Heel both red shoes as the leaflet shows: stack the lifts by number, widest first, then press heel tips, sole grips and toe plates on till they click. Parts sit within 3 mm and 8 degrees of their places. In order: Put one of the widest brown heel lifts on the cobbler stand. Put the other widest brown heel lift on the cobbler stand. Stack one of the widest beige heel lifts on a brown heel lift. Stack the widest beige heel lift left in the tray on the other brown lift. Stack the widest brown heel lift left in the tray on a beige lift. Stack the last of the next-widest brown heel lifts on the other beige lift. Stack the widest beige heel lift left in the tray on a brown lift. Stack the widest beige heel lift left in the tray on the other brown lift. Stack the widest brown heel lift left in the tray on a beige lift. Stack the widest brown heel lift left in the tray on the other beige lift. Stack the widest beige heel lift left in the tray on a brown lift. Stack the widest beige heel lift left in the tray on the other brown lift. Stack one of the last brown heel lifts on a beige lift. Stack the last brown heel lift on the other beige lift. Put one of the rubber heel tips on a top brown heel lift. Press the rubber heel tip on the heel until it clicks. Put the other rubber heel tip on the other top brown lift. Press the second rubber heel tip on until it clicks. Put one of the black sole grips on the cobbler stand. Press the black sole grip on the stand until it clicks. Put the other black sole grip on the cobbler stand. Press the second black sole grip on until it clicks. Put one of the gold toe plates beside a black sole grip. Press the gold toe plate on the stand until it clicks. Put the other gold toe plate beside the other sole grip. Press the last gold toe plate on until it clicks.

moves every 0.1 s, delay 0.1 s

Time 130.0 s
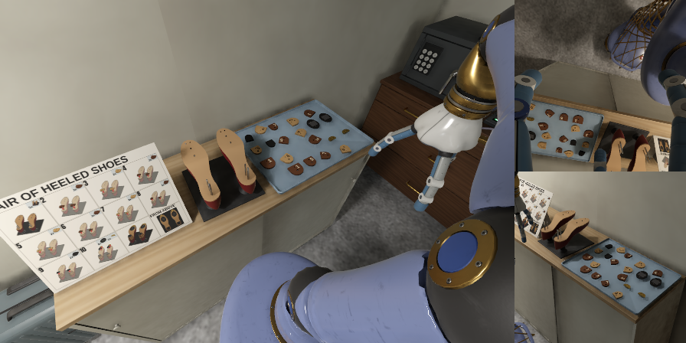C551 R578590327500600500404500472142t500418647i571541647m429541647e535533259

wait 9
R500501501
R498508506t500506500i495497500m505497500
R496516514500501500500t500512500i490494500m510494500
R494527523500504500500t500511500i490494500m510494500
R492535530500506500500t500509499i491495499m509495499
R490540534501507500500t500506500i491495500m509495500
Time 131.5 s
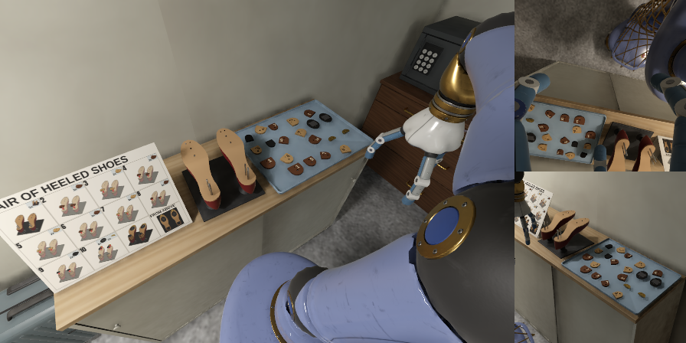C551 R577597332500600499403500474126t500429647i562535647m438535647e534532264

R490542536501508500500t500505500i490495500m510495500
R490542535501509500500t500506500i490494500m510494500
R490542535501510500500t500507500i490494500m510494500
R490541536501510499500t500508500i490494500m510494500
R490542536501510499500t500508500i490494499m510494499
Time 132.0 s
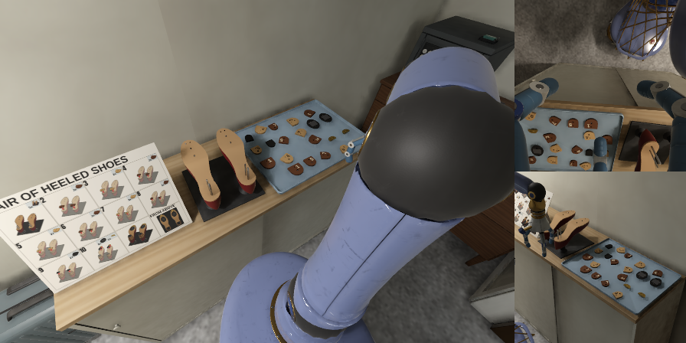C551 R572618351499600499401499489097t500439647i547527647m453527647e531532285

R490542536501510500500t500508500i491495497m509495497
R490542536502511500500t500508500i496498499m504498499
R490541536502511500500t500508500i497498498m503498498
R490541536501510500500t500510497
R490542536501509500500t500507499i488493496m512493496
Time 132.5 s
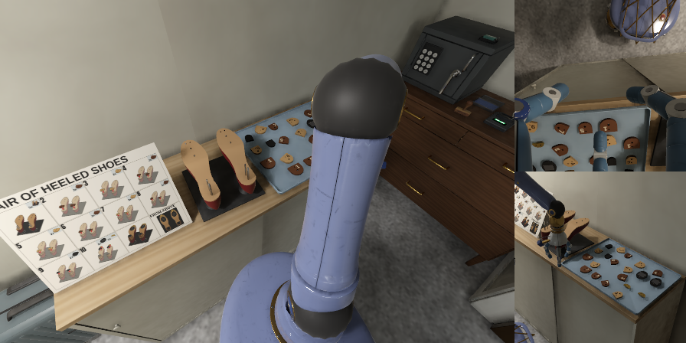C551 R567641369500600499400500508073t500451647i537521645m463521645e526539311

R490542536502508500500t500501500i500500499m500500499
R490541534502507500500t500504499i498499499m502499499
R491539531501506500500t500501498i505503501m495503501e495529534
R493533523501504500500
R496524514
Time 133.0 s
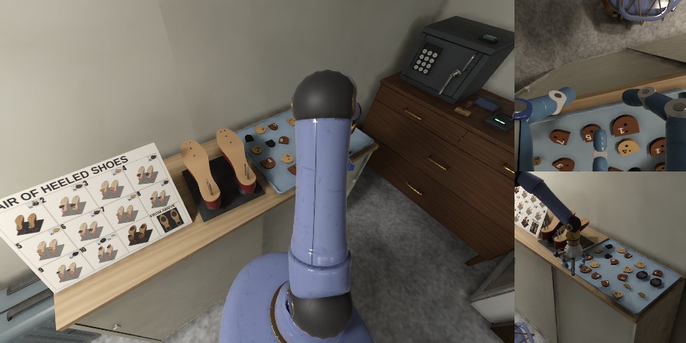C551 R562662387500600499402500522061t500460644i533519643m467519643e524554332

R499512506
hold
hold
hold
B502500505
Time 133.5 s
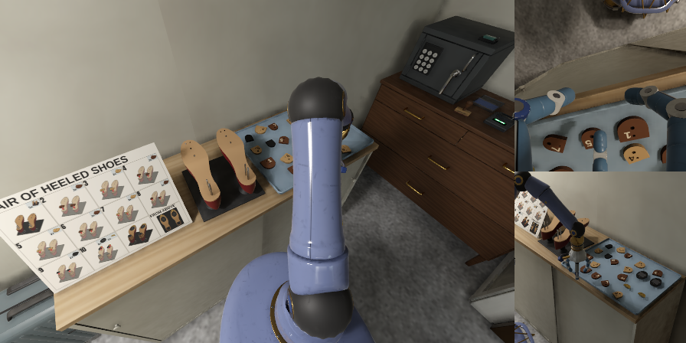C551 R561669391500600500403500523065t500459644i535520643m465520643e524558336

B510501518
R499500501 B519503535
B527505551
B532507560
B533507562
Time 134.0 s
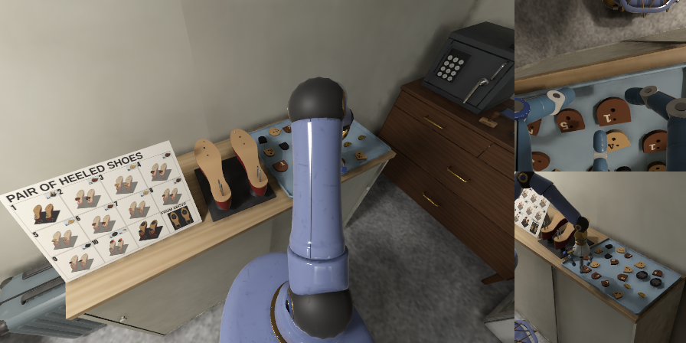C551 R561669391500600500403500523065t500459644i535520643m465520643e524558336

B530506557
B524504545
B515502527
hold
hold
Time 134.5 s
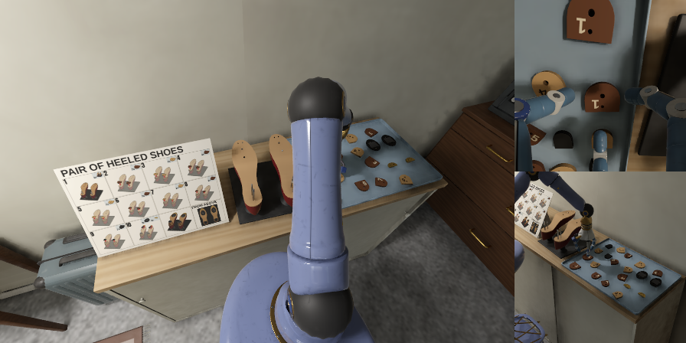C551 R561669391500600500403500523065t500459644i535520643m465520643e524558335

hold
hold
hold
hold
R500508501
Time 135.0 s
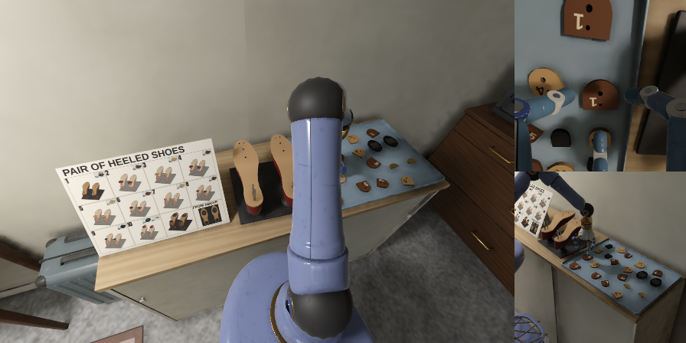C551 R561669391500600500403500523065t500459644i535520643m465520643e524558336

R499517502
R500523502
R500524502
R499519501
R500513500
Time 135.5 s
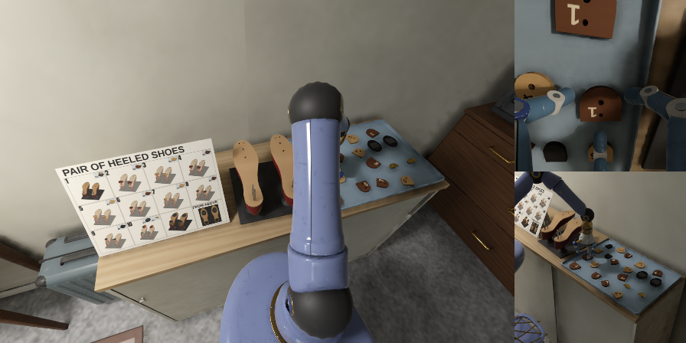C551 R561678392500600500403500523065t500459644i535520643m465520643e525563340

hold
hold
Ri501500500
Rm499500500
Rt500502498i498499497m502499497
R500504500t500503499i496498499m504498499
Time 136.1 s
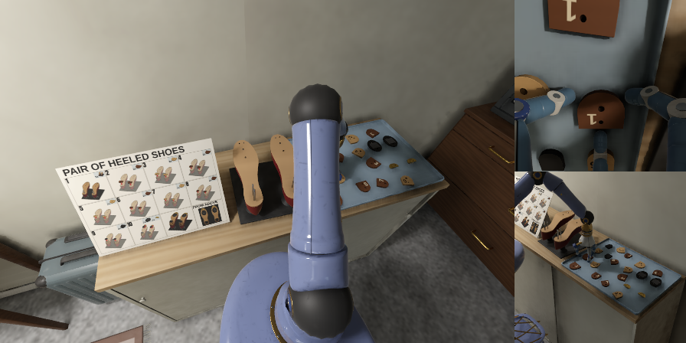C551 R561680392500600500403500523065t500459643i535521643m465521643e526564341

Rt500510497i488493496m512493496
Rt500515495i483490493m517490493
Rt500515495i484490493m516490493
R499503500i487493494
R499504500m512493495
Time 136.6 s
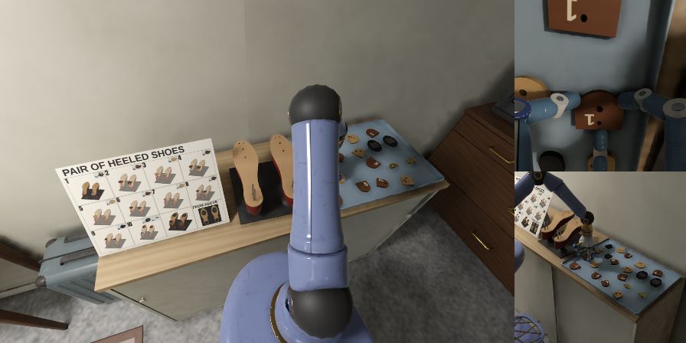C551 R561681392500600500403500523048t500466640i527515639m473516639e526564341

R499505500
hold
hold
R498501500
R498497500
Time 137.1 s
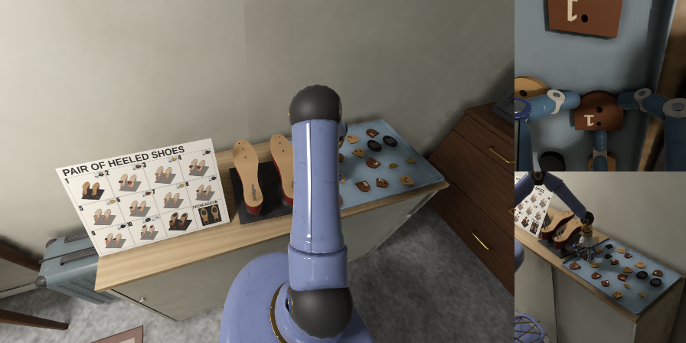C551 R561681392501600500403501523049t500466639i527515639m472515639e526565342

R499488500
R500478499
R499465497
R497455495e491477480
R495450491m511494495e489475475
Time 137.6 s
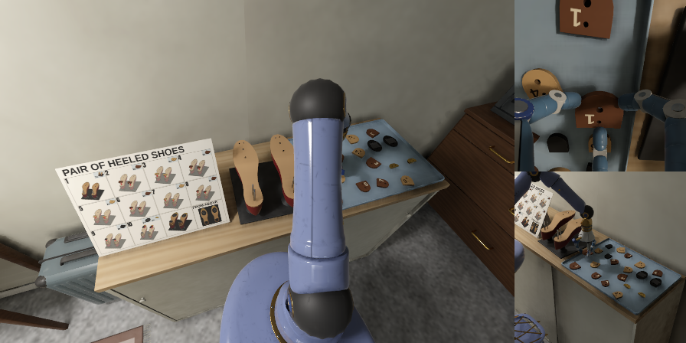C551 R560670391500600500403500523047t500467640i526516639m474515639e525560337

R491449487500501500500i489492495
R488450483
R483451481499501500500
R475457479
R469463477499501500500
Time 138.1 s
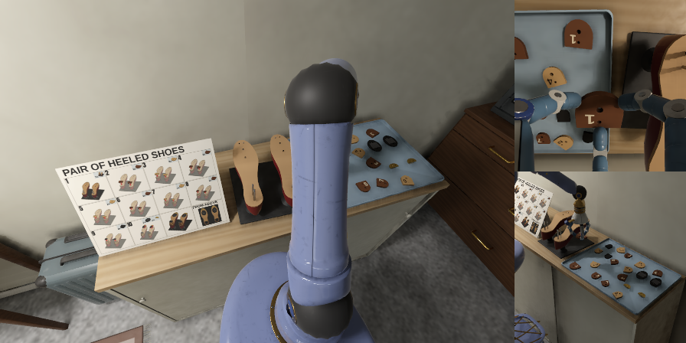C551 R554644383500600501403500524047t500467640i526516639m474515639e520545320

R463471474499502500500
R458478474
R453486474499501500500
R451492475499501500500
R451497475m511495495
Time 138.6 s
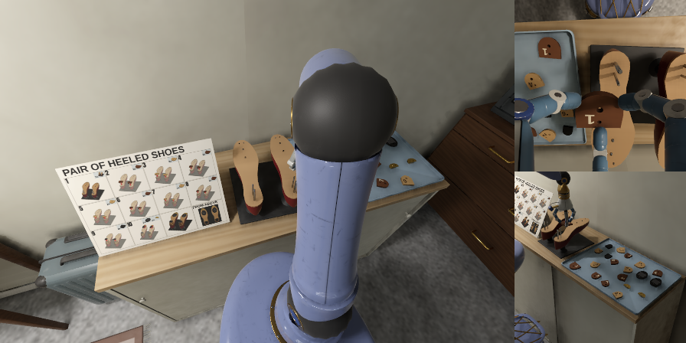C551 R532632370501600501404500527047t500467640i526516639m474515639e519535299

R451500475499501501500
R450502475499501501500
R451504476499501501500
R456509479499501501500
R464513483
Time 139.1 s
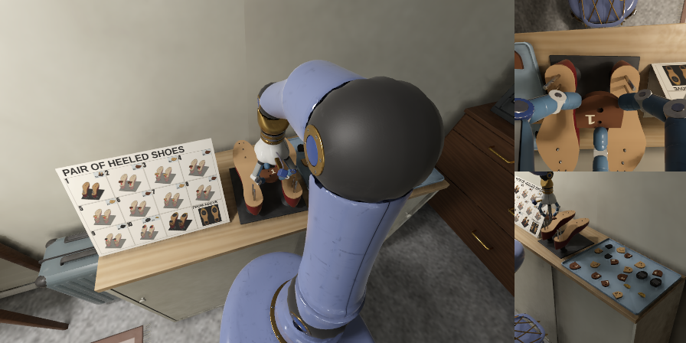C551 R507633358501600501404500529046t500467640i527516639m474515639e521532287

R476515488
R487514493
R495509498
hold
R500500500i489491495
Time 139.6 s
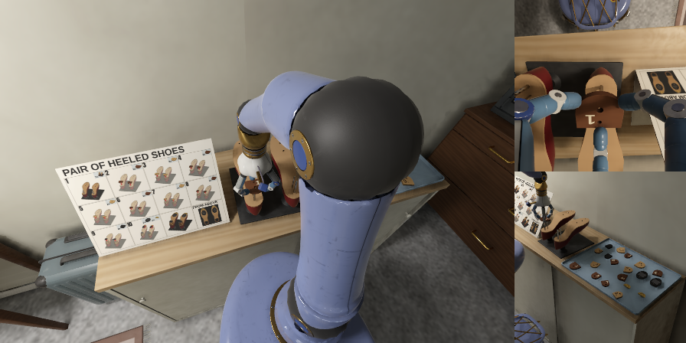C551 R498639353500600500404500529046t500467640i527516639m474515639e518533288

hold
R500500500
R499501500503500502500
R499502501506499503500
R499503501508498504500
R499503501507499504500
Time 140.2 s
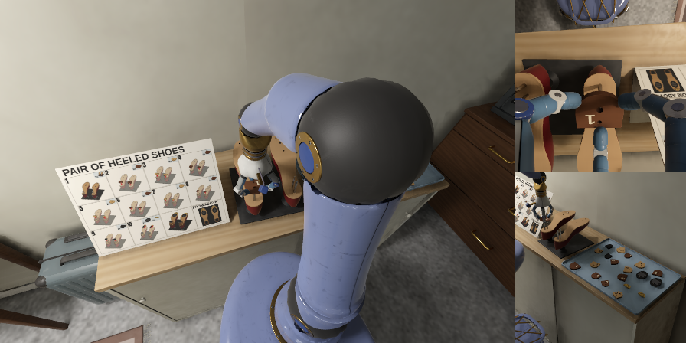C551 R497640354498600504404497528046t500467640i527516639m474516639e519532286

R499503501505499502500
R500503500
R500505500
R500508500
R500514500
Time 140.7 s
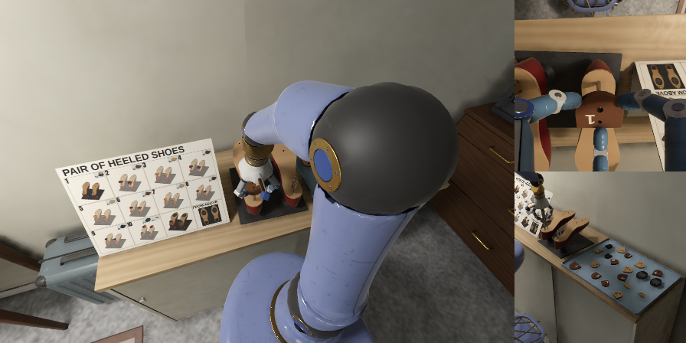C551 R497642354494599511404492526046t500467640i527516639m474516639e521532284

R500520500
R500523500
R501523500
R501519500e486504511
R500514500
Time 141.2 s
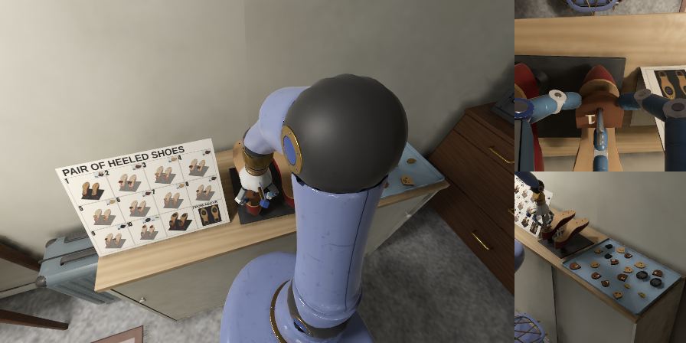C551 R497652354495599511404492526046t500467640i527516639m474516639e516533290

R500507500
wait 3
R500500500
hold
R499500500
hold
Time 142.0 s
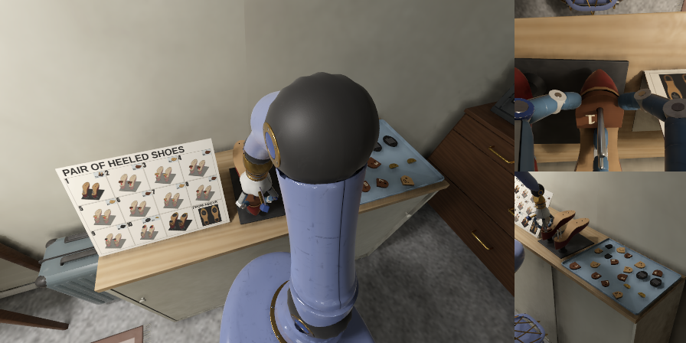C551 R497656354494599511404492526046t500467640i527515639m474516639e513534293

hold
hold
Rt500505498i494496498m505497498
Rt500499500i499500500m500499500
Rt500499501i501500501m499500501
Rt500499502i501500503m499501503
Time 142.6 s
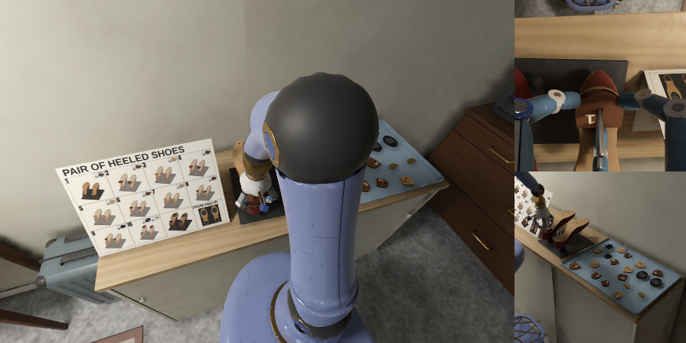C551 R497656354494599511404492526048t500466640i528516639m474515639e512534293

Rt500498504i502500504m498502504
Ri502501504m498502504
Rt500498503i502501504
Ri500500501
Rt500498501
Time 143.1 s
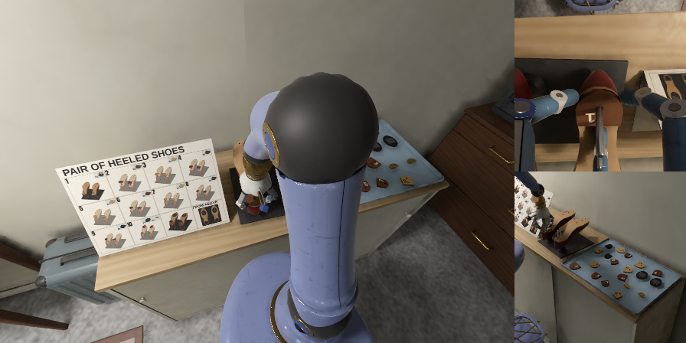C551 R497656354494599511404492526055t500463645i531518645m471518644e513534293

hold
R500499500
R500498500
R500497500t500499501i501501500m499500500
R500496500t500498500i504502500m496502500
R500491500499500500500t500497499i505503500m495503500
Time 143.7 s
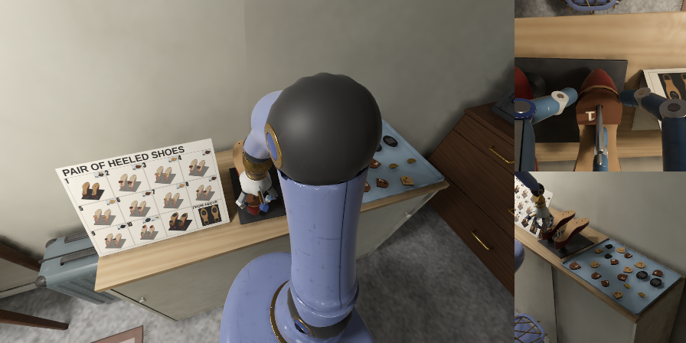C551 R497655354494599511404492526056t500461646i530517644m471518644e513534292

R500483500498500499500i505503500m495503500
R500474500498500499500m496502500
R500465500498500499500
R501464500497500498500i501501500
R504470501497500498500i501501500
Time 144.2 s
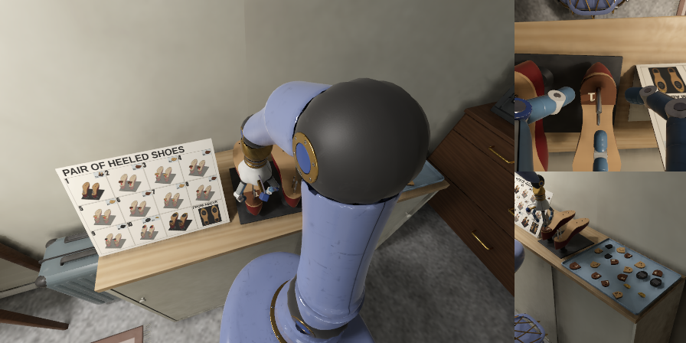C551 R497642354495600509404493527066t500458645i536520644m465521644e518532287

R511479502497500498500t500500499
R525484503497499499500
R538488504497498499500
R547492505497496498500
R552496505497495498500
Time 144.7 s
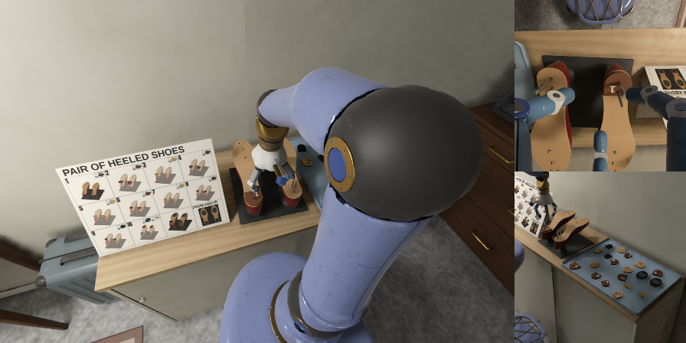C551 R509633355498600503403497525067t500458644i536521644m464521644e524532283

R555499506498495498500
R555502507498495498500
R554506508499495498500
R553510509500495499500
R553514511500494499500
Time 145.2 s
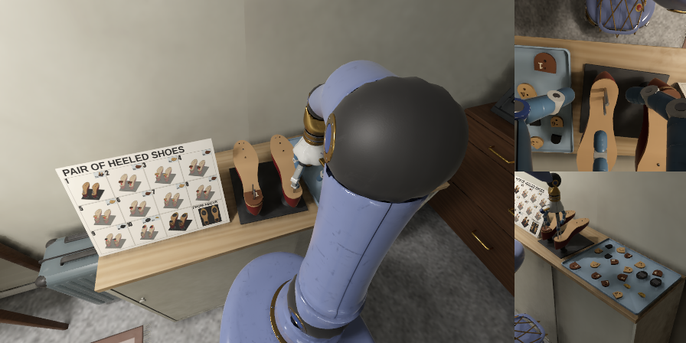C551 R538633358499600500401499515067t500458644i536521644m464521644e525532287

R550519513500494499500
R547524515501495499500e493514544
R546528515501495499500
R544531516501494499500
R541534518501495499500
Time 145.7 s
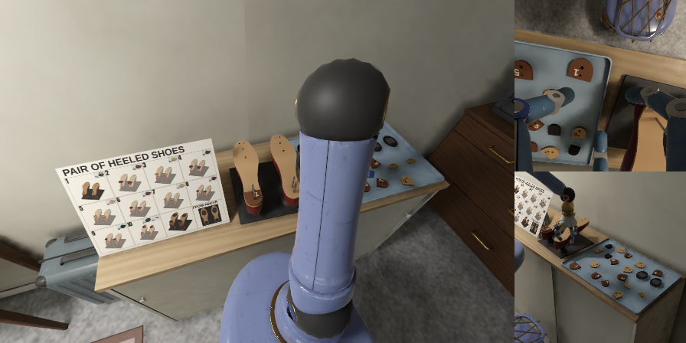C551 R563645365499600499400499505067t500458644i536521644m464521644e522538307

R539536519501495499500
R536537518501496499500
R533537517501497499500
R526533514501498499500
R517526510
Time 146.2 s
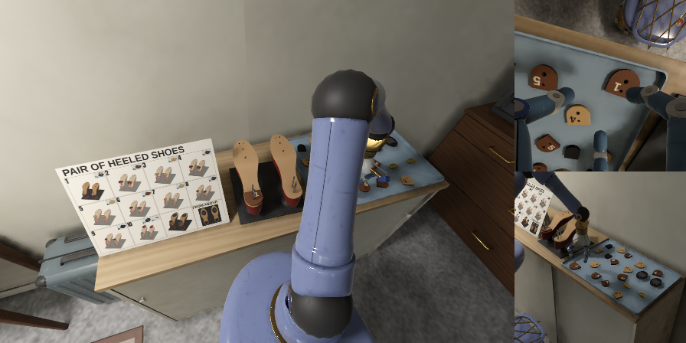C551 R582664374499600499400499497067t500458644i536521644m464521644e532552329

R509517506
hold
R500502500
hold
hold
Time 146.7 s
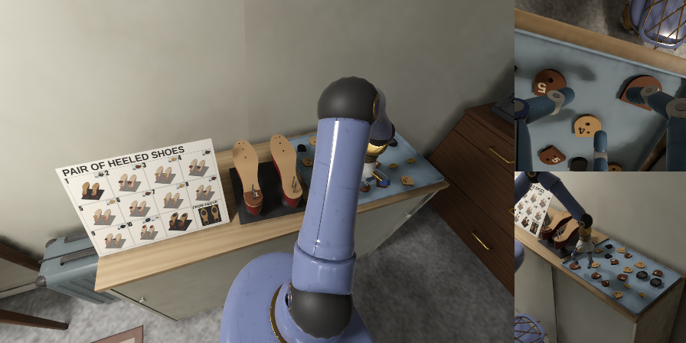C551 R586669376500600500400500497067t500458644i536521644m464521644e536557334

R493499496500502500500t500502500i498499500m501499500
R486498490500506500500t500507499i492495498m508495498e488493495
R479497484500512500500t500502500i498499500m502499500e482489491
R475496481500516500500t500506498i492495498m508495498e480487487
R476497482500516500500t500510496i487493495m513493495
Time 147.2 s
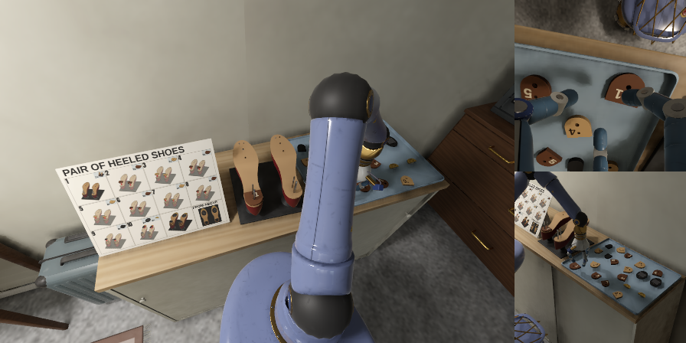C551 R579669371500600500400500509058t500462643i532519644m468518643e532554332

R481498486499512500500t500513495i483490493m516490493
R488503492499508501500t500494499i507504499m493504499
R494508496
R498507498500502500500
hold
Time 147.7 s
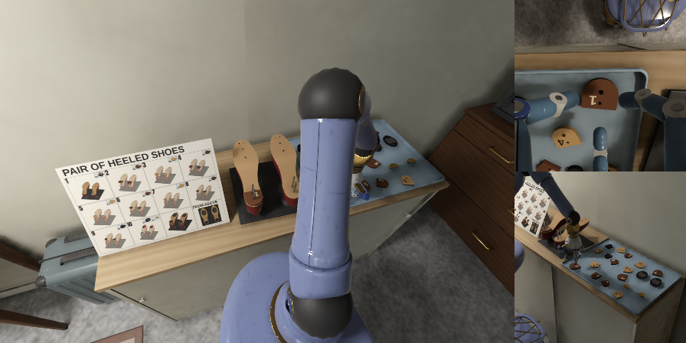C551 R572670366500600500403500525055t500462641i530518641m470517641e527550328

hold
Rt500501500
Rt500501500
Rt500500501
R500503500500502500500t500498502i502501502m498501502
R500509502500505500500
R500515503500507500500m498501502
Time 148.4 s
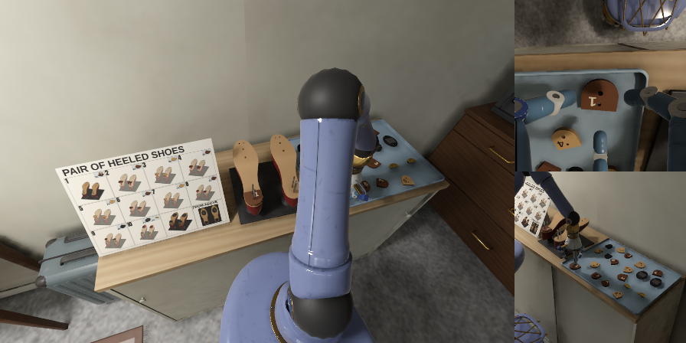C551 R572671366500600500404500527062t500461642i534520641m466520641e527551328

R500520502500505500500t500499501
R500519500500503500500
R500514500
R500508500t500503498i498499500m502499500
R500505500t500505499i493496499m507496499
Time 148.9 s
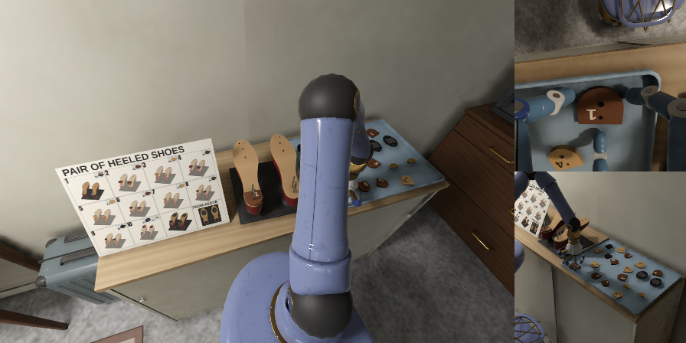C551 R572679367500600500406500534066t500459643i536521643m464521643e528556334

R500505500t500502498i498499497m502499497
R500506500t500503495i496498494m504498494
R500506500t500503494i498499494m502499494
Ri497498494m503498494
Rt500502498i496498495m504498495
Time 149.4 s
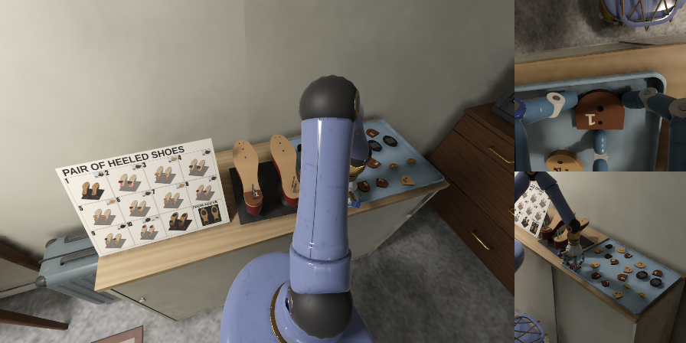C551 R572681367501600500406501534055t500464638i531518637m469518638e529557335

Rt500502499i496497497m504498497
Rt500503501i498498500m502499500
Rt500505501i492496498m507496498
Rt500510500i487493495m513492495
Rt500511498i485492493m515491493
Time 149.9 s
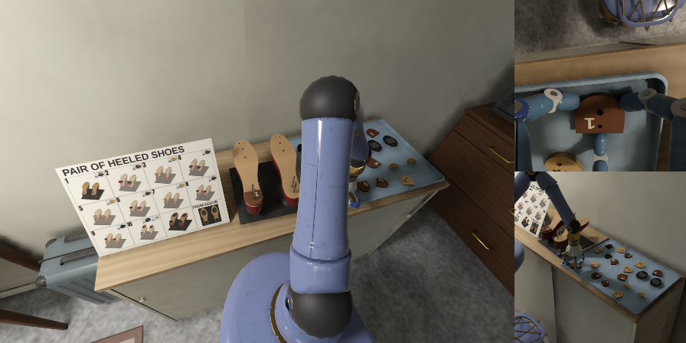C551 R572682367501600500406500534050t500466637i528516634m472516634e529557335

Rt500512496i485492491m514492491
Rt500512493
Ri486492492m514492492
hold
hold
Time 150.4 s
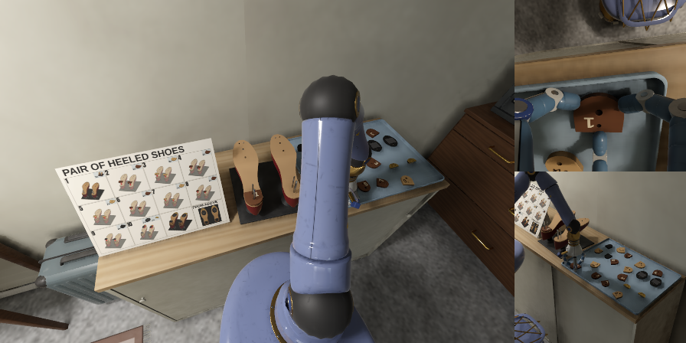C551 R572682367500600500406500534047t500467636i527515633m473515633e529557335

R500497500
R499491500
R499481500e491492492
R499471499e489487487
R494460499e487480478
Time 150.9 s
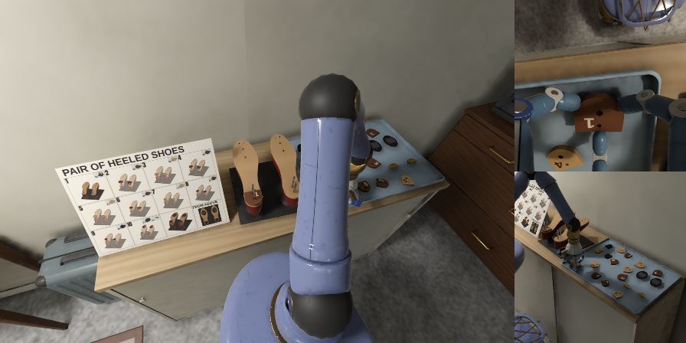C551 R571678367500600500406500534047t500467635i526515633m473515633e527555333

R489453497500499500500e485476471
R483451496
R478452495499498500500
R474454495
R470456495499498501500
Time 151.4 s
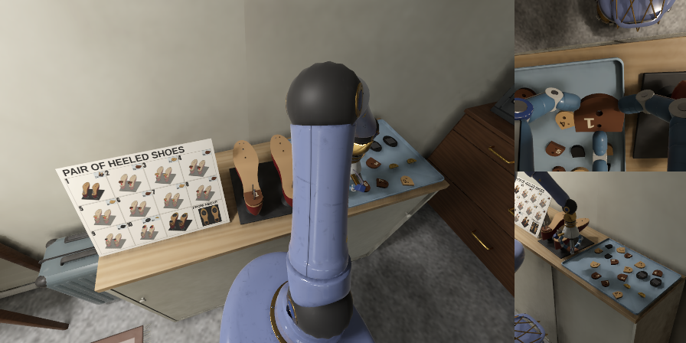C551 R565654365501600501405500533047t500467635i526516633m473515633e520543316

R463461495t500512495i488491493m514492493
R458468495499499500500
R453478496499498500500
R452487496
R459497497
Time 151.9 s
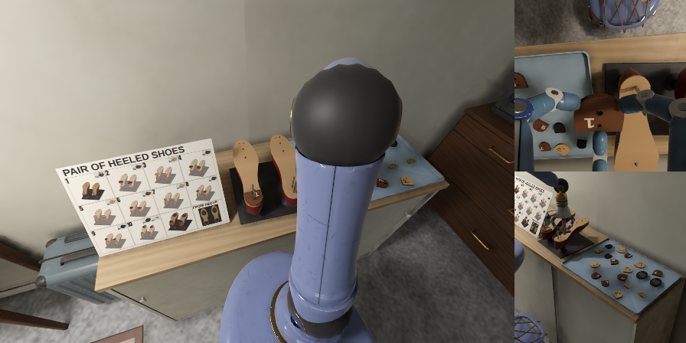C551 R545636363501600501405500530047t500467635i526515633m473515634e519534296

R469506497
R481512499
R490514500e489503507
R496510500
hold
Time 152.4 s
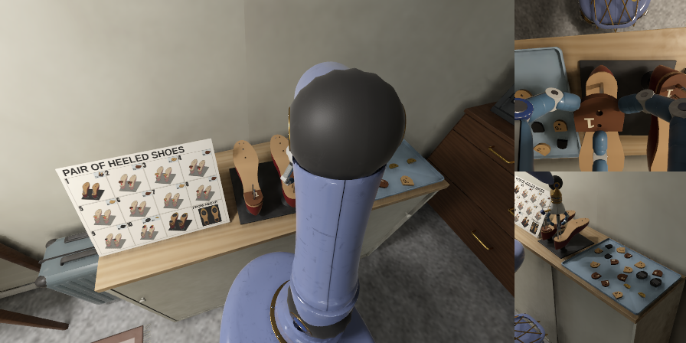C551 R530639362500600500404500530047t500467635i527515633m473515634e517534294

hold
hold
R500501500503499501500
R499503499506499503500
R500504499507500503500
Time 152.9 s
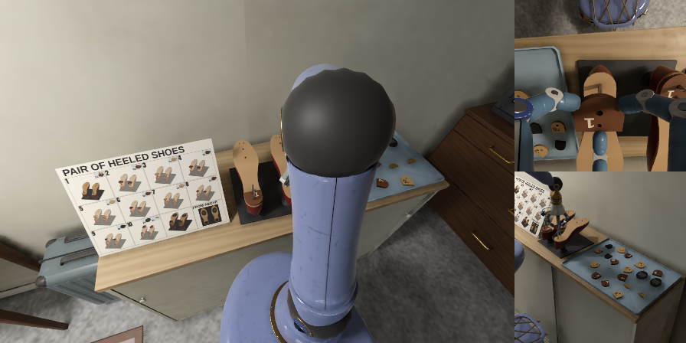C551 R530640362500600501404499529047t500467635i527515633m473515634e517534293

R500504499506500503500
R500504500504499502500
R500504500
R500505500
R500508500
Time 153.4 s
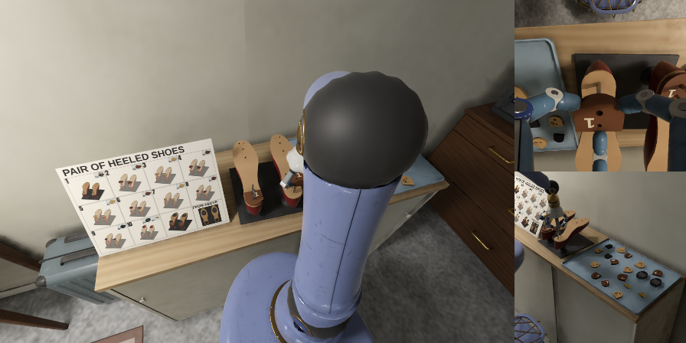C551 R530643362495599510404493528047t500467635i527515633m473515634e520533291

R500514500
R500520500
R500523500
R501523500
R501519499
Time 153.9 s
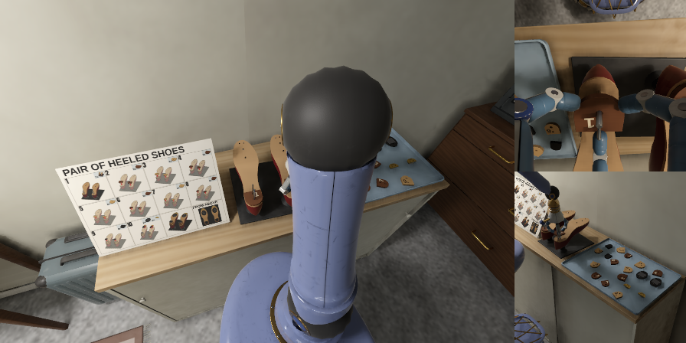C551 R530651362495599510404493528047t500467635i527515633m473515634e516535297

R500514500
R500507500
Rt500513494i488491494m513491493
hold
hold
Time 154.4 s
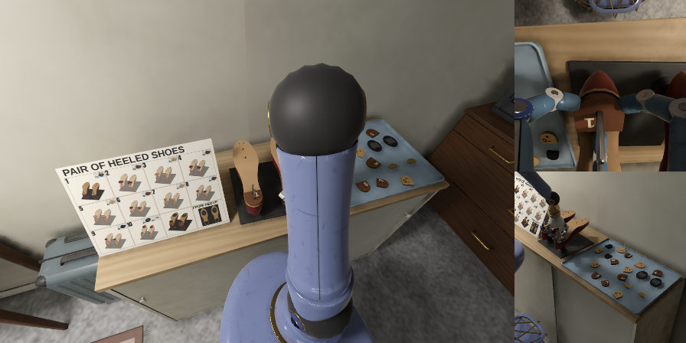C551 R530657362495599510404493528047t500467635i527515633m473515634e514537302

Rt500510494i491493496m510493495
Rt500503499i497498499m503498499
Rt500499501i501500500m500500501
Rt500498503i501500500m499501502
Ri501500500m498501503
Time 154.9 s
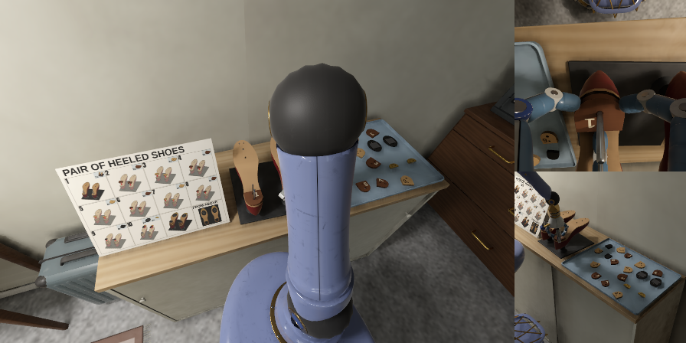C551 R530657362495599510404493528048t500467635i527516634m473516634e514537302

Rt500498503i502501501m497501503
Rt500496505i506504507m495503506
Rt500497503i506503507m496502504
hold
Rm498502501
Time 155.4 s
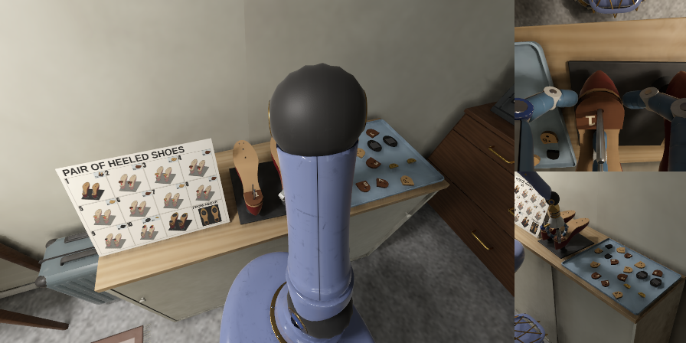C551 R530657362495599510404493528059t500462641i533519639m468518640e514537302

Rm497502501
hold
Rt500499500m496503501
R499499500
R499497500
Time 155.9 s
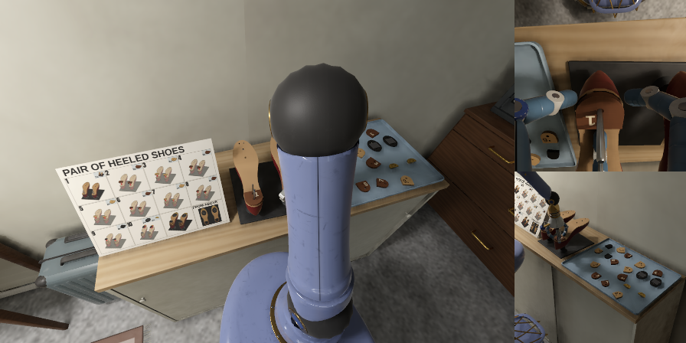C551 R530657362495599510404493528060t500462641i534519641m468518640e514537302

R500496501m496503501
R501494501m498501501
R501488500499500499500m501499500
R500480500498500499500
R499470500498500499500
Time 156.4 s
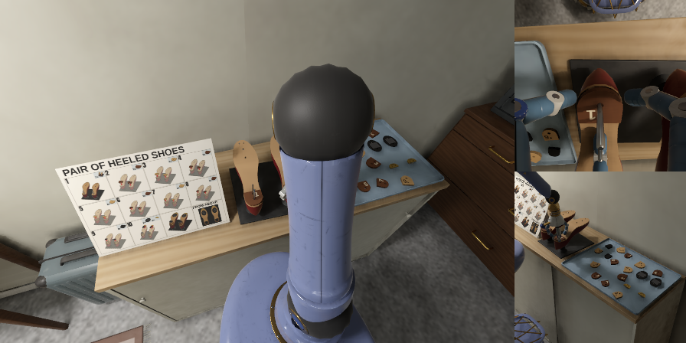C551 R530654362496599510404493528064t500461641i534519641m464521641e515536299

R499462500498501499500
R499462501497502499500
R498468503497503499500i499500500m501499500
R494479508497504499500t500501499i499500499m502499499
R490488512497505499500
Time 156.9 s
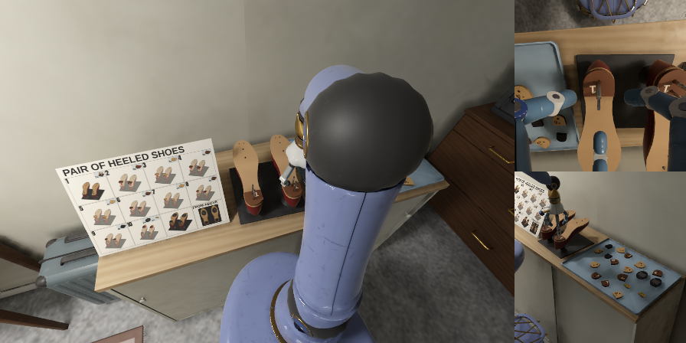C551 R530636362498600506405496530062t500461641i534519641m466520641e521533289

R484493518497507499500m501500499e477507518
R480494523497509500500
R482494521498507500500
R487495516498504499500
R494497508
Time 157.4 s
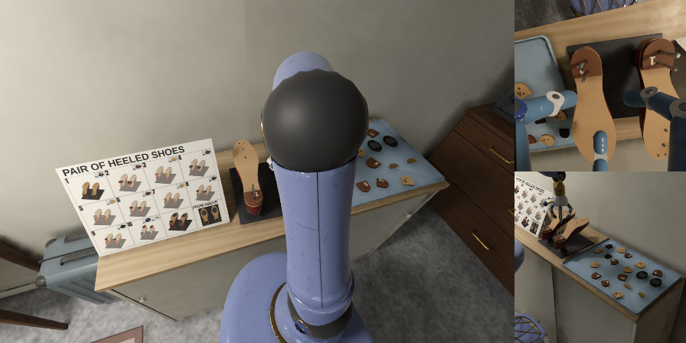C551 R522631371500600501409499542060t500462640i533519640m467519640e511536297

R497499503
hold
hold
hold
B500496500
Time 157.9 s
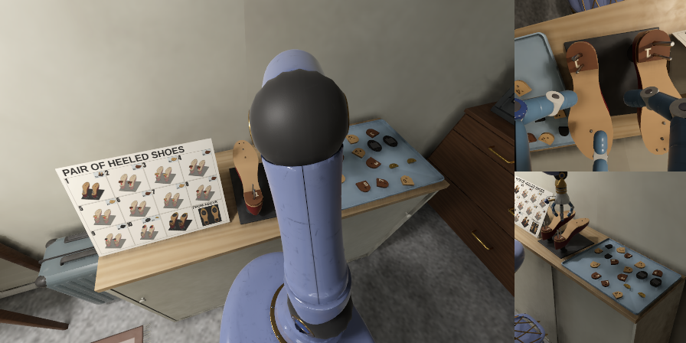C551 R520631374500600500410500543060t500462640i533519640m467519640e509537299

B500489501
R502500500 B501481501
B501473500
B500465500
B500459500
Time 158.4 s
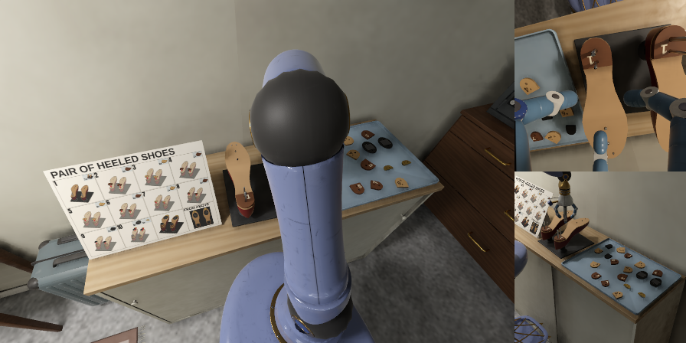C551 R520631374501600500410500543060t500462640i533519640m467519640e508537298

B501453500
B501448501
B501444501
B500442501
B500441500
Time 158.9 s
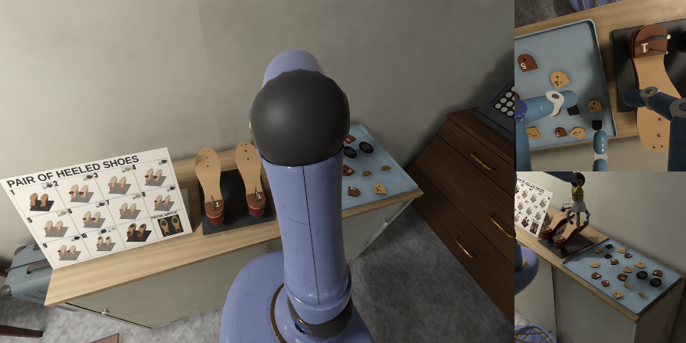C551 R520631374500600500410500543060t500462640i533519640m467519640e506537298

B501440500
B501441501
B501443501
B500446500
B500451500
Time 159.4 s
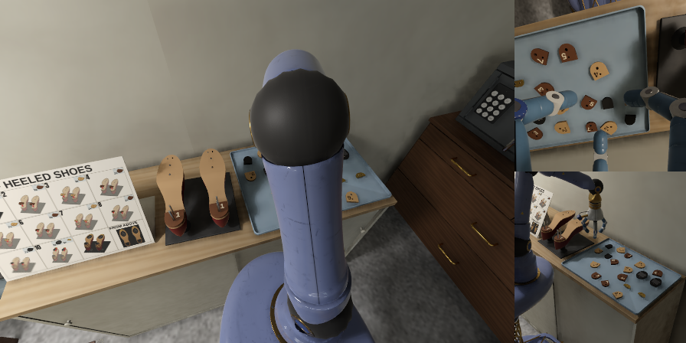C551 R520631374500600500410500543060t500462640i533519640m467519640e506537298

B501456501
B501462501
B500469500
B500477500
B500485500
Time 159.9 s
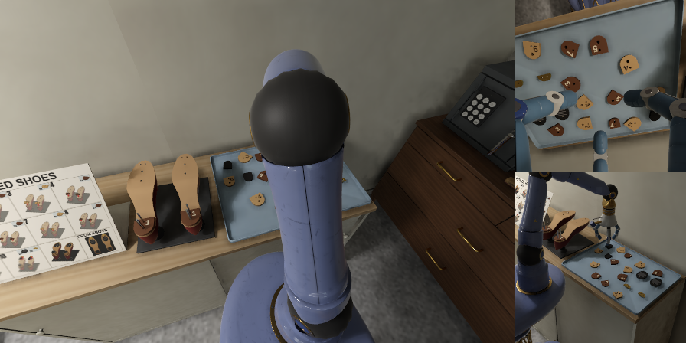C551 R520631374500600500410500543060t500462640i533519640m467519640e508537299

hold
hold
hold
hold
hold
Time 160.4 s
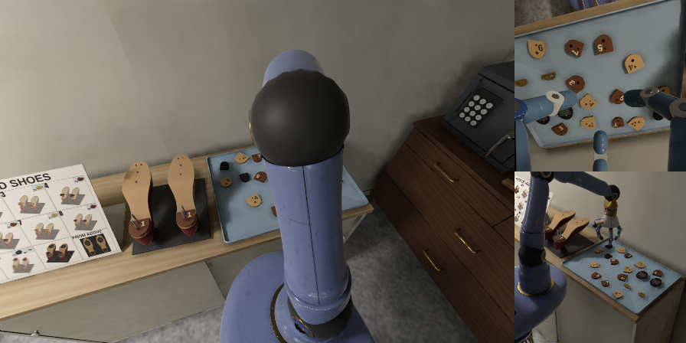C551 R520631374500600500410500543060t500462640i533519640m467519640e509537299

hold
R495505506500501500500
R489511513500503500500
R482518522500506500500
R477523528500510500500
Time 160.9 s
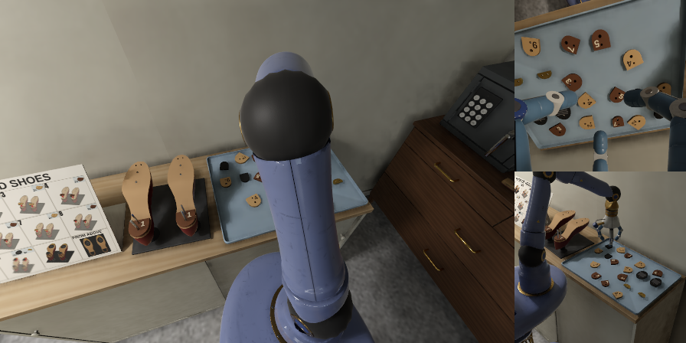C551 R517634377501600500411501546060t500462640i533519640m467519640e507538302

R474526531500513500500
R472526533501515501500
R472526533501516501500
R473526533501517500500e477532529
R473527533501517500500e479534527
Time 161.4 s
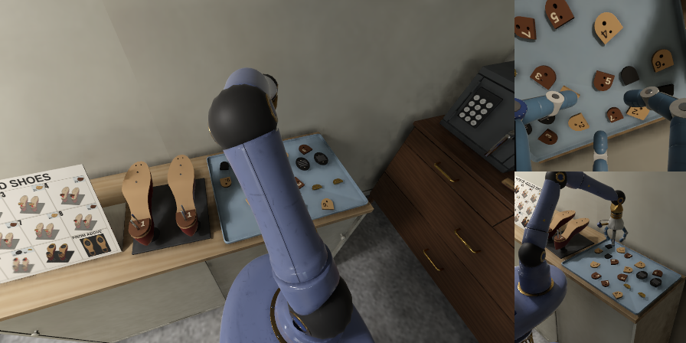C551 R503647394501600499426501567060t500462640i533519640m467519640e494551318

R472527533501517501500e483536527
R473526534501516501500e487537526
R473526534501516501500e490539525
R473526532502514501500
R476525529502511501500
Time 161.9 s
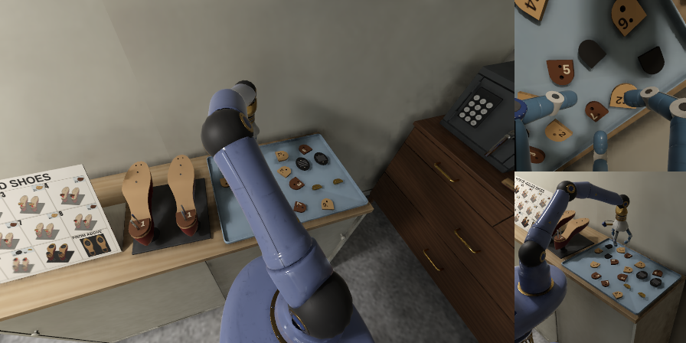C551 R489661411501600499448502586060t500462640i533519640m467519640e485572333

R483522521501507501500
R490518513
R495510506
hold
hold
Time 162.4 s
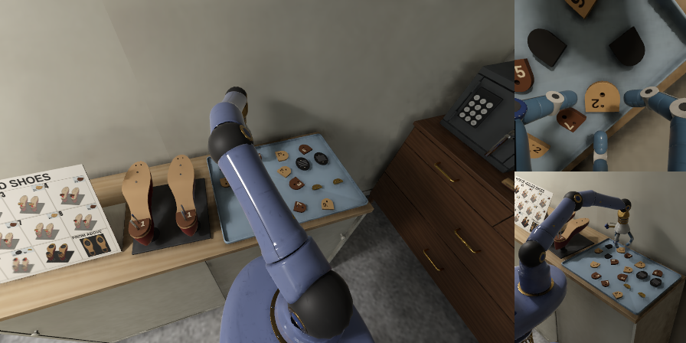C551 R482671419500600499456501590060t500462640i533519640m467519640e485586341

hold
hold
hold
R502499500
hold
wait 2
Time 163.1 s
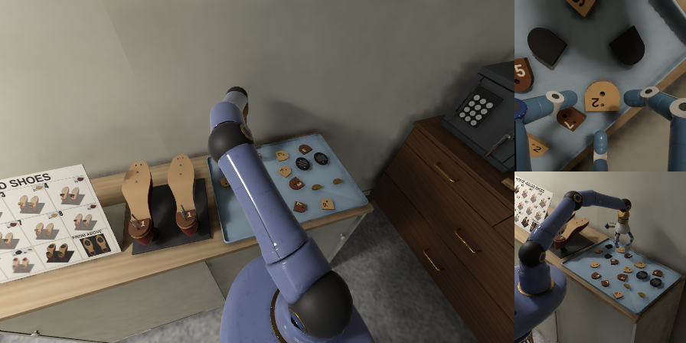C551 R483670419500600500456500590060t500462640i533519640m467519640e485585341

R499507501500503500500
R498514502500506500500
R499520503500506500500
R499521502500504500500
R500517500
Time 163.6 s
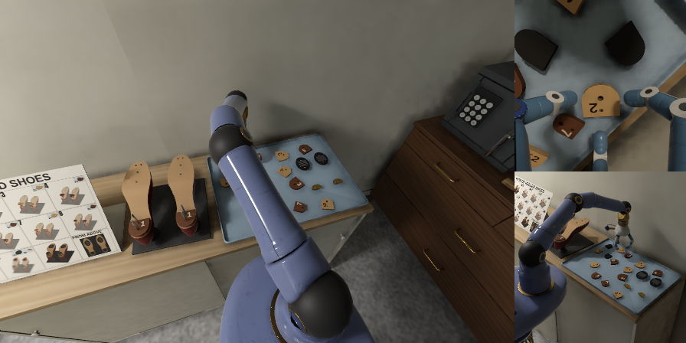C551 R482675420500600500461500592060t500462640i533519640m467519640e485589342

R500512499t500501498i498499497m502499497
R500506500t500502499i497498499m502498499
R500503500t500505499i493496498m506496498
R500503500t500502498i497498496m503498496
R500503500t500503497i499500499m501500499
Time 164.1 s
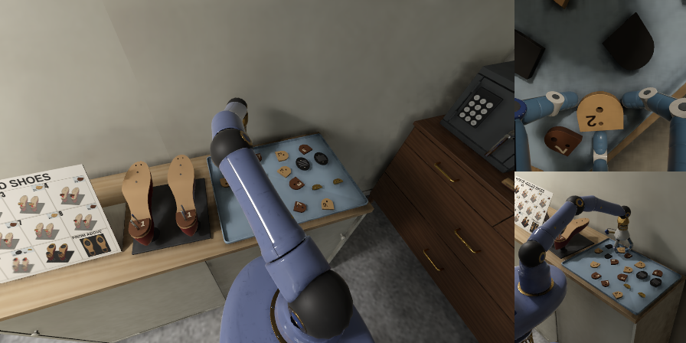C551 R482681420500600500463500593054t500465638i530517638m470517638e485592343

R500503500t500502500i497498499m504498499
Rt500506500i491495498m509495498
Rt500506500i489494496m510494497
Rt500507498i489494494m510494494
Rt500508496
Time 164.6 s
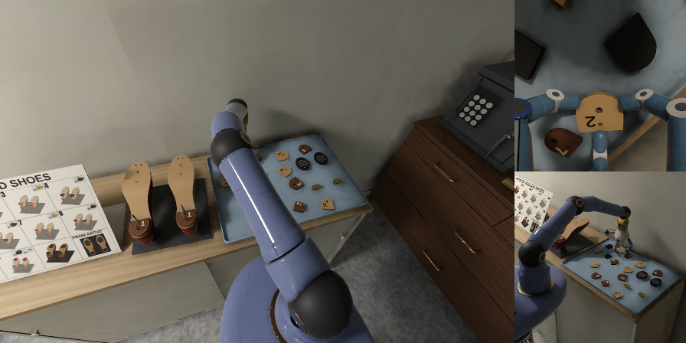C551 R482682420500600499463500593047t500467637i527515636m473515637e485592344

Ri491495494
Ri491495495
hold
hold
R500494500
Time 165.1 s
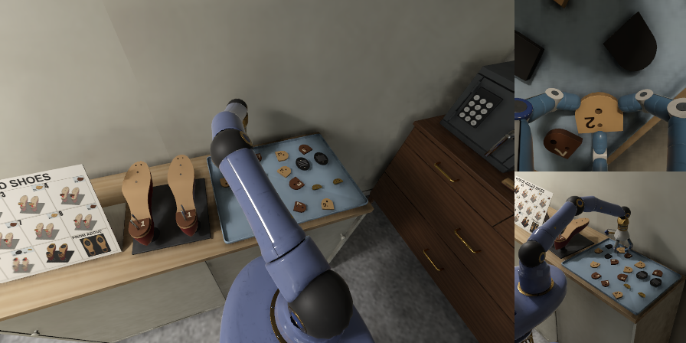C551 R482682420500600500463500593047t500467636i527515635m473515635e485592344

R500486500
R500475499
R498466496e497482490
R493459486500497500500e491473482
R489457476500494500500
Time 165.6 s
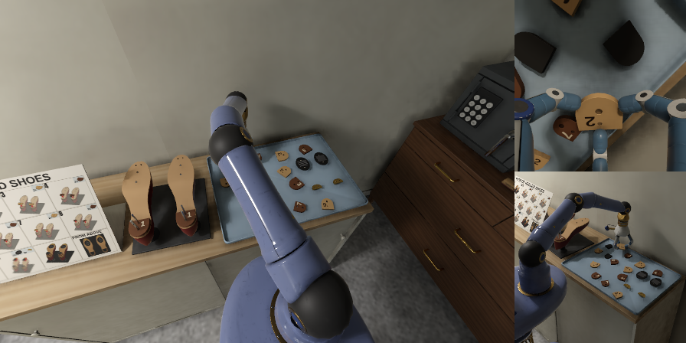C551 R482673419500600500463500593046t500468636i526516634m474515635e484587341

R486458469500492499500i493493497m508495497
R483460464500491499500
R480464462499490499500
R478466460499490500500
R476469460499489500500
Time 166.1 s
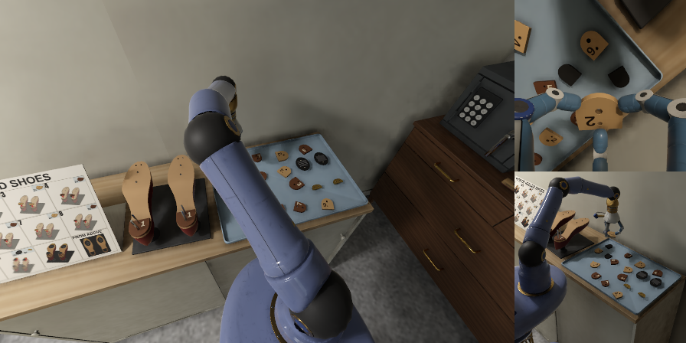C551 R474652404500600501450499587045t500468636i526516635m474515635e480567325

R475472458499488499500
R473476458499488499500e497479464
R470479457499488499500
R468483457499488499500
R467487457499488500500
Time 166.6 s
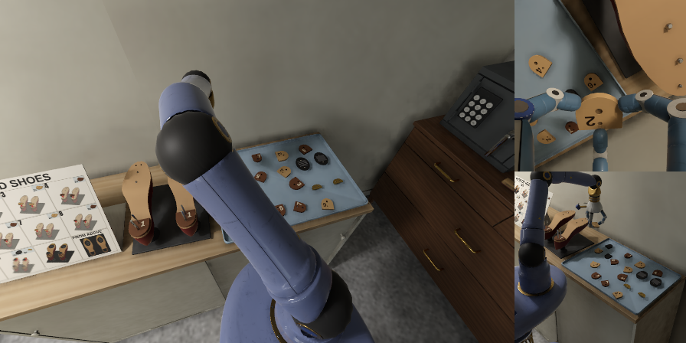C551 R460638382500600501433499574045t500468636i526516635m474515635e479553305

R466490458499488500500
R465493458499488500500
R465495459499488499500i493492496m507495496e497496477
R464497459499489500500e495498478
R463499459499489500500
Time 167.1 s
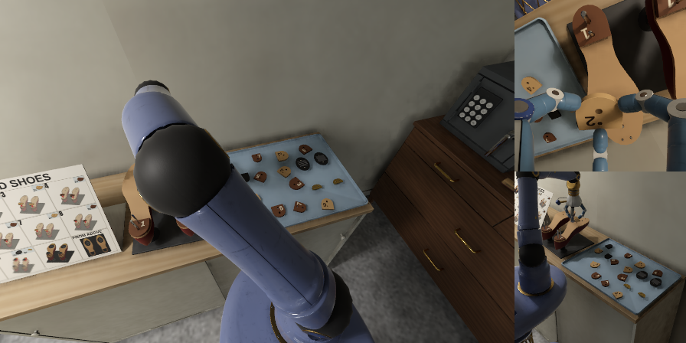C551 R442633360500600500419500558045t500468636i526515635m474515635e480547291

R462501459499489500500
R462502459500490500500
R463504460500492500500
R466507463500494501500
R470512468499495501500
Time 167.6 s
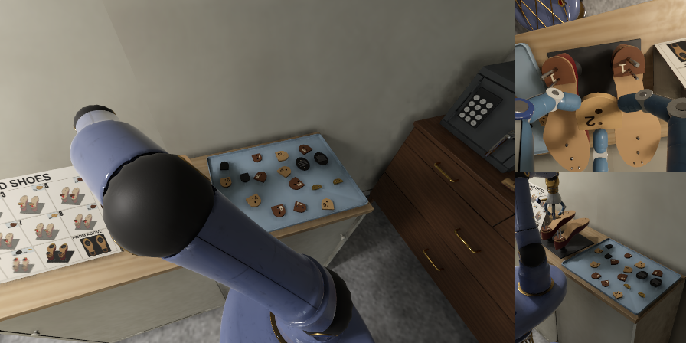C551 R422633338501600501409500542045t500467636i527515635m474515635e476548282

R480515478e488509491
R488515488
R496509496
R499503499
hold
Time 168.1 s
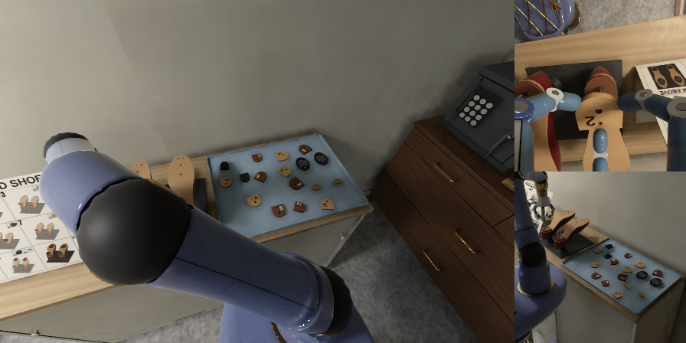C551 R413640328500600500408500538045t500467636i527515635m475515635e471552278

hold
R500501501504500501500
R499502501508499502500
R499503501509499502500
R499503501509500502500
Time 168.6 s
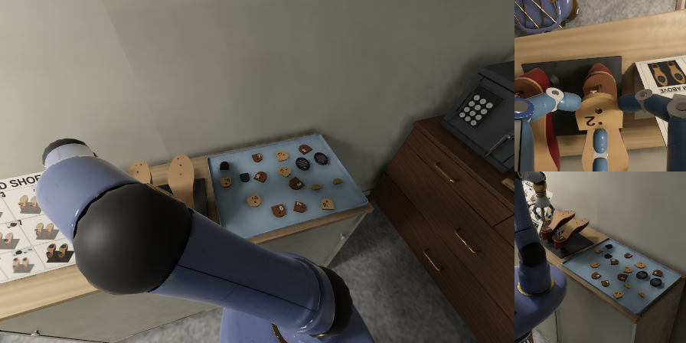C551 R412641329498600507407496537045t500467636i527515635m475515635e472551276

R499503501m506494496
R499503500
R500505501
R501507501
R501512500
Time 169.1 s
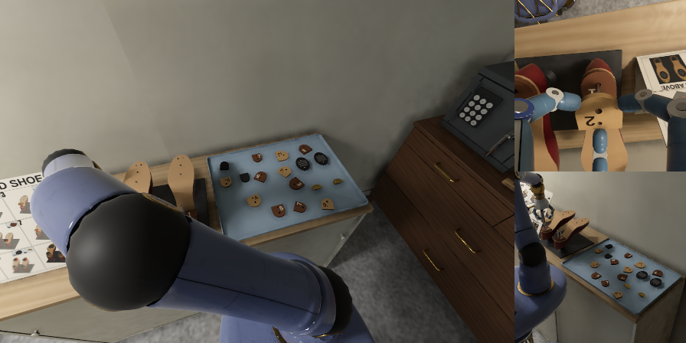C551 R412643329497599513407492537045t500467636i527515635m474514635e472551273

R500518500
R500521500
R500521500
R500518500
R500512500
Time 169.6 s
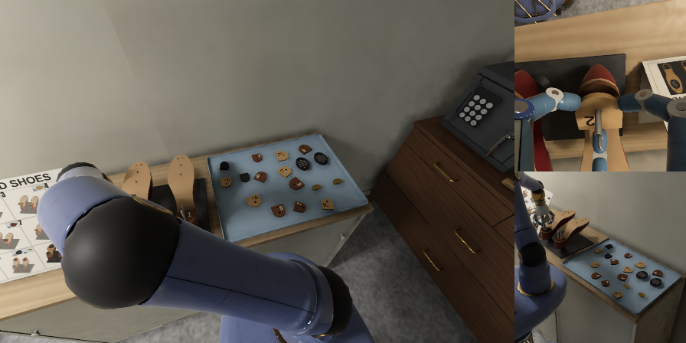C551 R412653329497599513407493537045t500467636i527515635m474514635e469554273

R501506500
hold
hold
R500500500
Rt500507496i495494497m505496497
Rt500502499i498498499m502499499
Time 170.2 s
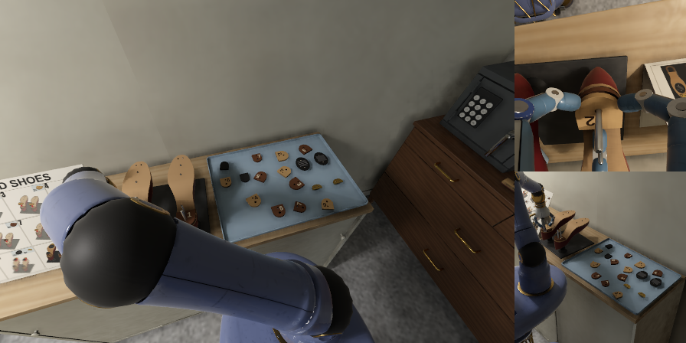C551 R412655329497599513407492537046t500467636i527515635m474514635e468555274

Rt500499501i500500501m500500501
Rt500499502i501501502m499501502
Rt500498503i502501503m498501503
Rt500498503i502501504m497501504
Rt500497503i502501504m497502505
hold
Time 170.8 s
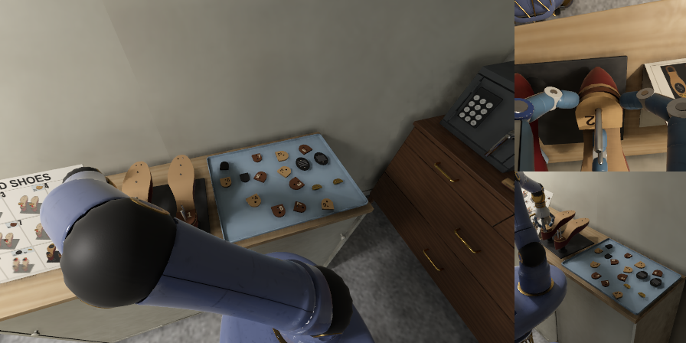C551 R412655329497599513407492537053t500464640i530517639m471516640e468555274

Rt500498502i501500501m499501501
Rt500499500i502501500m498501499
Ri502502500m498502499
R500498500t500499500i502502500m497502500
R500497500t500499500i502501500
R500496500
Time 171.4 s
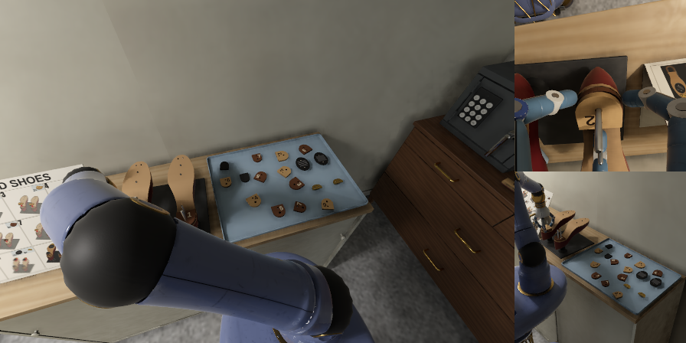C551 R412655329497599513407492537059t500462641i532519641m468518640e468555274

R500495500
R500488500499500500500
R500479500498500499500e505495499
R500469501497500499500e507493500
R500465500497500499500e509492502
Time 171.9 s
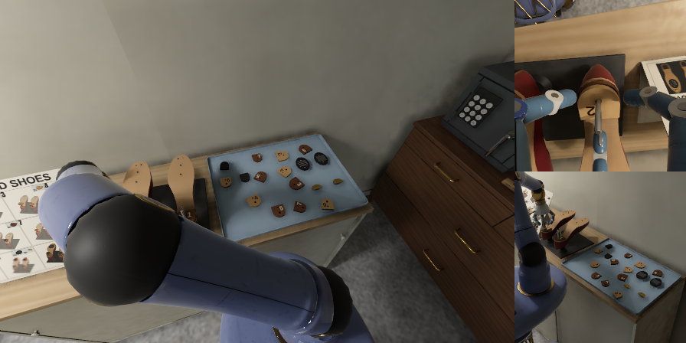C551 R412650329497599512407493537061t500461641i533519641m467519641e470553274

R503470503497500499500e509493505
R507478506497499499500e507495507
R516485513497497499500
R526487521497495499500
R535491528497492499500
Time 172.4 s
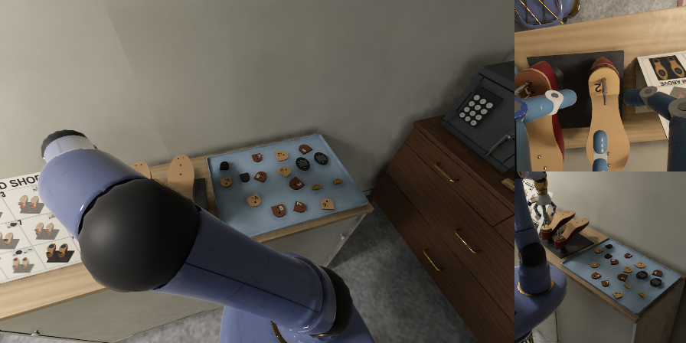C551 R415636332499600506407496536061t500461641i534519641m467519641e475549276

R540494531497490499500
R541497533497488498500
R542499533497487498500e511496518
R541501532498486499500e510496516
R541502532499485500500
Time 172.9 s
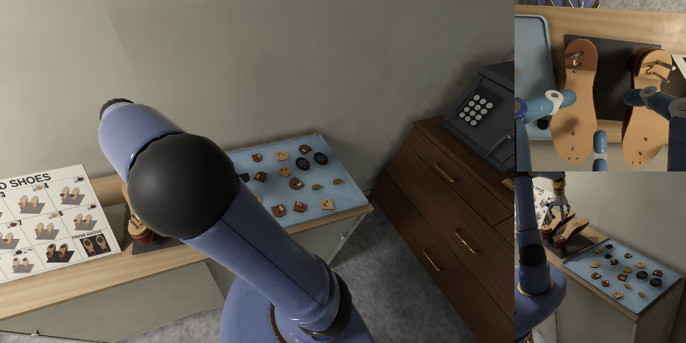C551 R435633348500600500402500517061t500461641i534519641m467519641e483544286

R541503533500485500500
R540505533501485499500
R539506532501484499500
R539507532501483499500
R539509532500483500500
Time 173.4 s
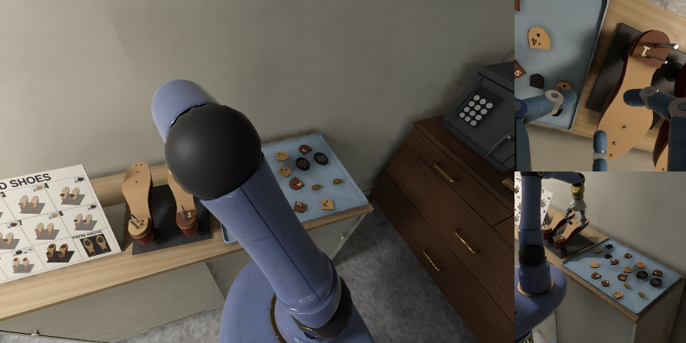C551 R457635365500600500401500489061t500461641i534519641m467519641e489543296

R539511532500484500500e505506521
R538512531501483500500e504508522
R537513531501483500500
R537514532501483500500
R537515532501484500500
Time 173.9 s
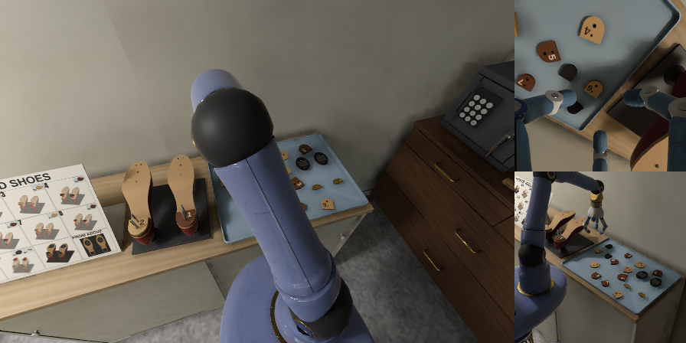C551 R477641381500600499409500459061t500461641i534519641m467519641e492546308

R537516531501484500500
R537517531501484500500
R537518532501484500500
R536518532501485499500e511519530
R536519532501486499500e512521530
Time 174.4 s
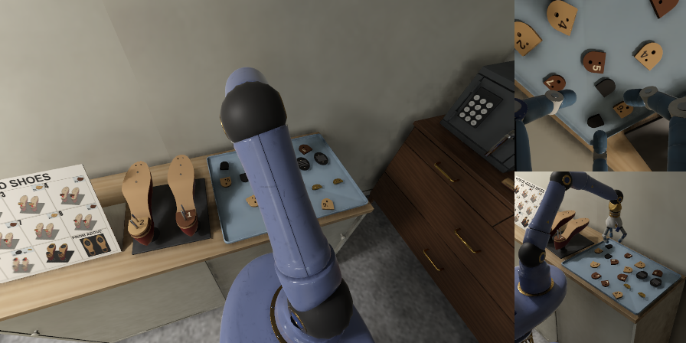C551 R497650398500600499425499434061t500461641i534519641m467519641e499553324

R536520532501486500500e516523530
R537520532501487501500e519525530
R537520532501488500500
R535521530501491500500
R532522528501494500500
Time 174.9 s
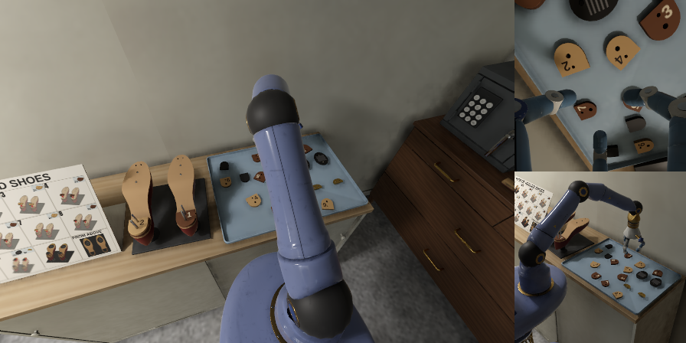C551 R516661415500600499444499417061t500461641i534519641m467519641e507567340

R524519521
R514515514
R506508506
R502503502501500500500
hold
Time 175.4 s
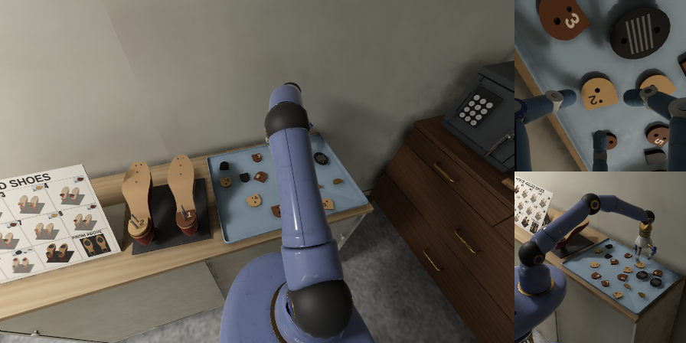C551 R527670424500600499448499414061t500461641i534519641m467519641e515578349

hold
R500507501
R501515501
R501521501
R500522500500499500500
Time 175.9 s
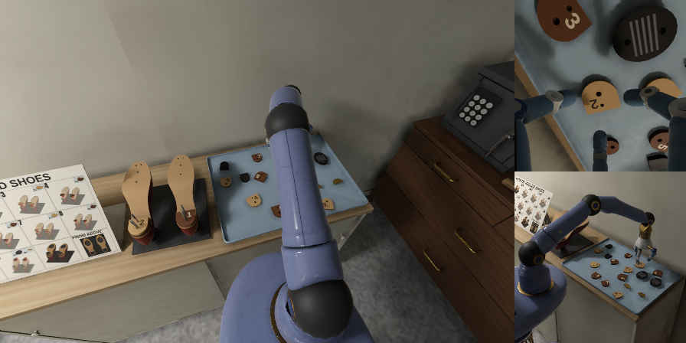C551 R527673424500600500449500414061t500461641i534519641m467519641e515580350

R500518500
R500511500t500502498i498499497m502499497
R500506500t500503499i498499500m502499500
R500504500t500506498i494497499m506497499
R500503500t500503496i497499495m503499495
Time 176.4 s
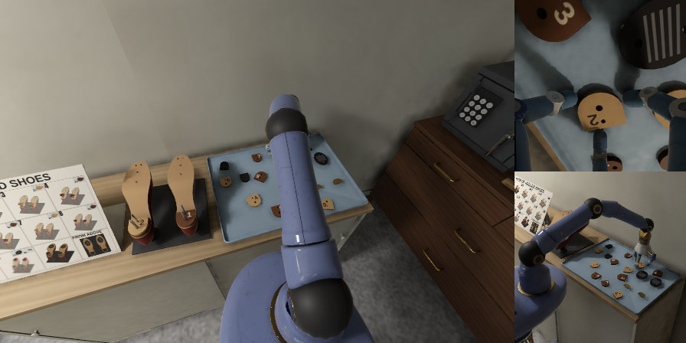C551 R527681425500600500449500414057t500463640i532518639m468518639e516584352

R500503499t500503497i499500499m501500499
Rt500503500i495497498m505497498
R500501500t500507500i489494498m510494498
R500501500t500508499i488493496m512493496
Rt500509497i488493493m512493493
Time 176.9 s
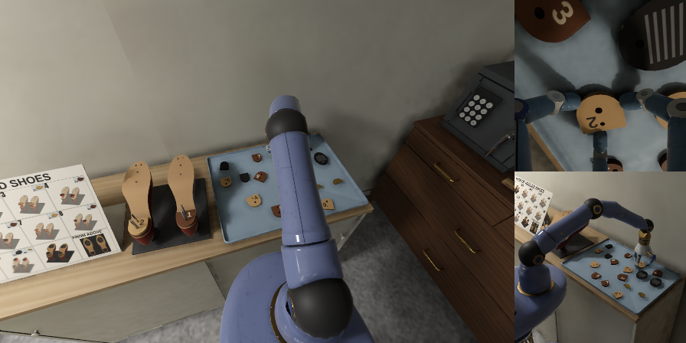C551 R528681425500600500449500414049t500467638i528516637m472516638e516584352

Rt500509495
Ri490494494m511494494
Ri490495495
R500498500
R500493500
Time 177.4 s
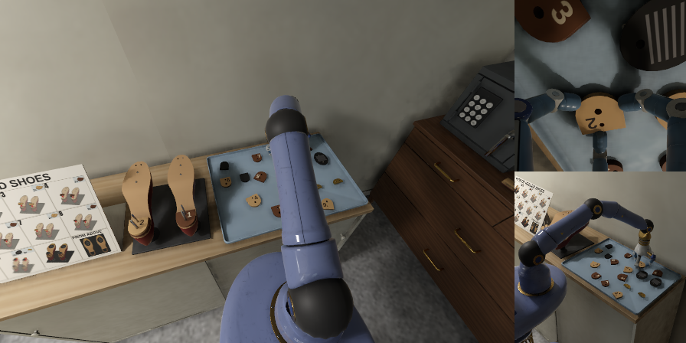C551 R527682425500600500449500414047t500467636i527515636m473515636e515584352

R500485500
R500476499e496488494
R496471495500502500500
R489470488500504500500
R482472480500508500500
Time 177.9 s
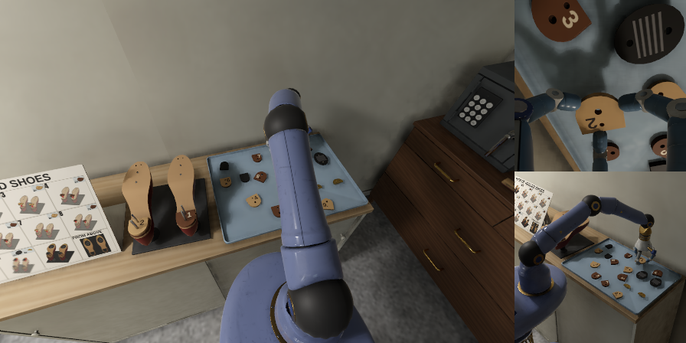C551 R527673424500600500448500414047t500467636i527515636m473515636e514579349

R474473471500513500500
R469476465499516500500
R467479463499518500500
R468481463499519500500
R468482463499520500500e478477467
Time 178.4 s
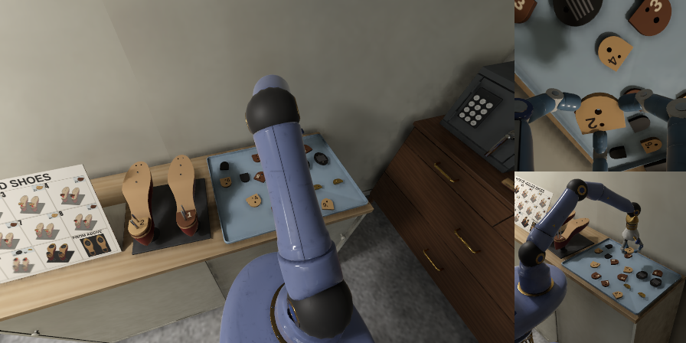C551 R513660409500600501430501429047t500467636i527515636m473515636e505562335

R467482463498521500500
R467483463498522500500i491494496
R468483464499522499500
R468483464499522500500
R467483464499523500500
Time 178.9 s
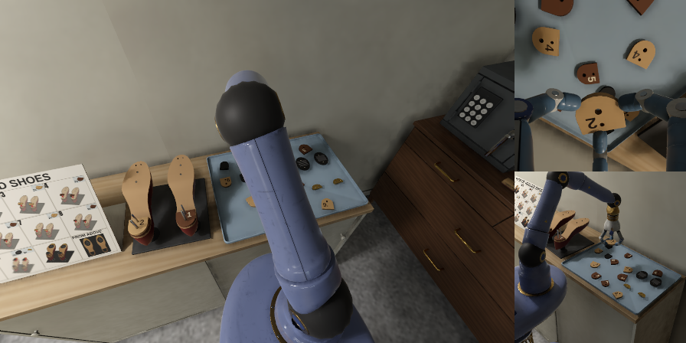C551 R496650390500600501408500461047t500467636i527515636m473516636e496550317

R468484464499523500500e491487467
R467484464499523500500
R467485464499523500500
R467486464498522500500
R466487464499521500500
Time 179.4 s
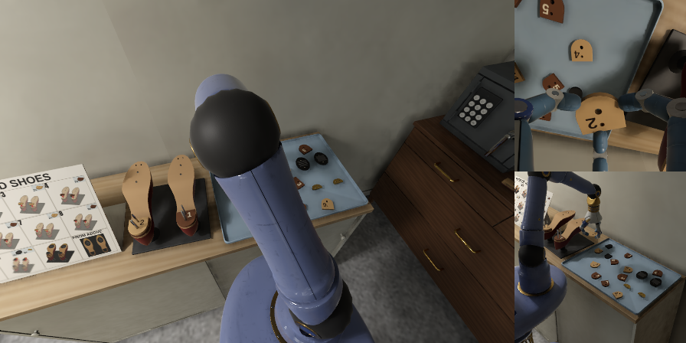C551 R479642371500600501400500501047t500467636i527515636m473516636e493542299

R465488464499521500500
R465489463499520500500e498496475
R464491463499519500500
R462494462499518500500m510493495
R464498464499515500500
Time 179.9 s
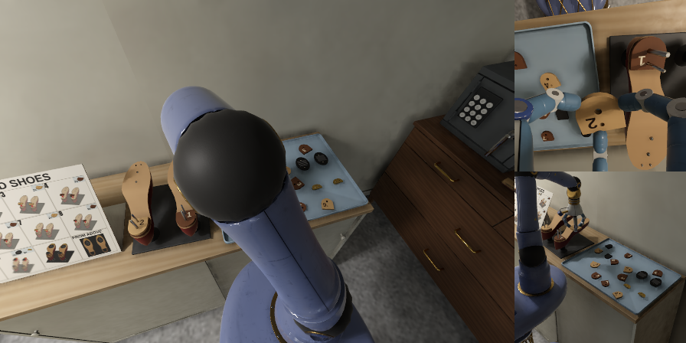C551 R461636352500600501407500538047t500467636i527515636m473516636e493539285

R467502467499511500500
R474507475500506501500
R484512484500502501500
R493512493
R498506498
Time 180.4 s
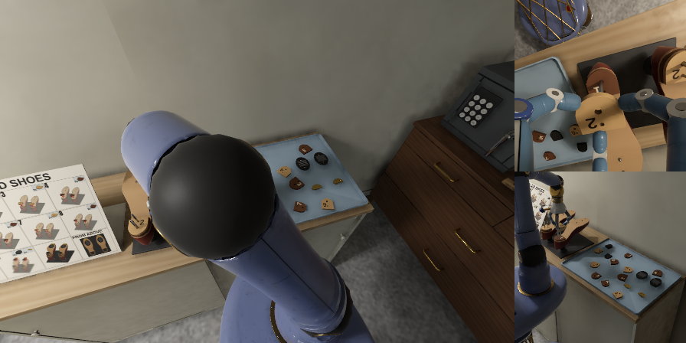C551 R446638337500600501415500553047t500467636i527515636m473515636e490539279

hold
hold
R501504500502499501500
R501507500505497502500
R501506500504497502500
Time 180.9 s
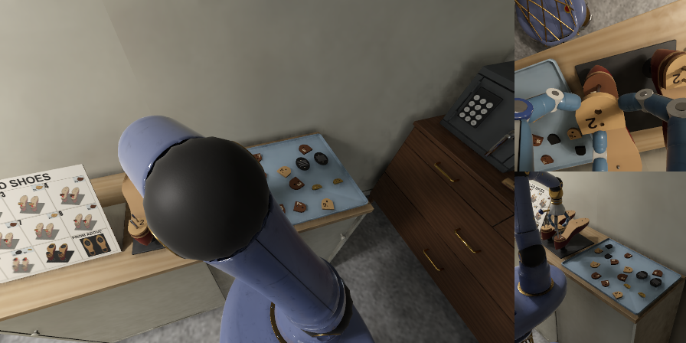C551 R445640336500600501415499553047t500467636i527515636m473515636e490540279

R500504500e498500497
R499505501
R500507500
R501512500
R501518500
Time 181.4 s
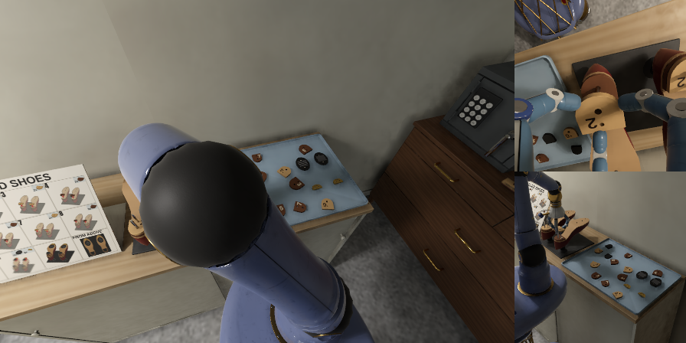C551 R445644337498600505414496550047t500467636i527515636m473515636e489540278

R500522500
R500521500
R501517500
R500512500
R500506500
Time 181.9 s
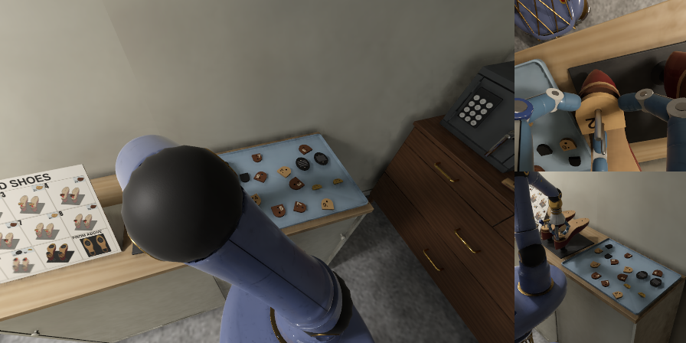C551 R445654337498600505414496550047t500467636i527515636m473515636e484543280

R500502500
hold
hold
Rt500505498i496497499m505496498
Rt500501500i499500500m501500500
Rt500499501i501500501m499500501
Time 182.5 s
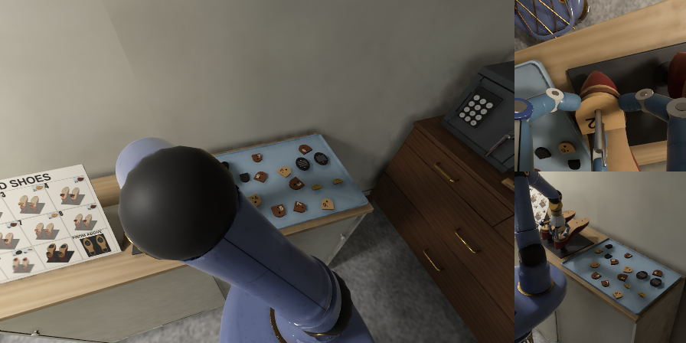C551 R445656337498600505414496550047t500467636i527515636m472515636e483544280

Rt500498502i501500502m499501502
Rt500497503i502501503m499501503
Rt500498503i502501504m498501504
Rt500498503i502501504m498501504
Rt500497503i502502502m498501502
Rt500497502i502502501m498501500
hold
R500499500m497502500
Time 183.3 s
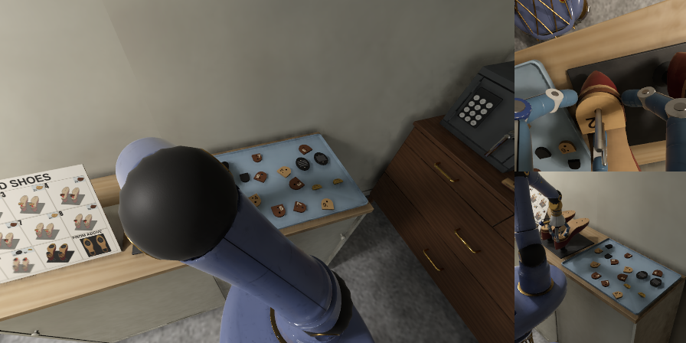C551 R445656337498600505414496550058t500461642i532519642m469518641e483543280

R500498500
R500497500
R500496500
R500491500i501501500
R500484500
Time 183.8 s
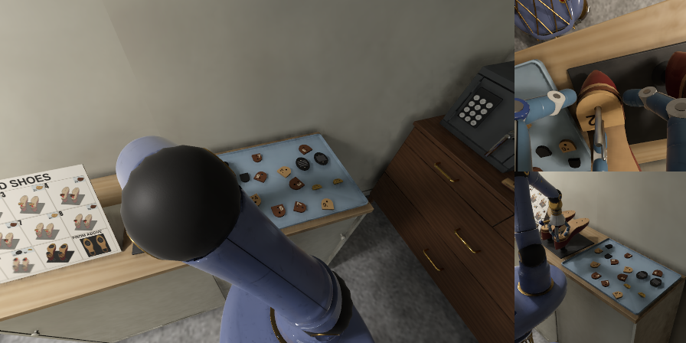C551 R445654337498600505414496550061t500461642i533519642m466519642e483543280

R501474500499500499500t500500499
R500465501i501500500e514492494
R501465501499500499500e514493495
R504473502498500499500e512495498
R511481506498502499500t500502498
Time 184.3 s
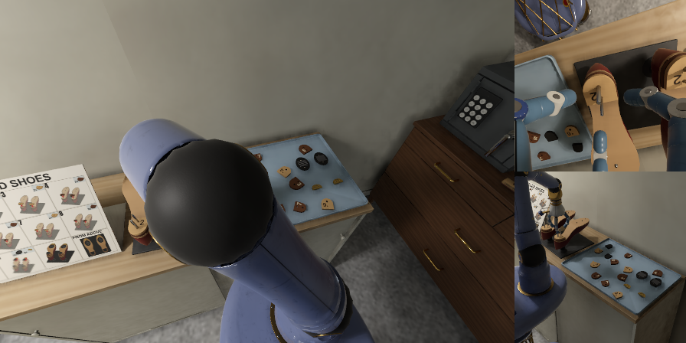C551 R445639337498600504414497550062t500461641i534519642m466519642e490539278

R521488512499504499500t500504499i495497499m505497499
R532494518499506500500t500501498i498499497m501499497
R541500523499509499500t500502500i497498499m503498499
R545504525499511499500t500506499i492496498m507496498
R545508524499512499500t500500501i500501500m500500499
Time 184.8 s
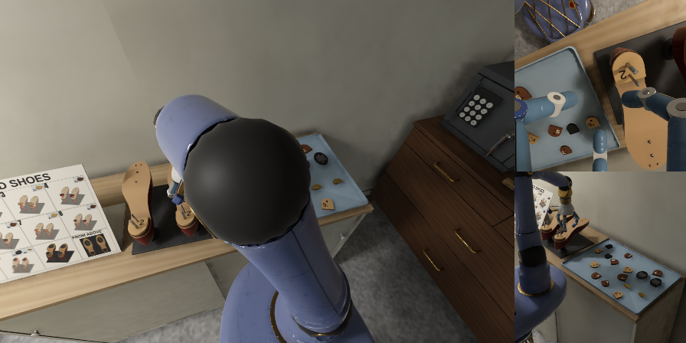C551 R461635345499600501420499560055t500464640i531518640m469518640e497537280

R546511524499514499500t500502500i496498498m505498498e498501511
R545513524499514499500t500496499i505503499m496503499e494503513
R544515524500514499500m496502500e493505515
R544517524501515500500e492507518
R543518523501515500500i502501500
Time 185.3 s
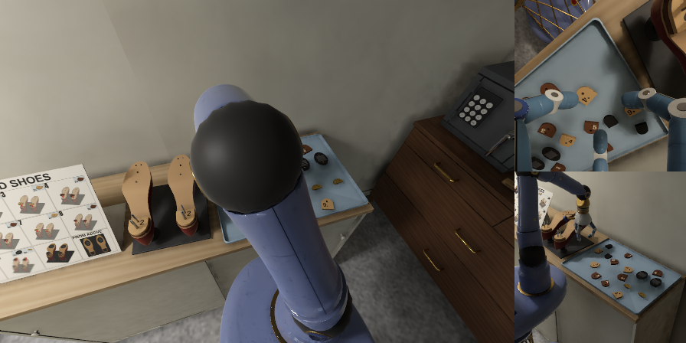C551 R485642358500600499437500578056t500463639i531518639m469518638e497538288

R542518523500515499500
R542519523500515499500
R542519524501515500500
R542520523501515500500
R543520523501514499500
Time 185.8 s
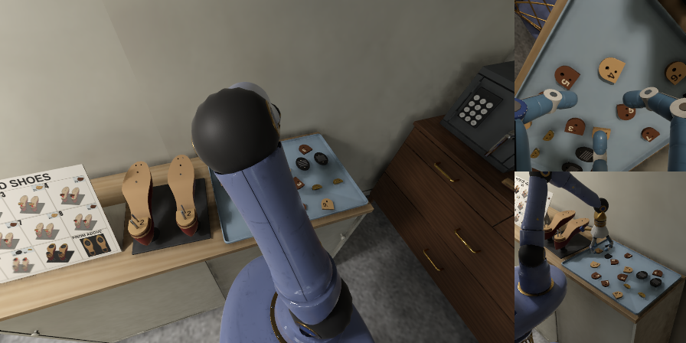C551 R507652370499600499461500592058t500463639i532519639m468518639e493543302

R543520523501513499500e501519536
R543520523501513500500e504521537
R542521523501511500500
R540522522501509500500
R532521518501506500500
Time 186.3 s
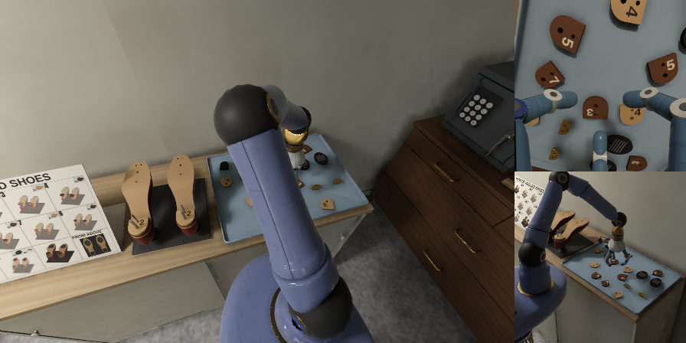C551 R529663382500600499482501598058t500463639i532519639m468518639e495553322

R521518512
R512512506
hold
hold
hold
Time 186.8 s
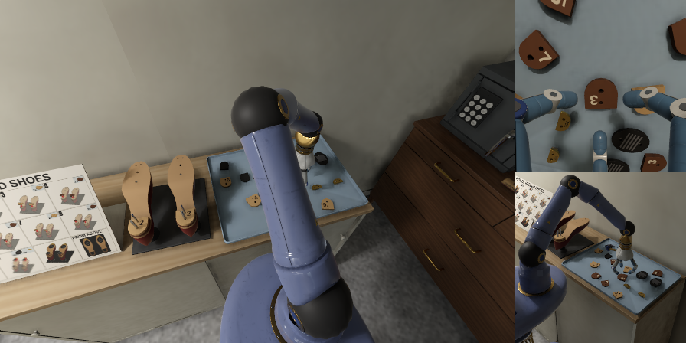C551 R538670386500600500486500599058t500463639i532519639m468518639e500560332

R500500500
R500502500
R499508500
R498515500
R499520500
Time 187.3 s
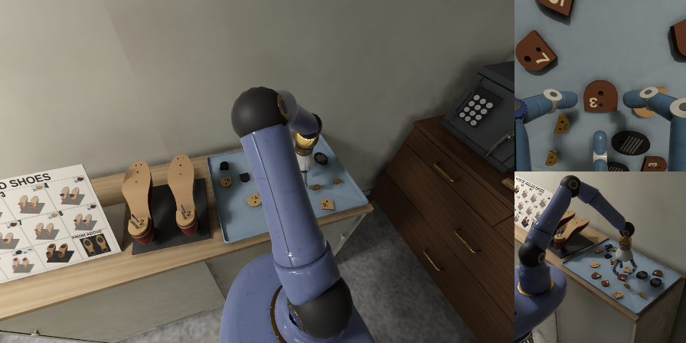C551 R537672386500600500486500599058t500463639i532519639m468518639e500560332

R500521500
R500517500
R500511500t500502498i498498497m502499497
R500506500t500503498i497498499m502499499e497505503
R500504500t500505498i494497499m506497499
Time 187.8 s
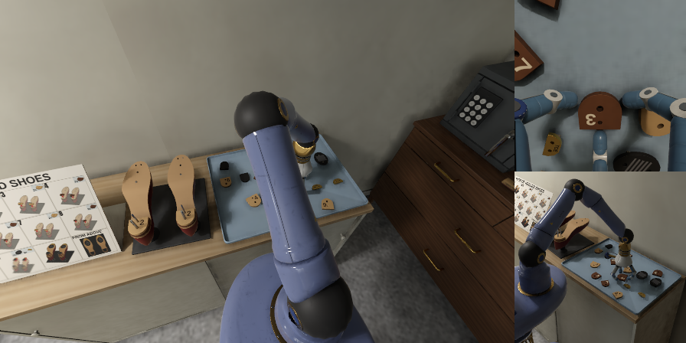C551 R537681386500600500486500599055t500464638i531518637m469517637e501565336

R500503500t500502497i497499496m503499496
R500504499t500502498i499500499m501500499
Rt500502501i497498499m504498499
Rt500505501i493495498m507496498
Ri492495498m508495498
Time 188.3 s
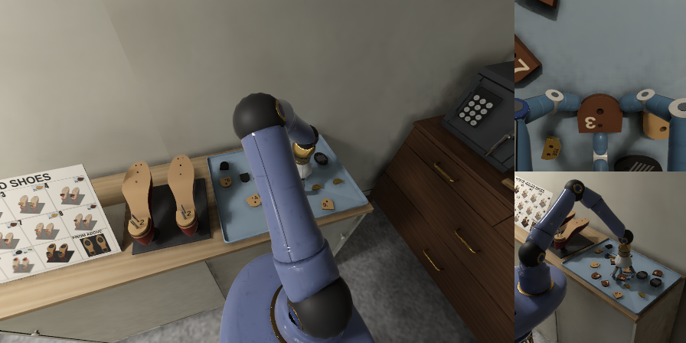C551 R537682386500600500486500599047t500468635i527516635m473516635e500566337

Rt500506499i491495495m509495495
R500502501500499500500t500506497
Ri492496495
hold
hold
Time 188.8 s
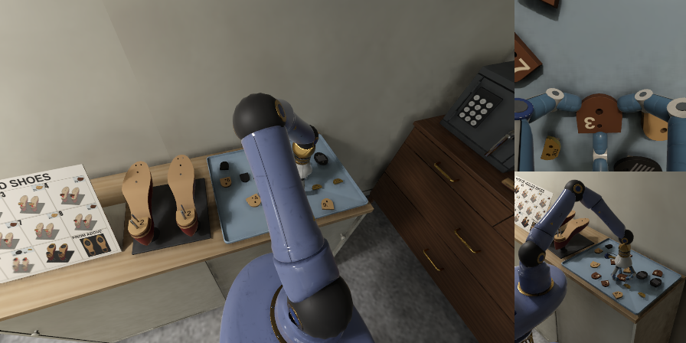C551 R537682386500600500485500599045t500468634i526515634m474515634e500566337

R500494500
R499487500
R498478499
R496472498
R487469494500498500500
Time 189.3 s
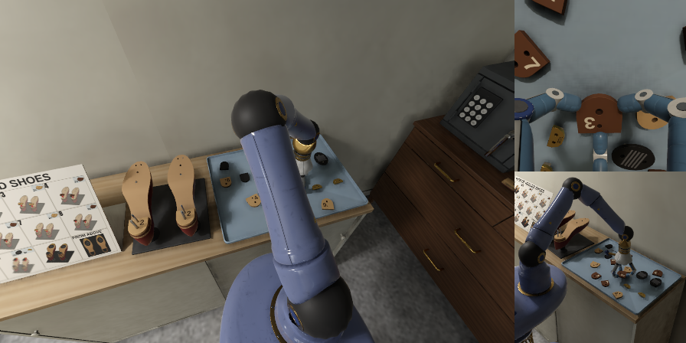C551 R537676386500600500485500599045t500468634i526515634m474515634e500563335

R476469489500495500500
R466471484499492500500e484479468
R460474481499491499500i492497497m507495497
R456476480499489499500
R454478478499488500500
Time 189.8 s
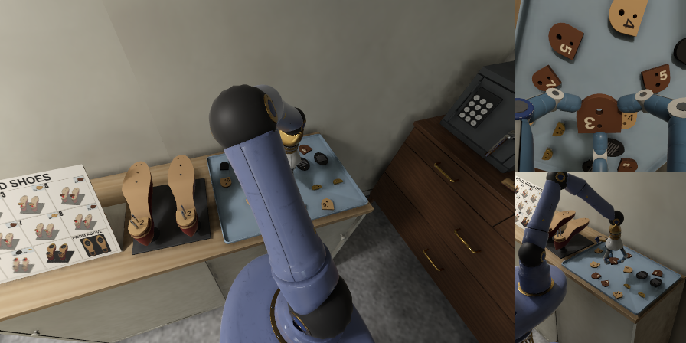C551 R521661379500600501474500597045t500468634i526515634m474515634e494552319

R455479478499488501500
R455480479499487500500e496486466
R455480479499486500500e496489468
R454480479500486500500
R455481479500486500500
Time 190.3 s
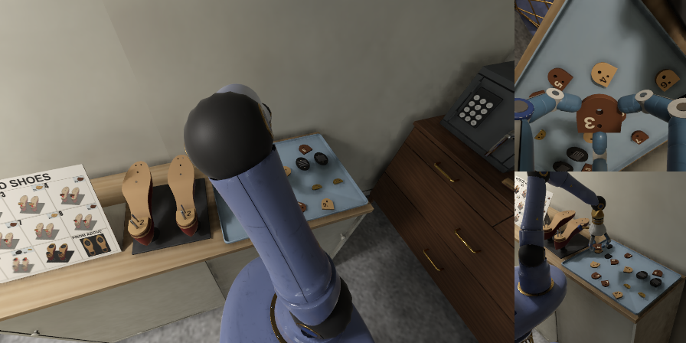C551 R497650368501600500452500588045t500468634i526515634m473515634e492543301

R455483479499486500500
R455484479499485501500
R455484479499485501500e501496482
R455485478499485500500e497498484
R453487478500486500500e495499487
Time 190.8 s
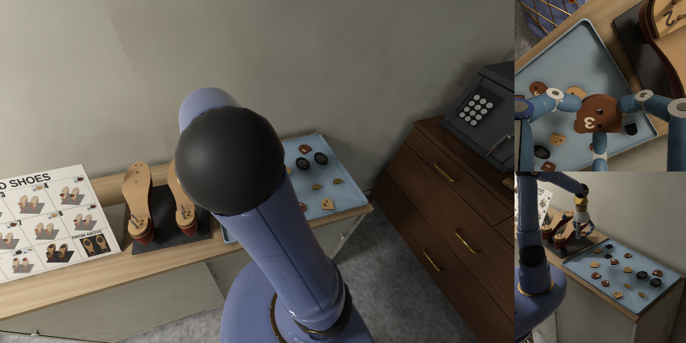C551 R473640356500600500430500572045t500468634i526515634m473515634e493539288

R453489479500486501500t500507497i494496497m508496496e494501489
R453490478499486501500
R452491478499486500500
R452493478500486500500
R452496478500487501500
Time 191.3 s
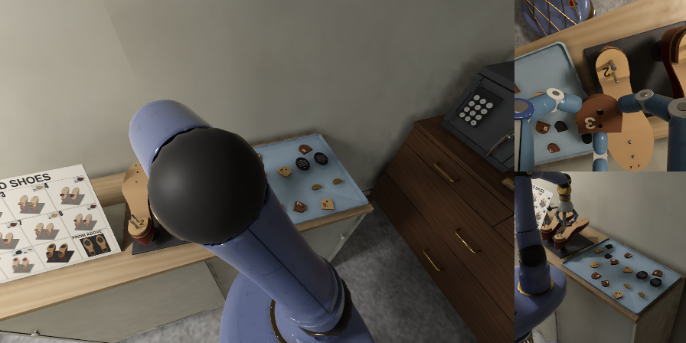C551 R448635345501600500414501551045t500469634i527515634m474515634e489540282

R451497478499488501500
R451499478499489501500e477513494
R452502478500490501500
R455507479500492501500
R461511482500495501500
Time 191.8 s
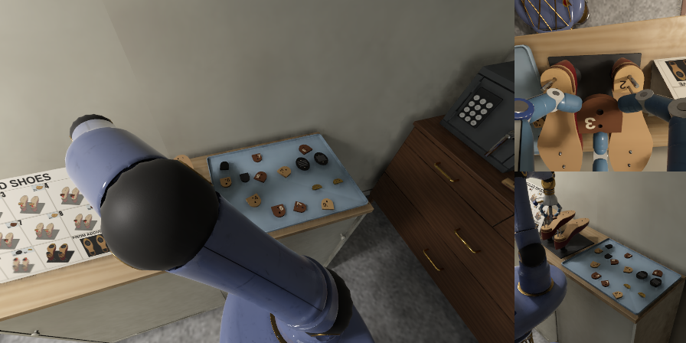C551 R422635333501600500405501533045t500469634i527515634m474515634e478546279

R473514488
R486514494
R495509498
hold
hold
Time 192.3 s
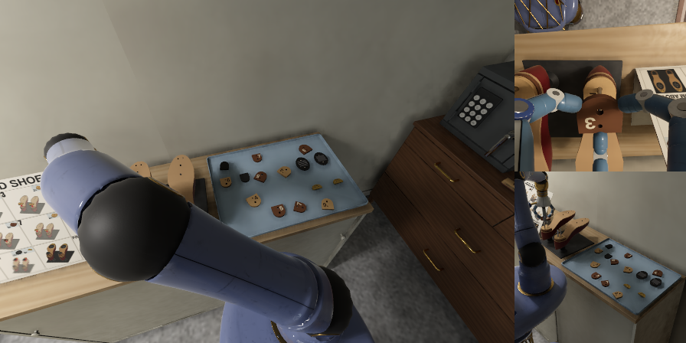C551 R412641329500600500405500530045t500469634i527515634m474515634e471552278

hold
R501503502500501500500
R501506503500502500500
R500506502
R500504500
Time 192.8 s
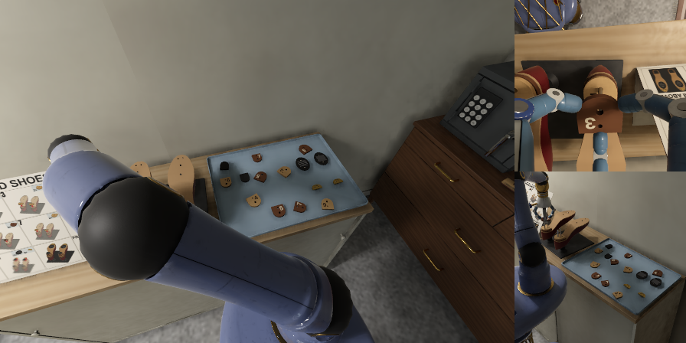C551 R412642330500600500405500531045t500469634i527515634m474515634e470553279

R500503499
R500505500
R500510500i492497497
R500514500
R500517500e494506498
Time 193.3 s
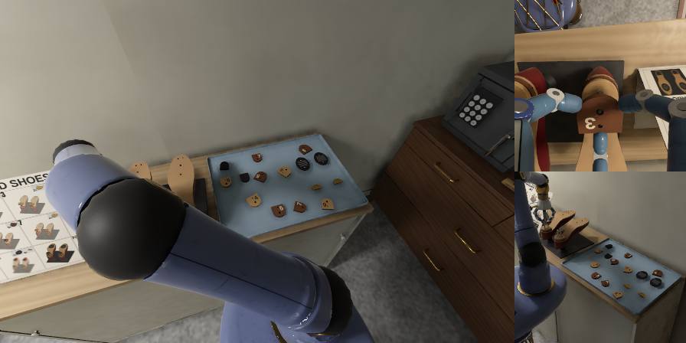C551 R412646329500600500405500532045t500469634i526515634m474515634e469554279

R501519500e493507498
R500517500
R500511501
R500506500
hold
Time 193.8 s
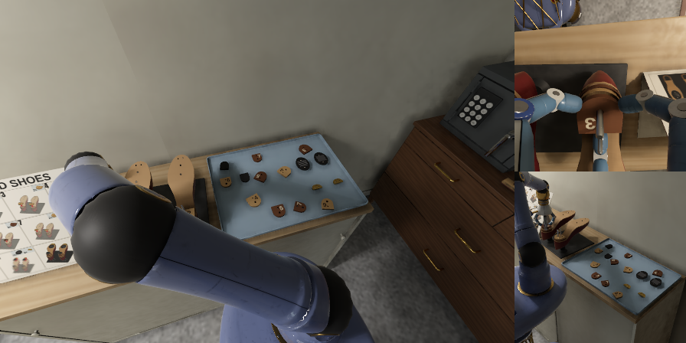C551 R412654330500600500405500532045t500469634i526516634m474515634e466557279

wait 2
Rt500503499i496498499m504497499
Rt500499500i499500500m501500500
Ri501500500m499500500
Rt500499502i501501500m499501500
Rt500498503i502501499m498501499
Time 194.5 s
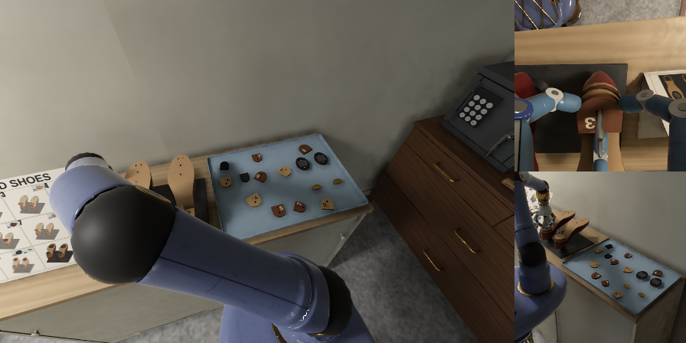C551 R412654329500600500405500532048t500468634i527516634m473516634e466557279

Rt500498504i502502501m498501501
Rt500496505i505503505m495503505
Rt500497503i504502505m496502505
Rt500498500m498501503
hold
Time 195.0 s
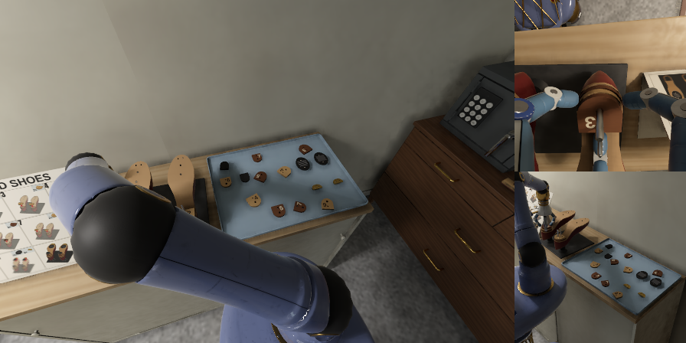C551 R412654329500600500405500532058t500463640i532519638m468519638e466557279

R501499500
R501498500
R500496500
R500496500
R500491500
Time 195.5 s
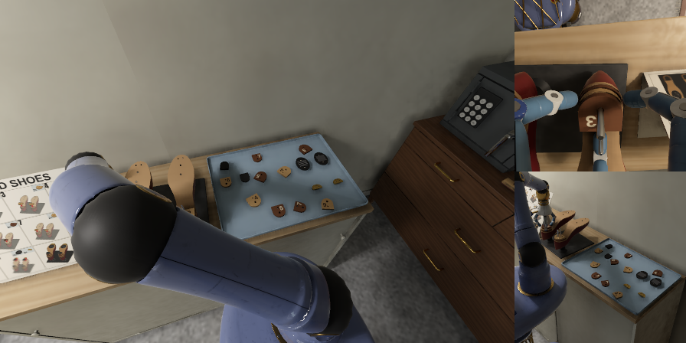C551 R412653329500600500405500532059t500463639i533519639m467519639e466556279

R500483500
R500474501
R500468500
R503470502
R507476506
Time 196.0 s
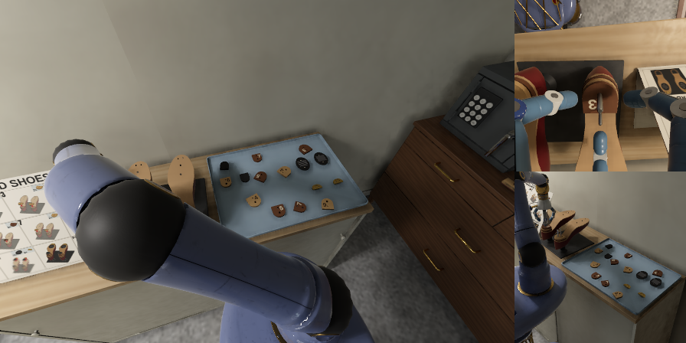C551 R412643329500600500405500531059t500463639i533519639m468519639e470553279

R515484512500504500500
R524488519500509500500e510492503
R532491525500515500500e510493504
R537494529500519499500e510493507
R538496531500522499500e509494509
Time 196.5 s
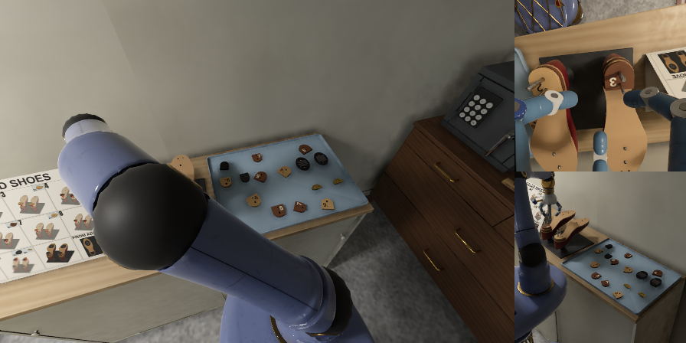C551 R422634337499600500410499543059t500463639i533519639m468519639e476548280

R539498531500523499500e507495509
R538500530500524500500e505498509
R537501530500526500500
R536501529500526499500
R537503529500527499500
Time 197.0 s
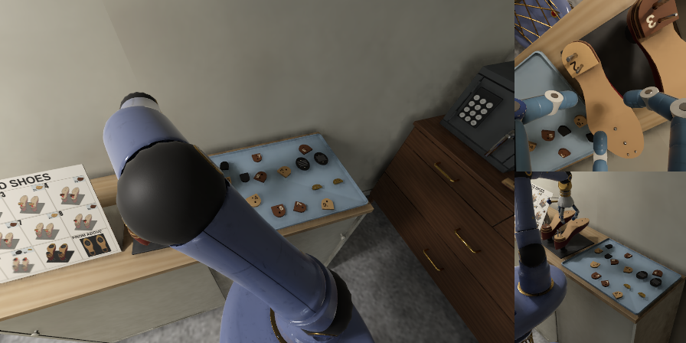C551 R442634353499600500436500577059t500463639i533519639m468519639e480546285

R536504529500527500500
R535505529500528500500
R534506528500528499500e493508515
R534507528501529499500e492510516
R534508528501529500500e494511519
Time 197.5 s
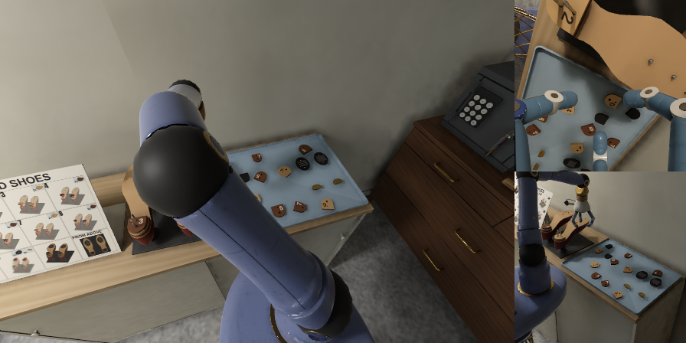C551 R461636368500600499481501598059t500463639i533519639m468519639e479548293

R534509528500529500500
R533510528500529500500
R533511528501529499500
R533512528501529499500
R533512528501529500500
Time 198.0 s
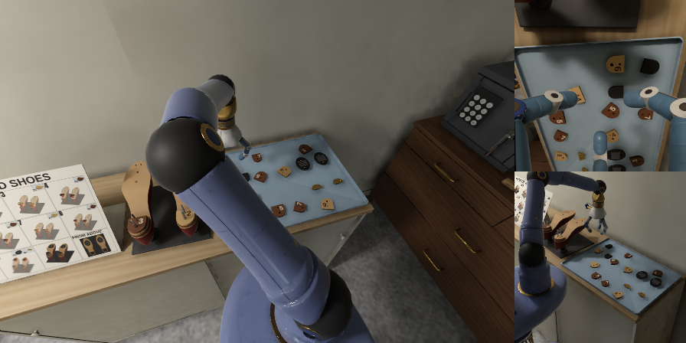C551 R479641383500600499534501594059t500463639i533519639m468519639e476555305

R532513528501528500500
R532514527501528500500e500521529
R533515527500528500500
R533515528501528500500
R533516529501527500500
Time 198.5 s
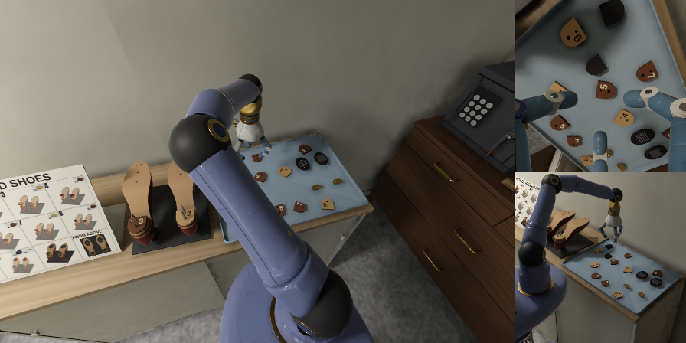C551 R496648397500600499577500564059t500463639i533519639m468519639e477566321

R533516528501526500500
R534517529501525500500
R534517530501525500500
R534517530501524500500e522528530
R533518529501522500500e525529528
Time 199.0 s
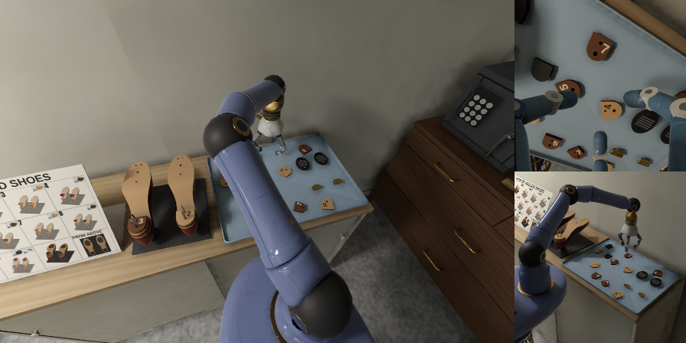C551 R513657413500600499598500521059t500463639i533519639m468519639e486578338

R532519528501517500500e529527526
R530518527501511500500e531526523
R525517522502506500500
R518517516
R511512510501501500500
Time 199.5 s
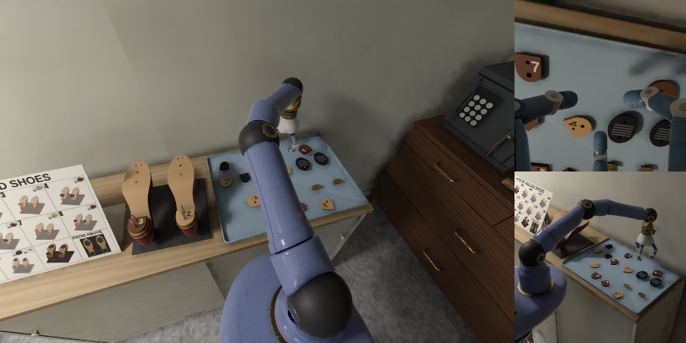C551 R529667426501600499600499493059t500463639i533519639m468519639e501593351

hold
hold
hold
hold
B500496500
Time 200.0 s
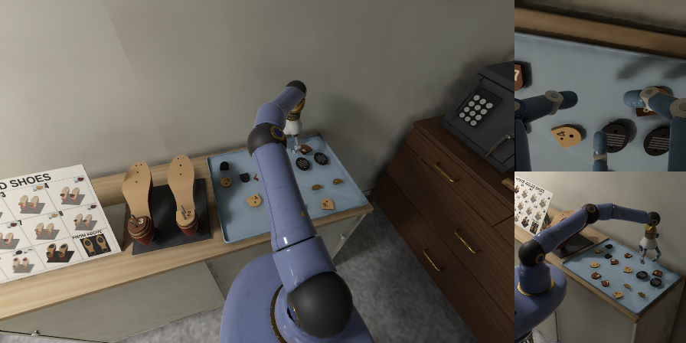C551 R532670429501600500600499492059t500463639i533519639m468519639e505596353

R500500500 B500485499
B500472498
B501462498
B501461498
B501466499
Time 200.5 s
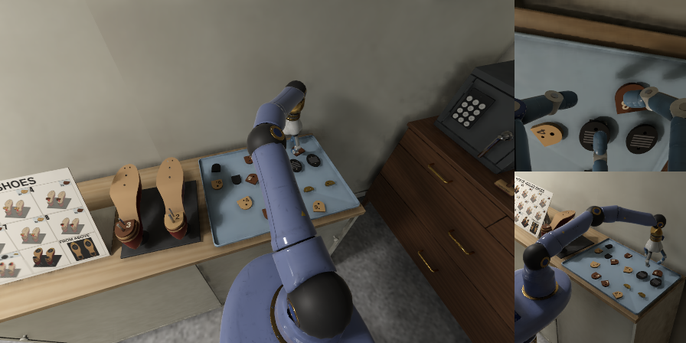C551 R532670429501600500600499492059t500463639i533519639m468519639e505596353

B500478499
hold
hold
hold
hold
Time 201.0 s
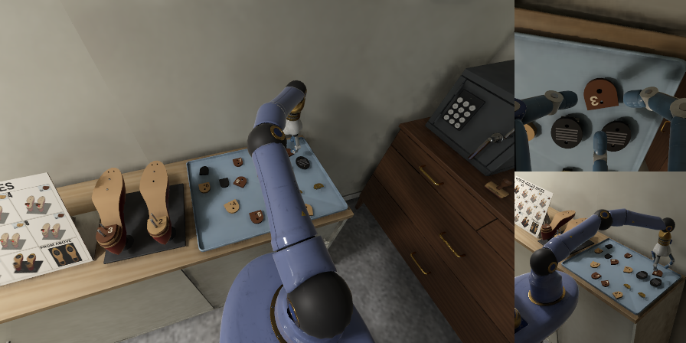C551 R532670429500600500600499492059t500463639i533519639m468519639e505596353

R501508500500499500500
R500516501
R501521501500499500500
R501522500
R500518500
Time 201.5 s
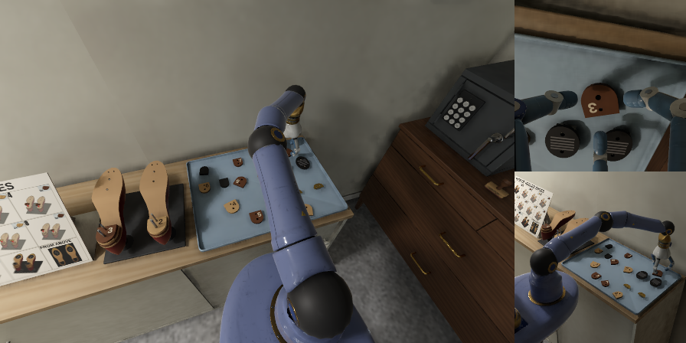C551 R533676429501600500600499493059t500463639i533519639m468519639e505599354

R500511500t500502498i497498497m502499497
R500506500t500502499i497498499m503498499
R500504500t500505499i494496498m506496498
R500503500t500502498i497498496m503498496
R500504500t500503498i500500499m500500499
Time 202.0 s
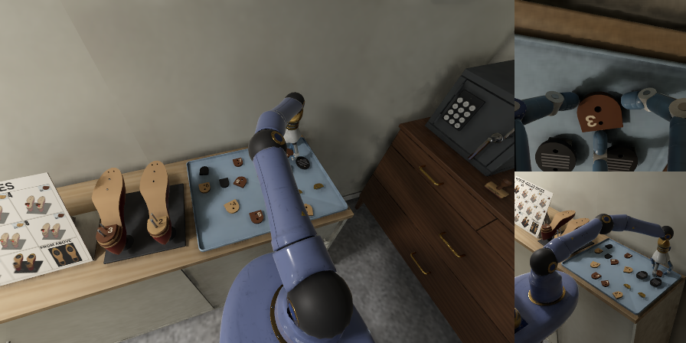C551 R533682429500600500600500494052t500465637i529517637m471517637e505601355

R500504500t500501500i498499499m502499499
Rt500504501i493496499m507496499
Rt500505500i491495497m509495497
Rt500506499i492495495m509495495
Rt500507497
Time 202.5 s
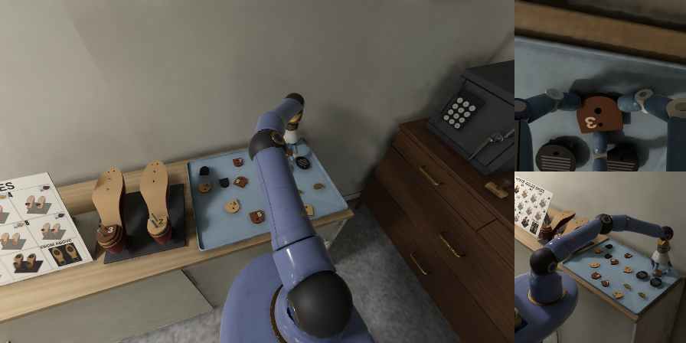C551 R532682430500600500600500494046t500467636i526515635m474515635e506602355

Rm507496495
Rm507496496
hold
hold
R501495500
R501488500
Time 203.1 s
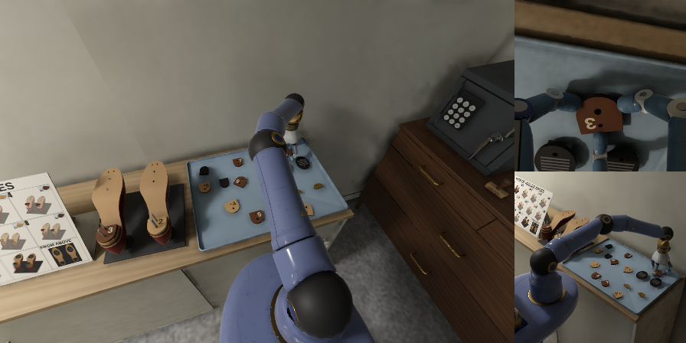C551 R532682429500600500600500494045t500468635i526515634m474515633e505602355

R500479499
R497474497500499500500
R491473492500496500500
R485476485500492500500m506496498e479479488
R476478477500487500500e469476482
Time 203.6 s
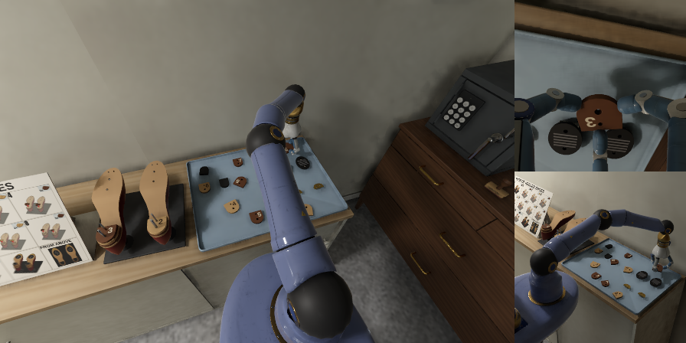C551 R531672428500600500600500496044t500468635i525515634m475515633e503595352

R470480471499482500500
R467482468499479500500i495495498
R467485468499477500500
R467487468499476500500
R467487469499475500500
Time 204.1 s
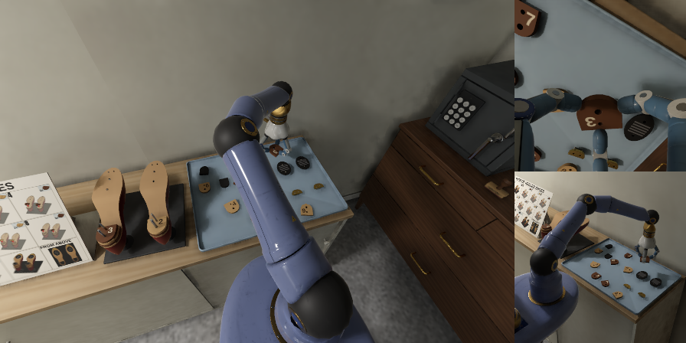C551 R516662414500600501596500528044t500468635i525515634m475515634e487580340

R467488469499474500500e480478470
R468488469499473499500
R468488470499473499500
R469488470499473500500t500506497i495494497m505495497
R469488471499472500500
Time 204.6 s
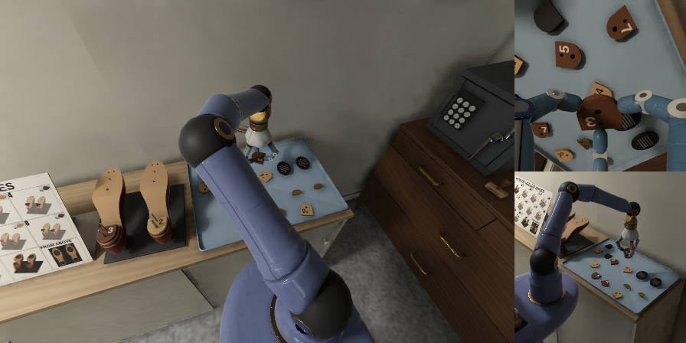C551 R499656398500600501573500569044t500468635i525515634m475515634e478567323

R469488471499472500500
R469488471499471500500e497483470
R470489471500471500500
R470489471500472500500
R469488471499472500500
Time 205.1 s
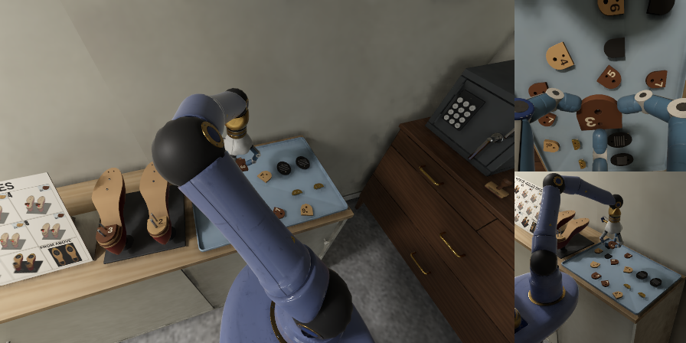C551 R483650382500600501529499596044t500468635i525515634m475514634e476556307

R469488471499472500500
R469489471499472500500i496494498
R469490471499472500500e504489478
R469489471500473500500
R468490471500473500500
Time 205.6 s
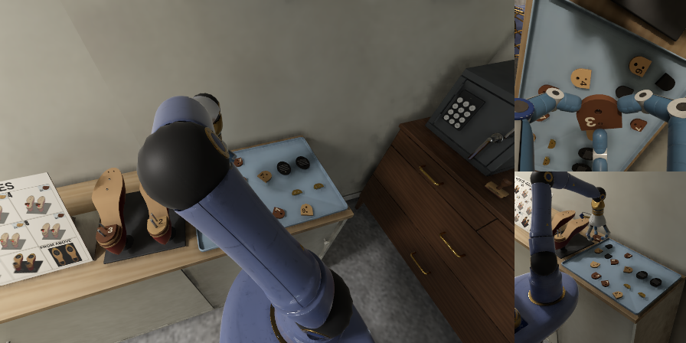C551 R466644367500600500478500597044t500468634i526515634m475514634e479548293

R469490470499473500500
R468490470499474500500
R467490469500475500500
R466491469500476500500e502497485
R466492469500477500500e499500486
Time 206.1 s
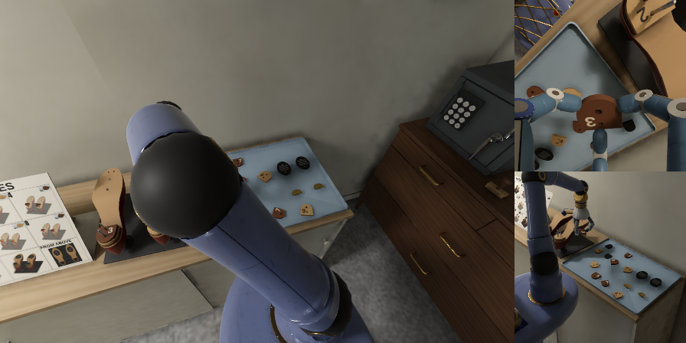C551 R449639351500600500435500576044t500468634i526514634m475514634e483544284

R466494469499478500500e498500488
R467496469499481500500
R469500471499487500500
R472504475500493501500
R481509483500497501500
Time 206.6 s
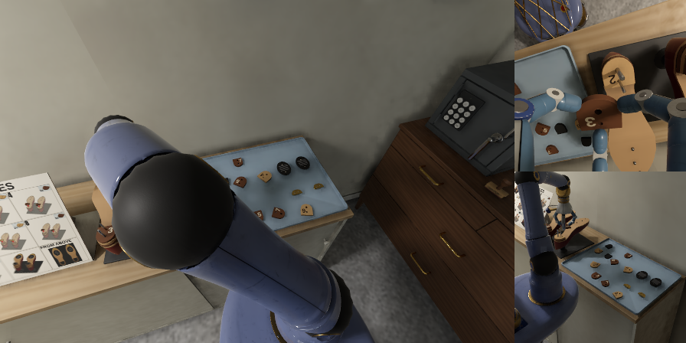C551 R432636335500600500412500548044t500468634i526514634m475514634e481544278

R490511490
R496508497t500507497i496494498
hold
hold
hold
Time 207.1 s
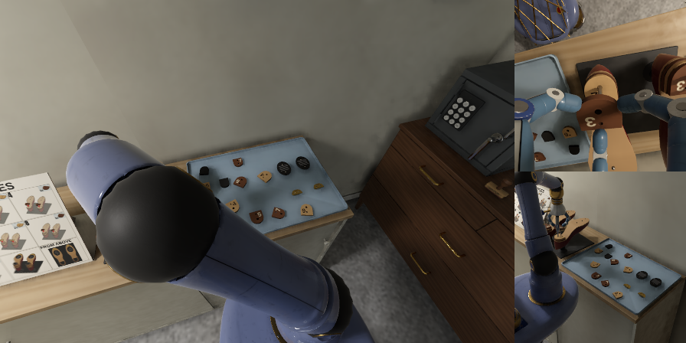C551 R426640330500600500411500545044t500468634i526514634m475514634e479546277

R500501499503499500500
R499502499506498501500
R499502499508498501500
R500502500508499501500
R500503500508499500500
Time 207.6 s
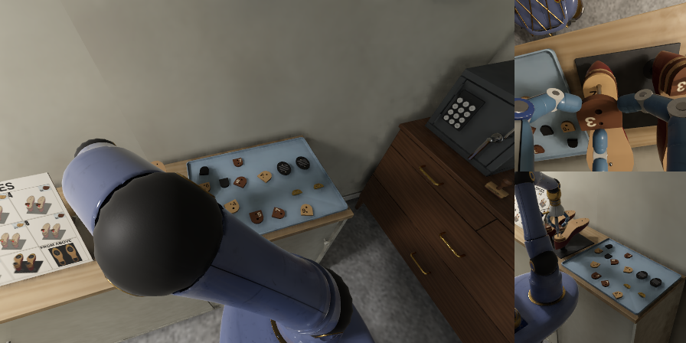C551 R426641330499600508410495543044t500469634i526514634m475514634e480545274

R499503499507498500500
R500502499505498500500
R500502500
R500503501
R500505500
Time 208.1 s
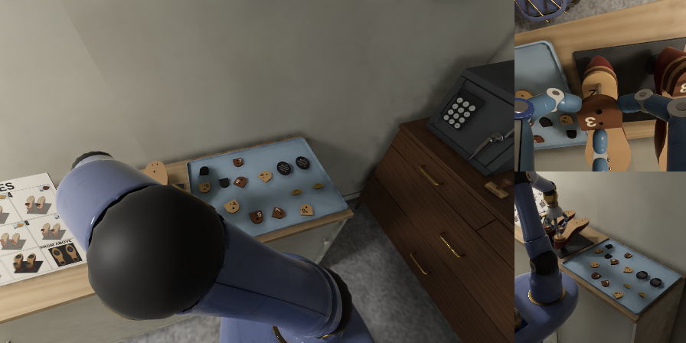C551 R425643330498599517409491540044t500469634i526514634m475514634e481545270

R501510500e494504497
R501515500t500507497m504495497
R500518500
R500519500
R500516500
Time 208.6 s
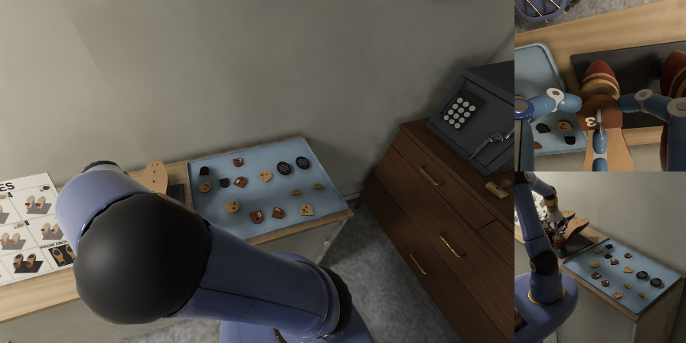C551 R425650330498599517409492540044t500469634i526514634m475514634e477547270

R500512500
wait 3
R500500500
hold
R500500499
hold
hold
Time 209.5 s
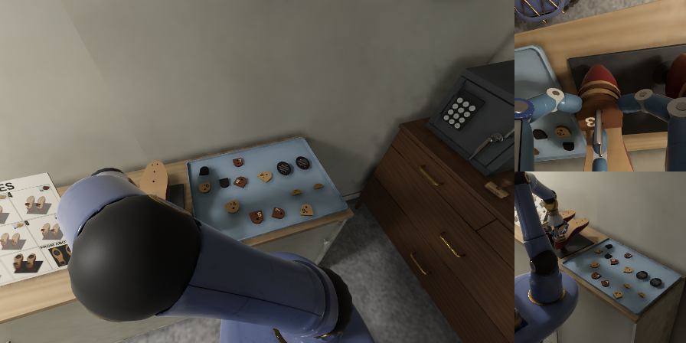C551 R425654330498599517409491541044t500469634i526514634m474514634e475549271

R500500500
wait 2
Rt500504498i498497499m502497499
Rt500500501i499500500m501500500
Rt500499500i501500500m499501500
Rt500498502i502501500m498501500
Rt500497504i502501500m497501500
Ri503501500m497502500
Rt500490508i506503505m494504505
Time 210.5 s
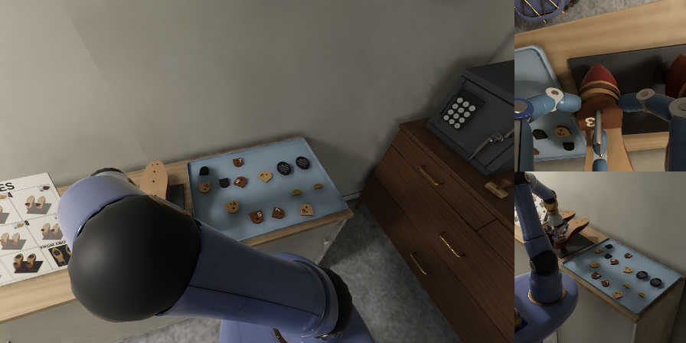C551 R425654330498599517409492540047t500468635i528516634m473515634e475549271

Rt500491506i504503505
R500503500t500490504
Rt500495501i500501501m500500501
Rt500503498i499500500
Rt500505498
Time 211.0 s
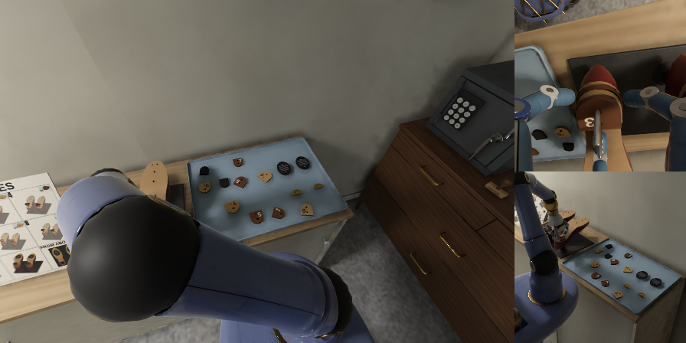C551 R425654330498599517409492541062t500459640i533519639m467519639e475549271

R500499500t500502499
R500498500
R500497500
R500497500
R500492501499500500500
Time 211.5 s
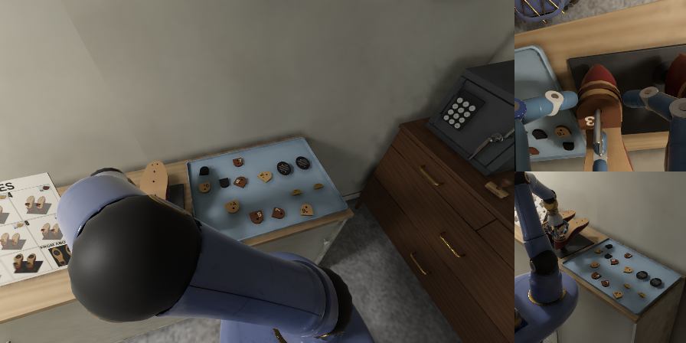C551 R425654330498599517409491540058t500463639i532519639m467519639e475548271

R500484501498500500500
R501474501497500500500
R501467500496500499500
R503467502496500499500t500501500i498499499m502499499
R507474505496499499500t500504499i494497498m506497498
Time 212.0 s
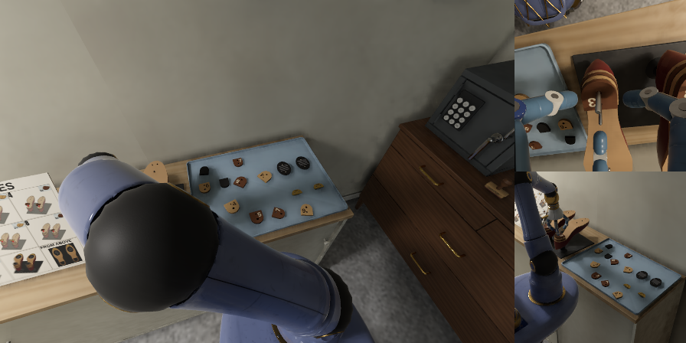C551 R425643330498599513409493541058t500463639i532519639m467519639e480545272

R517483510496498499500t500501500i499499500m501499500
R530490516496495499500t500503499i496497498m504498498e515492510
R540499521496492499500t500498499i502501499m498501499e516492512
R544507524496490499500t500499499
R544516526496490499500i503502500m497502500
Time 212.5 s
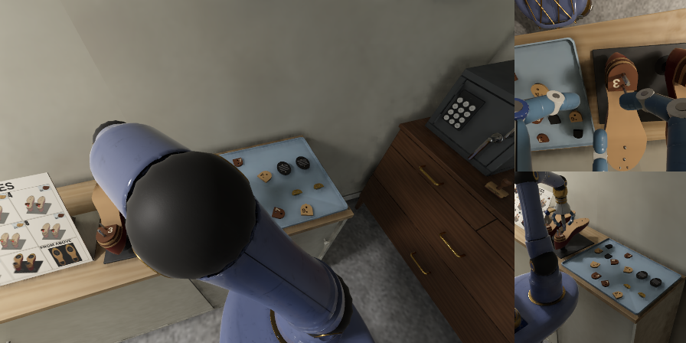C551 R437635336499600506406497534050t500466638i528516637m472516637e488541277

R543523525496489499500
R540528524497488499500
R538531523499488499500
R536534523500488499500
R535535523501488500500e491510523
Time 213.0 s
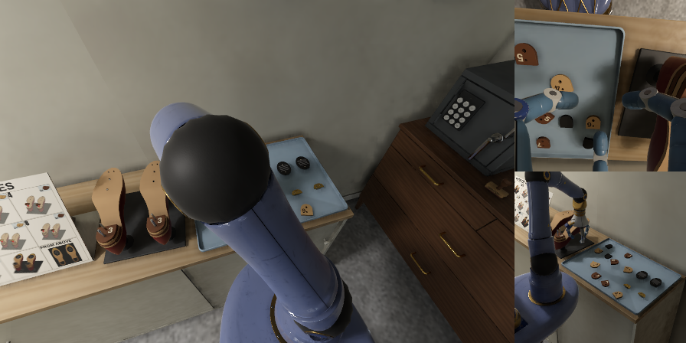C551 R459648349499600499401499514056t500464637i531518637m469518637e490541288

R533536522501490500500
R531536520501491500500
R525533516501494500500
R517526510501497500500
R508516505
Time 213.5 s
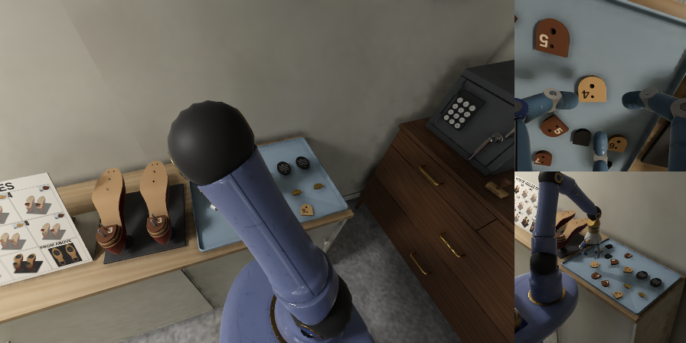C551 R475667359500600499400500497056t500464637i531518637m469518637e486547302

R503507502
hold
hold
hold
R499507499
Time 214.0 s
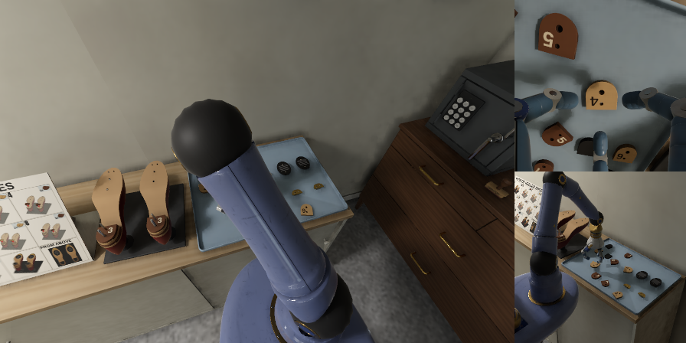C551 R478671361500600500400500496056t500464637i531518637m469518637e485549306

R499514498
R499520499
R500520499
R500516499
R500510500t500502498i498499498m502499498
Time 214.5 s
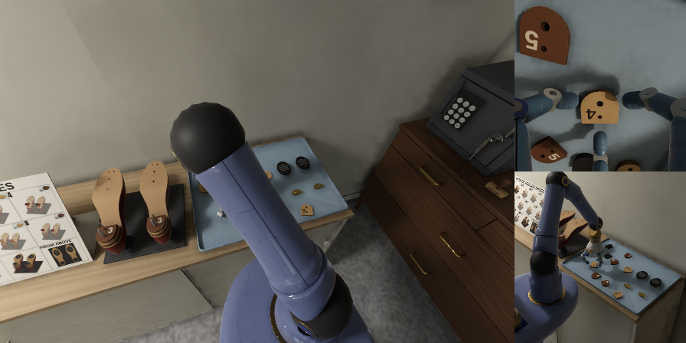C551 R477679360500600500400500496056t500464637i531518637m469518637e483552309

R500506500500501500500t500503498i497498499m503498499
R500504500t500506497i494496498m506496498
R500503500t500503497i497498497m503498497
R500503500t500500501i498499499m502499499
Rt500502500i496498498m505497498
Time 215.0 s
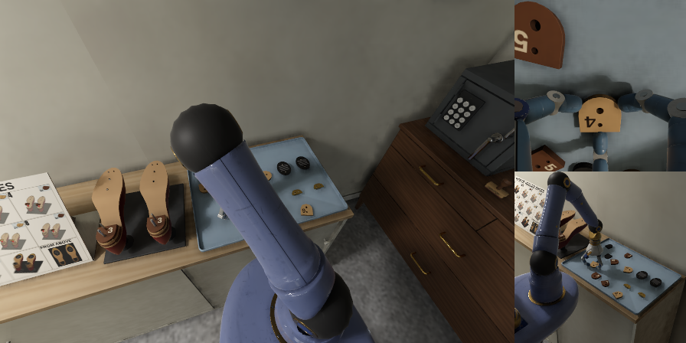C551 R477682360500600500400500497046t500469634i527515634m473516634e482554312

Rt500505500i493496498m508495498
hold
Rt500508496i490495494m510494494
Rt500508495
hold
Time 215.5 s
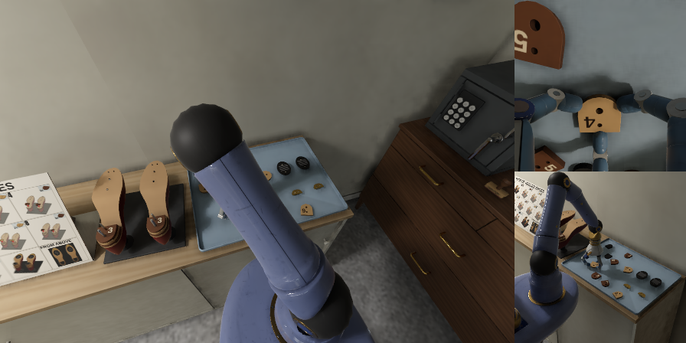C551 R477683361500600500400500497043t500469634i525514633m475514634e482555312

Ri491495495
Rt500507497i493496496m508495496
Rt500507496i492495495m509494495
R500497500i492495496
R500491500
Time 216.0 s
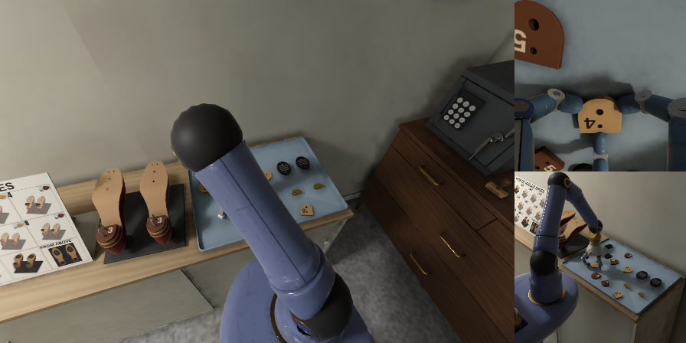C551 R477683360500600500400500497043t500470633i525514632m475515633e482555312

R500481499t500507497e502491488
R499470499e505486481
R494464496500502500500
R486462492500504500500
R477463487499505500500
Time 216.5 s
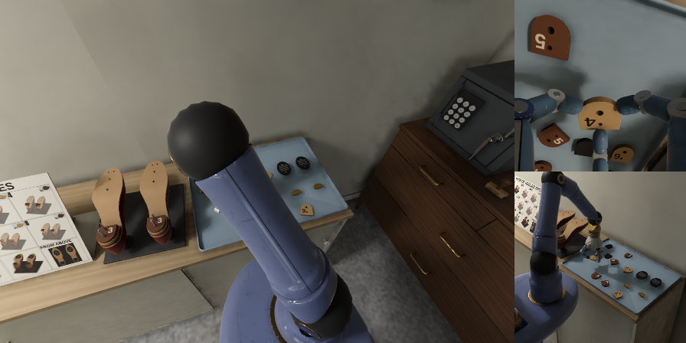C551 R475669359499600501400499499041t500470632i525514632m475514633e484549304

R470464483499506499500
R466465481499508499500
R464465480500509500500
R464464480500508500500e502494476
R465464480499508500500e501496478
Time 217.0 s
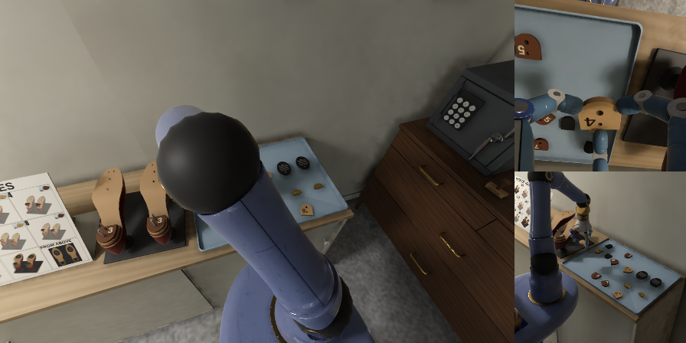C551 R459650350500600501401500512041t500470632i525514632m475514633e488542290

R465465480499507500500
R467466482500507500500
R472471485500505500500
R480479489
R488487493
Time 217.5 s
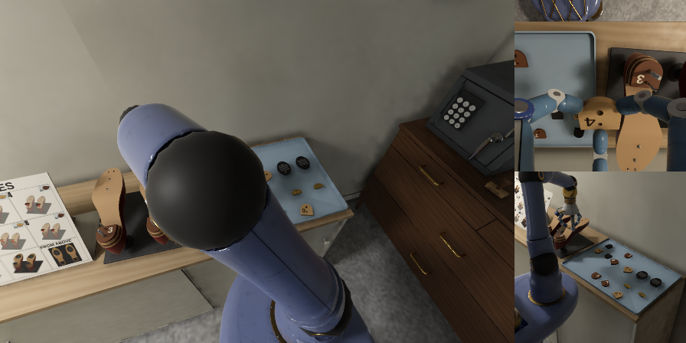C551 R443633341500600501403500523042t500470632i525514632m475514633e489540281

R495494497
hold
hold
hold
Ri494495498m508493495 B500505500
B500513500
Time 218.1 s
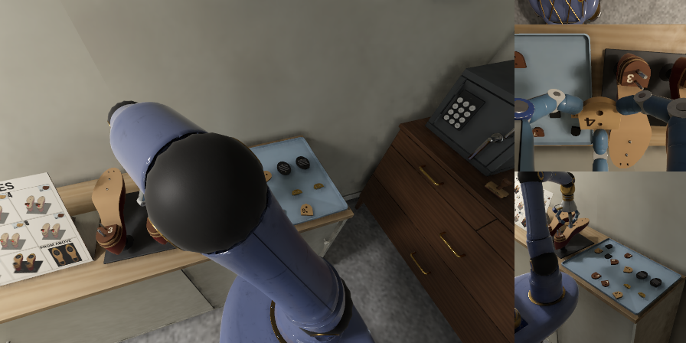C551 R441631340500600500403500523042t500470632i524514632m475514633e489540280

B500523501
B500531501
B500537501
B500541501
B500543501
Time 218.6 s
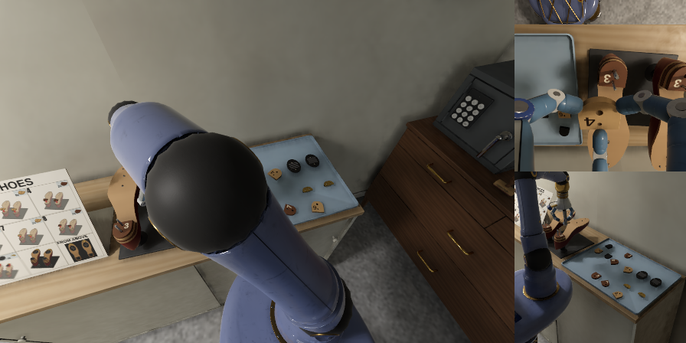C551 R441631340500600500403500523042t500470632i524514632m475514633e489540280

B500544501
B500541501
B500536500
B500529500
B500521500
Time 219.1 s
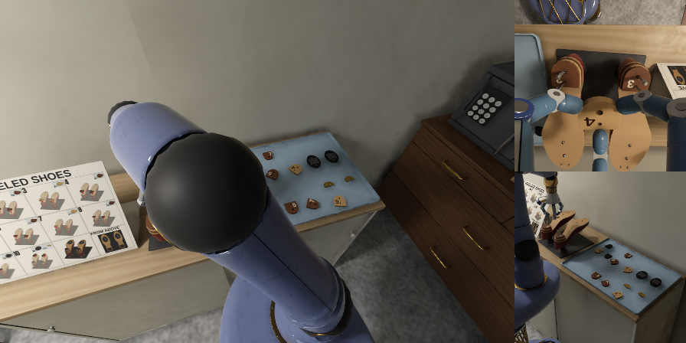C551 R441631340500600500403500523042t500470632i525513632m475514633e489540280

B500511501
hold
hold
hold
hold
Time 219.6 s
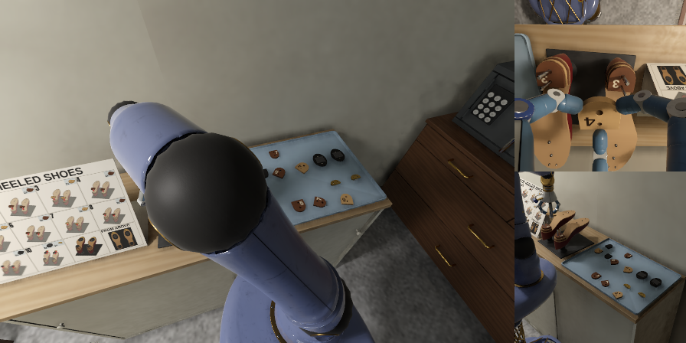C551 R441631340500600500403500523042t500470632i525513632m475514633e489540280

hold
R499500500
R494503496500501500500
R488507493500502500500
R483508490500503500500t500508496m508492494
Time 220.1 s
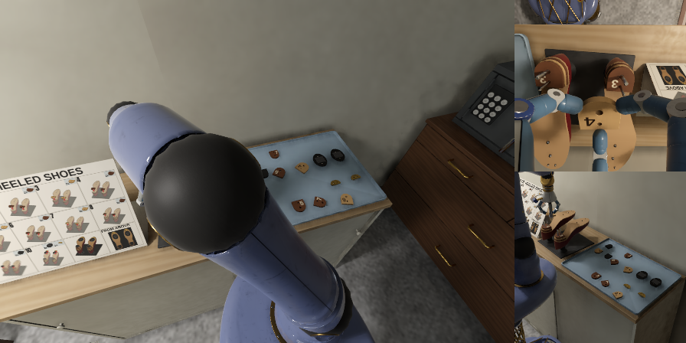C551 R440631339500600500403500524042t500470632i525513632m475514633e488540280

R481508489500503500500
R485510491500503500500
R490512495500503501500
R495515497
R498515499500502500500
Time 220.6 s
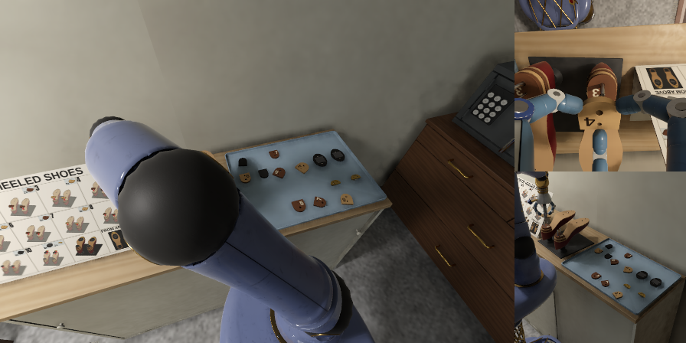C551 R432637335500600500404500529042t500470632i524513632m475514633e483543279

R500509500
hold
R501500500
hold
Ri495496499
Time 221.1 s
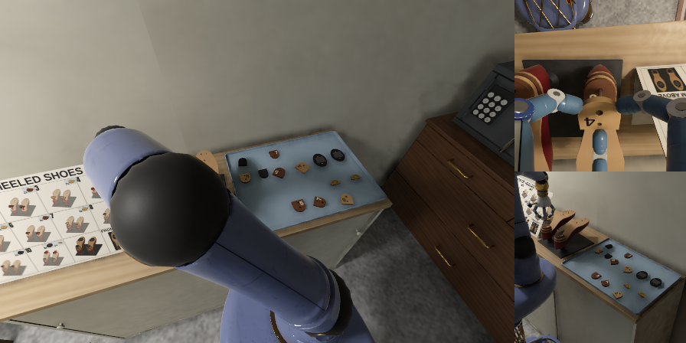C551 R431641335500600500405500531042t500470632i524513632m475514633e481545279

R500501500503500501500
R500501499507500502500
R500502499509500502500
R501502499509500502500
R500502500509500502500
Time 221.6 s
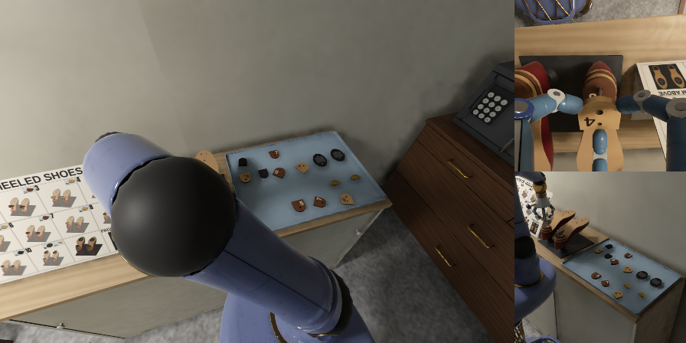C551 R431641335498600508405496530042t500470632i525514633m475514633e483543276

R500502499509499502500
R500502499
R500502500
R500503501e496502496
R500504500e496503496
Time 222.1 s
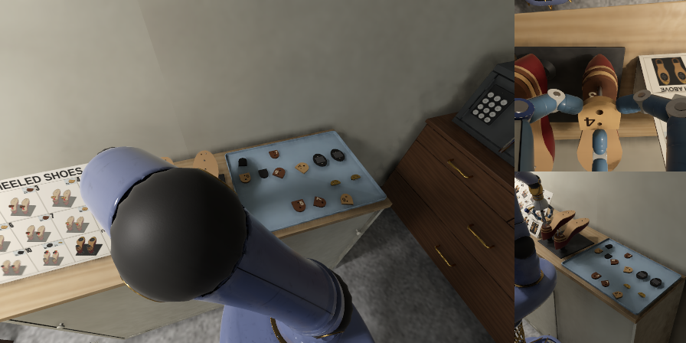C551 R431643335495598519405490529042t500470632i525514634m475514633e485542273

R500507499t500507497i494495497e496503499
R501511500
R500515500
R500516500
R500514500
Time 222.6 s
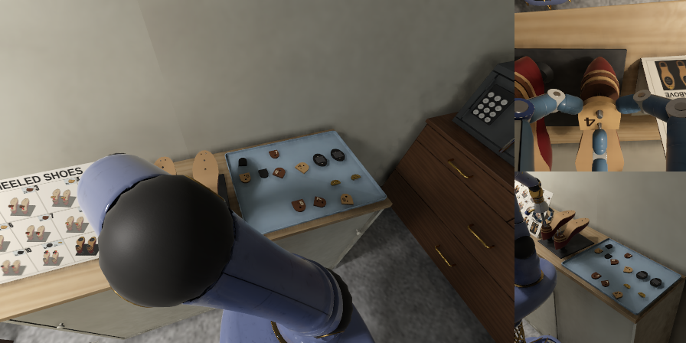C551 R431647335496598519405490529042t500470632i525513633m474514633e482544272

R501510500
R500505500
R500501500
hold
hold
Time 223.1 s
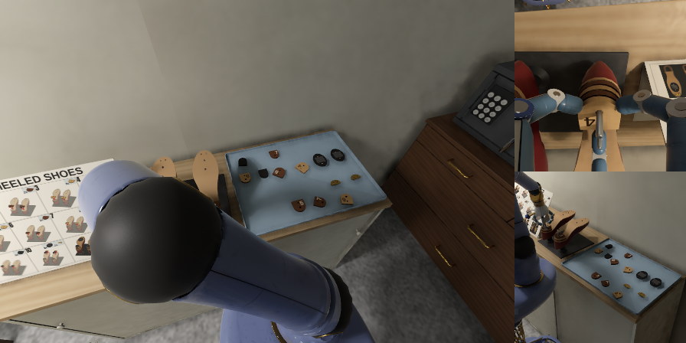C551 R431652335495598519405490529042t500470632i525513633m474513633e480545273

Rt500504498i497498499m505496497
Rt500501500i499500500m501500500
Rt500499500i501500500m499501500
Rt500498500i502501500m498501500
Rt500497500m498501500
Rt500497501i503501500m497502501
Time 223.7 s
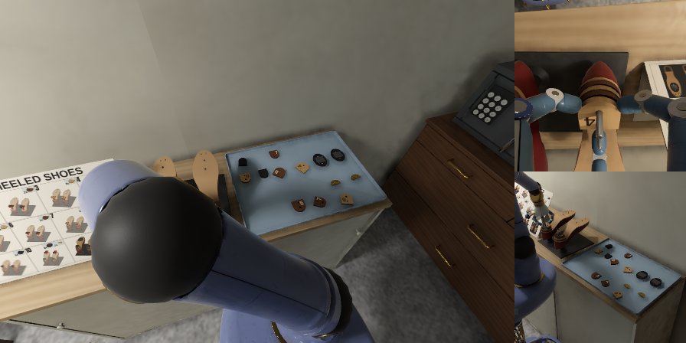C551 R431652335495598519405490529045t500468633i526514633m473514633e480545273

Rt500497503i506503504m495503504
Rt500498503m496503504
Ri503503504m498502503
Rt500500501
hold
hold
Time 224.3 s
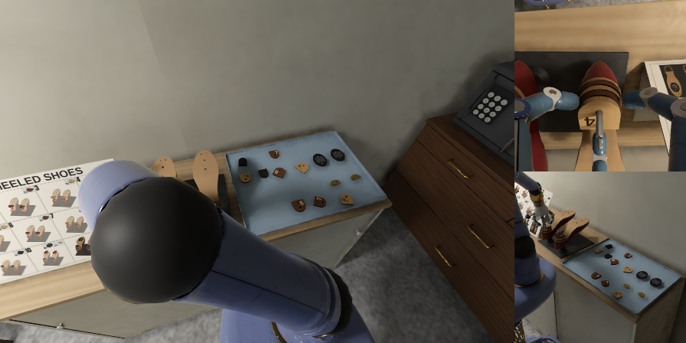C551 R431652335495598519405490529056t500465636i532518637m468518637e480545273

R500499500t500499501
R500498500
R500498500t500499501
R500498500
R500492500
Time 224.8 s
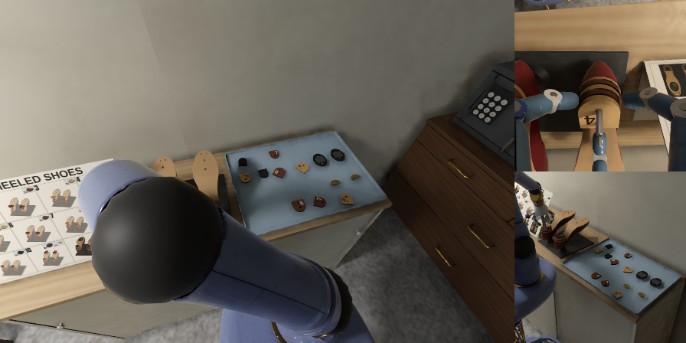C551 R431651335495598519405490529056t500464637i531518638m468518638e480545273

R501483500498500499500
R501475500496500499500
R500472501495501499500
R503473503495501499500
R509479507495502499500
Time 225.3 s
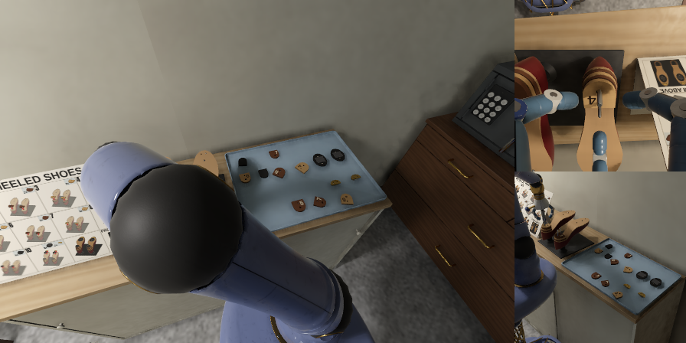C551 R431641335497599514405493530056t500464637i531518638m468518638e484542274

R517486512495507500500
R524490516495514500500
R530492519495520500500e504498506
R534494522495526500500
R535497523495529500500
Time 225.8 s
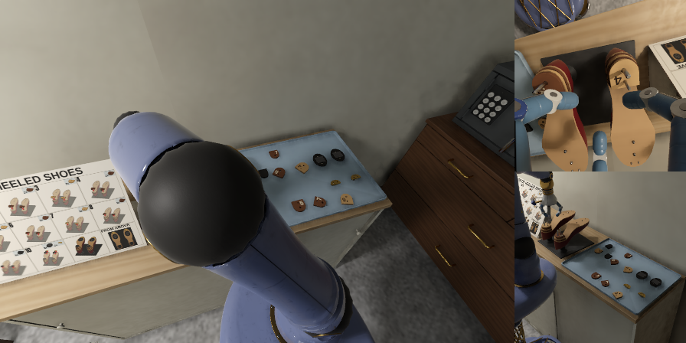C551 R443634342498600505414496551056t500464637i531518638m468518638e489540278

R536499524496531499500
R535500523497532499500
R534501521498533499500
R533502521499534500500e495503506
R532503521500534500500
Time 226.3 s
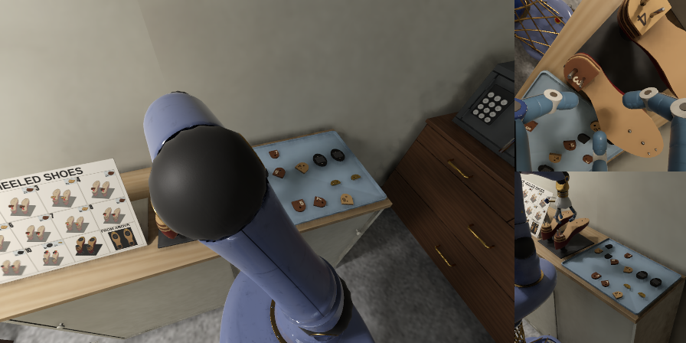C551 R461634354500600499457500590056t500464637i531518638m468518638e489540283

R532504520500534499500
R532505520500535499500
R531506520500535499500
R530506519500535500500e487510512
R530507519501536500500
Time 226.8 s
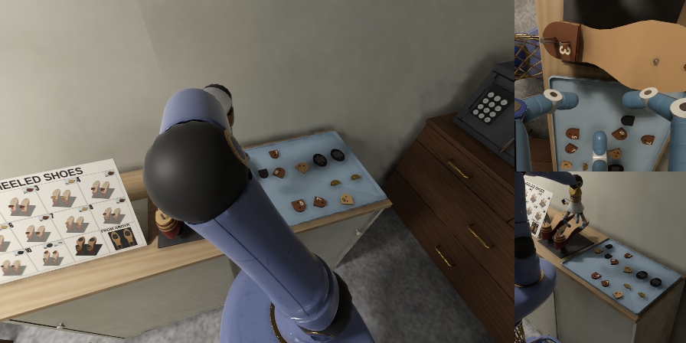C551 R478637364500600499520501598056t500464637i531518638m468518638e485543288

R530508519501536499500
R530509519500536499500
R529510518500536500500
R529511518500536500500
R529511518500535499500e490518524
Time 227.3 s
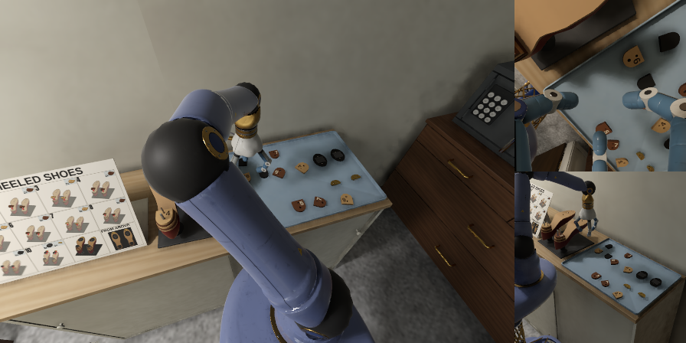C551 R494641374499600499576501565056t500464637i531518638m468518638e479550298

R529511519501535499500e491519525
R529512518501536500500e494519526
R529513518501536500500
R529514519500535500500
R529514519500534500500
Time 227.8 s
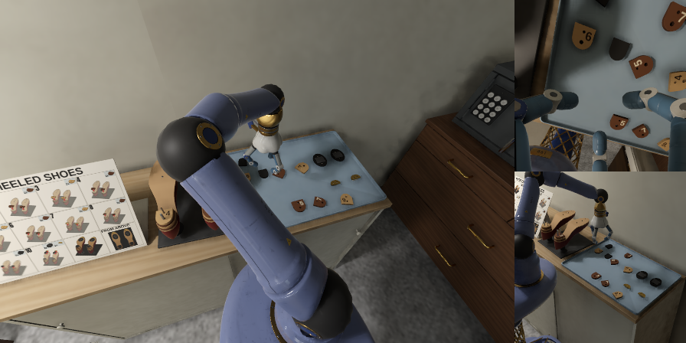C551 R509648384500600500600500504056t500464637i531518638m468518638e475560312

R530514518501534500500
R530515518501534499500e505523528
R530515519501533499500e507525529
R531516520500533500500e512524529
R532517520501532500500e516523529
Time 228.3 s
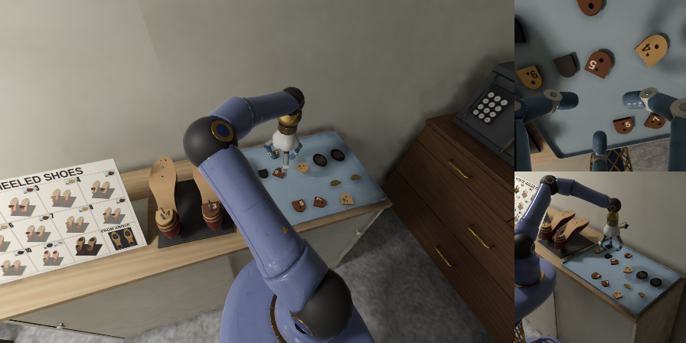C551 R525656393500600499584500445056t500464637i531518638m468518638e479572328

R532517520501530500500e517523527
R530517519501527500500
R528517518501522500500
R526517516501514500500
R522516514501507500500
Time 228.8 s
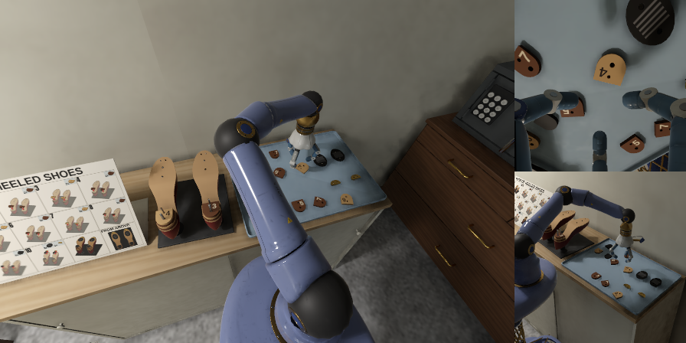C551 R541665404500600499548500412056t500464637i531518638m468518638e488584342

R517516511501503500500
R511512507
R505505503
hold
hold
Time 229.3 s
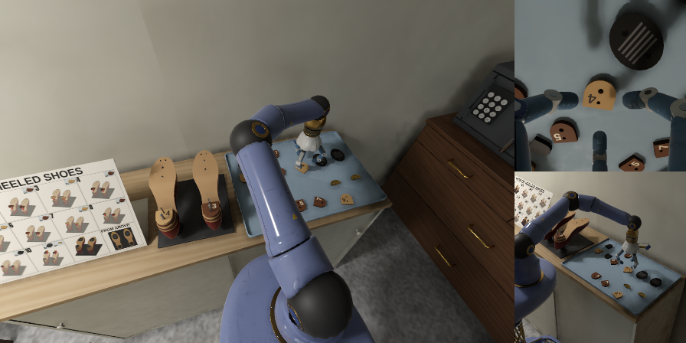C551 R547671408499600500544500410056t500464637i531518638m468518638e495589348

hold
hold
R500507501
R500515502
R500520501500501500500
R501520500e499514504
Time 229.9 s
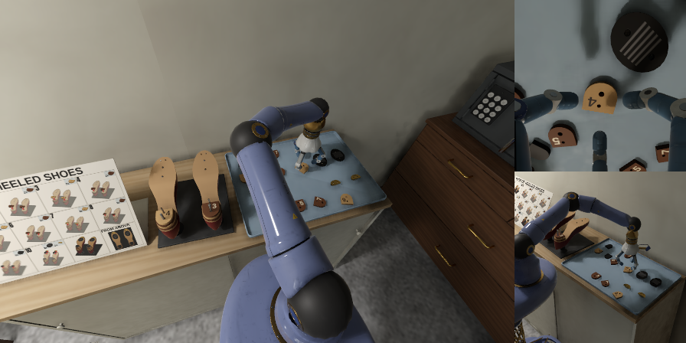C551 R547674408499600500544500410056t500464637i531518638m468518638e496591348

R501517500
R500511501t500502498i498498497m503499497
R500506500t500502499i498498499m503499499
R500504500t500504498i494497498m506497498
R500503500t500503497i497499497m503499497
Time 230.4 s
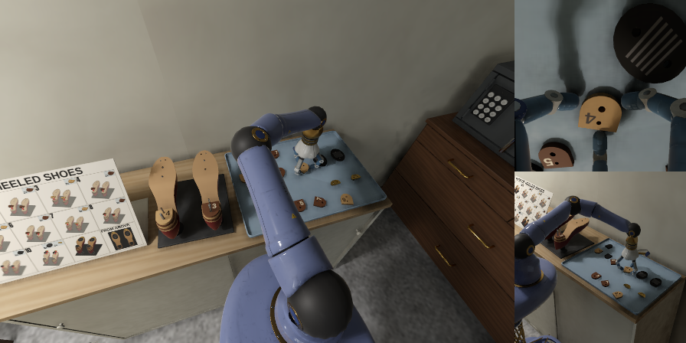C551 R547681408500600500544500410052t500466636i530517636m470517636e496595350

R500504500t500502500i498499499m501499499
Rt500502500i496497498m504498498
Rt500505500i492495497m508496497
Ri492495497
Rt500507498i490495494m510494494
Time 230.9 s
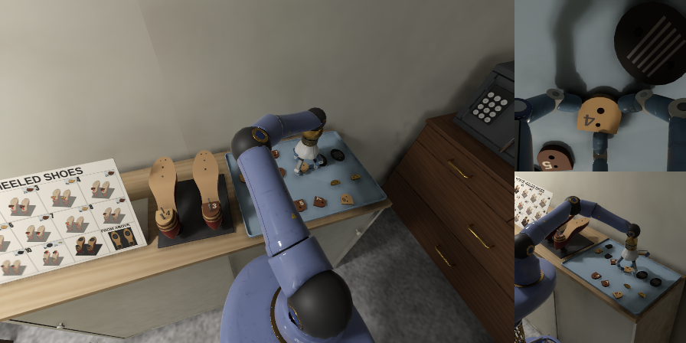C551 R547682408500600501544501410044t500469634i526515634m474515634e496596350

Rt500508495
hold
hold
hold
R500494500
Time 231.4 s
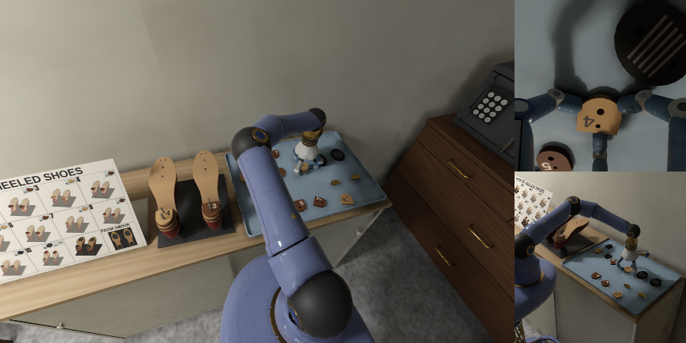C551 R547683408500600500544500410043t500470633i525515632m475514633e496596350

R500487500
R499478499
R498473497499498500500
R494474495499493500500
R491479492500488500500
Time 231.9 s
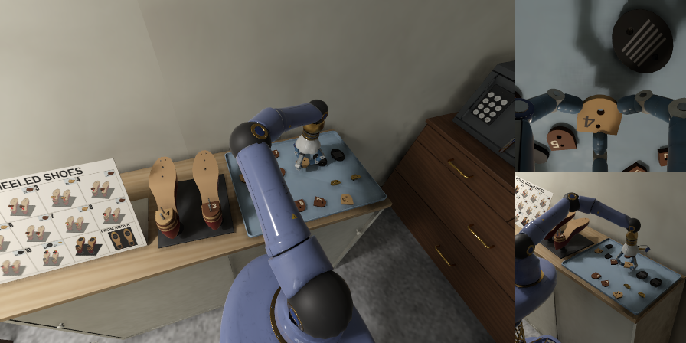C551 R547673407500600500546500411043t500470633i525515632m475514633e495591348

R484480487500480500500e484483486
R479480482500472500500
R475482479500468500500
R475484479499466500500
R475485479499464500500e485478476
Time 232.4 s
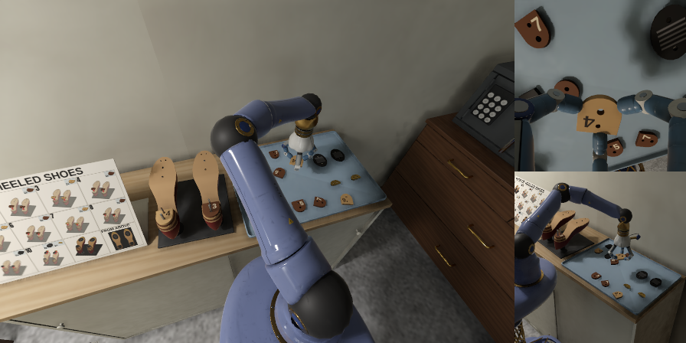C551 R537663399499600501580501440043t500470633i525515632m475514633e487580340

R476487480499464500500e486479476
R476487480499463500500e489478475
R477488481500463500500e493477475
R478488481500463500500e495477474
R478488482499462500500
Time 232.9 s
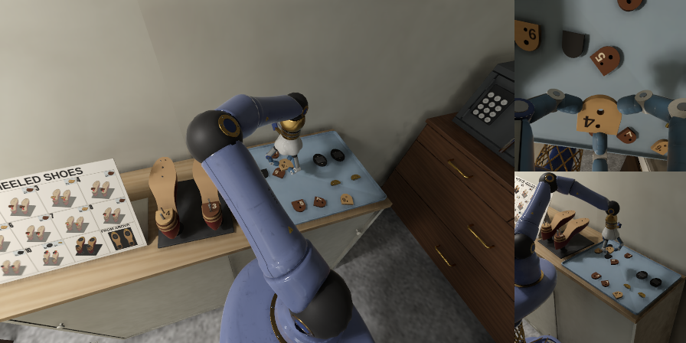C551 R524656389500600501600500502043t500470633i525515632m475514633e481568326

R478488482499462500500
R478489482499462500500
R478489482500462500500e503480475
R479489483500462500500e505481476
R479489483499462500500e508481476
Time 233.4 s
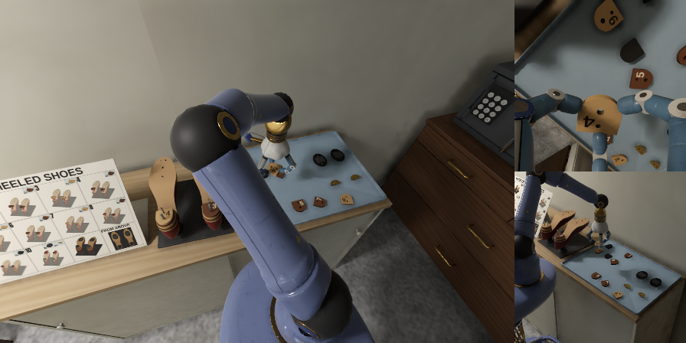C551 R513651379500600501575500566043t500470633i525515632m475514633e481555313

R479489482499461500500e510482477
R478490482500461500500
R478490482500462500500
R479489483499462500500
R478490483499462500500
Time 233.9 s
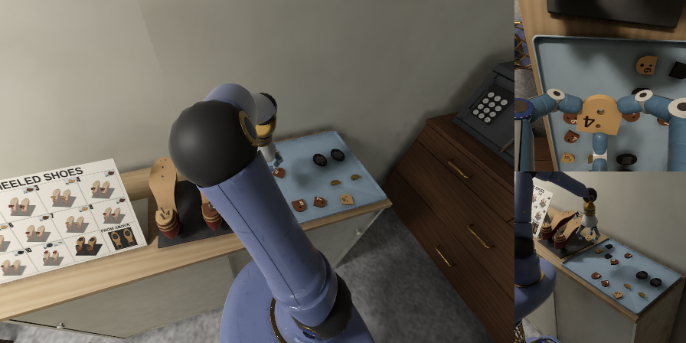C551 R501645370500600501513499599043t500470633i525515632m475514633e487545300

R478490482500462500500e515487482
R477490481500463500500
R476491481499463500500
R476491482499463500500
R476492481500464500500
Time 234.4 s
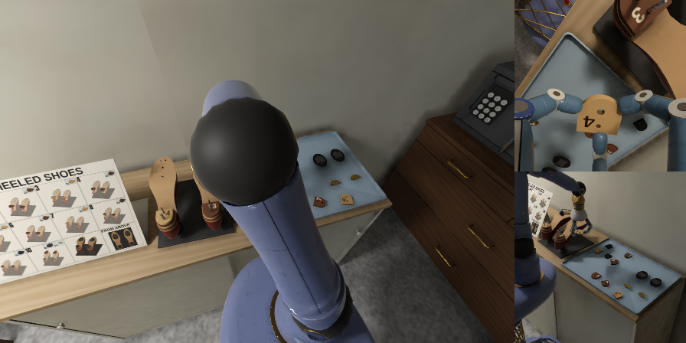C551 R489640360500600500446500584043t500470633i525515632m475514633e496538290

R474492480500464500500
R473493479499465500500
R472494480499466500500
R473496481500470501500
R476498482500475501500
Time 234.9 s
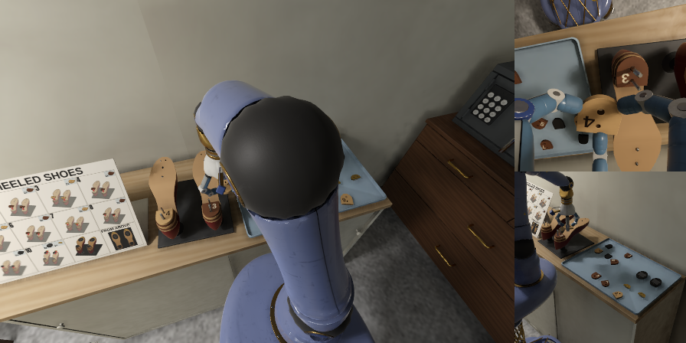C551 R475637350500600500406500535043t500470633i525515632m475514633e504535285

R479501483500483500500e496501494
R480505485499490500500
R485510489
R492512494
R497509497500500500500
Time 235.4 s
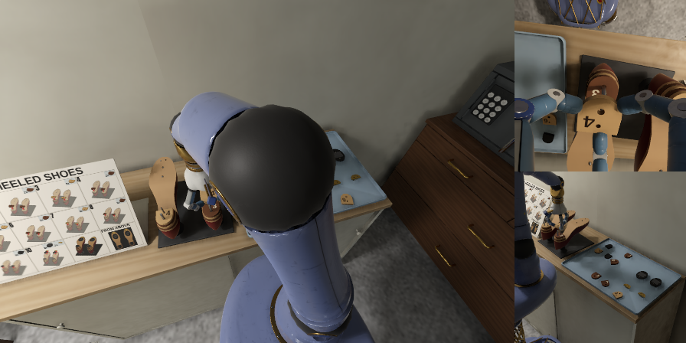C551 R465639343500600500401500513043t500470633i525515632m475514633e502535283

hold
R500500500
R500499500500500501500
hold
R500500500
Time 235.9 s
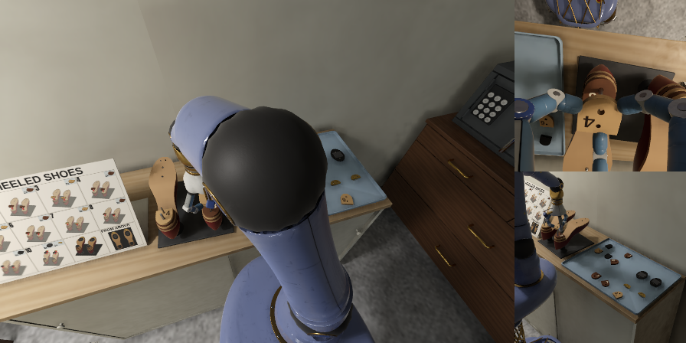C551 R464641342500600500401500513043t500470633i525515632m475514633e500536283

R500504501500501500500
R500507501500503500500
R500506500
R500503500
R500503500
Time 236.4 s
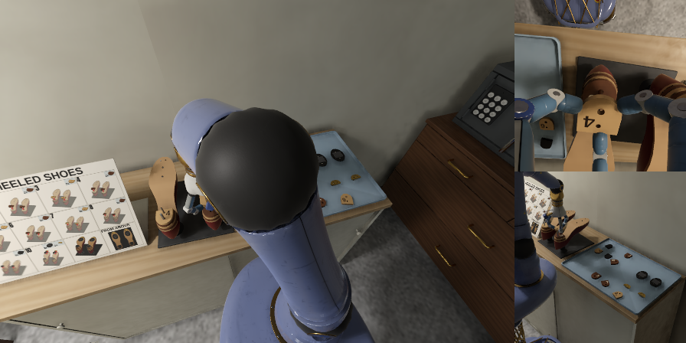C551 R464643342500600500401500516043t500470633i525515632m475514633e499536283

R500504500
R500507500
R500510500
R500514500
R500517500
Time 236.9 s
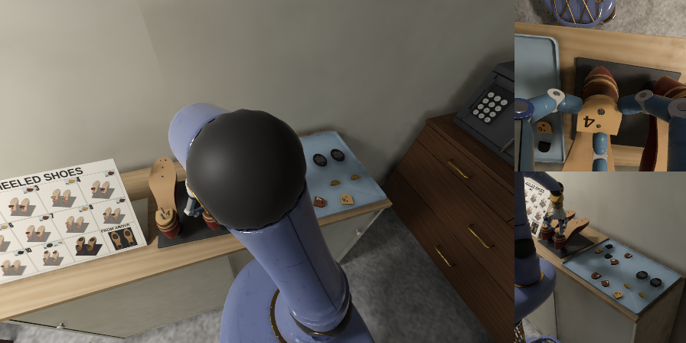C551 R464647342500600500401500515043t500470633i525515632m475514633e497537284

R500515500
R500510500
R500504500
hold
hold
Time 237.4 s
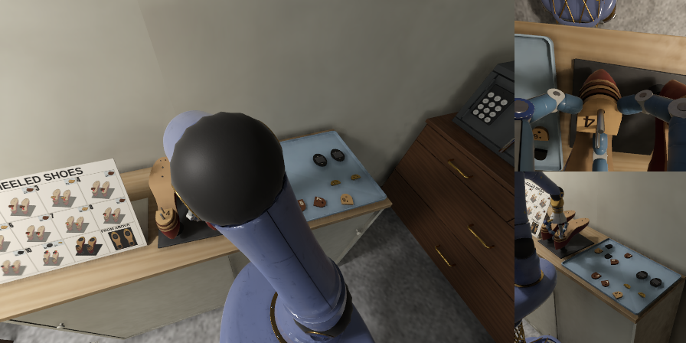C551 R464653342500600500401500515043t500470633i525515632m475514633e493539286

Rt500503499i495497498m505498498
Rt500501500i499500500m501500500
Rt500499500i501500500m499500500
Rt500498500i501501500m499500500
Rt500498500i502501500m498501499
Rt500497501i502501502m498501501
Rt500495505i504502505m495503505
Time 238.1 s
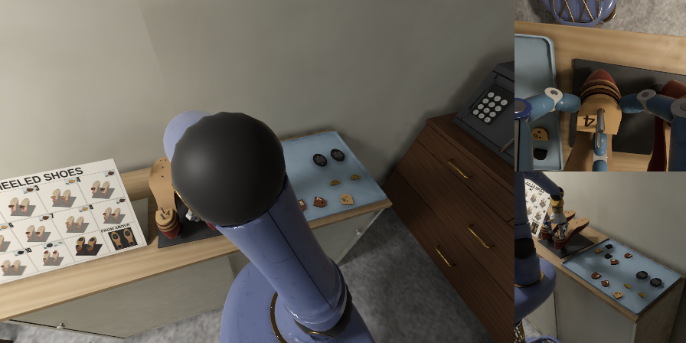C551 R464652342500600500401500515048t500467633i528516633m473515633e493539285

Rt500497504m496502505
hold
hold
hold
R500499500
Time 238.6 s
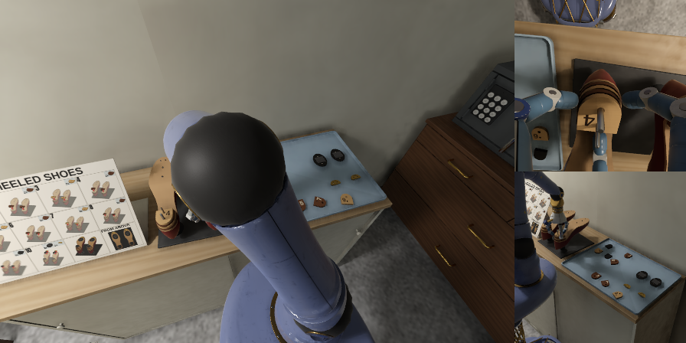C551 R464652342500600500401500515056t500464637i531518638m468518638e493539285

R500498500
R500497500
R500492500
R500484500
R501476500
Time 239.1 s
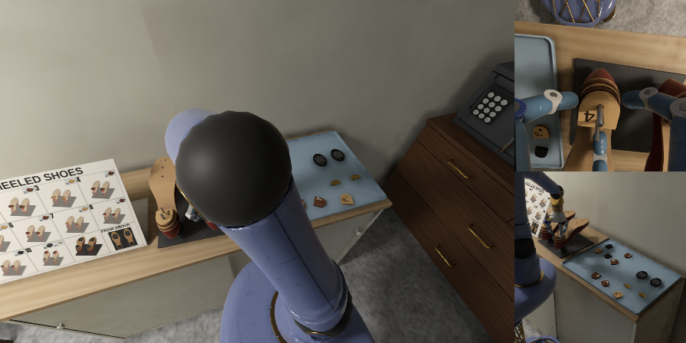C551 R464650342499600500401499515056t500464637i531518638m468518638e494538285

R501470501
R504471501t500502499i498499499m503499499
R510478503t500505499i494497498m506497498
R521487506t500501500i498499500m502499500
R534494509t500503499i495497499m505498499
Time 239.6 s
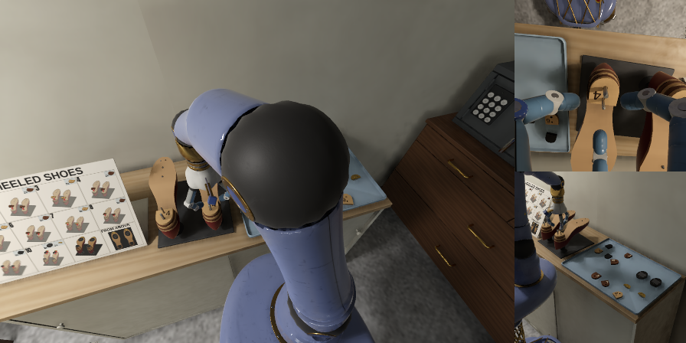C551 R467637343499600500401499515049t500467637i528516637m472516637e504534283

R544501512500501499500t500498500i502501500m498502500
R550507513500502499500
R551514514t500498500e505500504
R550519514500502500500e497501507
R548522513500502499500e491503511
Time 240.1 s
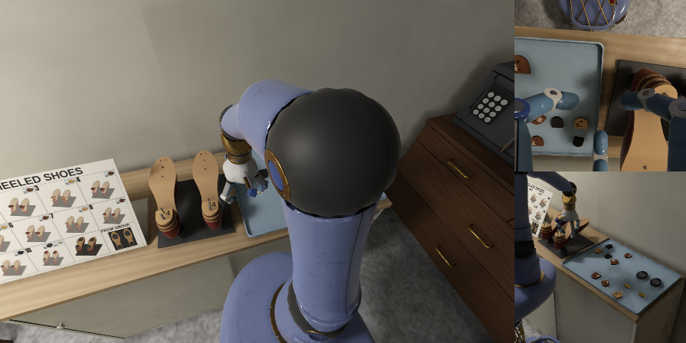C551 R491640350499600500401499517053t500465636i530517637m470518637e513533284

R548524513500502499500t500500499e487505517
R547526513500502499500t500501499e485508522
R547528513501502499500e486510528
R546528513501502499500t500500501e489512533
R546528513t500499501
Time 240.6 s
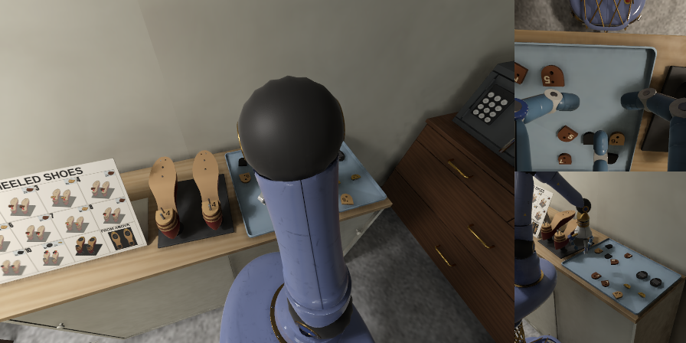C551 R516654356499600500402499521053t500466635i530517637m470518637e507536295

R544529512501501499500
R541529511
R533526509500501500500
R523521507
R512514503
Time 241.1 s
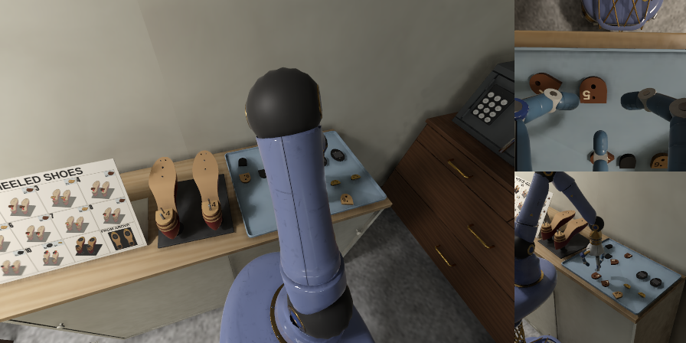C551 R537668361499600499403500523053t500465636i530517637m470518637e507544315

R504506501
hold
hold
hold
hold
R500507499501501500500
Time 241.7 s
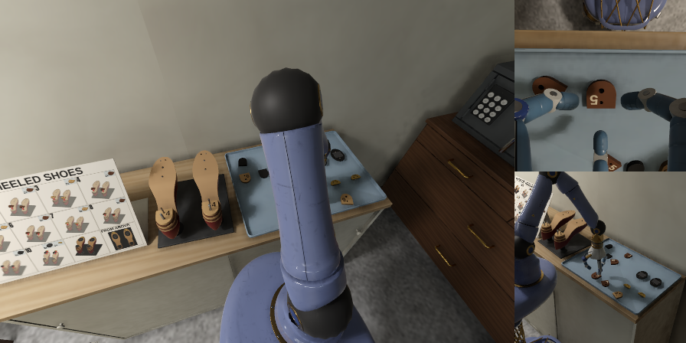C551 R539671362500600499403500523053t500465636i530517637m470518637e509546319

R499515499
R500521499e498511515
R500522499e498512516
R499517499e501509513
R500511500t500502498i499499497m502499497e502505508
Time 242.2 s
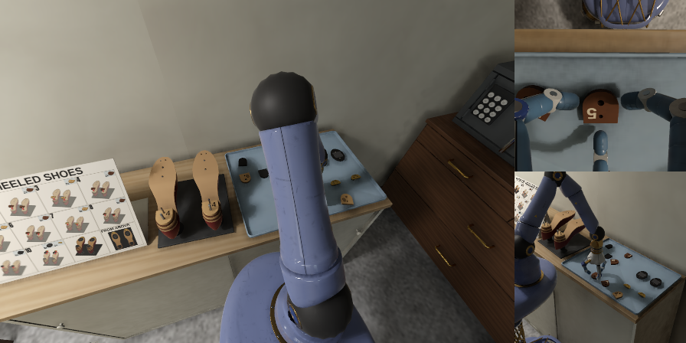C551 R538680362500600500403500523053t500465636i530517637m470518637e509550324

R500506500500500500500t500502499i499499499m502499499e502503504
R500504500t500504498i495497498m505497498
R500502500t500503498i497499498m503498498
R500503500t500501501i498499499m502498499
R500503500t500503500i495498498m504497498
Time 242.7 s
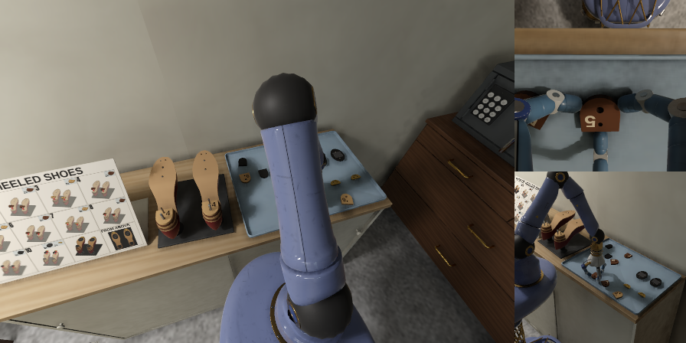C551 R538683362500600500403500523045t500469633i526515634m474515634e509552327

Rt500505499i492496497m507495497
hold
Rt500507497i491495495m509495495
Rt500507496i492495495
hold
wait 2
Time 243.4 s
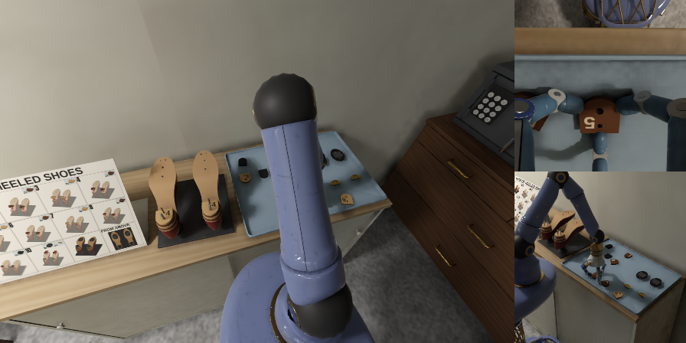C551 R538683362500600500403500523041t500471632i524514632m476514632e510552327

R500493500
R499485500
R498476499
R495469498
R485463496
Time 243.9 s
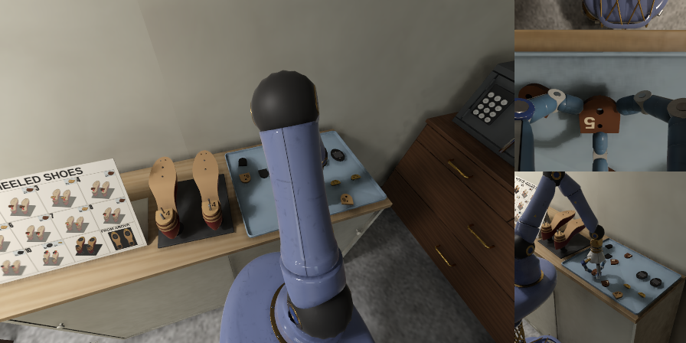C551 R538676361500600500403500523041t500471632i524514632m476514632e509549323

R473462493
R463463491500501499500e488482457
R457466489e491484457
R453469488499501500500e498486459
R452470487e505488463
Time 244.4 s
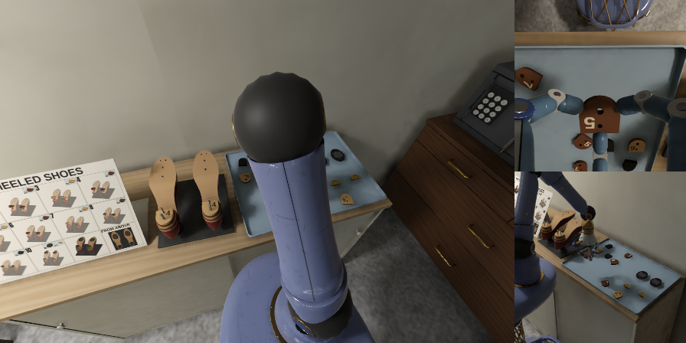C551 R521657357501600501403500525041t500471632i524514632m476514632e505539302

R451471487499501500500
R449472487
R448475487499501501500
R448477487500501501500
R447480487500501500500
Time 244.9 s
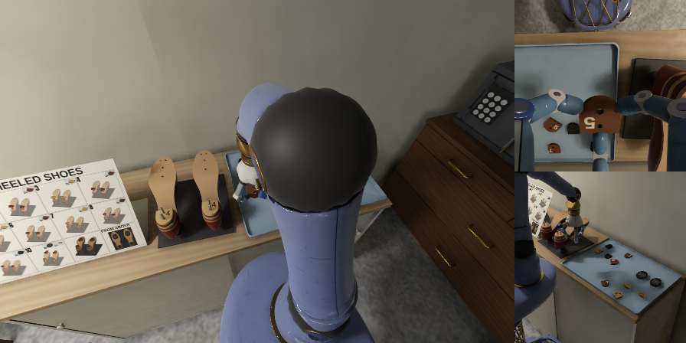C551 R495642351500600501404500526041t500471632i524514632m476514632e510534286

R445483486499501500500
R444488486499501501500e480504493
R444491486e475506492
R444493486500501501500
R444496486
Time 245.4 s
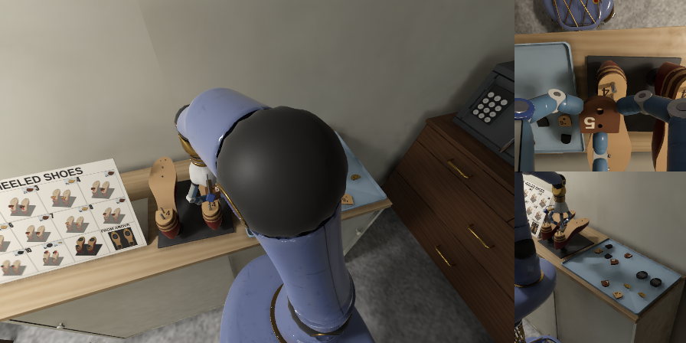C551 R466635344501600501404501528041t500471632i524514632m476514632e503535281

R443499486499501501500
R444502486
R448507487e466516494
R455512488500500501500
R469515492
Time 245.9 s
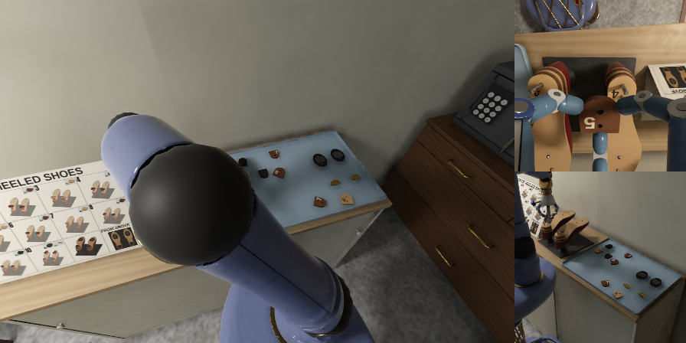C551 R438636337501600500404501529041t500471632i524514632m476514632e486541278

R483516496
R494510499
hold
hold
Rt500506498i493494496m508496496
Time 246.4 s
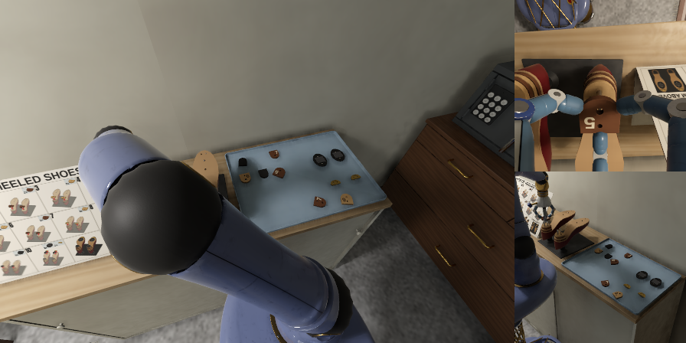C551 R431641335500600500404500530041t500471632i524514632m476514632e479546278

R500501501
R500504501500501500500
R500507501
R500506501
R500504500
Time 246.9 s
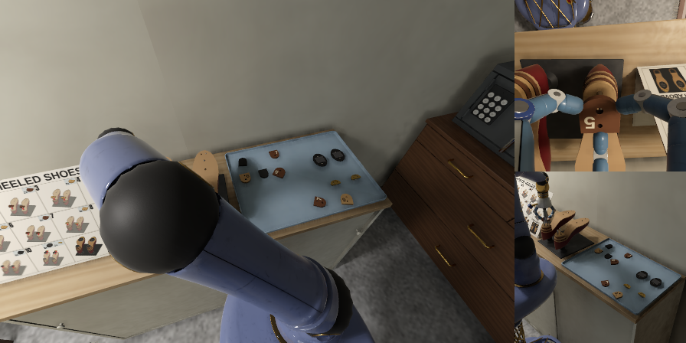C551 R431643335500600500405500530041t500471632i525513632m476514632e478546278

R501503500
R501505500
R500510500
R500515500
R500514500
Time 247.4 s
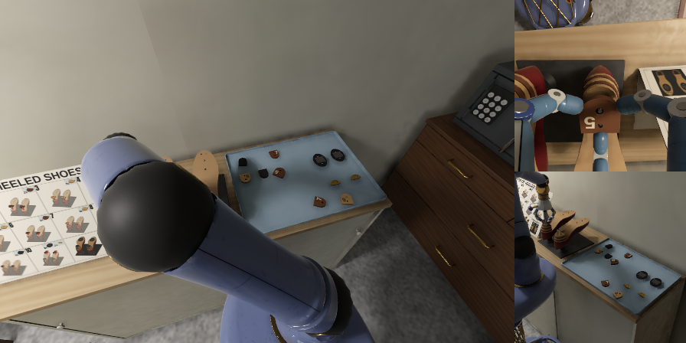C551 R431647335500600500405500530041t500471632i525513632m476514632e477547279

R501511500
R501506500
hold
Ri491496497
hold
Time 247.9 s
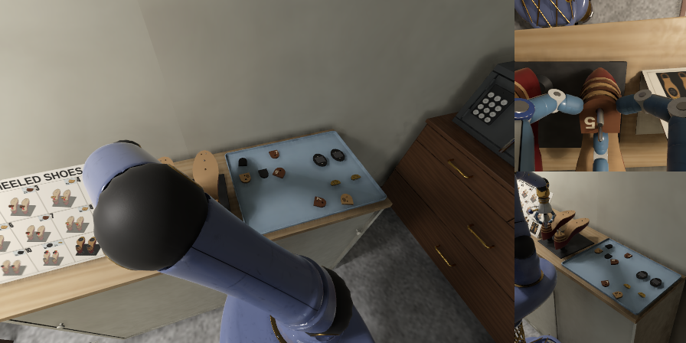C551 R431651335500600500405500530041t500471632i525513632m476514632e475548280

Rt500505498i494497498m505496498
Rt500501499i498498499m502499499
Rt500499500i500499500m500501500
Rt500498500i501500500m499501500
Rt500498500i502500500m499501500
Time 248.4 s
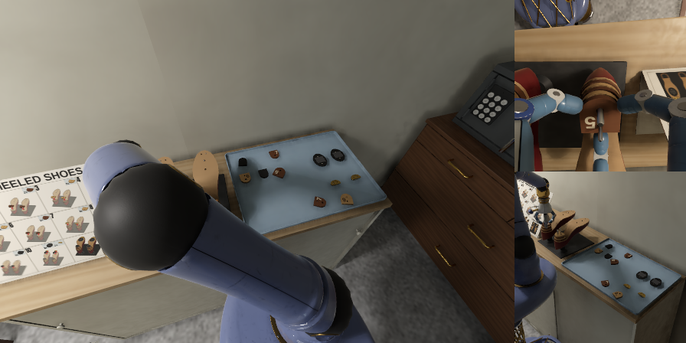C551 R431651335500600500405500530043t500470632i526514633m475515632e475548280

Rt500498501i502501501m498501500
Rt500496503i504502503m496502503
Ri504503504
Rt500498502i502502502m497501503
hold
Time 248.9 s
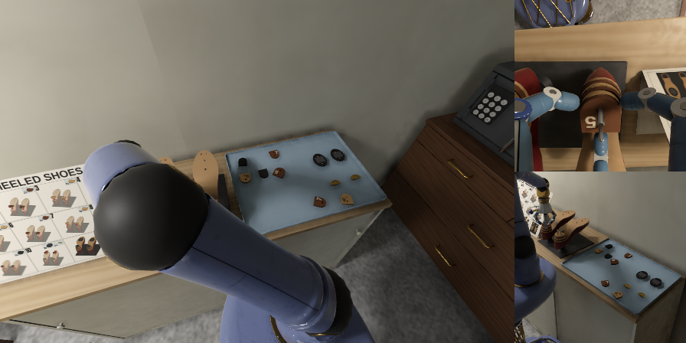C551 R431651335500600500405500530052t500465635i531517636m472517635e475548280

Rt500500501m499500501
R500499500
R500498500m499500500
R500497500
R500496500
R500488500
R500479500
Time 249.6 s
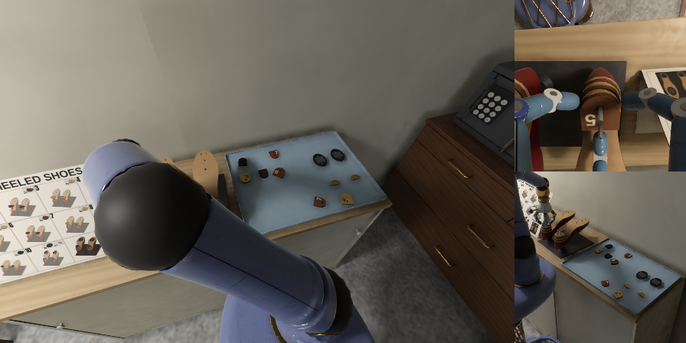C551 R431650335500600500405500530054t500465636i530517636m470517636e476548279

R501474501
R502475502500501500500e509494496
R508480505500504500500e508494497
R514485508500507500500
R523489513500515500500
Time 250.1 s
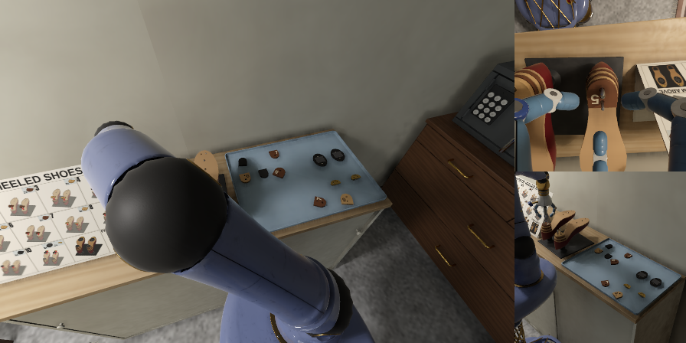C551 R432638336500600500406500533054t500465636i530517636m470517636e481545278

R530493517500523500500
R533495520500529500500
R535496521500532499500
R534498521500534499500e501500502
R533499519500534500500e498501502
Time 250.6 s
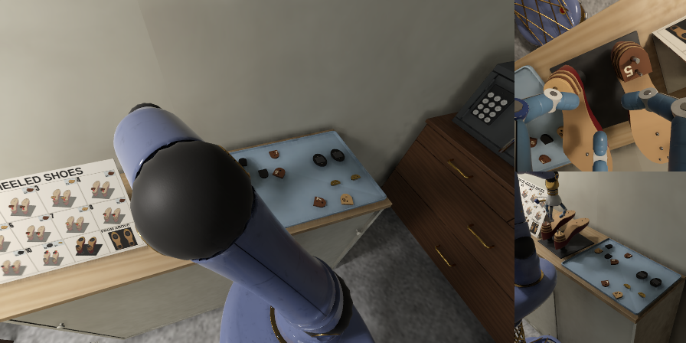C551 R448634345500600500428500569054t500465636i530517636m470517636e486541280

R531500519500535500500
R531501519500536499500
R531502519500537499500
R530503519500537500500
R529504519500537500500e488509508
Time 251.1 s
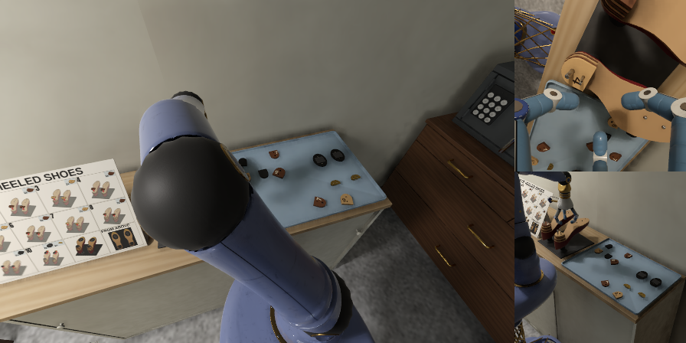C551 R465635355500600500485500599054t500465636i530517636m470517636e485542282

R528505519500538499500
R527506518500538499500
R527507518501538500500
R527508519501538500500
R526509519500537500500e484516519
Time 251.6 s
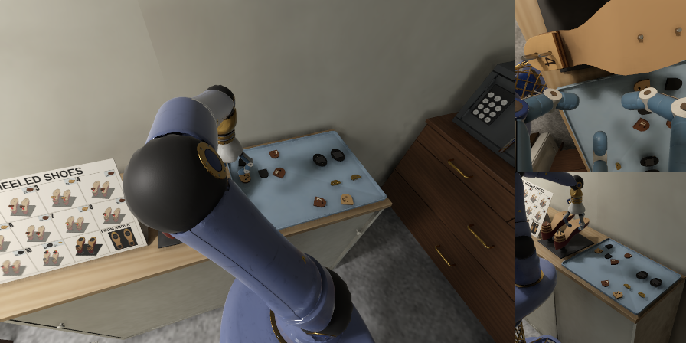C551 R479637365500600500552500585054t500465636i530517636m470517636e479547288

R526511520500537500500
R525512519500538500500
R525513519501538499500
R525514519501537499500
R524515520501537500500e492522527
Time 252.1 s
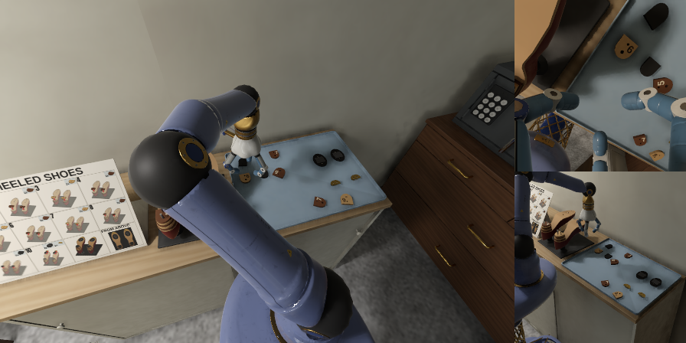C551 R493644375500600500595500532054t500465636i530517636m470517636e472557300

R524516520501537500500e494524528
R524518520500537500500e497524529
R524519520500536500500e500523529
R524520521501535500500e502523529
R524520522501534500500e505524529
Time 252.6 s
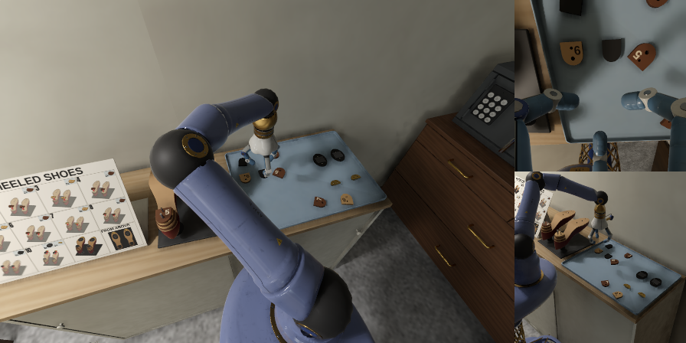C551 R506653386500600499594500465054t500465636i530517636m470517636e470569316

R524521522501533500500e507525529
R523522521501530500500
R521522519501522500500
R518521517501514500500
R515520513501508500500
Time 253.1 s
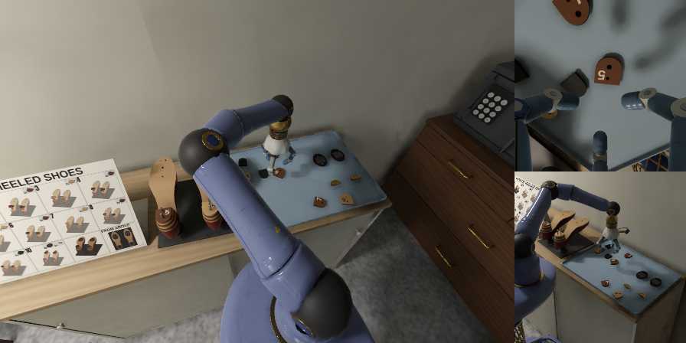C551 R518664397500600500562500421054t500465636i530517636m470517636e474581331

R510517509
R506510505
hold
hold
hold
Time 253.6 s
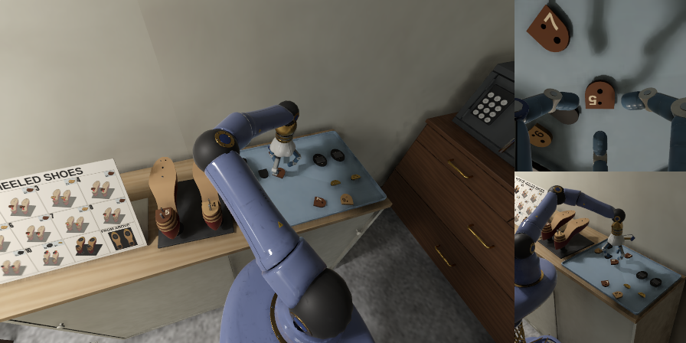C551 R523671401500600500556500417054t500465636i530517636m470517636e478586336

R500507501
R500516501
R500521501e498515505
R500521500e498514504
R500517500
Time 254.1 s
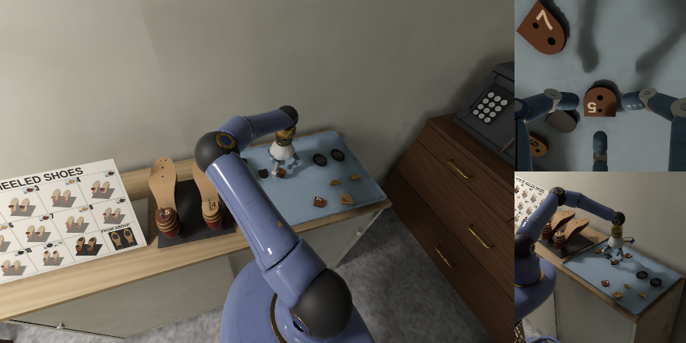C551 R523677401500600500556500417054t500465636i530517636m470517636e478589338

R500511500t500502498i498499497m502499497
R500506500t500502499i497499499m503499499
R500503500t500504498i494497498m506497498
R500503500t500503497i497499498m503498498
R500503500t500501501i498499499m502499499
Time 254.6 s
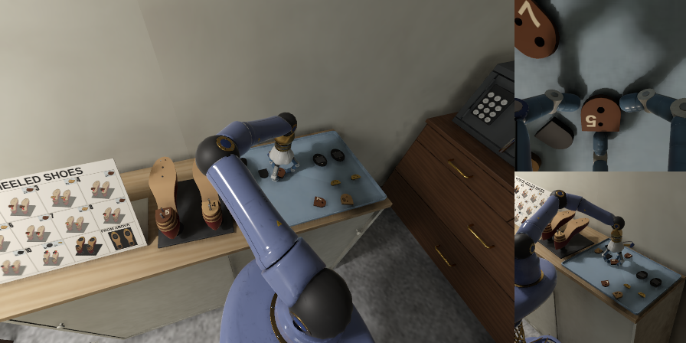C551 R523682402500600500556500417048t500467635i527516634m472516634e478592339

R500502500t500502500i496498498m504498498
Rt500505500i493496497m507496497
hold
Rt500506497i491495495m509495495
Rt500509495i490494495m510494495
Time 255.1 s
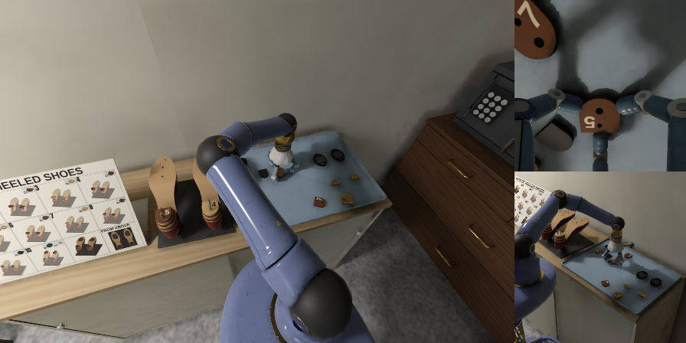C551 R522683402500600501556501417042t500470633i525514632m476514632e478592339

Rt500509496
Rt500508497i490494496m510494496
hold
R500499499
R500494499
R500487500
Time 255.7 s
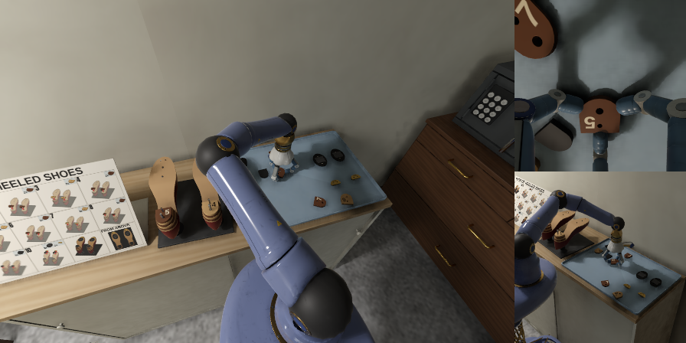C551 R523683401500600500556500417040t500471633i524514632m476514632e478593339

R500478500
R499472499500499500500
R496473496500493500500
R493477492499485500500e495486489
R489478488499476500500e492483484
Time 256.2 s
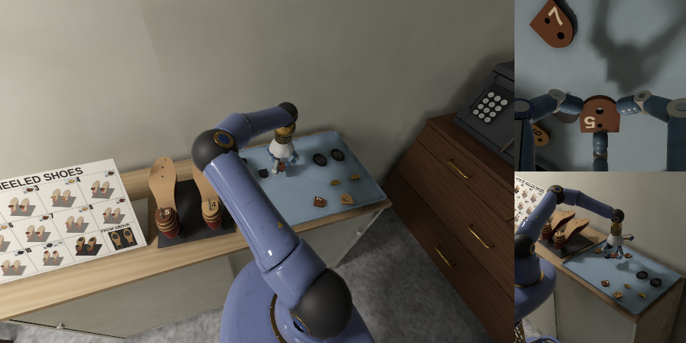C551 R521671400500600501562501421040t500471633i524514632m476514632e477586336

R485477484500469500500e491478479
R483477480500465500500
R482480479500464500500
R482482480499462500500
R482483481499461499500e497478476
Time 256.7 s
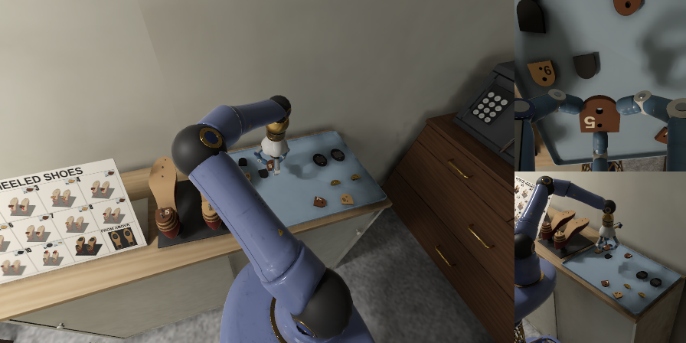C551 R513659391500600501595501469040t500471633i524514632m476514632e474574325

R483484481499461499500e498479476
R483485481499461500500e501478476
R483485481499461500500e505477476
R483485482499460500500e507477476
R483486482500460500500e509478477
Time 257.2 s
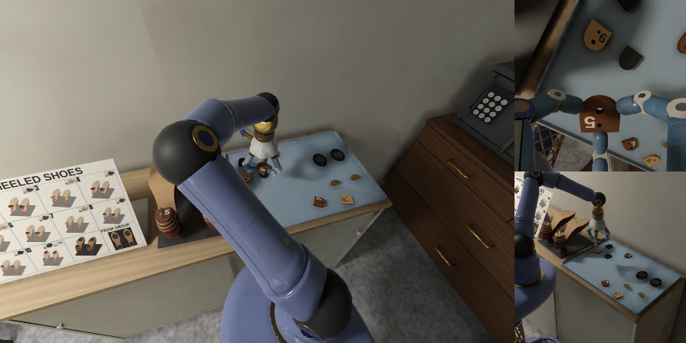C551 R504651381500600501592500540040t500471633i524514632m476514632e474561311

R483486482500460500500e510478477
R483487482499460500500e512479478
R483487482499460500500e514481479
R483488482499460500500
R482488481499460500500
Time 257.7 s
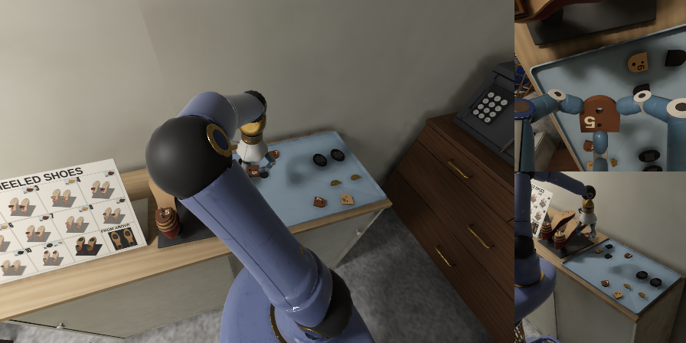C551 R495644371500600501541499591040t500471633i524514632m476514632e480550299

R482489481500461500500
R481490482500461500500
R480491481499461500500e517487485
R480491481499461499500e516489486
R479492480500461500500e518490487
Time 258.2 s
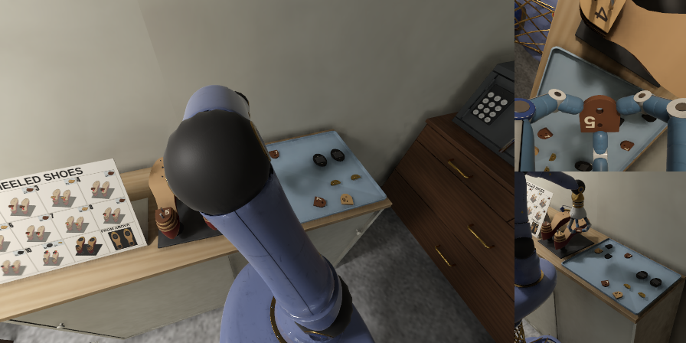C551 R485639361500600500470500595040t500471633i524514632m476514632e490541289

R478493479500462500500
R477495478499462500500
R476496478499463500500
R477498479500467500500
R479500480500473500500
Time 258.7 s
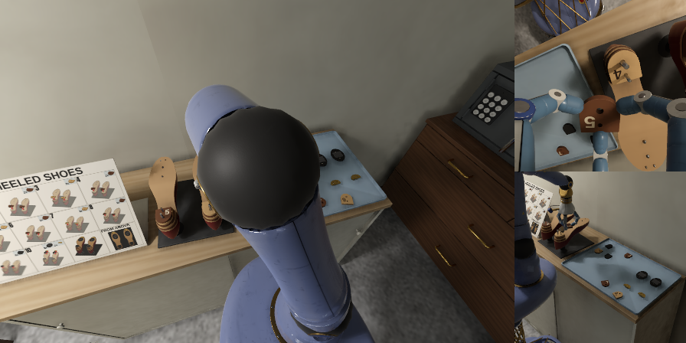C551 R473636350500600500416500554040t500471633i524514632m476514632e499536283

R482503483499481500500
R485506487499489500500
R489510491500495500500
R493513493500498501500t500508496i491493495
R496509496
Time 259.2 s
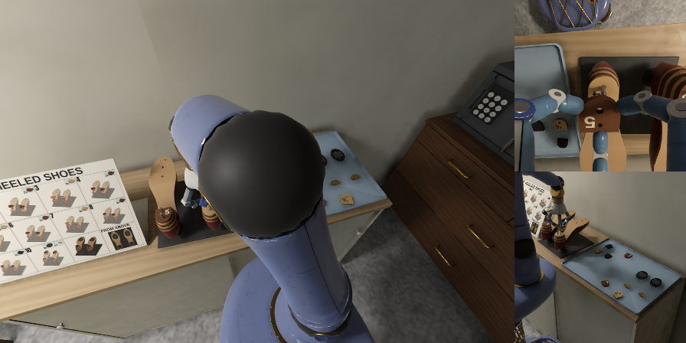C551 R465639343501600501405500530040t500471633i524514632m476514632e500536282

hold
R500500500500500500500
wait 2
R501503501500501500500e494501498
R501506501500502500500
R500505500
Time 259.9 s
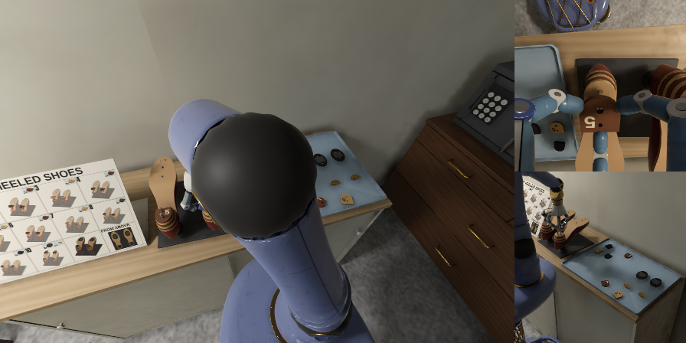C551 R464642343500600500405500530040t500471633i524514632m476514632e498536281

R500504500
R500504500
R500506500
R500510500
R500514500
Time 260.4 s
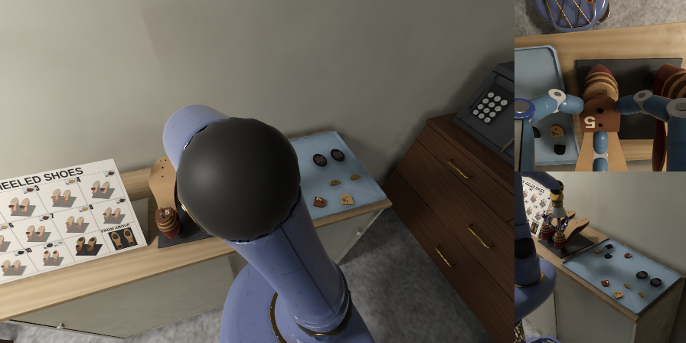C551 R464645343500600500405500532040t500471633i525514632m476514632e495537282

R500514500
R501511500
R501506500
hold
hold
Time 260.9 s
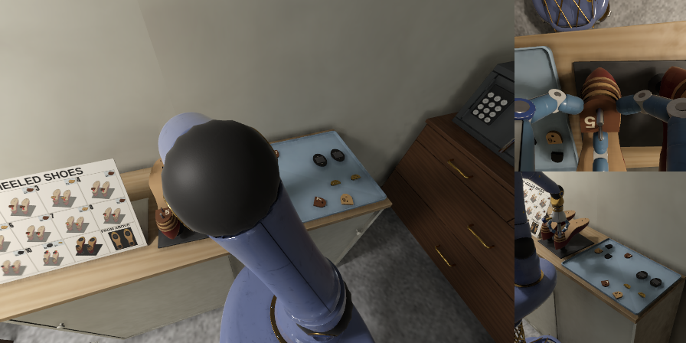C551 R464651343500600500405500532040t500471633i525514632m476514632e492539283

hold
Rt500504498i495497498m505497498
Rt500499500i499500500m501500500
Ri501500500m499500500
Rt500499500i501500500m499501500
Rt500498500i502501500m498501500
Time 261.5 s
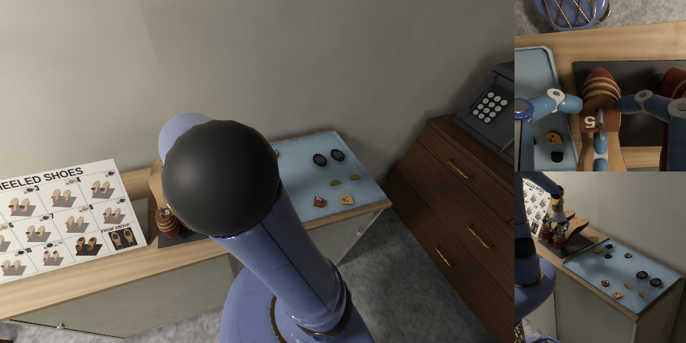C551 R464651343500600500405500532043t500469633i526515633m475515633e492539283

Rt500497501i502501500m498501500
Rt500496503i505503503m495502503
Rt500497503i503502503
hold
Rt500500501
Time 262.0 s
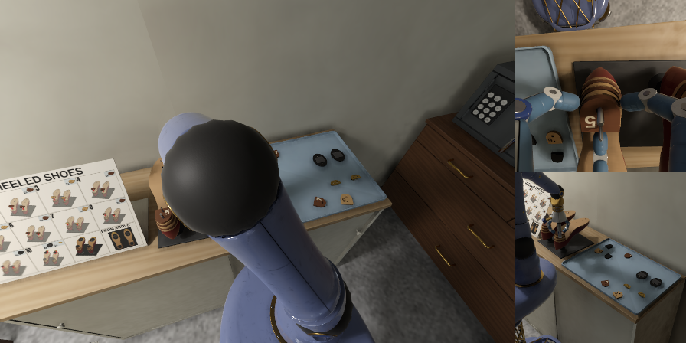C551 R464651343500600500405500532052t500465635i530517635m471517635e492539283

R500499500
R500498500
R500497500
R500497500
R500493500
R500485500
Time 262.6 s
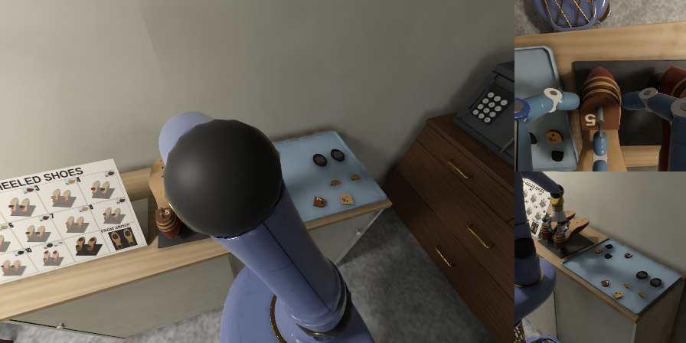C551 R464650343500600500405500532053t500465636i530517636m470517636e492539283

R500478500
R501474500
R505475504t500499501i501501501m499501501
R511480510
R519487519500498500500
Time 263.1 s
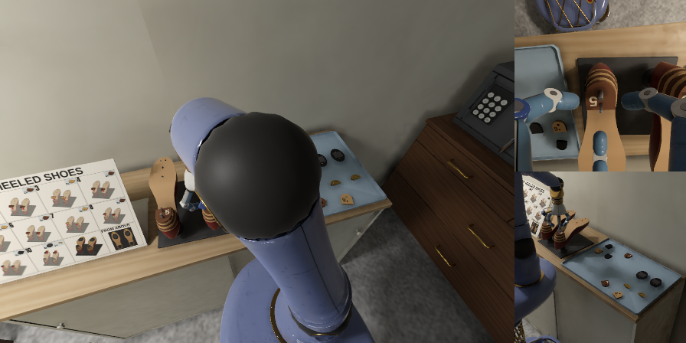C551 R465639343500600501405500532054t500465637i531518636m470517636e500536281

R529494527500497500500
R535501533500497499500e492505513
R535507537500497499500e484508519
R531514539500496499500e481512526
R528520541501496500500e480516533
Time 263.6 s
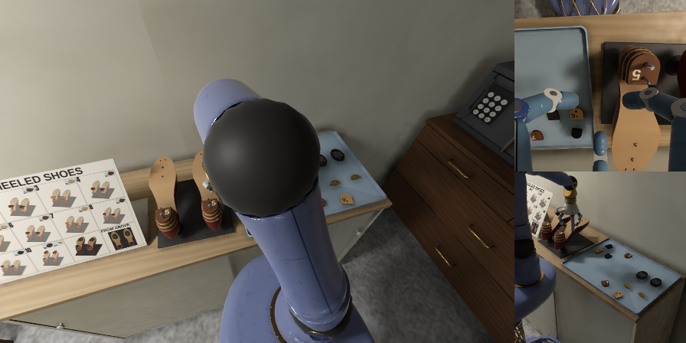C551 R480637357500600500404500527055t500464637i531518637m469518637e499537288

R521527541501496500500
R513531540501496500500
R507535539501495500500
R502537538501496500500
R498538536501497500500
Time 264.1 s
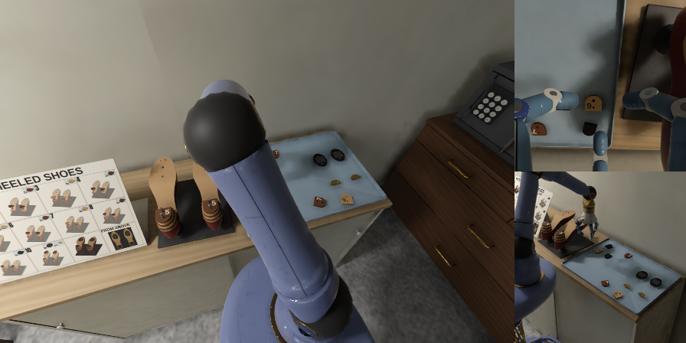C551 R490651378500600499402500519055t500464637i531518637m469518637e489548308

R496538533501497500500
R495533525e491527526
R496526516502499501500e493520517
R497516508
R498507503
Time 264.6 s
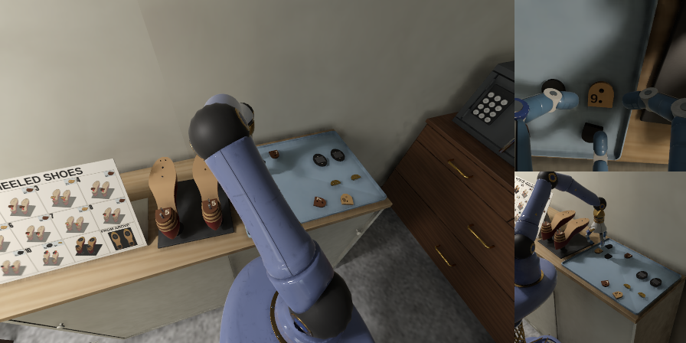C551 R489669393501600499401501515055t500464637i531518637m469518637e484563324

hold
hold
hold
hold
R501507499
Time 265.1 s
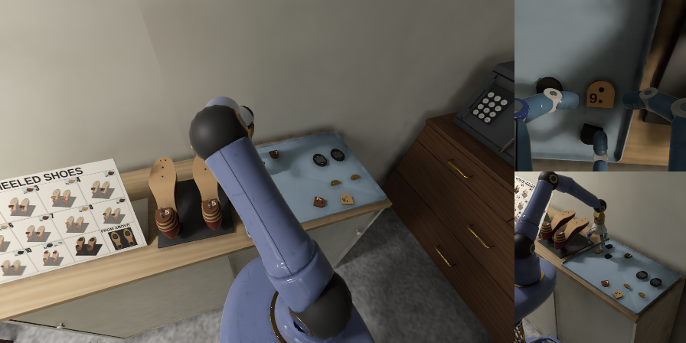C551 R488671394500600501401500515055t500464637i531518637m469518637e483564325

R502516499
R502521500500499500500
R501521500
R500517499500500500500
R500511499t500502498i497498497m503498497
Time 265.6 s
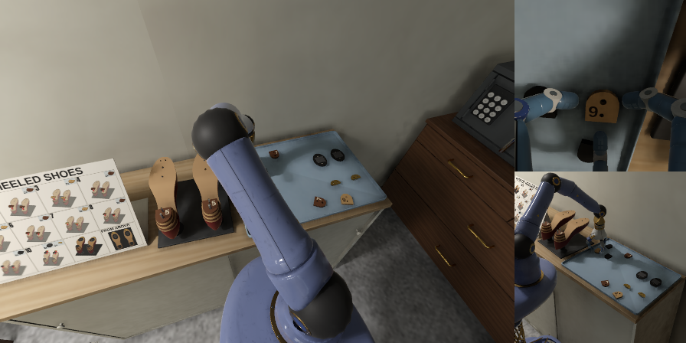C551 R489680394500600500401500514055t500464637i531518637m469518637e483568328

R501507500t500503497i498499499m502499499
R501504500t500504498i495497499m505497499
R500503500t500503497i496498497m503498497
R500504500m503498497
Rt500502498i498499498
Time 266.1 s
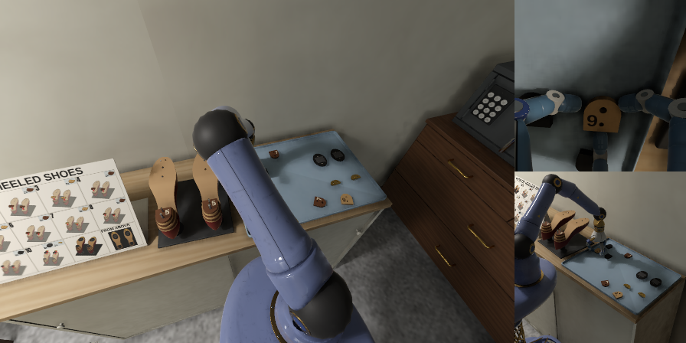C551 R489683394500600500401500514045t500469633i526515634m474515634e483569330

Rt500502500m505497500
hold
Rt500502500
R500501500t500499500i498499499m501499499
Rt500501499i494497497m504498497
Rt500504498i491495495m508496495
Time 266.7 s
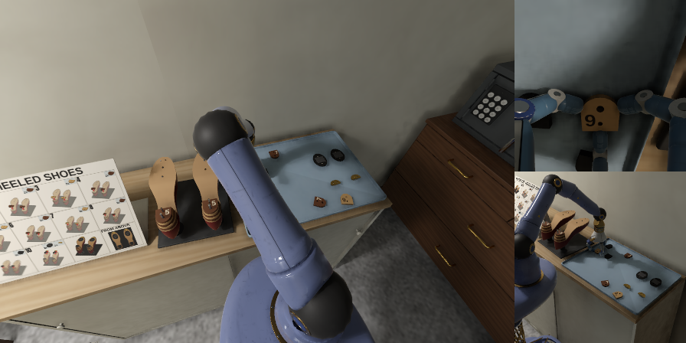C551 R489683394500600501401500514041t500470633i525515632m477513632e483570330

Rt500505498i491495496m508495496
hold
Rm507496497
hold
Ri493496497
R500499500
R500494500
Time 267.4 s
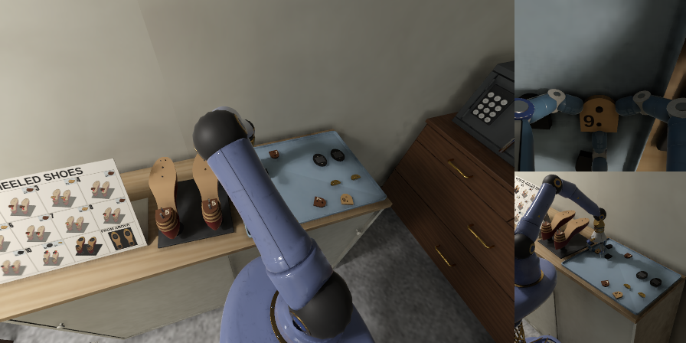C551 R489683394500600500401500514038t500471632i524513631m478512631e483570330

R500486500
R500473499e501487489
R500462497e502481484
R500454491e504475478
R500450485e506471473
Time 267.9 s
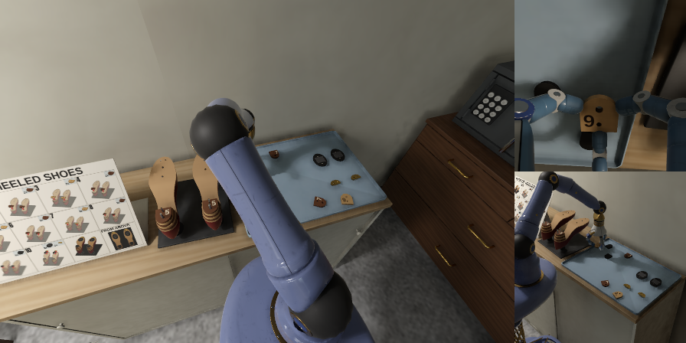C551 R489670393500600501401500514038t500471632i524513631m478512631e484564325

R497450479499501500500
R494451475
R489455471499501500500
R483459468499501499500
R475466465499502499500
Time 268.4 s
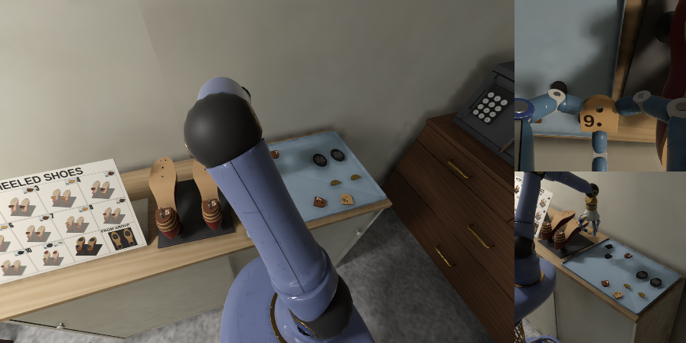C551 R485645381499600501401499516038t500471632i524513631m478512631e488548309

R469473464e504486466
R464482464t500505498i494495497
R460488464499501500500
R458493464
R457496465499501500500
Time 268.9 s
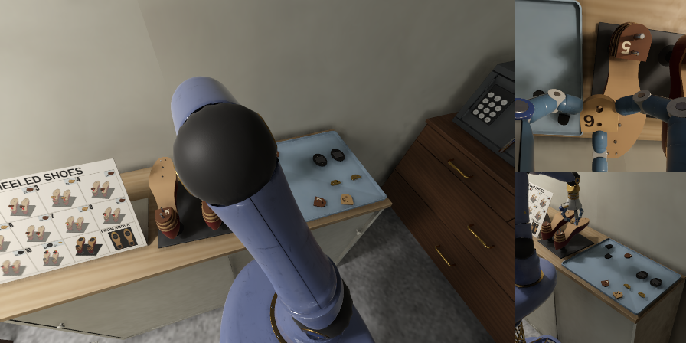C551 R467634362500600501402500518038t500471632i524513631m478512631e492541291

R455499466499501500500e489502483
R455501467499501500500
R455503467
R457505468500501501500
R461509471
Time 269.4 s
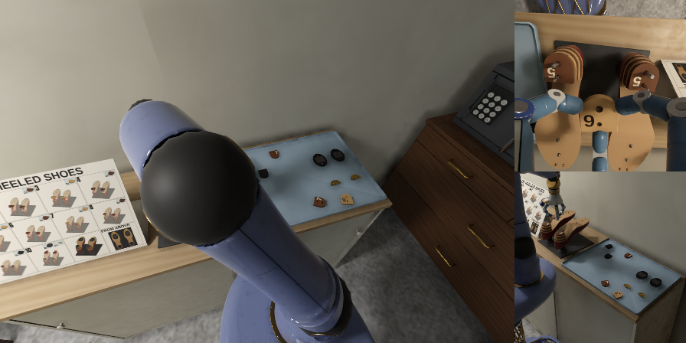C551 R444634344500600500402500520038t500471632i524513631m478512631e487541282

R467512476499501500500
R477514484e484509493
R488515491
R496509496500500501500
hold
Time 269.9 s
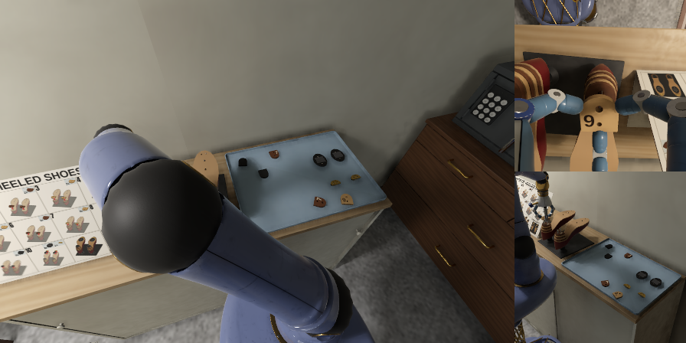C551 R431641335501600500402501521038t500471632i524513631m478512631e479546278

hold
R500500500
hold
R500501501500501500500m506496497
R500503502500504500500
R499504502500506500500
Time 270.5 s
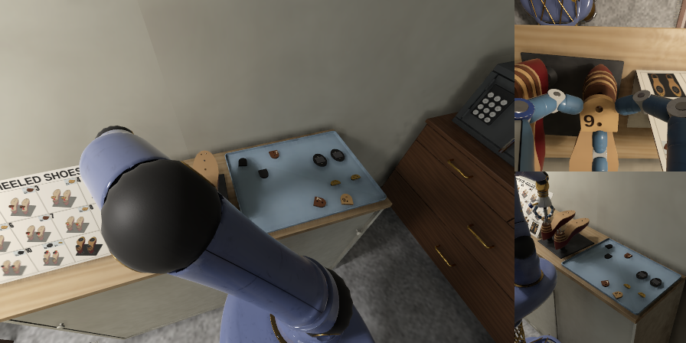C551 R431642335500600500403500523038t500471632i524513631m478512631e479546278

R499504502500506500500
R500503501500505500500
R500503501
R500503500
R500504500
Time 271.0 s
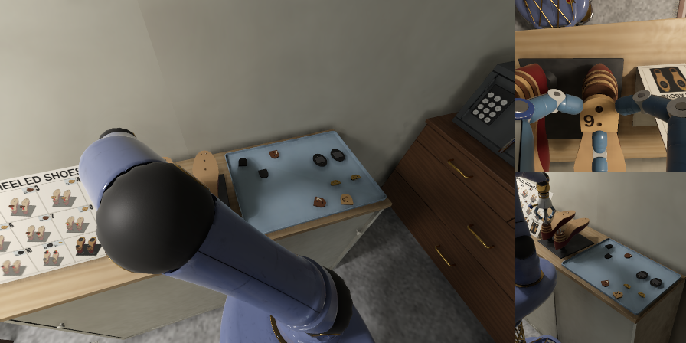C551 R431644336500600500405500530038t500470632i524513631m478512631e477547279

R500506500
R500509500
R501510500
R501509500
R500506500
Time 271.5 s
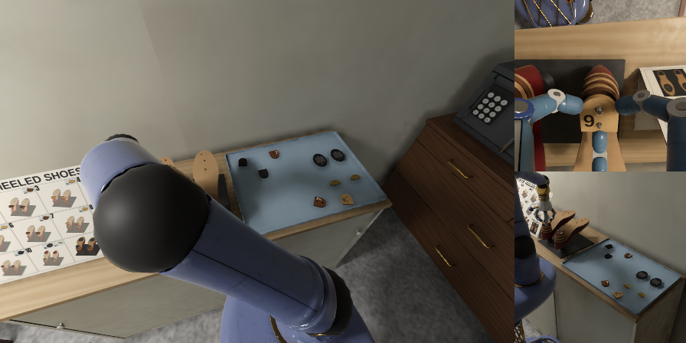C551 R431648336501600500405501530038t500471632i524513631m478512631e476548279

hold
hold
Rt500506497m505496498
hold
Rt500503499i497498499m503498499
Rt500500501i500499500m501500500
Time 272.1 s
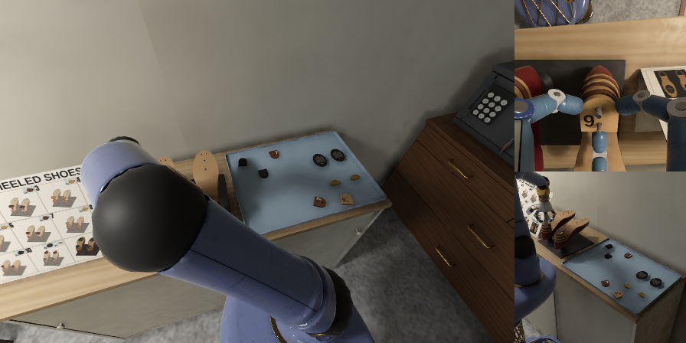C551 R431649336500600500405500530038t500471632i524513631m477512632e475549279

Rt500499500i501500500m500501499
Rt500498500i501501500m499501500
Rt500498499i502501499m498501499
Rt500497501i502501501m497501500
Rt500497502i504502503m495503502
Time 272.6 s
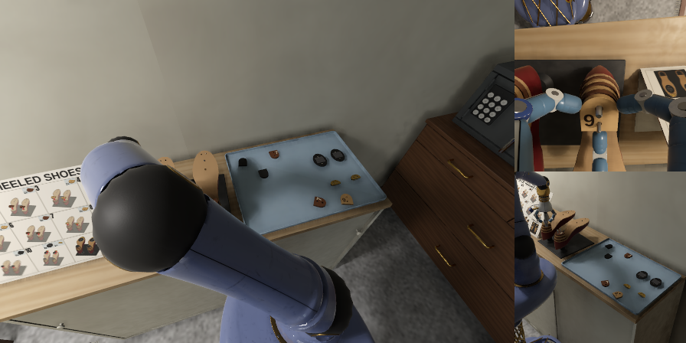C551 R431649336500600500405500530043t500468632i526514632m476513632e475549279

Rt500499501i502502503m495503503
Rt500500501
hold
Ri500501500
R500499500
R500497500
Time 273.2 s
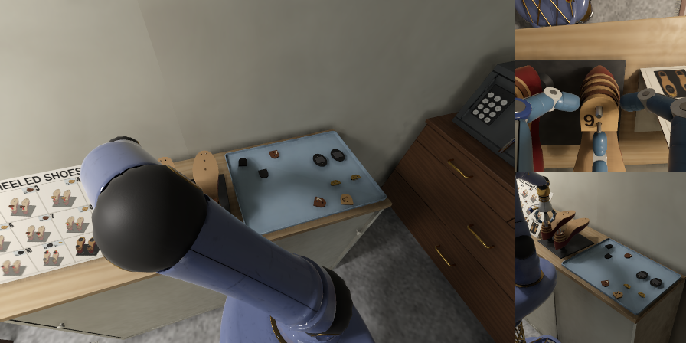C551 R431649336500600500405500530051t500466634i529516635m471516635e475549279

R501497500
R501492500
R500484500
R501478500
R504478501e509494496
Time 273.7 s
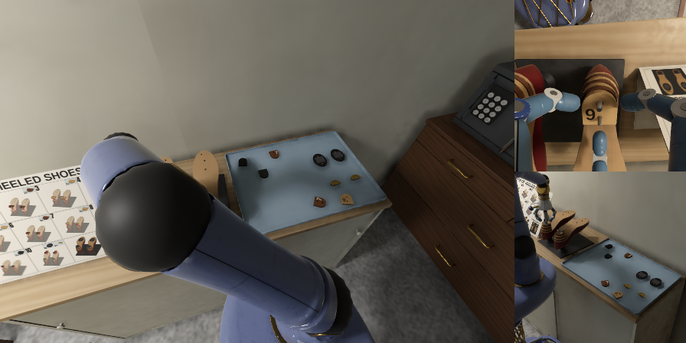C551 R431645336500600500405500530051t500466634i529517635m471516635e477547279

R511482503500502500500t500506498i495497498m505498498e510493496
R520487505500506500500t500511498i491494498m510495498
R531490507500511500500t500511498i490494498m510495498
R541493509500517500500i491495499m509495499
R546496510500523499500t500506500i495498500m506496500
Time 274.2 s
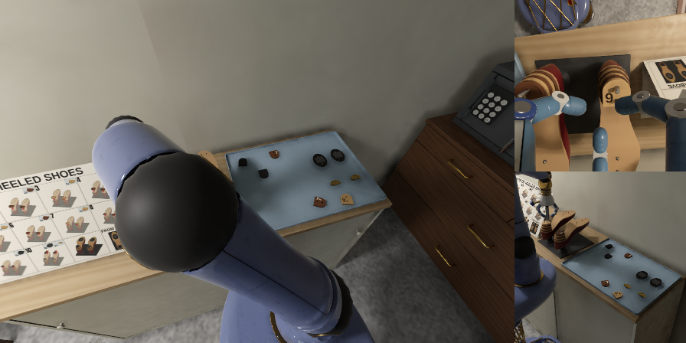C551 R439637338500600500408500538033t500476632i522512633m478513633e484542278

R547498511500526499500i496498500
R546500510500527499500i496497500m504498500e519492499
R546501510500528499500t500503500m504498500e516494499
R545502510500529499500t500503500m503499500e514495500
R543503510500530499500t500501499i497499498m503499498e513496501
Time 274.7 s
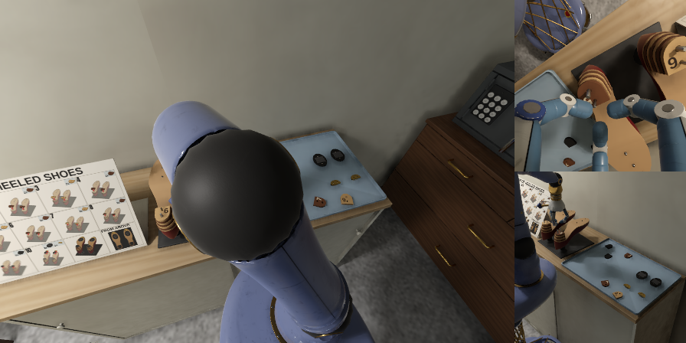C551 R463636343500600500434500576018t500482633i514508633m486508633e496537278

R543505510500530499500t500501500i499500500m501500500e510497502
R542505509500531499500t500501500i497499499m503498499e506498502
R541506509500531499500t500504498i495497497m505496497e501499502
R541507509500532499500t500501500i501500500m499500500e497501503
R541508509500532499500i502501501e493503505
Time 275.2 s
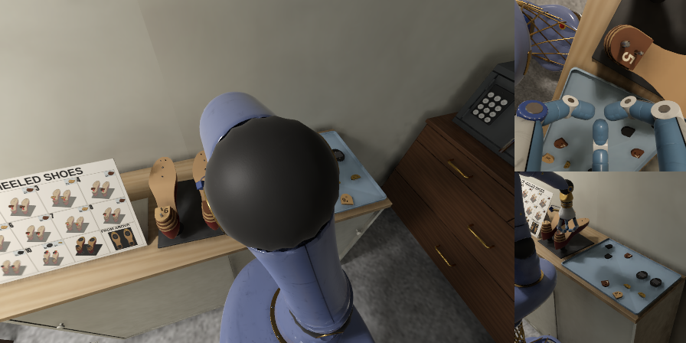C551 R486638348500600500485500599010t500485632i511506631m490506631e501535279

R540508509500532500500i503502502e490504507
R540509509500532499500e488505511
R540510509500533499500e486506515
R539510509500533499500e486508518
R539511509500532499500e487509521
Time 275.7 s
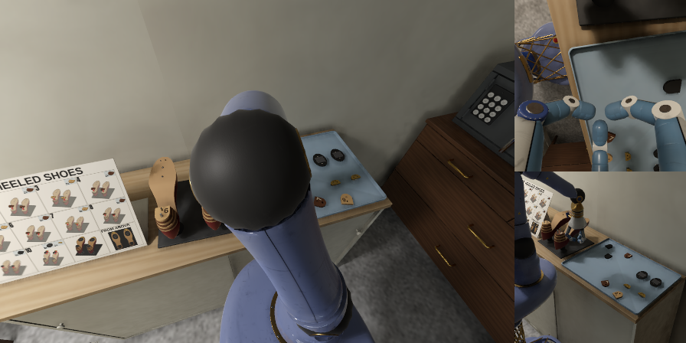C551 R507643352500600499543501590013t500485632i513507632m487507632e497537284

R539511509501532499500e489510525
R539512509501532499500e490511528
R539512509500532499500e492513532
R540513509500532500500e495515535
R540513509501531500500
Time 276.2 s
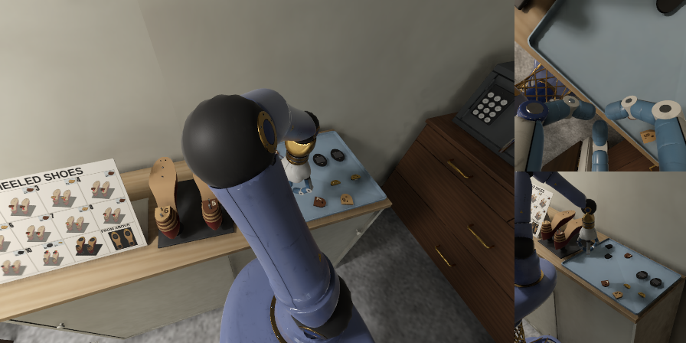C551 R528649357500600499586500551013t500485632i513508632m487507632e492543299

R540514509501531499500
R540514509500530499500
R541514509500529500500
R542514509501529500500
R543515509501528499500
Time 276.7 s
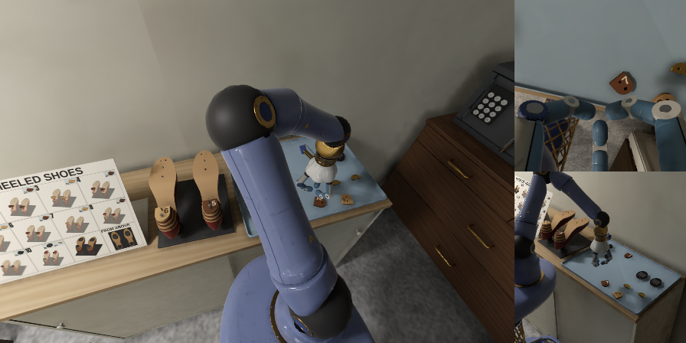C551 R549657362499600499600501497013t500485632i513508632m487507632e494552319

R543516509500527499500e518525537
R543516510500526499500e521526535
R541516509501521499500e525524530
R539517508501514499500e527521525
R533516507501507500500e525518520
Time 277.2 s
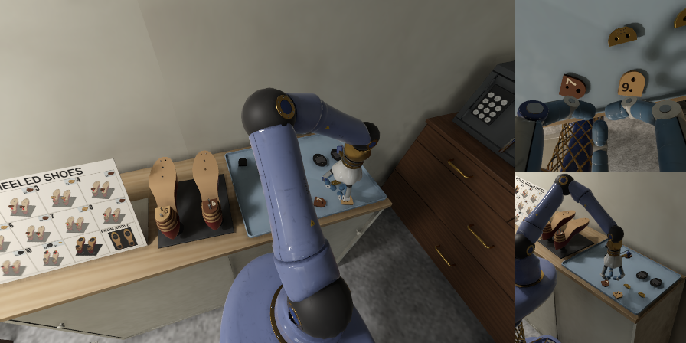C551 R572665366500600499587500451013t500485632i513508632m487507632e505565338

R524515506501503500500
R514511503
R506506501
hold
hold
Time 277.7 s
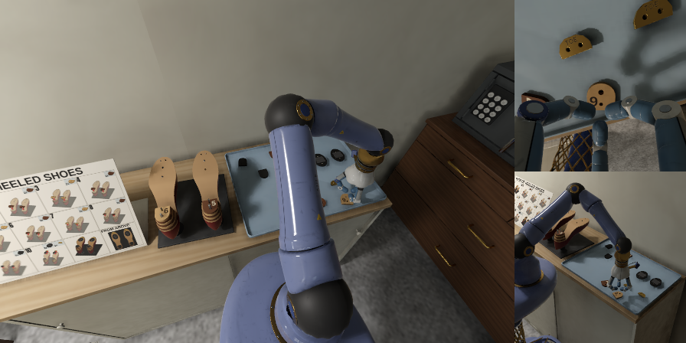C551 R583672369500600500583500445013t500485632i513508632m487507632e515572345

R499499500
hold
hold
R499499500
hold
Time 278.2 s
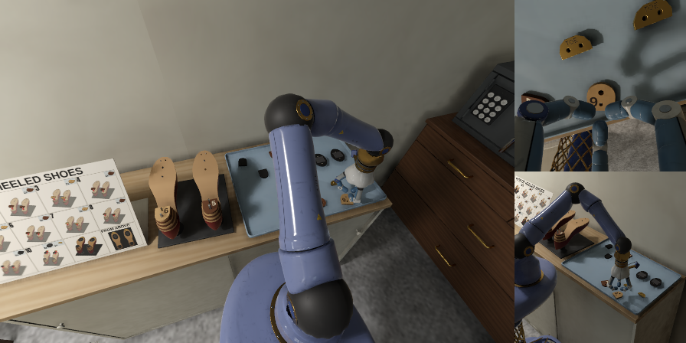C551 R583672369500600500584500445013t500485632i513508632m487507632e515571345

hold
hold
R501506500
R502514500
R502519500
R501519500
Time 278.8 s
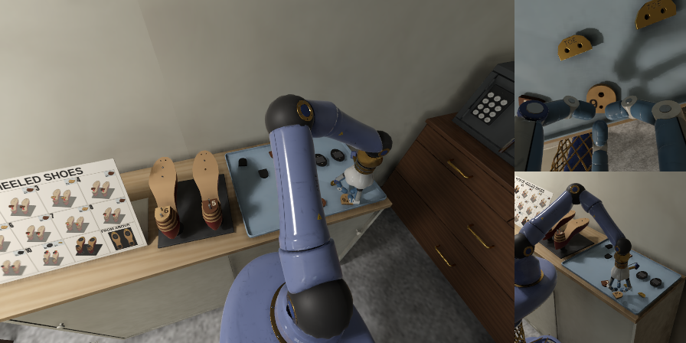C551 R583675369500600500584500445013t500485632i513508632m487507632e515573346

R500514500
R499509501
R495504505
R491501510
R490500513m500500501
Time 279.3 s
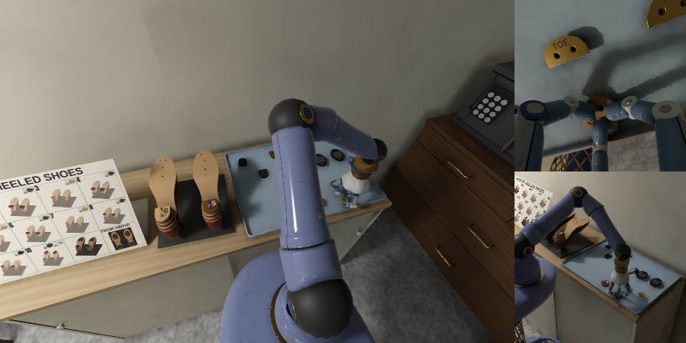C551 R582681370500600500584500445013t500485632i513508632m487507632e516576348

R490499512t500499501i501500501
R494495507
R498489502t500497500i503501500m497502500
R500483499t500492500i507504500m492505500
R500481499t500486501i512507500m488507500e495493495
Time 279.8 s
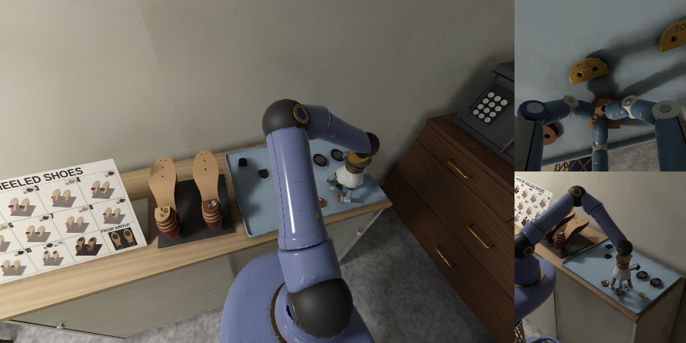C551 R579679374500600500584500445015t500484633i514508633m487508633e513575347

R501482499t500485502i515509503m485508503
R501486499t500488503m489506503
R500492499
Ri502501501
hold
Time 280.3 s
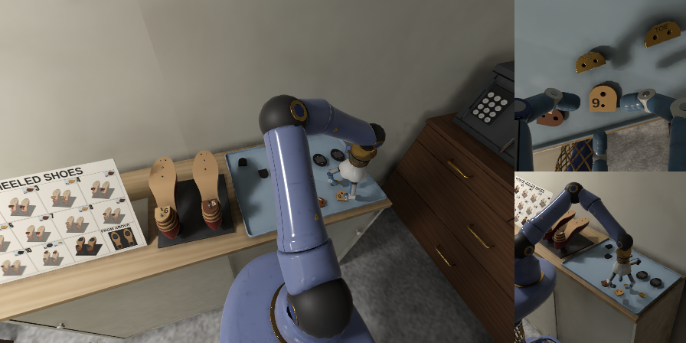C551 R579671374500600500584500445052t500466636i529517635m471517635e512572345

Rt500501499
hold
Rt500500501
R501500500t500499501
hold
hold
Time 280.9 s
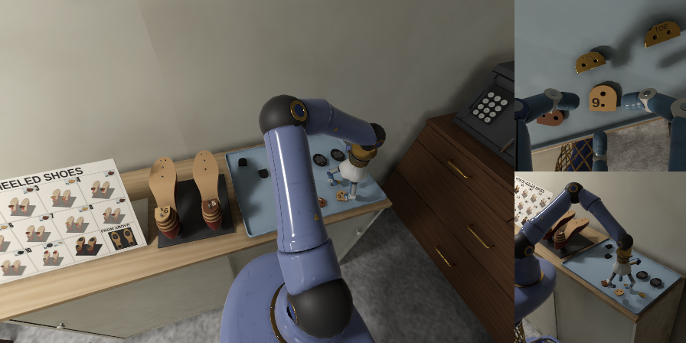C551 R579671374500600500584500445053t500465636i530517636m470517636e512572345

R500500500
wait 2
R501506499500504500500t500499501i501501502m499501502
R502513499500507500500
R502520499500506500500
R502522499500504500500
R501518499
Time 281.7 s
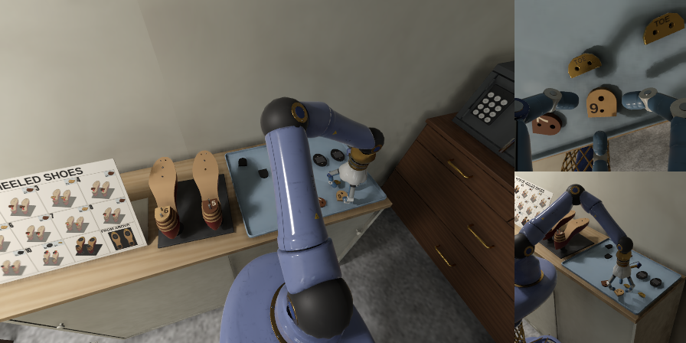C551 R579676373500600500580500440055t500464637i531518637m469518637e513575347

R500512500t500502498i498499497m502499497
R500506500t500503498i499499500m501499500
R500504500t500504498i496497499m504497499
R500504500t500503497i497498497m504498497
R500505500
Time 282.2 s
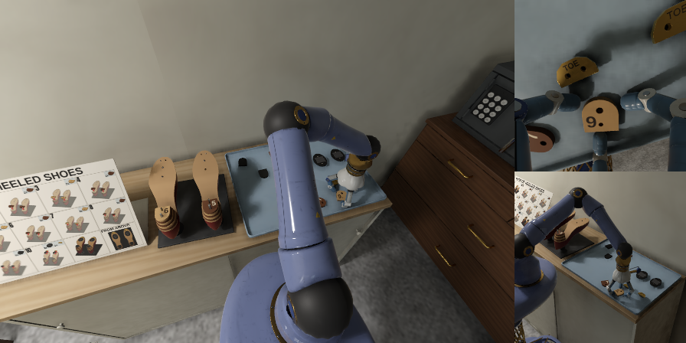C551 R580682373500600500579500438051t500467635i529517636m470517636e514578348

Rt500501498i498499497
R500502500t500501499i496498499m504498499
Rt500502500m504497500
Rt500502500i496498500
Rt500498501i499500500m501500500
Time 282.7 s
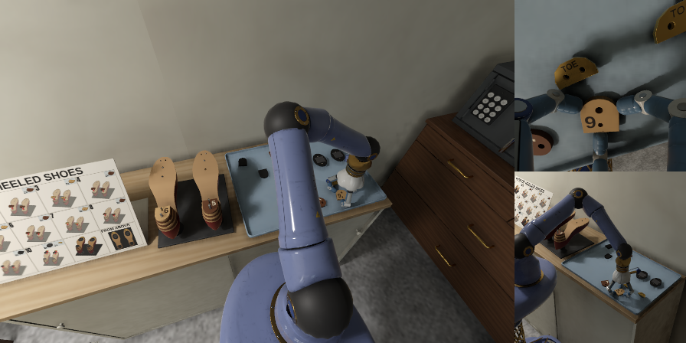C551 R580683373500600500579500438041t500470632i525514632m476514632e514578349

Rt500501499i496498498m504498498
Rt500504498i493496496m507496496
Rt500506498i491495496m509495496
R500501500
hold
hold
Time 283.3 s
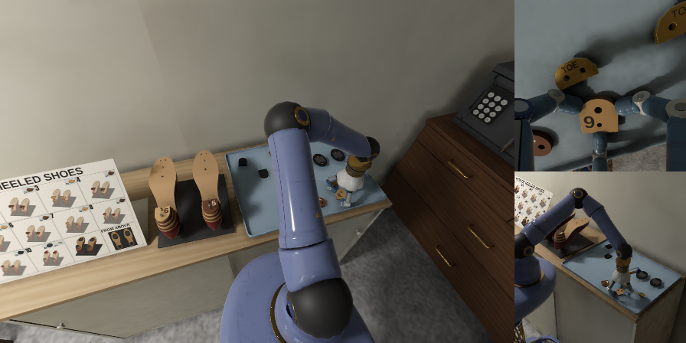C551 R580683373500600500579500438039t500470632i523513632m477513632e515578349

R500494500
R500487500
R499478500e493491494
R497472499
R491473497500495500500
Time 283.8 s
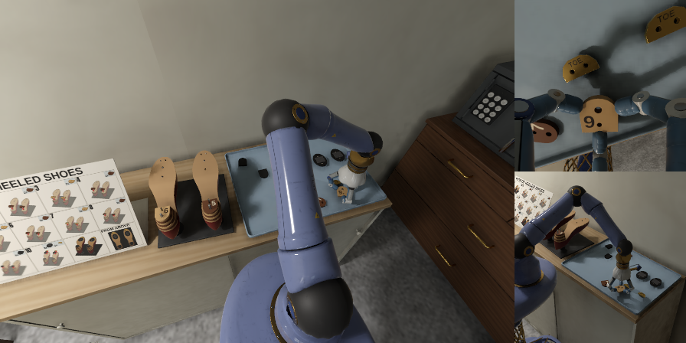C551 R580676373500600500579500438039t500470632i523513632m477513632e513576347

R485477496500490500500
R475480494499483500500
R467481492499476500500
R463482490499472500500e477476473
R463484489500470500500e479477471
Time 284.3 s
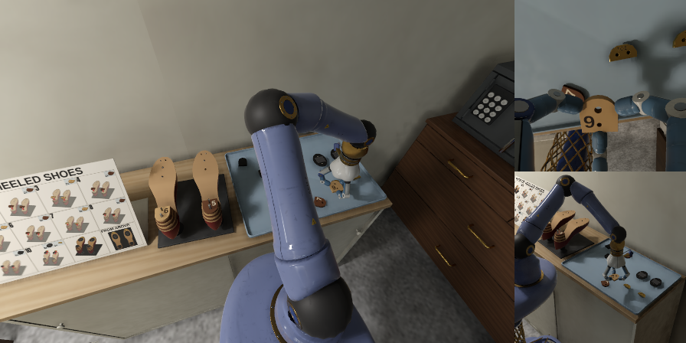C551 R568665370500600500593500463039t500470632i523513632m477513632e505565338

R463486490500469500500
R463488490499468500500
R464488491499467500500
R465488491499466501500i493495497
R466488491499466501500
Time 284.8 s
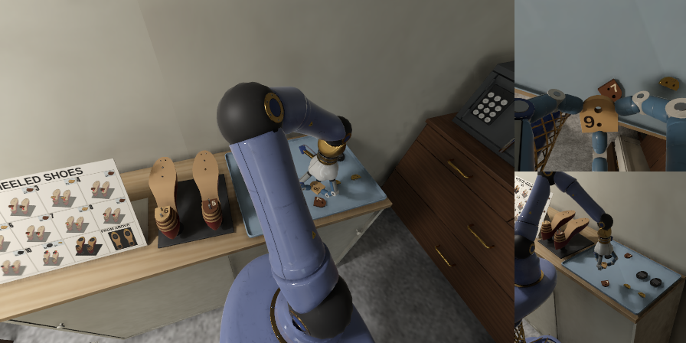C551 R548658365501600501598499521039t500470632i523513632m477513632e497552321

R466489491499466500500e497483470
R466489491499466500500e499485470
R466488491499465501500e504485470
R467488491500465501500e508485471
R468489491500465500500
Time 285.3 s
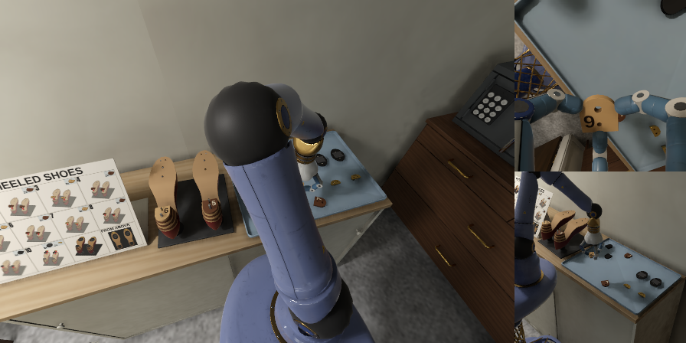C551 R530652360500600500566500575039t500470633i524512632m477513632e496543304

R467489491499466500500
R467489492499466501500
R467489491500465501500
R467490491500465500500
R466490491499466500500
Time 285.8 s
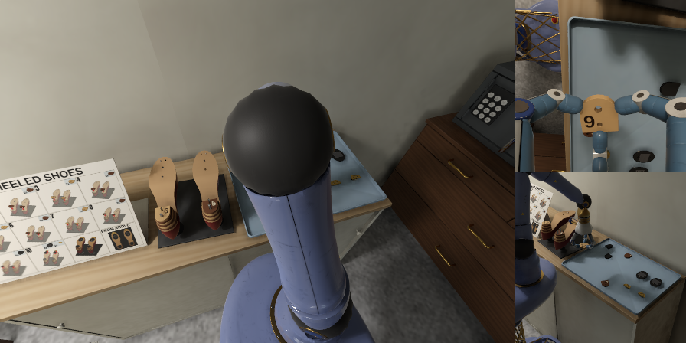C551 R513646356500600501508499600039t500470633i524512632m477513632e503536291

R466490491499466500500
R466490490500466501500t500506497i492496496m506496497
R465490490500467501500
R463490491500467500500
R462491490499468500500
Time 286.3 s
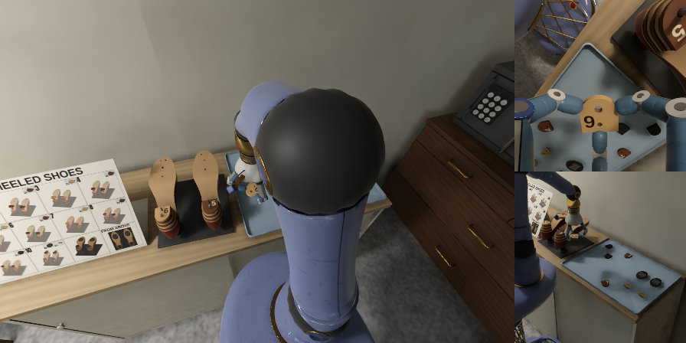C551 R494641351500600501448500586038t500471632i523513632m477512632e510533285

R462492489499469501500e493501495
R462493490500470501500
R464494490500474500500
R467497491500479500500
R470501492499486501500
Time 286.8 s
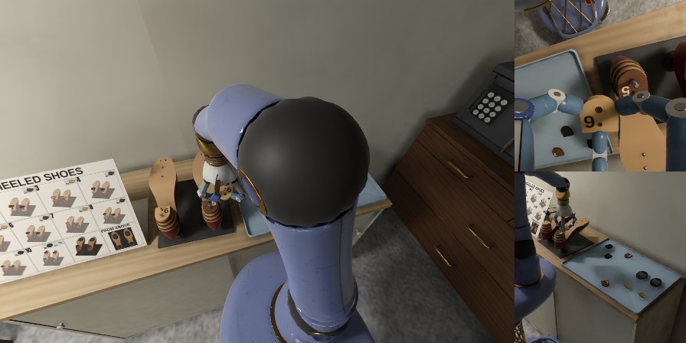C551 R475637346501600500412501547038t500471632i523513632m477512632e507534283

R474505493499493501500
R482509495500497501500
R489511497
R495508499
hold
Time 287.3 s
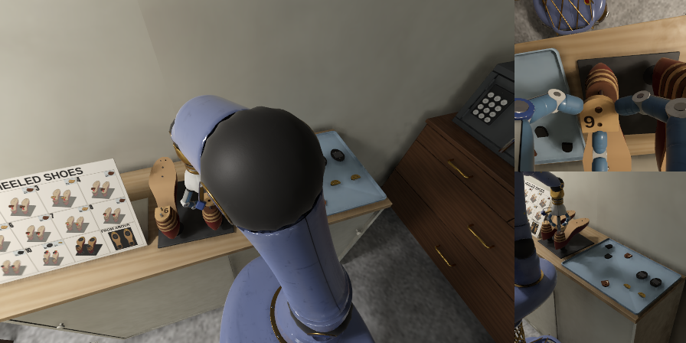C551 R464641343500600500407500538038t500471632i523513632m477512632e500536283

hold
hold
R500503499500499500500
R499506499500498500500
R499505499
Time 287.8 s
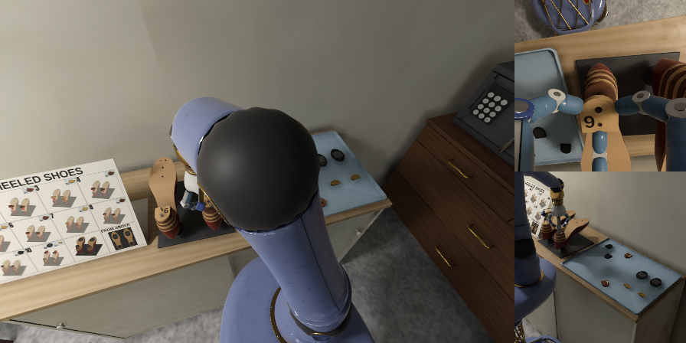C551 R464642343500600500407500537038t500471632i523513632m477512632e499536283

R500503500500499500500i493494496m507497497
R501503500
R500505500
R500507500
R501510500
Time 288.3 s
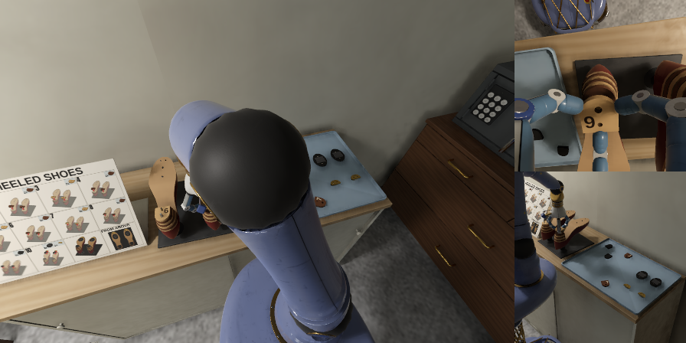C551 R464645343500600500407500536038t500471632i524512632m477513632e498537284

R501510500
R500508500
R500504500
hold
hold
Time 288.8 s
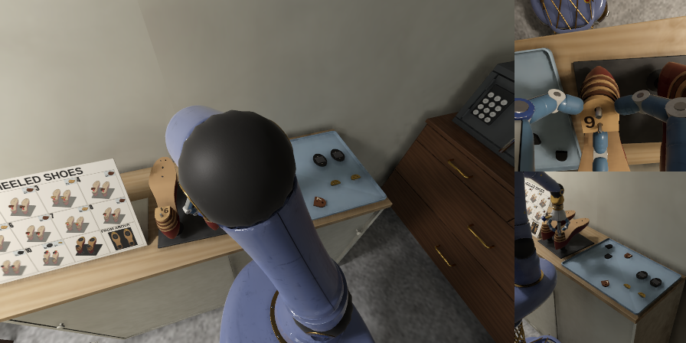C551 R464649343500600500407500536038t500471632i524512632m477513632e495538285

Rt500504498i494497497m505497498
Rt500501499i498499499m502499499
Rt500499500i501500500m499500500
Rt500499500i501500500m499501500
Rt500498500i501501500m499501500
Rt500498500i502501500m498501500
Rt500496503i504503502m495503502
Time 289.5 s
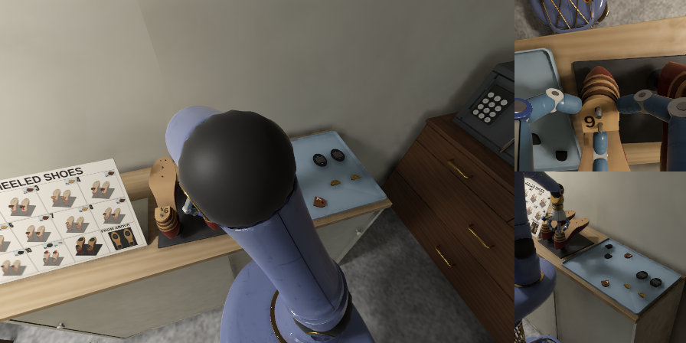C551 R464649343500600500407500536043t500468632i525514632m476514632e495538285

Rt500498502
Rt500499502i503502502
hold
Rm499500501
hold
R500498500i500501500
R500497500
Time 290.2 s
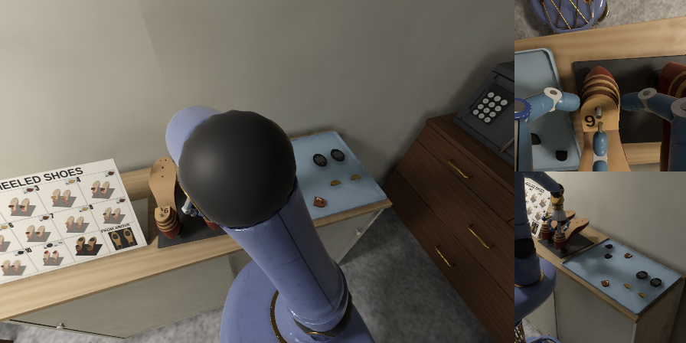C551 R464649343500600500407500536051t500466635i529516635m470517635e495538285

R500496500
R500489500
R501481500
R503478500
R506480501t500498502i502501502m499501502
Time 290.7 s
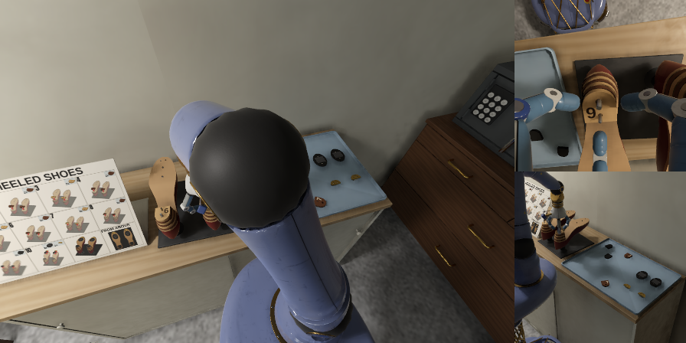C551 R464644343500600500407500536052t500466635i529517635m470517635e498536284

R517485505500498500500
R529490508500496500500
R542497510500494499500
R549502512500491499500
R551507513500490499500
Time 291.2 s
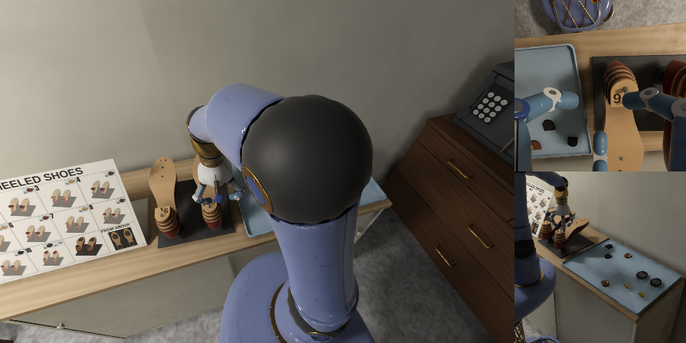C551 R476637346500600500405500531055t500464637i531518636m469518637e509533283

R551511513500489499500e506500504
R551515513500488499500
R550517513500488500500
R549518513500488499500
R548519512500487499500
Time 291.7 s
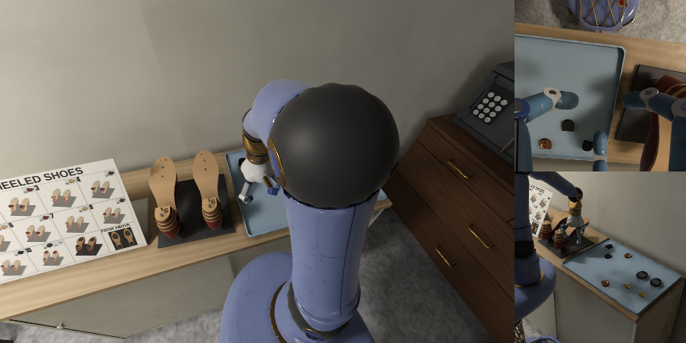C551 R503643352499600500401499511055t500464637i531518636m469518637e513533287

R548520512501487499500
R549521513501488499500
R548522513501488499500
R548522513501488499500
R548522512500489499500e505514537
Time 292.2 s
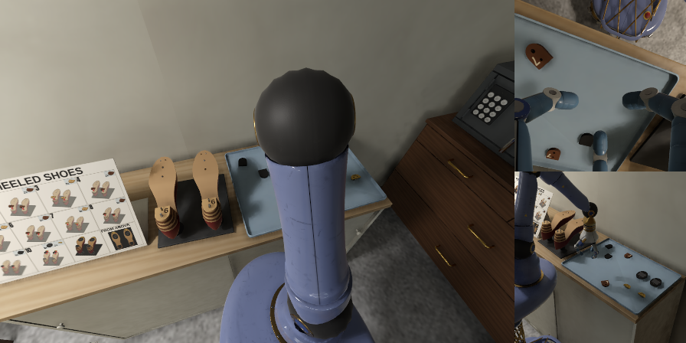C551 R528654358499600500401499488055t500464637i531518636m469518637e510537301

R548522512500490499500e509516538
R545523512501491499500e514517536
R542523511501493500500
R531521508
R519517505501499499500
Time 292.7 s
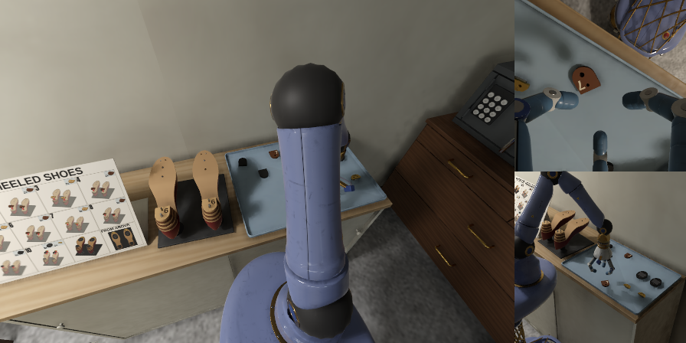C551 R552666364499600499405499470055t500464637i531518636m469518637e517545320

R508509502
hold
hold
hold
R499508502
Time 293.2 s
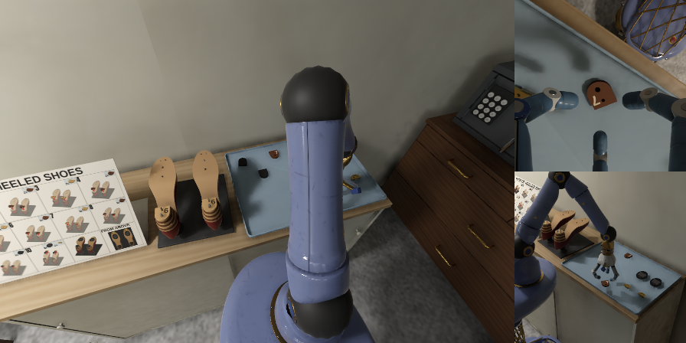C551 R557671366500600500405500469055t500464637i531518636m469518637e520548325

R499516504
R499521503
R499521501e511509512
R500517500e513506508
R500511501t500502498i497498497m502499497e510504505
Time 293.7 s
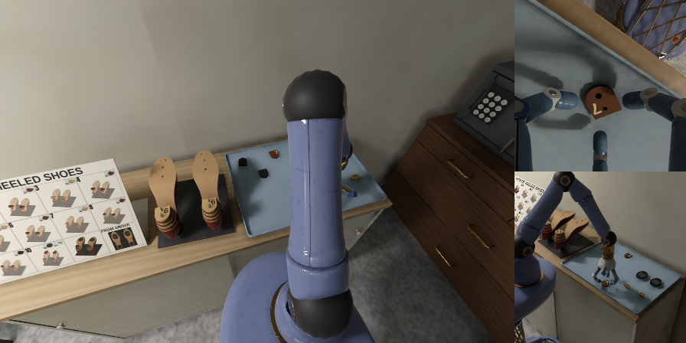C551 R557679367500600500405500469055t500464637i531518636m469518637e522552330

R500507500t500503497i498498499m502499499
R500504500t500505497i495497499m505497499
R500503500t500504498i496498498m503498498
R500504500m503498498
R500504500t500501499i498499498m502499498
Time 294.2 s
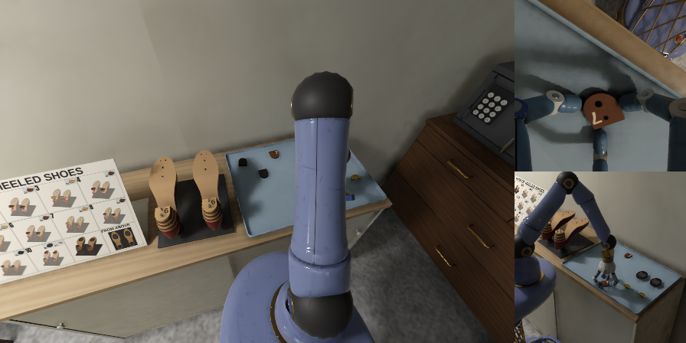C551 R557682367500600500405500469046t500469634i527515634m473516635e525554331

Rt500501500e504500500
Rt500499502i496498499m504498499
Rt500502500i493496497m507496497
Rt500504499i491494495m509495495
Ri493495496m507496496
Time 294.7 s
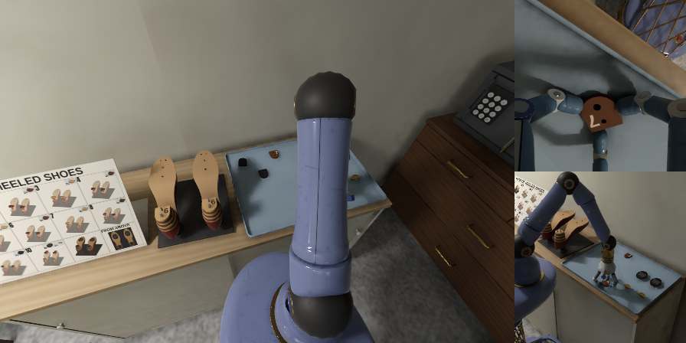C551 R557683367501600500405501470039t500470633i523514632m477513632e526554331

Rt500507497i492494497m508495497
Rm507495498
hold
Ri492493496m507495497
R500500500
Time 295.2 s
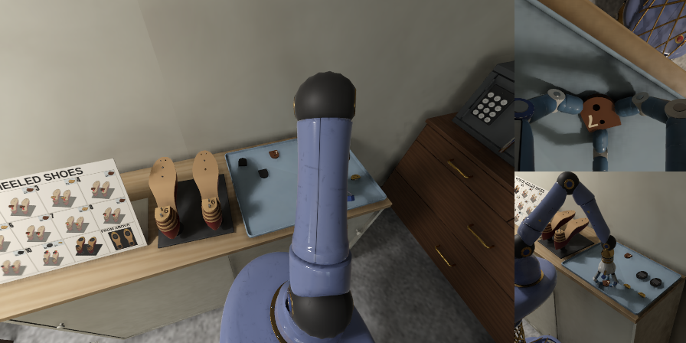C551 R557683367501600500405501469037t500470632i522514632m479512631e526554331

R500494500
R499487500
R498478499
R496471498500501500500
R486467496500503500500
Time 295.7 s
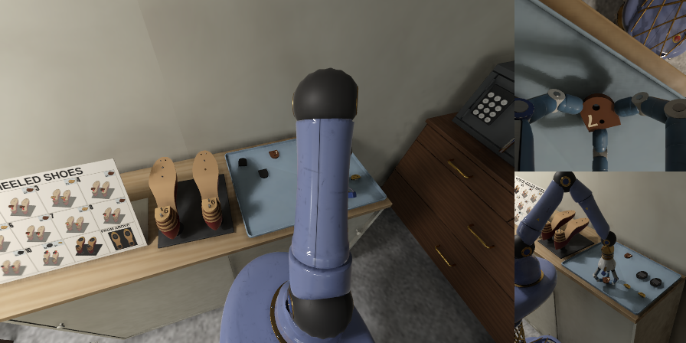C551 R556676367500600500405501470037t500470633i522513632m479512632e525551328

R474467494499505500500i493492496m507495496
R463469491499508500500
R456472489499510501500
R452474488500511501500e481485464
R451476488499512500500e485487465
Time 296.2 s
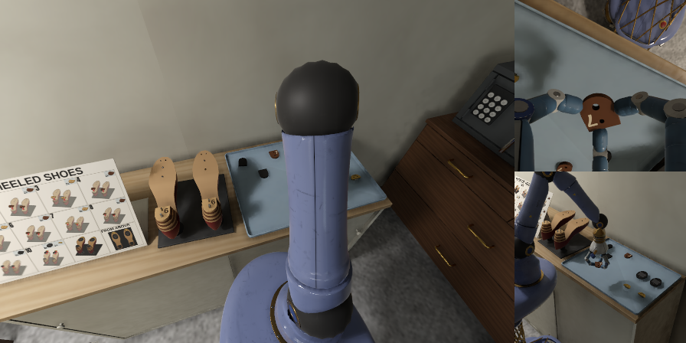C551 R540660363500600501402500482036t500470632i522513632m479512632e516541312

R450478487499513500500e492489467
R451478488499513500500e498490469
R451479487499513501500e501492472
R451480488499514501500
R451480488500515501500
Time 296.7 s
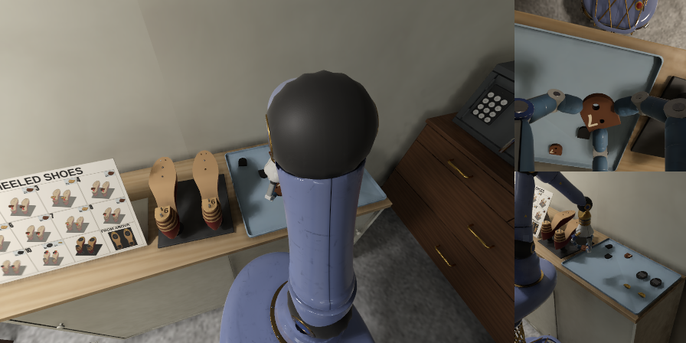C551 R514648356501600500400501506036t500470632i522513632m479512632e513535294

R450481488500515501500i494492496m506494496
R450483487499514501500
R449485487499514501500
R448486487499515501500
R448488487500515501500
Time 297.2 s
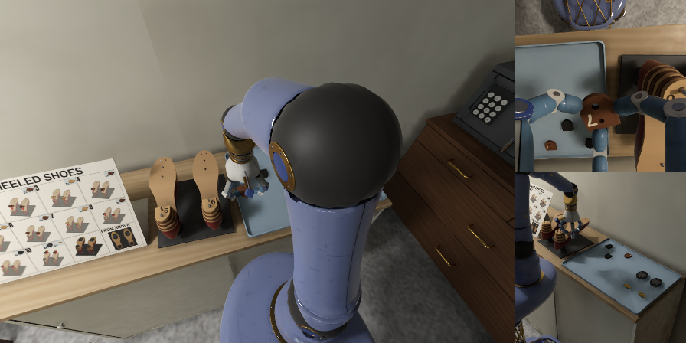C551 R487639350501600500405500532036t500470633i522512632m479511632e514533286

R447490487500514501500
R447492487500513501500
R447495487499513500500e472506497
R446497487499513501500e468508497
R446499487500512501500e468510497
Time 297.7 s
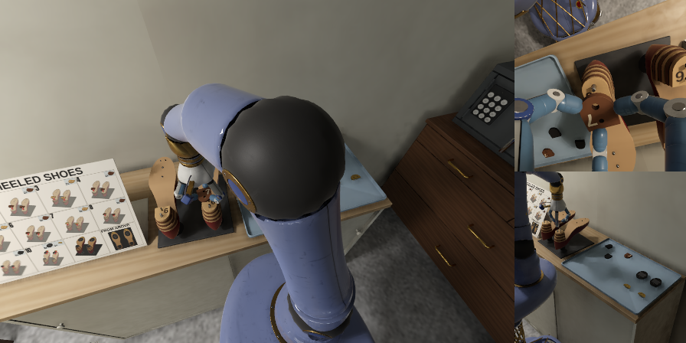C551 R459635343501600500417501555036t500470633i522512632m479511632e504535285

R448502487500510501500
R451507488500507501500m505494497
R456511489500505501500
R470514493500503501500
R483515496
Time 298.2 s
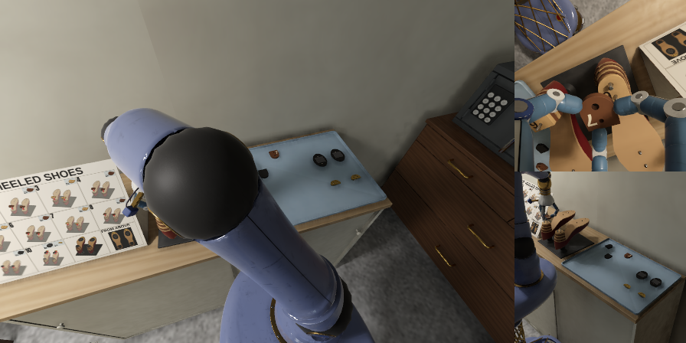C551 R434638336501600500426501567036t500470633i522512632m479511632e487541284

R494510500
hold
hold
R500500500
hold
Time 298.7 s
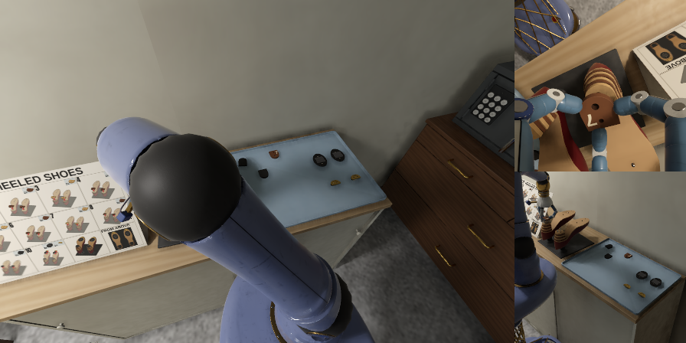C551 R431641336500600500426500567036t500470633i522512632m479511632e483544284

R500501500500498500500
R499502501500496500500
R499502501501495500500
R499502501501495500500
R499502501500495500500
R499502501500496500500
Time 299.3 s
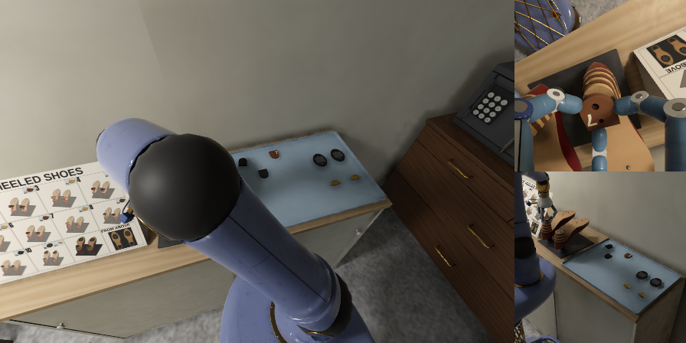C551 R431642336500600501422500562036t500470633i522512632m479511632e483544284

R499502501
R500502500
R500503500
R500505500
R500507500
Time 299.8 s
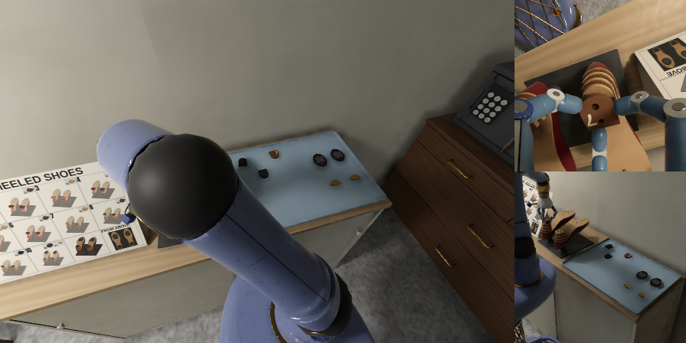C551 R431644337500600501420500559036t500470633i522512632m479511632e482544285

R500508500
hold
R501502500
hold
R500500500
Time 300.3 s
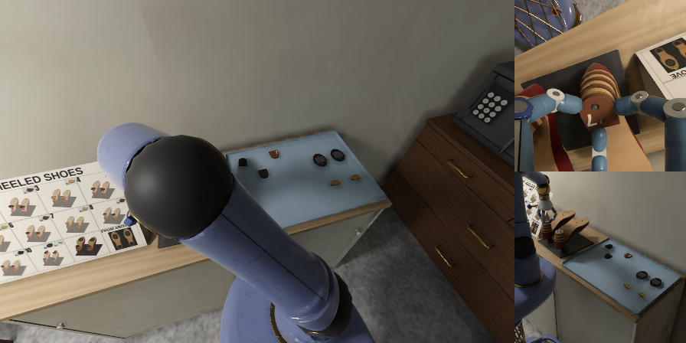C551 R431647337500600501420500560036t500470633i522512632m479511632e481545285

Rt500506497i496495497m503495497
R500500500500499500500t500502499i499498499m501498499
Rt500500501i501500500m500501500
Rt500499502i501501500m499501500
R500499500t500499502i502501500m498501500
Rt500498504i502501500m497501500
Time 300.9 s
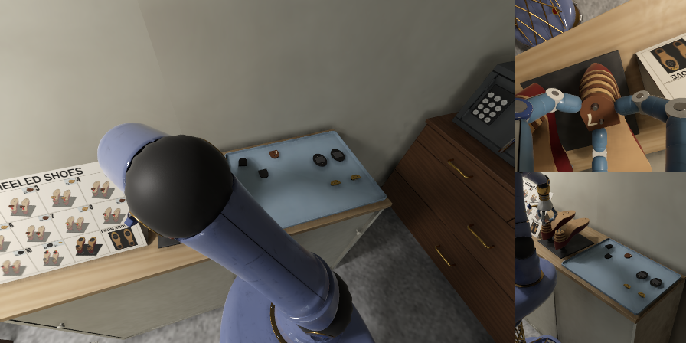C551 R431647337500600501419500559039t500468633i523513633m478512632e481545286

Rt500495505i503501500m497502500
Rt500494505
Rt500493504m499501500
Rt500497501m499500500
Rt500502497i503502502m496503502
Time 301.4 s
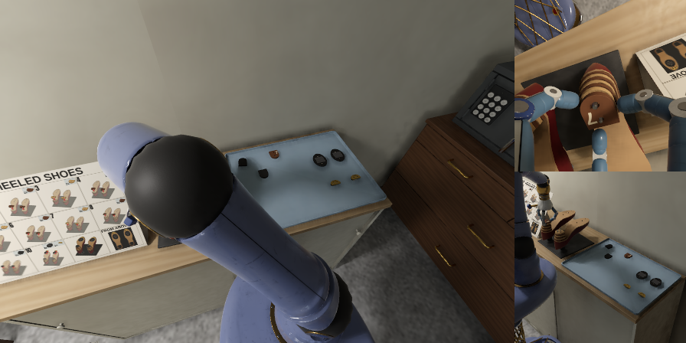C551 R431647337500600501419500559047t500463639i526514633m475513632e481545286

Rt500504496
Ri502502502
hold
hold
Rm499501501
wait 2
R500499500
R500494500
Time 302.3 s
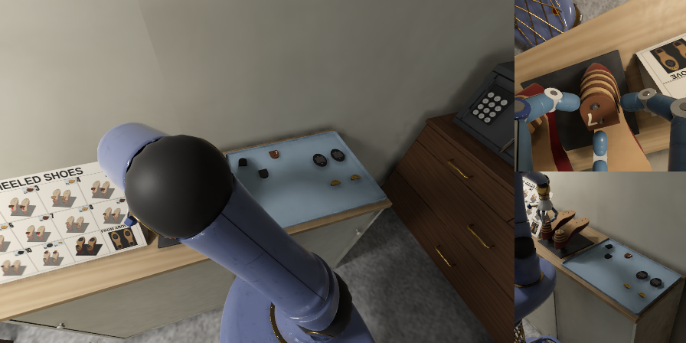C551 R431647337500600501419500559051t500466635i529516635m471517635e481545286

R501488500
R502483501
R503480503t500498502i502501502m498501502
R510481510
R520485518e510495503
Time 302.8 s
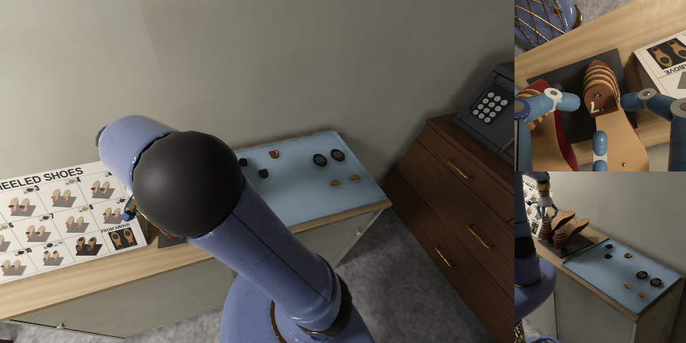C551 R431640337500600501419499559052t500466635i529517635m470517635e484543285

R530488527499501500500e511496506
R536491533
R540494537
R540496537
R540498537500501500500
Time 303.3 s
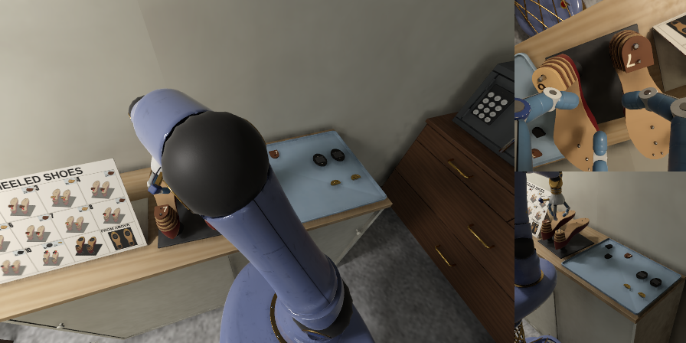C551 R447634351500600500420500559055t500465637i531518637m469518637e490541289

R540500537
R540502538
R539504538501501499500
R538506537e498508522
R538508537500501500500e497510524
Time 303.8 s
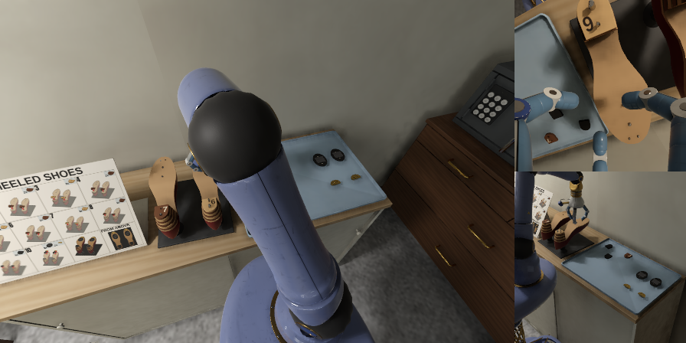C551 R468634371500600500420500560055t500465637i531518637m469518637e493542300

R537511537500501500500
R537514538
R535517538501501500500
R534519537
R533522537501501500500
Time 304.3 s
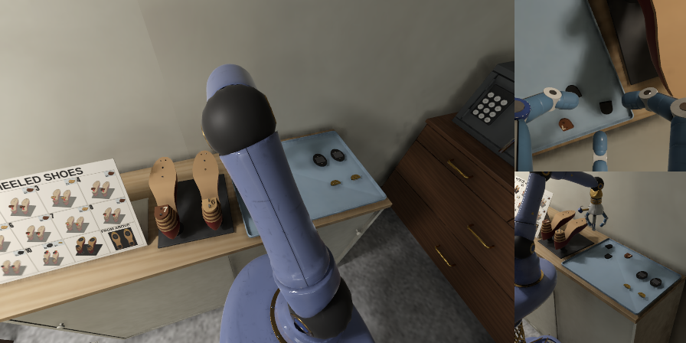C551 R488641391500600499421500562055t500465637i531518637m469518637e493550315

R532524536
R532526536501501500500
R531527536
R530528536501501500500
R529529535
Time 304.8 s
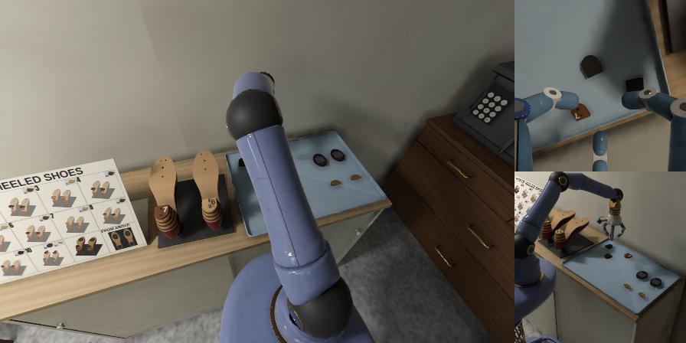C551 R505654410500600499422501563055t500465637i531518637m469518637e499563334

R527529533
R524528529
R517524522502501500500
R510518514e505520510
R503510506
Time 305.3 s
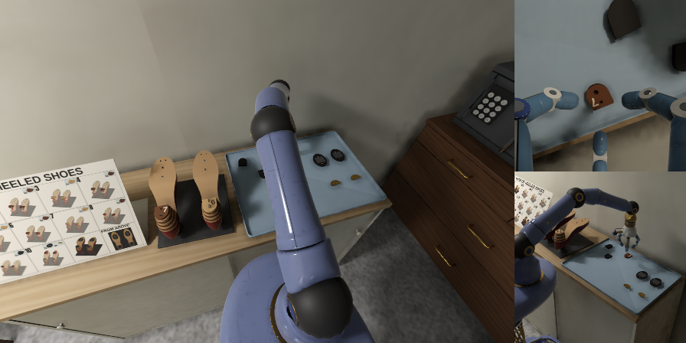C551 R518669425500600499423501563055t500465637i531518637m469518637e508582349

hold
hold
hold
hold
R500507499500499500500t500501499i499500499m501500499
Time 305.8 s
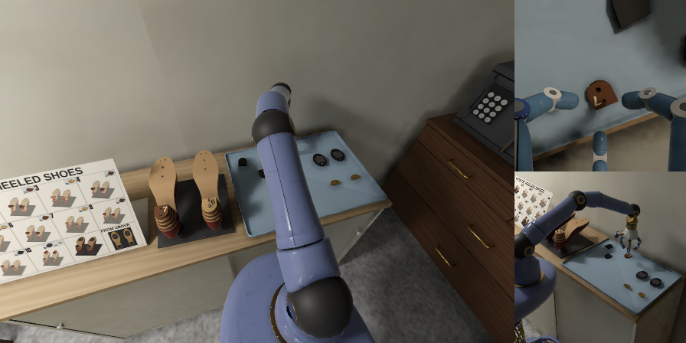C551 R519671427500600500423500564055t500465637i531518637m469518637e508584350

R501516499500498500500
R501522499500498500500
R501522499
R500517499
R500511500t500501499i498499497m502498497
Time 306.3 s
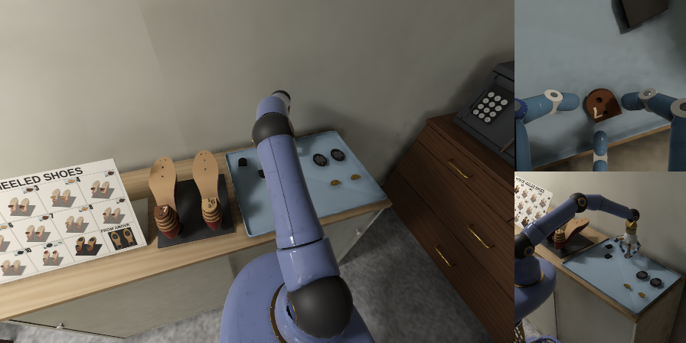C551 R520679427500600500421500562053t500466636i530517636m470518636e508587351

R500507500t500502499i499499500m502499500
R500504500t500503499i496497498m505497498
R499503500t500503498i497498498m504498498
R499504500t500503498i497498498
Ri497499499m503499499
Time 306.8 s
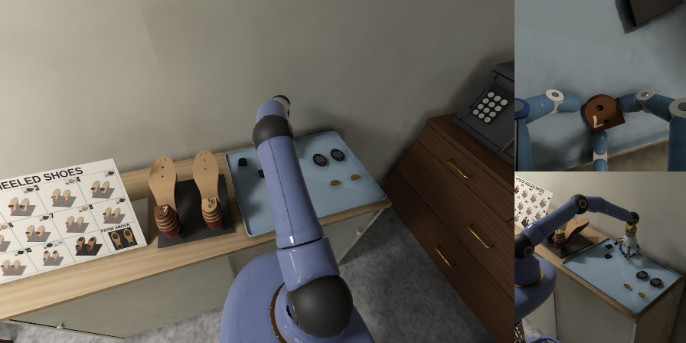C551 R520682427500600500422500562045t500469634i527515634m474515634e508589352

R500502500t500502500i495498500m504498500
Rm504498500
Rt500497501i500500501m500500501
Rt500501500i498498499m503498499
Rt500503499i494496497m506496497
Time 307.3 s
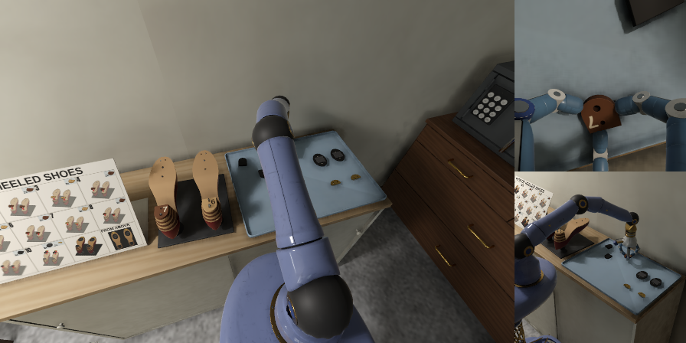C551 R519683427500600500421500562039t500470632i523514633m477513633e508589352

Rt500506498i492495495m508495495
hold
Rt500508497i491495496m509495496
Rt500507498
hold
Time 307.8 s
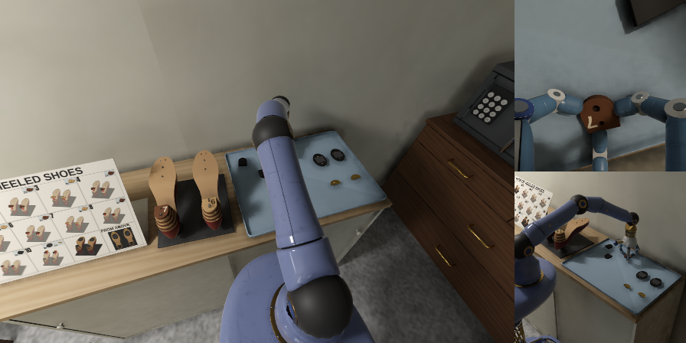C551 R520683427500600500422500562037t500471632i522512631m478512632e508589352

hold
R500497500
R500492500
R500482500
R499473499t500507497i492494496m509494495
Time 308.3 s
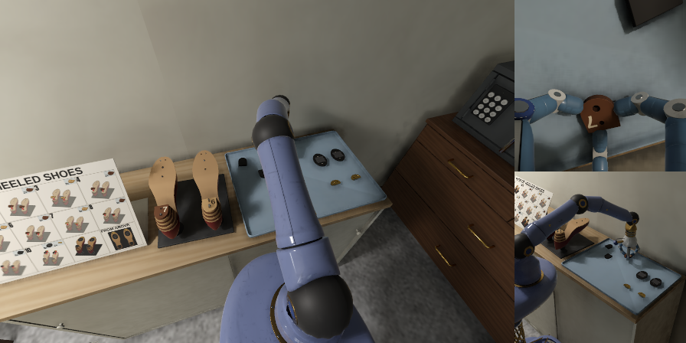C551 R520682427500600500422500562037t500471632i522513632m478512632e508588352

R496468493
R491468486
R485468474
R480469465e479461471
R477471460499501500500
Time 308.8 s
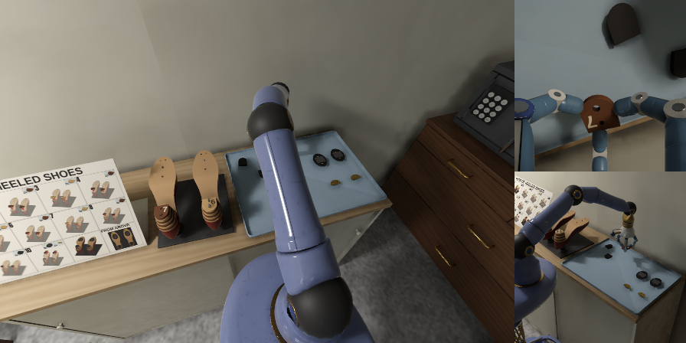C551 R516666421500600501422499562037t500471632i521513632m478512632e505575344

R475474458i493493496
R475475457499501499500
R475475457499501499500
R474476457498502500500
R474478457
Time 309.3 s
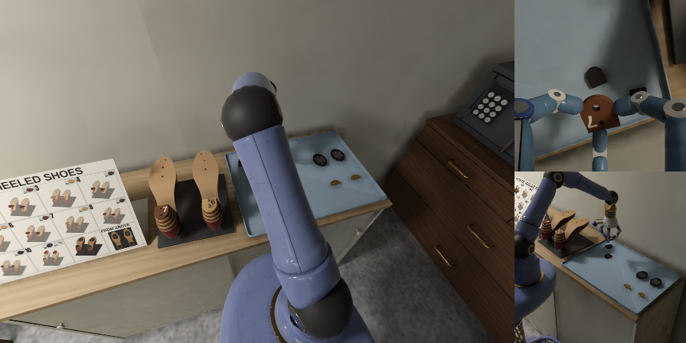C551 R503652399500600501423499563037t500471632i522512632m478512632e497555325

R473479456499501500500
R472479456499501499500
R472481456499501499500
R471483456499502500500
R470486456
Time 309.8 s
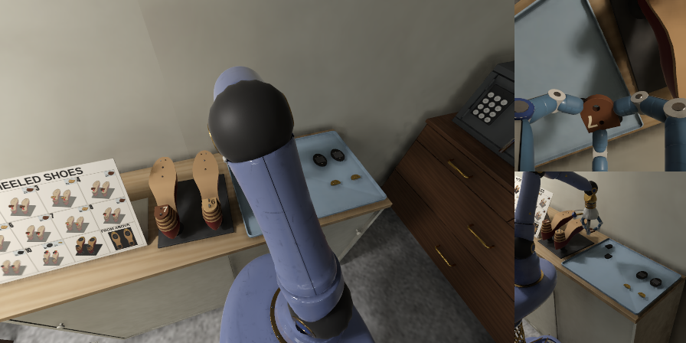C551 R489641376500600501424499565037t500471632i522512632m478512632e498542304

R469489456e508489470
R468492456499501500500
R467495457
R471501462499501500500
R476507469
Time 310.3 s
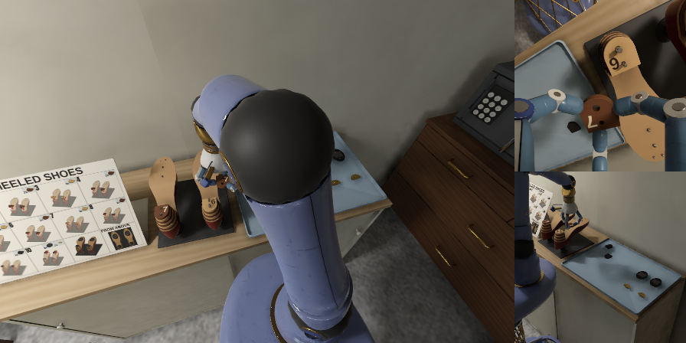C551 R472636353500600501426499567037t500471632i522512632m478512632e504535288

R483511479
R491512489499500500500
R497509496
hold
hold
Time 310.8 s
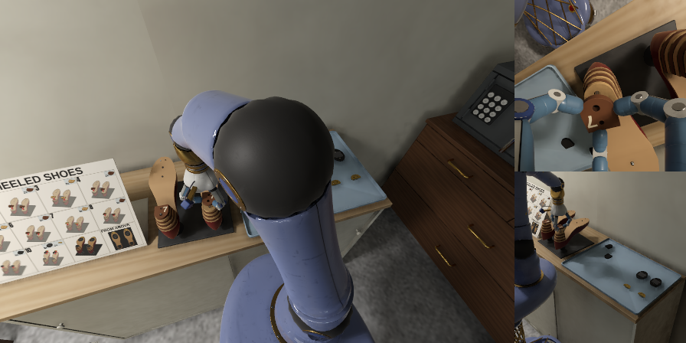C551 R465641344500600500426500567037t500471632i522512632m478512632e502535285

hold
R499501500500498500500
R499502500500495500500i493493496m508493495
R499502500500494500500
R499502500500494500500
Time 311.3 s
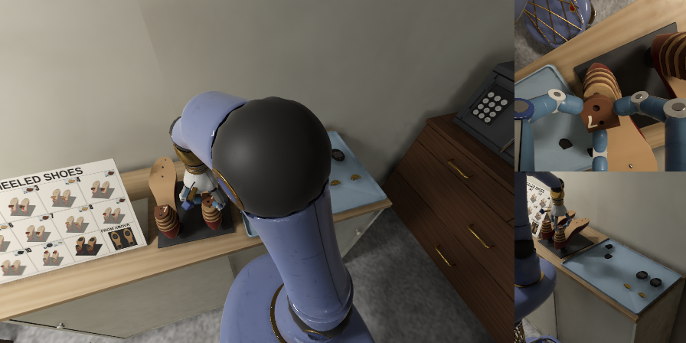C551 R464642344500600500424500565037t500471632i522512632m478512632e502536286

R499502500500494500500
R499502500500495500500
R500502500500497500500
R500503500
R500504500
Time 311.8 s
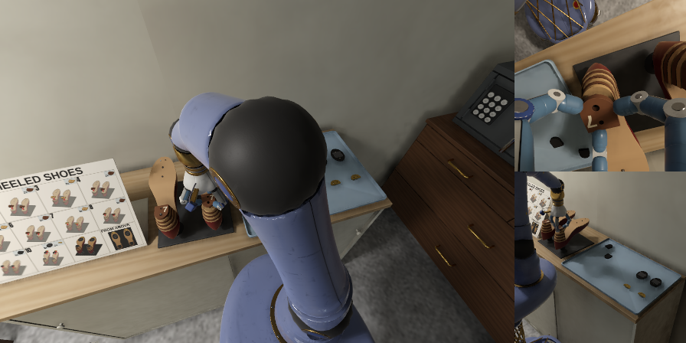C551 R464643344500600500418500558037t500470632i522512632m478512632e501536286

R500505500
R501507500
R501508500
hold
hold
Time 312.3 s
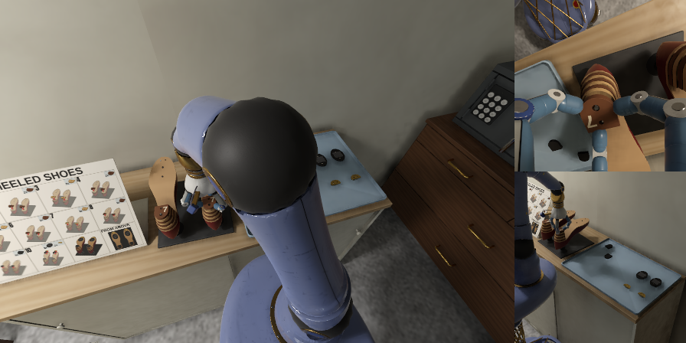C551 R464646344500600500418500558037t500470632i522512632m478512632e499537287

Ri494493497
R500500500
Rt500506498i495495498m506495497
Rt500502499i498498499m502498499
Rt500500501i500500499m499500500
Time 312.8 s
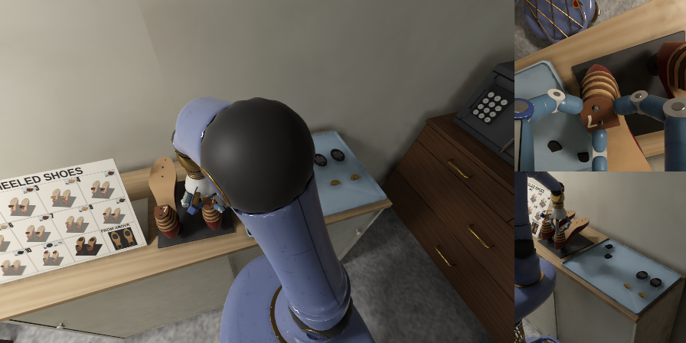C551 R464647344500600500418500558037t500470633i522511633m478512632e499537287

Rt500499502i501501499m499501500
Rt500499502m498501500
Rt500498503i502501500m498501500
Rt500497504i503502500m497502500
Rt500498503
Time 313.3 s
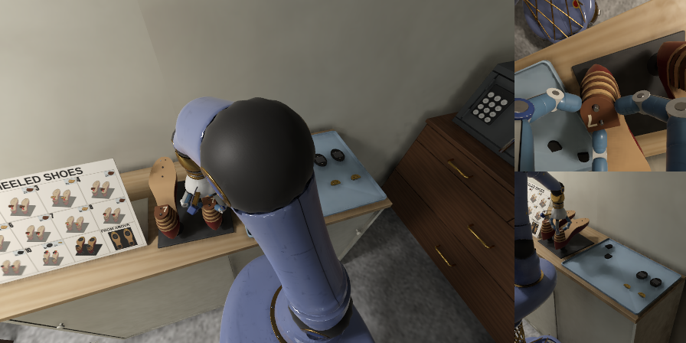C551 R464647344500600500418500558041t500468635i524513632m476513633e499537287

Rt500499501i505503503m495503503
Rt500501498i504503503
Rt500501497m497502502
Rt500500498
hold
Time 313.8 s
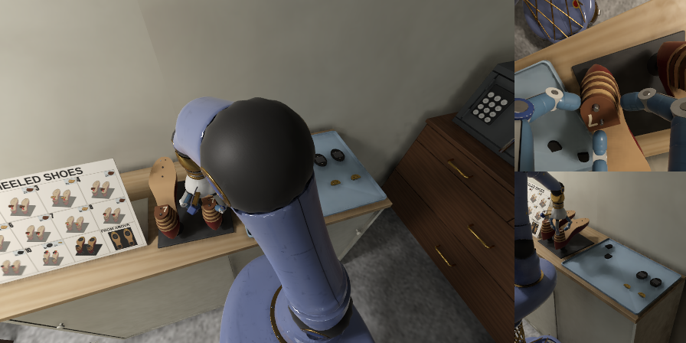C551 R464647344500600500418500558051t500467635i530517635m471516635e499537287

R500499500
R500498500m500501500
R500497500
R500496500
R500489500
R501482500
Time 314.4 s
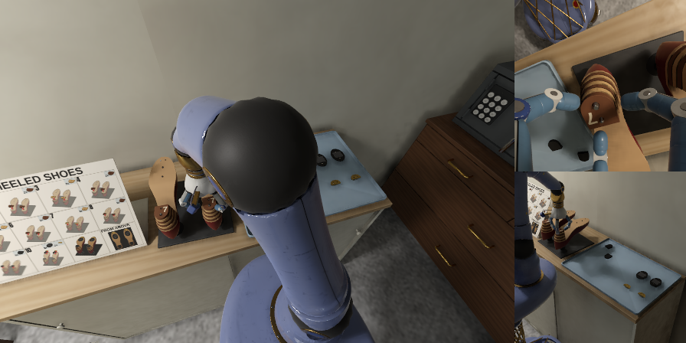C551 R464645344500600500418500558052t500466636i530517635m471517635e500536287

R504480502500499500500
R509482507t500502497i498499497m502499497
R519488516500498500500t500502499i498499499m502499499
R529493524500496500500t500504498i494497498m505497498
R535500531500494500500t500501500i499500500m501499500
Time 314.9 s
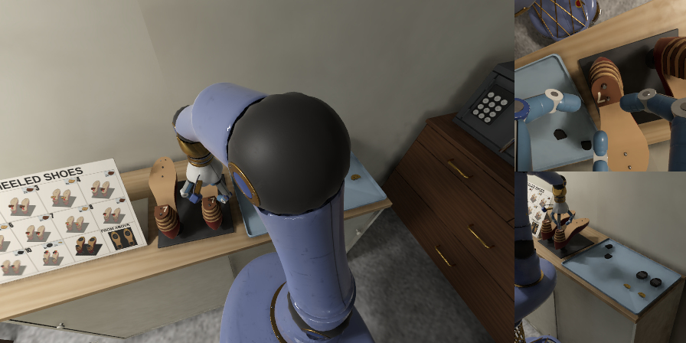C551 R468637347500600500417500556048t500468634i528516633m472516634e506535286

R538507535500493500500t500501500i496498498m503498498
R538513537500492500500t500499499i502501499m498501499e487508521
R535517538500492500500
R531521538501492499500
R528526538501491499500
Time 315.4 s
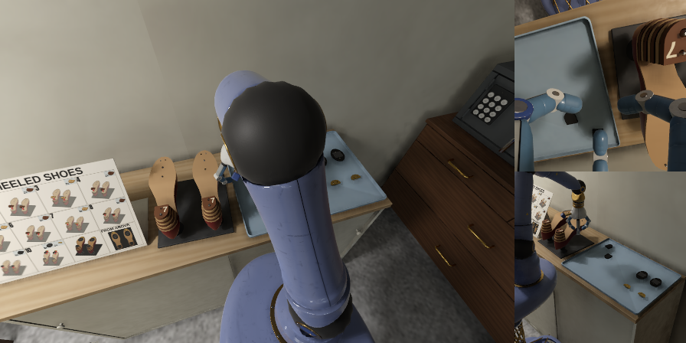C551 R487641365499600499411500545045t500469633i526515632m473516632e502538296

R525529539501491500500
R522531539501491500500
R520532539501492500500
R518533538501493500500
R516533537501494500500
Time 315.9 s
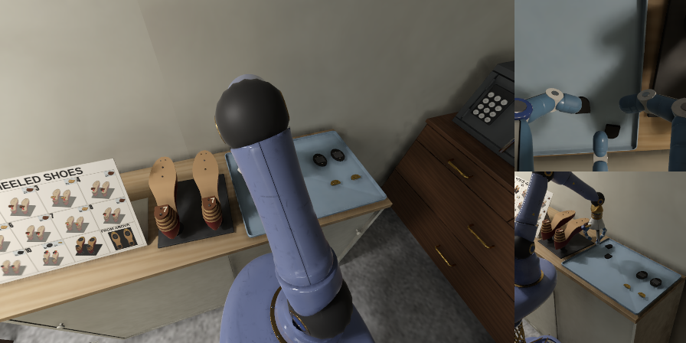C551 R500656385500600499405501530047t500469632i528516632m472516632e497549317

R514532533501495500500
R509527524
R505520515502499501500
R502511506
hold
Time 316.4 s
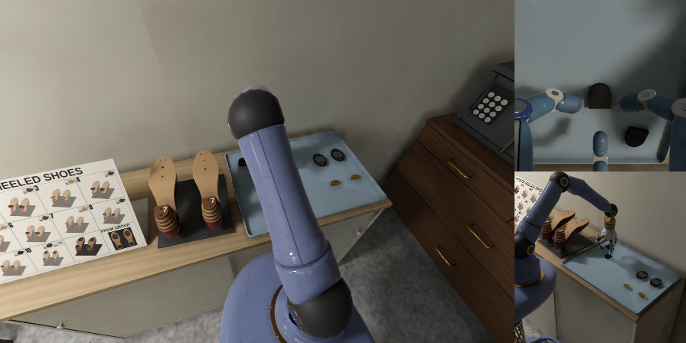C551 R507671400500600499403500523047t500469632i528516632m472516632e499562333

R499500500
hold
R500501500
R500507499
R499514499e495508505
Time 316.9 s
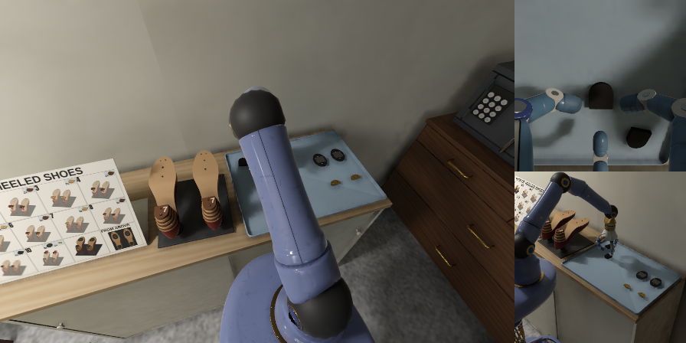C551 R507672400500600500403500523047t500469632i528516632m472516632e499563334

R499519499
R499520500
R500516500
R500510500t500502500i498499500m502498500
R500505500t500504500i496498500m504497500
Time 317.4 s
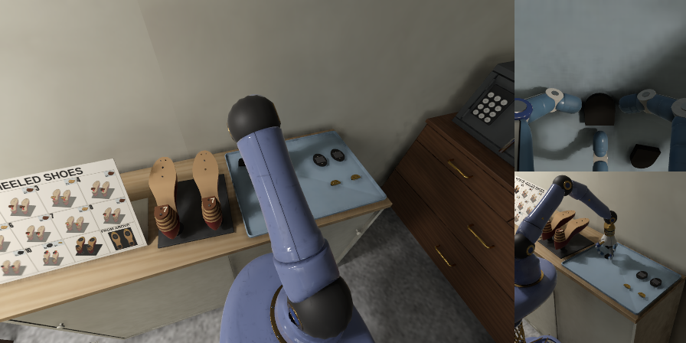C551 R506681400500600500403500523047t500469632i528516632m472516632e498567337

R500503500
Rt500503500i497498500m503499500
Rt500503499i498499499m502499499
Rt500505499i495497498m505497498
Rt500507497i492495496m508495496
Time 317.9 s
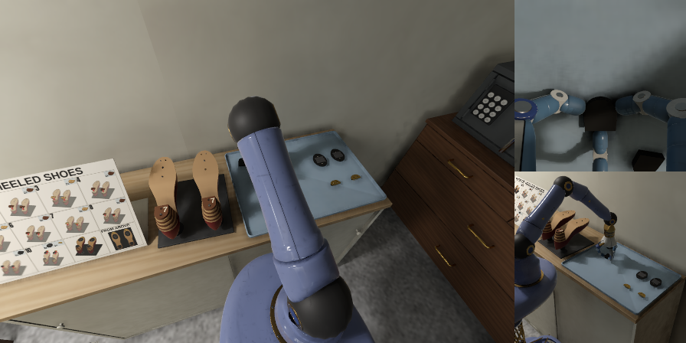C551 R507683400500600500403500523038t500473632i524514632m476513632e498568338

Rt500507497i492495496m508495496
Ri492495496m508496496
hold
hold
R500494500
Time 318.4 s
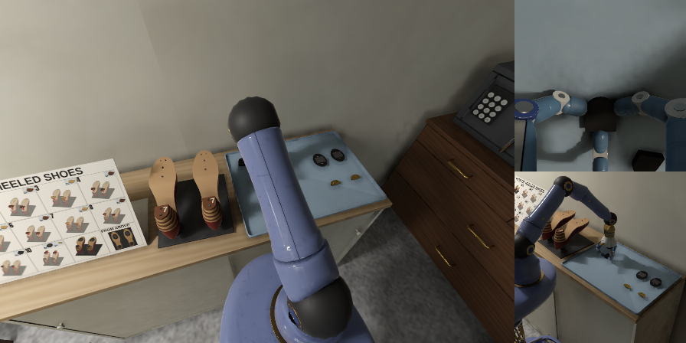C551 R507683400500600500403500523034t500475632i522513631m478513631e498568338

R500486499
R499475498
R498467497
R492460491
R486456483
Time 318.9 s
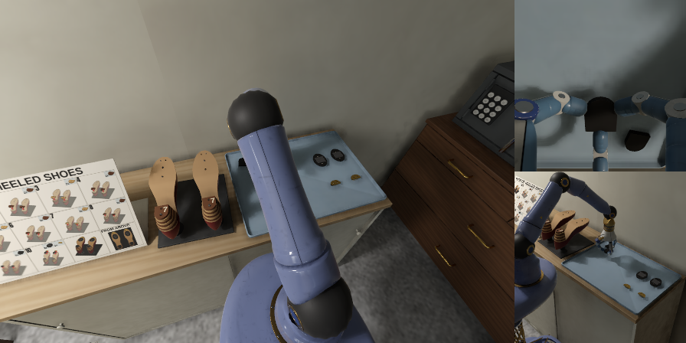C551 R506672399500600501403500523034t500475632i522513631m478513631e498563333

R480457477499501499500e493474467
R477459473e493476465
R474462471499501500500e496477464
R472465470
R469469468499501500500
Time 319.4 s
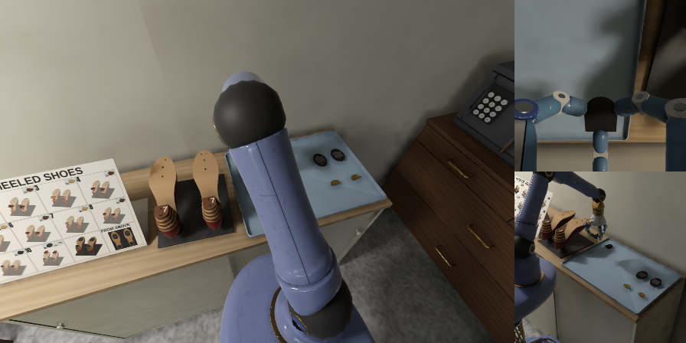C551 R494650386500600501403500524034t500475632i522513631m478513631e496549316

R466472468
R464475467499501500500
R462479466499502500500
R460485466
R458489466499501500500
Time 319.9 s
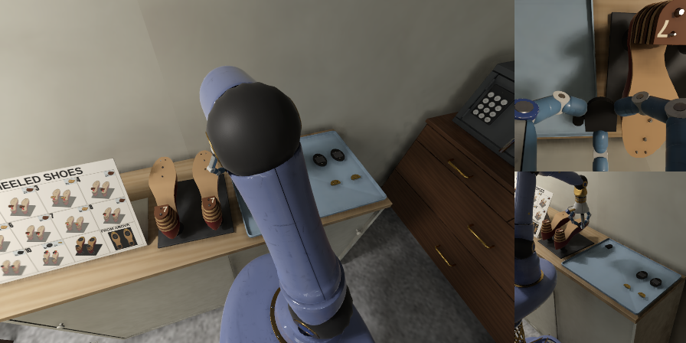C551 R476637369500600501404500527034t500475632i522513631m478513631e498540299

R457493467499501500500
R457495467499501500500e491499485
R457498468499501500500e488501486
R456500468
R456502468
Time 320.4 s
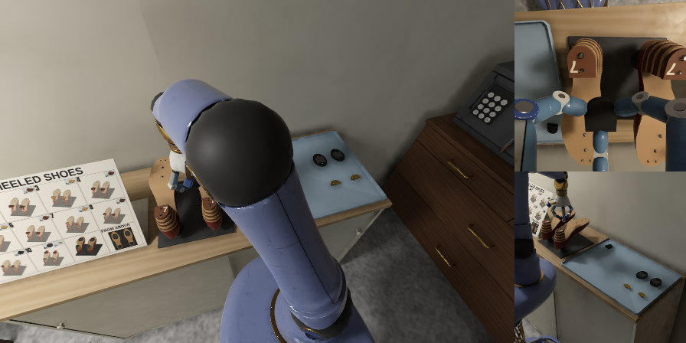C551 R453634352501600500404501529034t500475632i522513631m478513631e495539290

R457504469500501501500
R462508471
R468512476
R478514485
R488514492
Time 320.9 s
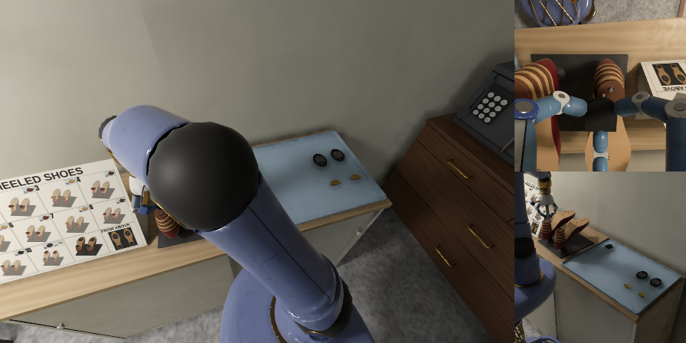C551 R433638337500600500405500530034t500475632i522513631m478513631e487542286

R496509497
hold
hold
hold
R501503500499501500500
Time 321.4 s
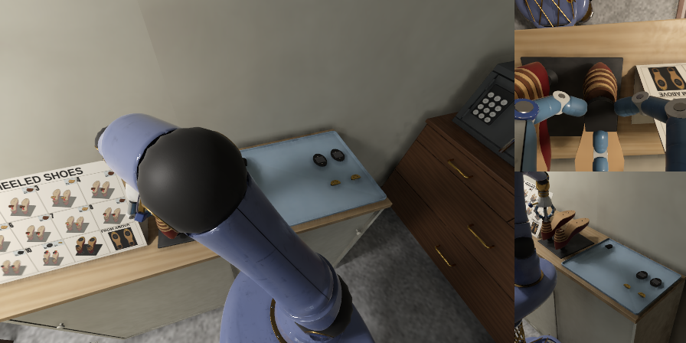C551 R431641336500600500404500530034t500475632i522513631m478513631e485543286

R501506500499502499500
R501506500
R500504500
R501503500
R500503500t500505498i494497498m505497498
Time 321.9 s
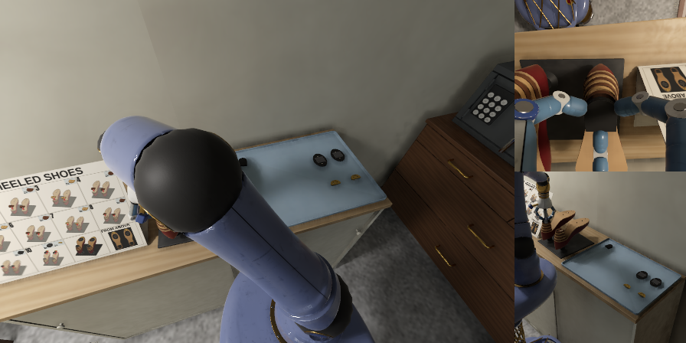C551 R431644336501600499405501531034t500475632i522513631m478513631e483544286

R500502500t500502499i498499499m502499499
Rt500499500i501500500m499500500
Rt500498500i501500500m499501500
Rt500498500i501500500m499501500
Rt500498500i502501500m498501500
Rt500496500i503502500m497502500
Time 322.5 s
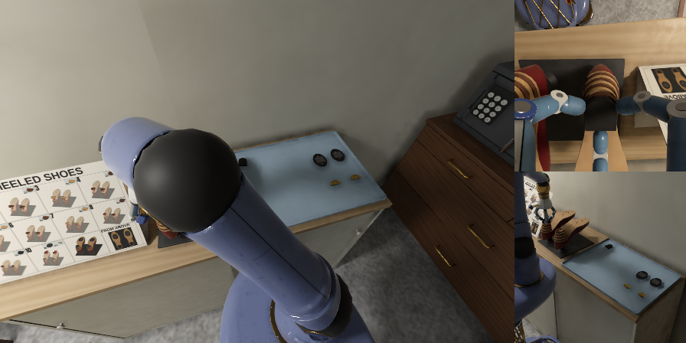C551 R431644336501600499405501531039t500473632i524514632m476514632e483544286

Rt500497500
Rt500497500m498501500
hold
hold
Rm499500500
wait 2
R500498500
R500493500
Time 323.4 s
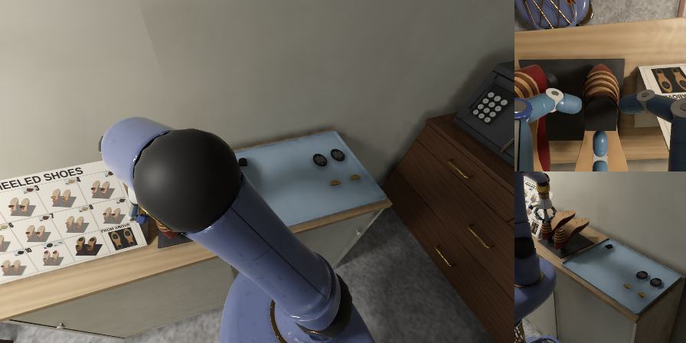C551 R431644336501600499405501531046t500469632i527516632m473516632e483544286

R500488500t500502500i498499500m502499500
R500490500t500507500i493496500m507496500
R500495500t500511500i490494500m510494500
Rt500506500
Rt500503500i496497500m504498500
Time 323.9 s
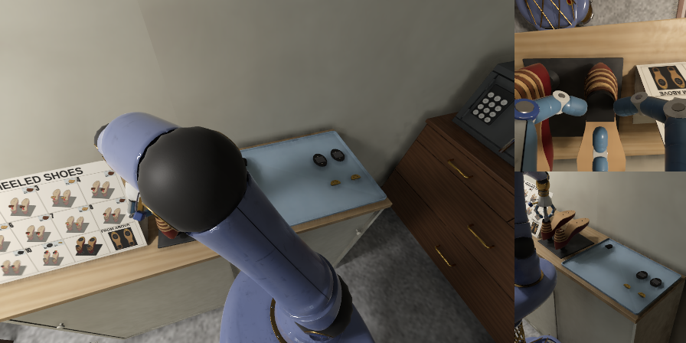C551 R431641336501600499405501531030t500477632i520512633m480512632e485543286

R500499500500499500500t500502500i498499500m503499500
hold
R500499499t500500501m500500501
R500499499501500501500t500501499i496498498m503498498e500499496
Rt500501500i499500500m500499500
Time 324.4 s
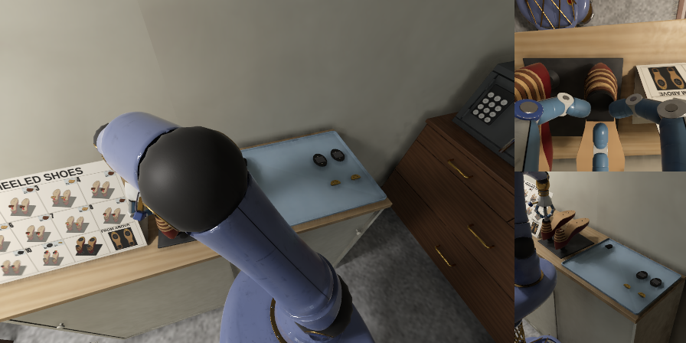C551 R431640336501600500405501530024t500479633i517510632m483510633e485543286

Rt500502499i498499499m503498499
Rt500501501i501501501m499500501
hold
Rt500502501i499499501m501499501
R500503500t500501499i499499499m502499499
R500506500500499500500t500503498i496497498m504498498
R500508500t500501499i499499499m501500499
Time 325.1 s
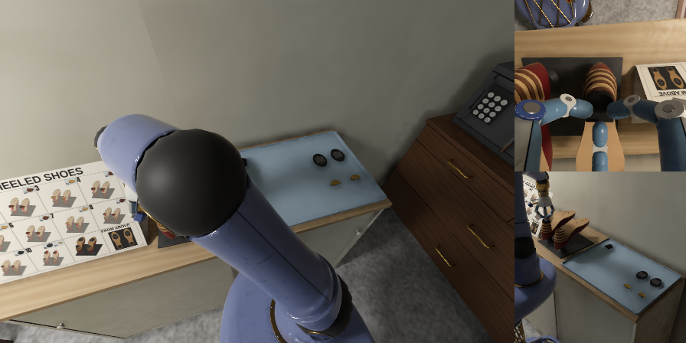C551 R431641336500600500405500530018t500482632i515509632m486508632e485543285

R501508500t500503499i497498499m503499499
R501509500m502499499
R500510500t500499501i501500501m499500501
R500510500t500500501i499499500m501499500
R500508500
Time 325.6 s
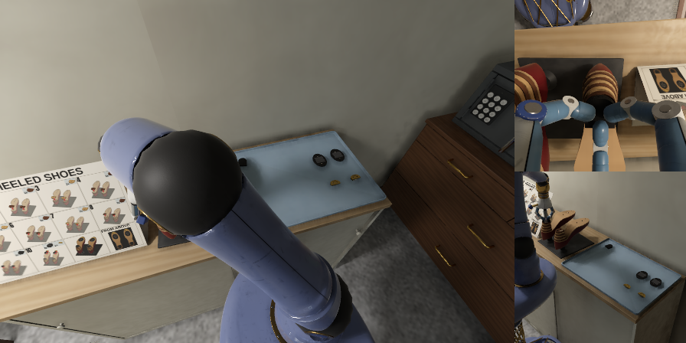C551 R431644336500600500404499530012t500485629i511507630m488507630e483544286

R500503500
R500498501
R500495501t500496502i504502502m496502502
R501493500t500489503i511507503m489506503
R501495500t500485501i515509502m485509502
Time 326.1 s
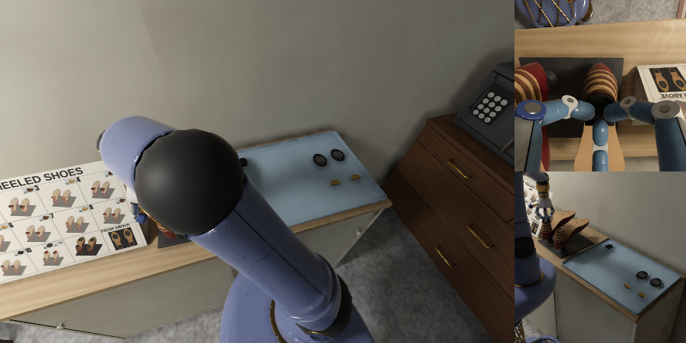C551 R431642336500600500404500529015t500483631i513507631m487507631e484543285

R500498500t500488501i513508501m487507501
Rt500493500
hold
Rm499501500
hold
hold
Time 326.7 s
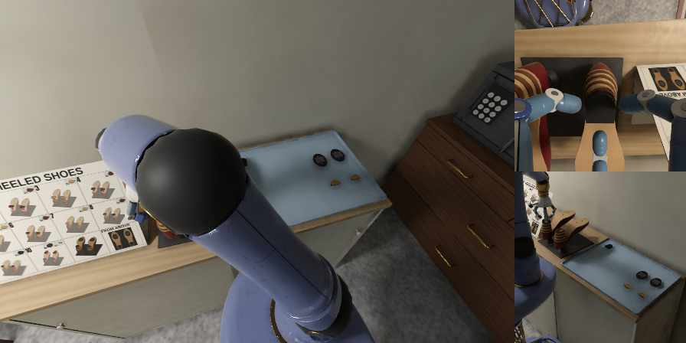C551 R431642336500600500404500530047t500468633i528516632m473516632e484543285

hold
R500500501
hold
R500503500
R500506500t500502500i498498500m502499500
R500506500t500501500i498498499m502499499
R500504500t500502499i496498498m504498498
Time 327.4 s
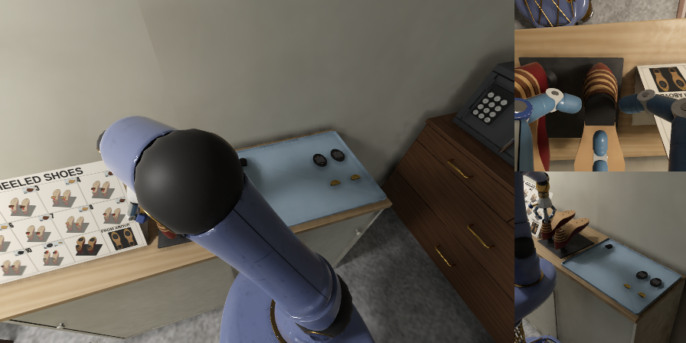C551 R431643336500600500404500530045t500469633i527515632m474515632e484544286

Rt500499500i499500500m501500500
Rt500501500i498499500m502499500
Rt500500501i500500501m500500501
Rt500503500i498499501m501499501
Rt500504500
R500501500t500503499i498499499m502498499
Rt500502500i499499500m502499500
Rt500499500i496498500m504498500
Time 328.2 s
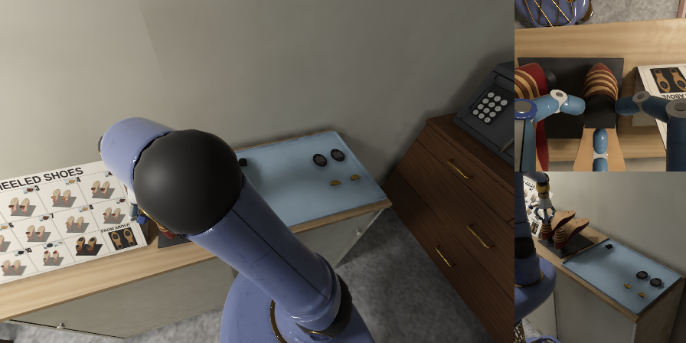C551 R431644336500600500404500530038t500473633i523514632m477513632e483544286

hold
Rt500501499i499499499m501499499
R501500500t500503499i498498498m503498498
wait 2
R500499500i497499499
hold
R500498500
hold
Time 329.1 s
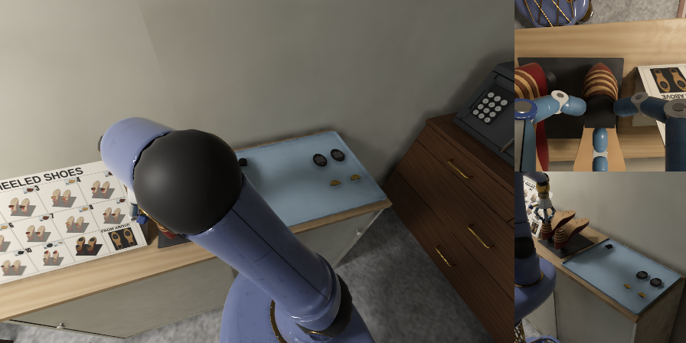C551 R431644336500600500404500530034t500474632i522513632m479512632e483544286

Rm502499499
R501499500i499499499m501500499
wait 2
Rm501500500
Rt500499500i499500500
Ri501500500m499500500
Rt500498500i501501500m499501500
Rt500498500i502501500m498501500
Rt500495500i505503500m495503500
hold
Rm496502500
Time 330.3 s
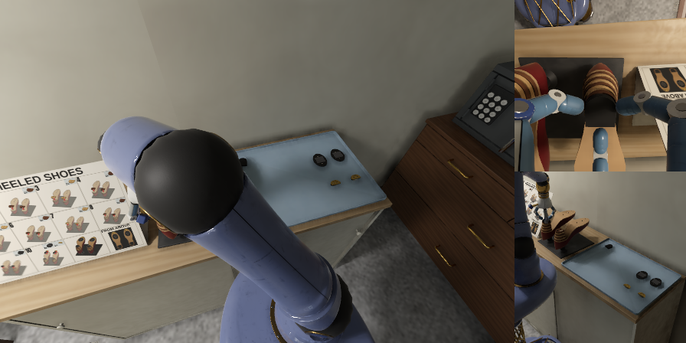C551 R431643336500600500404500530042t500470632i525515632m476514632e484544286

Rm498501501
Rt500500501
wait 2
R500498500
R500494500
R501490501
R503487506500502500500
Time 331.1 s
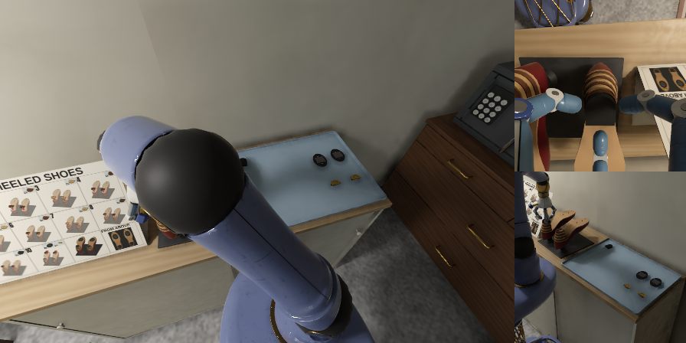C551 R431642336500600500404500529047t500469633i527516632m473516633e484543286

R506486512500505500500
R511487519500512500500
R516489525499518500500
R519491531500525500500
R520493534500529500500e495505508
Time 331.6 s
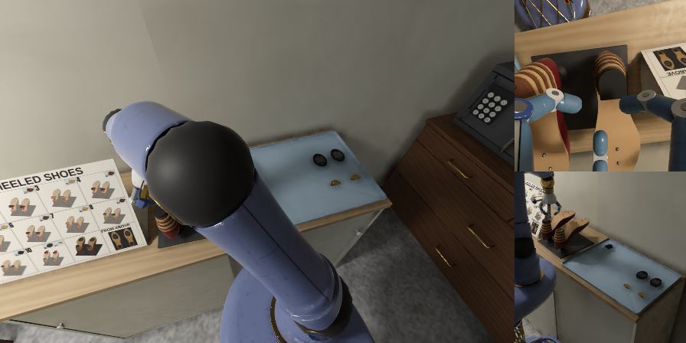C551 R435636344500600500410500544047t500469633i527516632m473516633e486542288

R520494534500531500500
R519495532500532500500
R519496532500533499500
R519497531500534499500
R519497530500534500500
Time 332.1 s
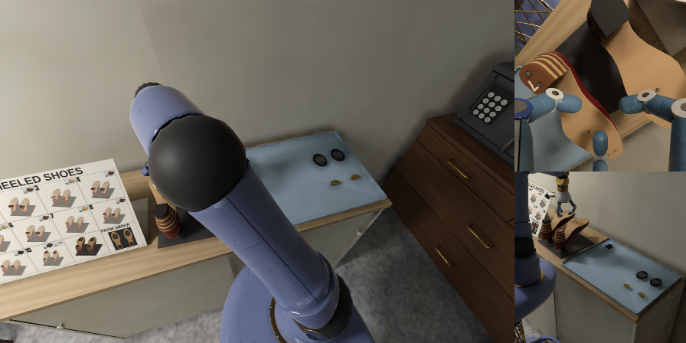C551 R446633361500600500449500586047t500469633i527516632m473516633e484545293

R519497530501535500500
R519498530501535500500
R517499529500535500500e490512514
R518499528500535500500e490514515
R518500528501535500500
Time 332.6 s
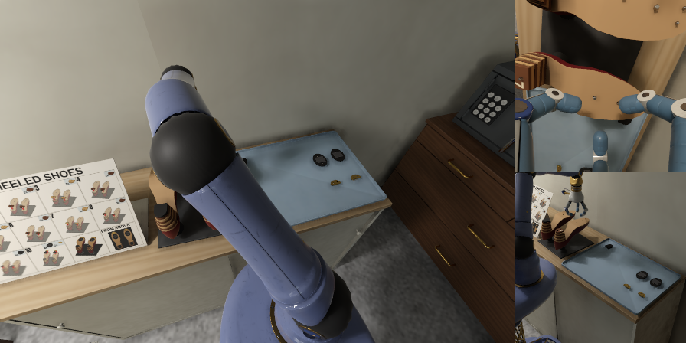C551 R456632376500600499511501599047t500469633i527516632m473516633e480551301

R518502528501536500500
R518504528500536500500
R518506528500536500500
R518507528501535500500
R519509526501535500500
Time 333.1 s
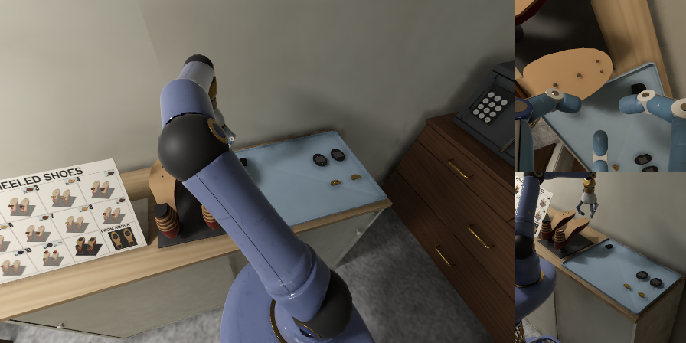C551 R465633391500600499569500572047t500469633i527516632m473516633e477559312

R519513526501535500500
R518517525500535500500e497522520
R517520523500535500500
R515524520501534500500
R515527518501534500500
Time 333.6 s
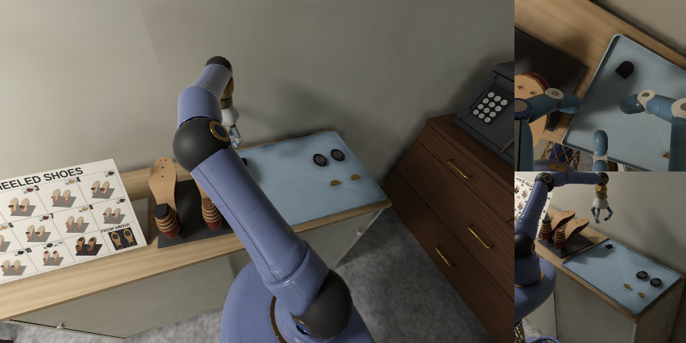C551 R475641404500600499599500516047t500469633i527516632m473516633e476570324

R514530516501533500500
R512533514501532500500
R510534511501529500500
R509534509500526500500
R508531507500519500500
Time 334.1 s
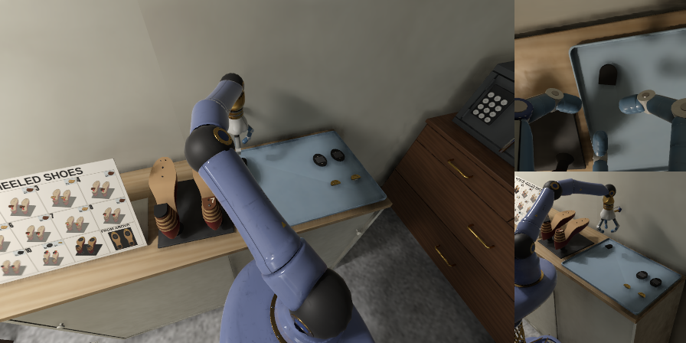C551 R481657412500600500591499458047t500469633i527516632m473516633e476581332

R507528505501511500500e497517506
R504524503501505501500
R503520502
R502512501500501500500
hold
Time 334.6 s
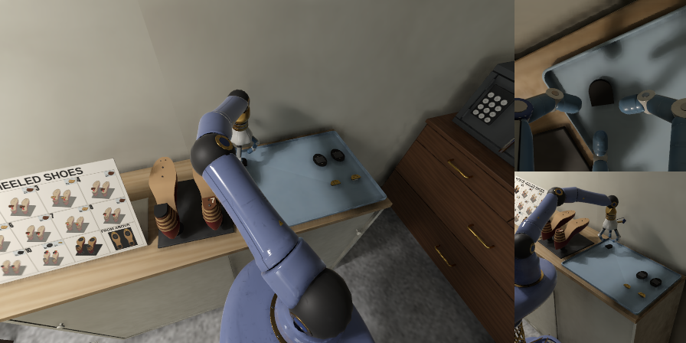C551 R484671415500600500580500441047t500469633i527516632m473516633e476589336

hold
hold
R500507501
R499515502
R499520501
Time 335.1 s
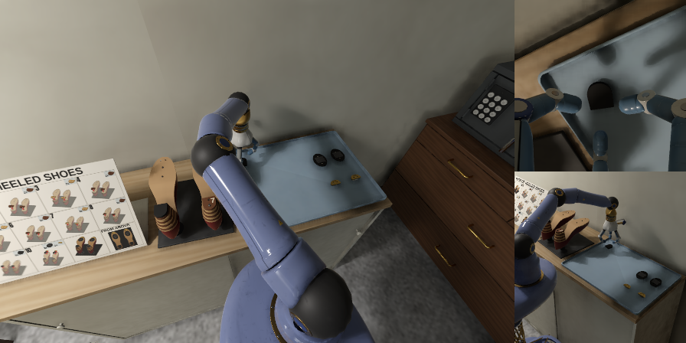C551 R484673415500600500580500440047t500469633i527516632m473516633e476590337

R500520500
R500516500
R500511500t500502500i498498501m503498500
R500505500t500504500i496497501m504498500
R500503500i497498500m503498500
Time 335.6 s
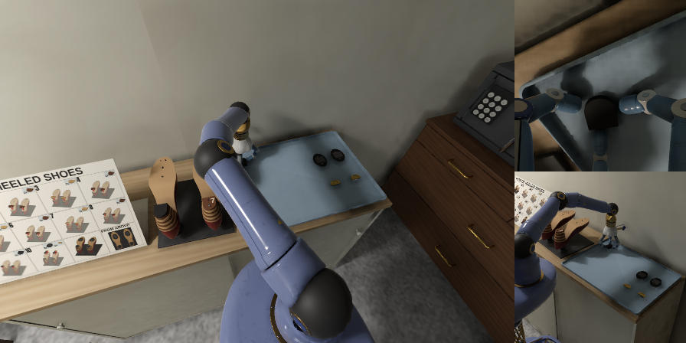C551 R484682416500600500580500440046t500469633i527516632m473516633e476595338

Ri499499499m501499499
Rt500504498i497498498m504498498
Rt500506498i493496497m507496497
Rt500508497i491495496m509494496
Rm508495496
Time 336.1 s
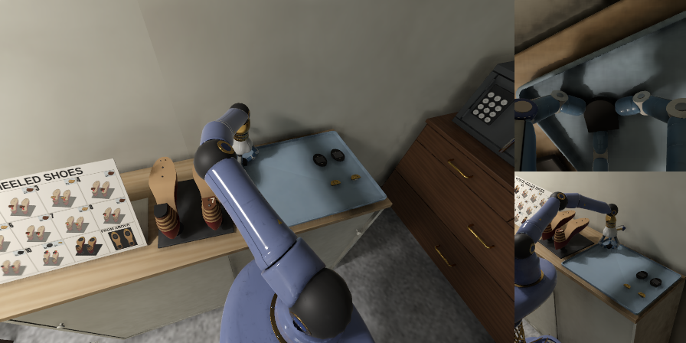C551 R484683416500600500580500440036t500474632i523513632m478513632e476595339

hold
Rt500505498i494496497m506497497
Rt500503498i496497498m504497498
hold
hold
R500493500
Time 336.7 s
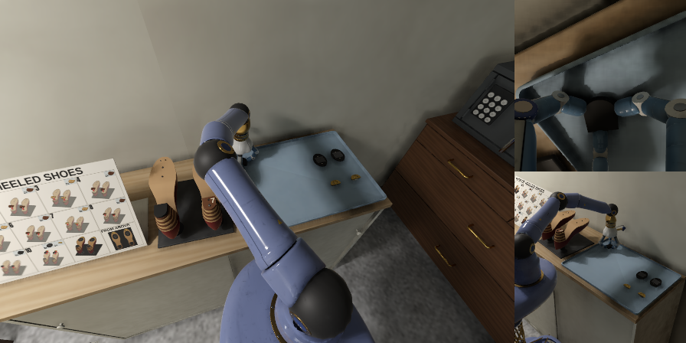C551 R484683416500600500580500440035t500474632i522513631m478513632e476595339

R500486500
R501477499500499500500
R501471497500496500500
R502469493500489500500e497482490
R504471488500481500500
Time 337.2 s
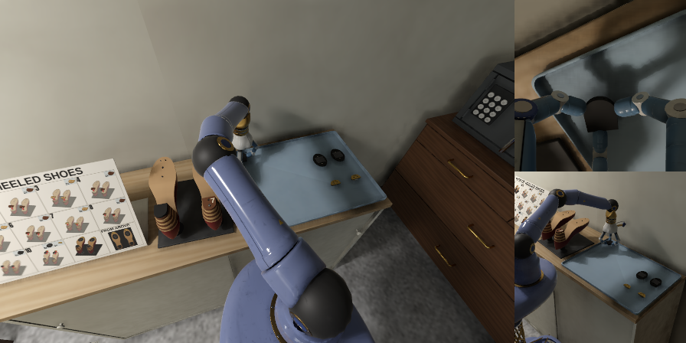C551 R484674415500600500582500442035t500474632i522513631m478512632e476590337

R506472482500473500500
R507472477500468500500t500505498i495495497m506497497
R506473474500465499500t500506498i494495497m507497497
R505476473499463499500i493495496m507496496
R503478473499462499500
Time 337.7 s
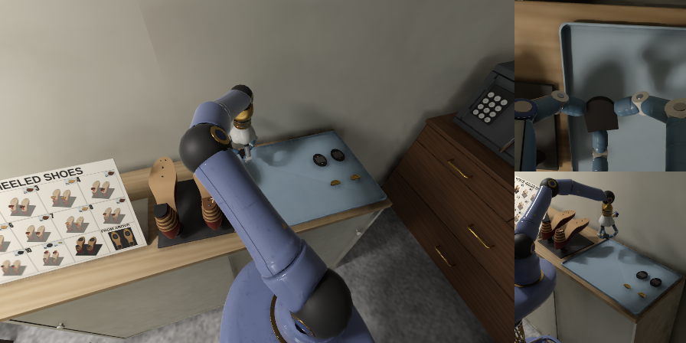C551 R487660406500600501599501487035t500474632i522513631m479513632e475575327

R501479474499461500500t500506497e506472477
R499481474500461500500
R498482474500461499500
R496483473499460499500
R494484473499460499500
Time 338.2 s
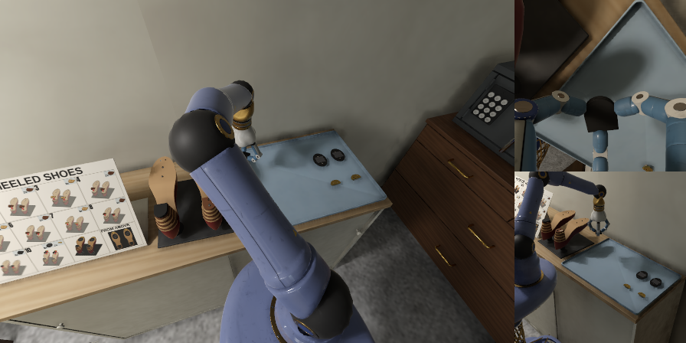C551 R488649392499600501584500555034t500474632i522513631m479513631e479558314

R492485474499460499500
R491485473499460500500e514479478
R490487473500461500500
R489488473500461500500
R488489473500461499500
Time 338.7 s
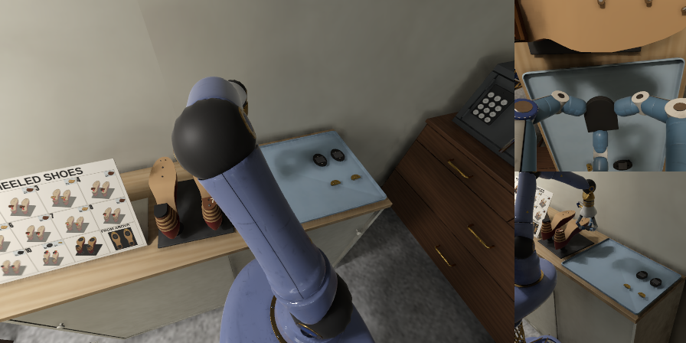C551 R483641377499600501526499597034t500474632i522513631m479513631e488546302

R487490473499461499500
R486492472499461500500
R485493471499462500500
R484495470500463500500
R482496470500464499500
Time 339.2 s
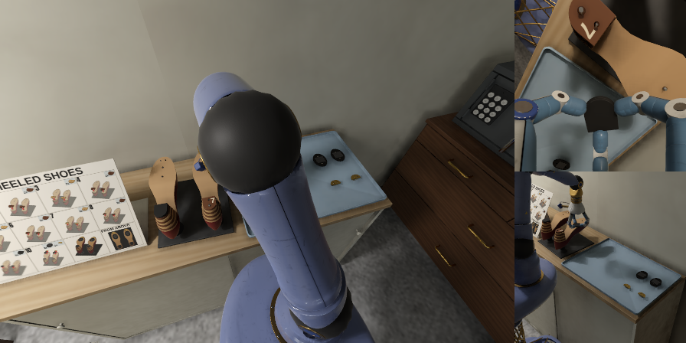C551 R476637363500600501456499590034t500474632i522513631m479513631e498538292

R482498470500466499500
R483500471499470500500
R485504475499478500500
R488507480499486500500
R491512486499493500500
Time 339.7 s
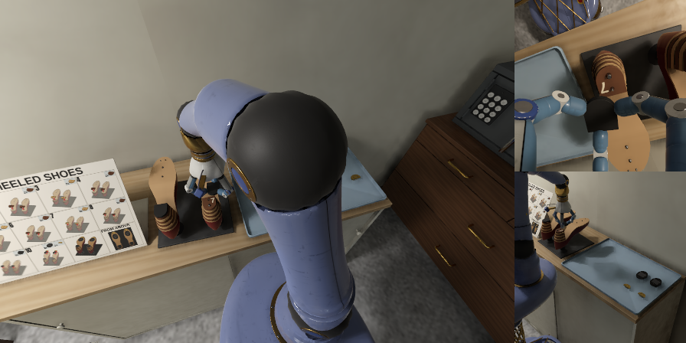C551 R467637348500600501414500552034t500474632i522513631m479513631e505535286

R495514491
R498510496500499500500e493502498
R499503499
hold
hold
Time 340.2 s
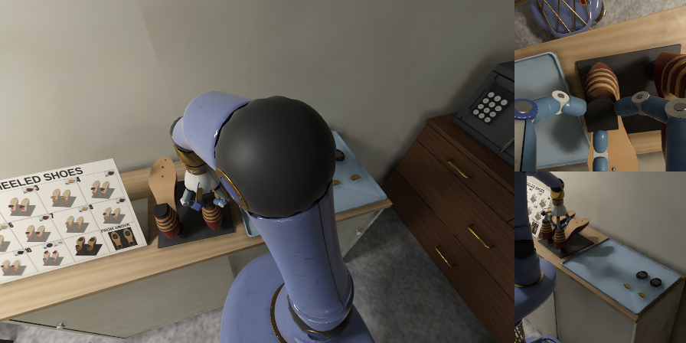C551 R465641343500600500411500545034t500474632i522513631m479513631e503535286

R500503501
R499506501500498500500
R499506501
R500504500
R500503500
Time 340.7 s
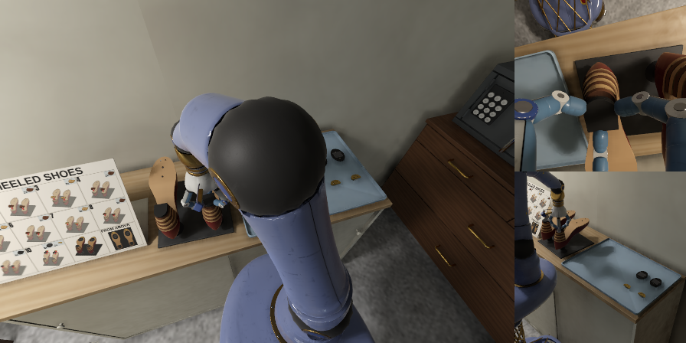C551 R464644344500600500410500544035t500474632i522513631m479513631e501536286

R500503500t500505498i495495498m505497498
R500502500t500502499i498498499m502499499
Rt500499500i500501500m499500500
Ri501501500m499501500
Rt500498500i501501500m498501500
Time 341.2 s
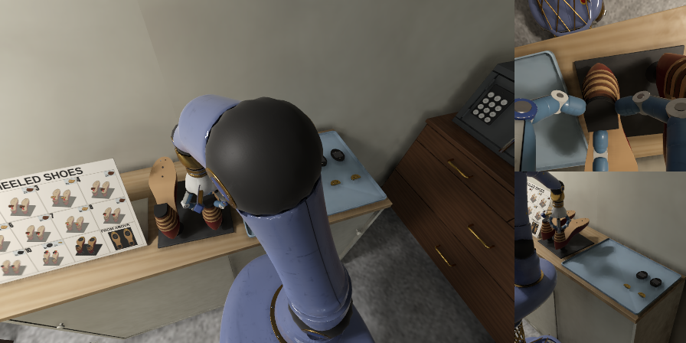C551 R464645344500600500410500544037t500473632i523514632m478513632e500536286

Rt500498500i502501500m498501500
Rt500496500i503502500m497502500
hold
Rm498501500
Ri501500500m498501500
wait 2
Rm499500501
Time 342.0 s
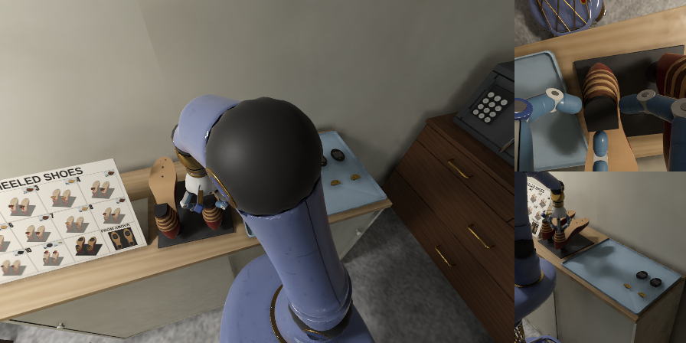C551 R464645344500600500410500544046t500469632i527516632m473516632e500536286

R500499500
R500498500
R500493500
R500488500t500502500i498499500m503499500
R500490499t500507501i493496501m507496500
R500495499500501500500t500511501i490494501m511494500
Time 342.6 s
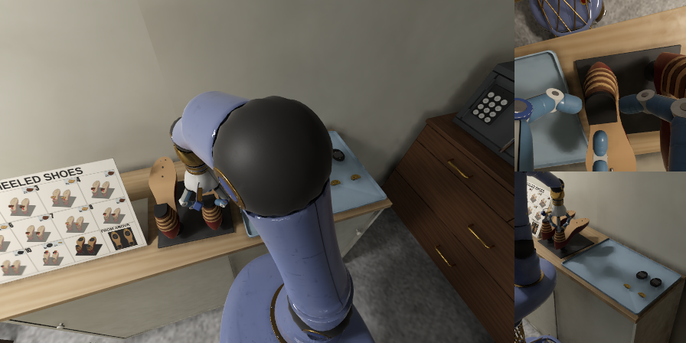C551 R464641344500600500410500544045t500470632i526515632m474515633e502536286

Rt500506500m506496500
R500499500500501500500t500504500m505497500
R500499500t500503500
R500499499500501500500m502499500
R500499499t500499499i498499499m502499499
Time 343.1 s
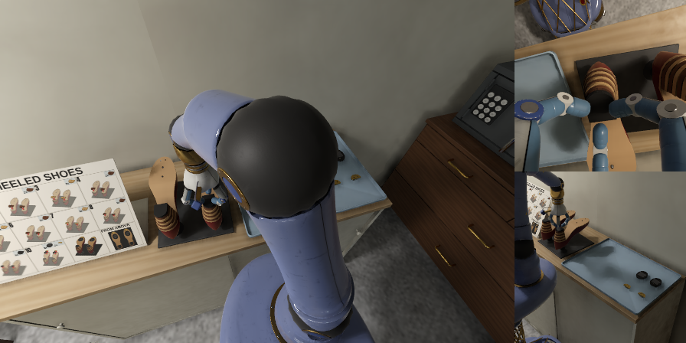C551 R464640343500600500411500545024t500479633i517510633m483510633e503535285

R500498500500501500500t500501498i495497497m505497497
R500499500t500501500i500500499m501500500
Ri501501501m499500501
hold
Ri501501501
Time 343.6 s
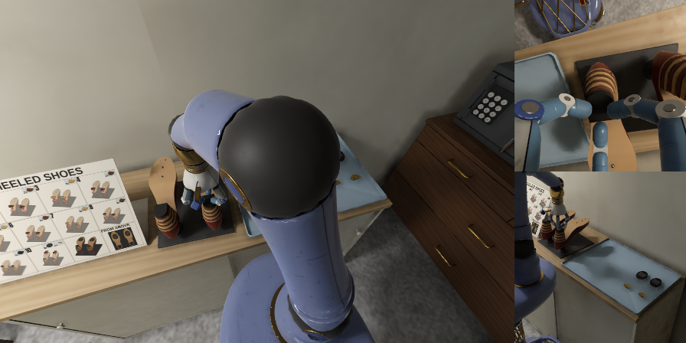C551 R464640343500600500411500546021t500481633i516509633m484509633e503535285

Rt500503500i498499500m502499500
R500503500t500502499i498498499m503499499
R500506500t500503498i496497497m504498497
R500508500t500501499i499499499m501500499
R500508500t500502499i497499499m503498499
R500509499
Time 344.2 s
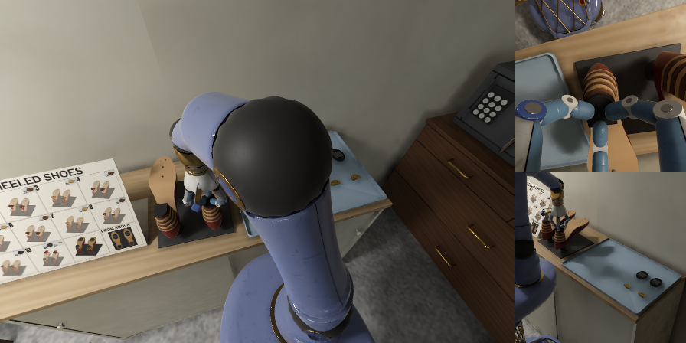C551 R464643343500600500411500546015t500484631i513507631m487508631e502535286

R500511499
R500510500499500500500
Rm500500501
R500503500
R500498500
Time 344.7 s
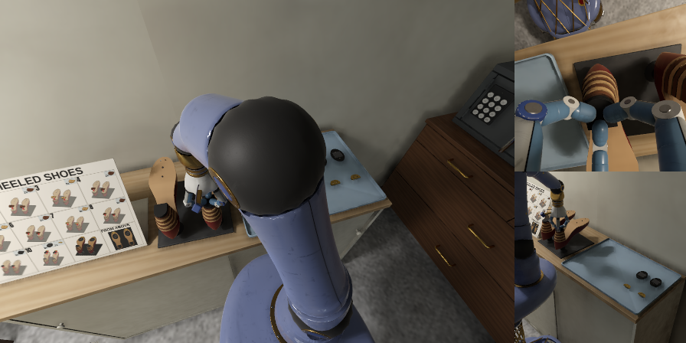C551 R464644343500600500411500546010t500486629i511506629m489506629e501536287

R500495500t500495503i504502502m496503502
R501494500t500488503i511506502m489507502
R501495500t500484502i515509502m485509502
Ri513508502m487507502
Rt500493500i508505501
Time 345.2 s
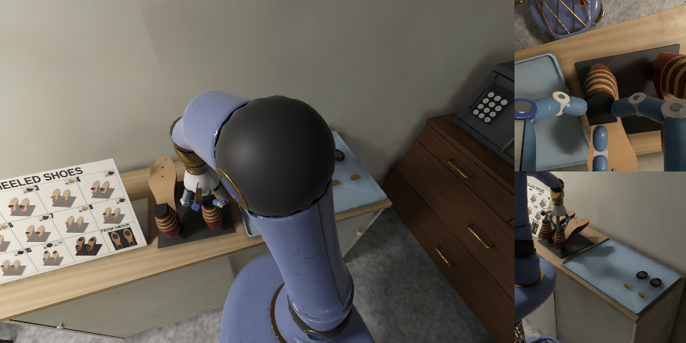C551 R464642343500600500411500546036t500472633i522513632m478513632e503535286

R500500501
hold
hold
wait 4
R500503500
R500507500t500502500i498499500m502499500
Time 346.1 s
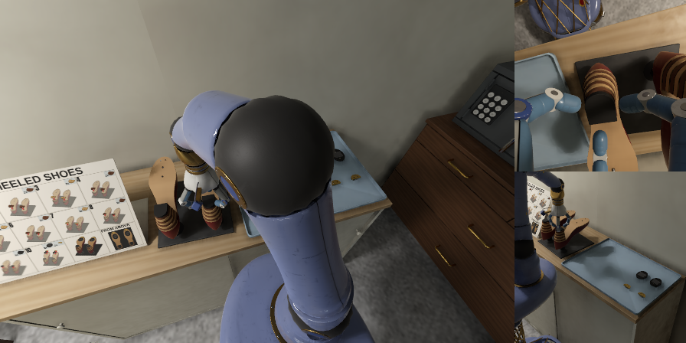C551 R464642343500600500411500546047t500468633i528516633m473515633e502535286

R500506500i498499499m503499499
R500503500t500503499i496498498m504498498
R501501500t500499501i499499500m501500500
Rt500501500i497498499m503498499
Rt500499500i501500501m499501501
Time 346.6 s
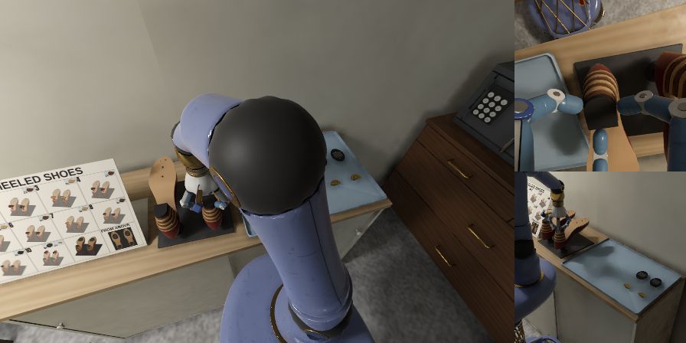C551 R464644343500600500411500546042t500469633i525515632m476514632e501536286

Ri499499500m501499500
R500500500t500503499i496497499m504497499
Rt500503500i496498501m503498501
Rt500504500i496498501m504498501
Rt500505500i501501500m499501500
hold
Rt500500499i496498498m503498498
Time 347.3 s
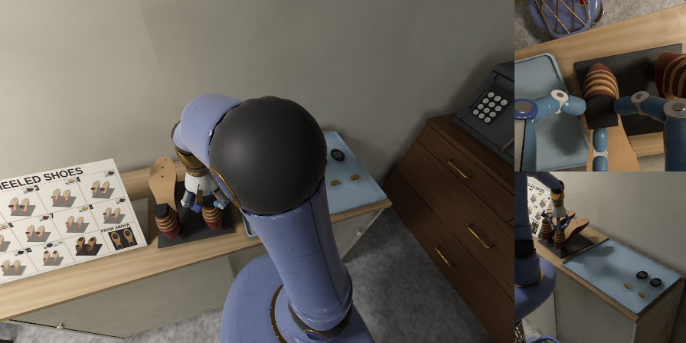C551 R464644343500600500411500546036t500474633i523513633m478513633e501536287

R500501500t500501499i494496498m506496498
hold
R500500500i495498499m505498499
hold
R500499500t500502499
hold
R501499500
hold
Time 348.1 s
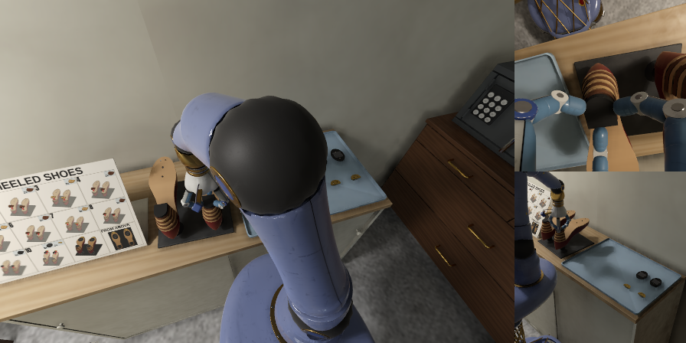C551 R464643343500600500411500546034t500474632i521513633m479513633e501536286

hold
Rt500501499i497498498m503498498
Rt500501500i499499500m501499500
Rt500499500i501500500m499500500
Rt500498500i501501500m499501500
Rt500497500i502501500m498501500
Rt500497500i503501500m497502500
Rt500495501i506503500m494503500
Rt500497500i504502499
hold
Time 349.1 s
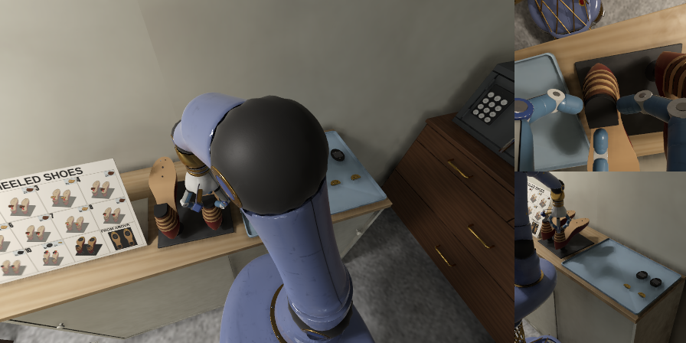C551 R464643343500600500411500546044t500469633i526515633m474515633e502536286

hold
hold
R500499500
R500498500
R500494500
R502490501t500498503i503502504m498501503
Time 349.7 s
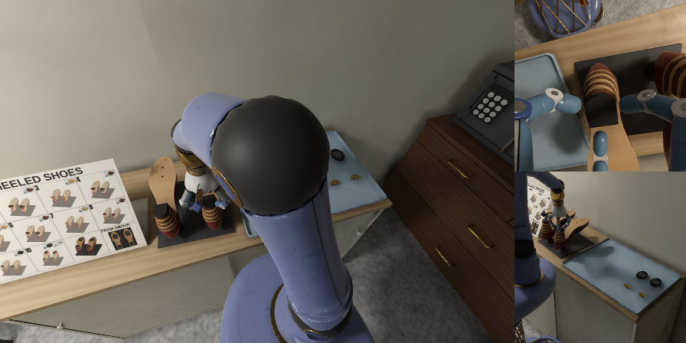C551 R464643343500600500411500546048t500468632i527516632m472516633e502536286

R508487505500499500500t500495508i508505511m493504510
R517487511500497500500t500490512i508504511m492505511
R528490519500493500500i506503508m494503508
R538494525500490500500
R543499528500488500500
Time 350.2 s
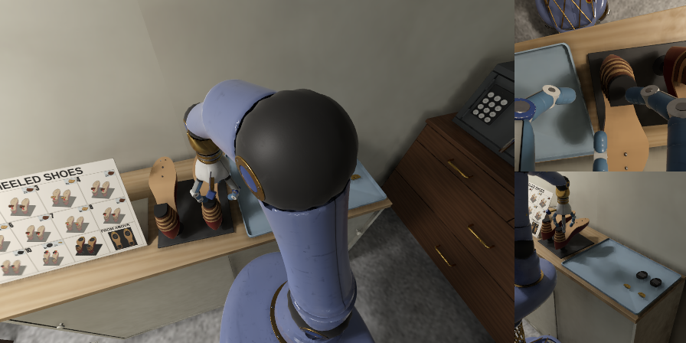C551 R473637349500600500408500540068t500459644i537521644m463521645e507534287

R544502529500486500500
R544505530501484499500t500499500
R543507529501484499500e495505517
R543508529501483499500e493506520
R542509530501482499500
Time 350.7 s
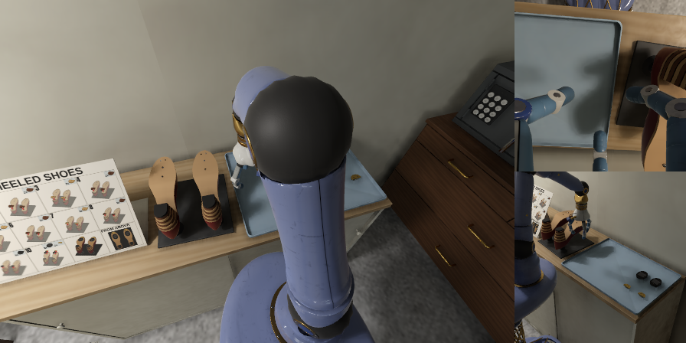C551 R496639364499600500401499514069t500457645i537521645m463521645e508536294

R541511529501482500500
R541513529500481500500
R540513529501481499500
R540514530501481499500
R540514529501482500500
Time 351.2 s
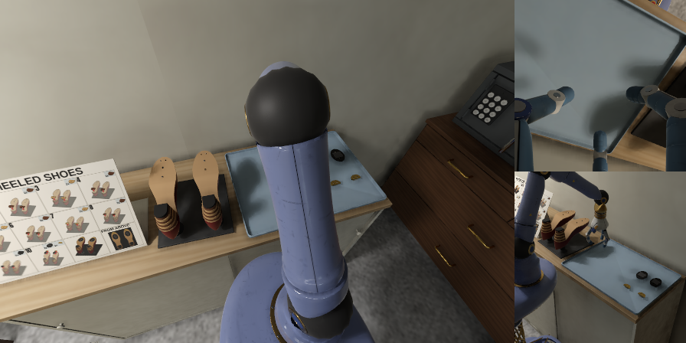C551 R518646380500600499402500480069t500457645i537521645m463521645e508541309

R540515529501482500500
R539515530501482500500e512519532
R539515530501482500500
R540515530501482499500
R540516530501483499500
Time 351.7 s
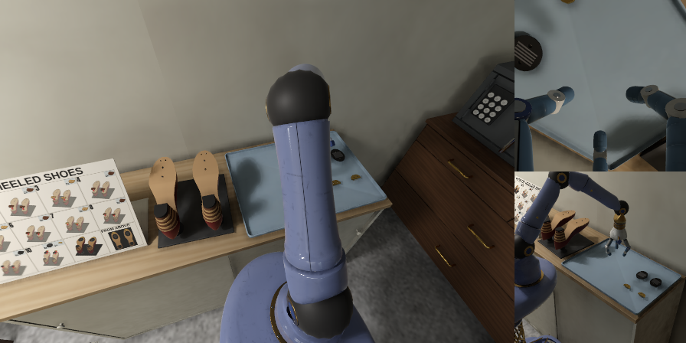C551 R539654395499600499414499449069t500457645i537521645m463521645e515551327

R540516531502485500500
R540516531502486500500
R539517530501489500500
R536518527501492500500e523533524
R526517521501495500500
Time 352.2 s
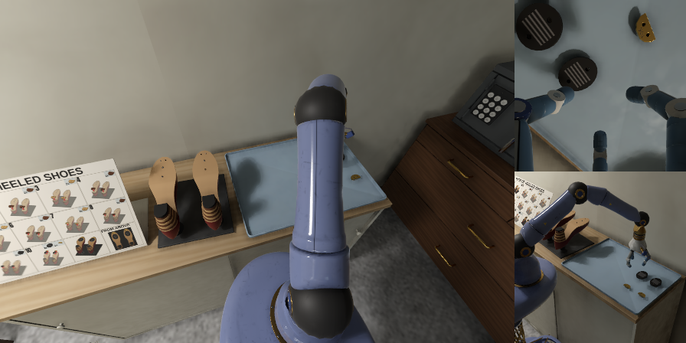C551 R561662411499600499429499429069t500457645i537521645m463521645e528565342

R516514514
R507508507
R502503502
hold
hold
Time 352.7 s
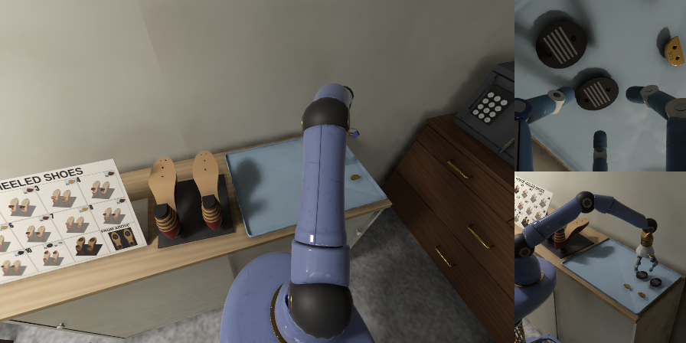C551 R567668415499600499431499427069t500457645i537521645m463521645e534575348

hold
hold
R500508500
R500517500
R501523501
R501524500
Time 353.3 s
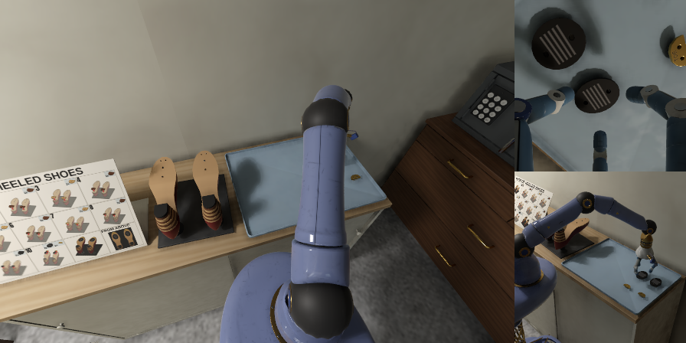C551 R567671415500600500431499427069t500457645i537521645m463521645e534576348

R500519500e505507502
R499513500e506503500
hold
hold
R500500500
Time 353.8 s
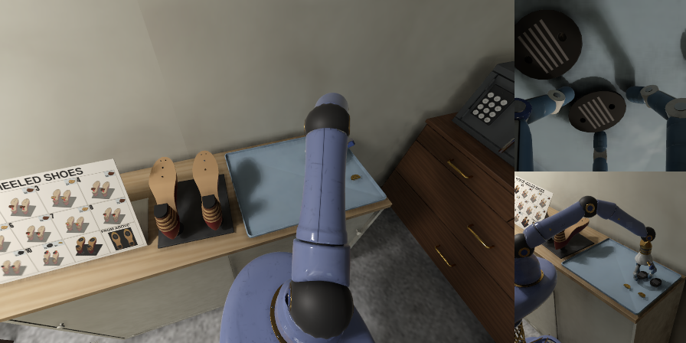C551 R567680415500600500431499427069t500457645i537521645m463521645e537580350

Rt500503497i497499497m502499497
Rt500503499i498499500m502499500
Rt500507499i492495498m508495498
Rt500502496i498499496m502499496
Rt500503499i495497498m505497498
Rt500509498i489494497m511494497
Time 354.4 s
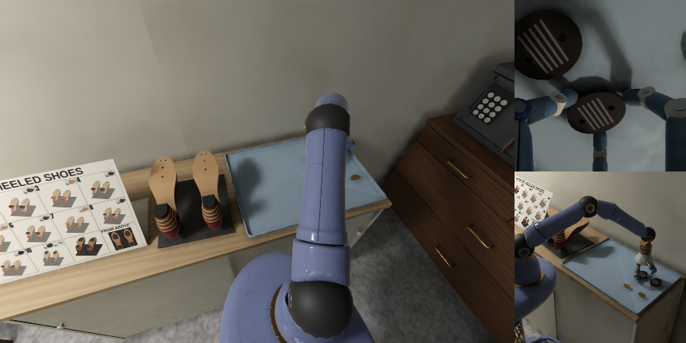C551 R567680415500600500431499427060t500462642i533519642m467519642e537580350

Rt500514498i483490496m517490496
Rt500513496
Rt500513496
Ri485492495
Rm517490494
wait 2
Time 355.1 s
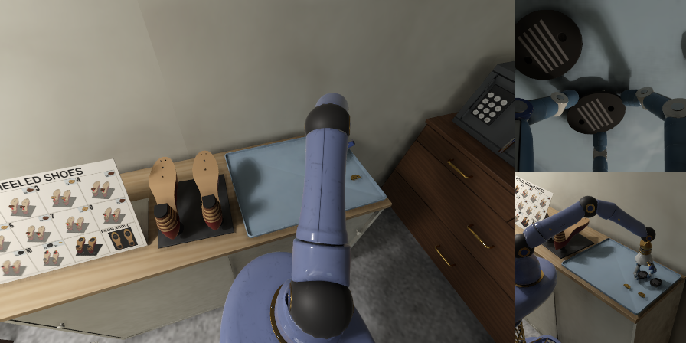C551 R567680415500600500431499427056t500463643i531517642m468518643e537580350

R500493500
R499485500
R497477499
R493473497
R481470493
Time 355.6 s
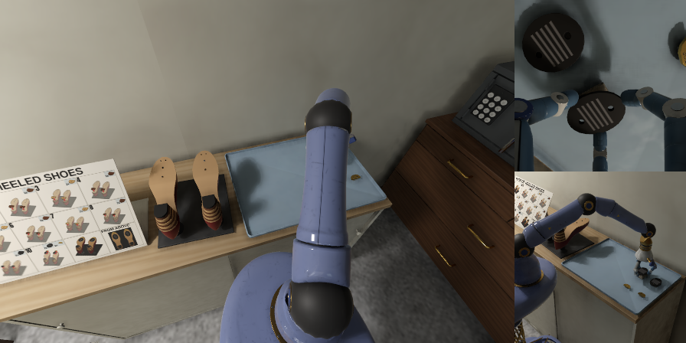C551 R566673415500600500431500427056t500463643i531517642m468518643e536577348

R469469489
R458471486
R453474484500501500500e470472479
R450476484
R449478484
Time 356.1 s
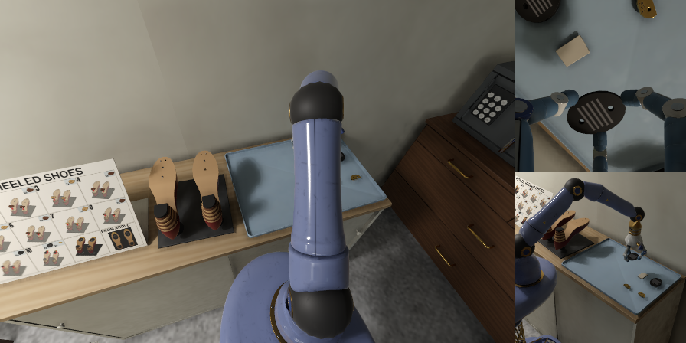C551 R547658409500600501431501428056t500463643i531517642m468518643e525562339

R449479483499501500500
R449480483
R448480483
R449481483499501500500i485493495m516489494
R448481483e480489479
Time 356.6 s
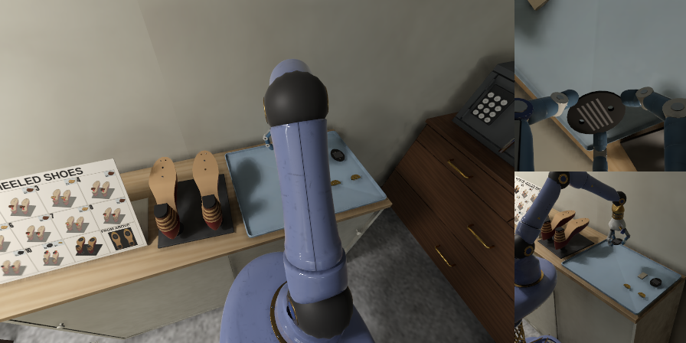C551 R520647400500600501430501429056t500463643i531517642m468518643e513551327

R448482483e480491480
R447484483
R448485483499501500500
R447486483
R446488483500501501500
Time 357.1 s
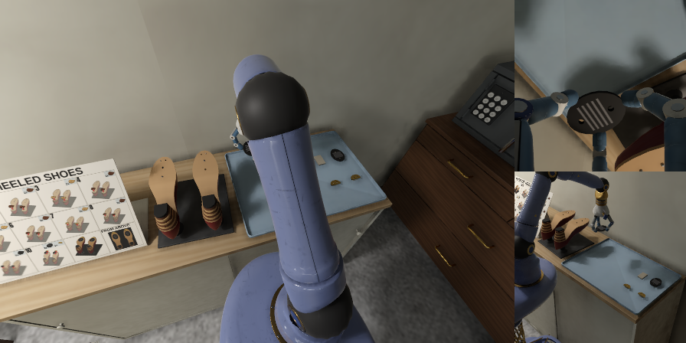C551 R492638391501600500429501430056t500463643i530518642m468517643e504546317

R447490482500501501500
R447491482
R446493483e479505492
R446495483499501500500
R445497483
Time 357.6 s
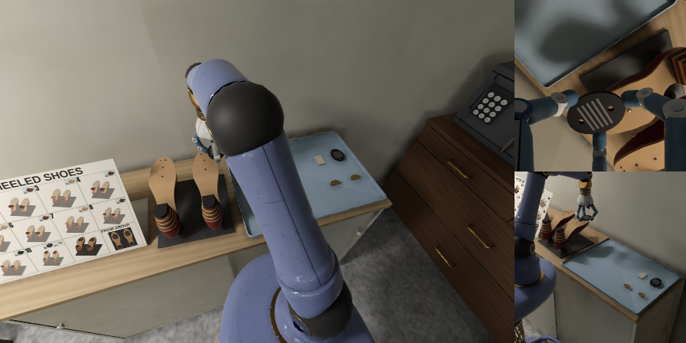C551 R464633382500600501428501431056t500463643i530518642m468517643e495546311

R446499483500501501500i486491495m516490494
R446501483
R446503483
R449507484
R456511486
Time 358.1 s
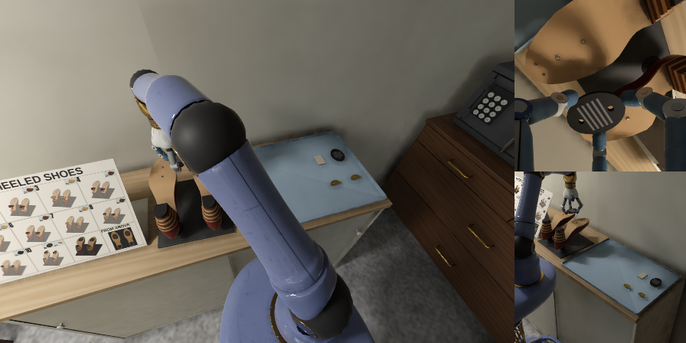C551 R435634373501600500427501432056t500463643i531517642m468517643e483552309

R469514490
R483515494
R493510498
hold
hold
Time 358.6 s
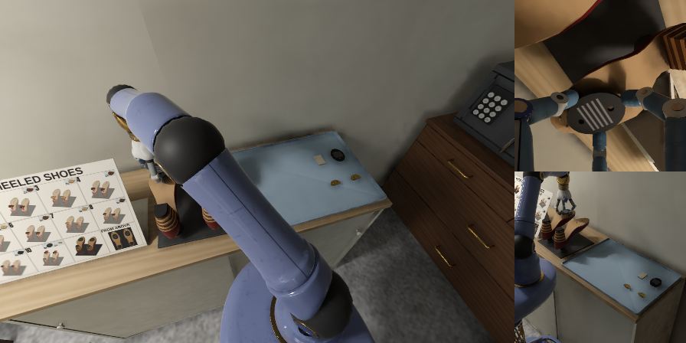C551 R423640370500600500427500432056t500463643i531517642m468517643e476559310

R501499500500501500500
hold
hold
R501501500500499500500
R501502500500498500500
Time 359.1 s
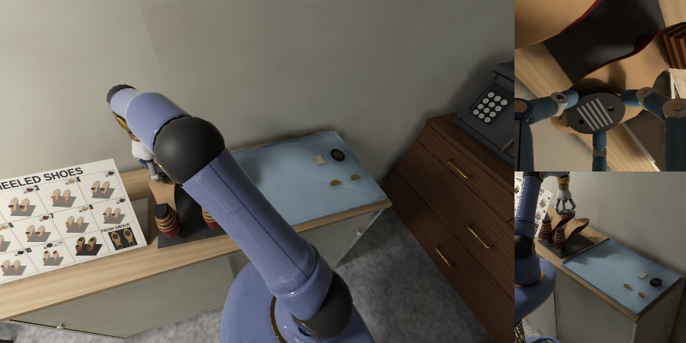C551 R423640370500600500426500432056t500463643i531517642m468517643e476559310

R501503500
Rt500510497i489494497m512493496e497501497
R500501499t500503499i496498499m504497499
Rt500500501i500500501m500500501
Rt500499502i501500502m499500502
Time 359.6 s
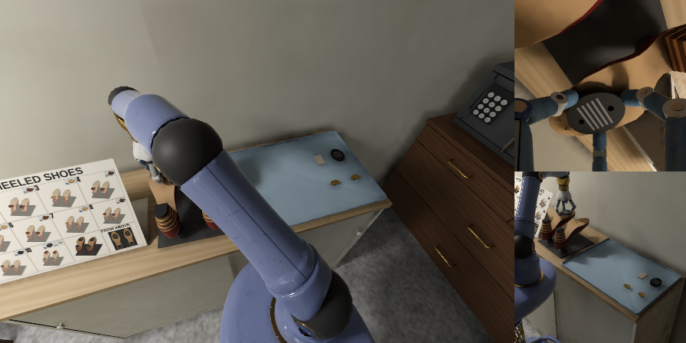C551 R423641370500600500428500431058t500462643i531518643m467518643e475559310

Rt500499503i501501503m499501503
Rt500498503i501501503m498501503
Rt500496502i502501502m497502502
hold
Rt500496500m497502501
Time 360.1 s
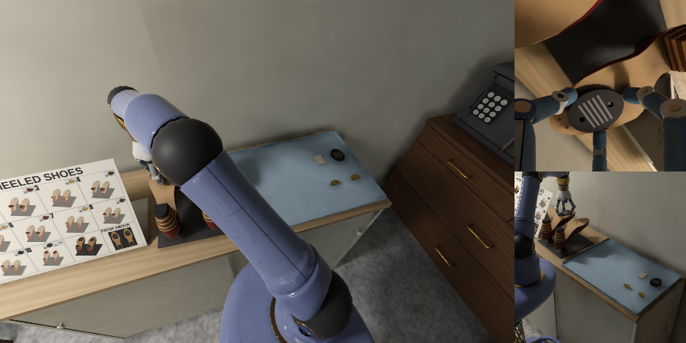C551 R423641370500600501428500431062t500460646i534519647m466519646e475559309

Rt500496500m496502501
hold
Rm496502502
Rt500501500m495502502
Rt500502500
hold
Rm494502501
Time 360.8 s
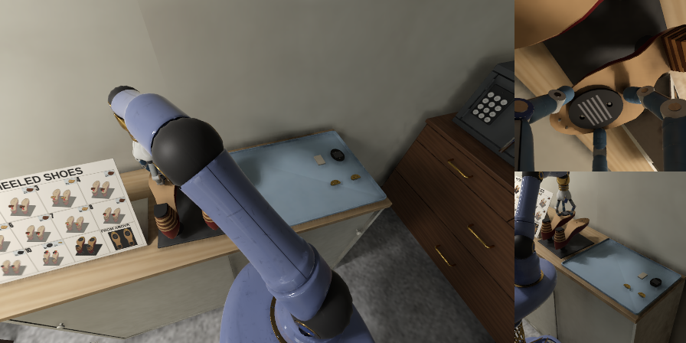C551 R423640370500600501428500431065t500458646i535519647m465519647e475558309

Rm494503501
hold
Rm494503501
Rm494503501
hold
hold
Rm494502501
hold
hold
hold
Rm495502501
hold
Rm496502501
hold
hold
hold
Rm497502501
hold
hold
hold
Rm497501501
hold
Rm498501502
hold
Rm498501501
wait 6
Rm498501500
Rm499501500
hold
hold
hold
R500501500
R500500500
R500499500
R500498500
R500498500
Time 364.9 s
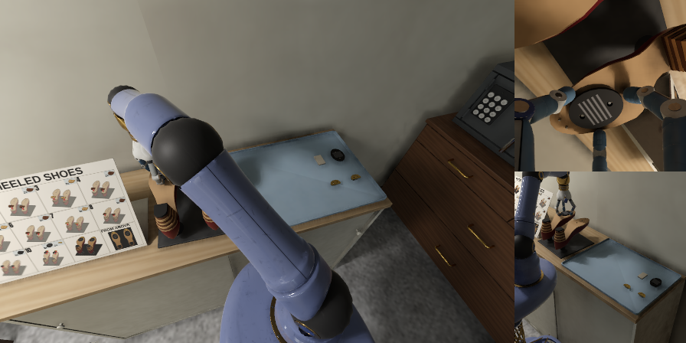C551 R423640370500600500427500431066t500458646i535519647m463521647e475558309

R501494500t500498500i503502500m499501500
R501491500t500501497i501501497m502500497
R500493500t500505492i496498490m507497490
Rt500510488i492496486m510495486
R500502500t500511489i491495489m509495489
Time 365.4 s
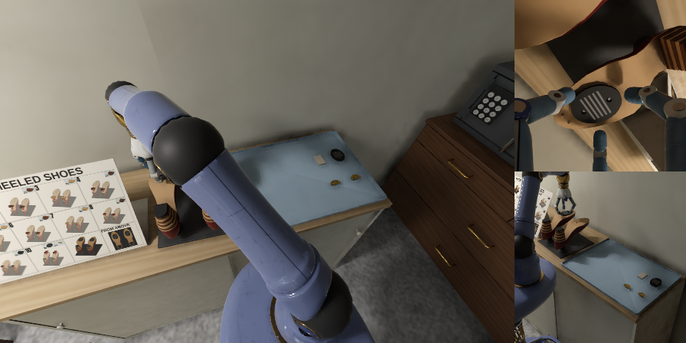C551 R423638370500600500427500431063t500460643i534519643m466520643e476558309

R500503501t500509494i497498495
R500504501i497498499m503498499
R500504500500501500500i497498500m503498500
R500504500t500499503i495498498m504498498
R500503500t500493504i498499500m501499500
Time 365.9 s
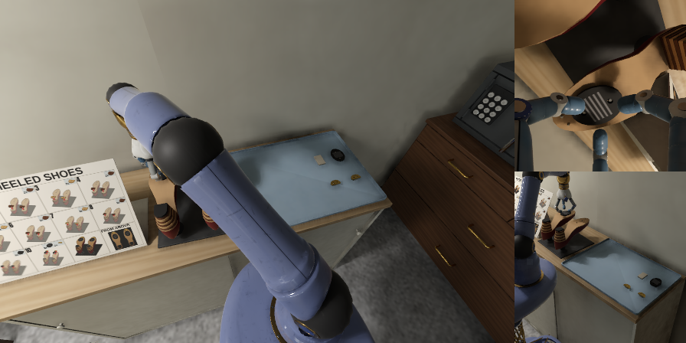C551 R423639370500600500427500432041t500472633i525514633m475514633e475559310

R500502500t500501499
R500501500
hold
hold
hold
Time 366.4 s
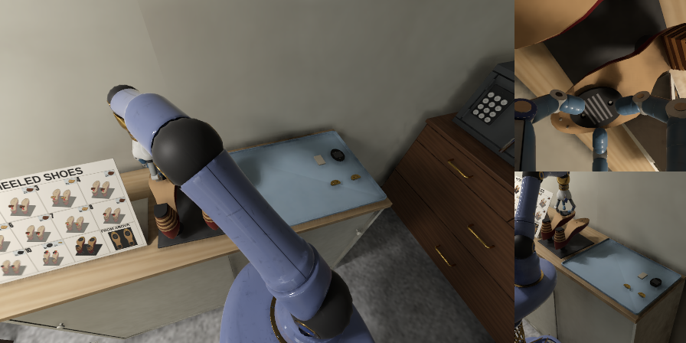C551 R423640370500600500427500432038t500473633i523514633m476513633e475559310

R500503501500501500500
R500507501
R500509500
R501509500
R501510500
R500513500
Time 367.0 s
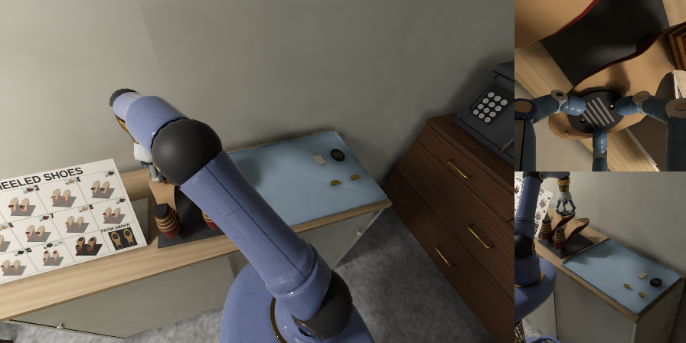C551 R423643370500600500426500432038t500473632i523513632m476513632e475560310

R500513500m501500501
R500511500t500501500i498498500m503499500
R500506500t500505499i493496498m508496498
R500500500t500507498i490494496m510495496
R500496500t500503503i497498502m503498502
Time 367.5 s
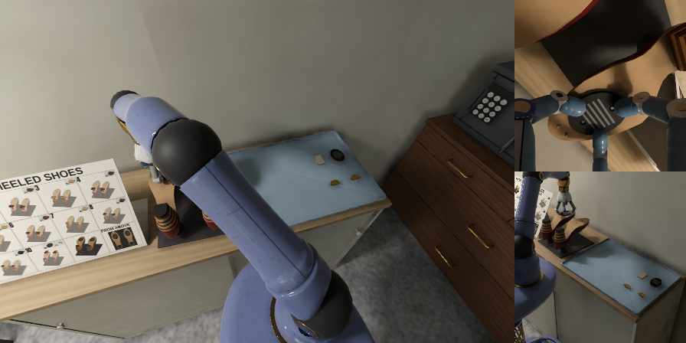C551 R423644371500600501426501432034t500474630i521512630m479512630e474560311

R500493499t500490513i510506512m490506512
Rt500481514i519511516m483510514
R500498500t500482510i517510512m482510512
R501501501t500483506i515508507m485508507
R501502501t500485503i514508505m489506504
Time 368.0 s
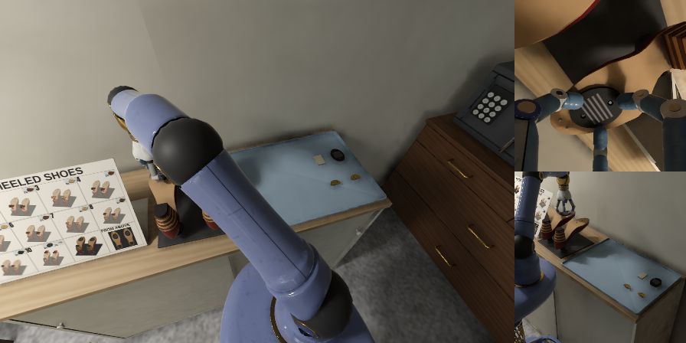C551 R423640370500600501426500432049t500467642i527516641m471517642e475559310

R500501500t500494501i516508505m497502501
R500500499t500501500i517508505
R500497500t500503500i504502501m502499500
R501496500i496498498
R501496500i494497498
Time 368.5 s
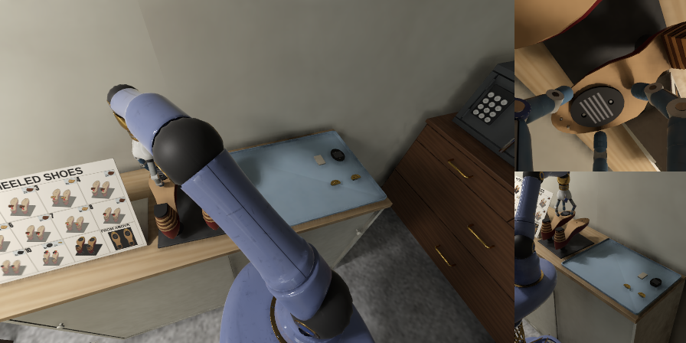C551 R423640370500600500426500432075t500456645i543524647m462522646e475559310

R500497500
R500501500
R500506500t500503497i497498497m502499497
R500508500t500506499i492496499m507496499
R500507500t500502498i498499498m501499498
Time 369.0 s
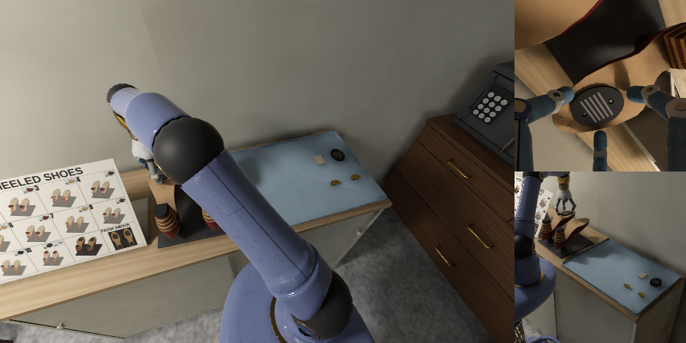C551 R423640370500600500426500432068t500458645i537521645m464521645e475559310

R500505500t500502498i499500500m501500500
R501505500t500503499i495497498m505497499
Rt500505499i494496498m507496499
Rt500505498i492496496m508495497
Rt500503498i495497498m504498498
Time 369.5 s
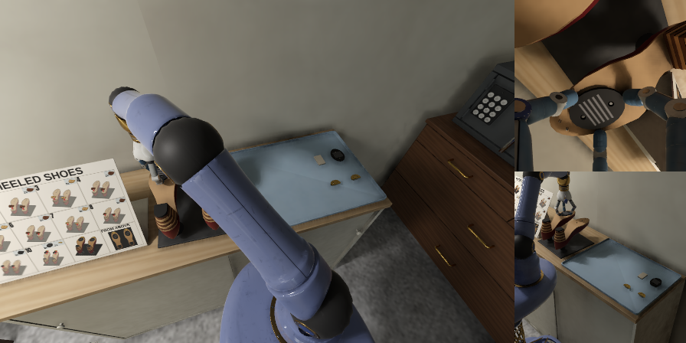C551 R423641370499600501426500432058t500463642i532519643m468518643e475559310

R500502500m502499499
R501498500i497498499
R501497501
R500497501i497497498m503498498
R500498500t500501499i497498498m503498498
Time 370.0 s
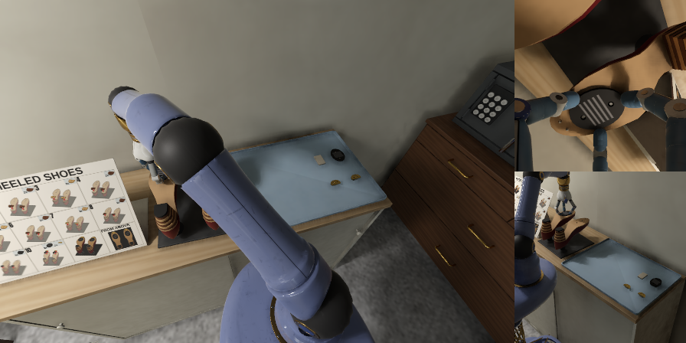C551 R423641370500600500426500432053t500465641i530517641m470518642e475559310

Rt500502499i497498498m503498498
Rt500502499i495498498m504498498
Rt500503498i496498498m504498498
Rt500503498i496498498m504498498
Rt500498497i503502495m497502495
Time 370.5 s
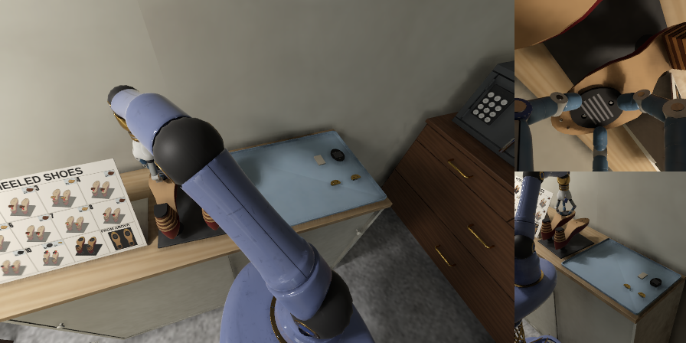C551 R423641370500600500426500432044t500468639i525515638m474515639e475559310

Rt500499494i503502495
Rt500500495i502501496m497502495
Rt500502497i499499498m498501500
Rt500505500i490494496m508495498
Rt500496504i505503505m497502504
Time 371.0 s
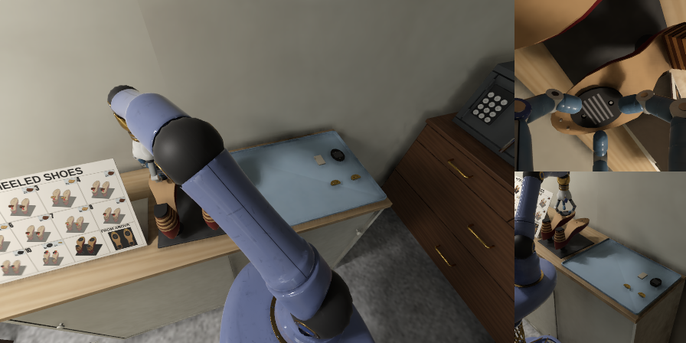C551 R423641370500600500426500432046t500469632i526515632m472516633e475559310

Rt500491509i512507512m491505510
Rt500485513i513508513m486508513
Ri511506509
hold
Rt500498501
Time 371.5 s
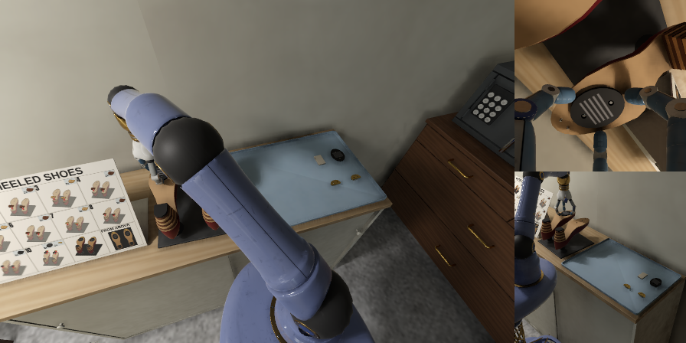C551 R423641370500600500426500432069t500457645i536521645m462522646e475559310

Rt500498499
hold
Rt500499500
R500498500
R500497500
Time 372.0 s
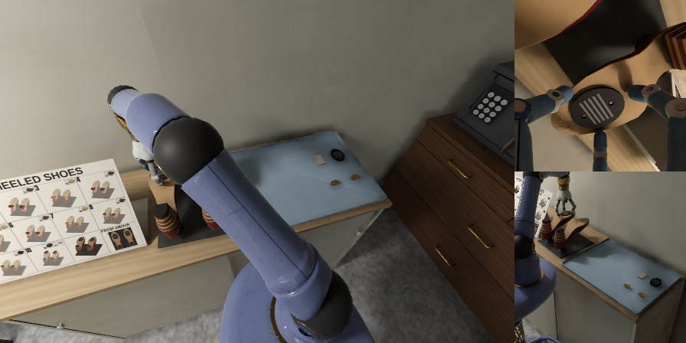C551 R423641370500600500426500432074t500455646i539522646m461522647e475559310

R500496500
R501494500
R503490501
R509486503t500502499i498499499m502499499
R522485507t500507499i492495499m509495498
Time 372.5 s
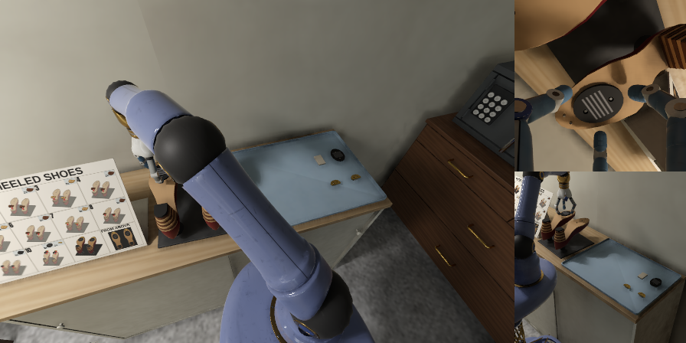C551 R424637370500600500426500432074t500455646i539522646m461522647e476558310

R535487511t500502499i498499499m501499499
R545490515500499500500e521484498
R552493517e522485499
R554497518e523486502
R555500518500499500500e522489504
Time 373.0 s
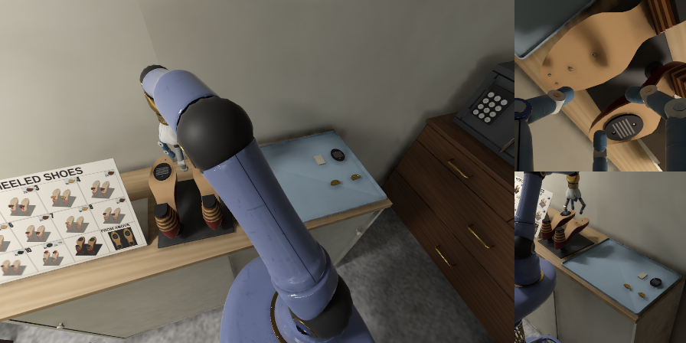C551 R445632377500600501427500432069t500457645i537521645m463521646e486551309

R555502519
R554504518500499499500
R553506518500499499500
R554510518500499499500
R554512518500499499500
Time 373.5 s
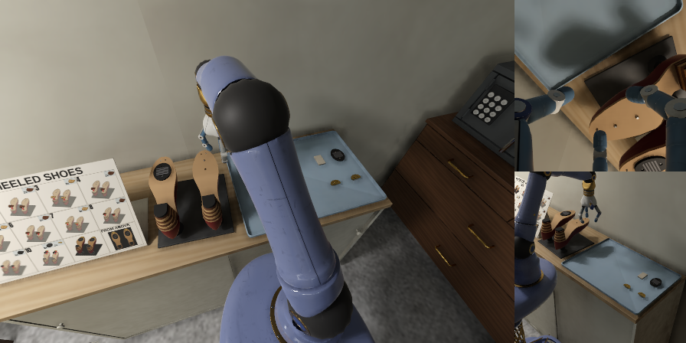C551 R474634387500600500428500430069t500457645i537521645m463521646e497546312

R552514517
R551516517500499500500
R551518517500498500500e512506516
R551521517e511508518
R549522517501499499500e513510520
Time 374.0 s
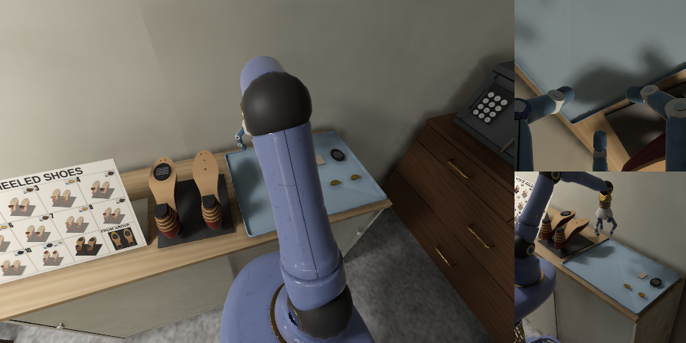C551 R502643396499600500430499428069t500457645i537521645m463521646e505548320

R550523517e516512521
R550523517501499500500e517515522
R549524517
R548525516
R545526515
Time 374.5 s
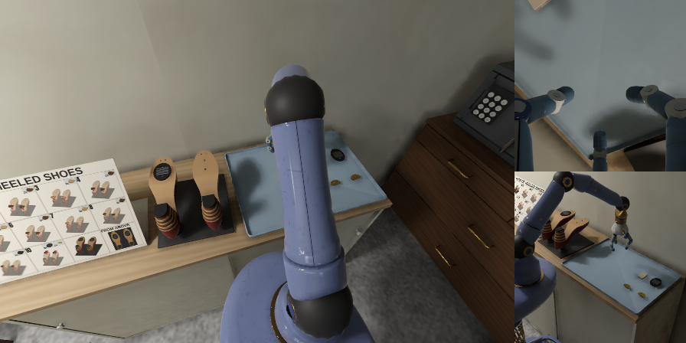C551 R528655405500600500431500427069t500457645i537521645m463521646e514555332

R541526514
R530522511
R518517506
R508509502
hold
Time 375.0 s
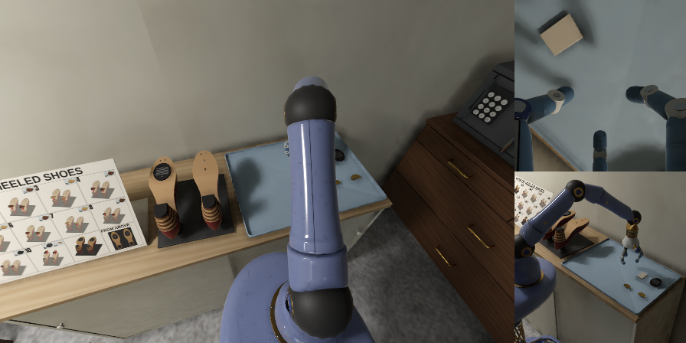C551 R544667410500600500431500427069t500457645i537521645m463521646e523564341

R500499500500499500500
hold
hold
hold
B500493500
R500500500 B500483500
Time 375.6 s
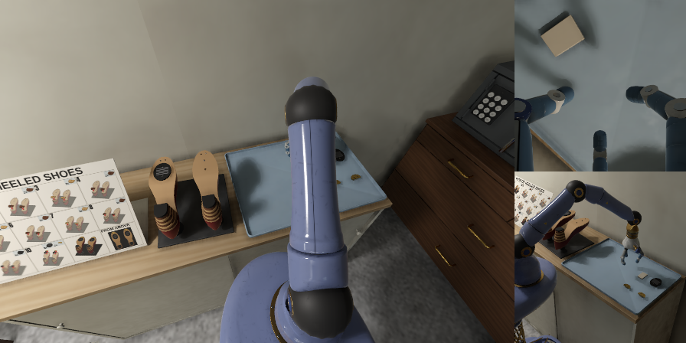C551 R544667410500600500432500427069t500457645i537521645m463521646e524565341

B500471500
B500461500
B500454501
B500450500
B500448500
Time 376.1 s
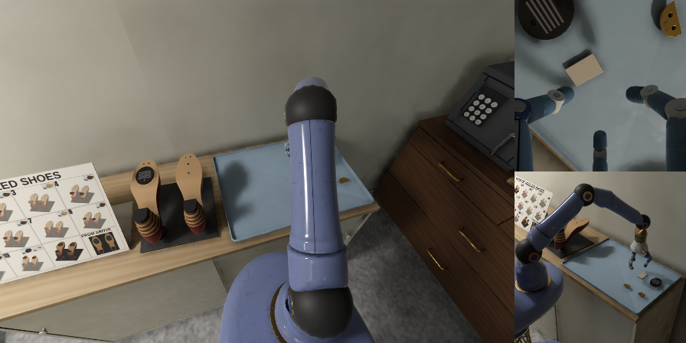C551 R544667410500600500432500427069t500457645i537521645m463521646e524565341

B500450500
B500455500
B500462500
B500471501
B500483500
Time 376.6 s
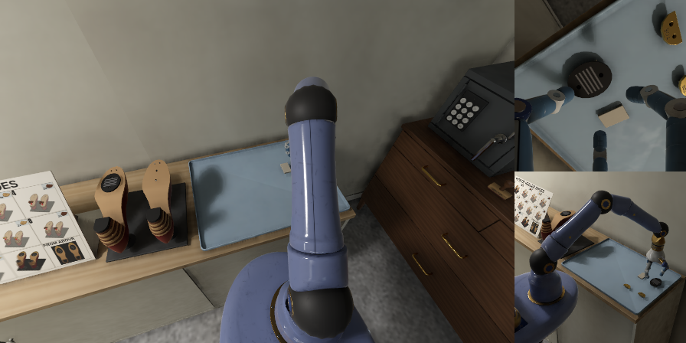C551 R544667410500600500432500427069t500457645i537521645m463521646e524565341

hold
hold
hold
hold
hold
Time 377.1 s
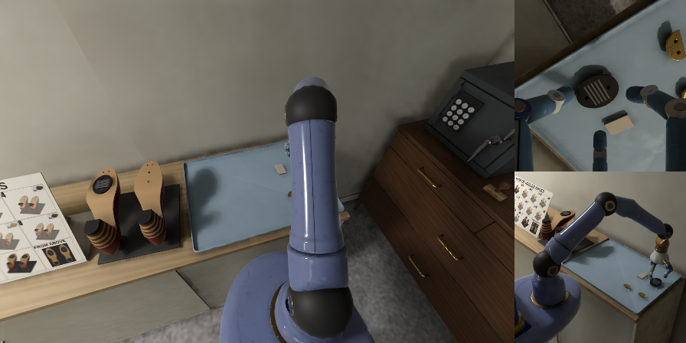C551 R544667410500600500432500427069t500457645i537521645m463521646e524565341

hold
R501508500
R501518500500501500500
R501524500
R500524499
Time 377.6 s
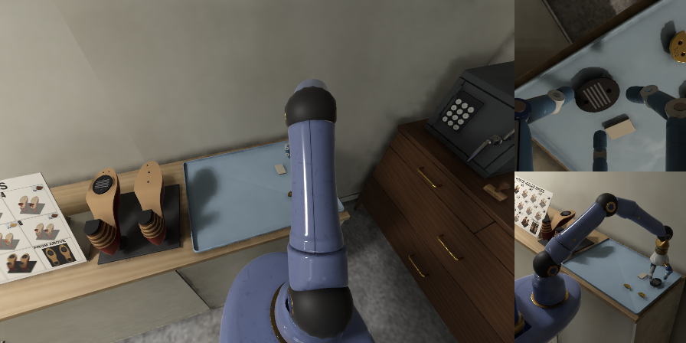C551 R544670410500600500432500427069t500457645i537521645m463521646e524567343

R500520499
R500513500
R500507500
hold
hold
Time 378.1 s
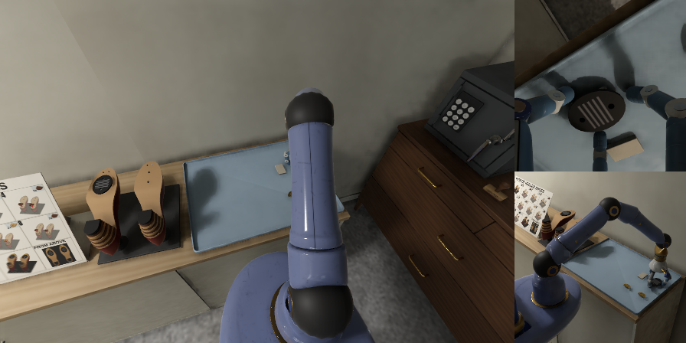C551 R545679410500600500431500427069t500457645i537521645m463521645e525571345

Rt500505494i496498494m504498494
Rt500504499i495497499m505497499
Rt500510498i488493497m512494497
Rt500514495i483490493m517490493
Rt500515493i482490491m518490491
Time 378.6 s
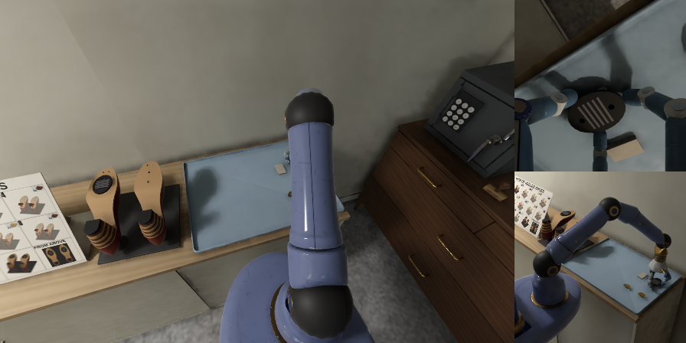C551 R545679410500600500431500427058t500462643i532518643m468518643e525571345

hold
Rt500514495i485491494
Ri485491494m515490494
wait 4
R501499500
hold
hold
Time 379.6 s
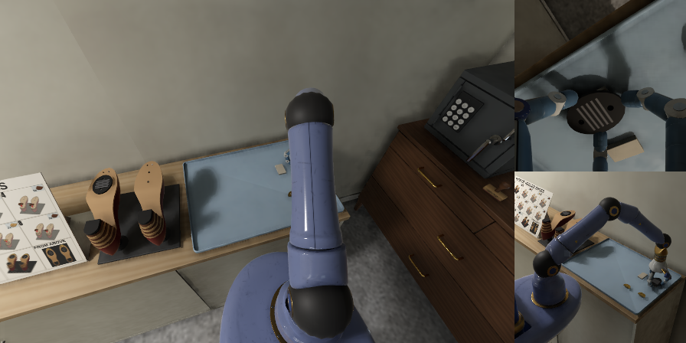C551 R545679410500600500431500427056t500463641i531518641m469518641e525571345

hold
R500493500
R500486500
R497479499
R492474497
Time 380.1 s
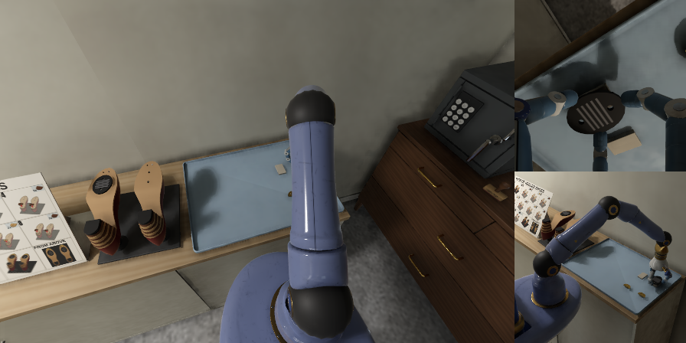C551 R545675410500600500431500427056t500463641i531518641m469518641e525569344

R480472493
R468473488e480480483
R458476485m515489494
R452479483499501500500
R449482482
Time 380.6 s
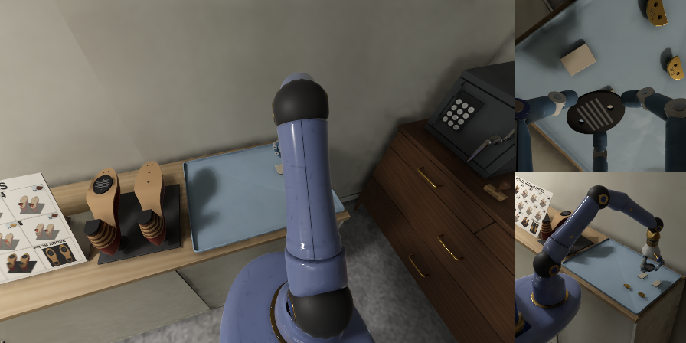C551 R530662405500600501431500428056t500463642i530518641m469518641e518559336

R448483482499501500500
R448483482
R448483481e478489479
R449484481499501500500
R449484482
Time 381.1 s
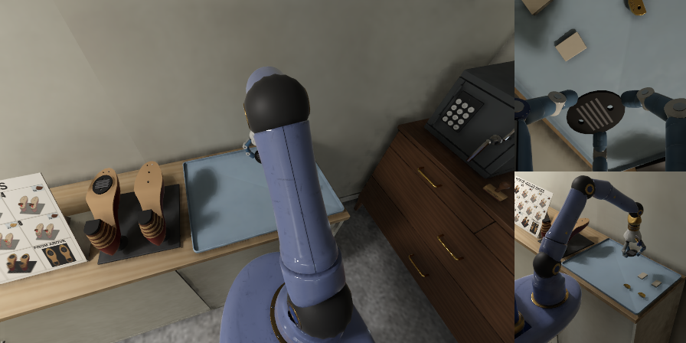C551 R502653395500600500430500429056t500463642i530518641m469517641e506551325

R448484482500501500500
R448485481500501501500
R448485482
R449485482499501500500i486490494m515489494e482499486
R448485482e481501487
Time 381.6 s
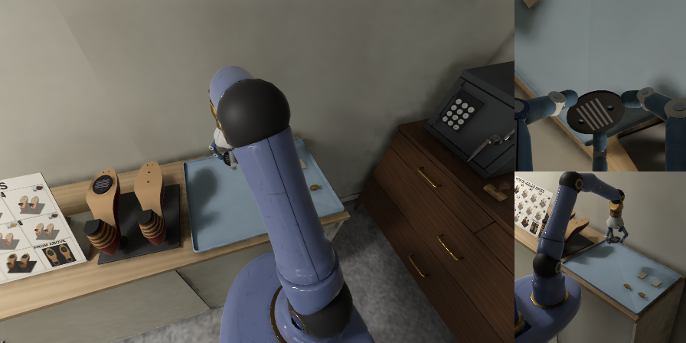C551 R475645386500600500428500430056t500463642i530518641m469517641e498548315

R448486481500501500500e482503489
R448487482e483504491
R448488482499501501500e481506493
R447489482499501501500
R447491482
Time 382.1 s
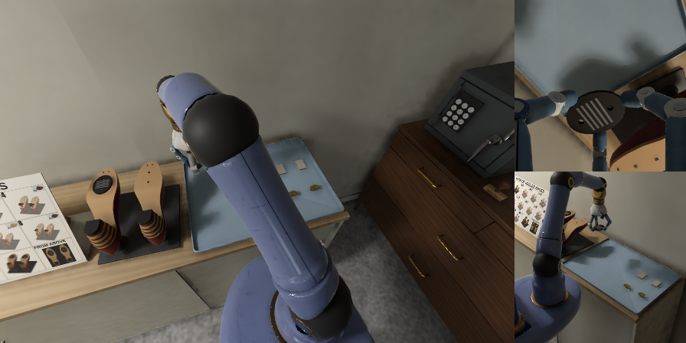C551 R447638376500600500427500432056t500463642i531517641m469517641e488550310

R447493481500501500500
R447495481
R451500483
R458505486
R472510490
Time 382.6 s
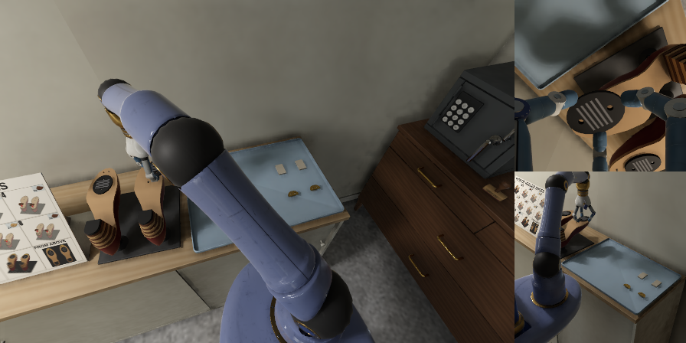C551 R420636367501600500426501432056t500463642i531517641m469517641e476558309

R485512495
R494508498
R498503500500500501500
hold
R501499500
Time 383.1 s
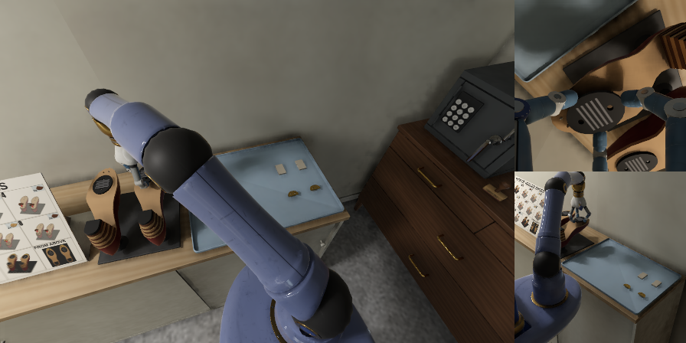C551 R414640365500600500426500432056t500463642i531517641m469517641e471563309

hold
hold
R500503499500501500500m514488494
R500505499
R500505499500501500500
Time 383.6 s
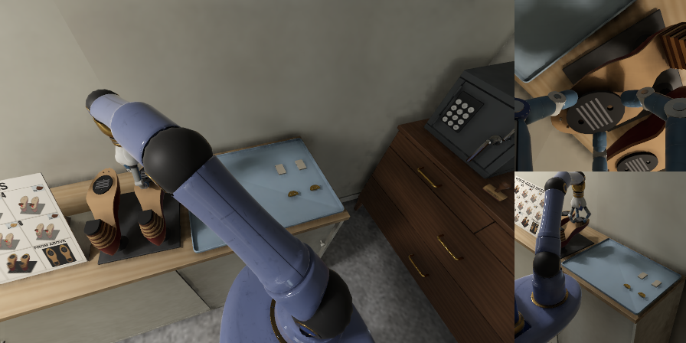C551 R414641365500600500426500433056t500462642i531517641m469517641e471562309

R500503500t500511496i489493496m511492496
Rt500504499i496498499m504497499
R500500500t500500501i500500501m500500501
Rt500499502i501500502m499501502
Rt500498503i502500503m499501503
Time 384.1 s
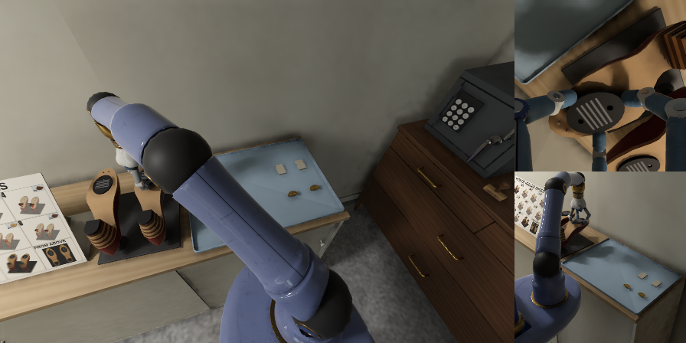C551 R414642364500600500425500433059t500461642i532518642m467518642e471563309

Rt500497504i502501504m499501504
Rt500496505i502501504m497501504
Rt500495504
Rm496502502
R500503501t500494502
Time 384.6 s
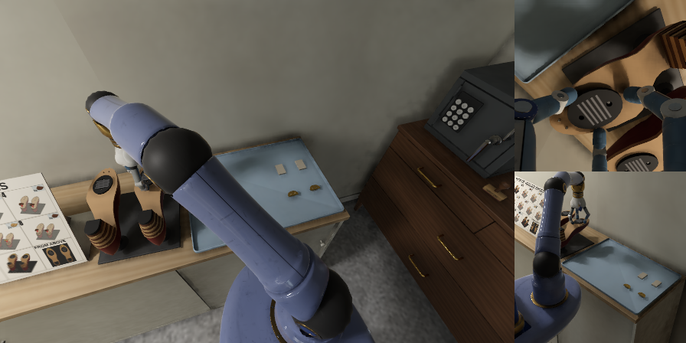C551 R413641365500600500426500433063t500460647i535519647m466518647e471562309

Rt500494501
R501501501t500494501m497502501
R501500501t500494501
hold
R500498500t500502499
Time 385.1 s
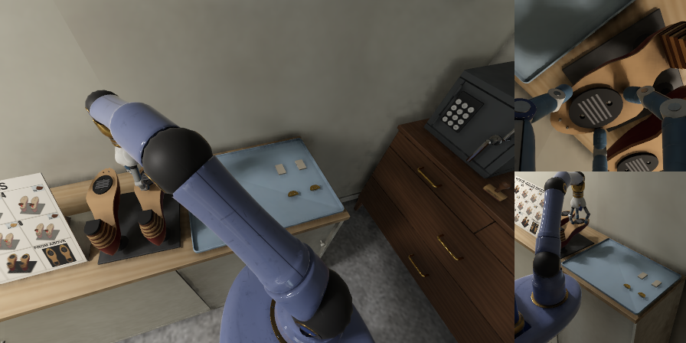C551 R414640364500600500425500433069t500454649i535519647m464520647e471562309

R500494500t500503499m498500500
R500491500t500504496i501501496m500501496
Rt500507491i496498490m506497489
R500499500t500510488i493497486m509496486
R500502500t500511488i492496489m509495489
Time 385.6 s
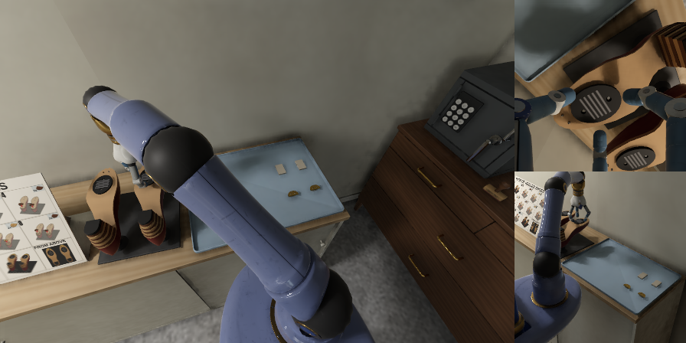C551 R414638364500600500425500433059t500461642i532518640m467518641e471562309

R500503500500499500500t500509493i496498495
R501503500t500506497i497498499m503498498
R501504501i497498500m503498500
R500503500t500498504i496497498m505498498
R500503500t500493504i498499500m502499500
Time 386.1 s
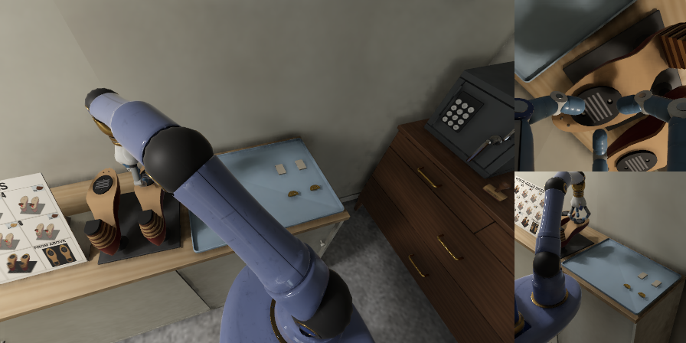C551 R414640365500600500426500433040t500472633i525514633m475514633e471562309

R500502500t500501499
hold
R500500500500499500500
hold
hold
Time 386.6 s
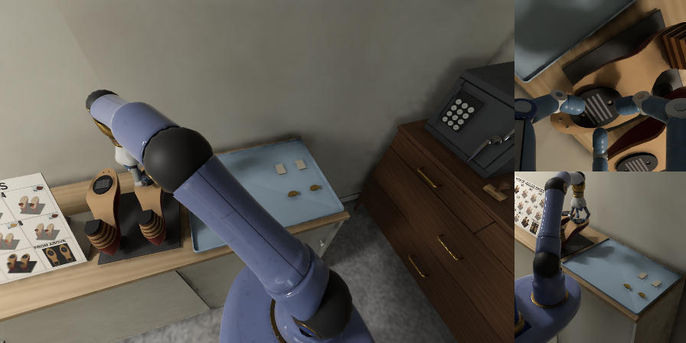C551 R414640365500600500427500432038t500472633i523513633m477513632e471562309

R501503501
R501506501
R500508501e497503498
R500509500
R500510499
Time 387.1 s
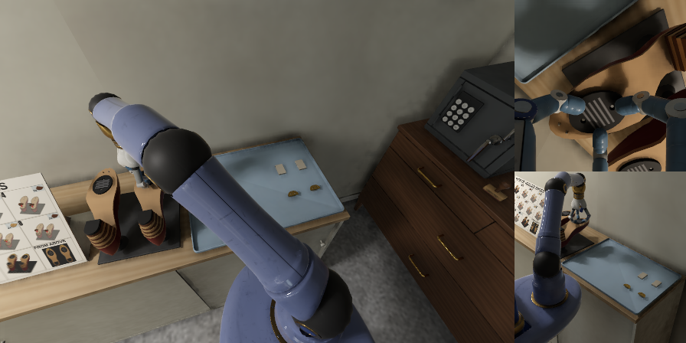C551 R414643365500600500427500432038t500473633i523513633m477513632e470563309

R500513500
R500513500
R500510500t500500501i500500501
R500505500t500503500i495497499m505498499
R500500500t500505499i493496498m507496498
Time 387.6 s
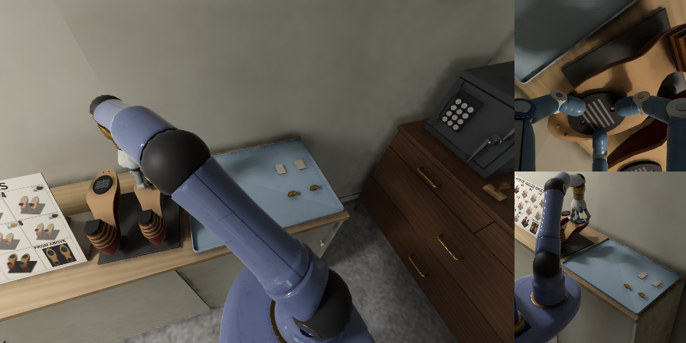C551 R413643365500600500427500432037t500473631i523513631m477513631e470563309

R500497500t500502504i497499503m503499503
R500494500t500491512i509506511m491505511
R500494500t500483513i515509512m485509512
Rt500481510i516509511m484509511
R500501501t500483505i514508507m486508507
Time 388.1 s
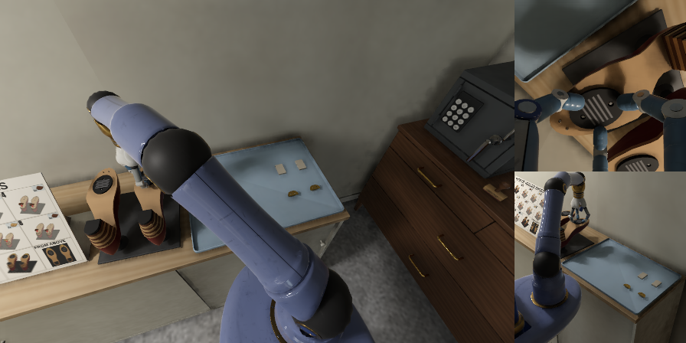C551 R413641365500600500427500432047t500469641i528516641m472516641e470563309

R501501501t500483503i509505504
R502500501t500488501i503501501m498501501
R501498501t500499500i499499500
R500496500t500503500m502499499
R500496500t500503501
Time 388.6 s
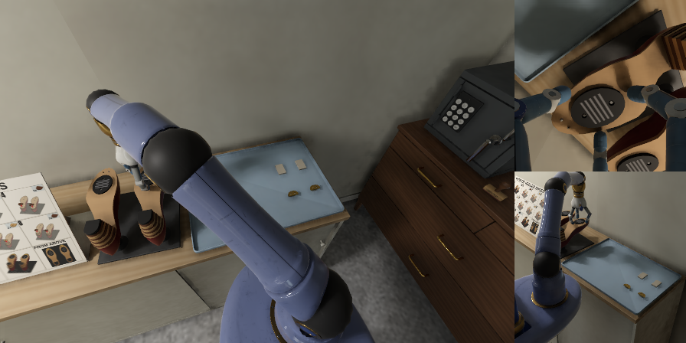C551 R414640365500600500427500432072t500455644i538522646m462522646e471563309

R500496500t500502501
R500496500t500501501
R500501500
R500506500t500503497i498499496m502499497
R500508500t500506499i493496499m507496499
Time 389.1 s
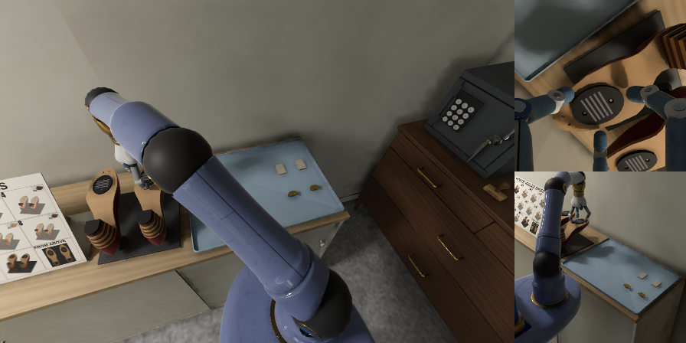C551 R414640365500600500427500432069t500457645i537521646m463521645e471562309

R500507500t500502498i499499498m501499498
R501505500t500502498i499500500m501499500
Rt500503499i495497498m505497498
R500504500t500505499i494496498m506496498
Rt500505498i492495497m508496497
R500503500t500503499i495497498m504498498
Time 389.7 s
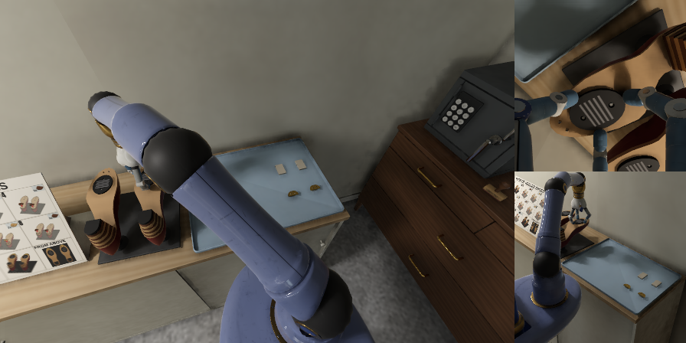C551 R414642365500600500427500432058t500463642i532519643m468518642e471563309

Rt500502499
hold
R500499500
R500497500
R500496501t500502499i496498498m504497498
R500497501m503498498
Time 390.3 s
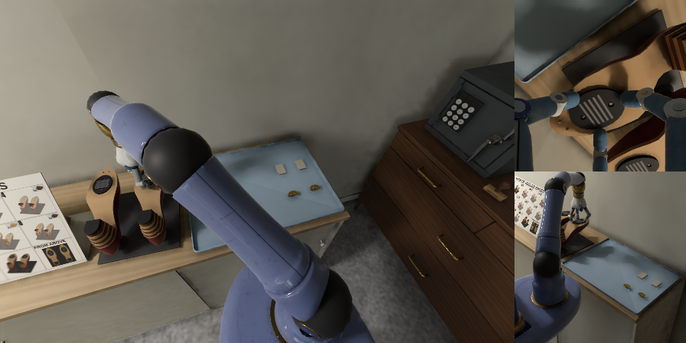C551 R414641365500600500427500432052t500465641i529517641m471517641e471563309

Rt500502499i497498498m503498498
Rt500502499i496498498m503498499
Rt500503498i496498498m503498498
Rt500496498i505503498m496503498
Rt500499495i503502495m497502495
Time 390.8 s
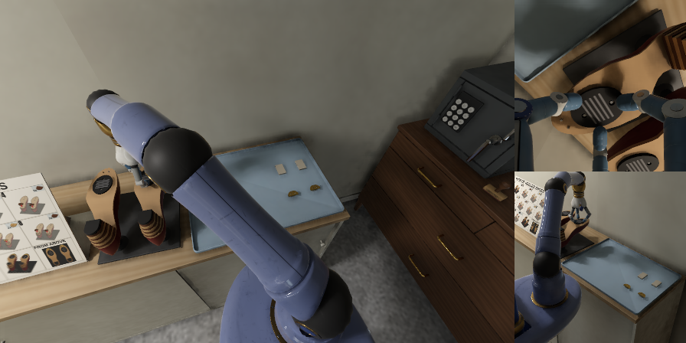C551 R414640365500600500427500432043t500468639i525515638m475514638e471563309

Rt500501494i502501495m498501495
Rt500504495i499499496m502499496
Rt500503498i501500500m500500499
Rt500505499i492495496m508495496
Rt500500501i498499499m501499500
Rt500501500i496498497m505497498
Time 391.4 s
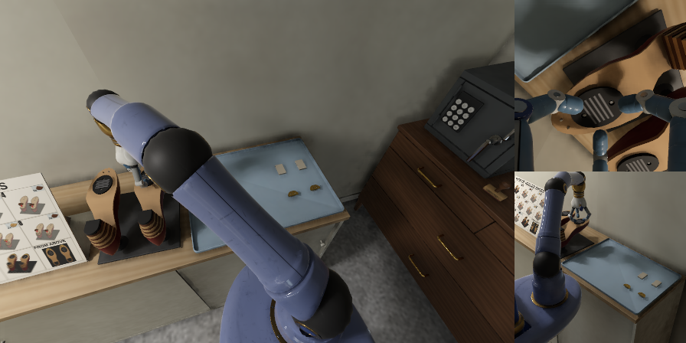C551 R414640365500600500427500432040t500471632i524514632m476514631e471563309

Rt500498503i501501502m501500502
Rt500494508i506504508m495503508
Rt500488512i512507513m490506512
Rt500488510i513508512m487507511
Rm489506508
Ri504502503
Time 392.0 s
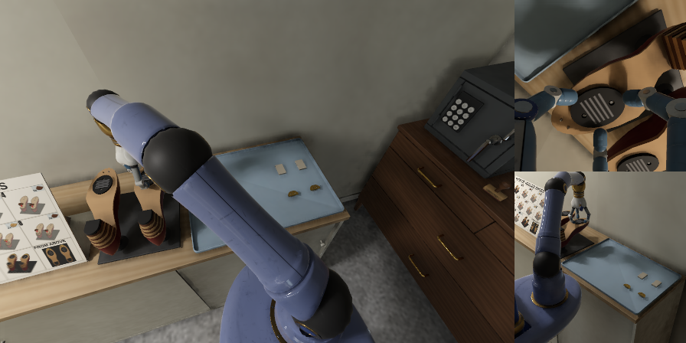C551 R414640365500600500427500432062t500460644i535520643m468519643e471563309

hold
hold
Rt500498500
hold
R501499500
R501497500
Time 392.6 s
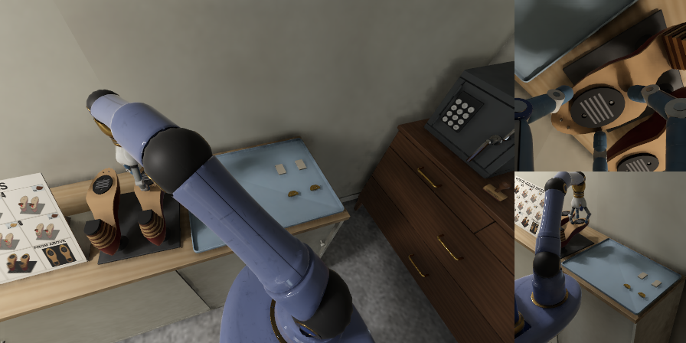C551 R414640365500600500427500432073t500455646i539522646m461522647e471563309

R500496500
R500496500
R502493500
R504488500t500502500i499499500m501500500
R514488501t500507494i494496493m506497494
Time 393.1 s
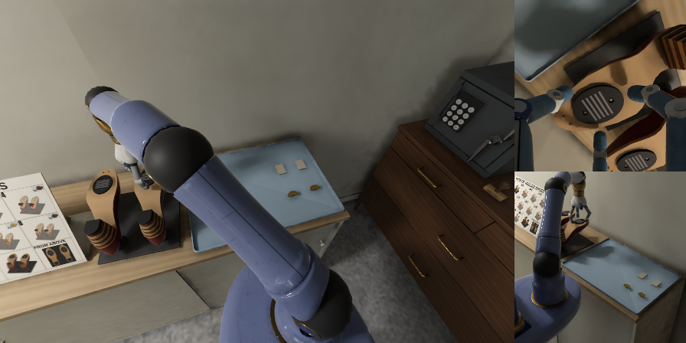C551 R414638365500600500427500432073t500455646i539522646m461522647e471562309

R528492503t500510490i489494486m510494487
R542497506t500511488i490494488m510494487
R551501507500499500500t500510492i491495493m509495492e525476492
R555505507i497498498m503498497
R556508506i496498499m503499499
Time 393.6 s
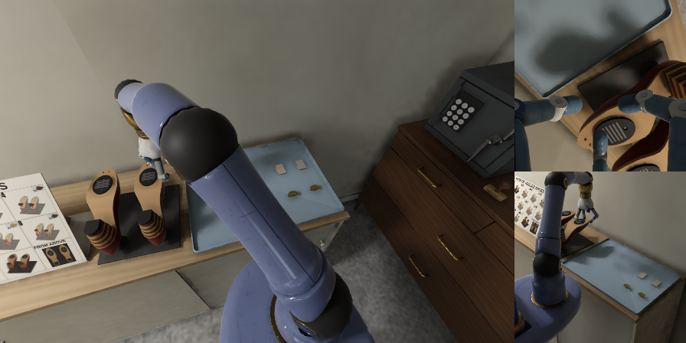C551 R433636367499600500427499432043t500470634i525515633m474515633e481552306

R557510507t500503499m503498499
R557511507500499499500t500495503i495497498m505497498
R556512507t500501500i489494494m512493494
R555513507t500502499i500500501m501500500
R555514507500499499500i503502502e516494501
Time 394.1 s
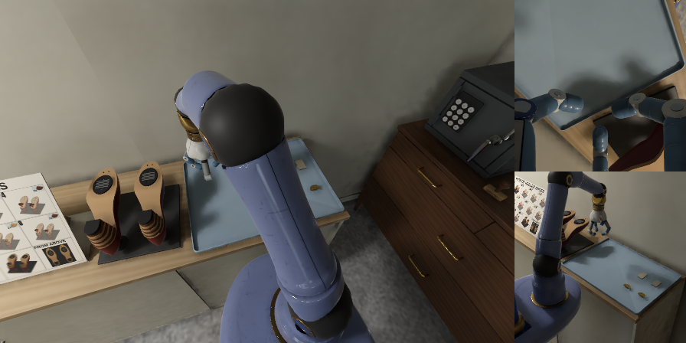C551 R463642371499600500428500431030t500471634i517510630m482510630e495544305

R555514507m495503503
R555514507
R556514507
R556515507500499499500
R555515507
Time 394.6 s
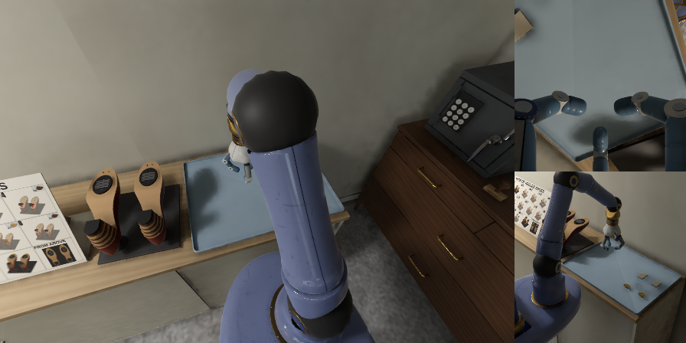C551 R492649374499600500429500430035t500474633i522513633m478513632e504541307

R555515507
R555515507500499500500e513504514
R555515507
R555515507
R555515507
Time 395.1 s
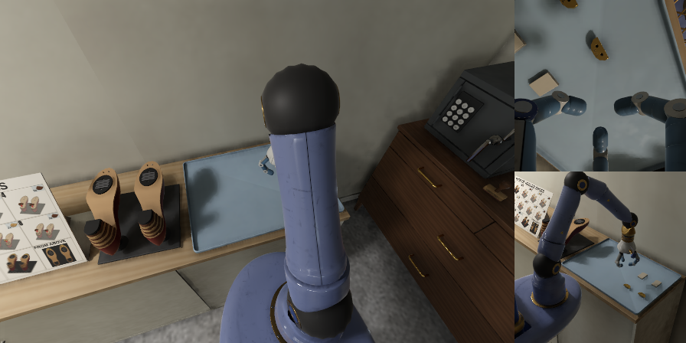C551 R522658378499600499430499429035t500474633i522513633m478513632e512543315

R555516507501499499500
R553516507
R550517506e527512518
R541516505e529511514
R528515503e526508510
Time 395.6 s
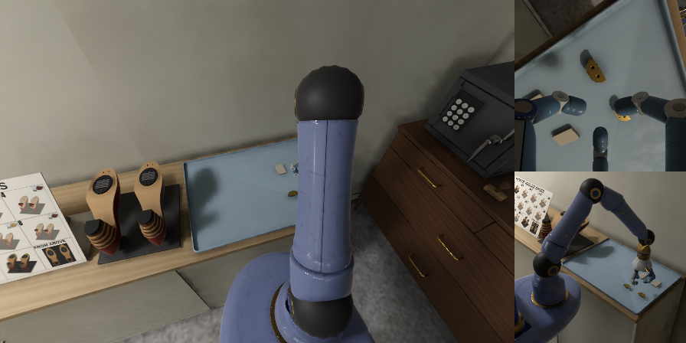C551 R549666381500600500431499428035t500474633i522513633m478513632e524548325

R515510501e516505506
R506505500
hold
hold
R499501500
R498507501500499500500e504503503
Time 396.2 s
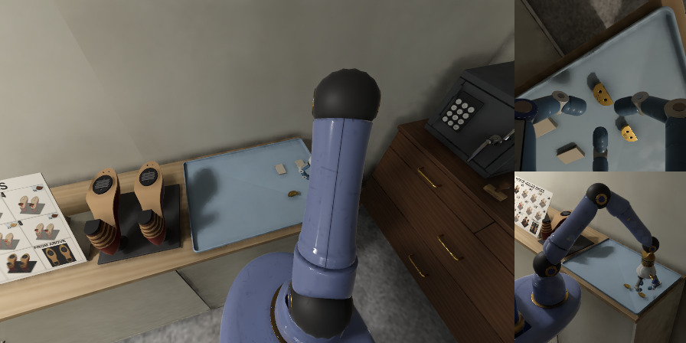C551 R555670382500600500431500428035t500474633i522513633m478513632e532551328

R498515501e509507507
R499521501500499500500e512509509
R499522500e512511510
R500517500e510508507
R500511500e507506504
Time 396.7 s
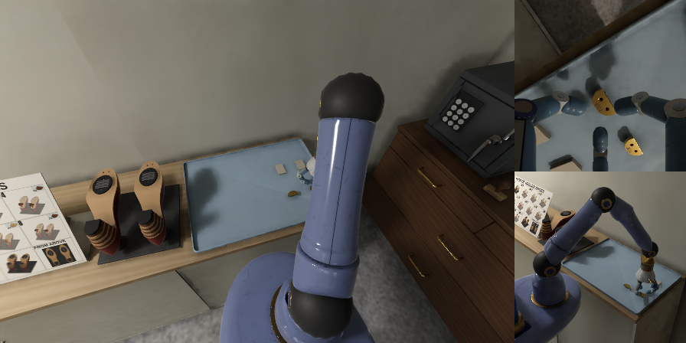C551 R554678382500600500432500427035t500474633i522513633m478513632e536554331

R500505500e504503502
hold
hold
Rt500504500i498498500m502499500
Rt500506500i496497500m504497500
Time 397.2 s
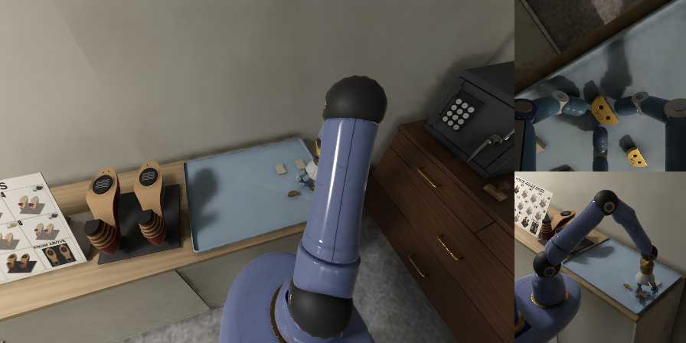C551 R554681382500600500432500427035t500474633i522513633m478513632e538556332

R500500500
Rt500500499i499500500m501499500
Rt500502499i496498498m503498498
Rt500498500i499500500m501500500
Rt500501500i497498499m503498499
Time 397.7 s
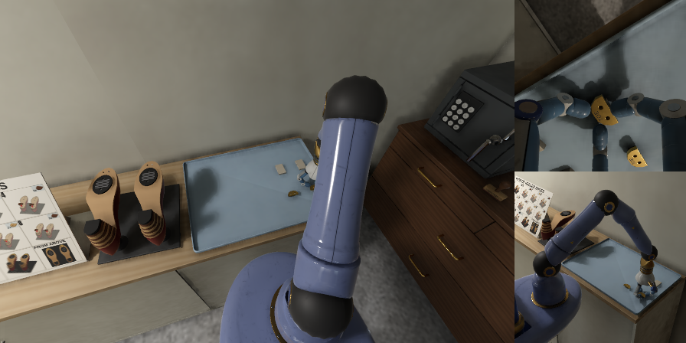C551 R554681382500600500432500427025t500480632i518510632m482510632e538556332

Rt500502499i496498498m504498498
hold
Rm503499499
hold
hold
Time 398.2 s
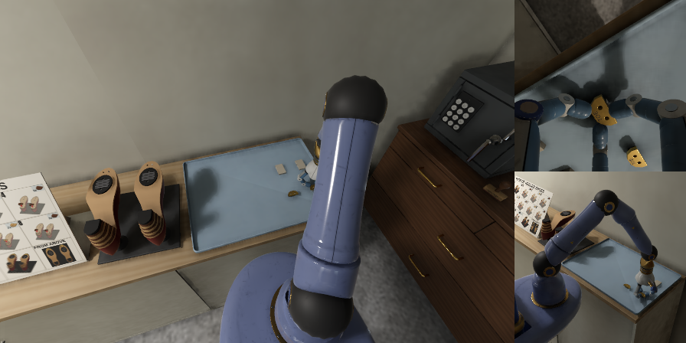C551 R554681382500600500432500427022t500480632i517510632m484509631e538556332

R500493500
R499486500
R497478500t500501500i498499499m502499499
R493473500
R482471500i498499500
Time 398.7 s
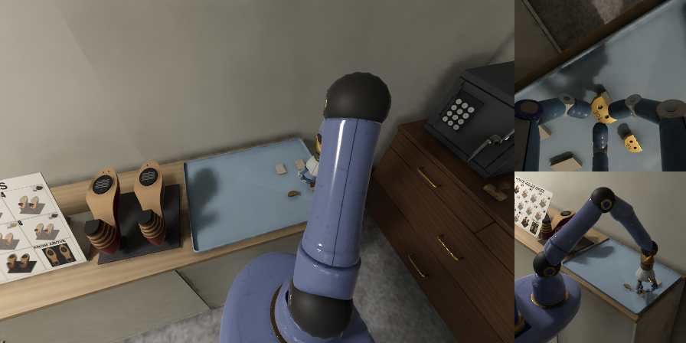C551 R553674382500600500432500427021t500481632i516509631m485509631e537553330

R470472501i497498499
R458475502t500502499
R451478502499501500500i496498498m503498499
R448480502
R447481502
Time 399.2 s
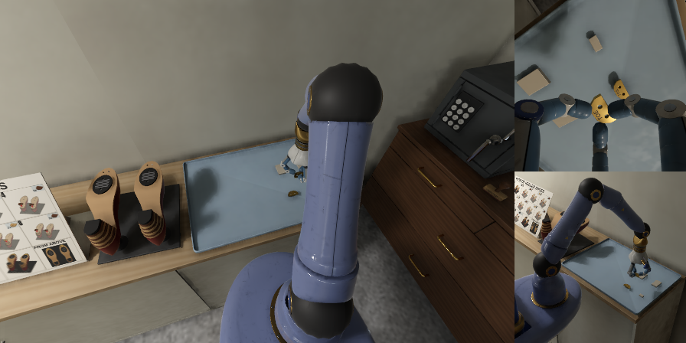C551 R534661383500600500431500428020t500481632i516509632m485509632e528546322

R448481502500501501500i497499499
R448481502t500501500m502499499
R448481502
R447481502500501500500e479499495
R448480502e479501496
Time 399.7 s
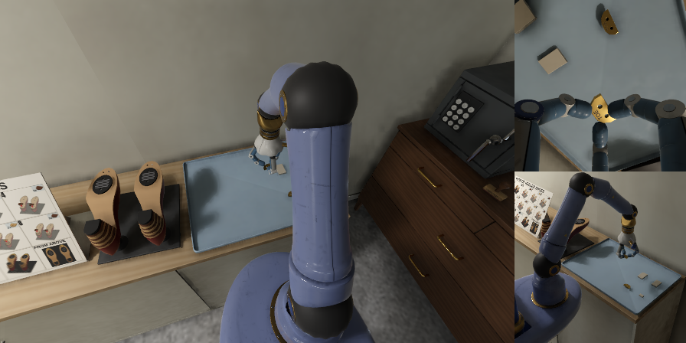C551 R506651384500600500430500429020t500481632i516509632m485509632e518543317

R448480501e481502498
R449481502499501501500t500502499i497498498m503499498
R448481502i497499498
R447481502500501501500
R448480502i496498497m503498498
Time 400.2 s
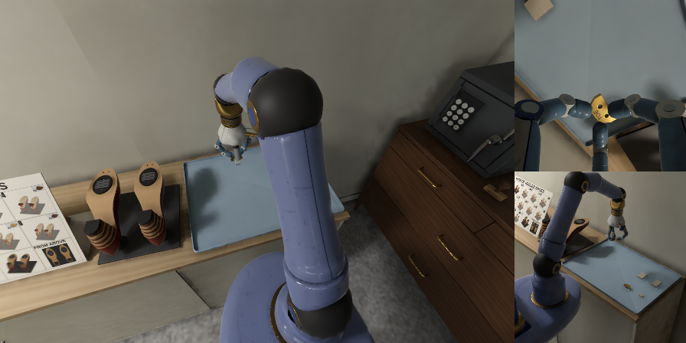C551 R479641385500600500429500430020t500481632i516509632m485509632e508545316

R451481501t500501500
R454482501
R465486501t500502499
R476490501i495498497m504498497
R488494501
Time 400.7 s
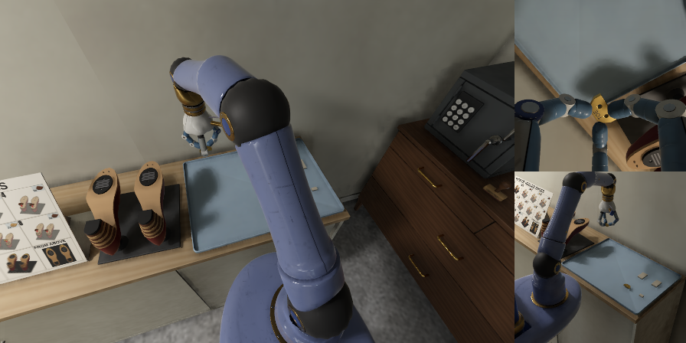C551 R456632386500600500428500430020t500481632i516509632m485508632e499550319

Rt500501499i497499498m503499498
Rt500501500
hold
hold
B500504500
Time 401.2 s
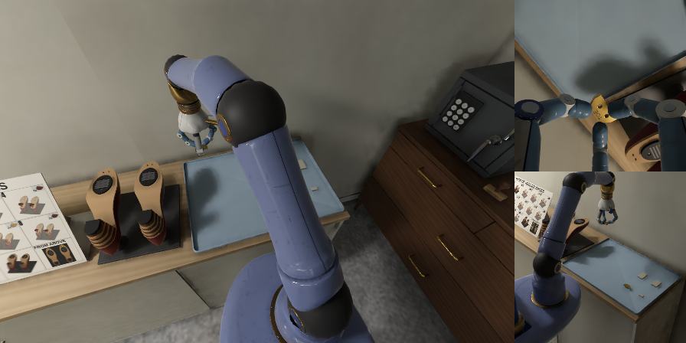C551 R454631386500600500428500430020t500481632i516509632m485509632e497551319

B500512500
B500522500
B500530499
B500537499
B501542499
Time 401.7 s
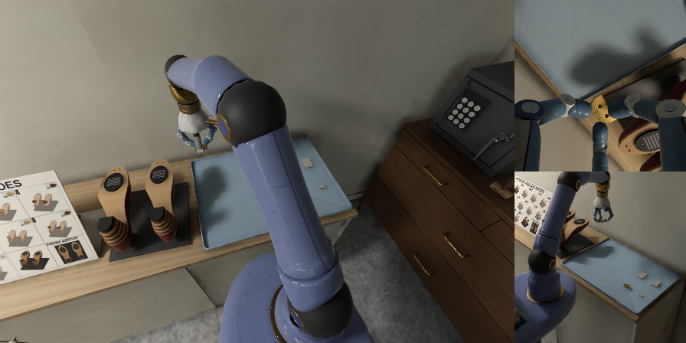C551 R454631386500600500428500430020t500481632i516509632m485509632e499551320

B501547499
B500550499
B500550500
B500548500
B500545499
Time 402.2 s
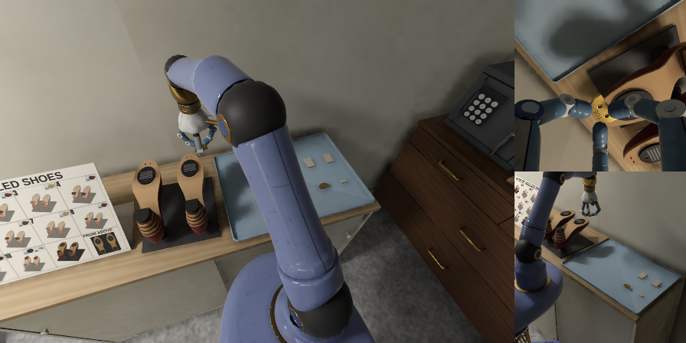C551 R454631386500600500428500430020t500481632i516509632m485509632e500551320

B500541499
B501535500
B501527500
B500518499
hold
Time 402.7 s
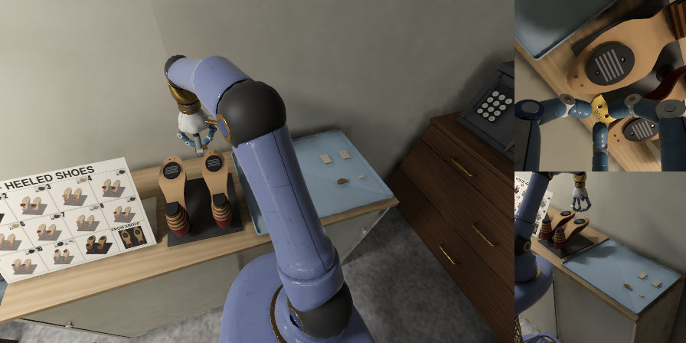C551 R454631386500600500428500430020t500481632i516509632m485509632e498550319

hold
hold
hold
hold
hold
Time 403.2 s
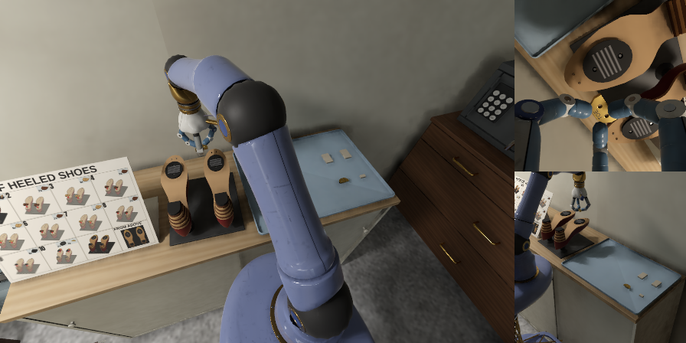C551 R454631386500600500428500430020t500481632i516509632m485509632e497551319

R492502500
R482504501
R469505502
R461506502
R458506501
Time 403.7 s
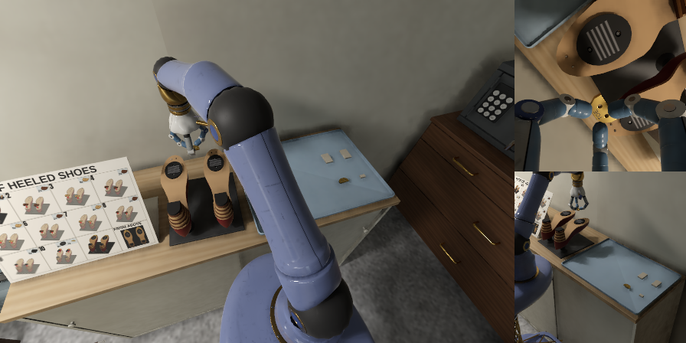C551 R445633387500600500428500430020t500481632i516509632m485509632e493554321

R462505501i495499497
R472507501t500502499
R482511501
R490514501t500501500i496499498m502499499
R495515501
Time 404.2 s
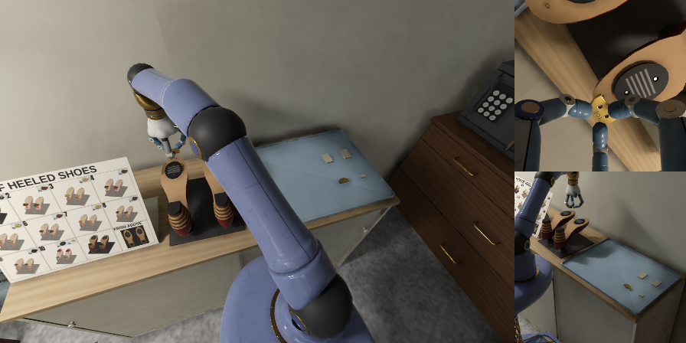C551 R429637387500600500428500430020t500481632i516509632m485509632e483565326

R499510500500501500500
Rt500501499
R500500500
hold
R500500500
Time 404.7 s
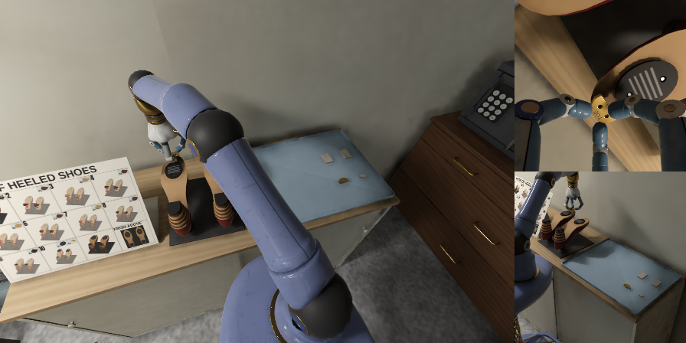C551 R428641388500600500428500431020t500481632i516509632m485509632e481567327

R500502498
R499504497
R499504498
R500503499
hold
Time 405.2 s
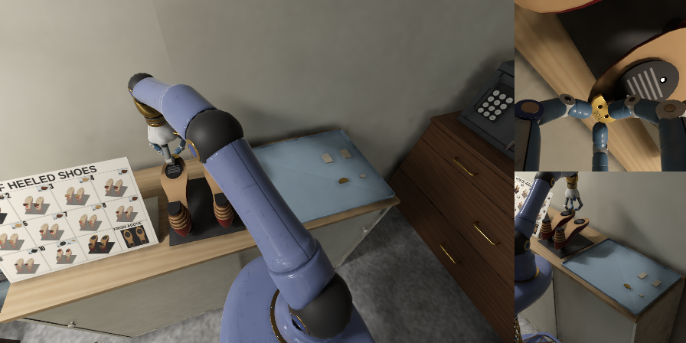C551 R428642387500600500428500431020t500481632i516509632m485509632e481567326

R500501500i497499499
Rt500501500i499500500m501500500
Rt500499500i501500500m499500500
Rt500498500i501501500m499501500
Rt500497500i502501500m498501500
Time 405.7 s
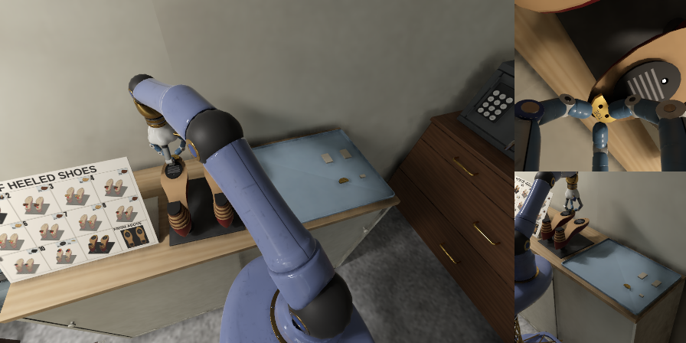C551 R428643387500600500428500431021t500481632i516510633m484509632e481567326

Rt500497500i503502500m497502500
Rt500496500i504502500m495503500
hold
Ri503501500
hold
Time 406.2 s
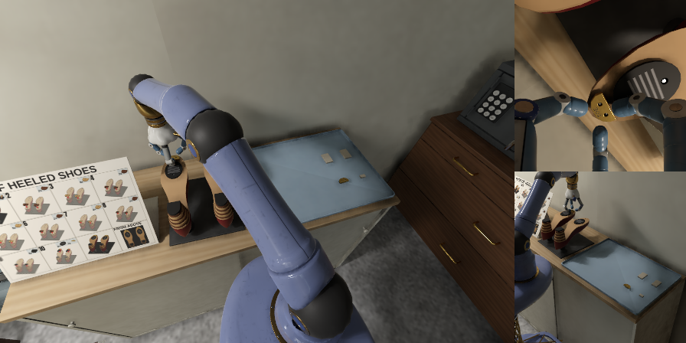C551 R428643387500600500428500431032t500476632i520512633m479512632e481567326

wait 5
R500497500
R500495500500502500500t500504500i498499500m502499500
R501495499500512500500t500506500i496498500m504498500
R501498499500522500500i496498500
R501499499500527500500t500499500i499500500m501500500
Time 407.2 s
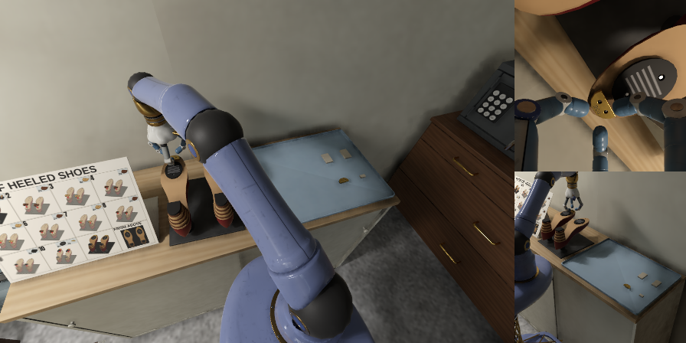C551 R428641387500600500423500436029t500479632i520511633m480511632e481567326

R500499499500529500500t500501499i497498498m503498498
R500499499500529500500t500500501i498499500m501499500
R501499499499529500500t500501500i498499499m501499500
R501499499499528500500t500502499i496498498m504498499
R501499499500528500500t500500499i499500500m500500501
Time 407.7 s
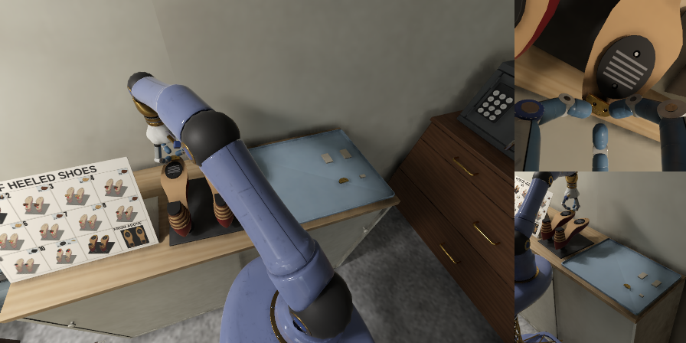C551 R428641386500600500402500483022t500481632i516510632m483510632e480566324

R500499499500528500500t500502499i498498499m502499499
R501499500500527500500t500499501i502501502m499501501
R501500500500517500500
Rt500499501
R500499499500501500500
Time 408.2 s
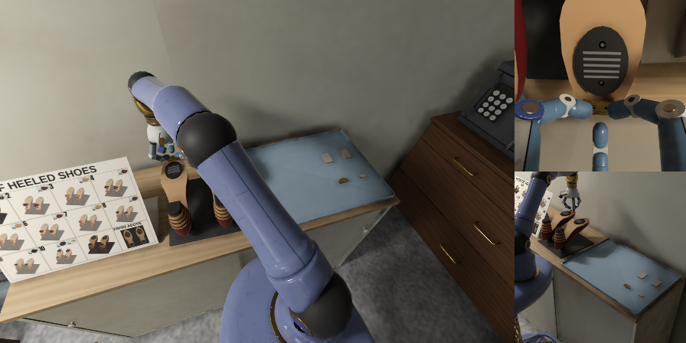C551 R429641386500600500404500528021t500481632i516509632m484509632e479566323

hold
R500500500
hold
hold
R500500500
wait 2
R500501500t500505500i496497500m504497500
hold
R500502500t500505500i495497500
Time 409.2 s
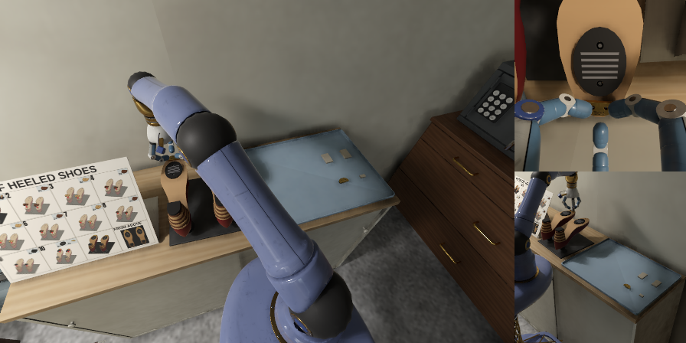C551 R429641386500600500404500529020t500482632i516509633m485509632e479566323

Rt500504500i495498500m504498500
R500502500t500504500i495498500m504498500
Rt500504500i495497499m504498500
R501502499t500504500i495497499m504498500
R501502499t500504500i496497500m504498500
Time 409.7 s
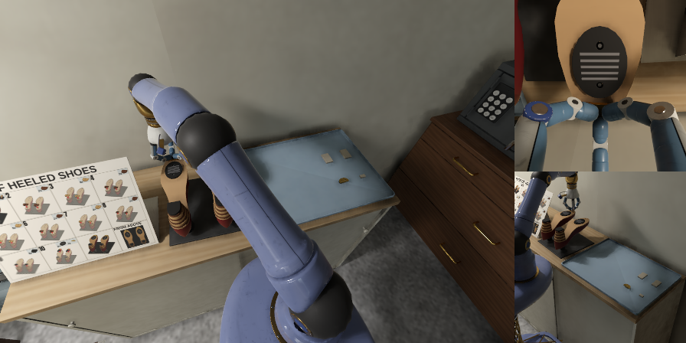C551 R429642386500600500404500529005t500489632i508505633m491505632e478566323

R500504500t500505500i496498500m504498500
R500507500t500501499i499499499m501499499
R500511500t500503498i495497497m504497497
R500515500t500504497i494496496m506496496
R500515500
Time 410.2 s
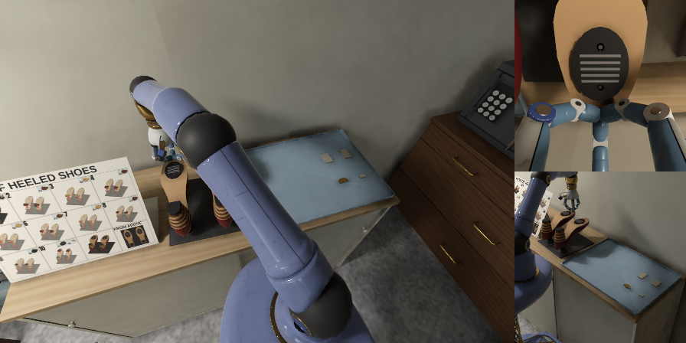C551 R428643386500600500404499529000t500492632i506504632m493504632e478566323

R500513500
R500507500
R500502500t500504499m505497498
R500498500t500498500i500500499m500500499
R500496500t500489501i510506500m491506500
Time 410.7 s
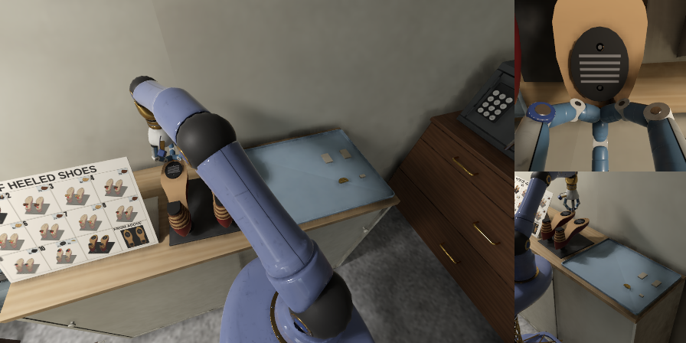C551 R429643386500600500404500529000t500492632i506504632m493504632e478566323

Rt500482501i517510500m484509500
R501498499t500483501i516509501m485509501
hold
hold
R500499499t500499499
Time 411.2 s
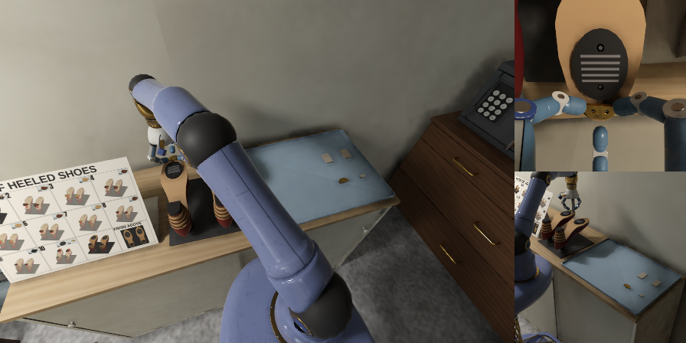C551 R429642385500600500404500529036t500473633i522513633m478513633e479566322

hold
R500500499
hold
hold
R501500499
hold
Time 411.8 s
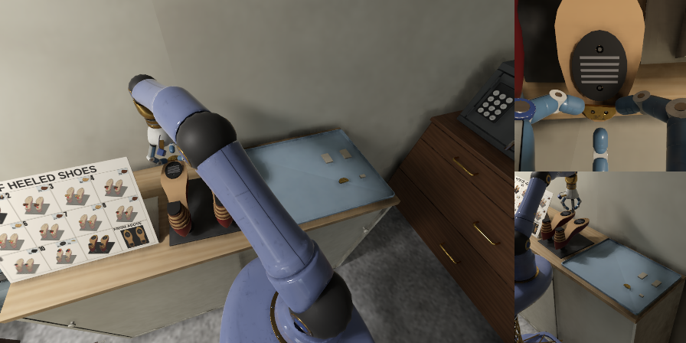C551 R429642385500600500404500529039t500472632i524514633m476514633e479565322

hold
R500503499
R500506499t500503500i498499500m502499500e496501498
R500505500t500503499i497498498m503498498
R500503501t500502500i498499500m502499500
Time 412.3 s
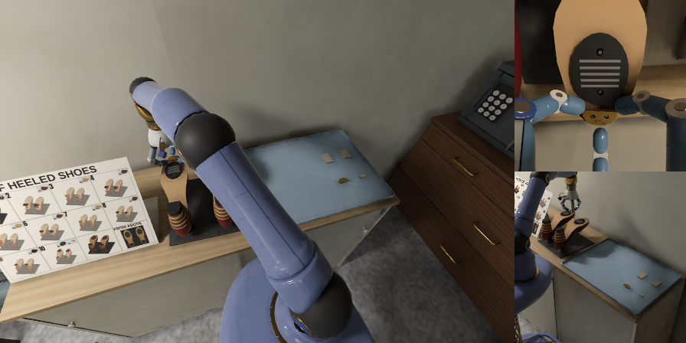C551 R429644385500600500404500529037t500473632i523513633m477514633e478565322

Rt500502500i497499499m502498499
R500501500t500500501i500500501m500500501
Rt500501500i498499499m502499499
Rt500503499i496497498m504498498
R500501500t500502499i497498499m503498499
Rt500503499i497498499m503498499
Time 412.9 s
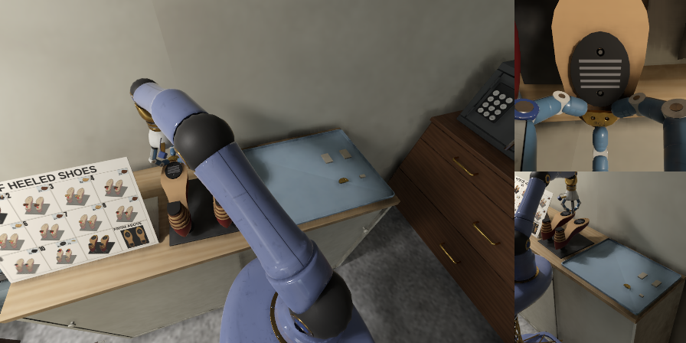C551 R429645385500600500404500529029t500476632i519511631m481511631e478566322

hold
R500499500t500504499i498499499m503498499
R500498500i498499499
R500497500m504498499
R500497500t500504498i498499499m504497498
Rm505497498
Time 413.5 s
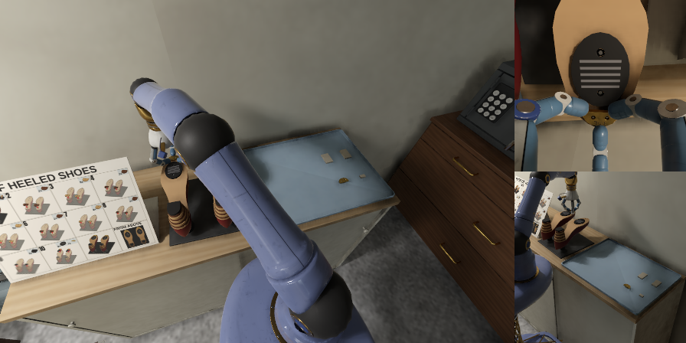C551 R429644385500600500404500529026t500477633i516509630m481511632e478565321

Rt500504498i498499500
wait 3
Rt500502498i500501500m502499498
Rt500498499i505504501m498501499
Rt500495500i508505502m495503500
Rm494503501
Rm496502501
R500500500
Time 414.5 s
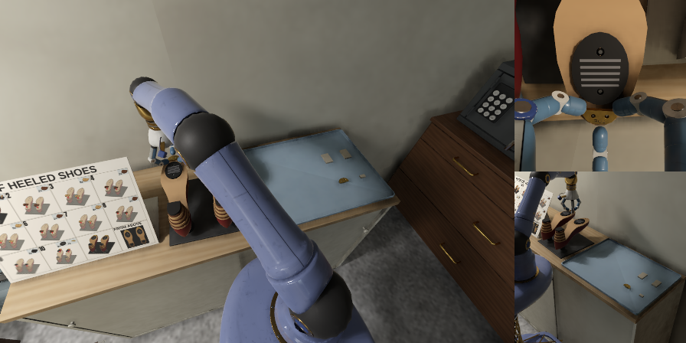C551 R429644385500600500404500529035t500473633i522512632m478513632e478565321

Ri501501500
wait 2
R500499500
hold
R500499500
R501494500
R503489500t500501500m501500500
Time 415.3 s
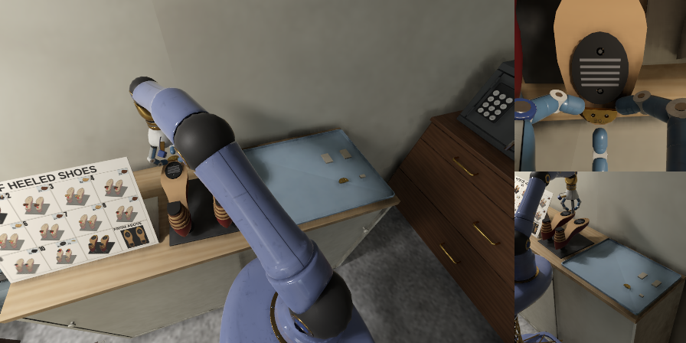C551 R429643385500600500404500529039t500472633i524514633m476513633e478565321

R511486500500499500500t500503499i496498499m503498499
R522486501500498500500t500502500i498499500m502499500
R537489502500496500500t500502499i497498499m503499499
R549492502500493500500t500500501i501500500m500501500
R554495502500491500500i501500500
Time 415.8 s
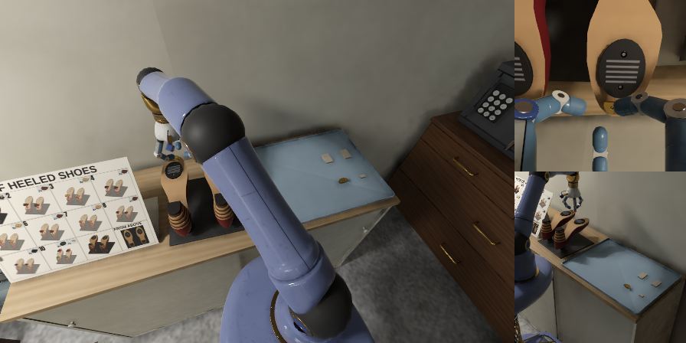C551 R438637385500600500403500526034t500474632i522513632m478512632e484559319

R555498502500490499500
R556501503499489499500
R556502503499489499500t500500499
R555504503500488499500
R554505502500488499500
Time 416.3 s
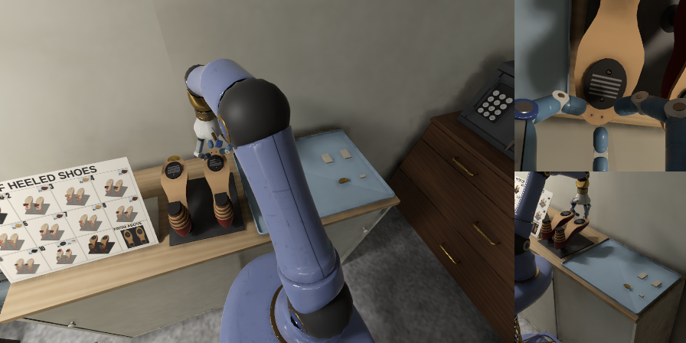C551 R467637386499600500400499507035t500474633i522512632m478513632e499548316

R554507502500487500500
R554508503500487500500
R554510503500487499500e517497500
R554511502500486499500e515498502
R553512502500486499500
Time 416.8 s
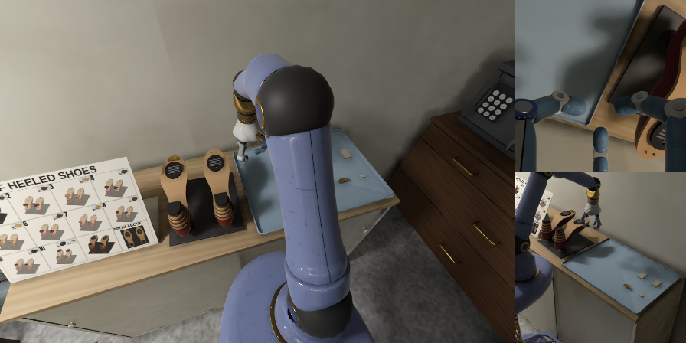C551 R496641388499600500401499484035t500474632i522512632m478513632e511543315

R553512502500486499500
R552514503500486499500
R552514503500487500500
R553515503500487500500
R553516502500487499500
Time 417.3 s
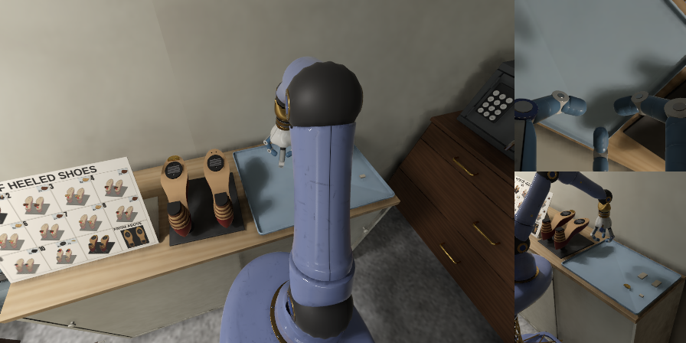C551 R524648389499600500409499459035t500474632i522512632m478513632e521544319

R552516502501487499500
R552516502501487500500
R553517502500488500500
R553517503500489499500
R553517503501489499500
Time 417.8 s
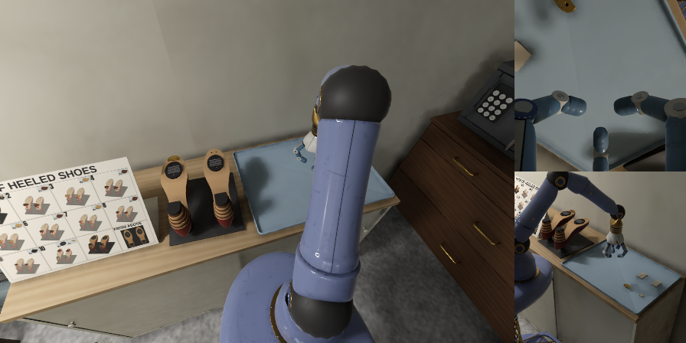C551 R551657390499600499421499439035t500474632i522512632m478513632e534549325

R553518502501490499500
R551519502501493499500
R546519502500495500500
R535517502e528516505
R523514501e523512501
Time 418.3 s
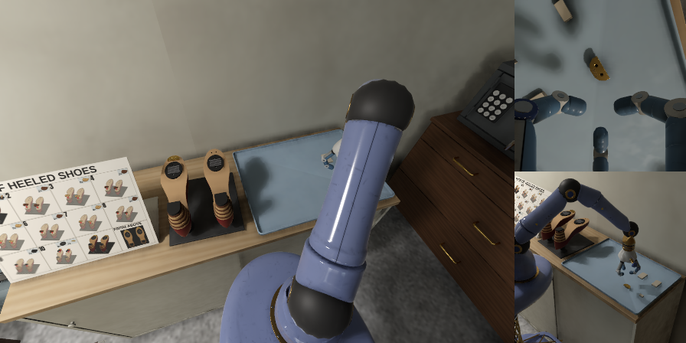C551 R578667391499600499431499427035t500474632i522512632m478513632e549557331

R511508501501500499500e512505499
Re504501499
R499500500
hold
R500501499
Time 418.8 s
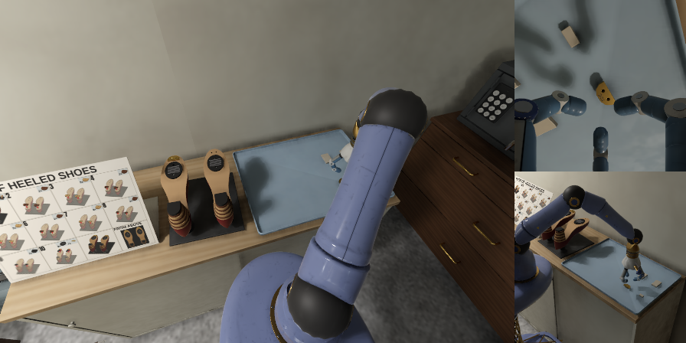C551 R584671391500600500432500427035t500474632i522512632m478513632e556561331

R500507499
R499515497500501500500e508506501
R499520498e510508502
R500521499
R500517500
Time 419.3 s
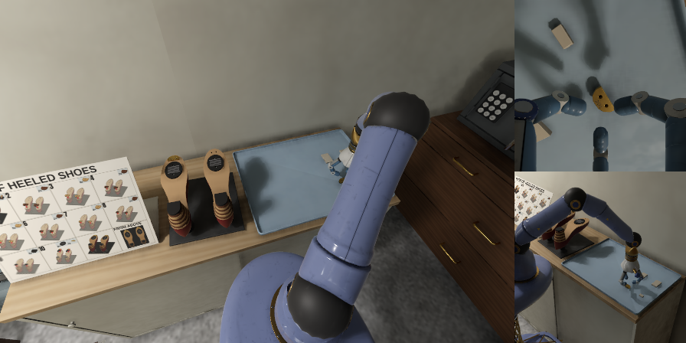C551 R584676390500600499431500427035t500474632i522512632m478513632e558563332

R500511499
R500505500
hold
R500500500
Rt500503500i498499500m502498500
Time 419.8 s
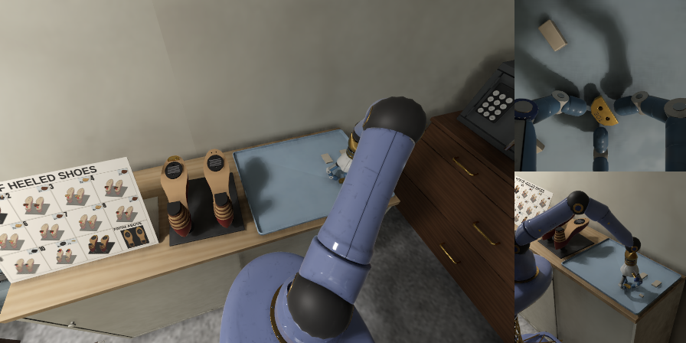C551 R584682390500600500431500427035t500474632i522512632m478513632e559566334

Rt500505500i496498500m504497500
Ri496498500
Rt500503500i496498500m503498500
Rt500500499i497499499m502499499
Rt500500501i499499500m501499500
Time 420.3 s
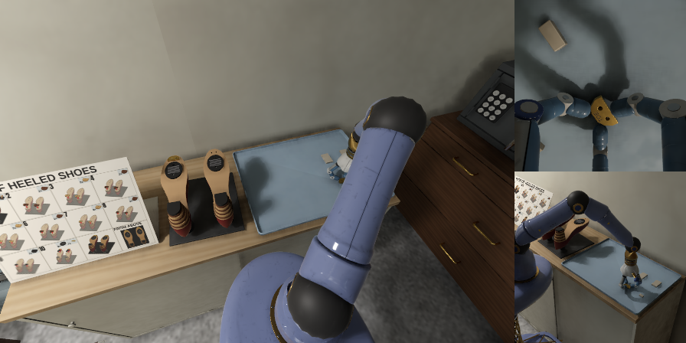C551 R584682390500600500431500427025t500479632i518510632m482510632e559566334

Rt500499500i499499500m501499500
Rt500502499i496498498m504498498
Rt500504500i497499500m503499500
Rt500505501i500501501m501500501
Rt500501499i498499499m501499499
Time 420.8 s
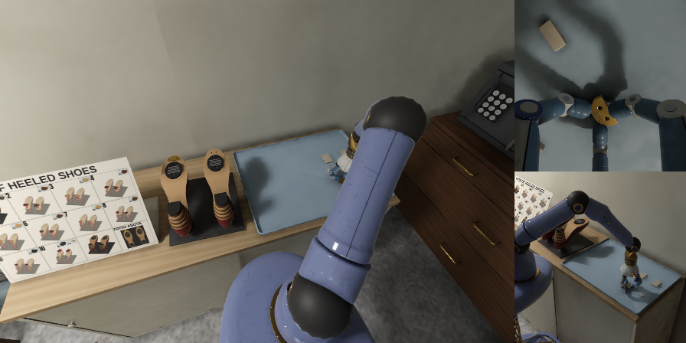C551 R584681390500600500431500427022t500481632i516509632m484509632e559566334

Rt500501498i495497497m504497497
hold
Rt500503499i495497498m506498498
hold
hold
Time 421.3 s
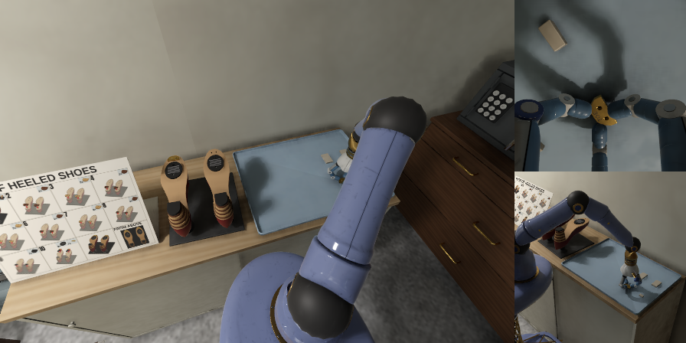C551 R584681390500600500431500427020t500481632i516509632m484508632e559566334

hold
R500494500
R499487500
R497479500
R492473500
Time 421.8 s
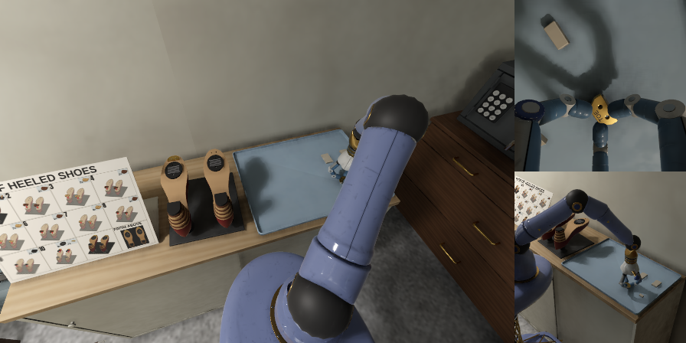C551 R584678390500600500431500427019t500481632i516509633m486509632e559564333

R479472500
R466473501
R455476502500501500500
R450479502
R447482502
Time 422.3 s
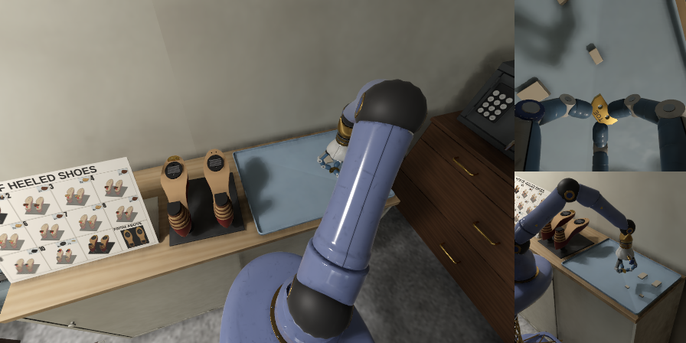C551 R568664391500600501431501428019t500481632i516509633m486509632e550555328

R446483502
R446483501499501500500
R447483501
R447483502500501501500
R447484502500501501500
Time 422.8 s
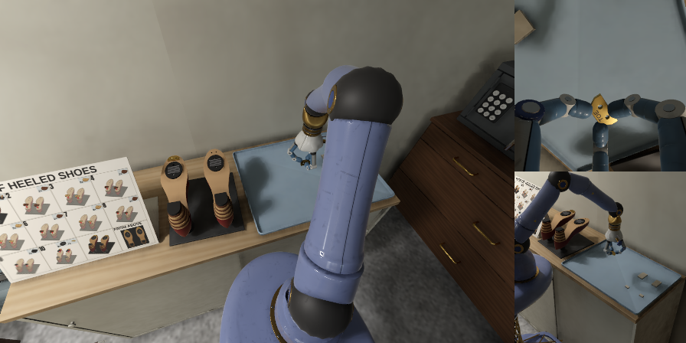C551 R540655392501600500430501429019t500481632i516509633m486509632e537548324

R446483501
R446484502
R447484502500501501500e477499498
R447484502
R446484502500501500500
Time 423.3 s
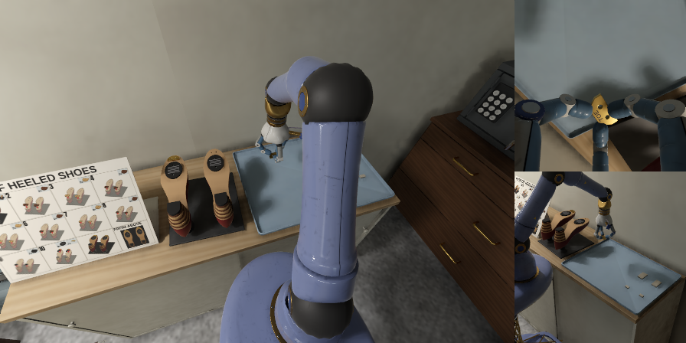C551 R512647393500600501429501430019t500482632i516509633m486508632e525546322

R446485501499501500500
R446486501
R446488502500501501500
R445490502
R446491502
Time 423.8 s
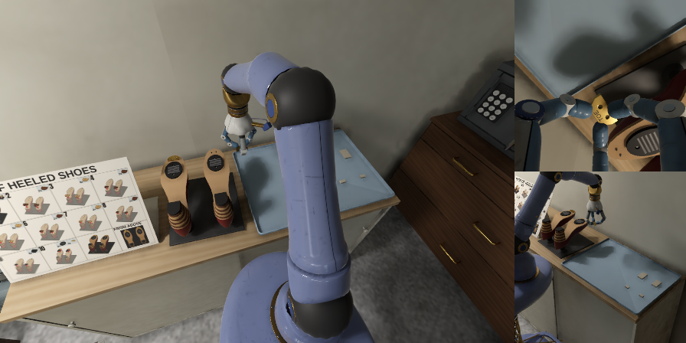C551 R483639394500600500427500431019t500482632i516509633m486508632e514548323

R451497501i494497497m503499498
R459503501
R473508501
R486511500
R495508500500501501500
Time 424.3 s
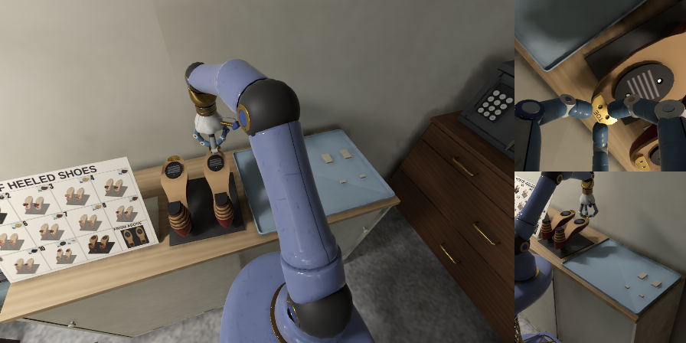C551 R462640395501600500427500431019t500482632i516509633m486508632e504555328

hold
hold
hold
R500501499
R500503498
hold
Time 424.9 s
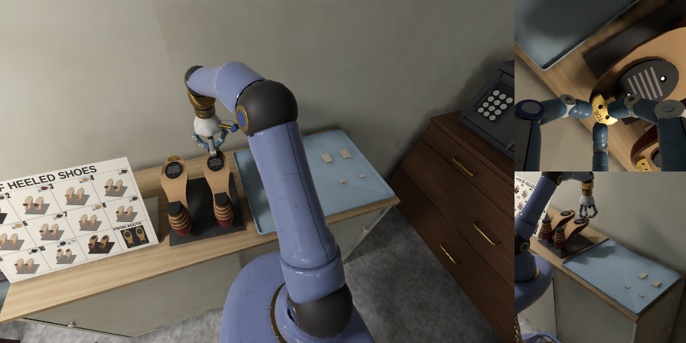C551 R461642395500600500427500432019t500482632i515509633m486508632e503555328

R501502499t500501500i496498497m502499499
Ri498499499m501500500
Rt500499500i501500500m499500500
Rt500499500i501501500m499501500
Rt500498500i502501500m498501500
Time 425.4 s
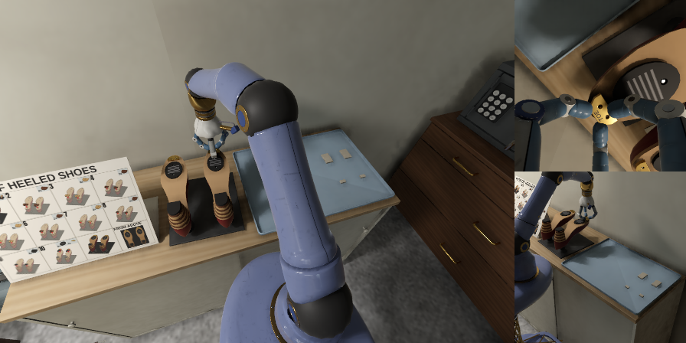C551 R462643394500600500427500432020t500481633i516509633m485509632e503555328

Rt500497500i503502500m497502500
Rt500495500i505503500m495503500
Rm495503500
hold
hold
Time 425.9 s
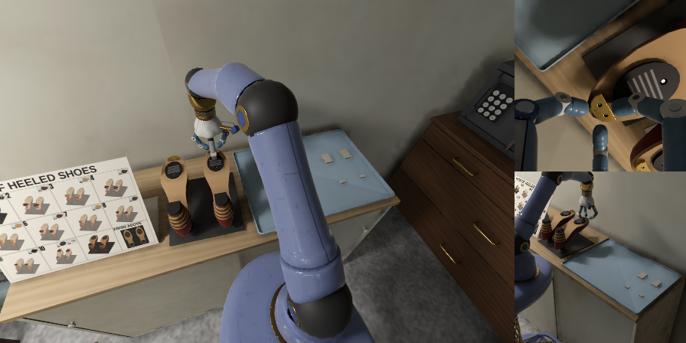C551 R462643394500600500427500432030t500476633i520512633m480511632e503555328

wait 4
R500499500
R500497500
R500495500500502500500t500504500i497498499m502499500
R500496500500514500500t500506500i495497499m504498500
R500498499500528500500t500505500
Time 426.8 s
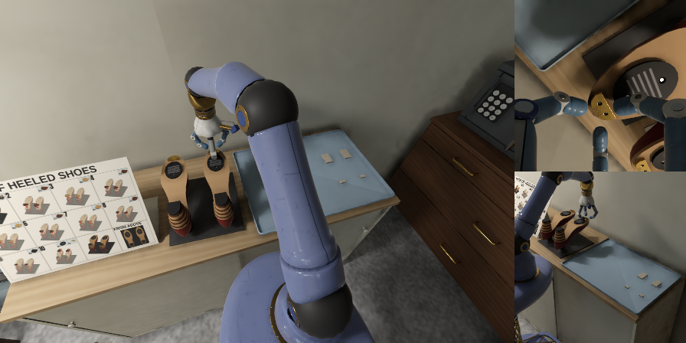C551 R462642394500600500426500433032t500476633i521512633m479512632e503555328

R501499499500535500500t500499500i499500500m500499500
R501498499500536500500t500501498i497498498m503498498
R501498499500535500500t500501500i499500500m501499500
R500499499500535500500t500501500i498499500m502499500
R501499499499535500500t500502499i496498498m504498498
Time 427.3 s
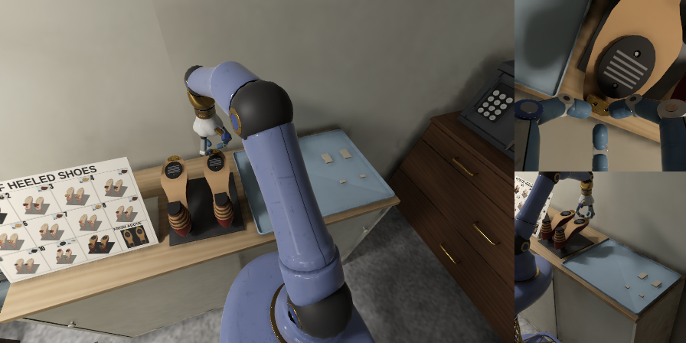C551 R462641394500600500401500485022t500481632i516509631m483510631e500554326

R501499499499533500500t500500501i500499500m501500500
R501499499500521500500t500500501i501501501m500500501
hold
R500500500500501500500
hold
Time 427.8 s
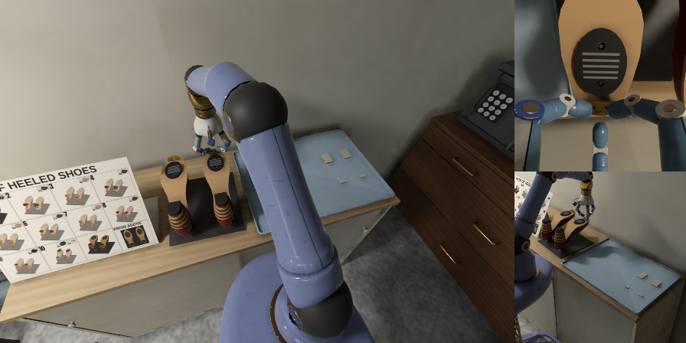C551 R462640393500600500404500529021t500481633i516509632m484509632e498554324

Rt500503500i498498500m502499500
R500501500t500505500i496497500m504498500
R500502500t500505500
R500503500t500505500i496498500m504498500
R500503500t500504500i496498500m504498500
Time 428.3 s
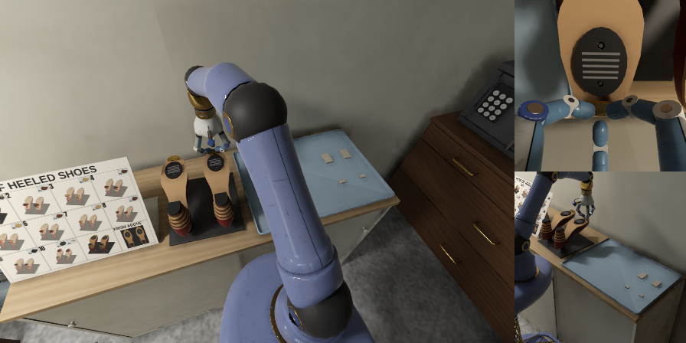C551 R462641394500600500404500529014t500485633i513507632m487508632e498554324

R500503500t500504500i496498500m504497500
R500503500t500505500i496498500m504497500
R500505500t500505500i496497500m504497500
R500508500t500505500i496497500m504498500
R500511500t500502500i498499500
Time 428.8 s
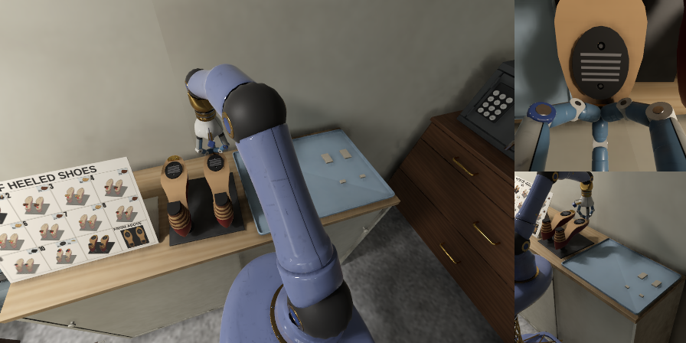C551 R462643394500600500404500529001t500492633i508505633m492504633e498555325

R500515500t500502499i497498498m503498498
R500515500t500504497i495497496m505497496
R500513500t500504498i495497497m505497497
R499507500
R499501500t500503499
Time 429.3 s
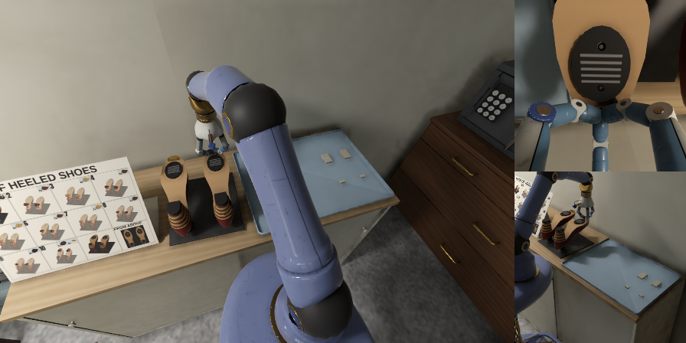C551 R462644394499600501404499529000t500493631i507505631m492505631e498555326

R500498500t500498501i500500499m500500499
R500496499t500488502i510505501m490506501
R500496499t500480502i516509501m484509501
Rt500482501i515509501m485509501
hold
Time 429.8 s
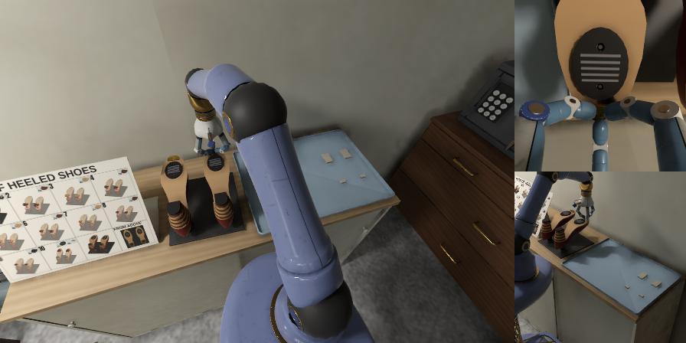C551 R462642393500600500404500529018t500482634i515508632m485509632e498554325

R500500499t500497499
hold
hold
R501500499
hold
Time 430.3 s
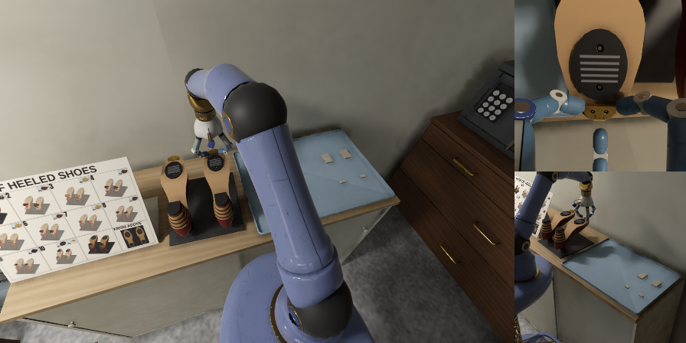C551 R462642393500600500404500529039t500472633i524514632m476514632e498554324

hold
hold
R500500499
hold
R500503499
R500506500t500503500i498498500m502499500
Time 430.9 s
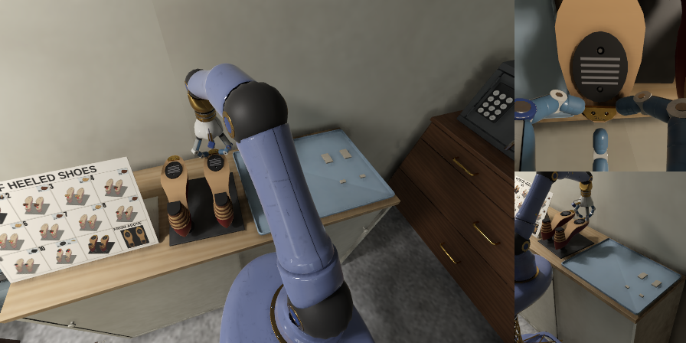C551 R462642393500600500404500529039t500472633i524514632m476514632e498554324

R500506500t500503499i498498499m502498499
R500503500t500502500i499499500m501499500
R500501500t500501499i498499499m502499499
Rt500502499i497498499m503498499
R500501500t500503499i496498498m504498498
hold
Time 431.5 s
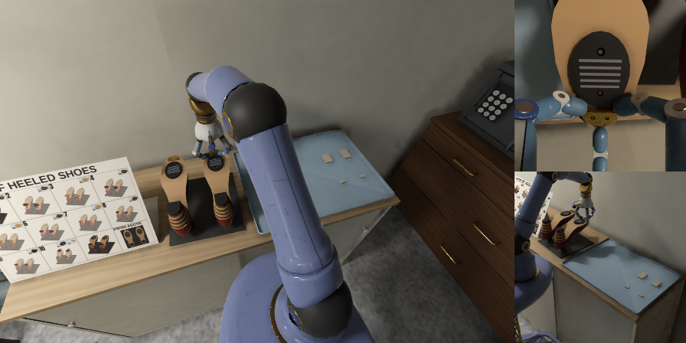C551 R462644392500600500404500529033t500475632i521512632m479512632e498554325

Rt500503499i497499499m503499499
Rm502499500
Rt500503499
Rt500503499i499499500
Rt500504499i498499500m503498499
hold
R500499501
R500498501
R499497501
hold
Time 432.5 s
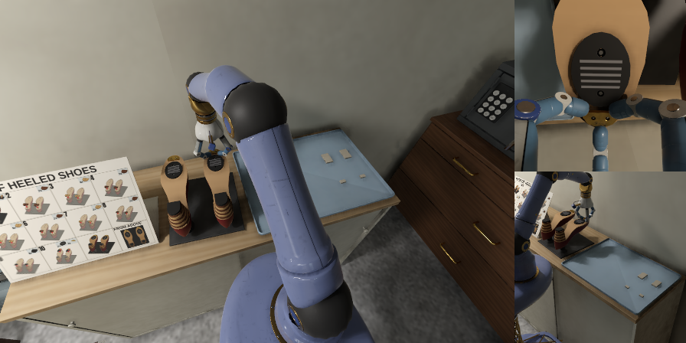C551 R462644392500600500404500529026t500477632i517510631m481511631e498554325

hold
R500498501t500505498i498499499m504498499
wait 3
Rt500502498i500501500m502499499
Rt500498499i504503501m497501500
Rt500495500i507505502m495503501
Rt500495500m494503501
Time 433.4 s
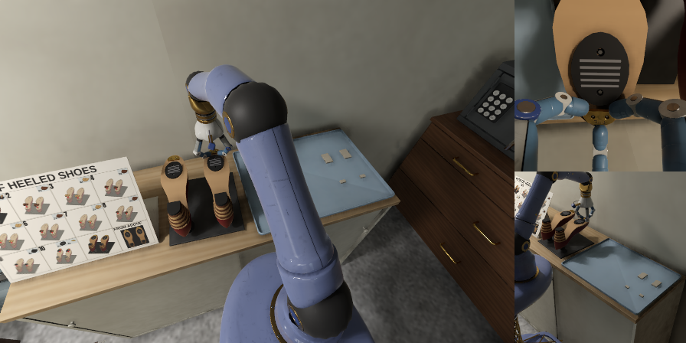C551 R462644392500600500404500529028t500476633i518510631m481511632e498554324

Rt500496500
Rm498501500
Rt500500499
hold
Rt500501500
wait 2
R500498500
R500494500
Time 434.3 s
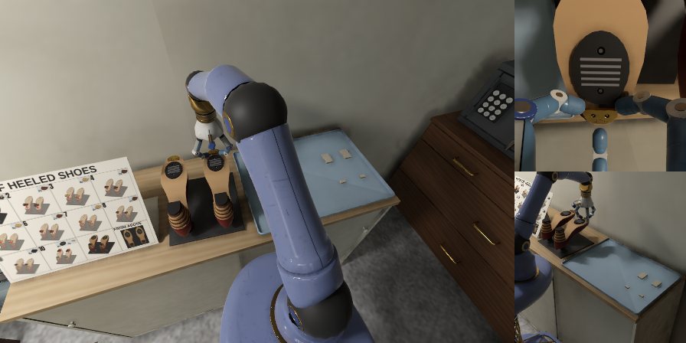C551 R462643393500600500404500529039t500473633i523514632m476514633e498554324

R500488499t500497500i503502500m498502500
R502482494t500493503i508504504m493504504
R504477488t500490508i512507511m489507511
R507474477t500485513i511507512m489507512
R510474467t500487510i511507509m489507509
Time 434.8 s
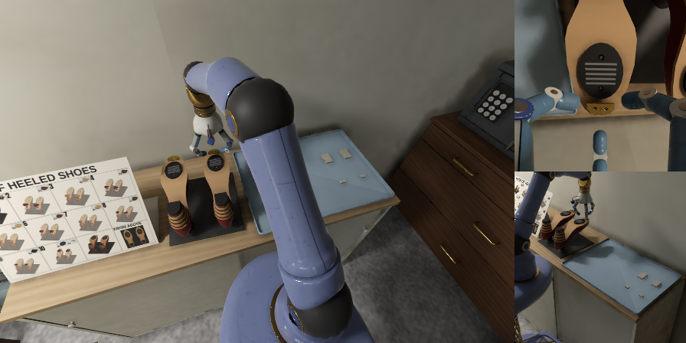C551 R463635389500600500404500529058t500464638i533519640m467519640e500551321

R512473461m493504504
R513473459i504502502
R513473459
R512475462499500499500t500498500
R509480471
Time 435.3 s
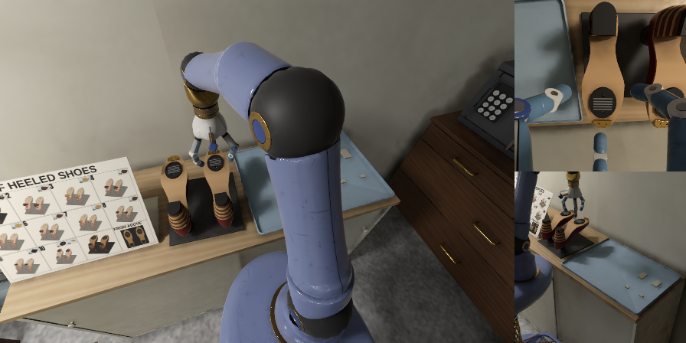C551 R469621369499600501404499529079t500453646i542524647m459524646e509538303

R506486481
R503493491
hold
R500500499
hold
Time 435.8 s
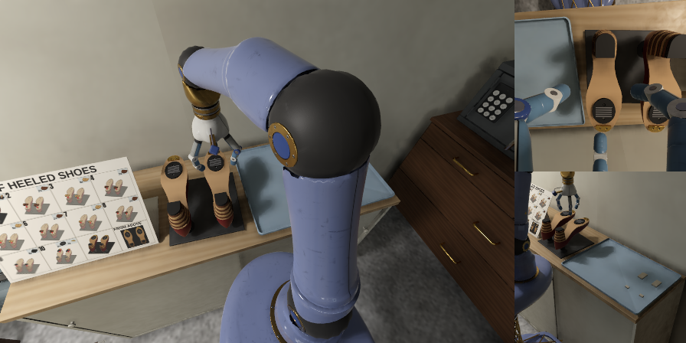C551 R472616362500600500404500529080t500452647i542524647m459524646e514535294

hold
hold
hold
hold
hold
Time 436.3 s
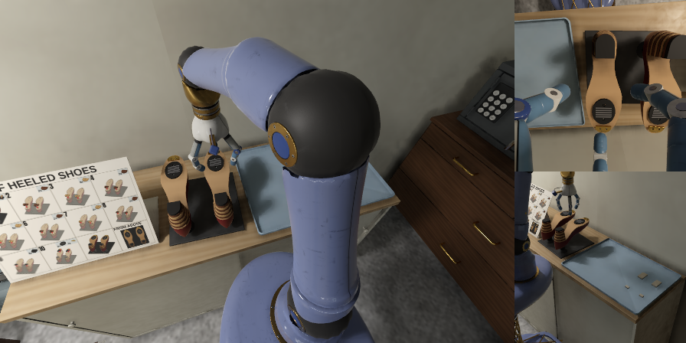C551 R472616362500600500404500529080t500452647i542524647m459524646e514535294

hold
hold
hold
hold
hold
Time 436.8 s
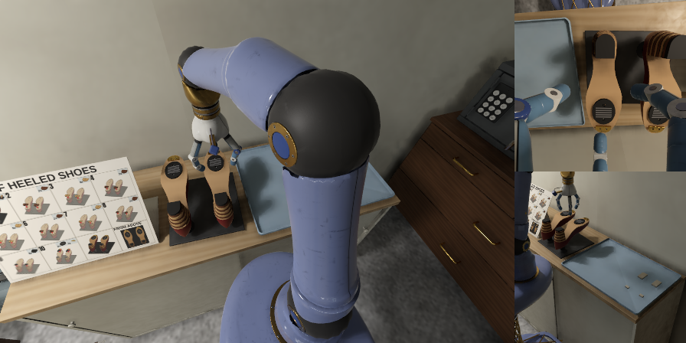C551 R472616362500600500404500529080t500452647i542524647m459524646e514535294

done
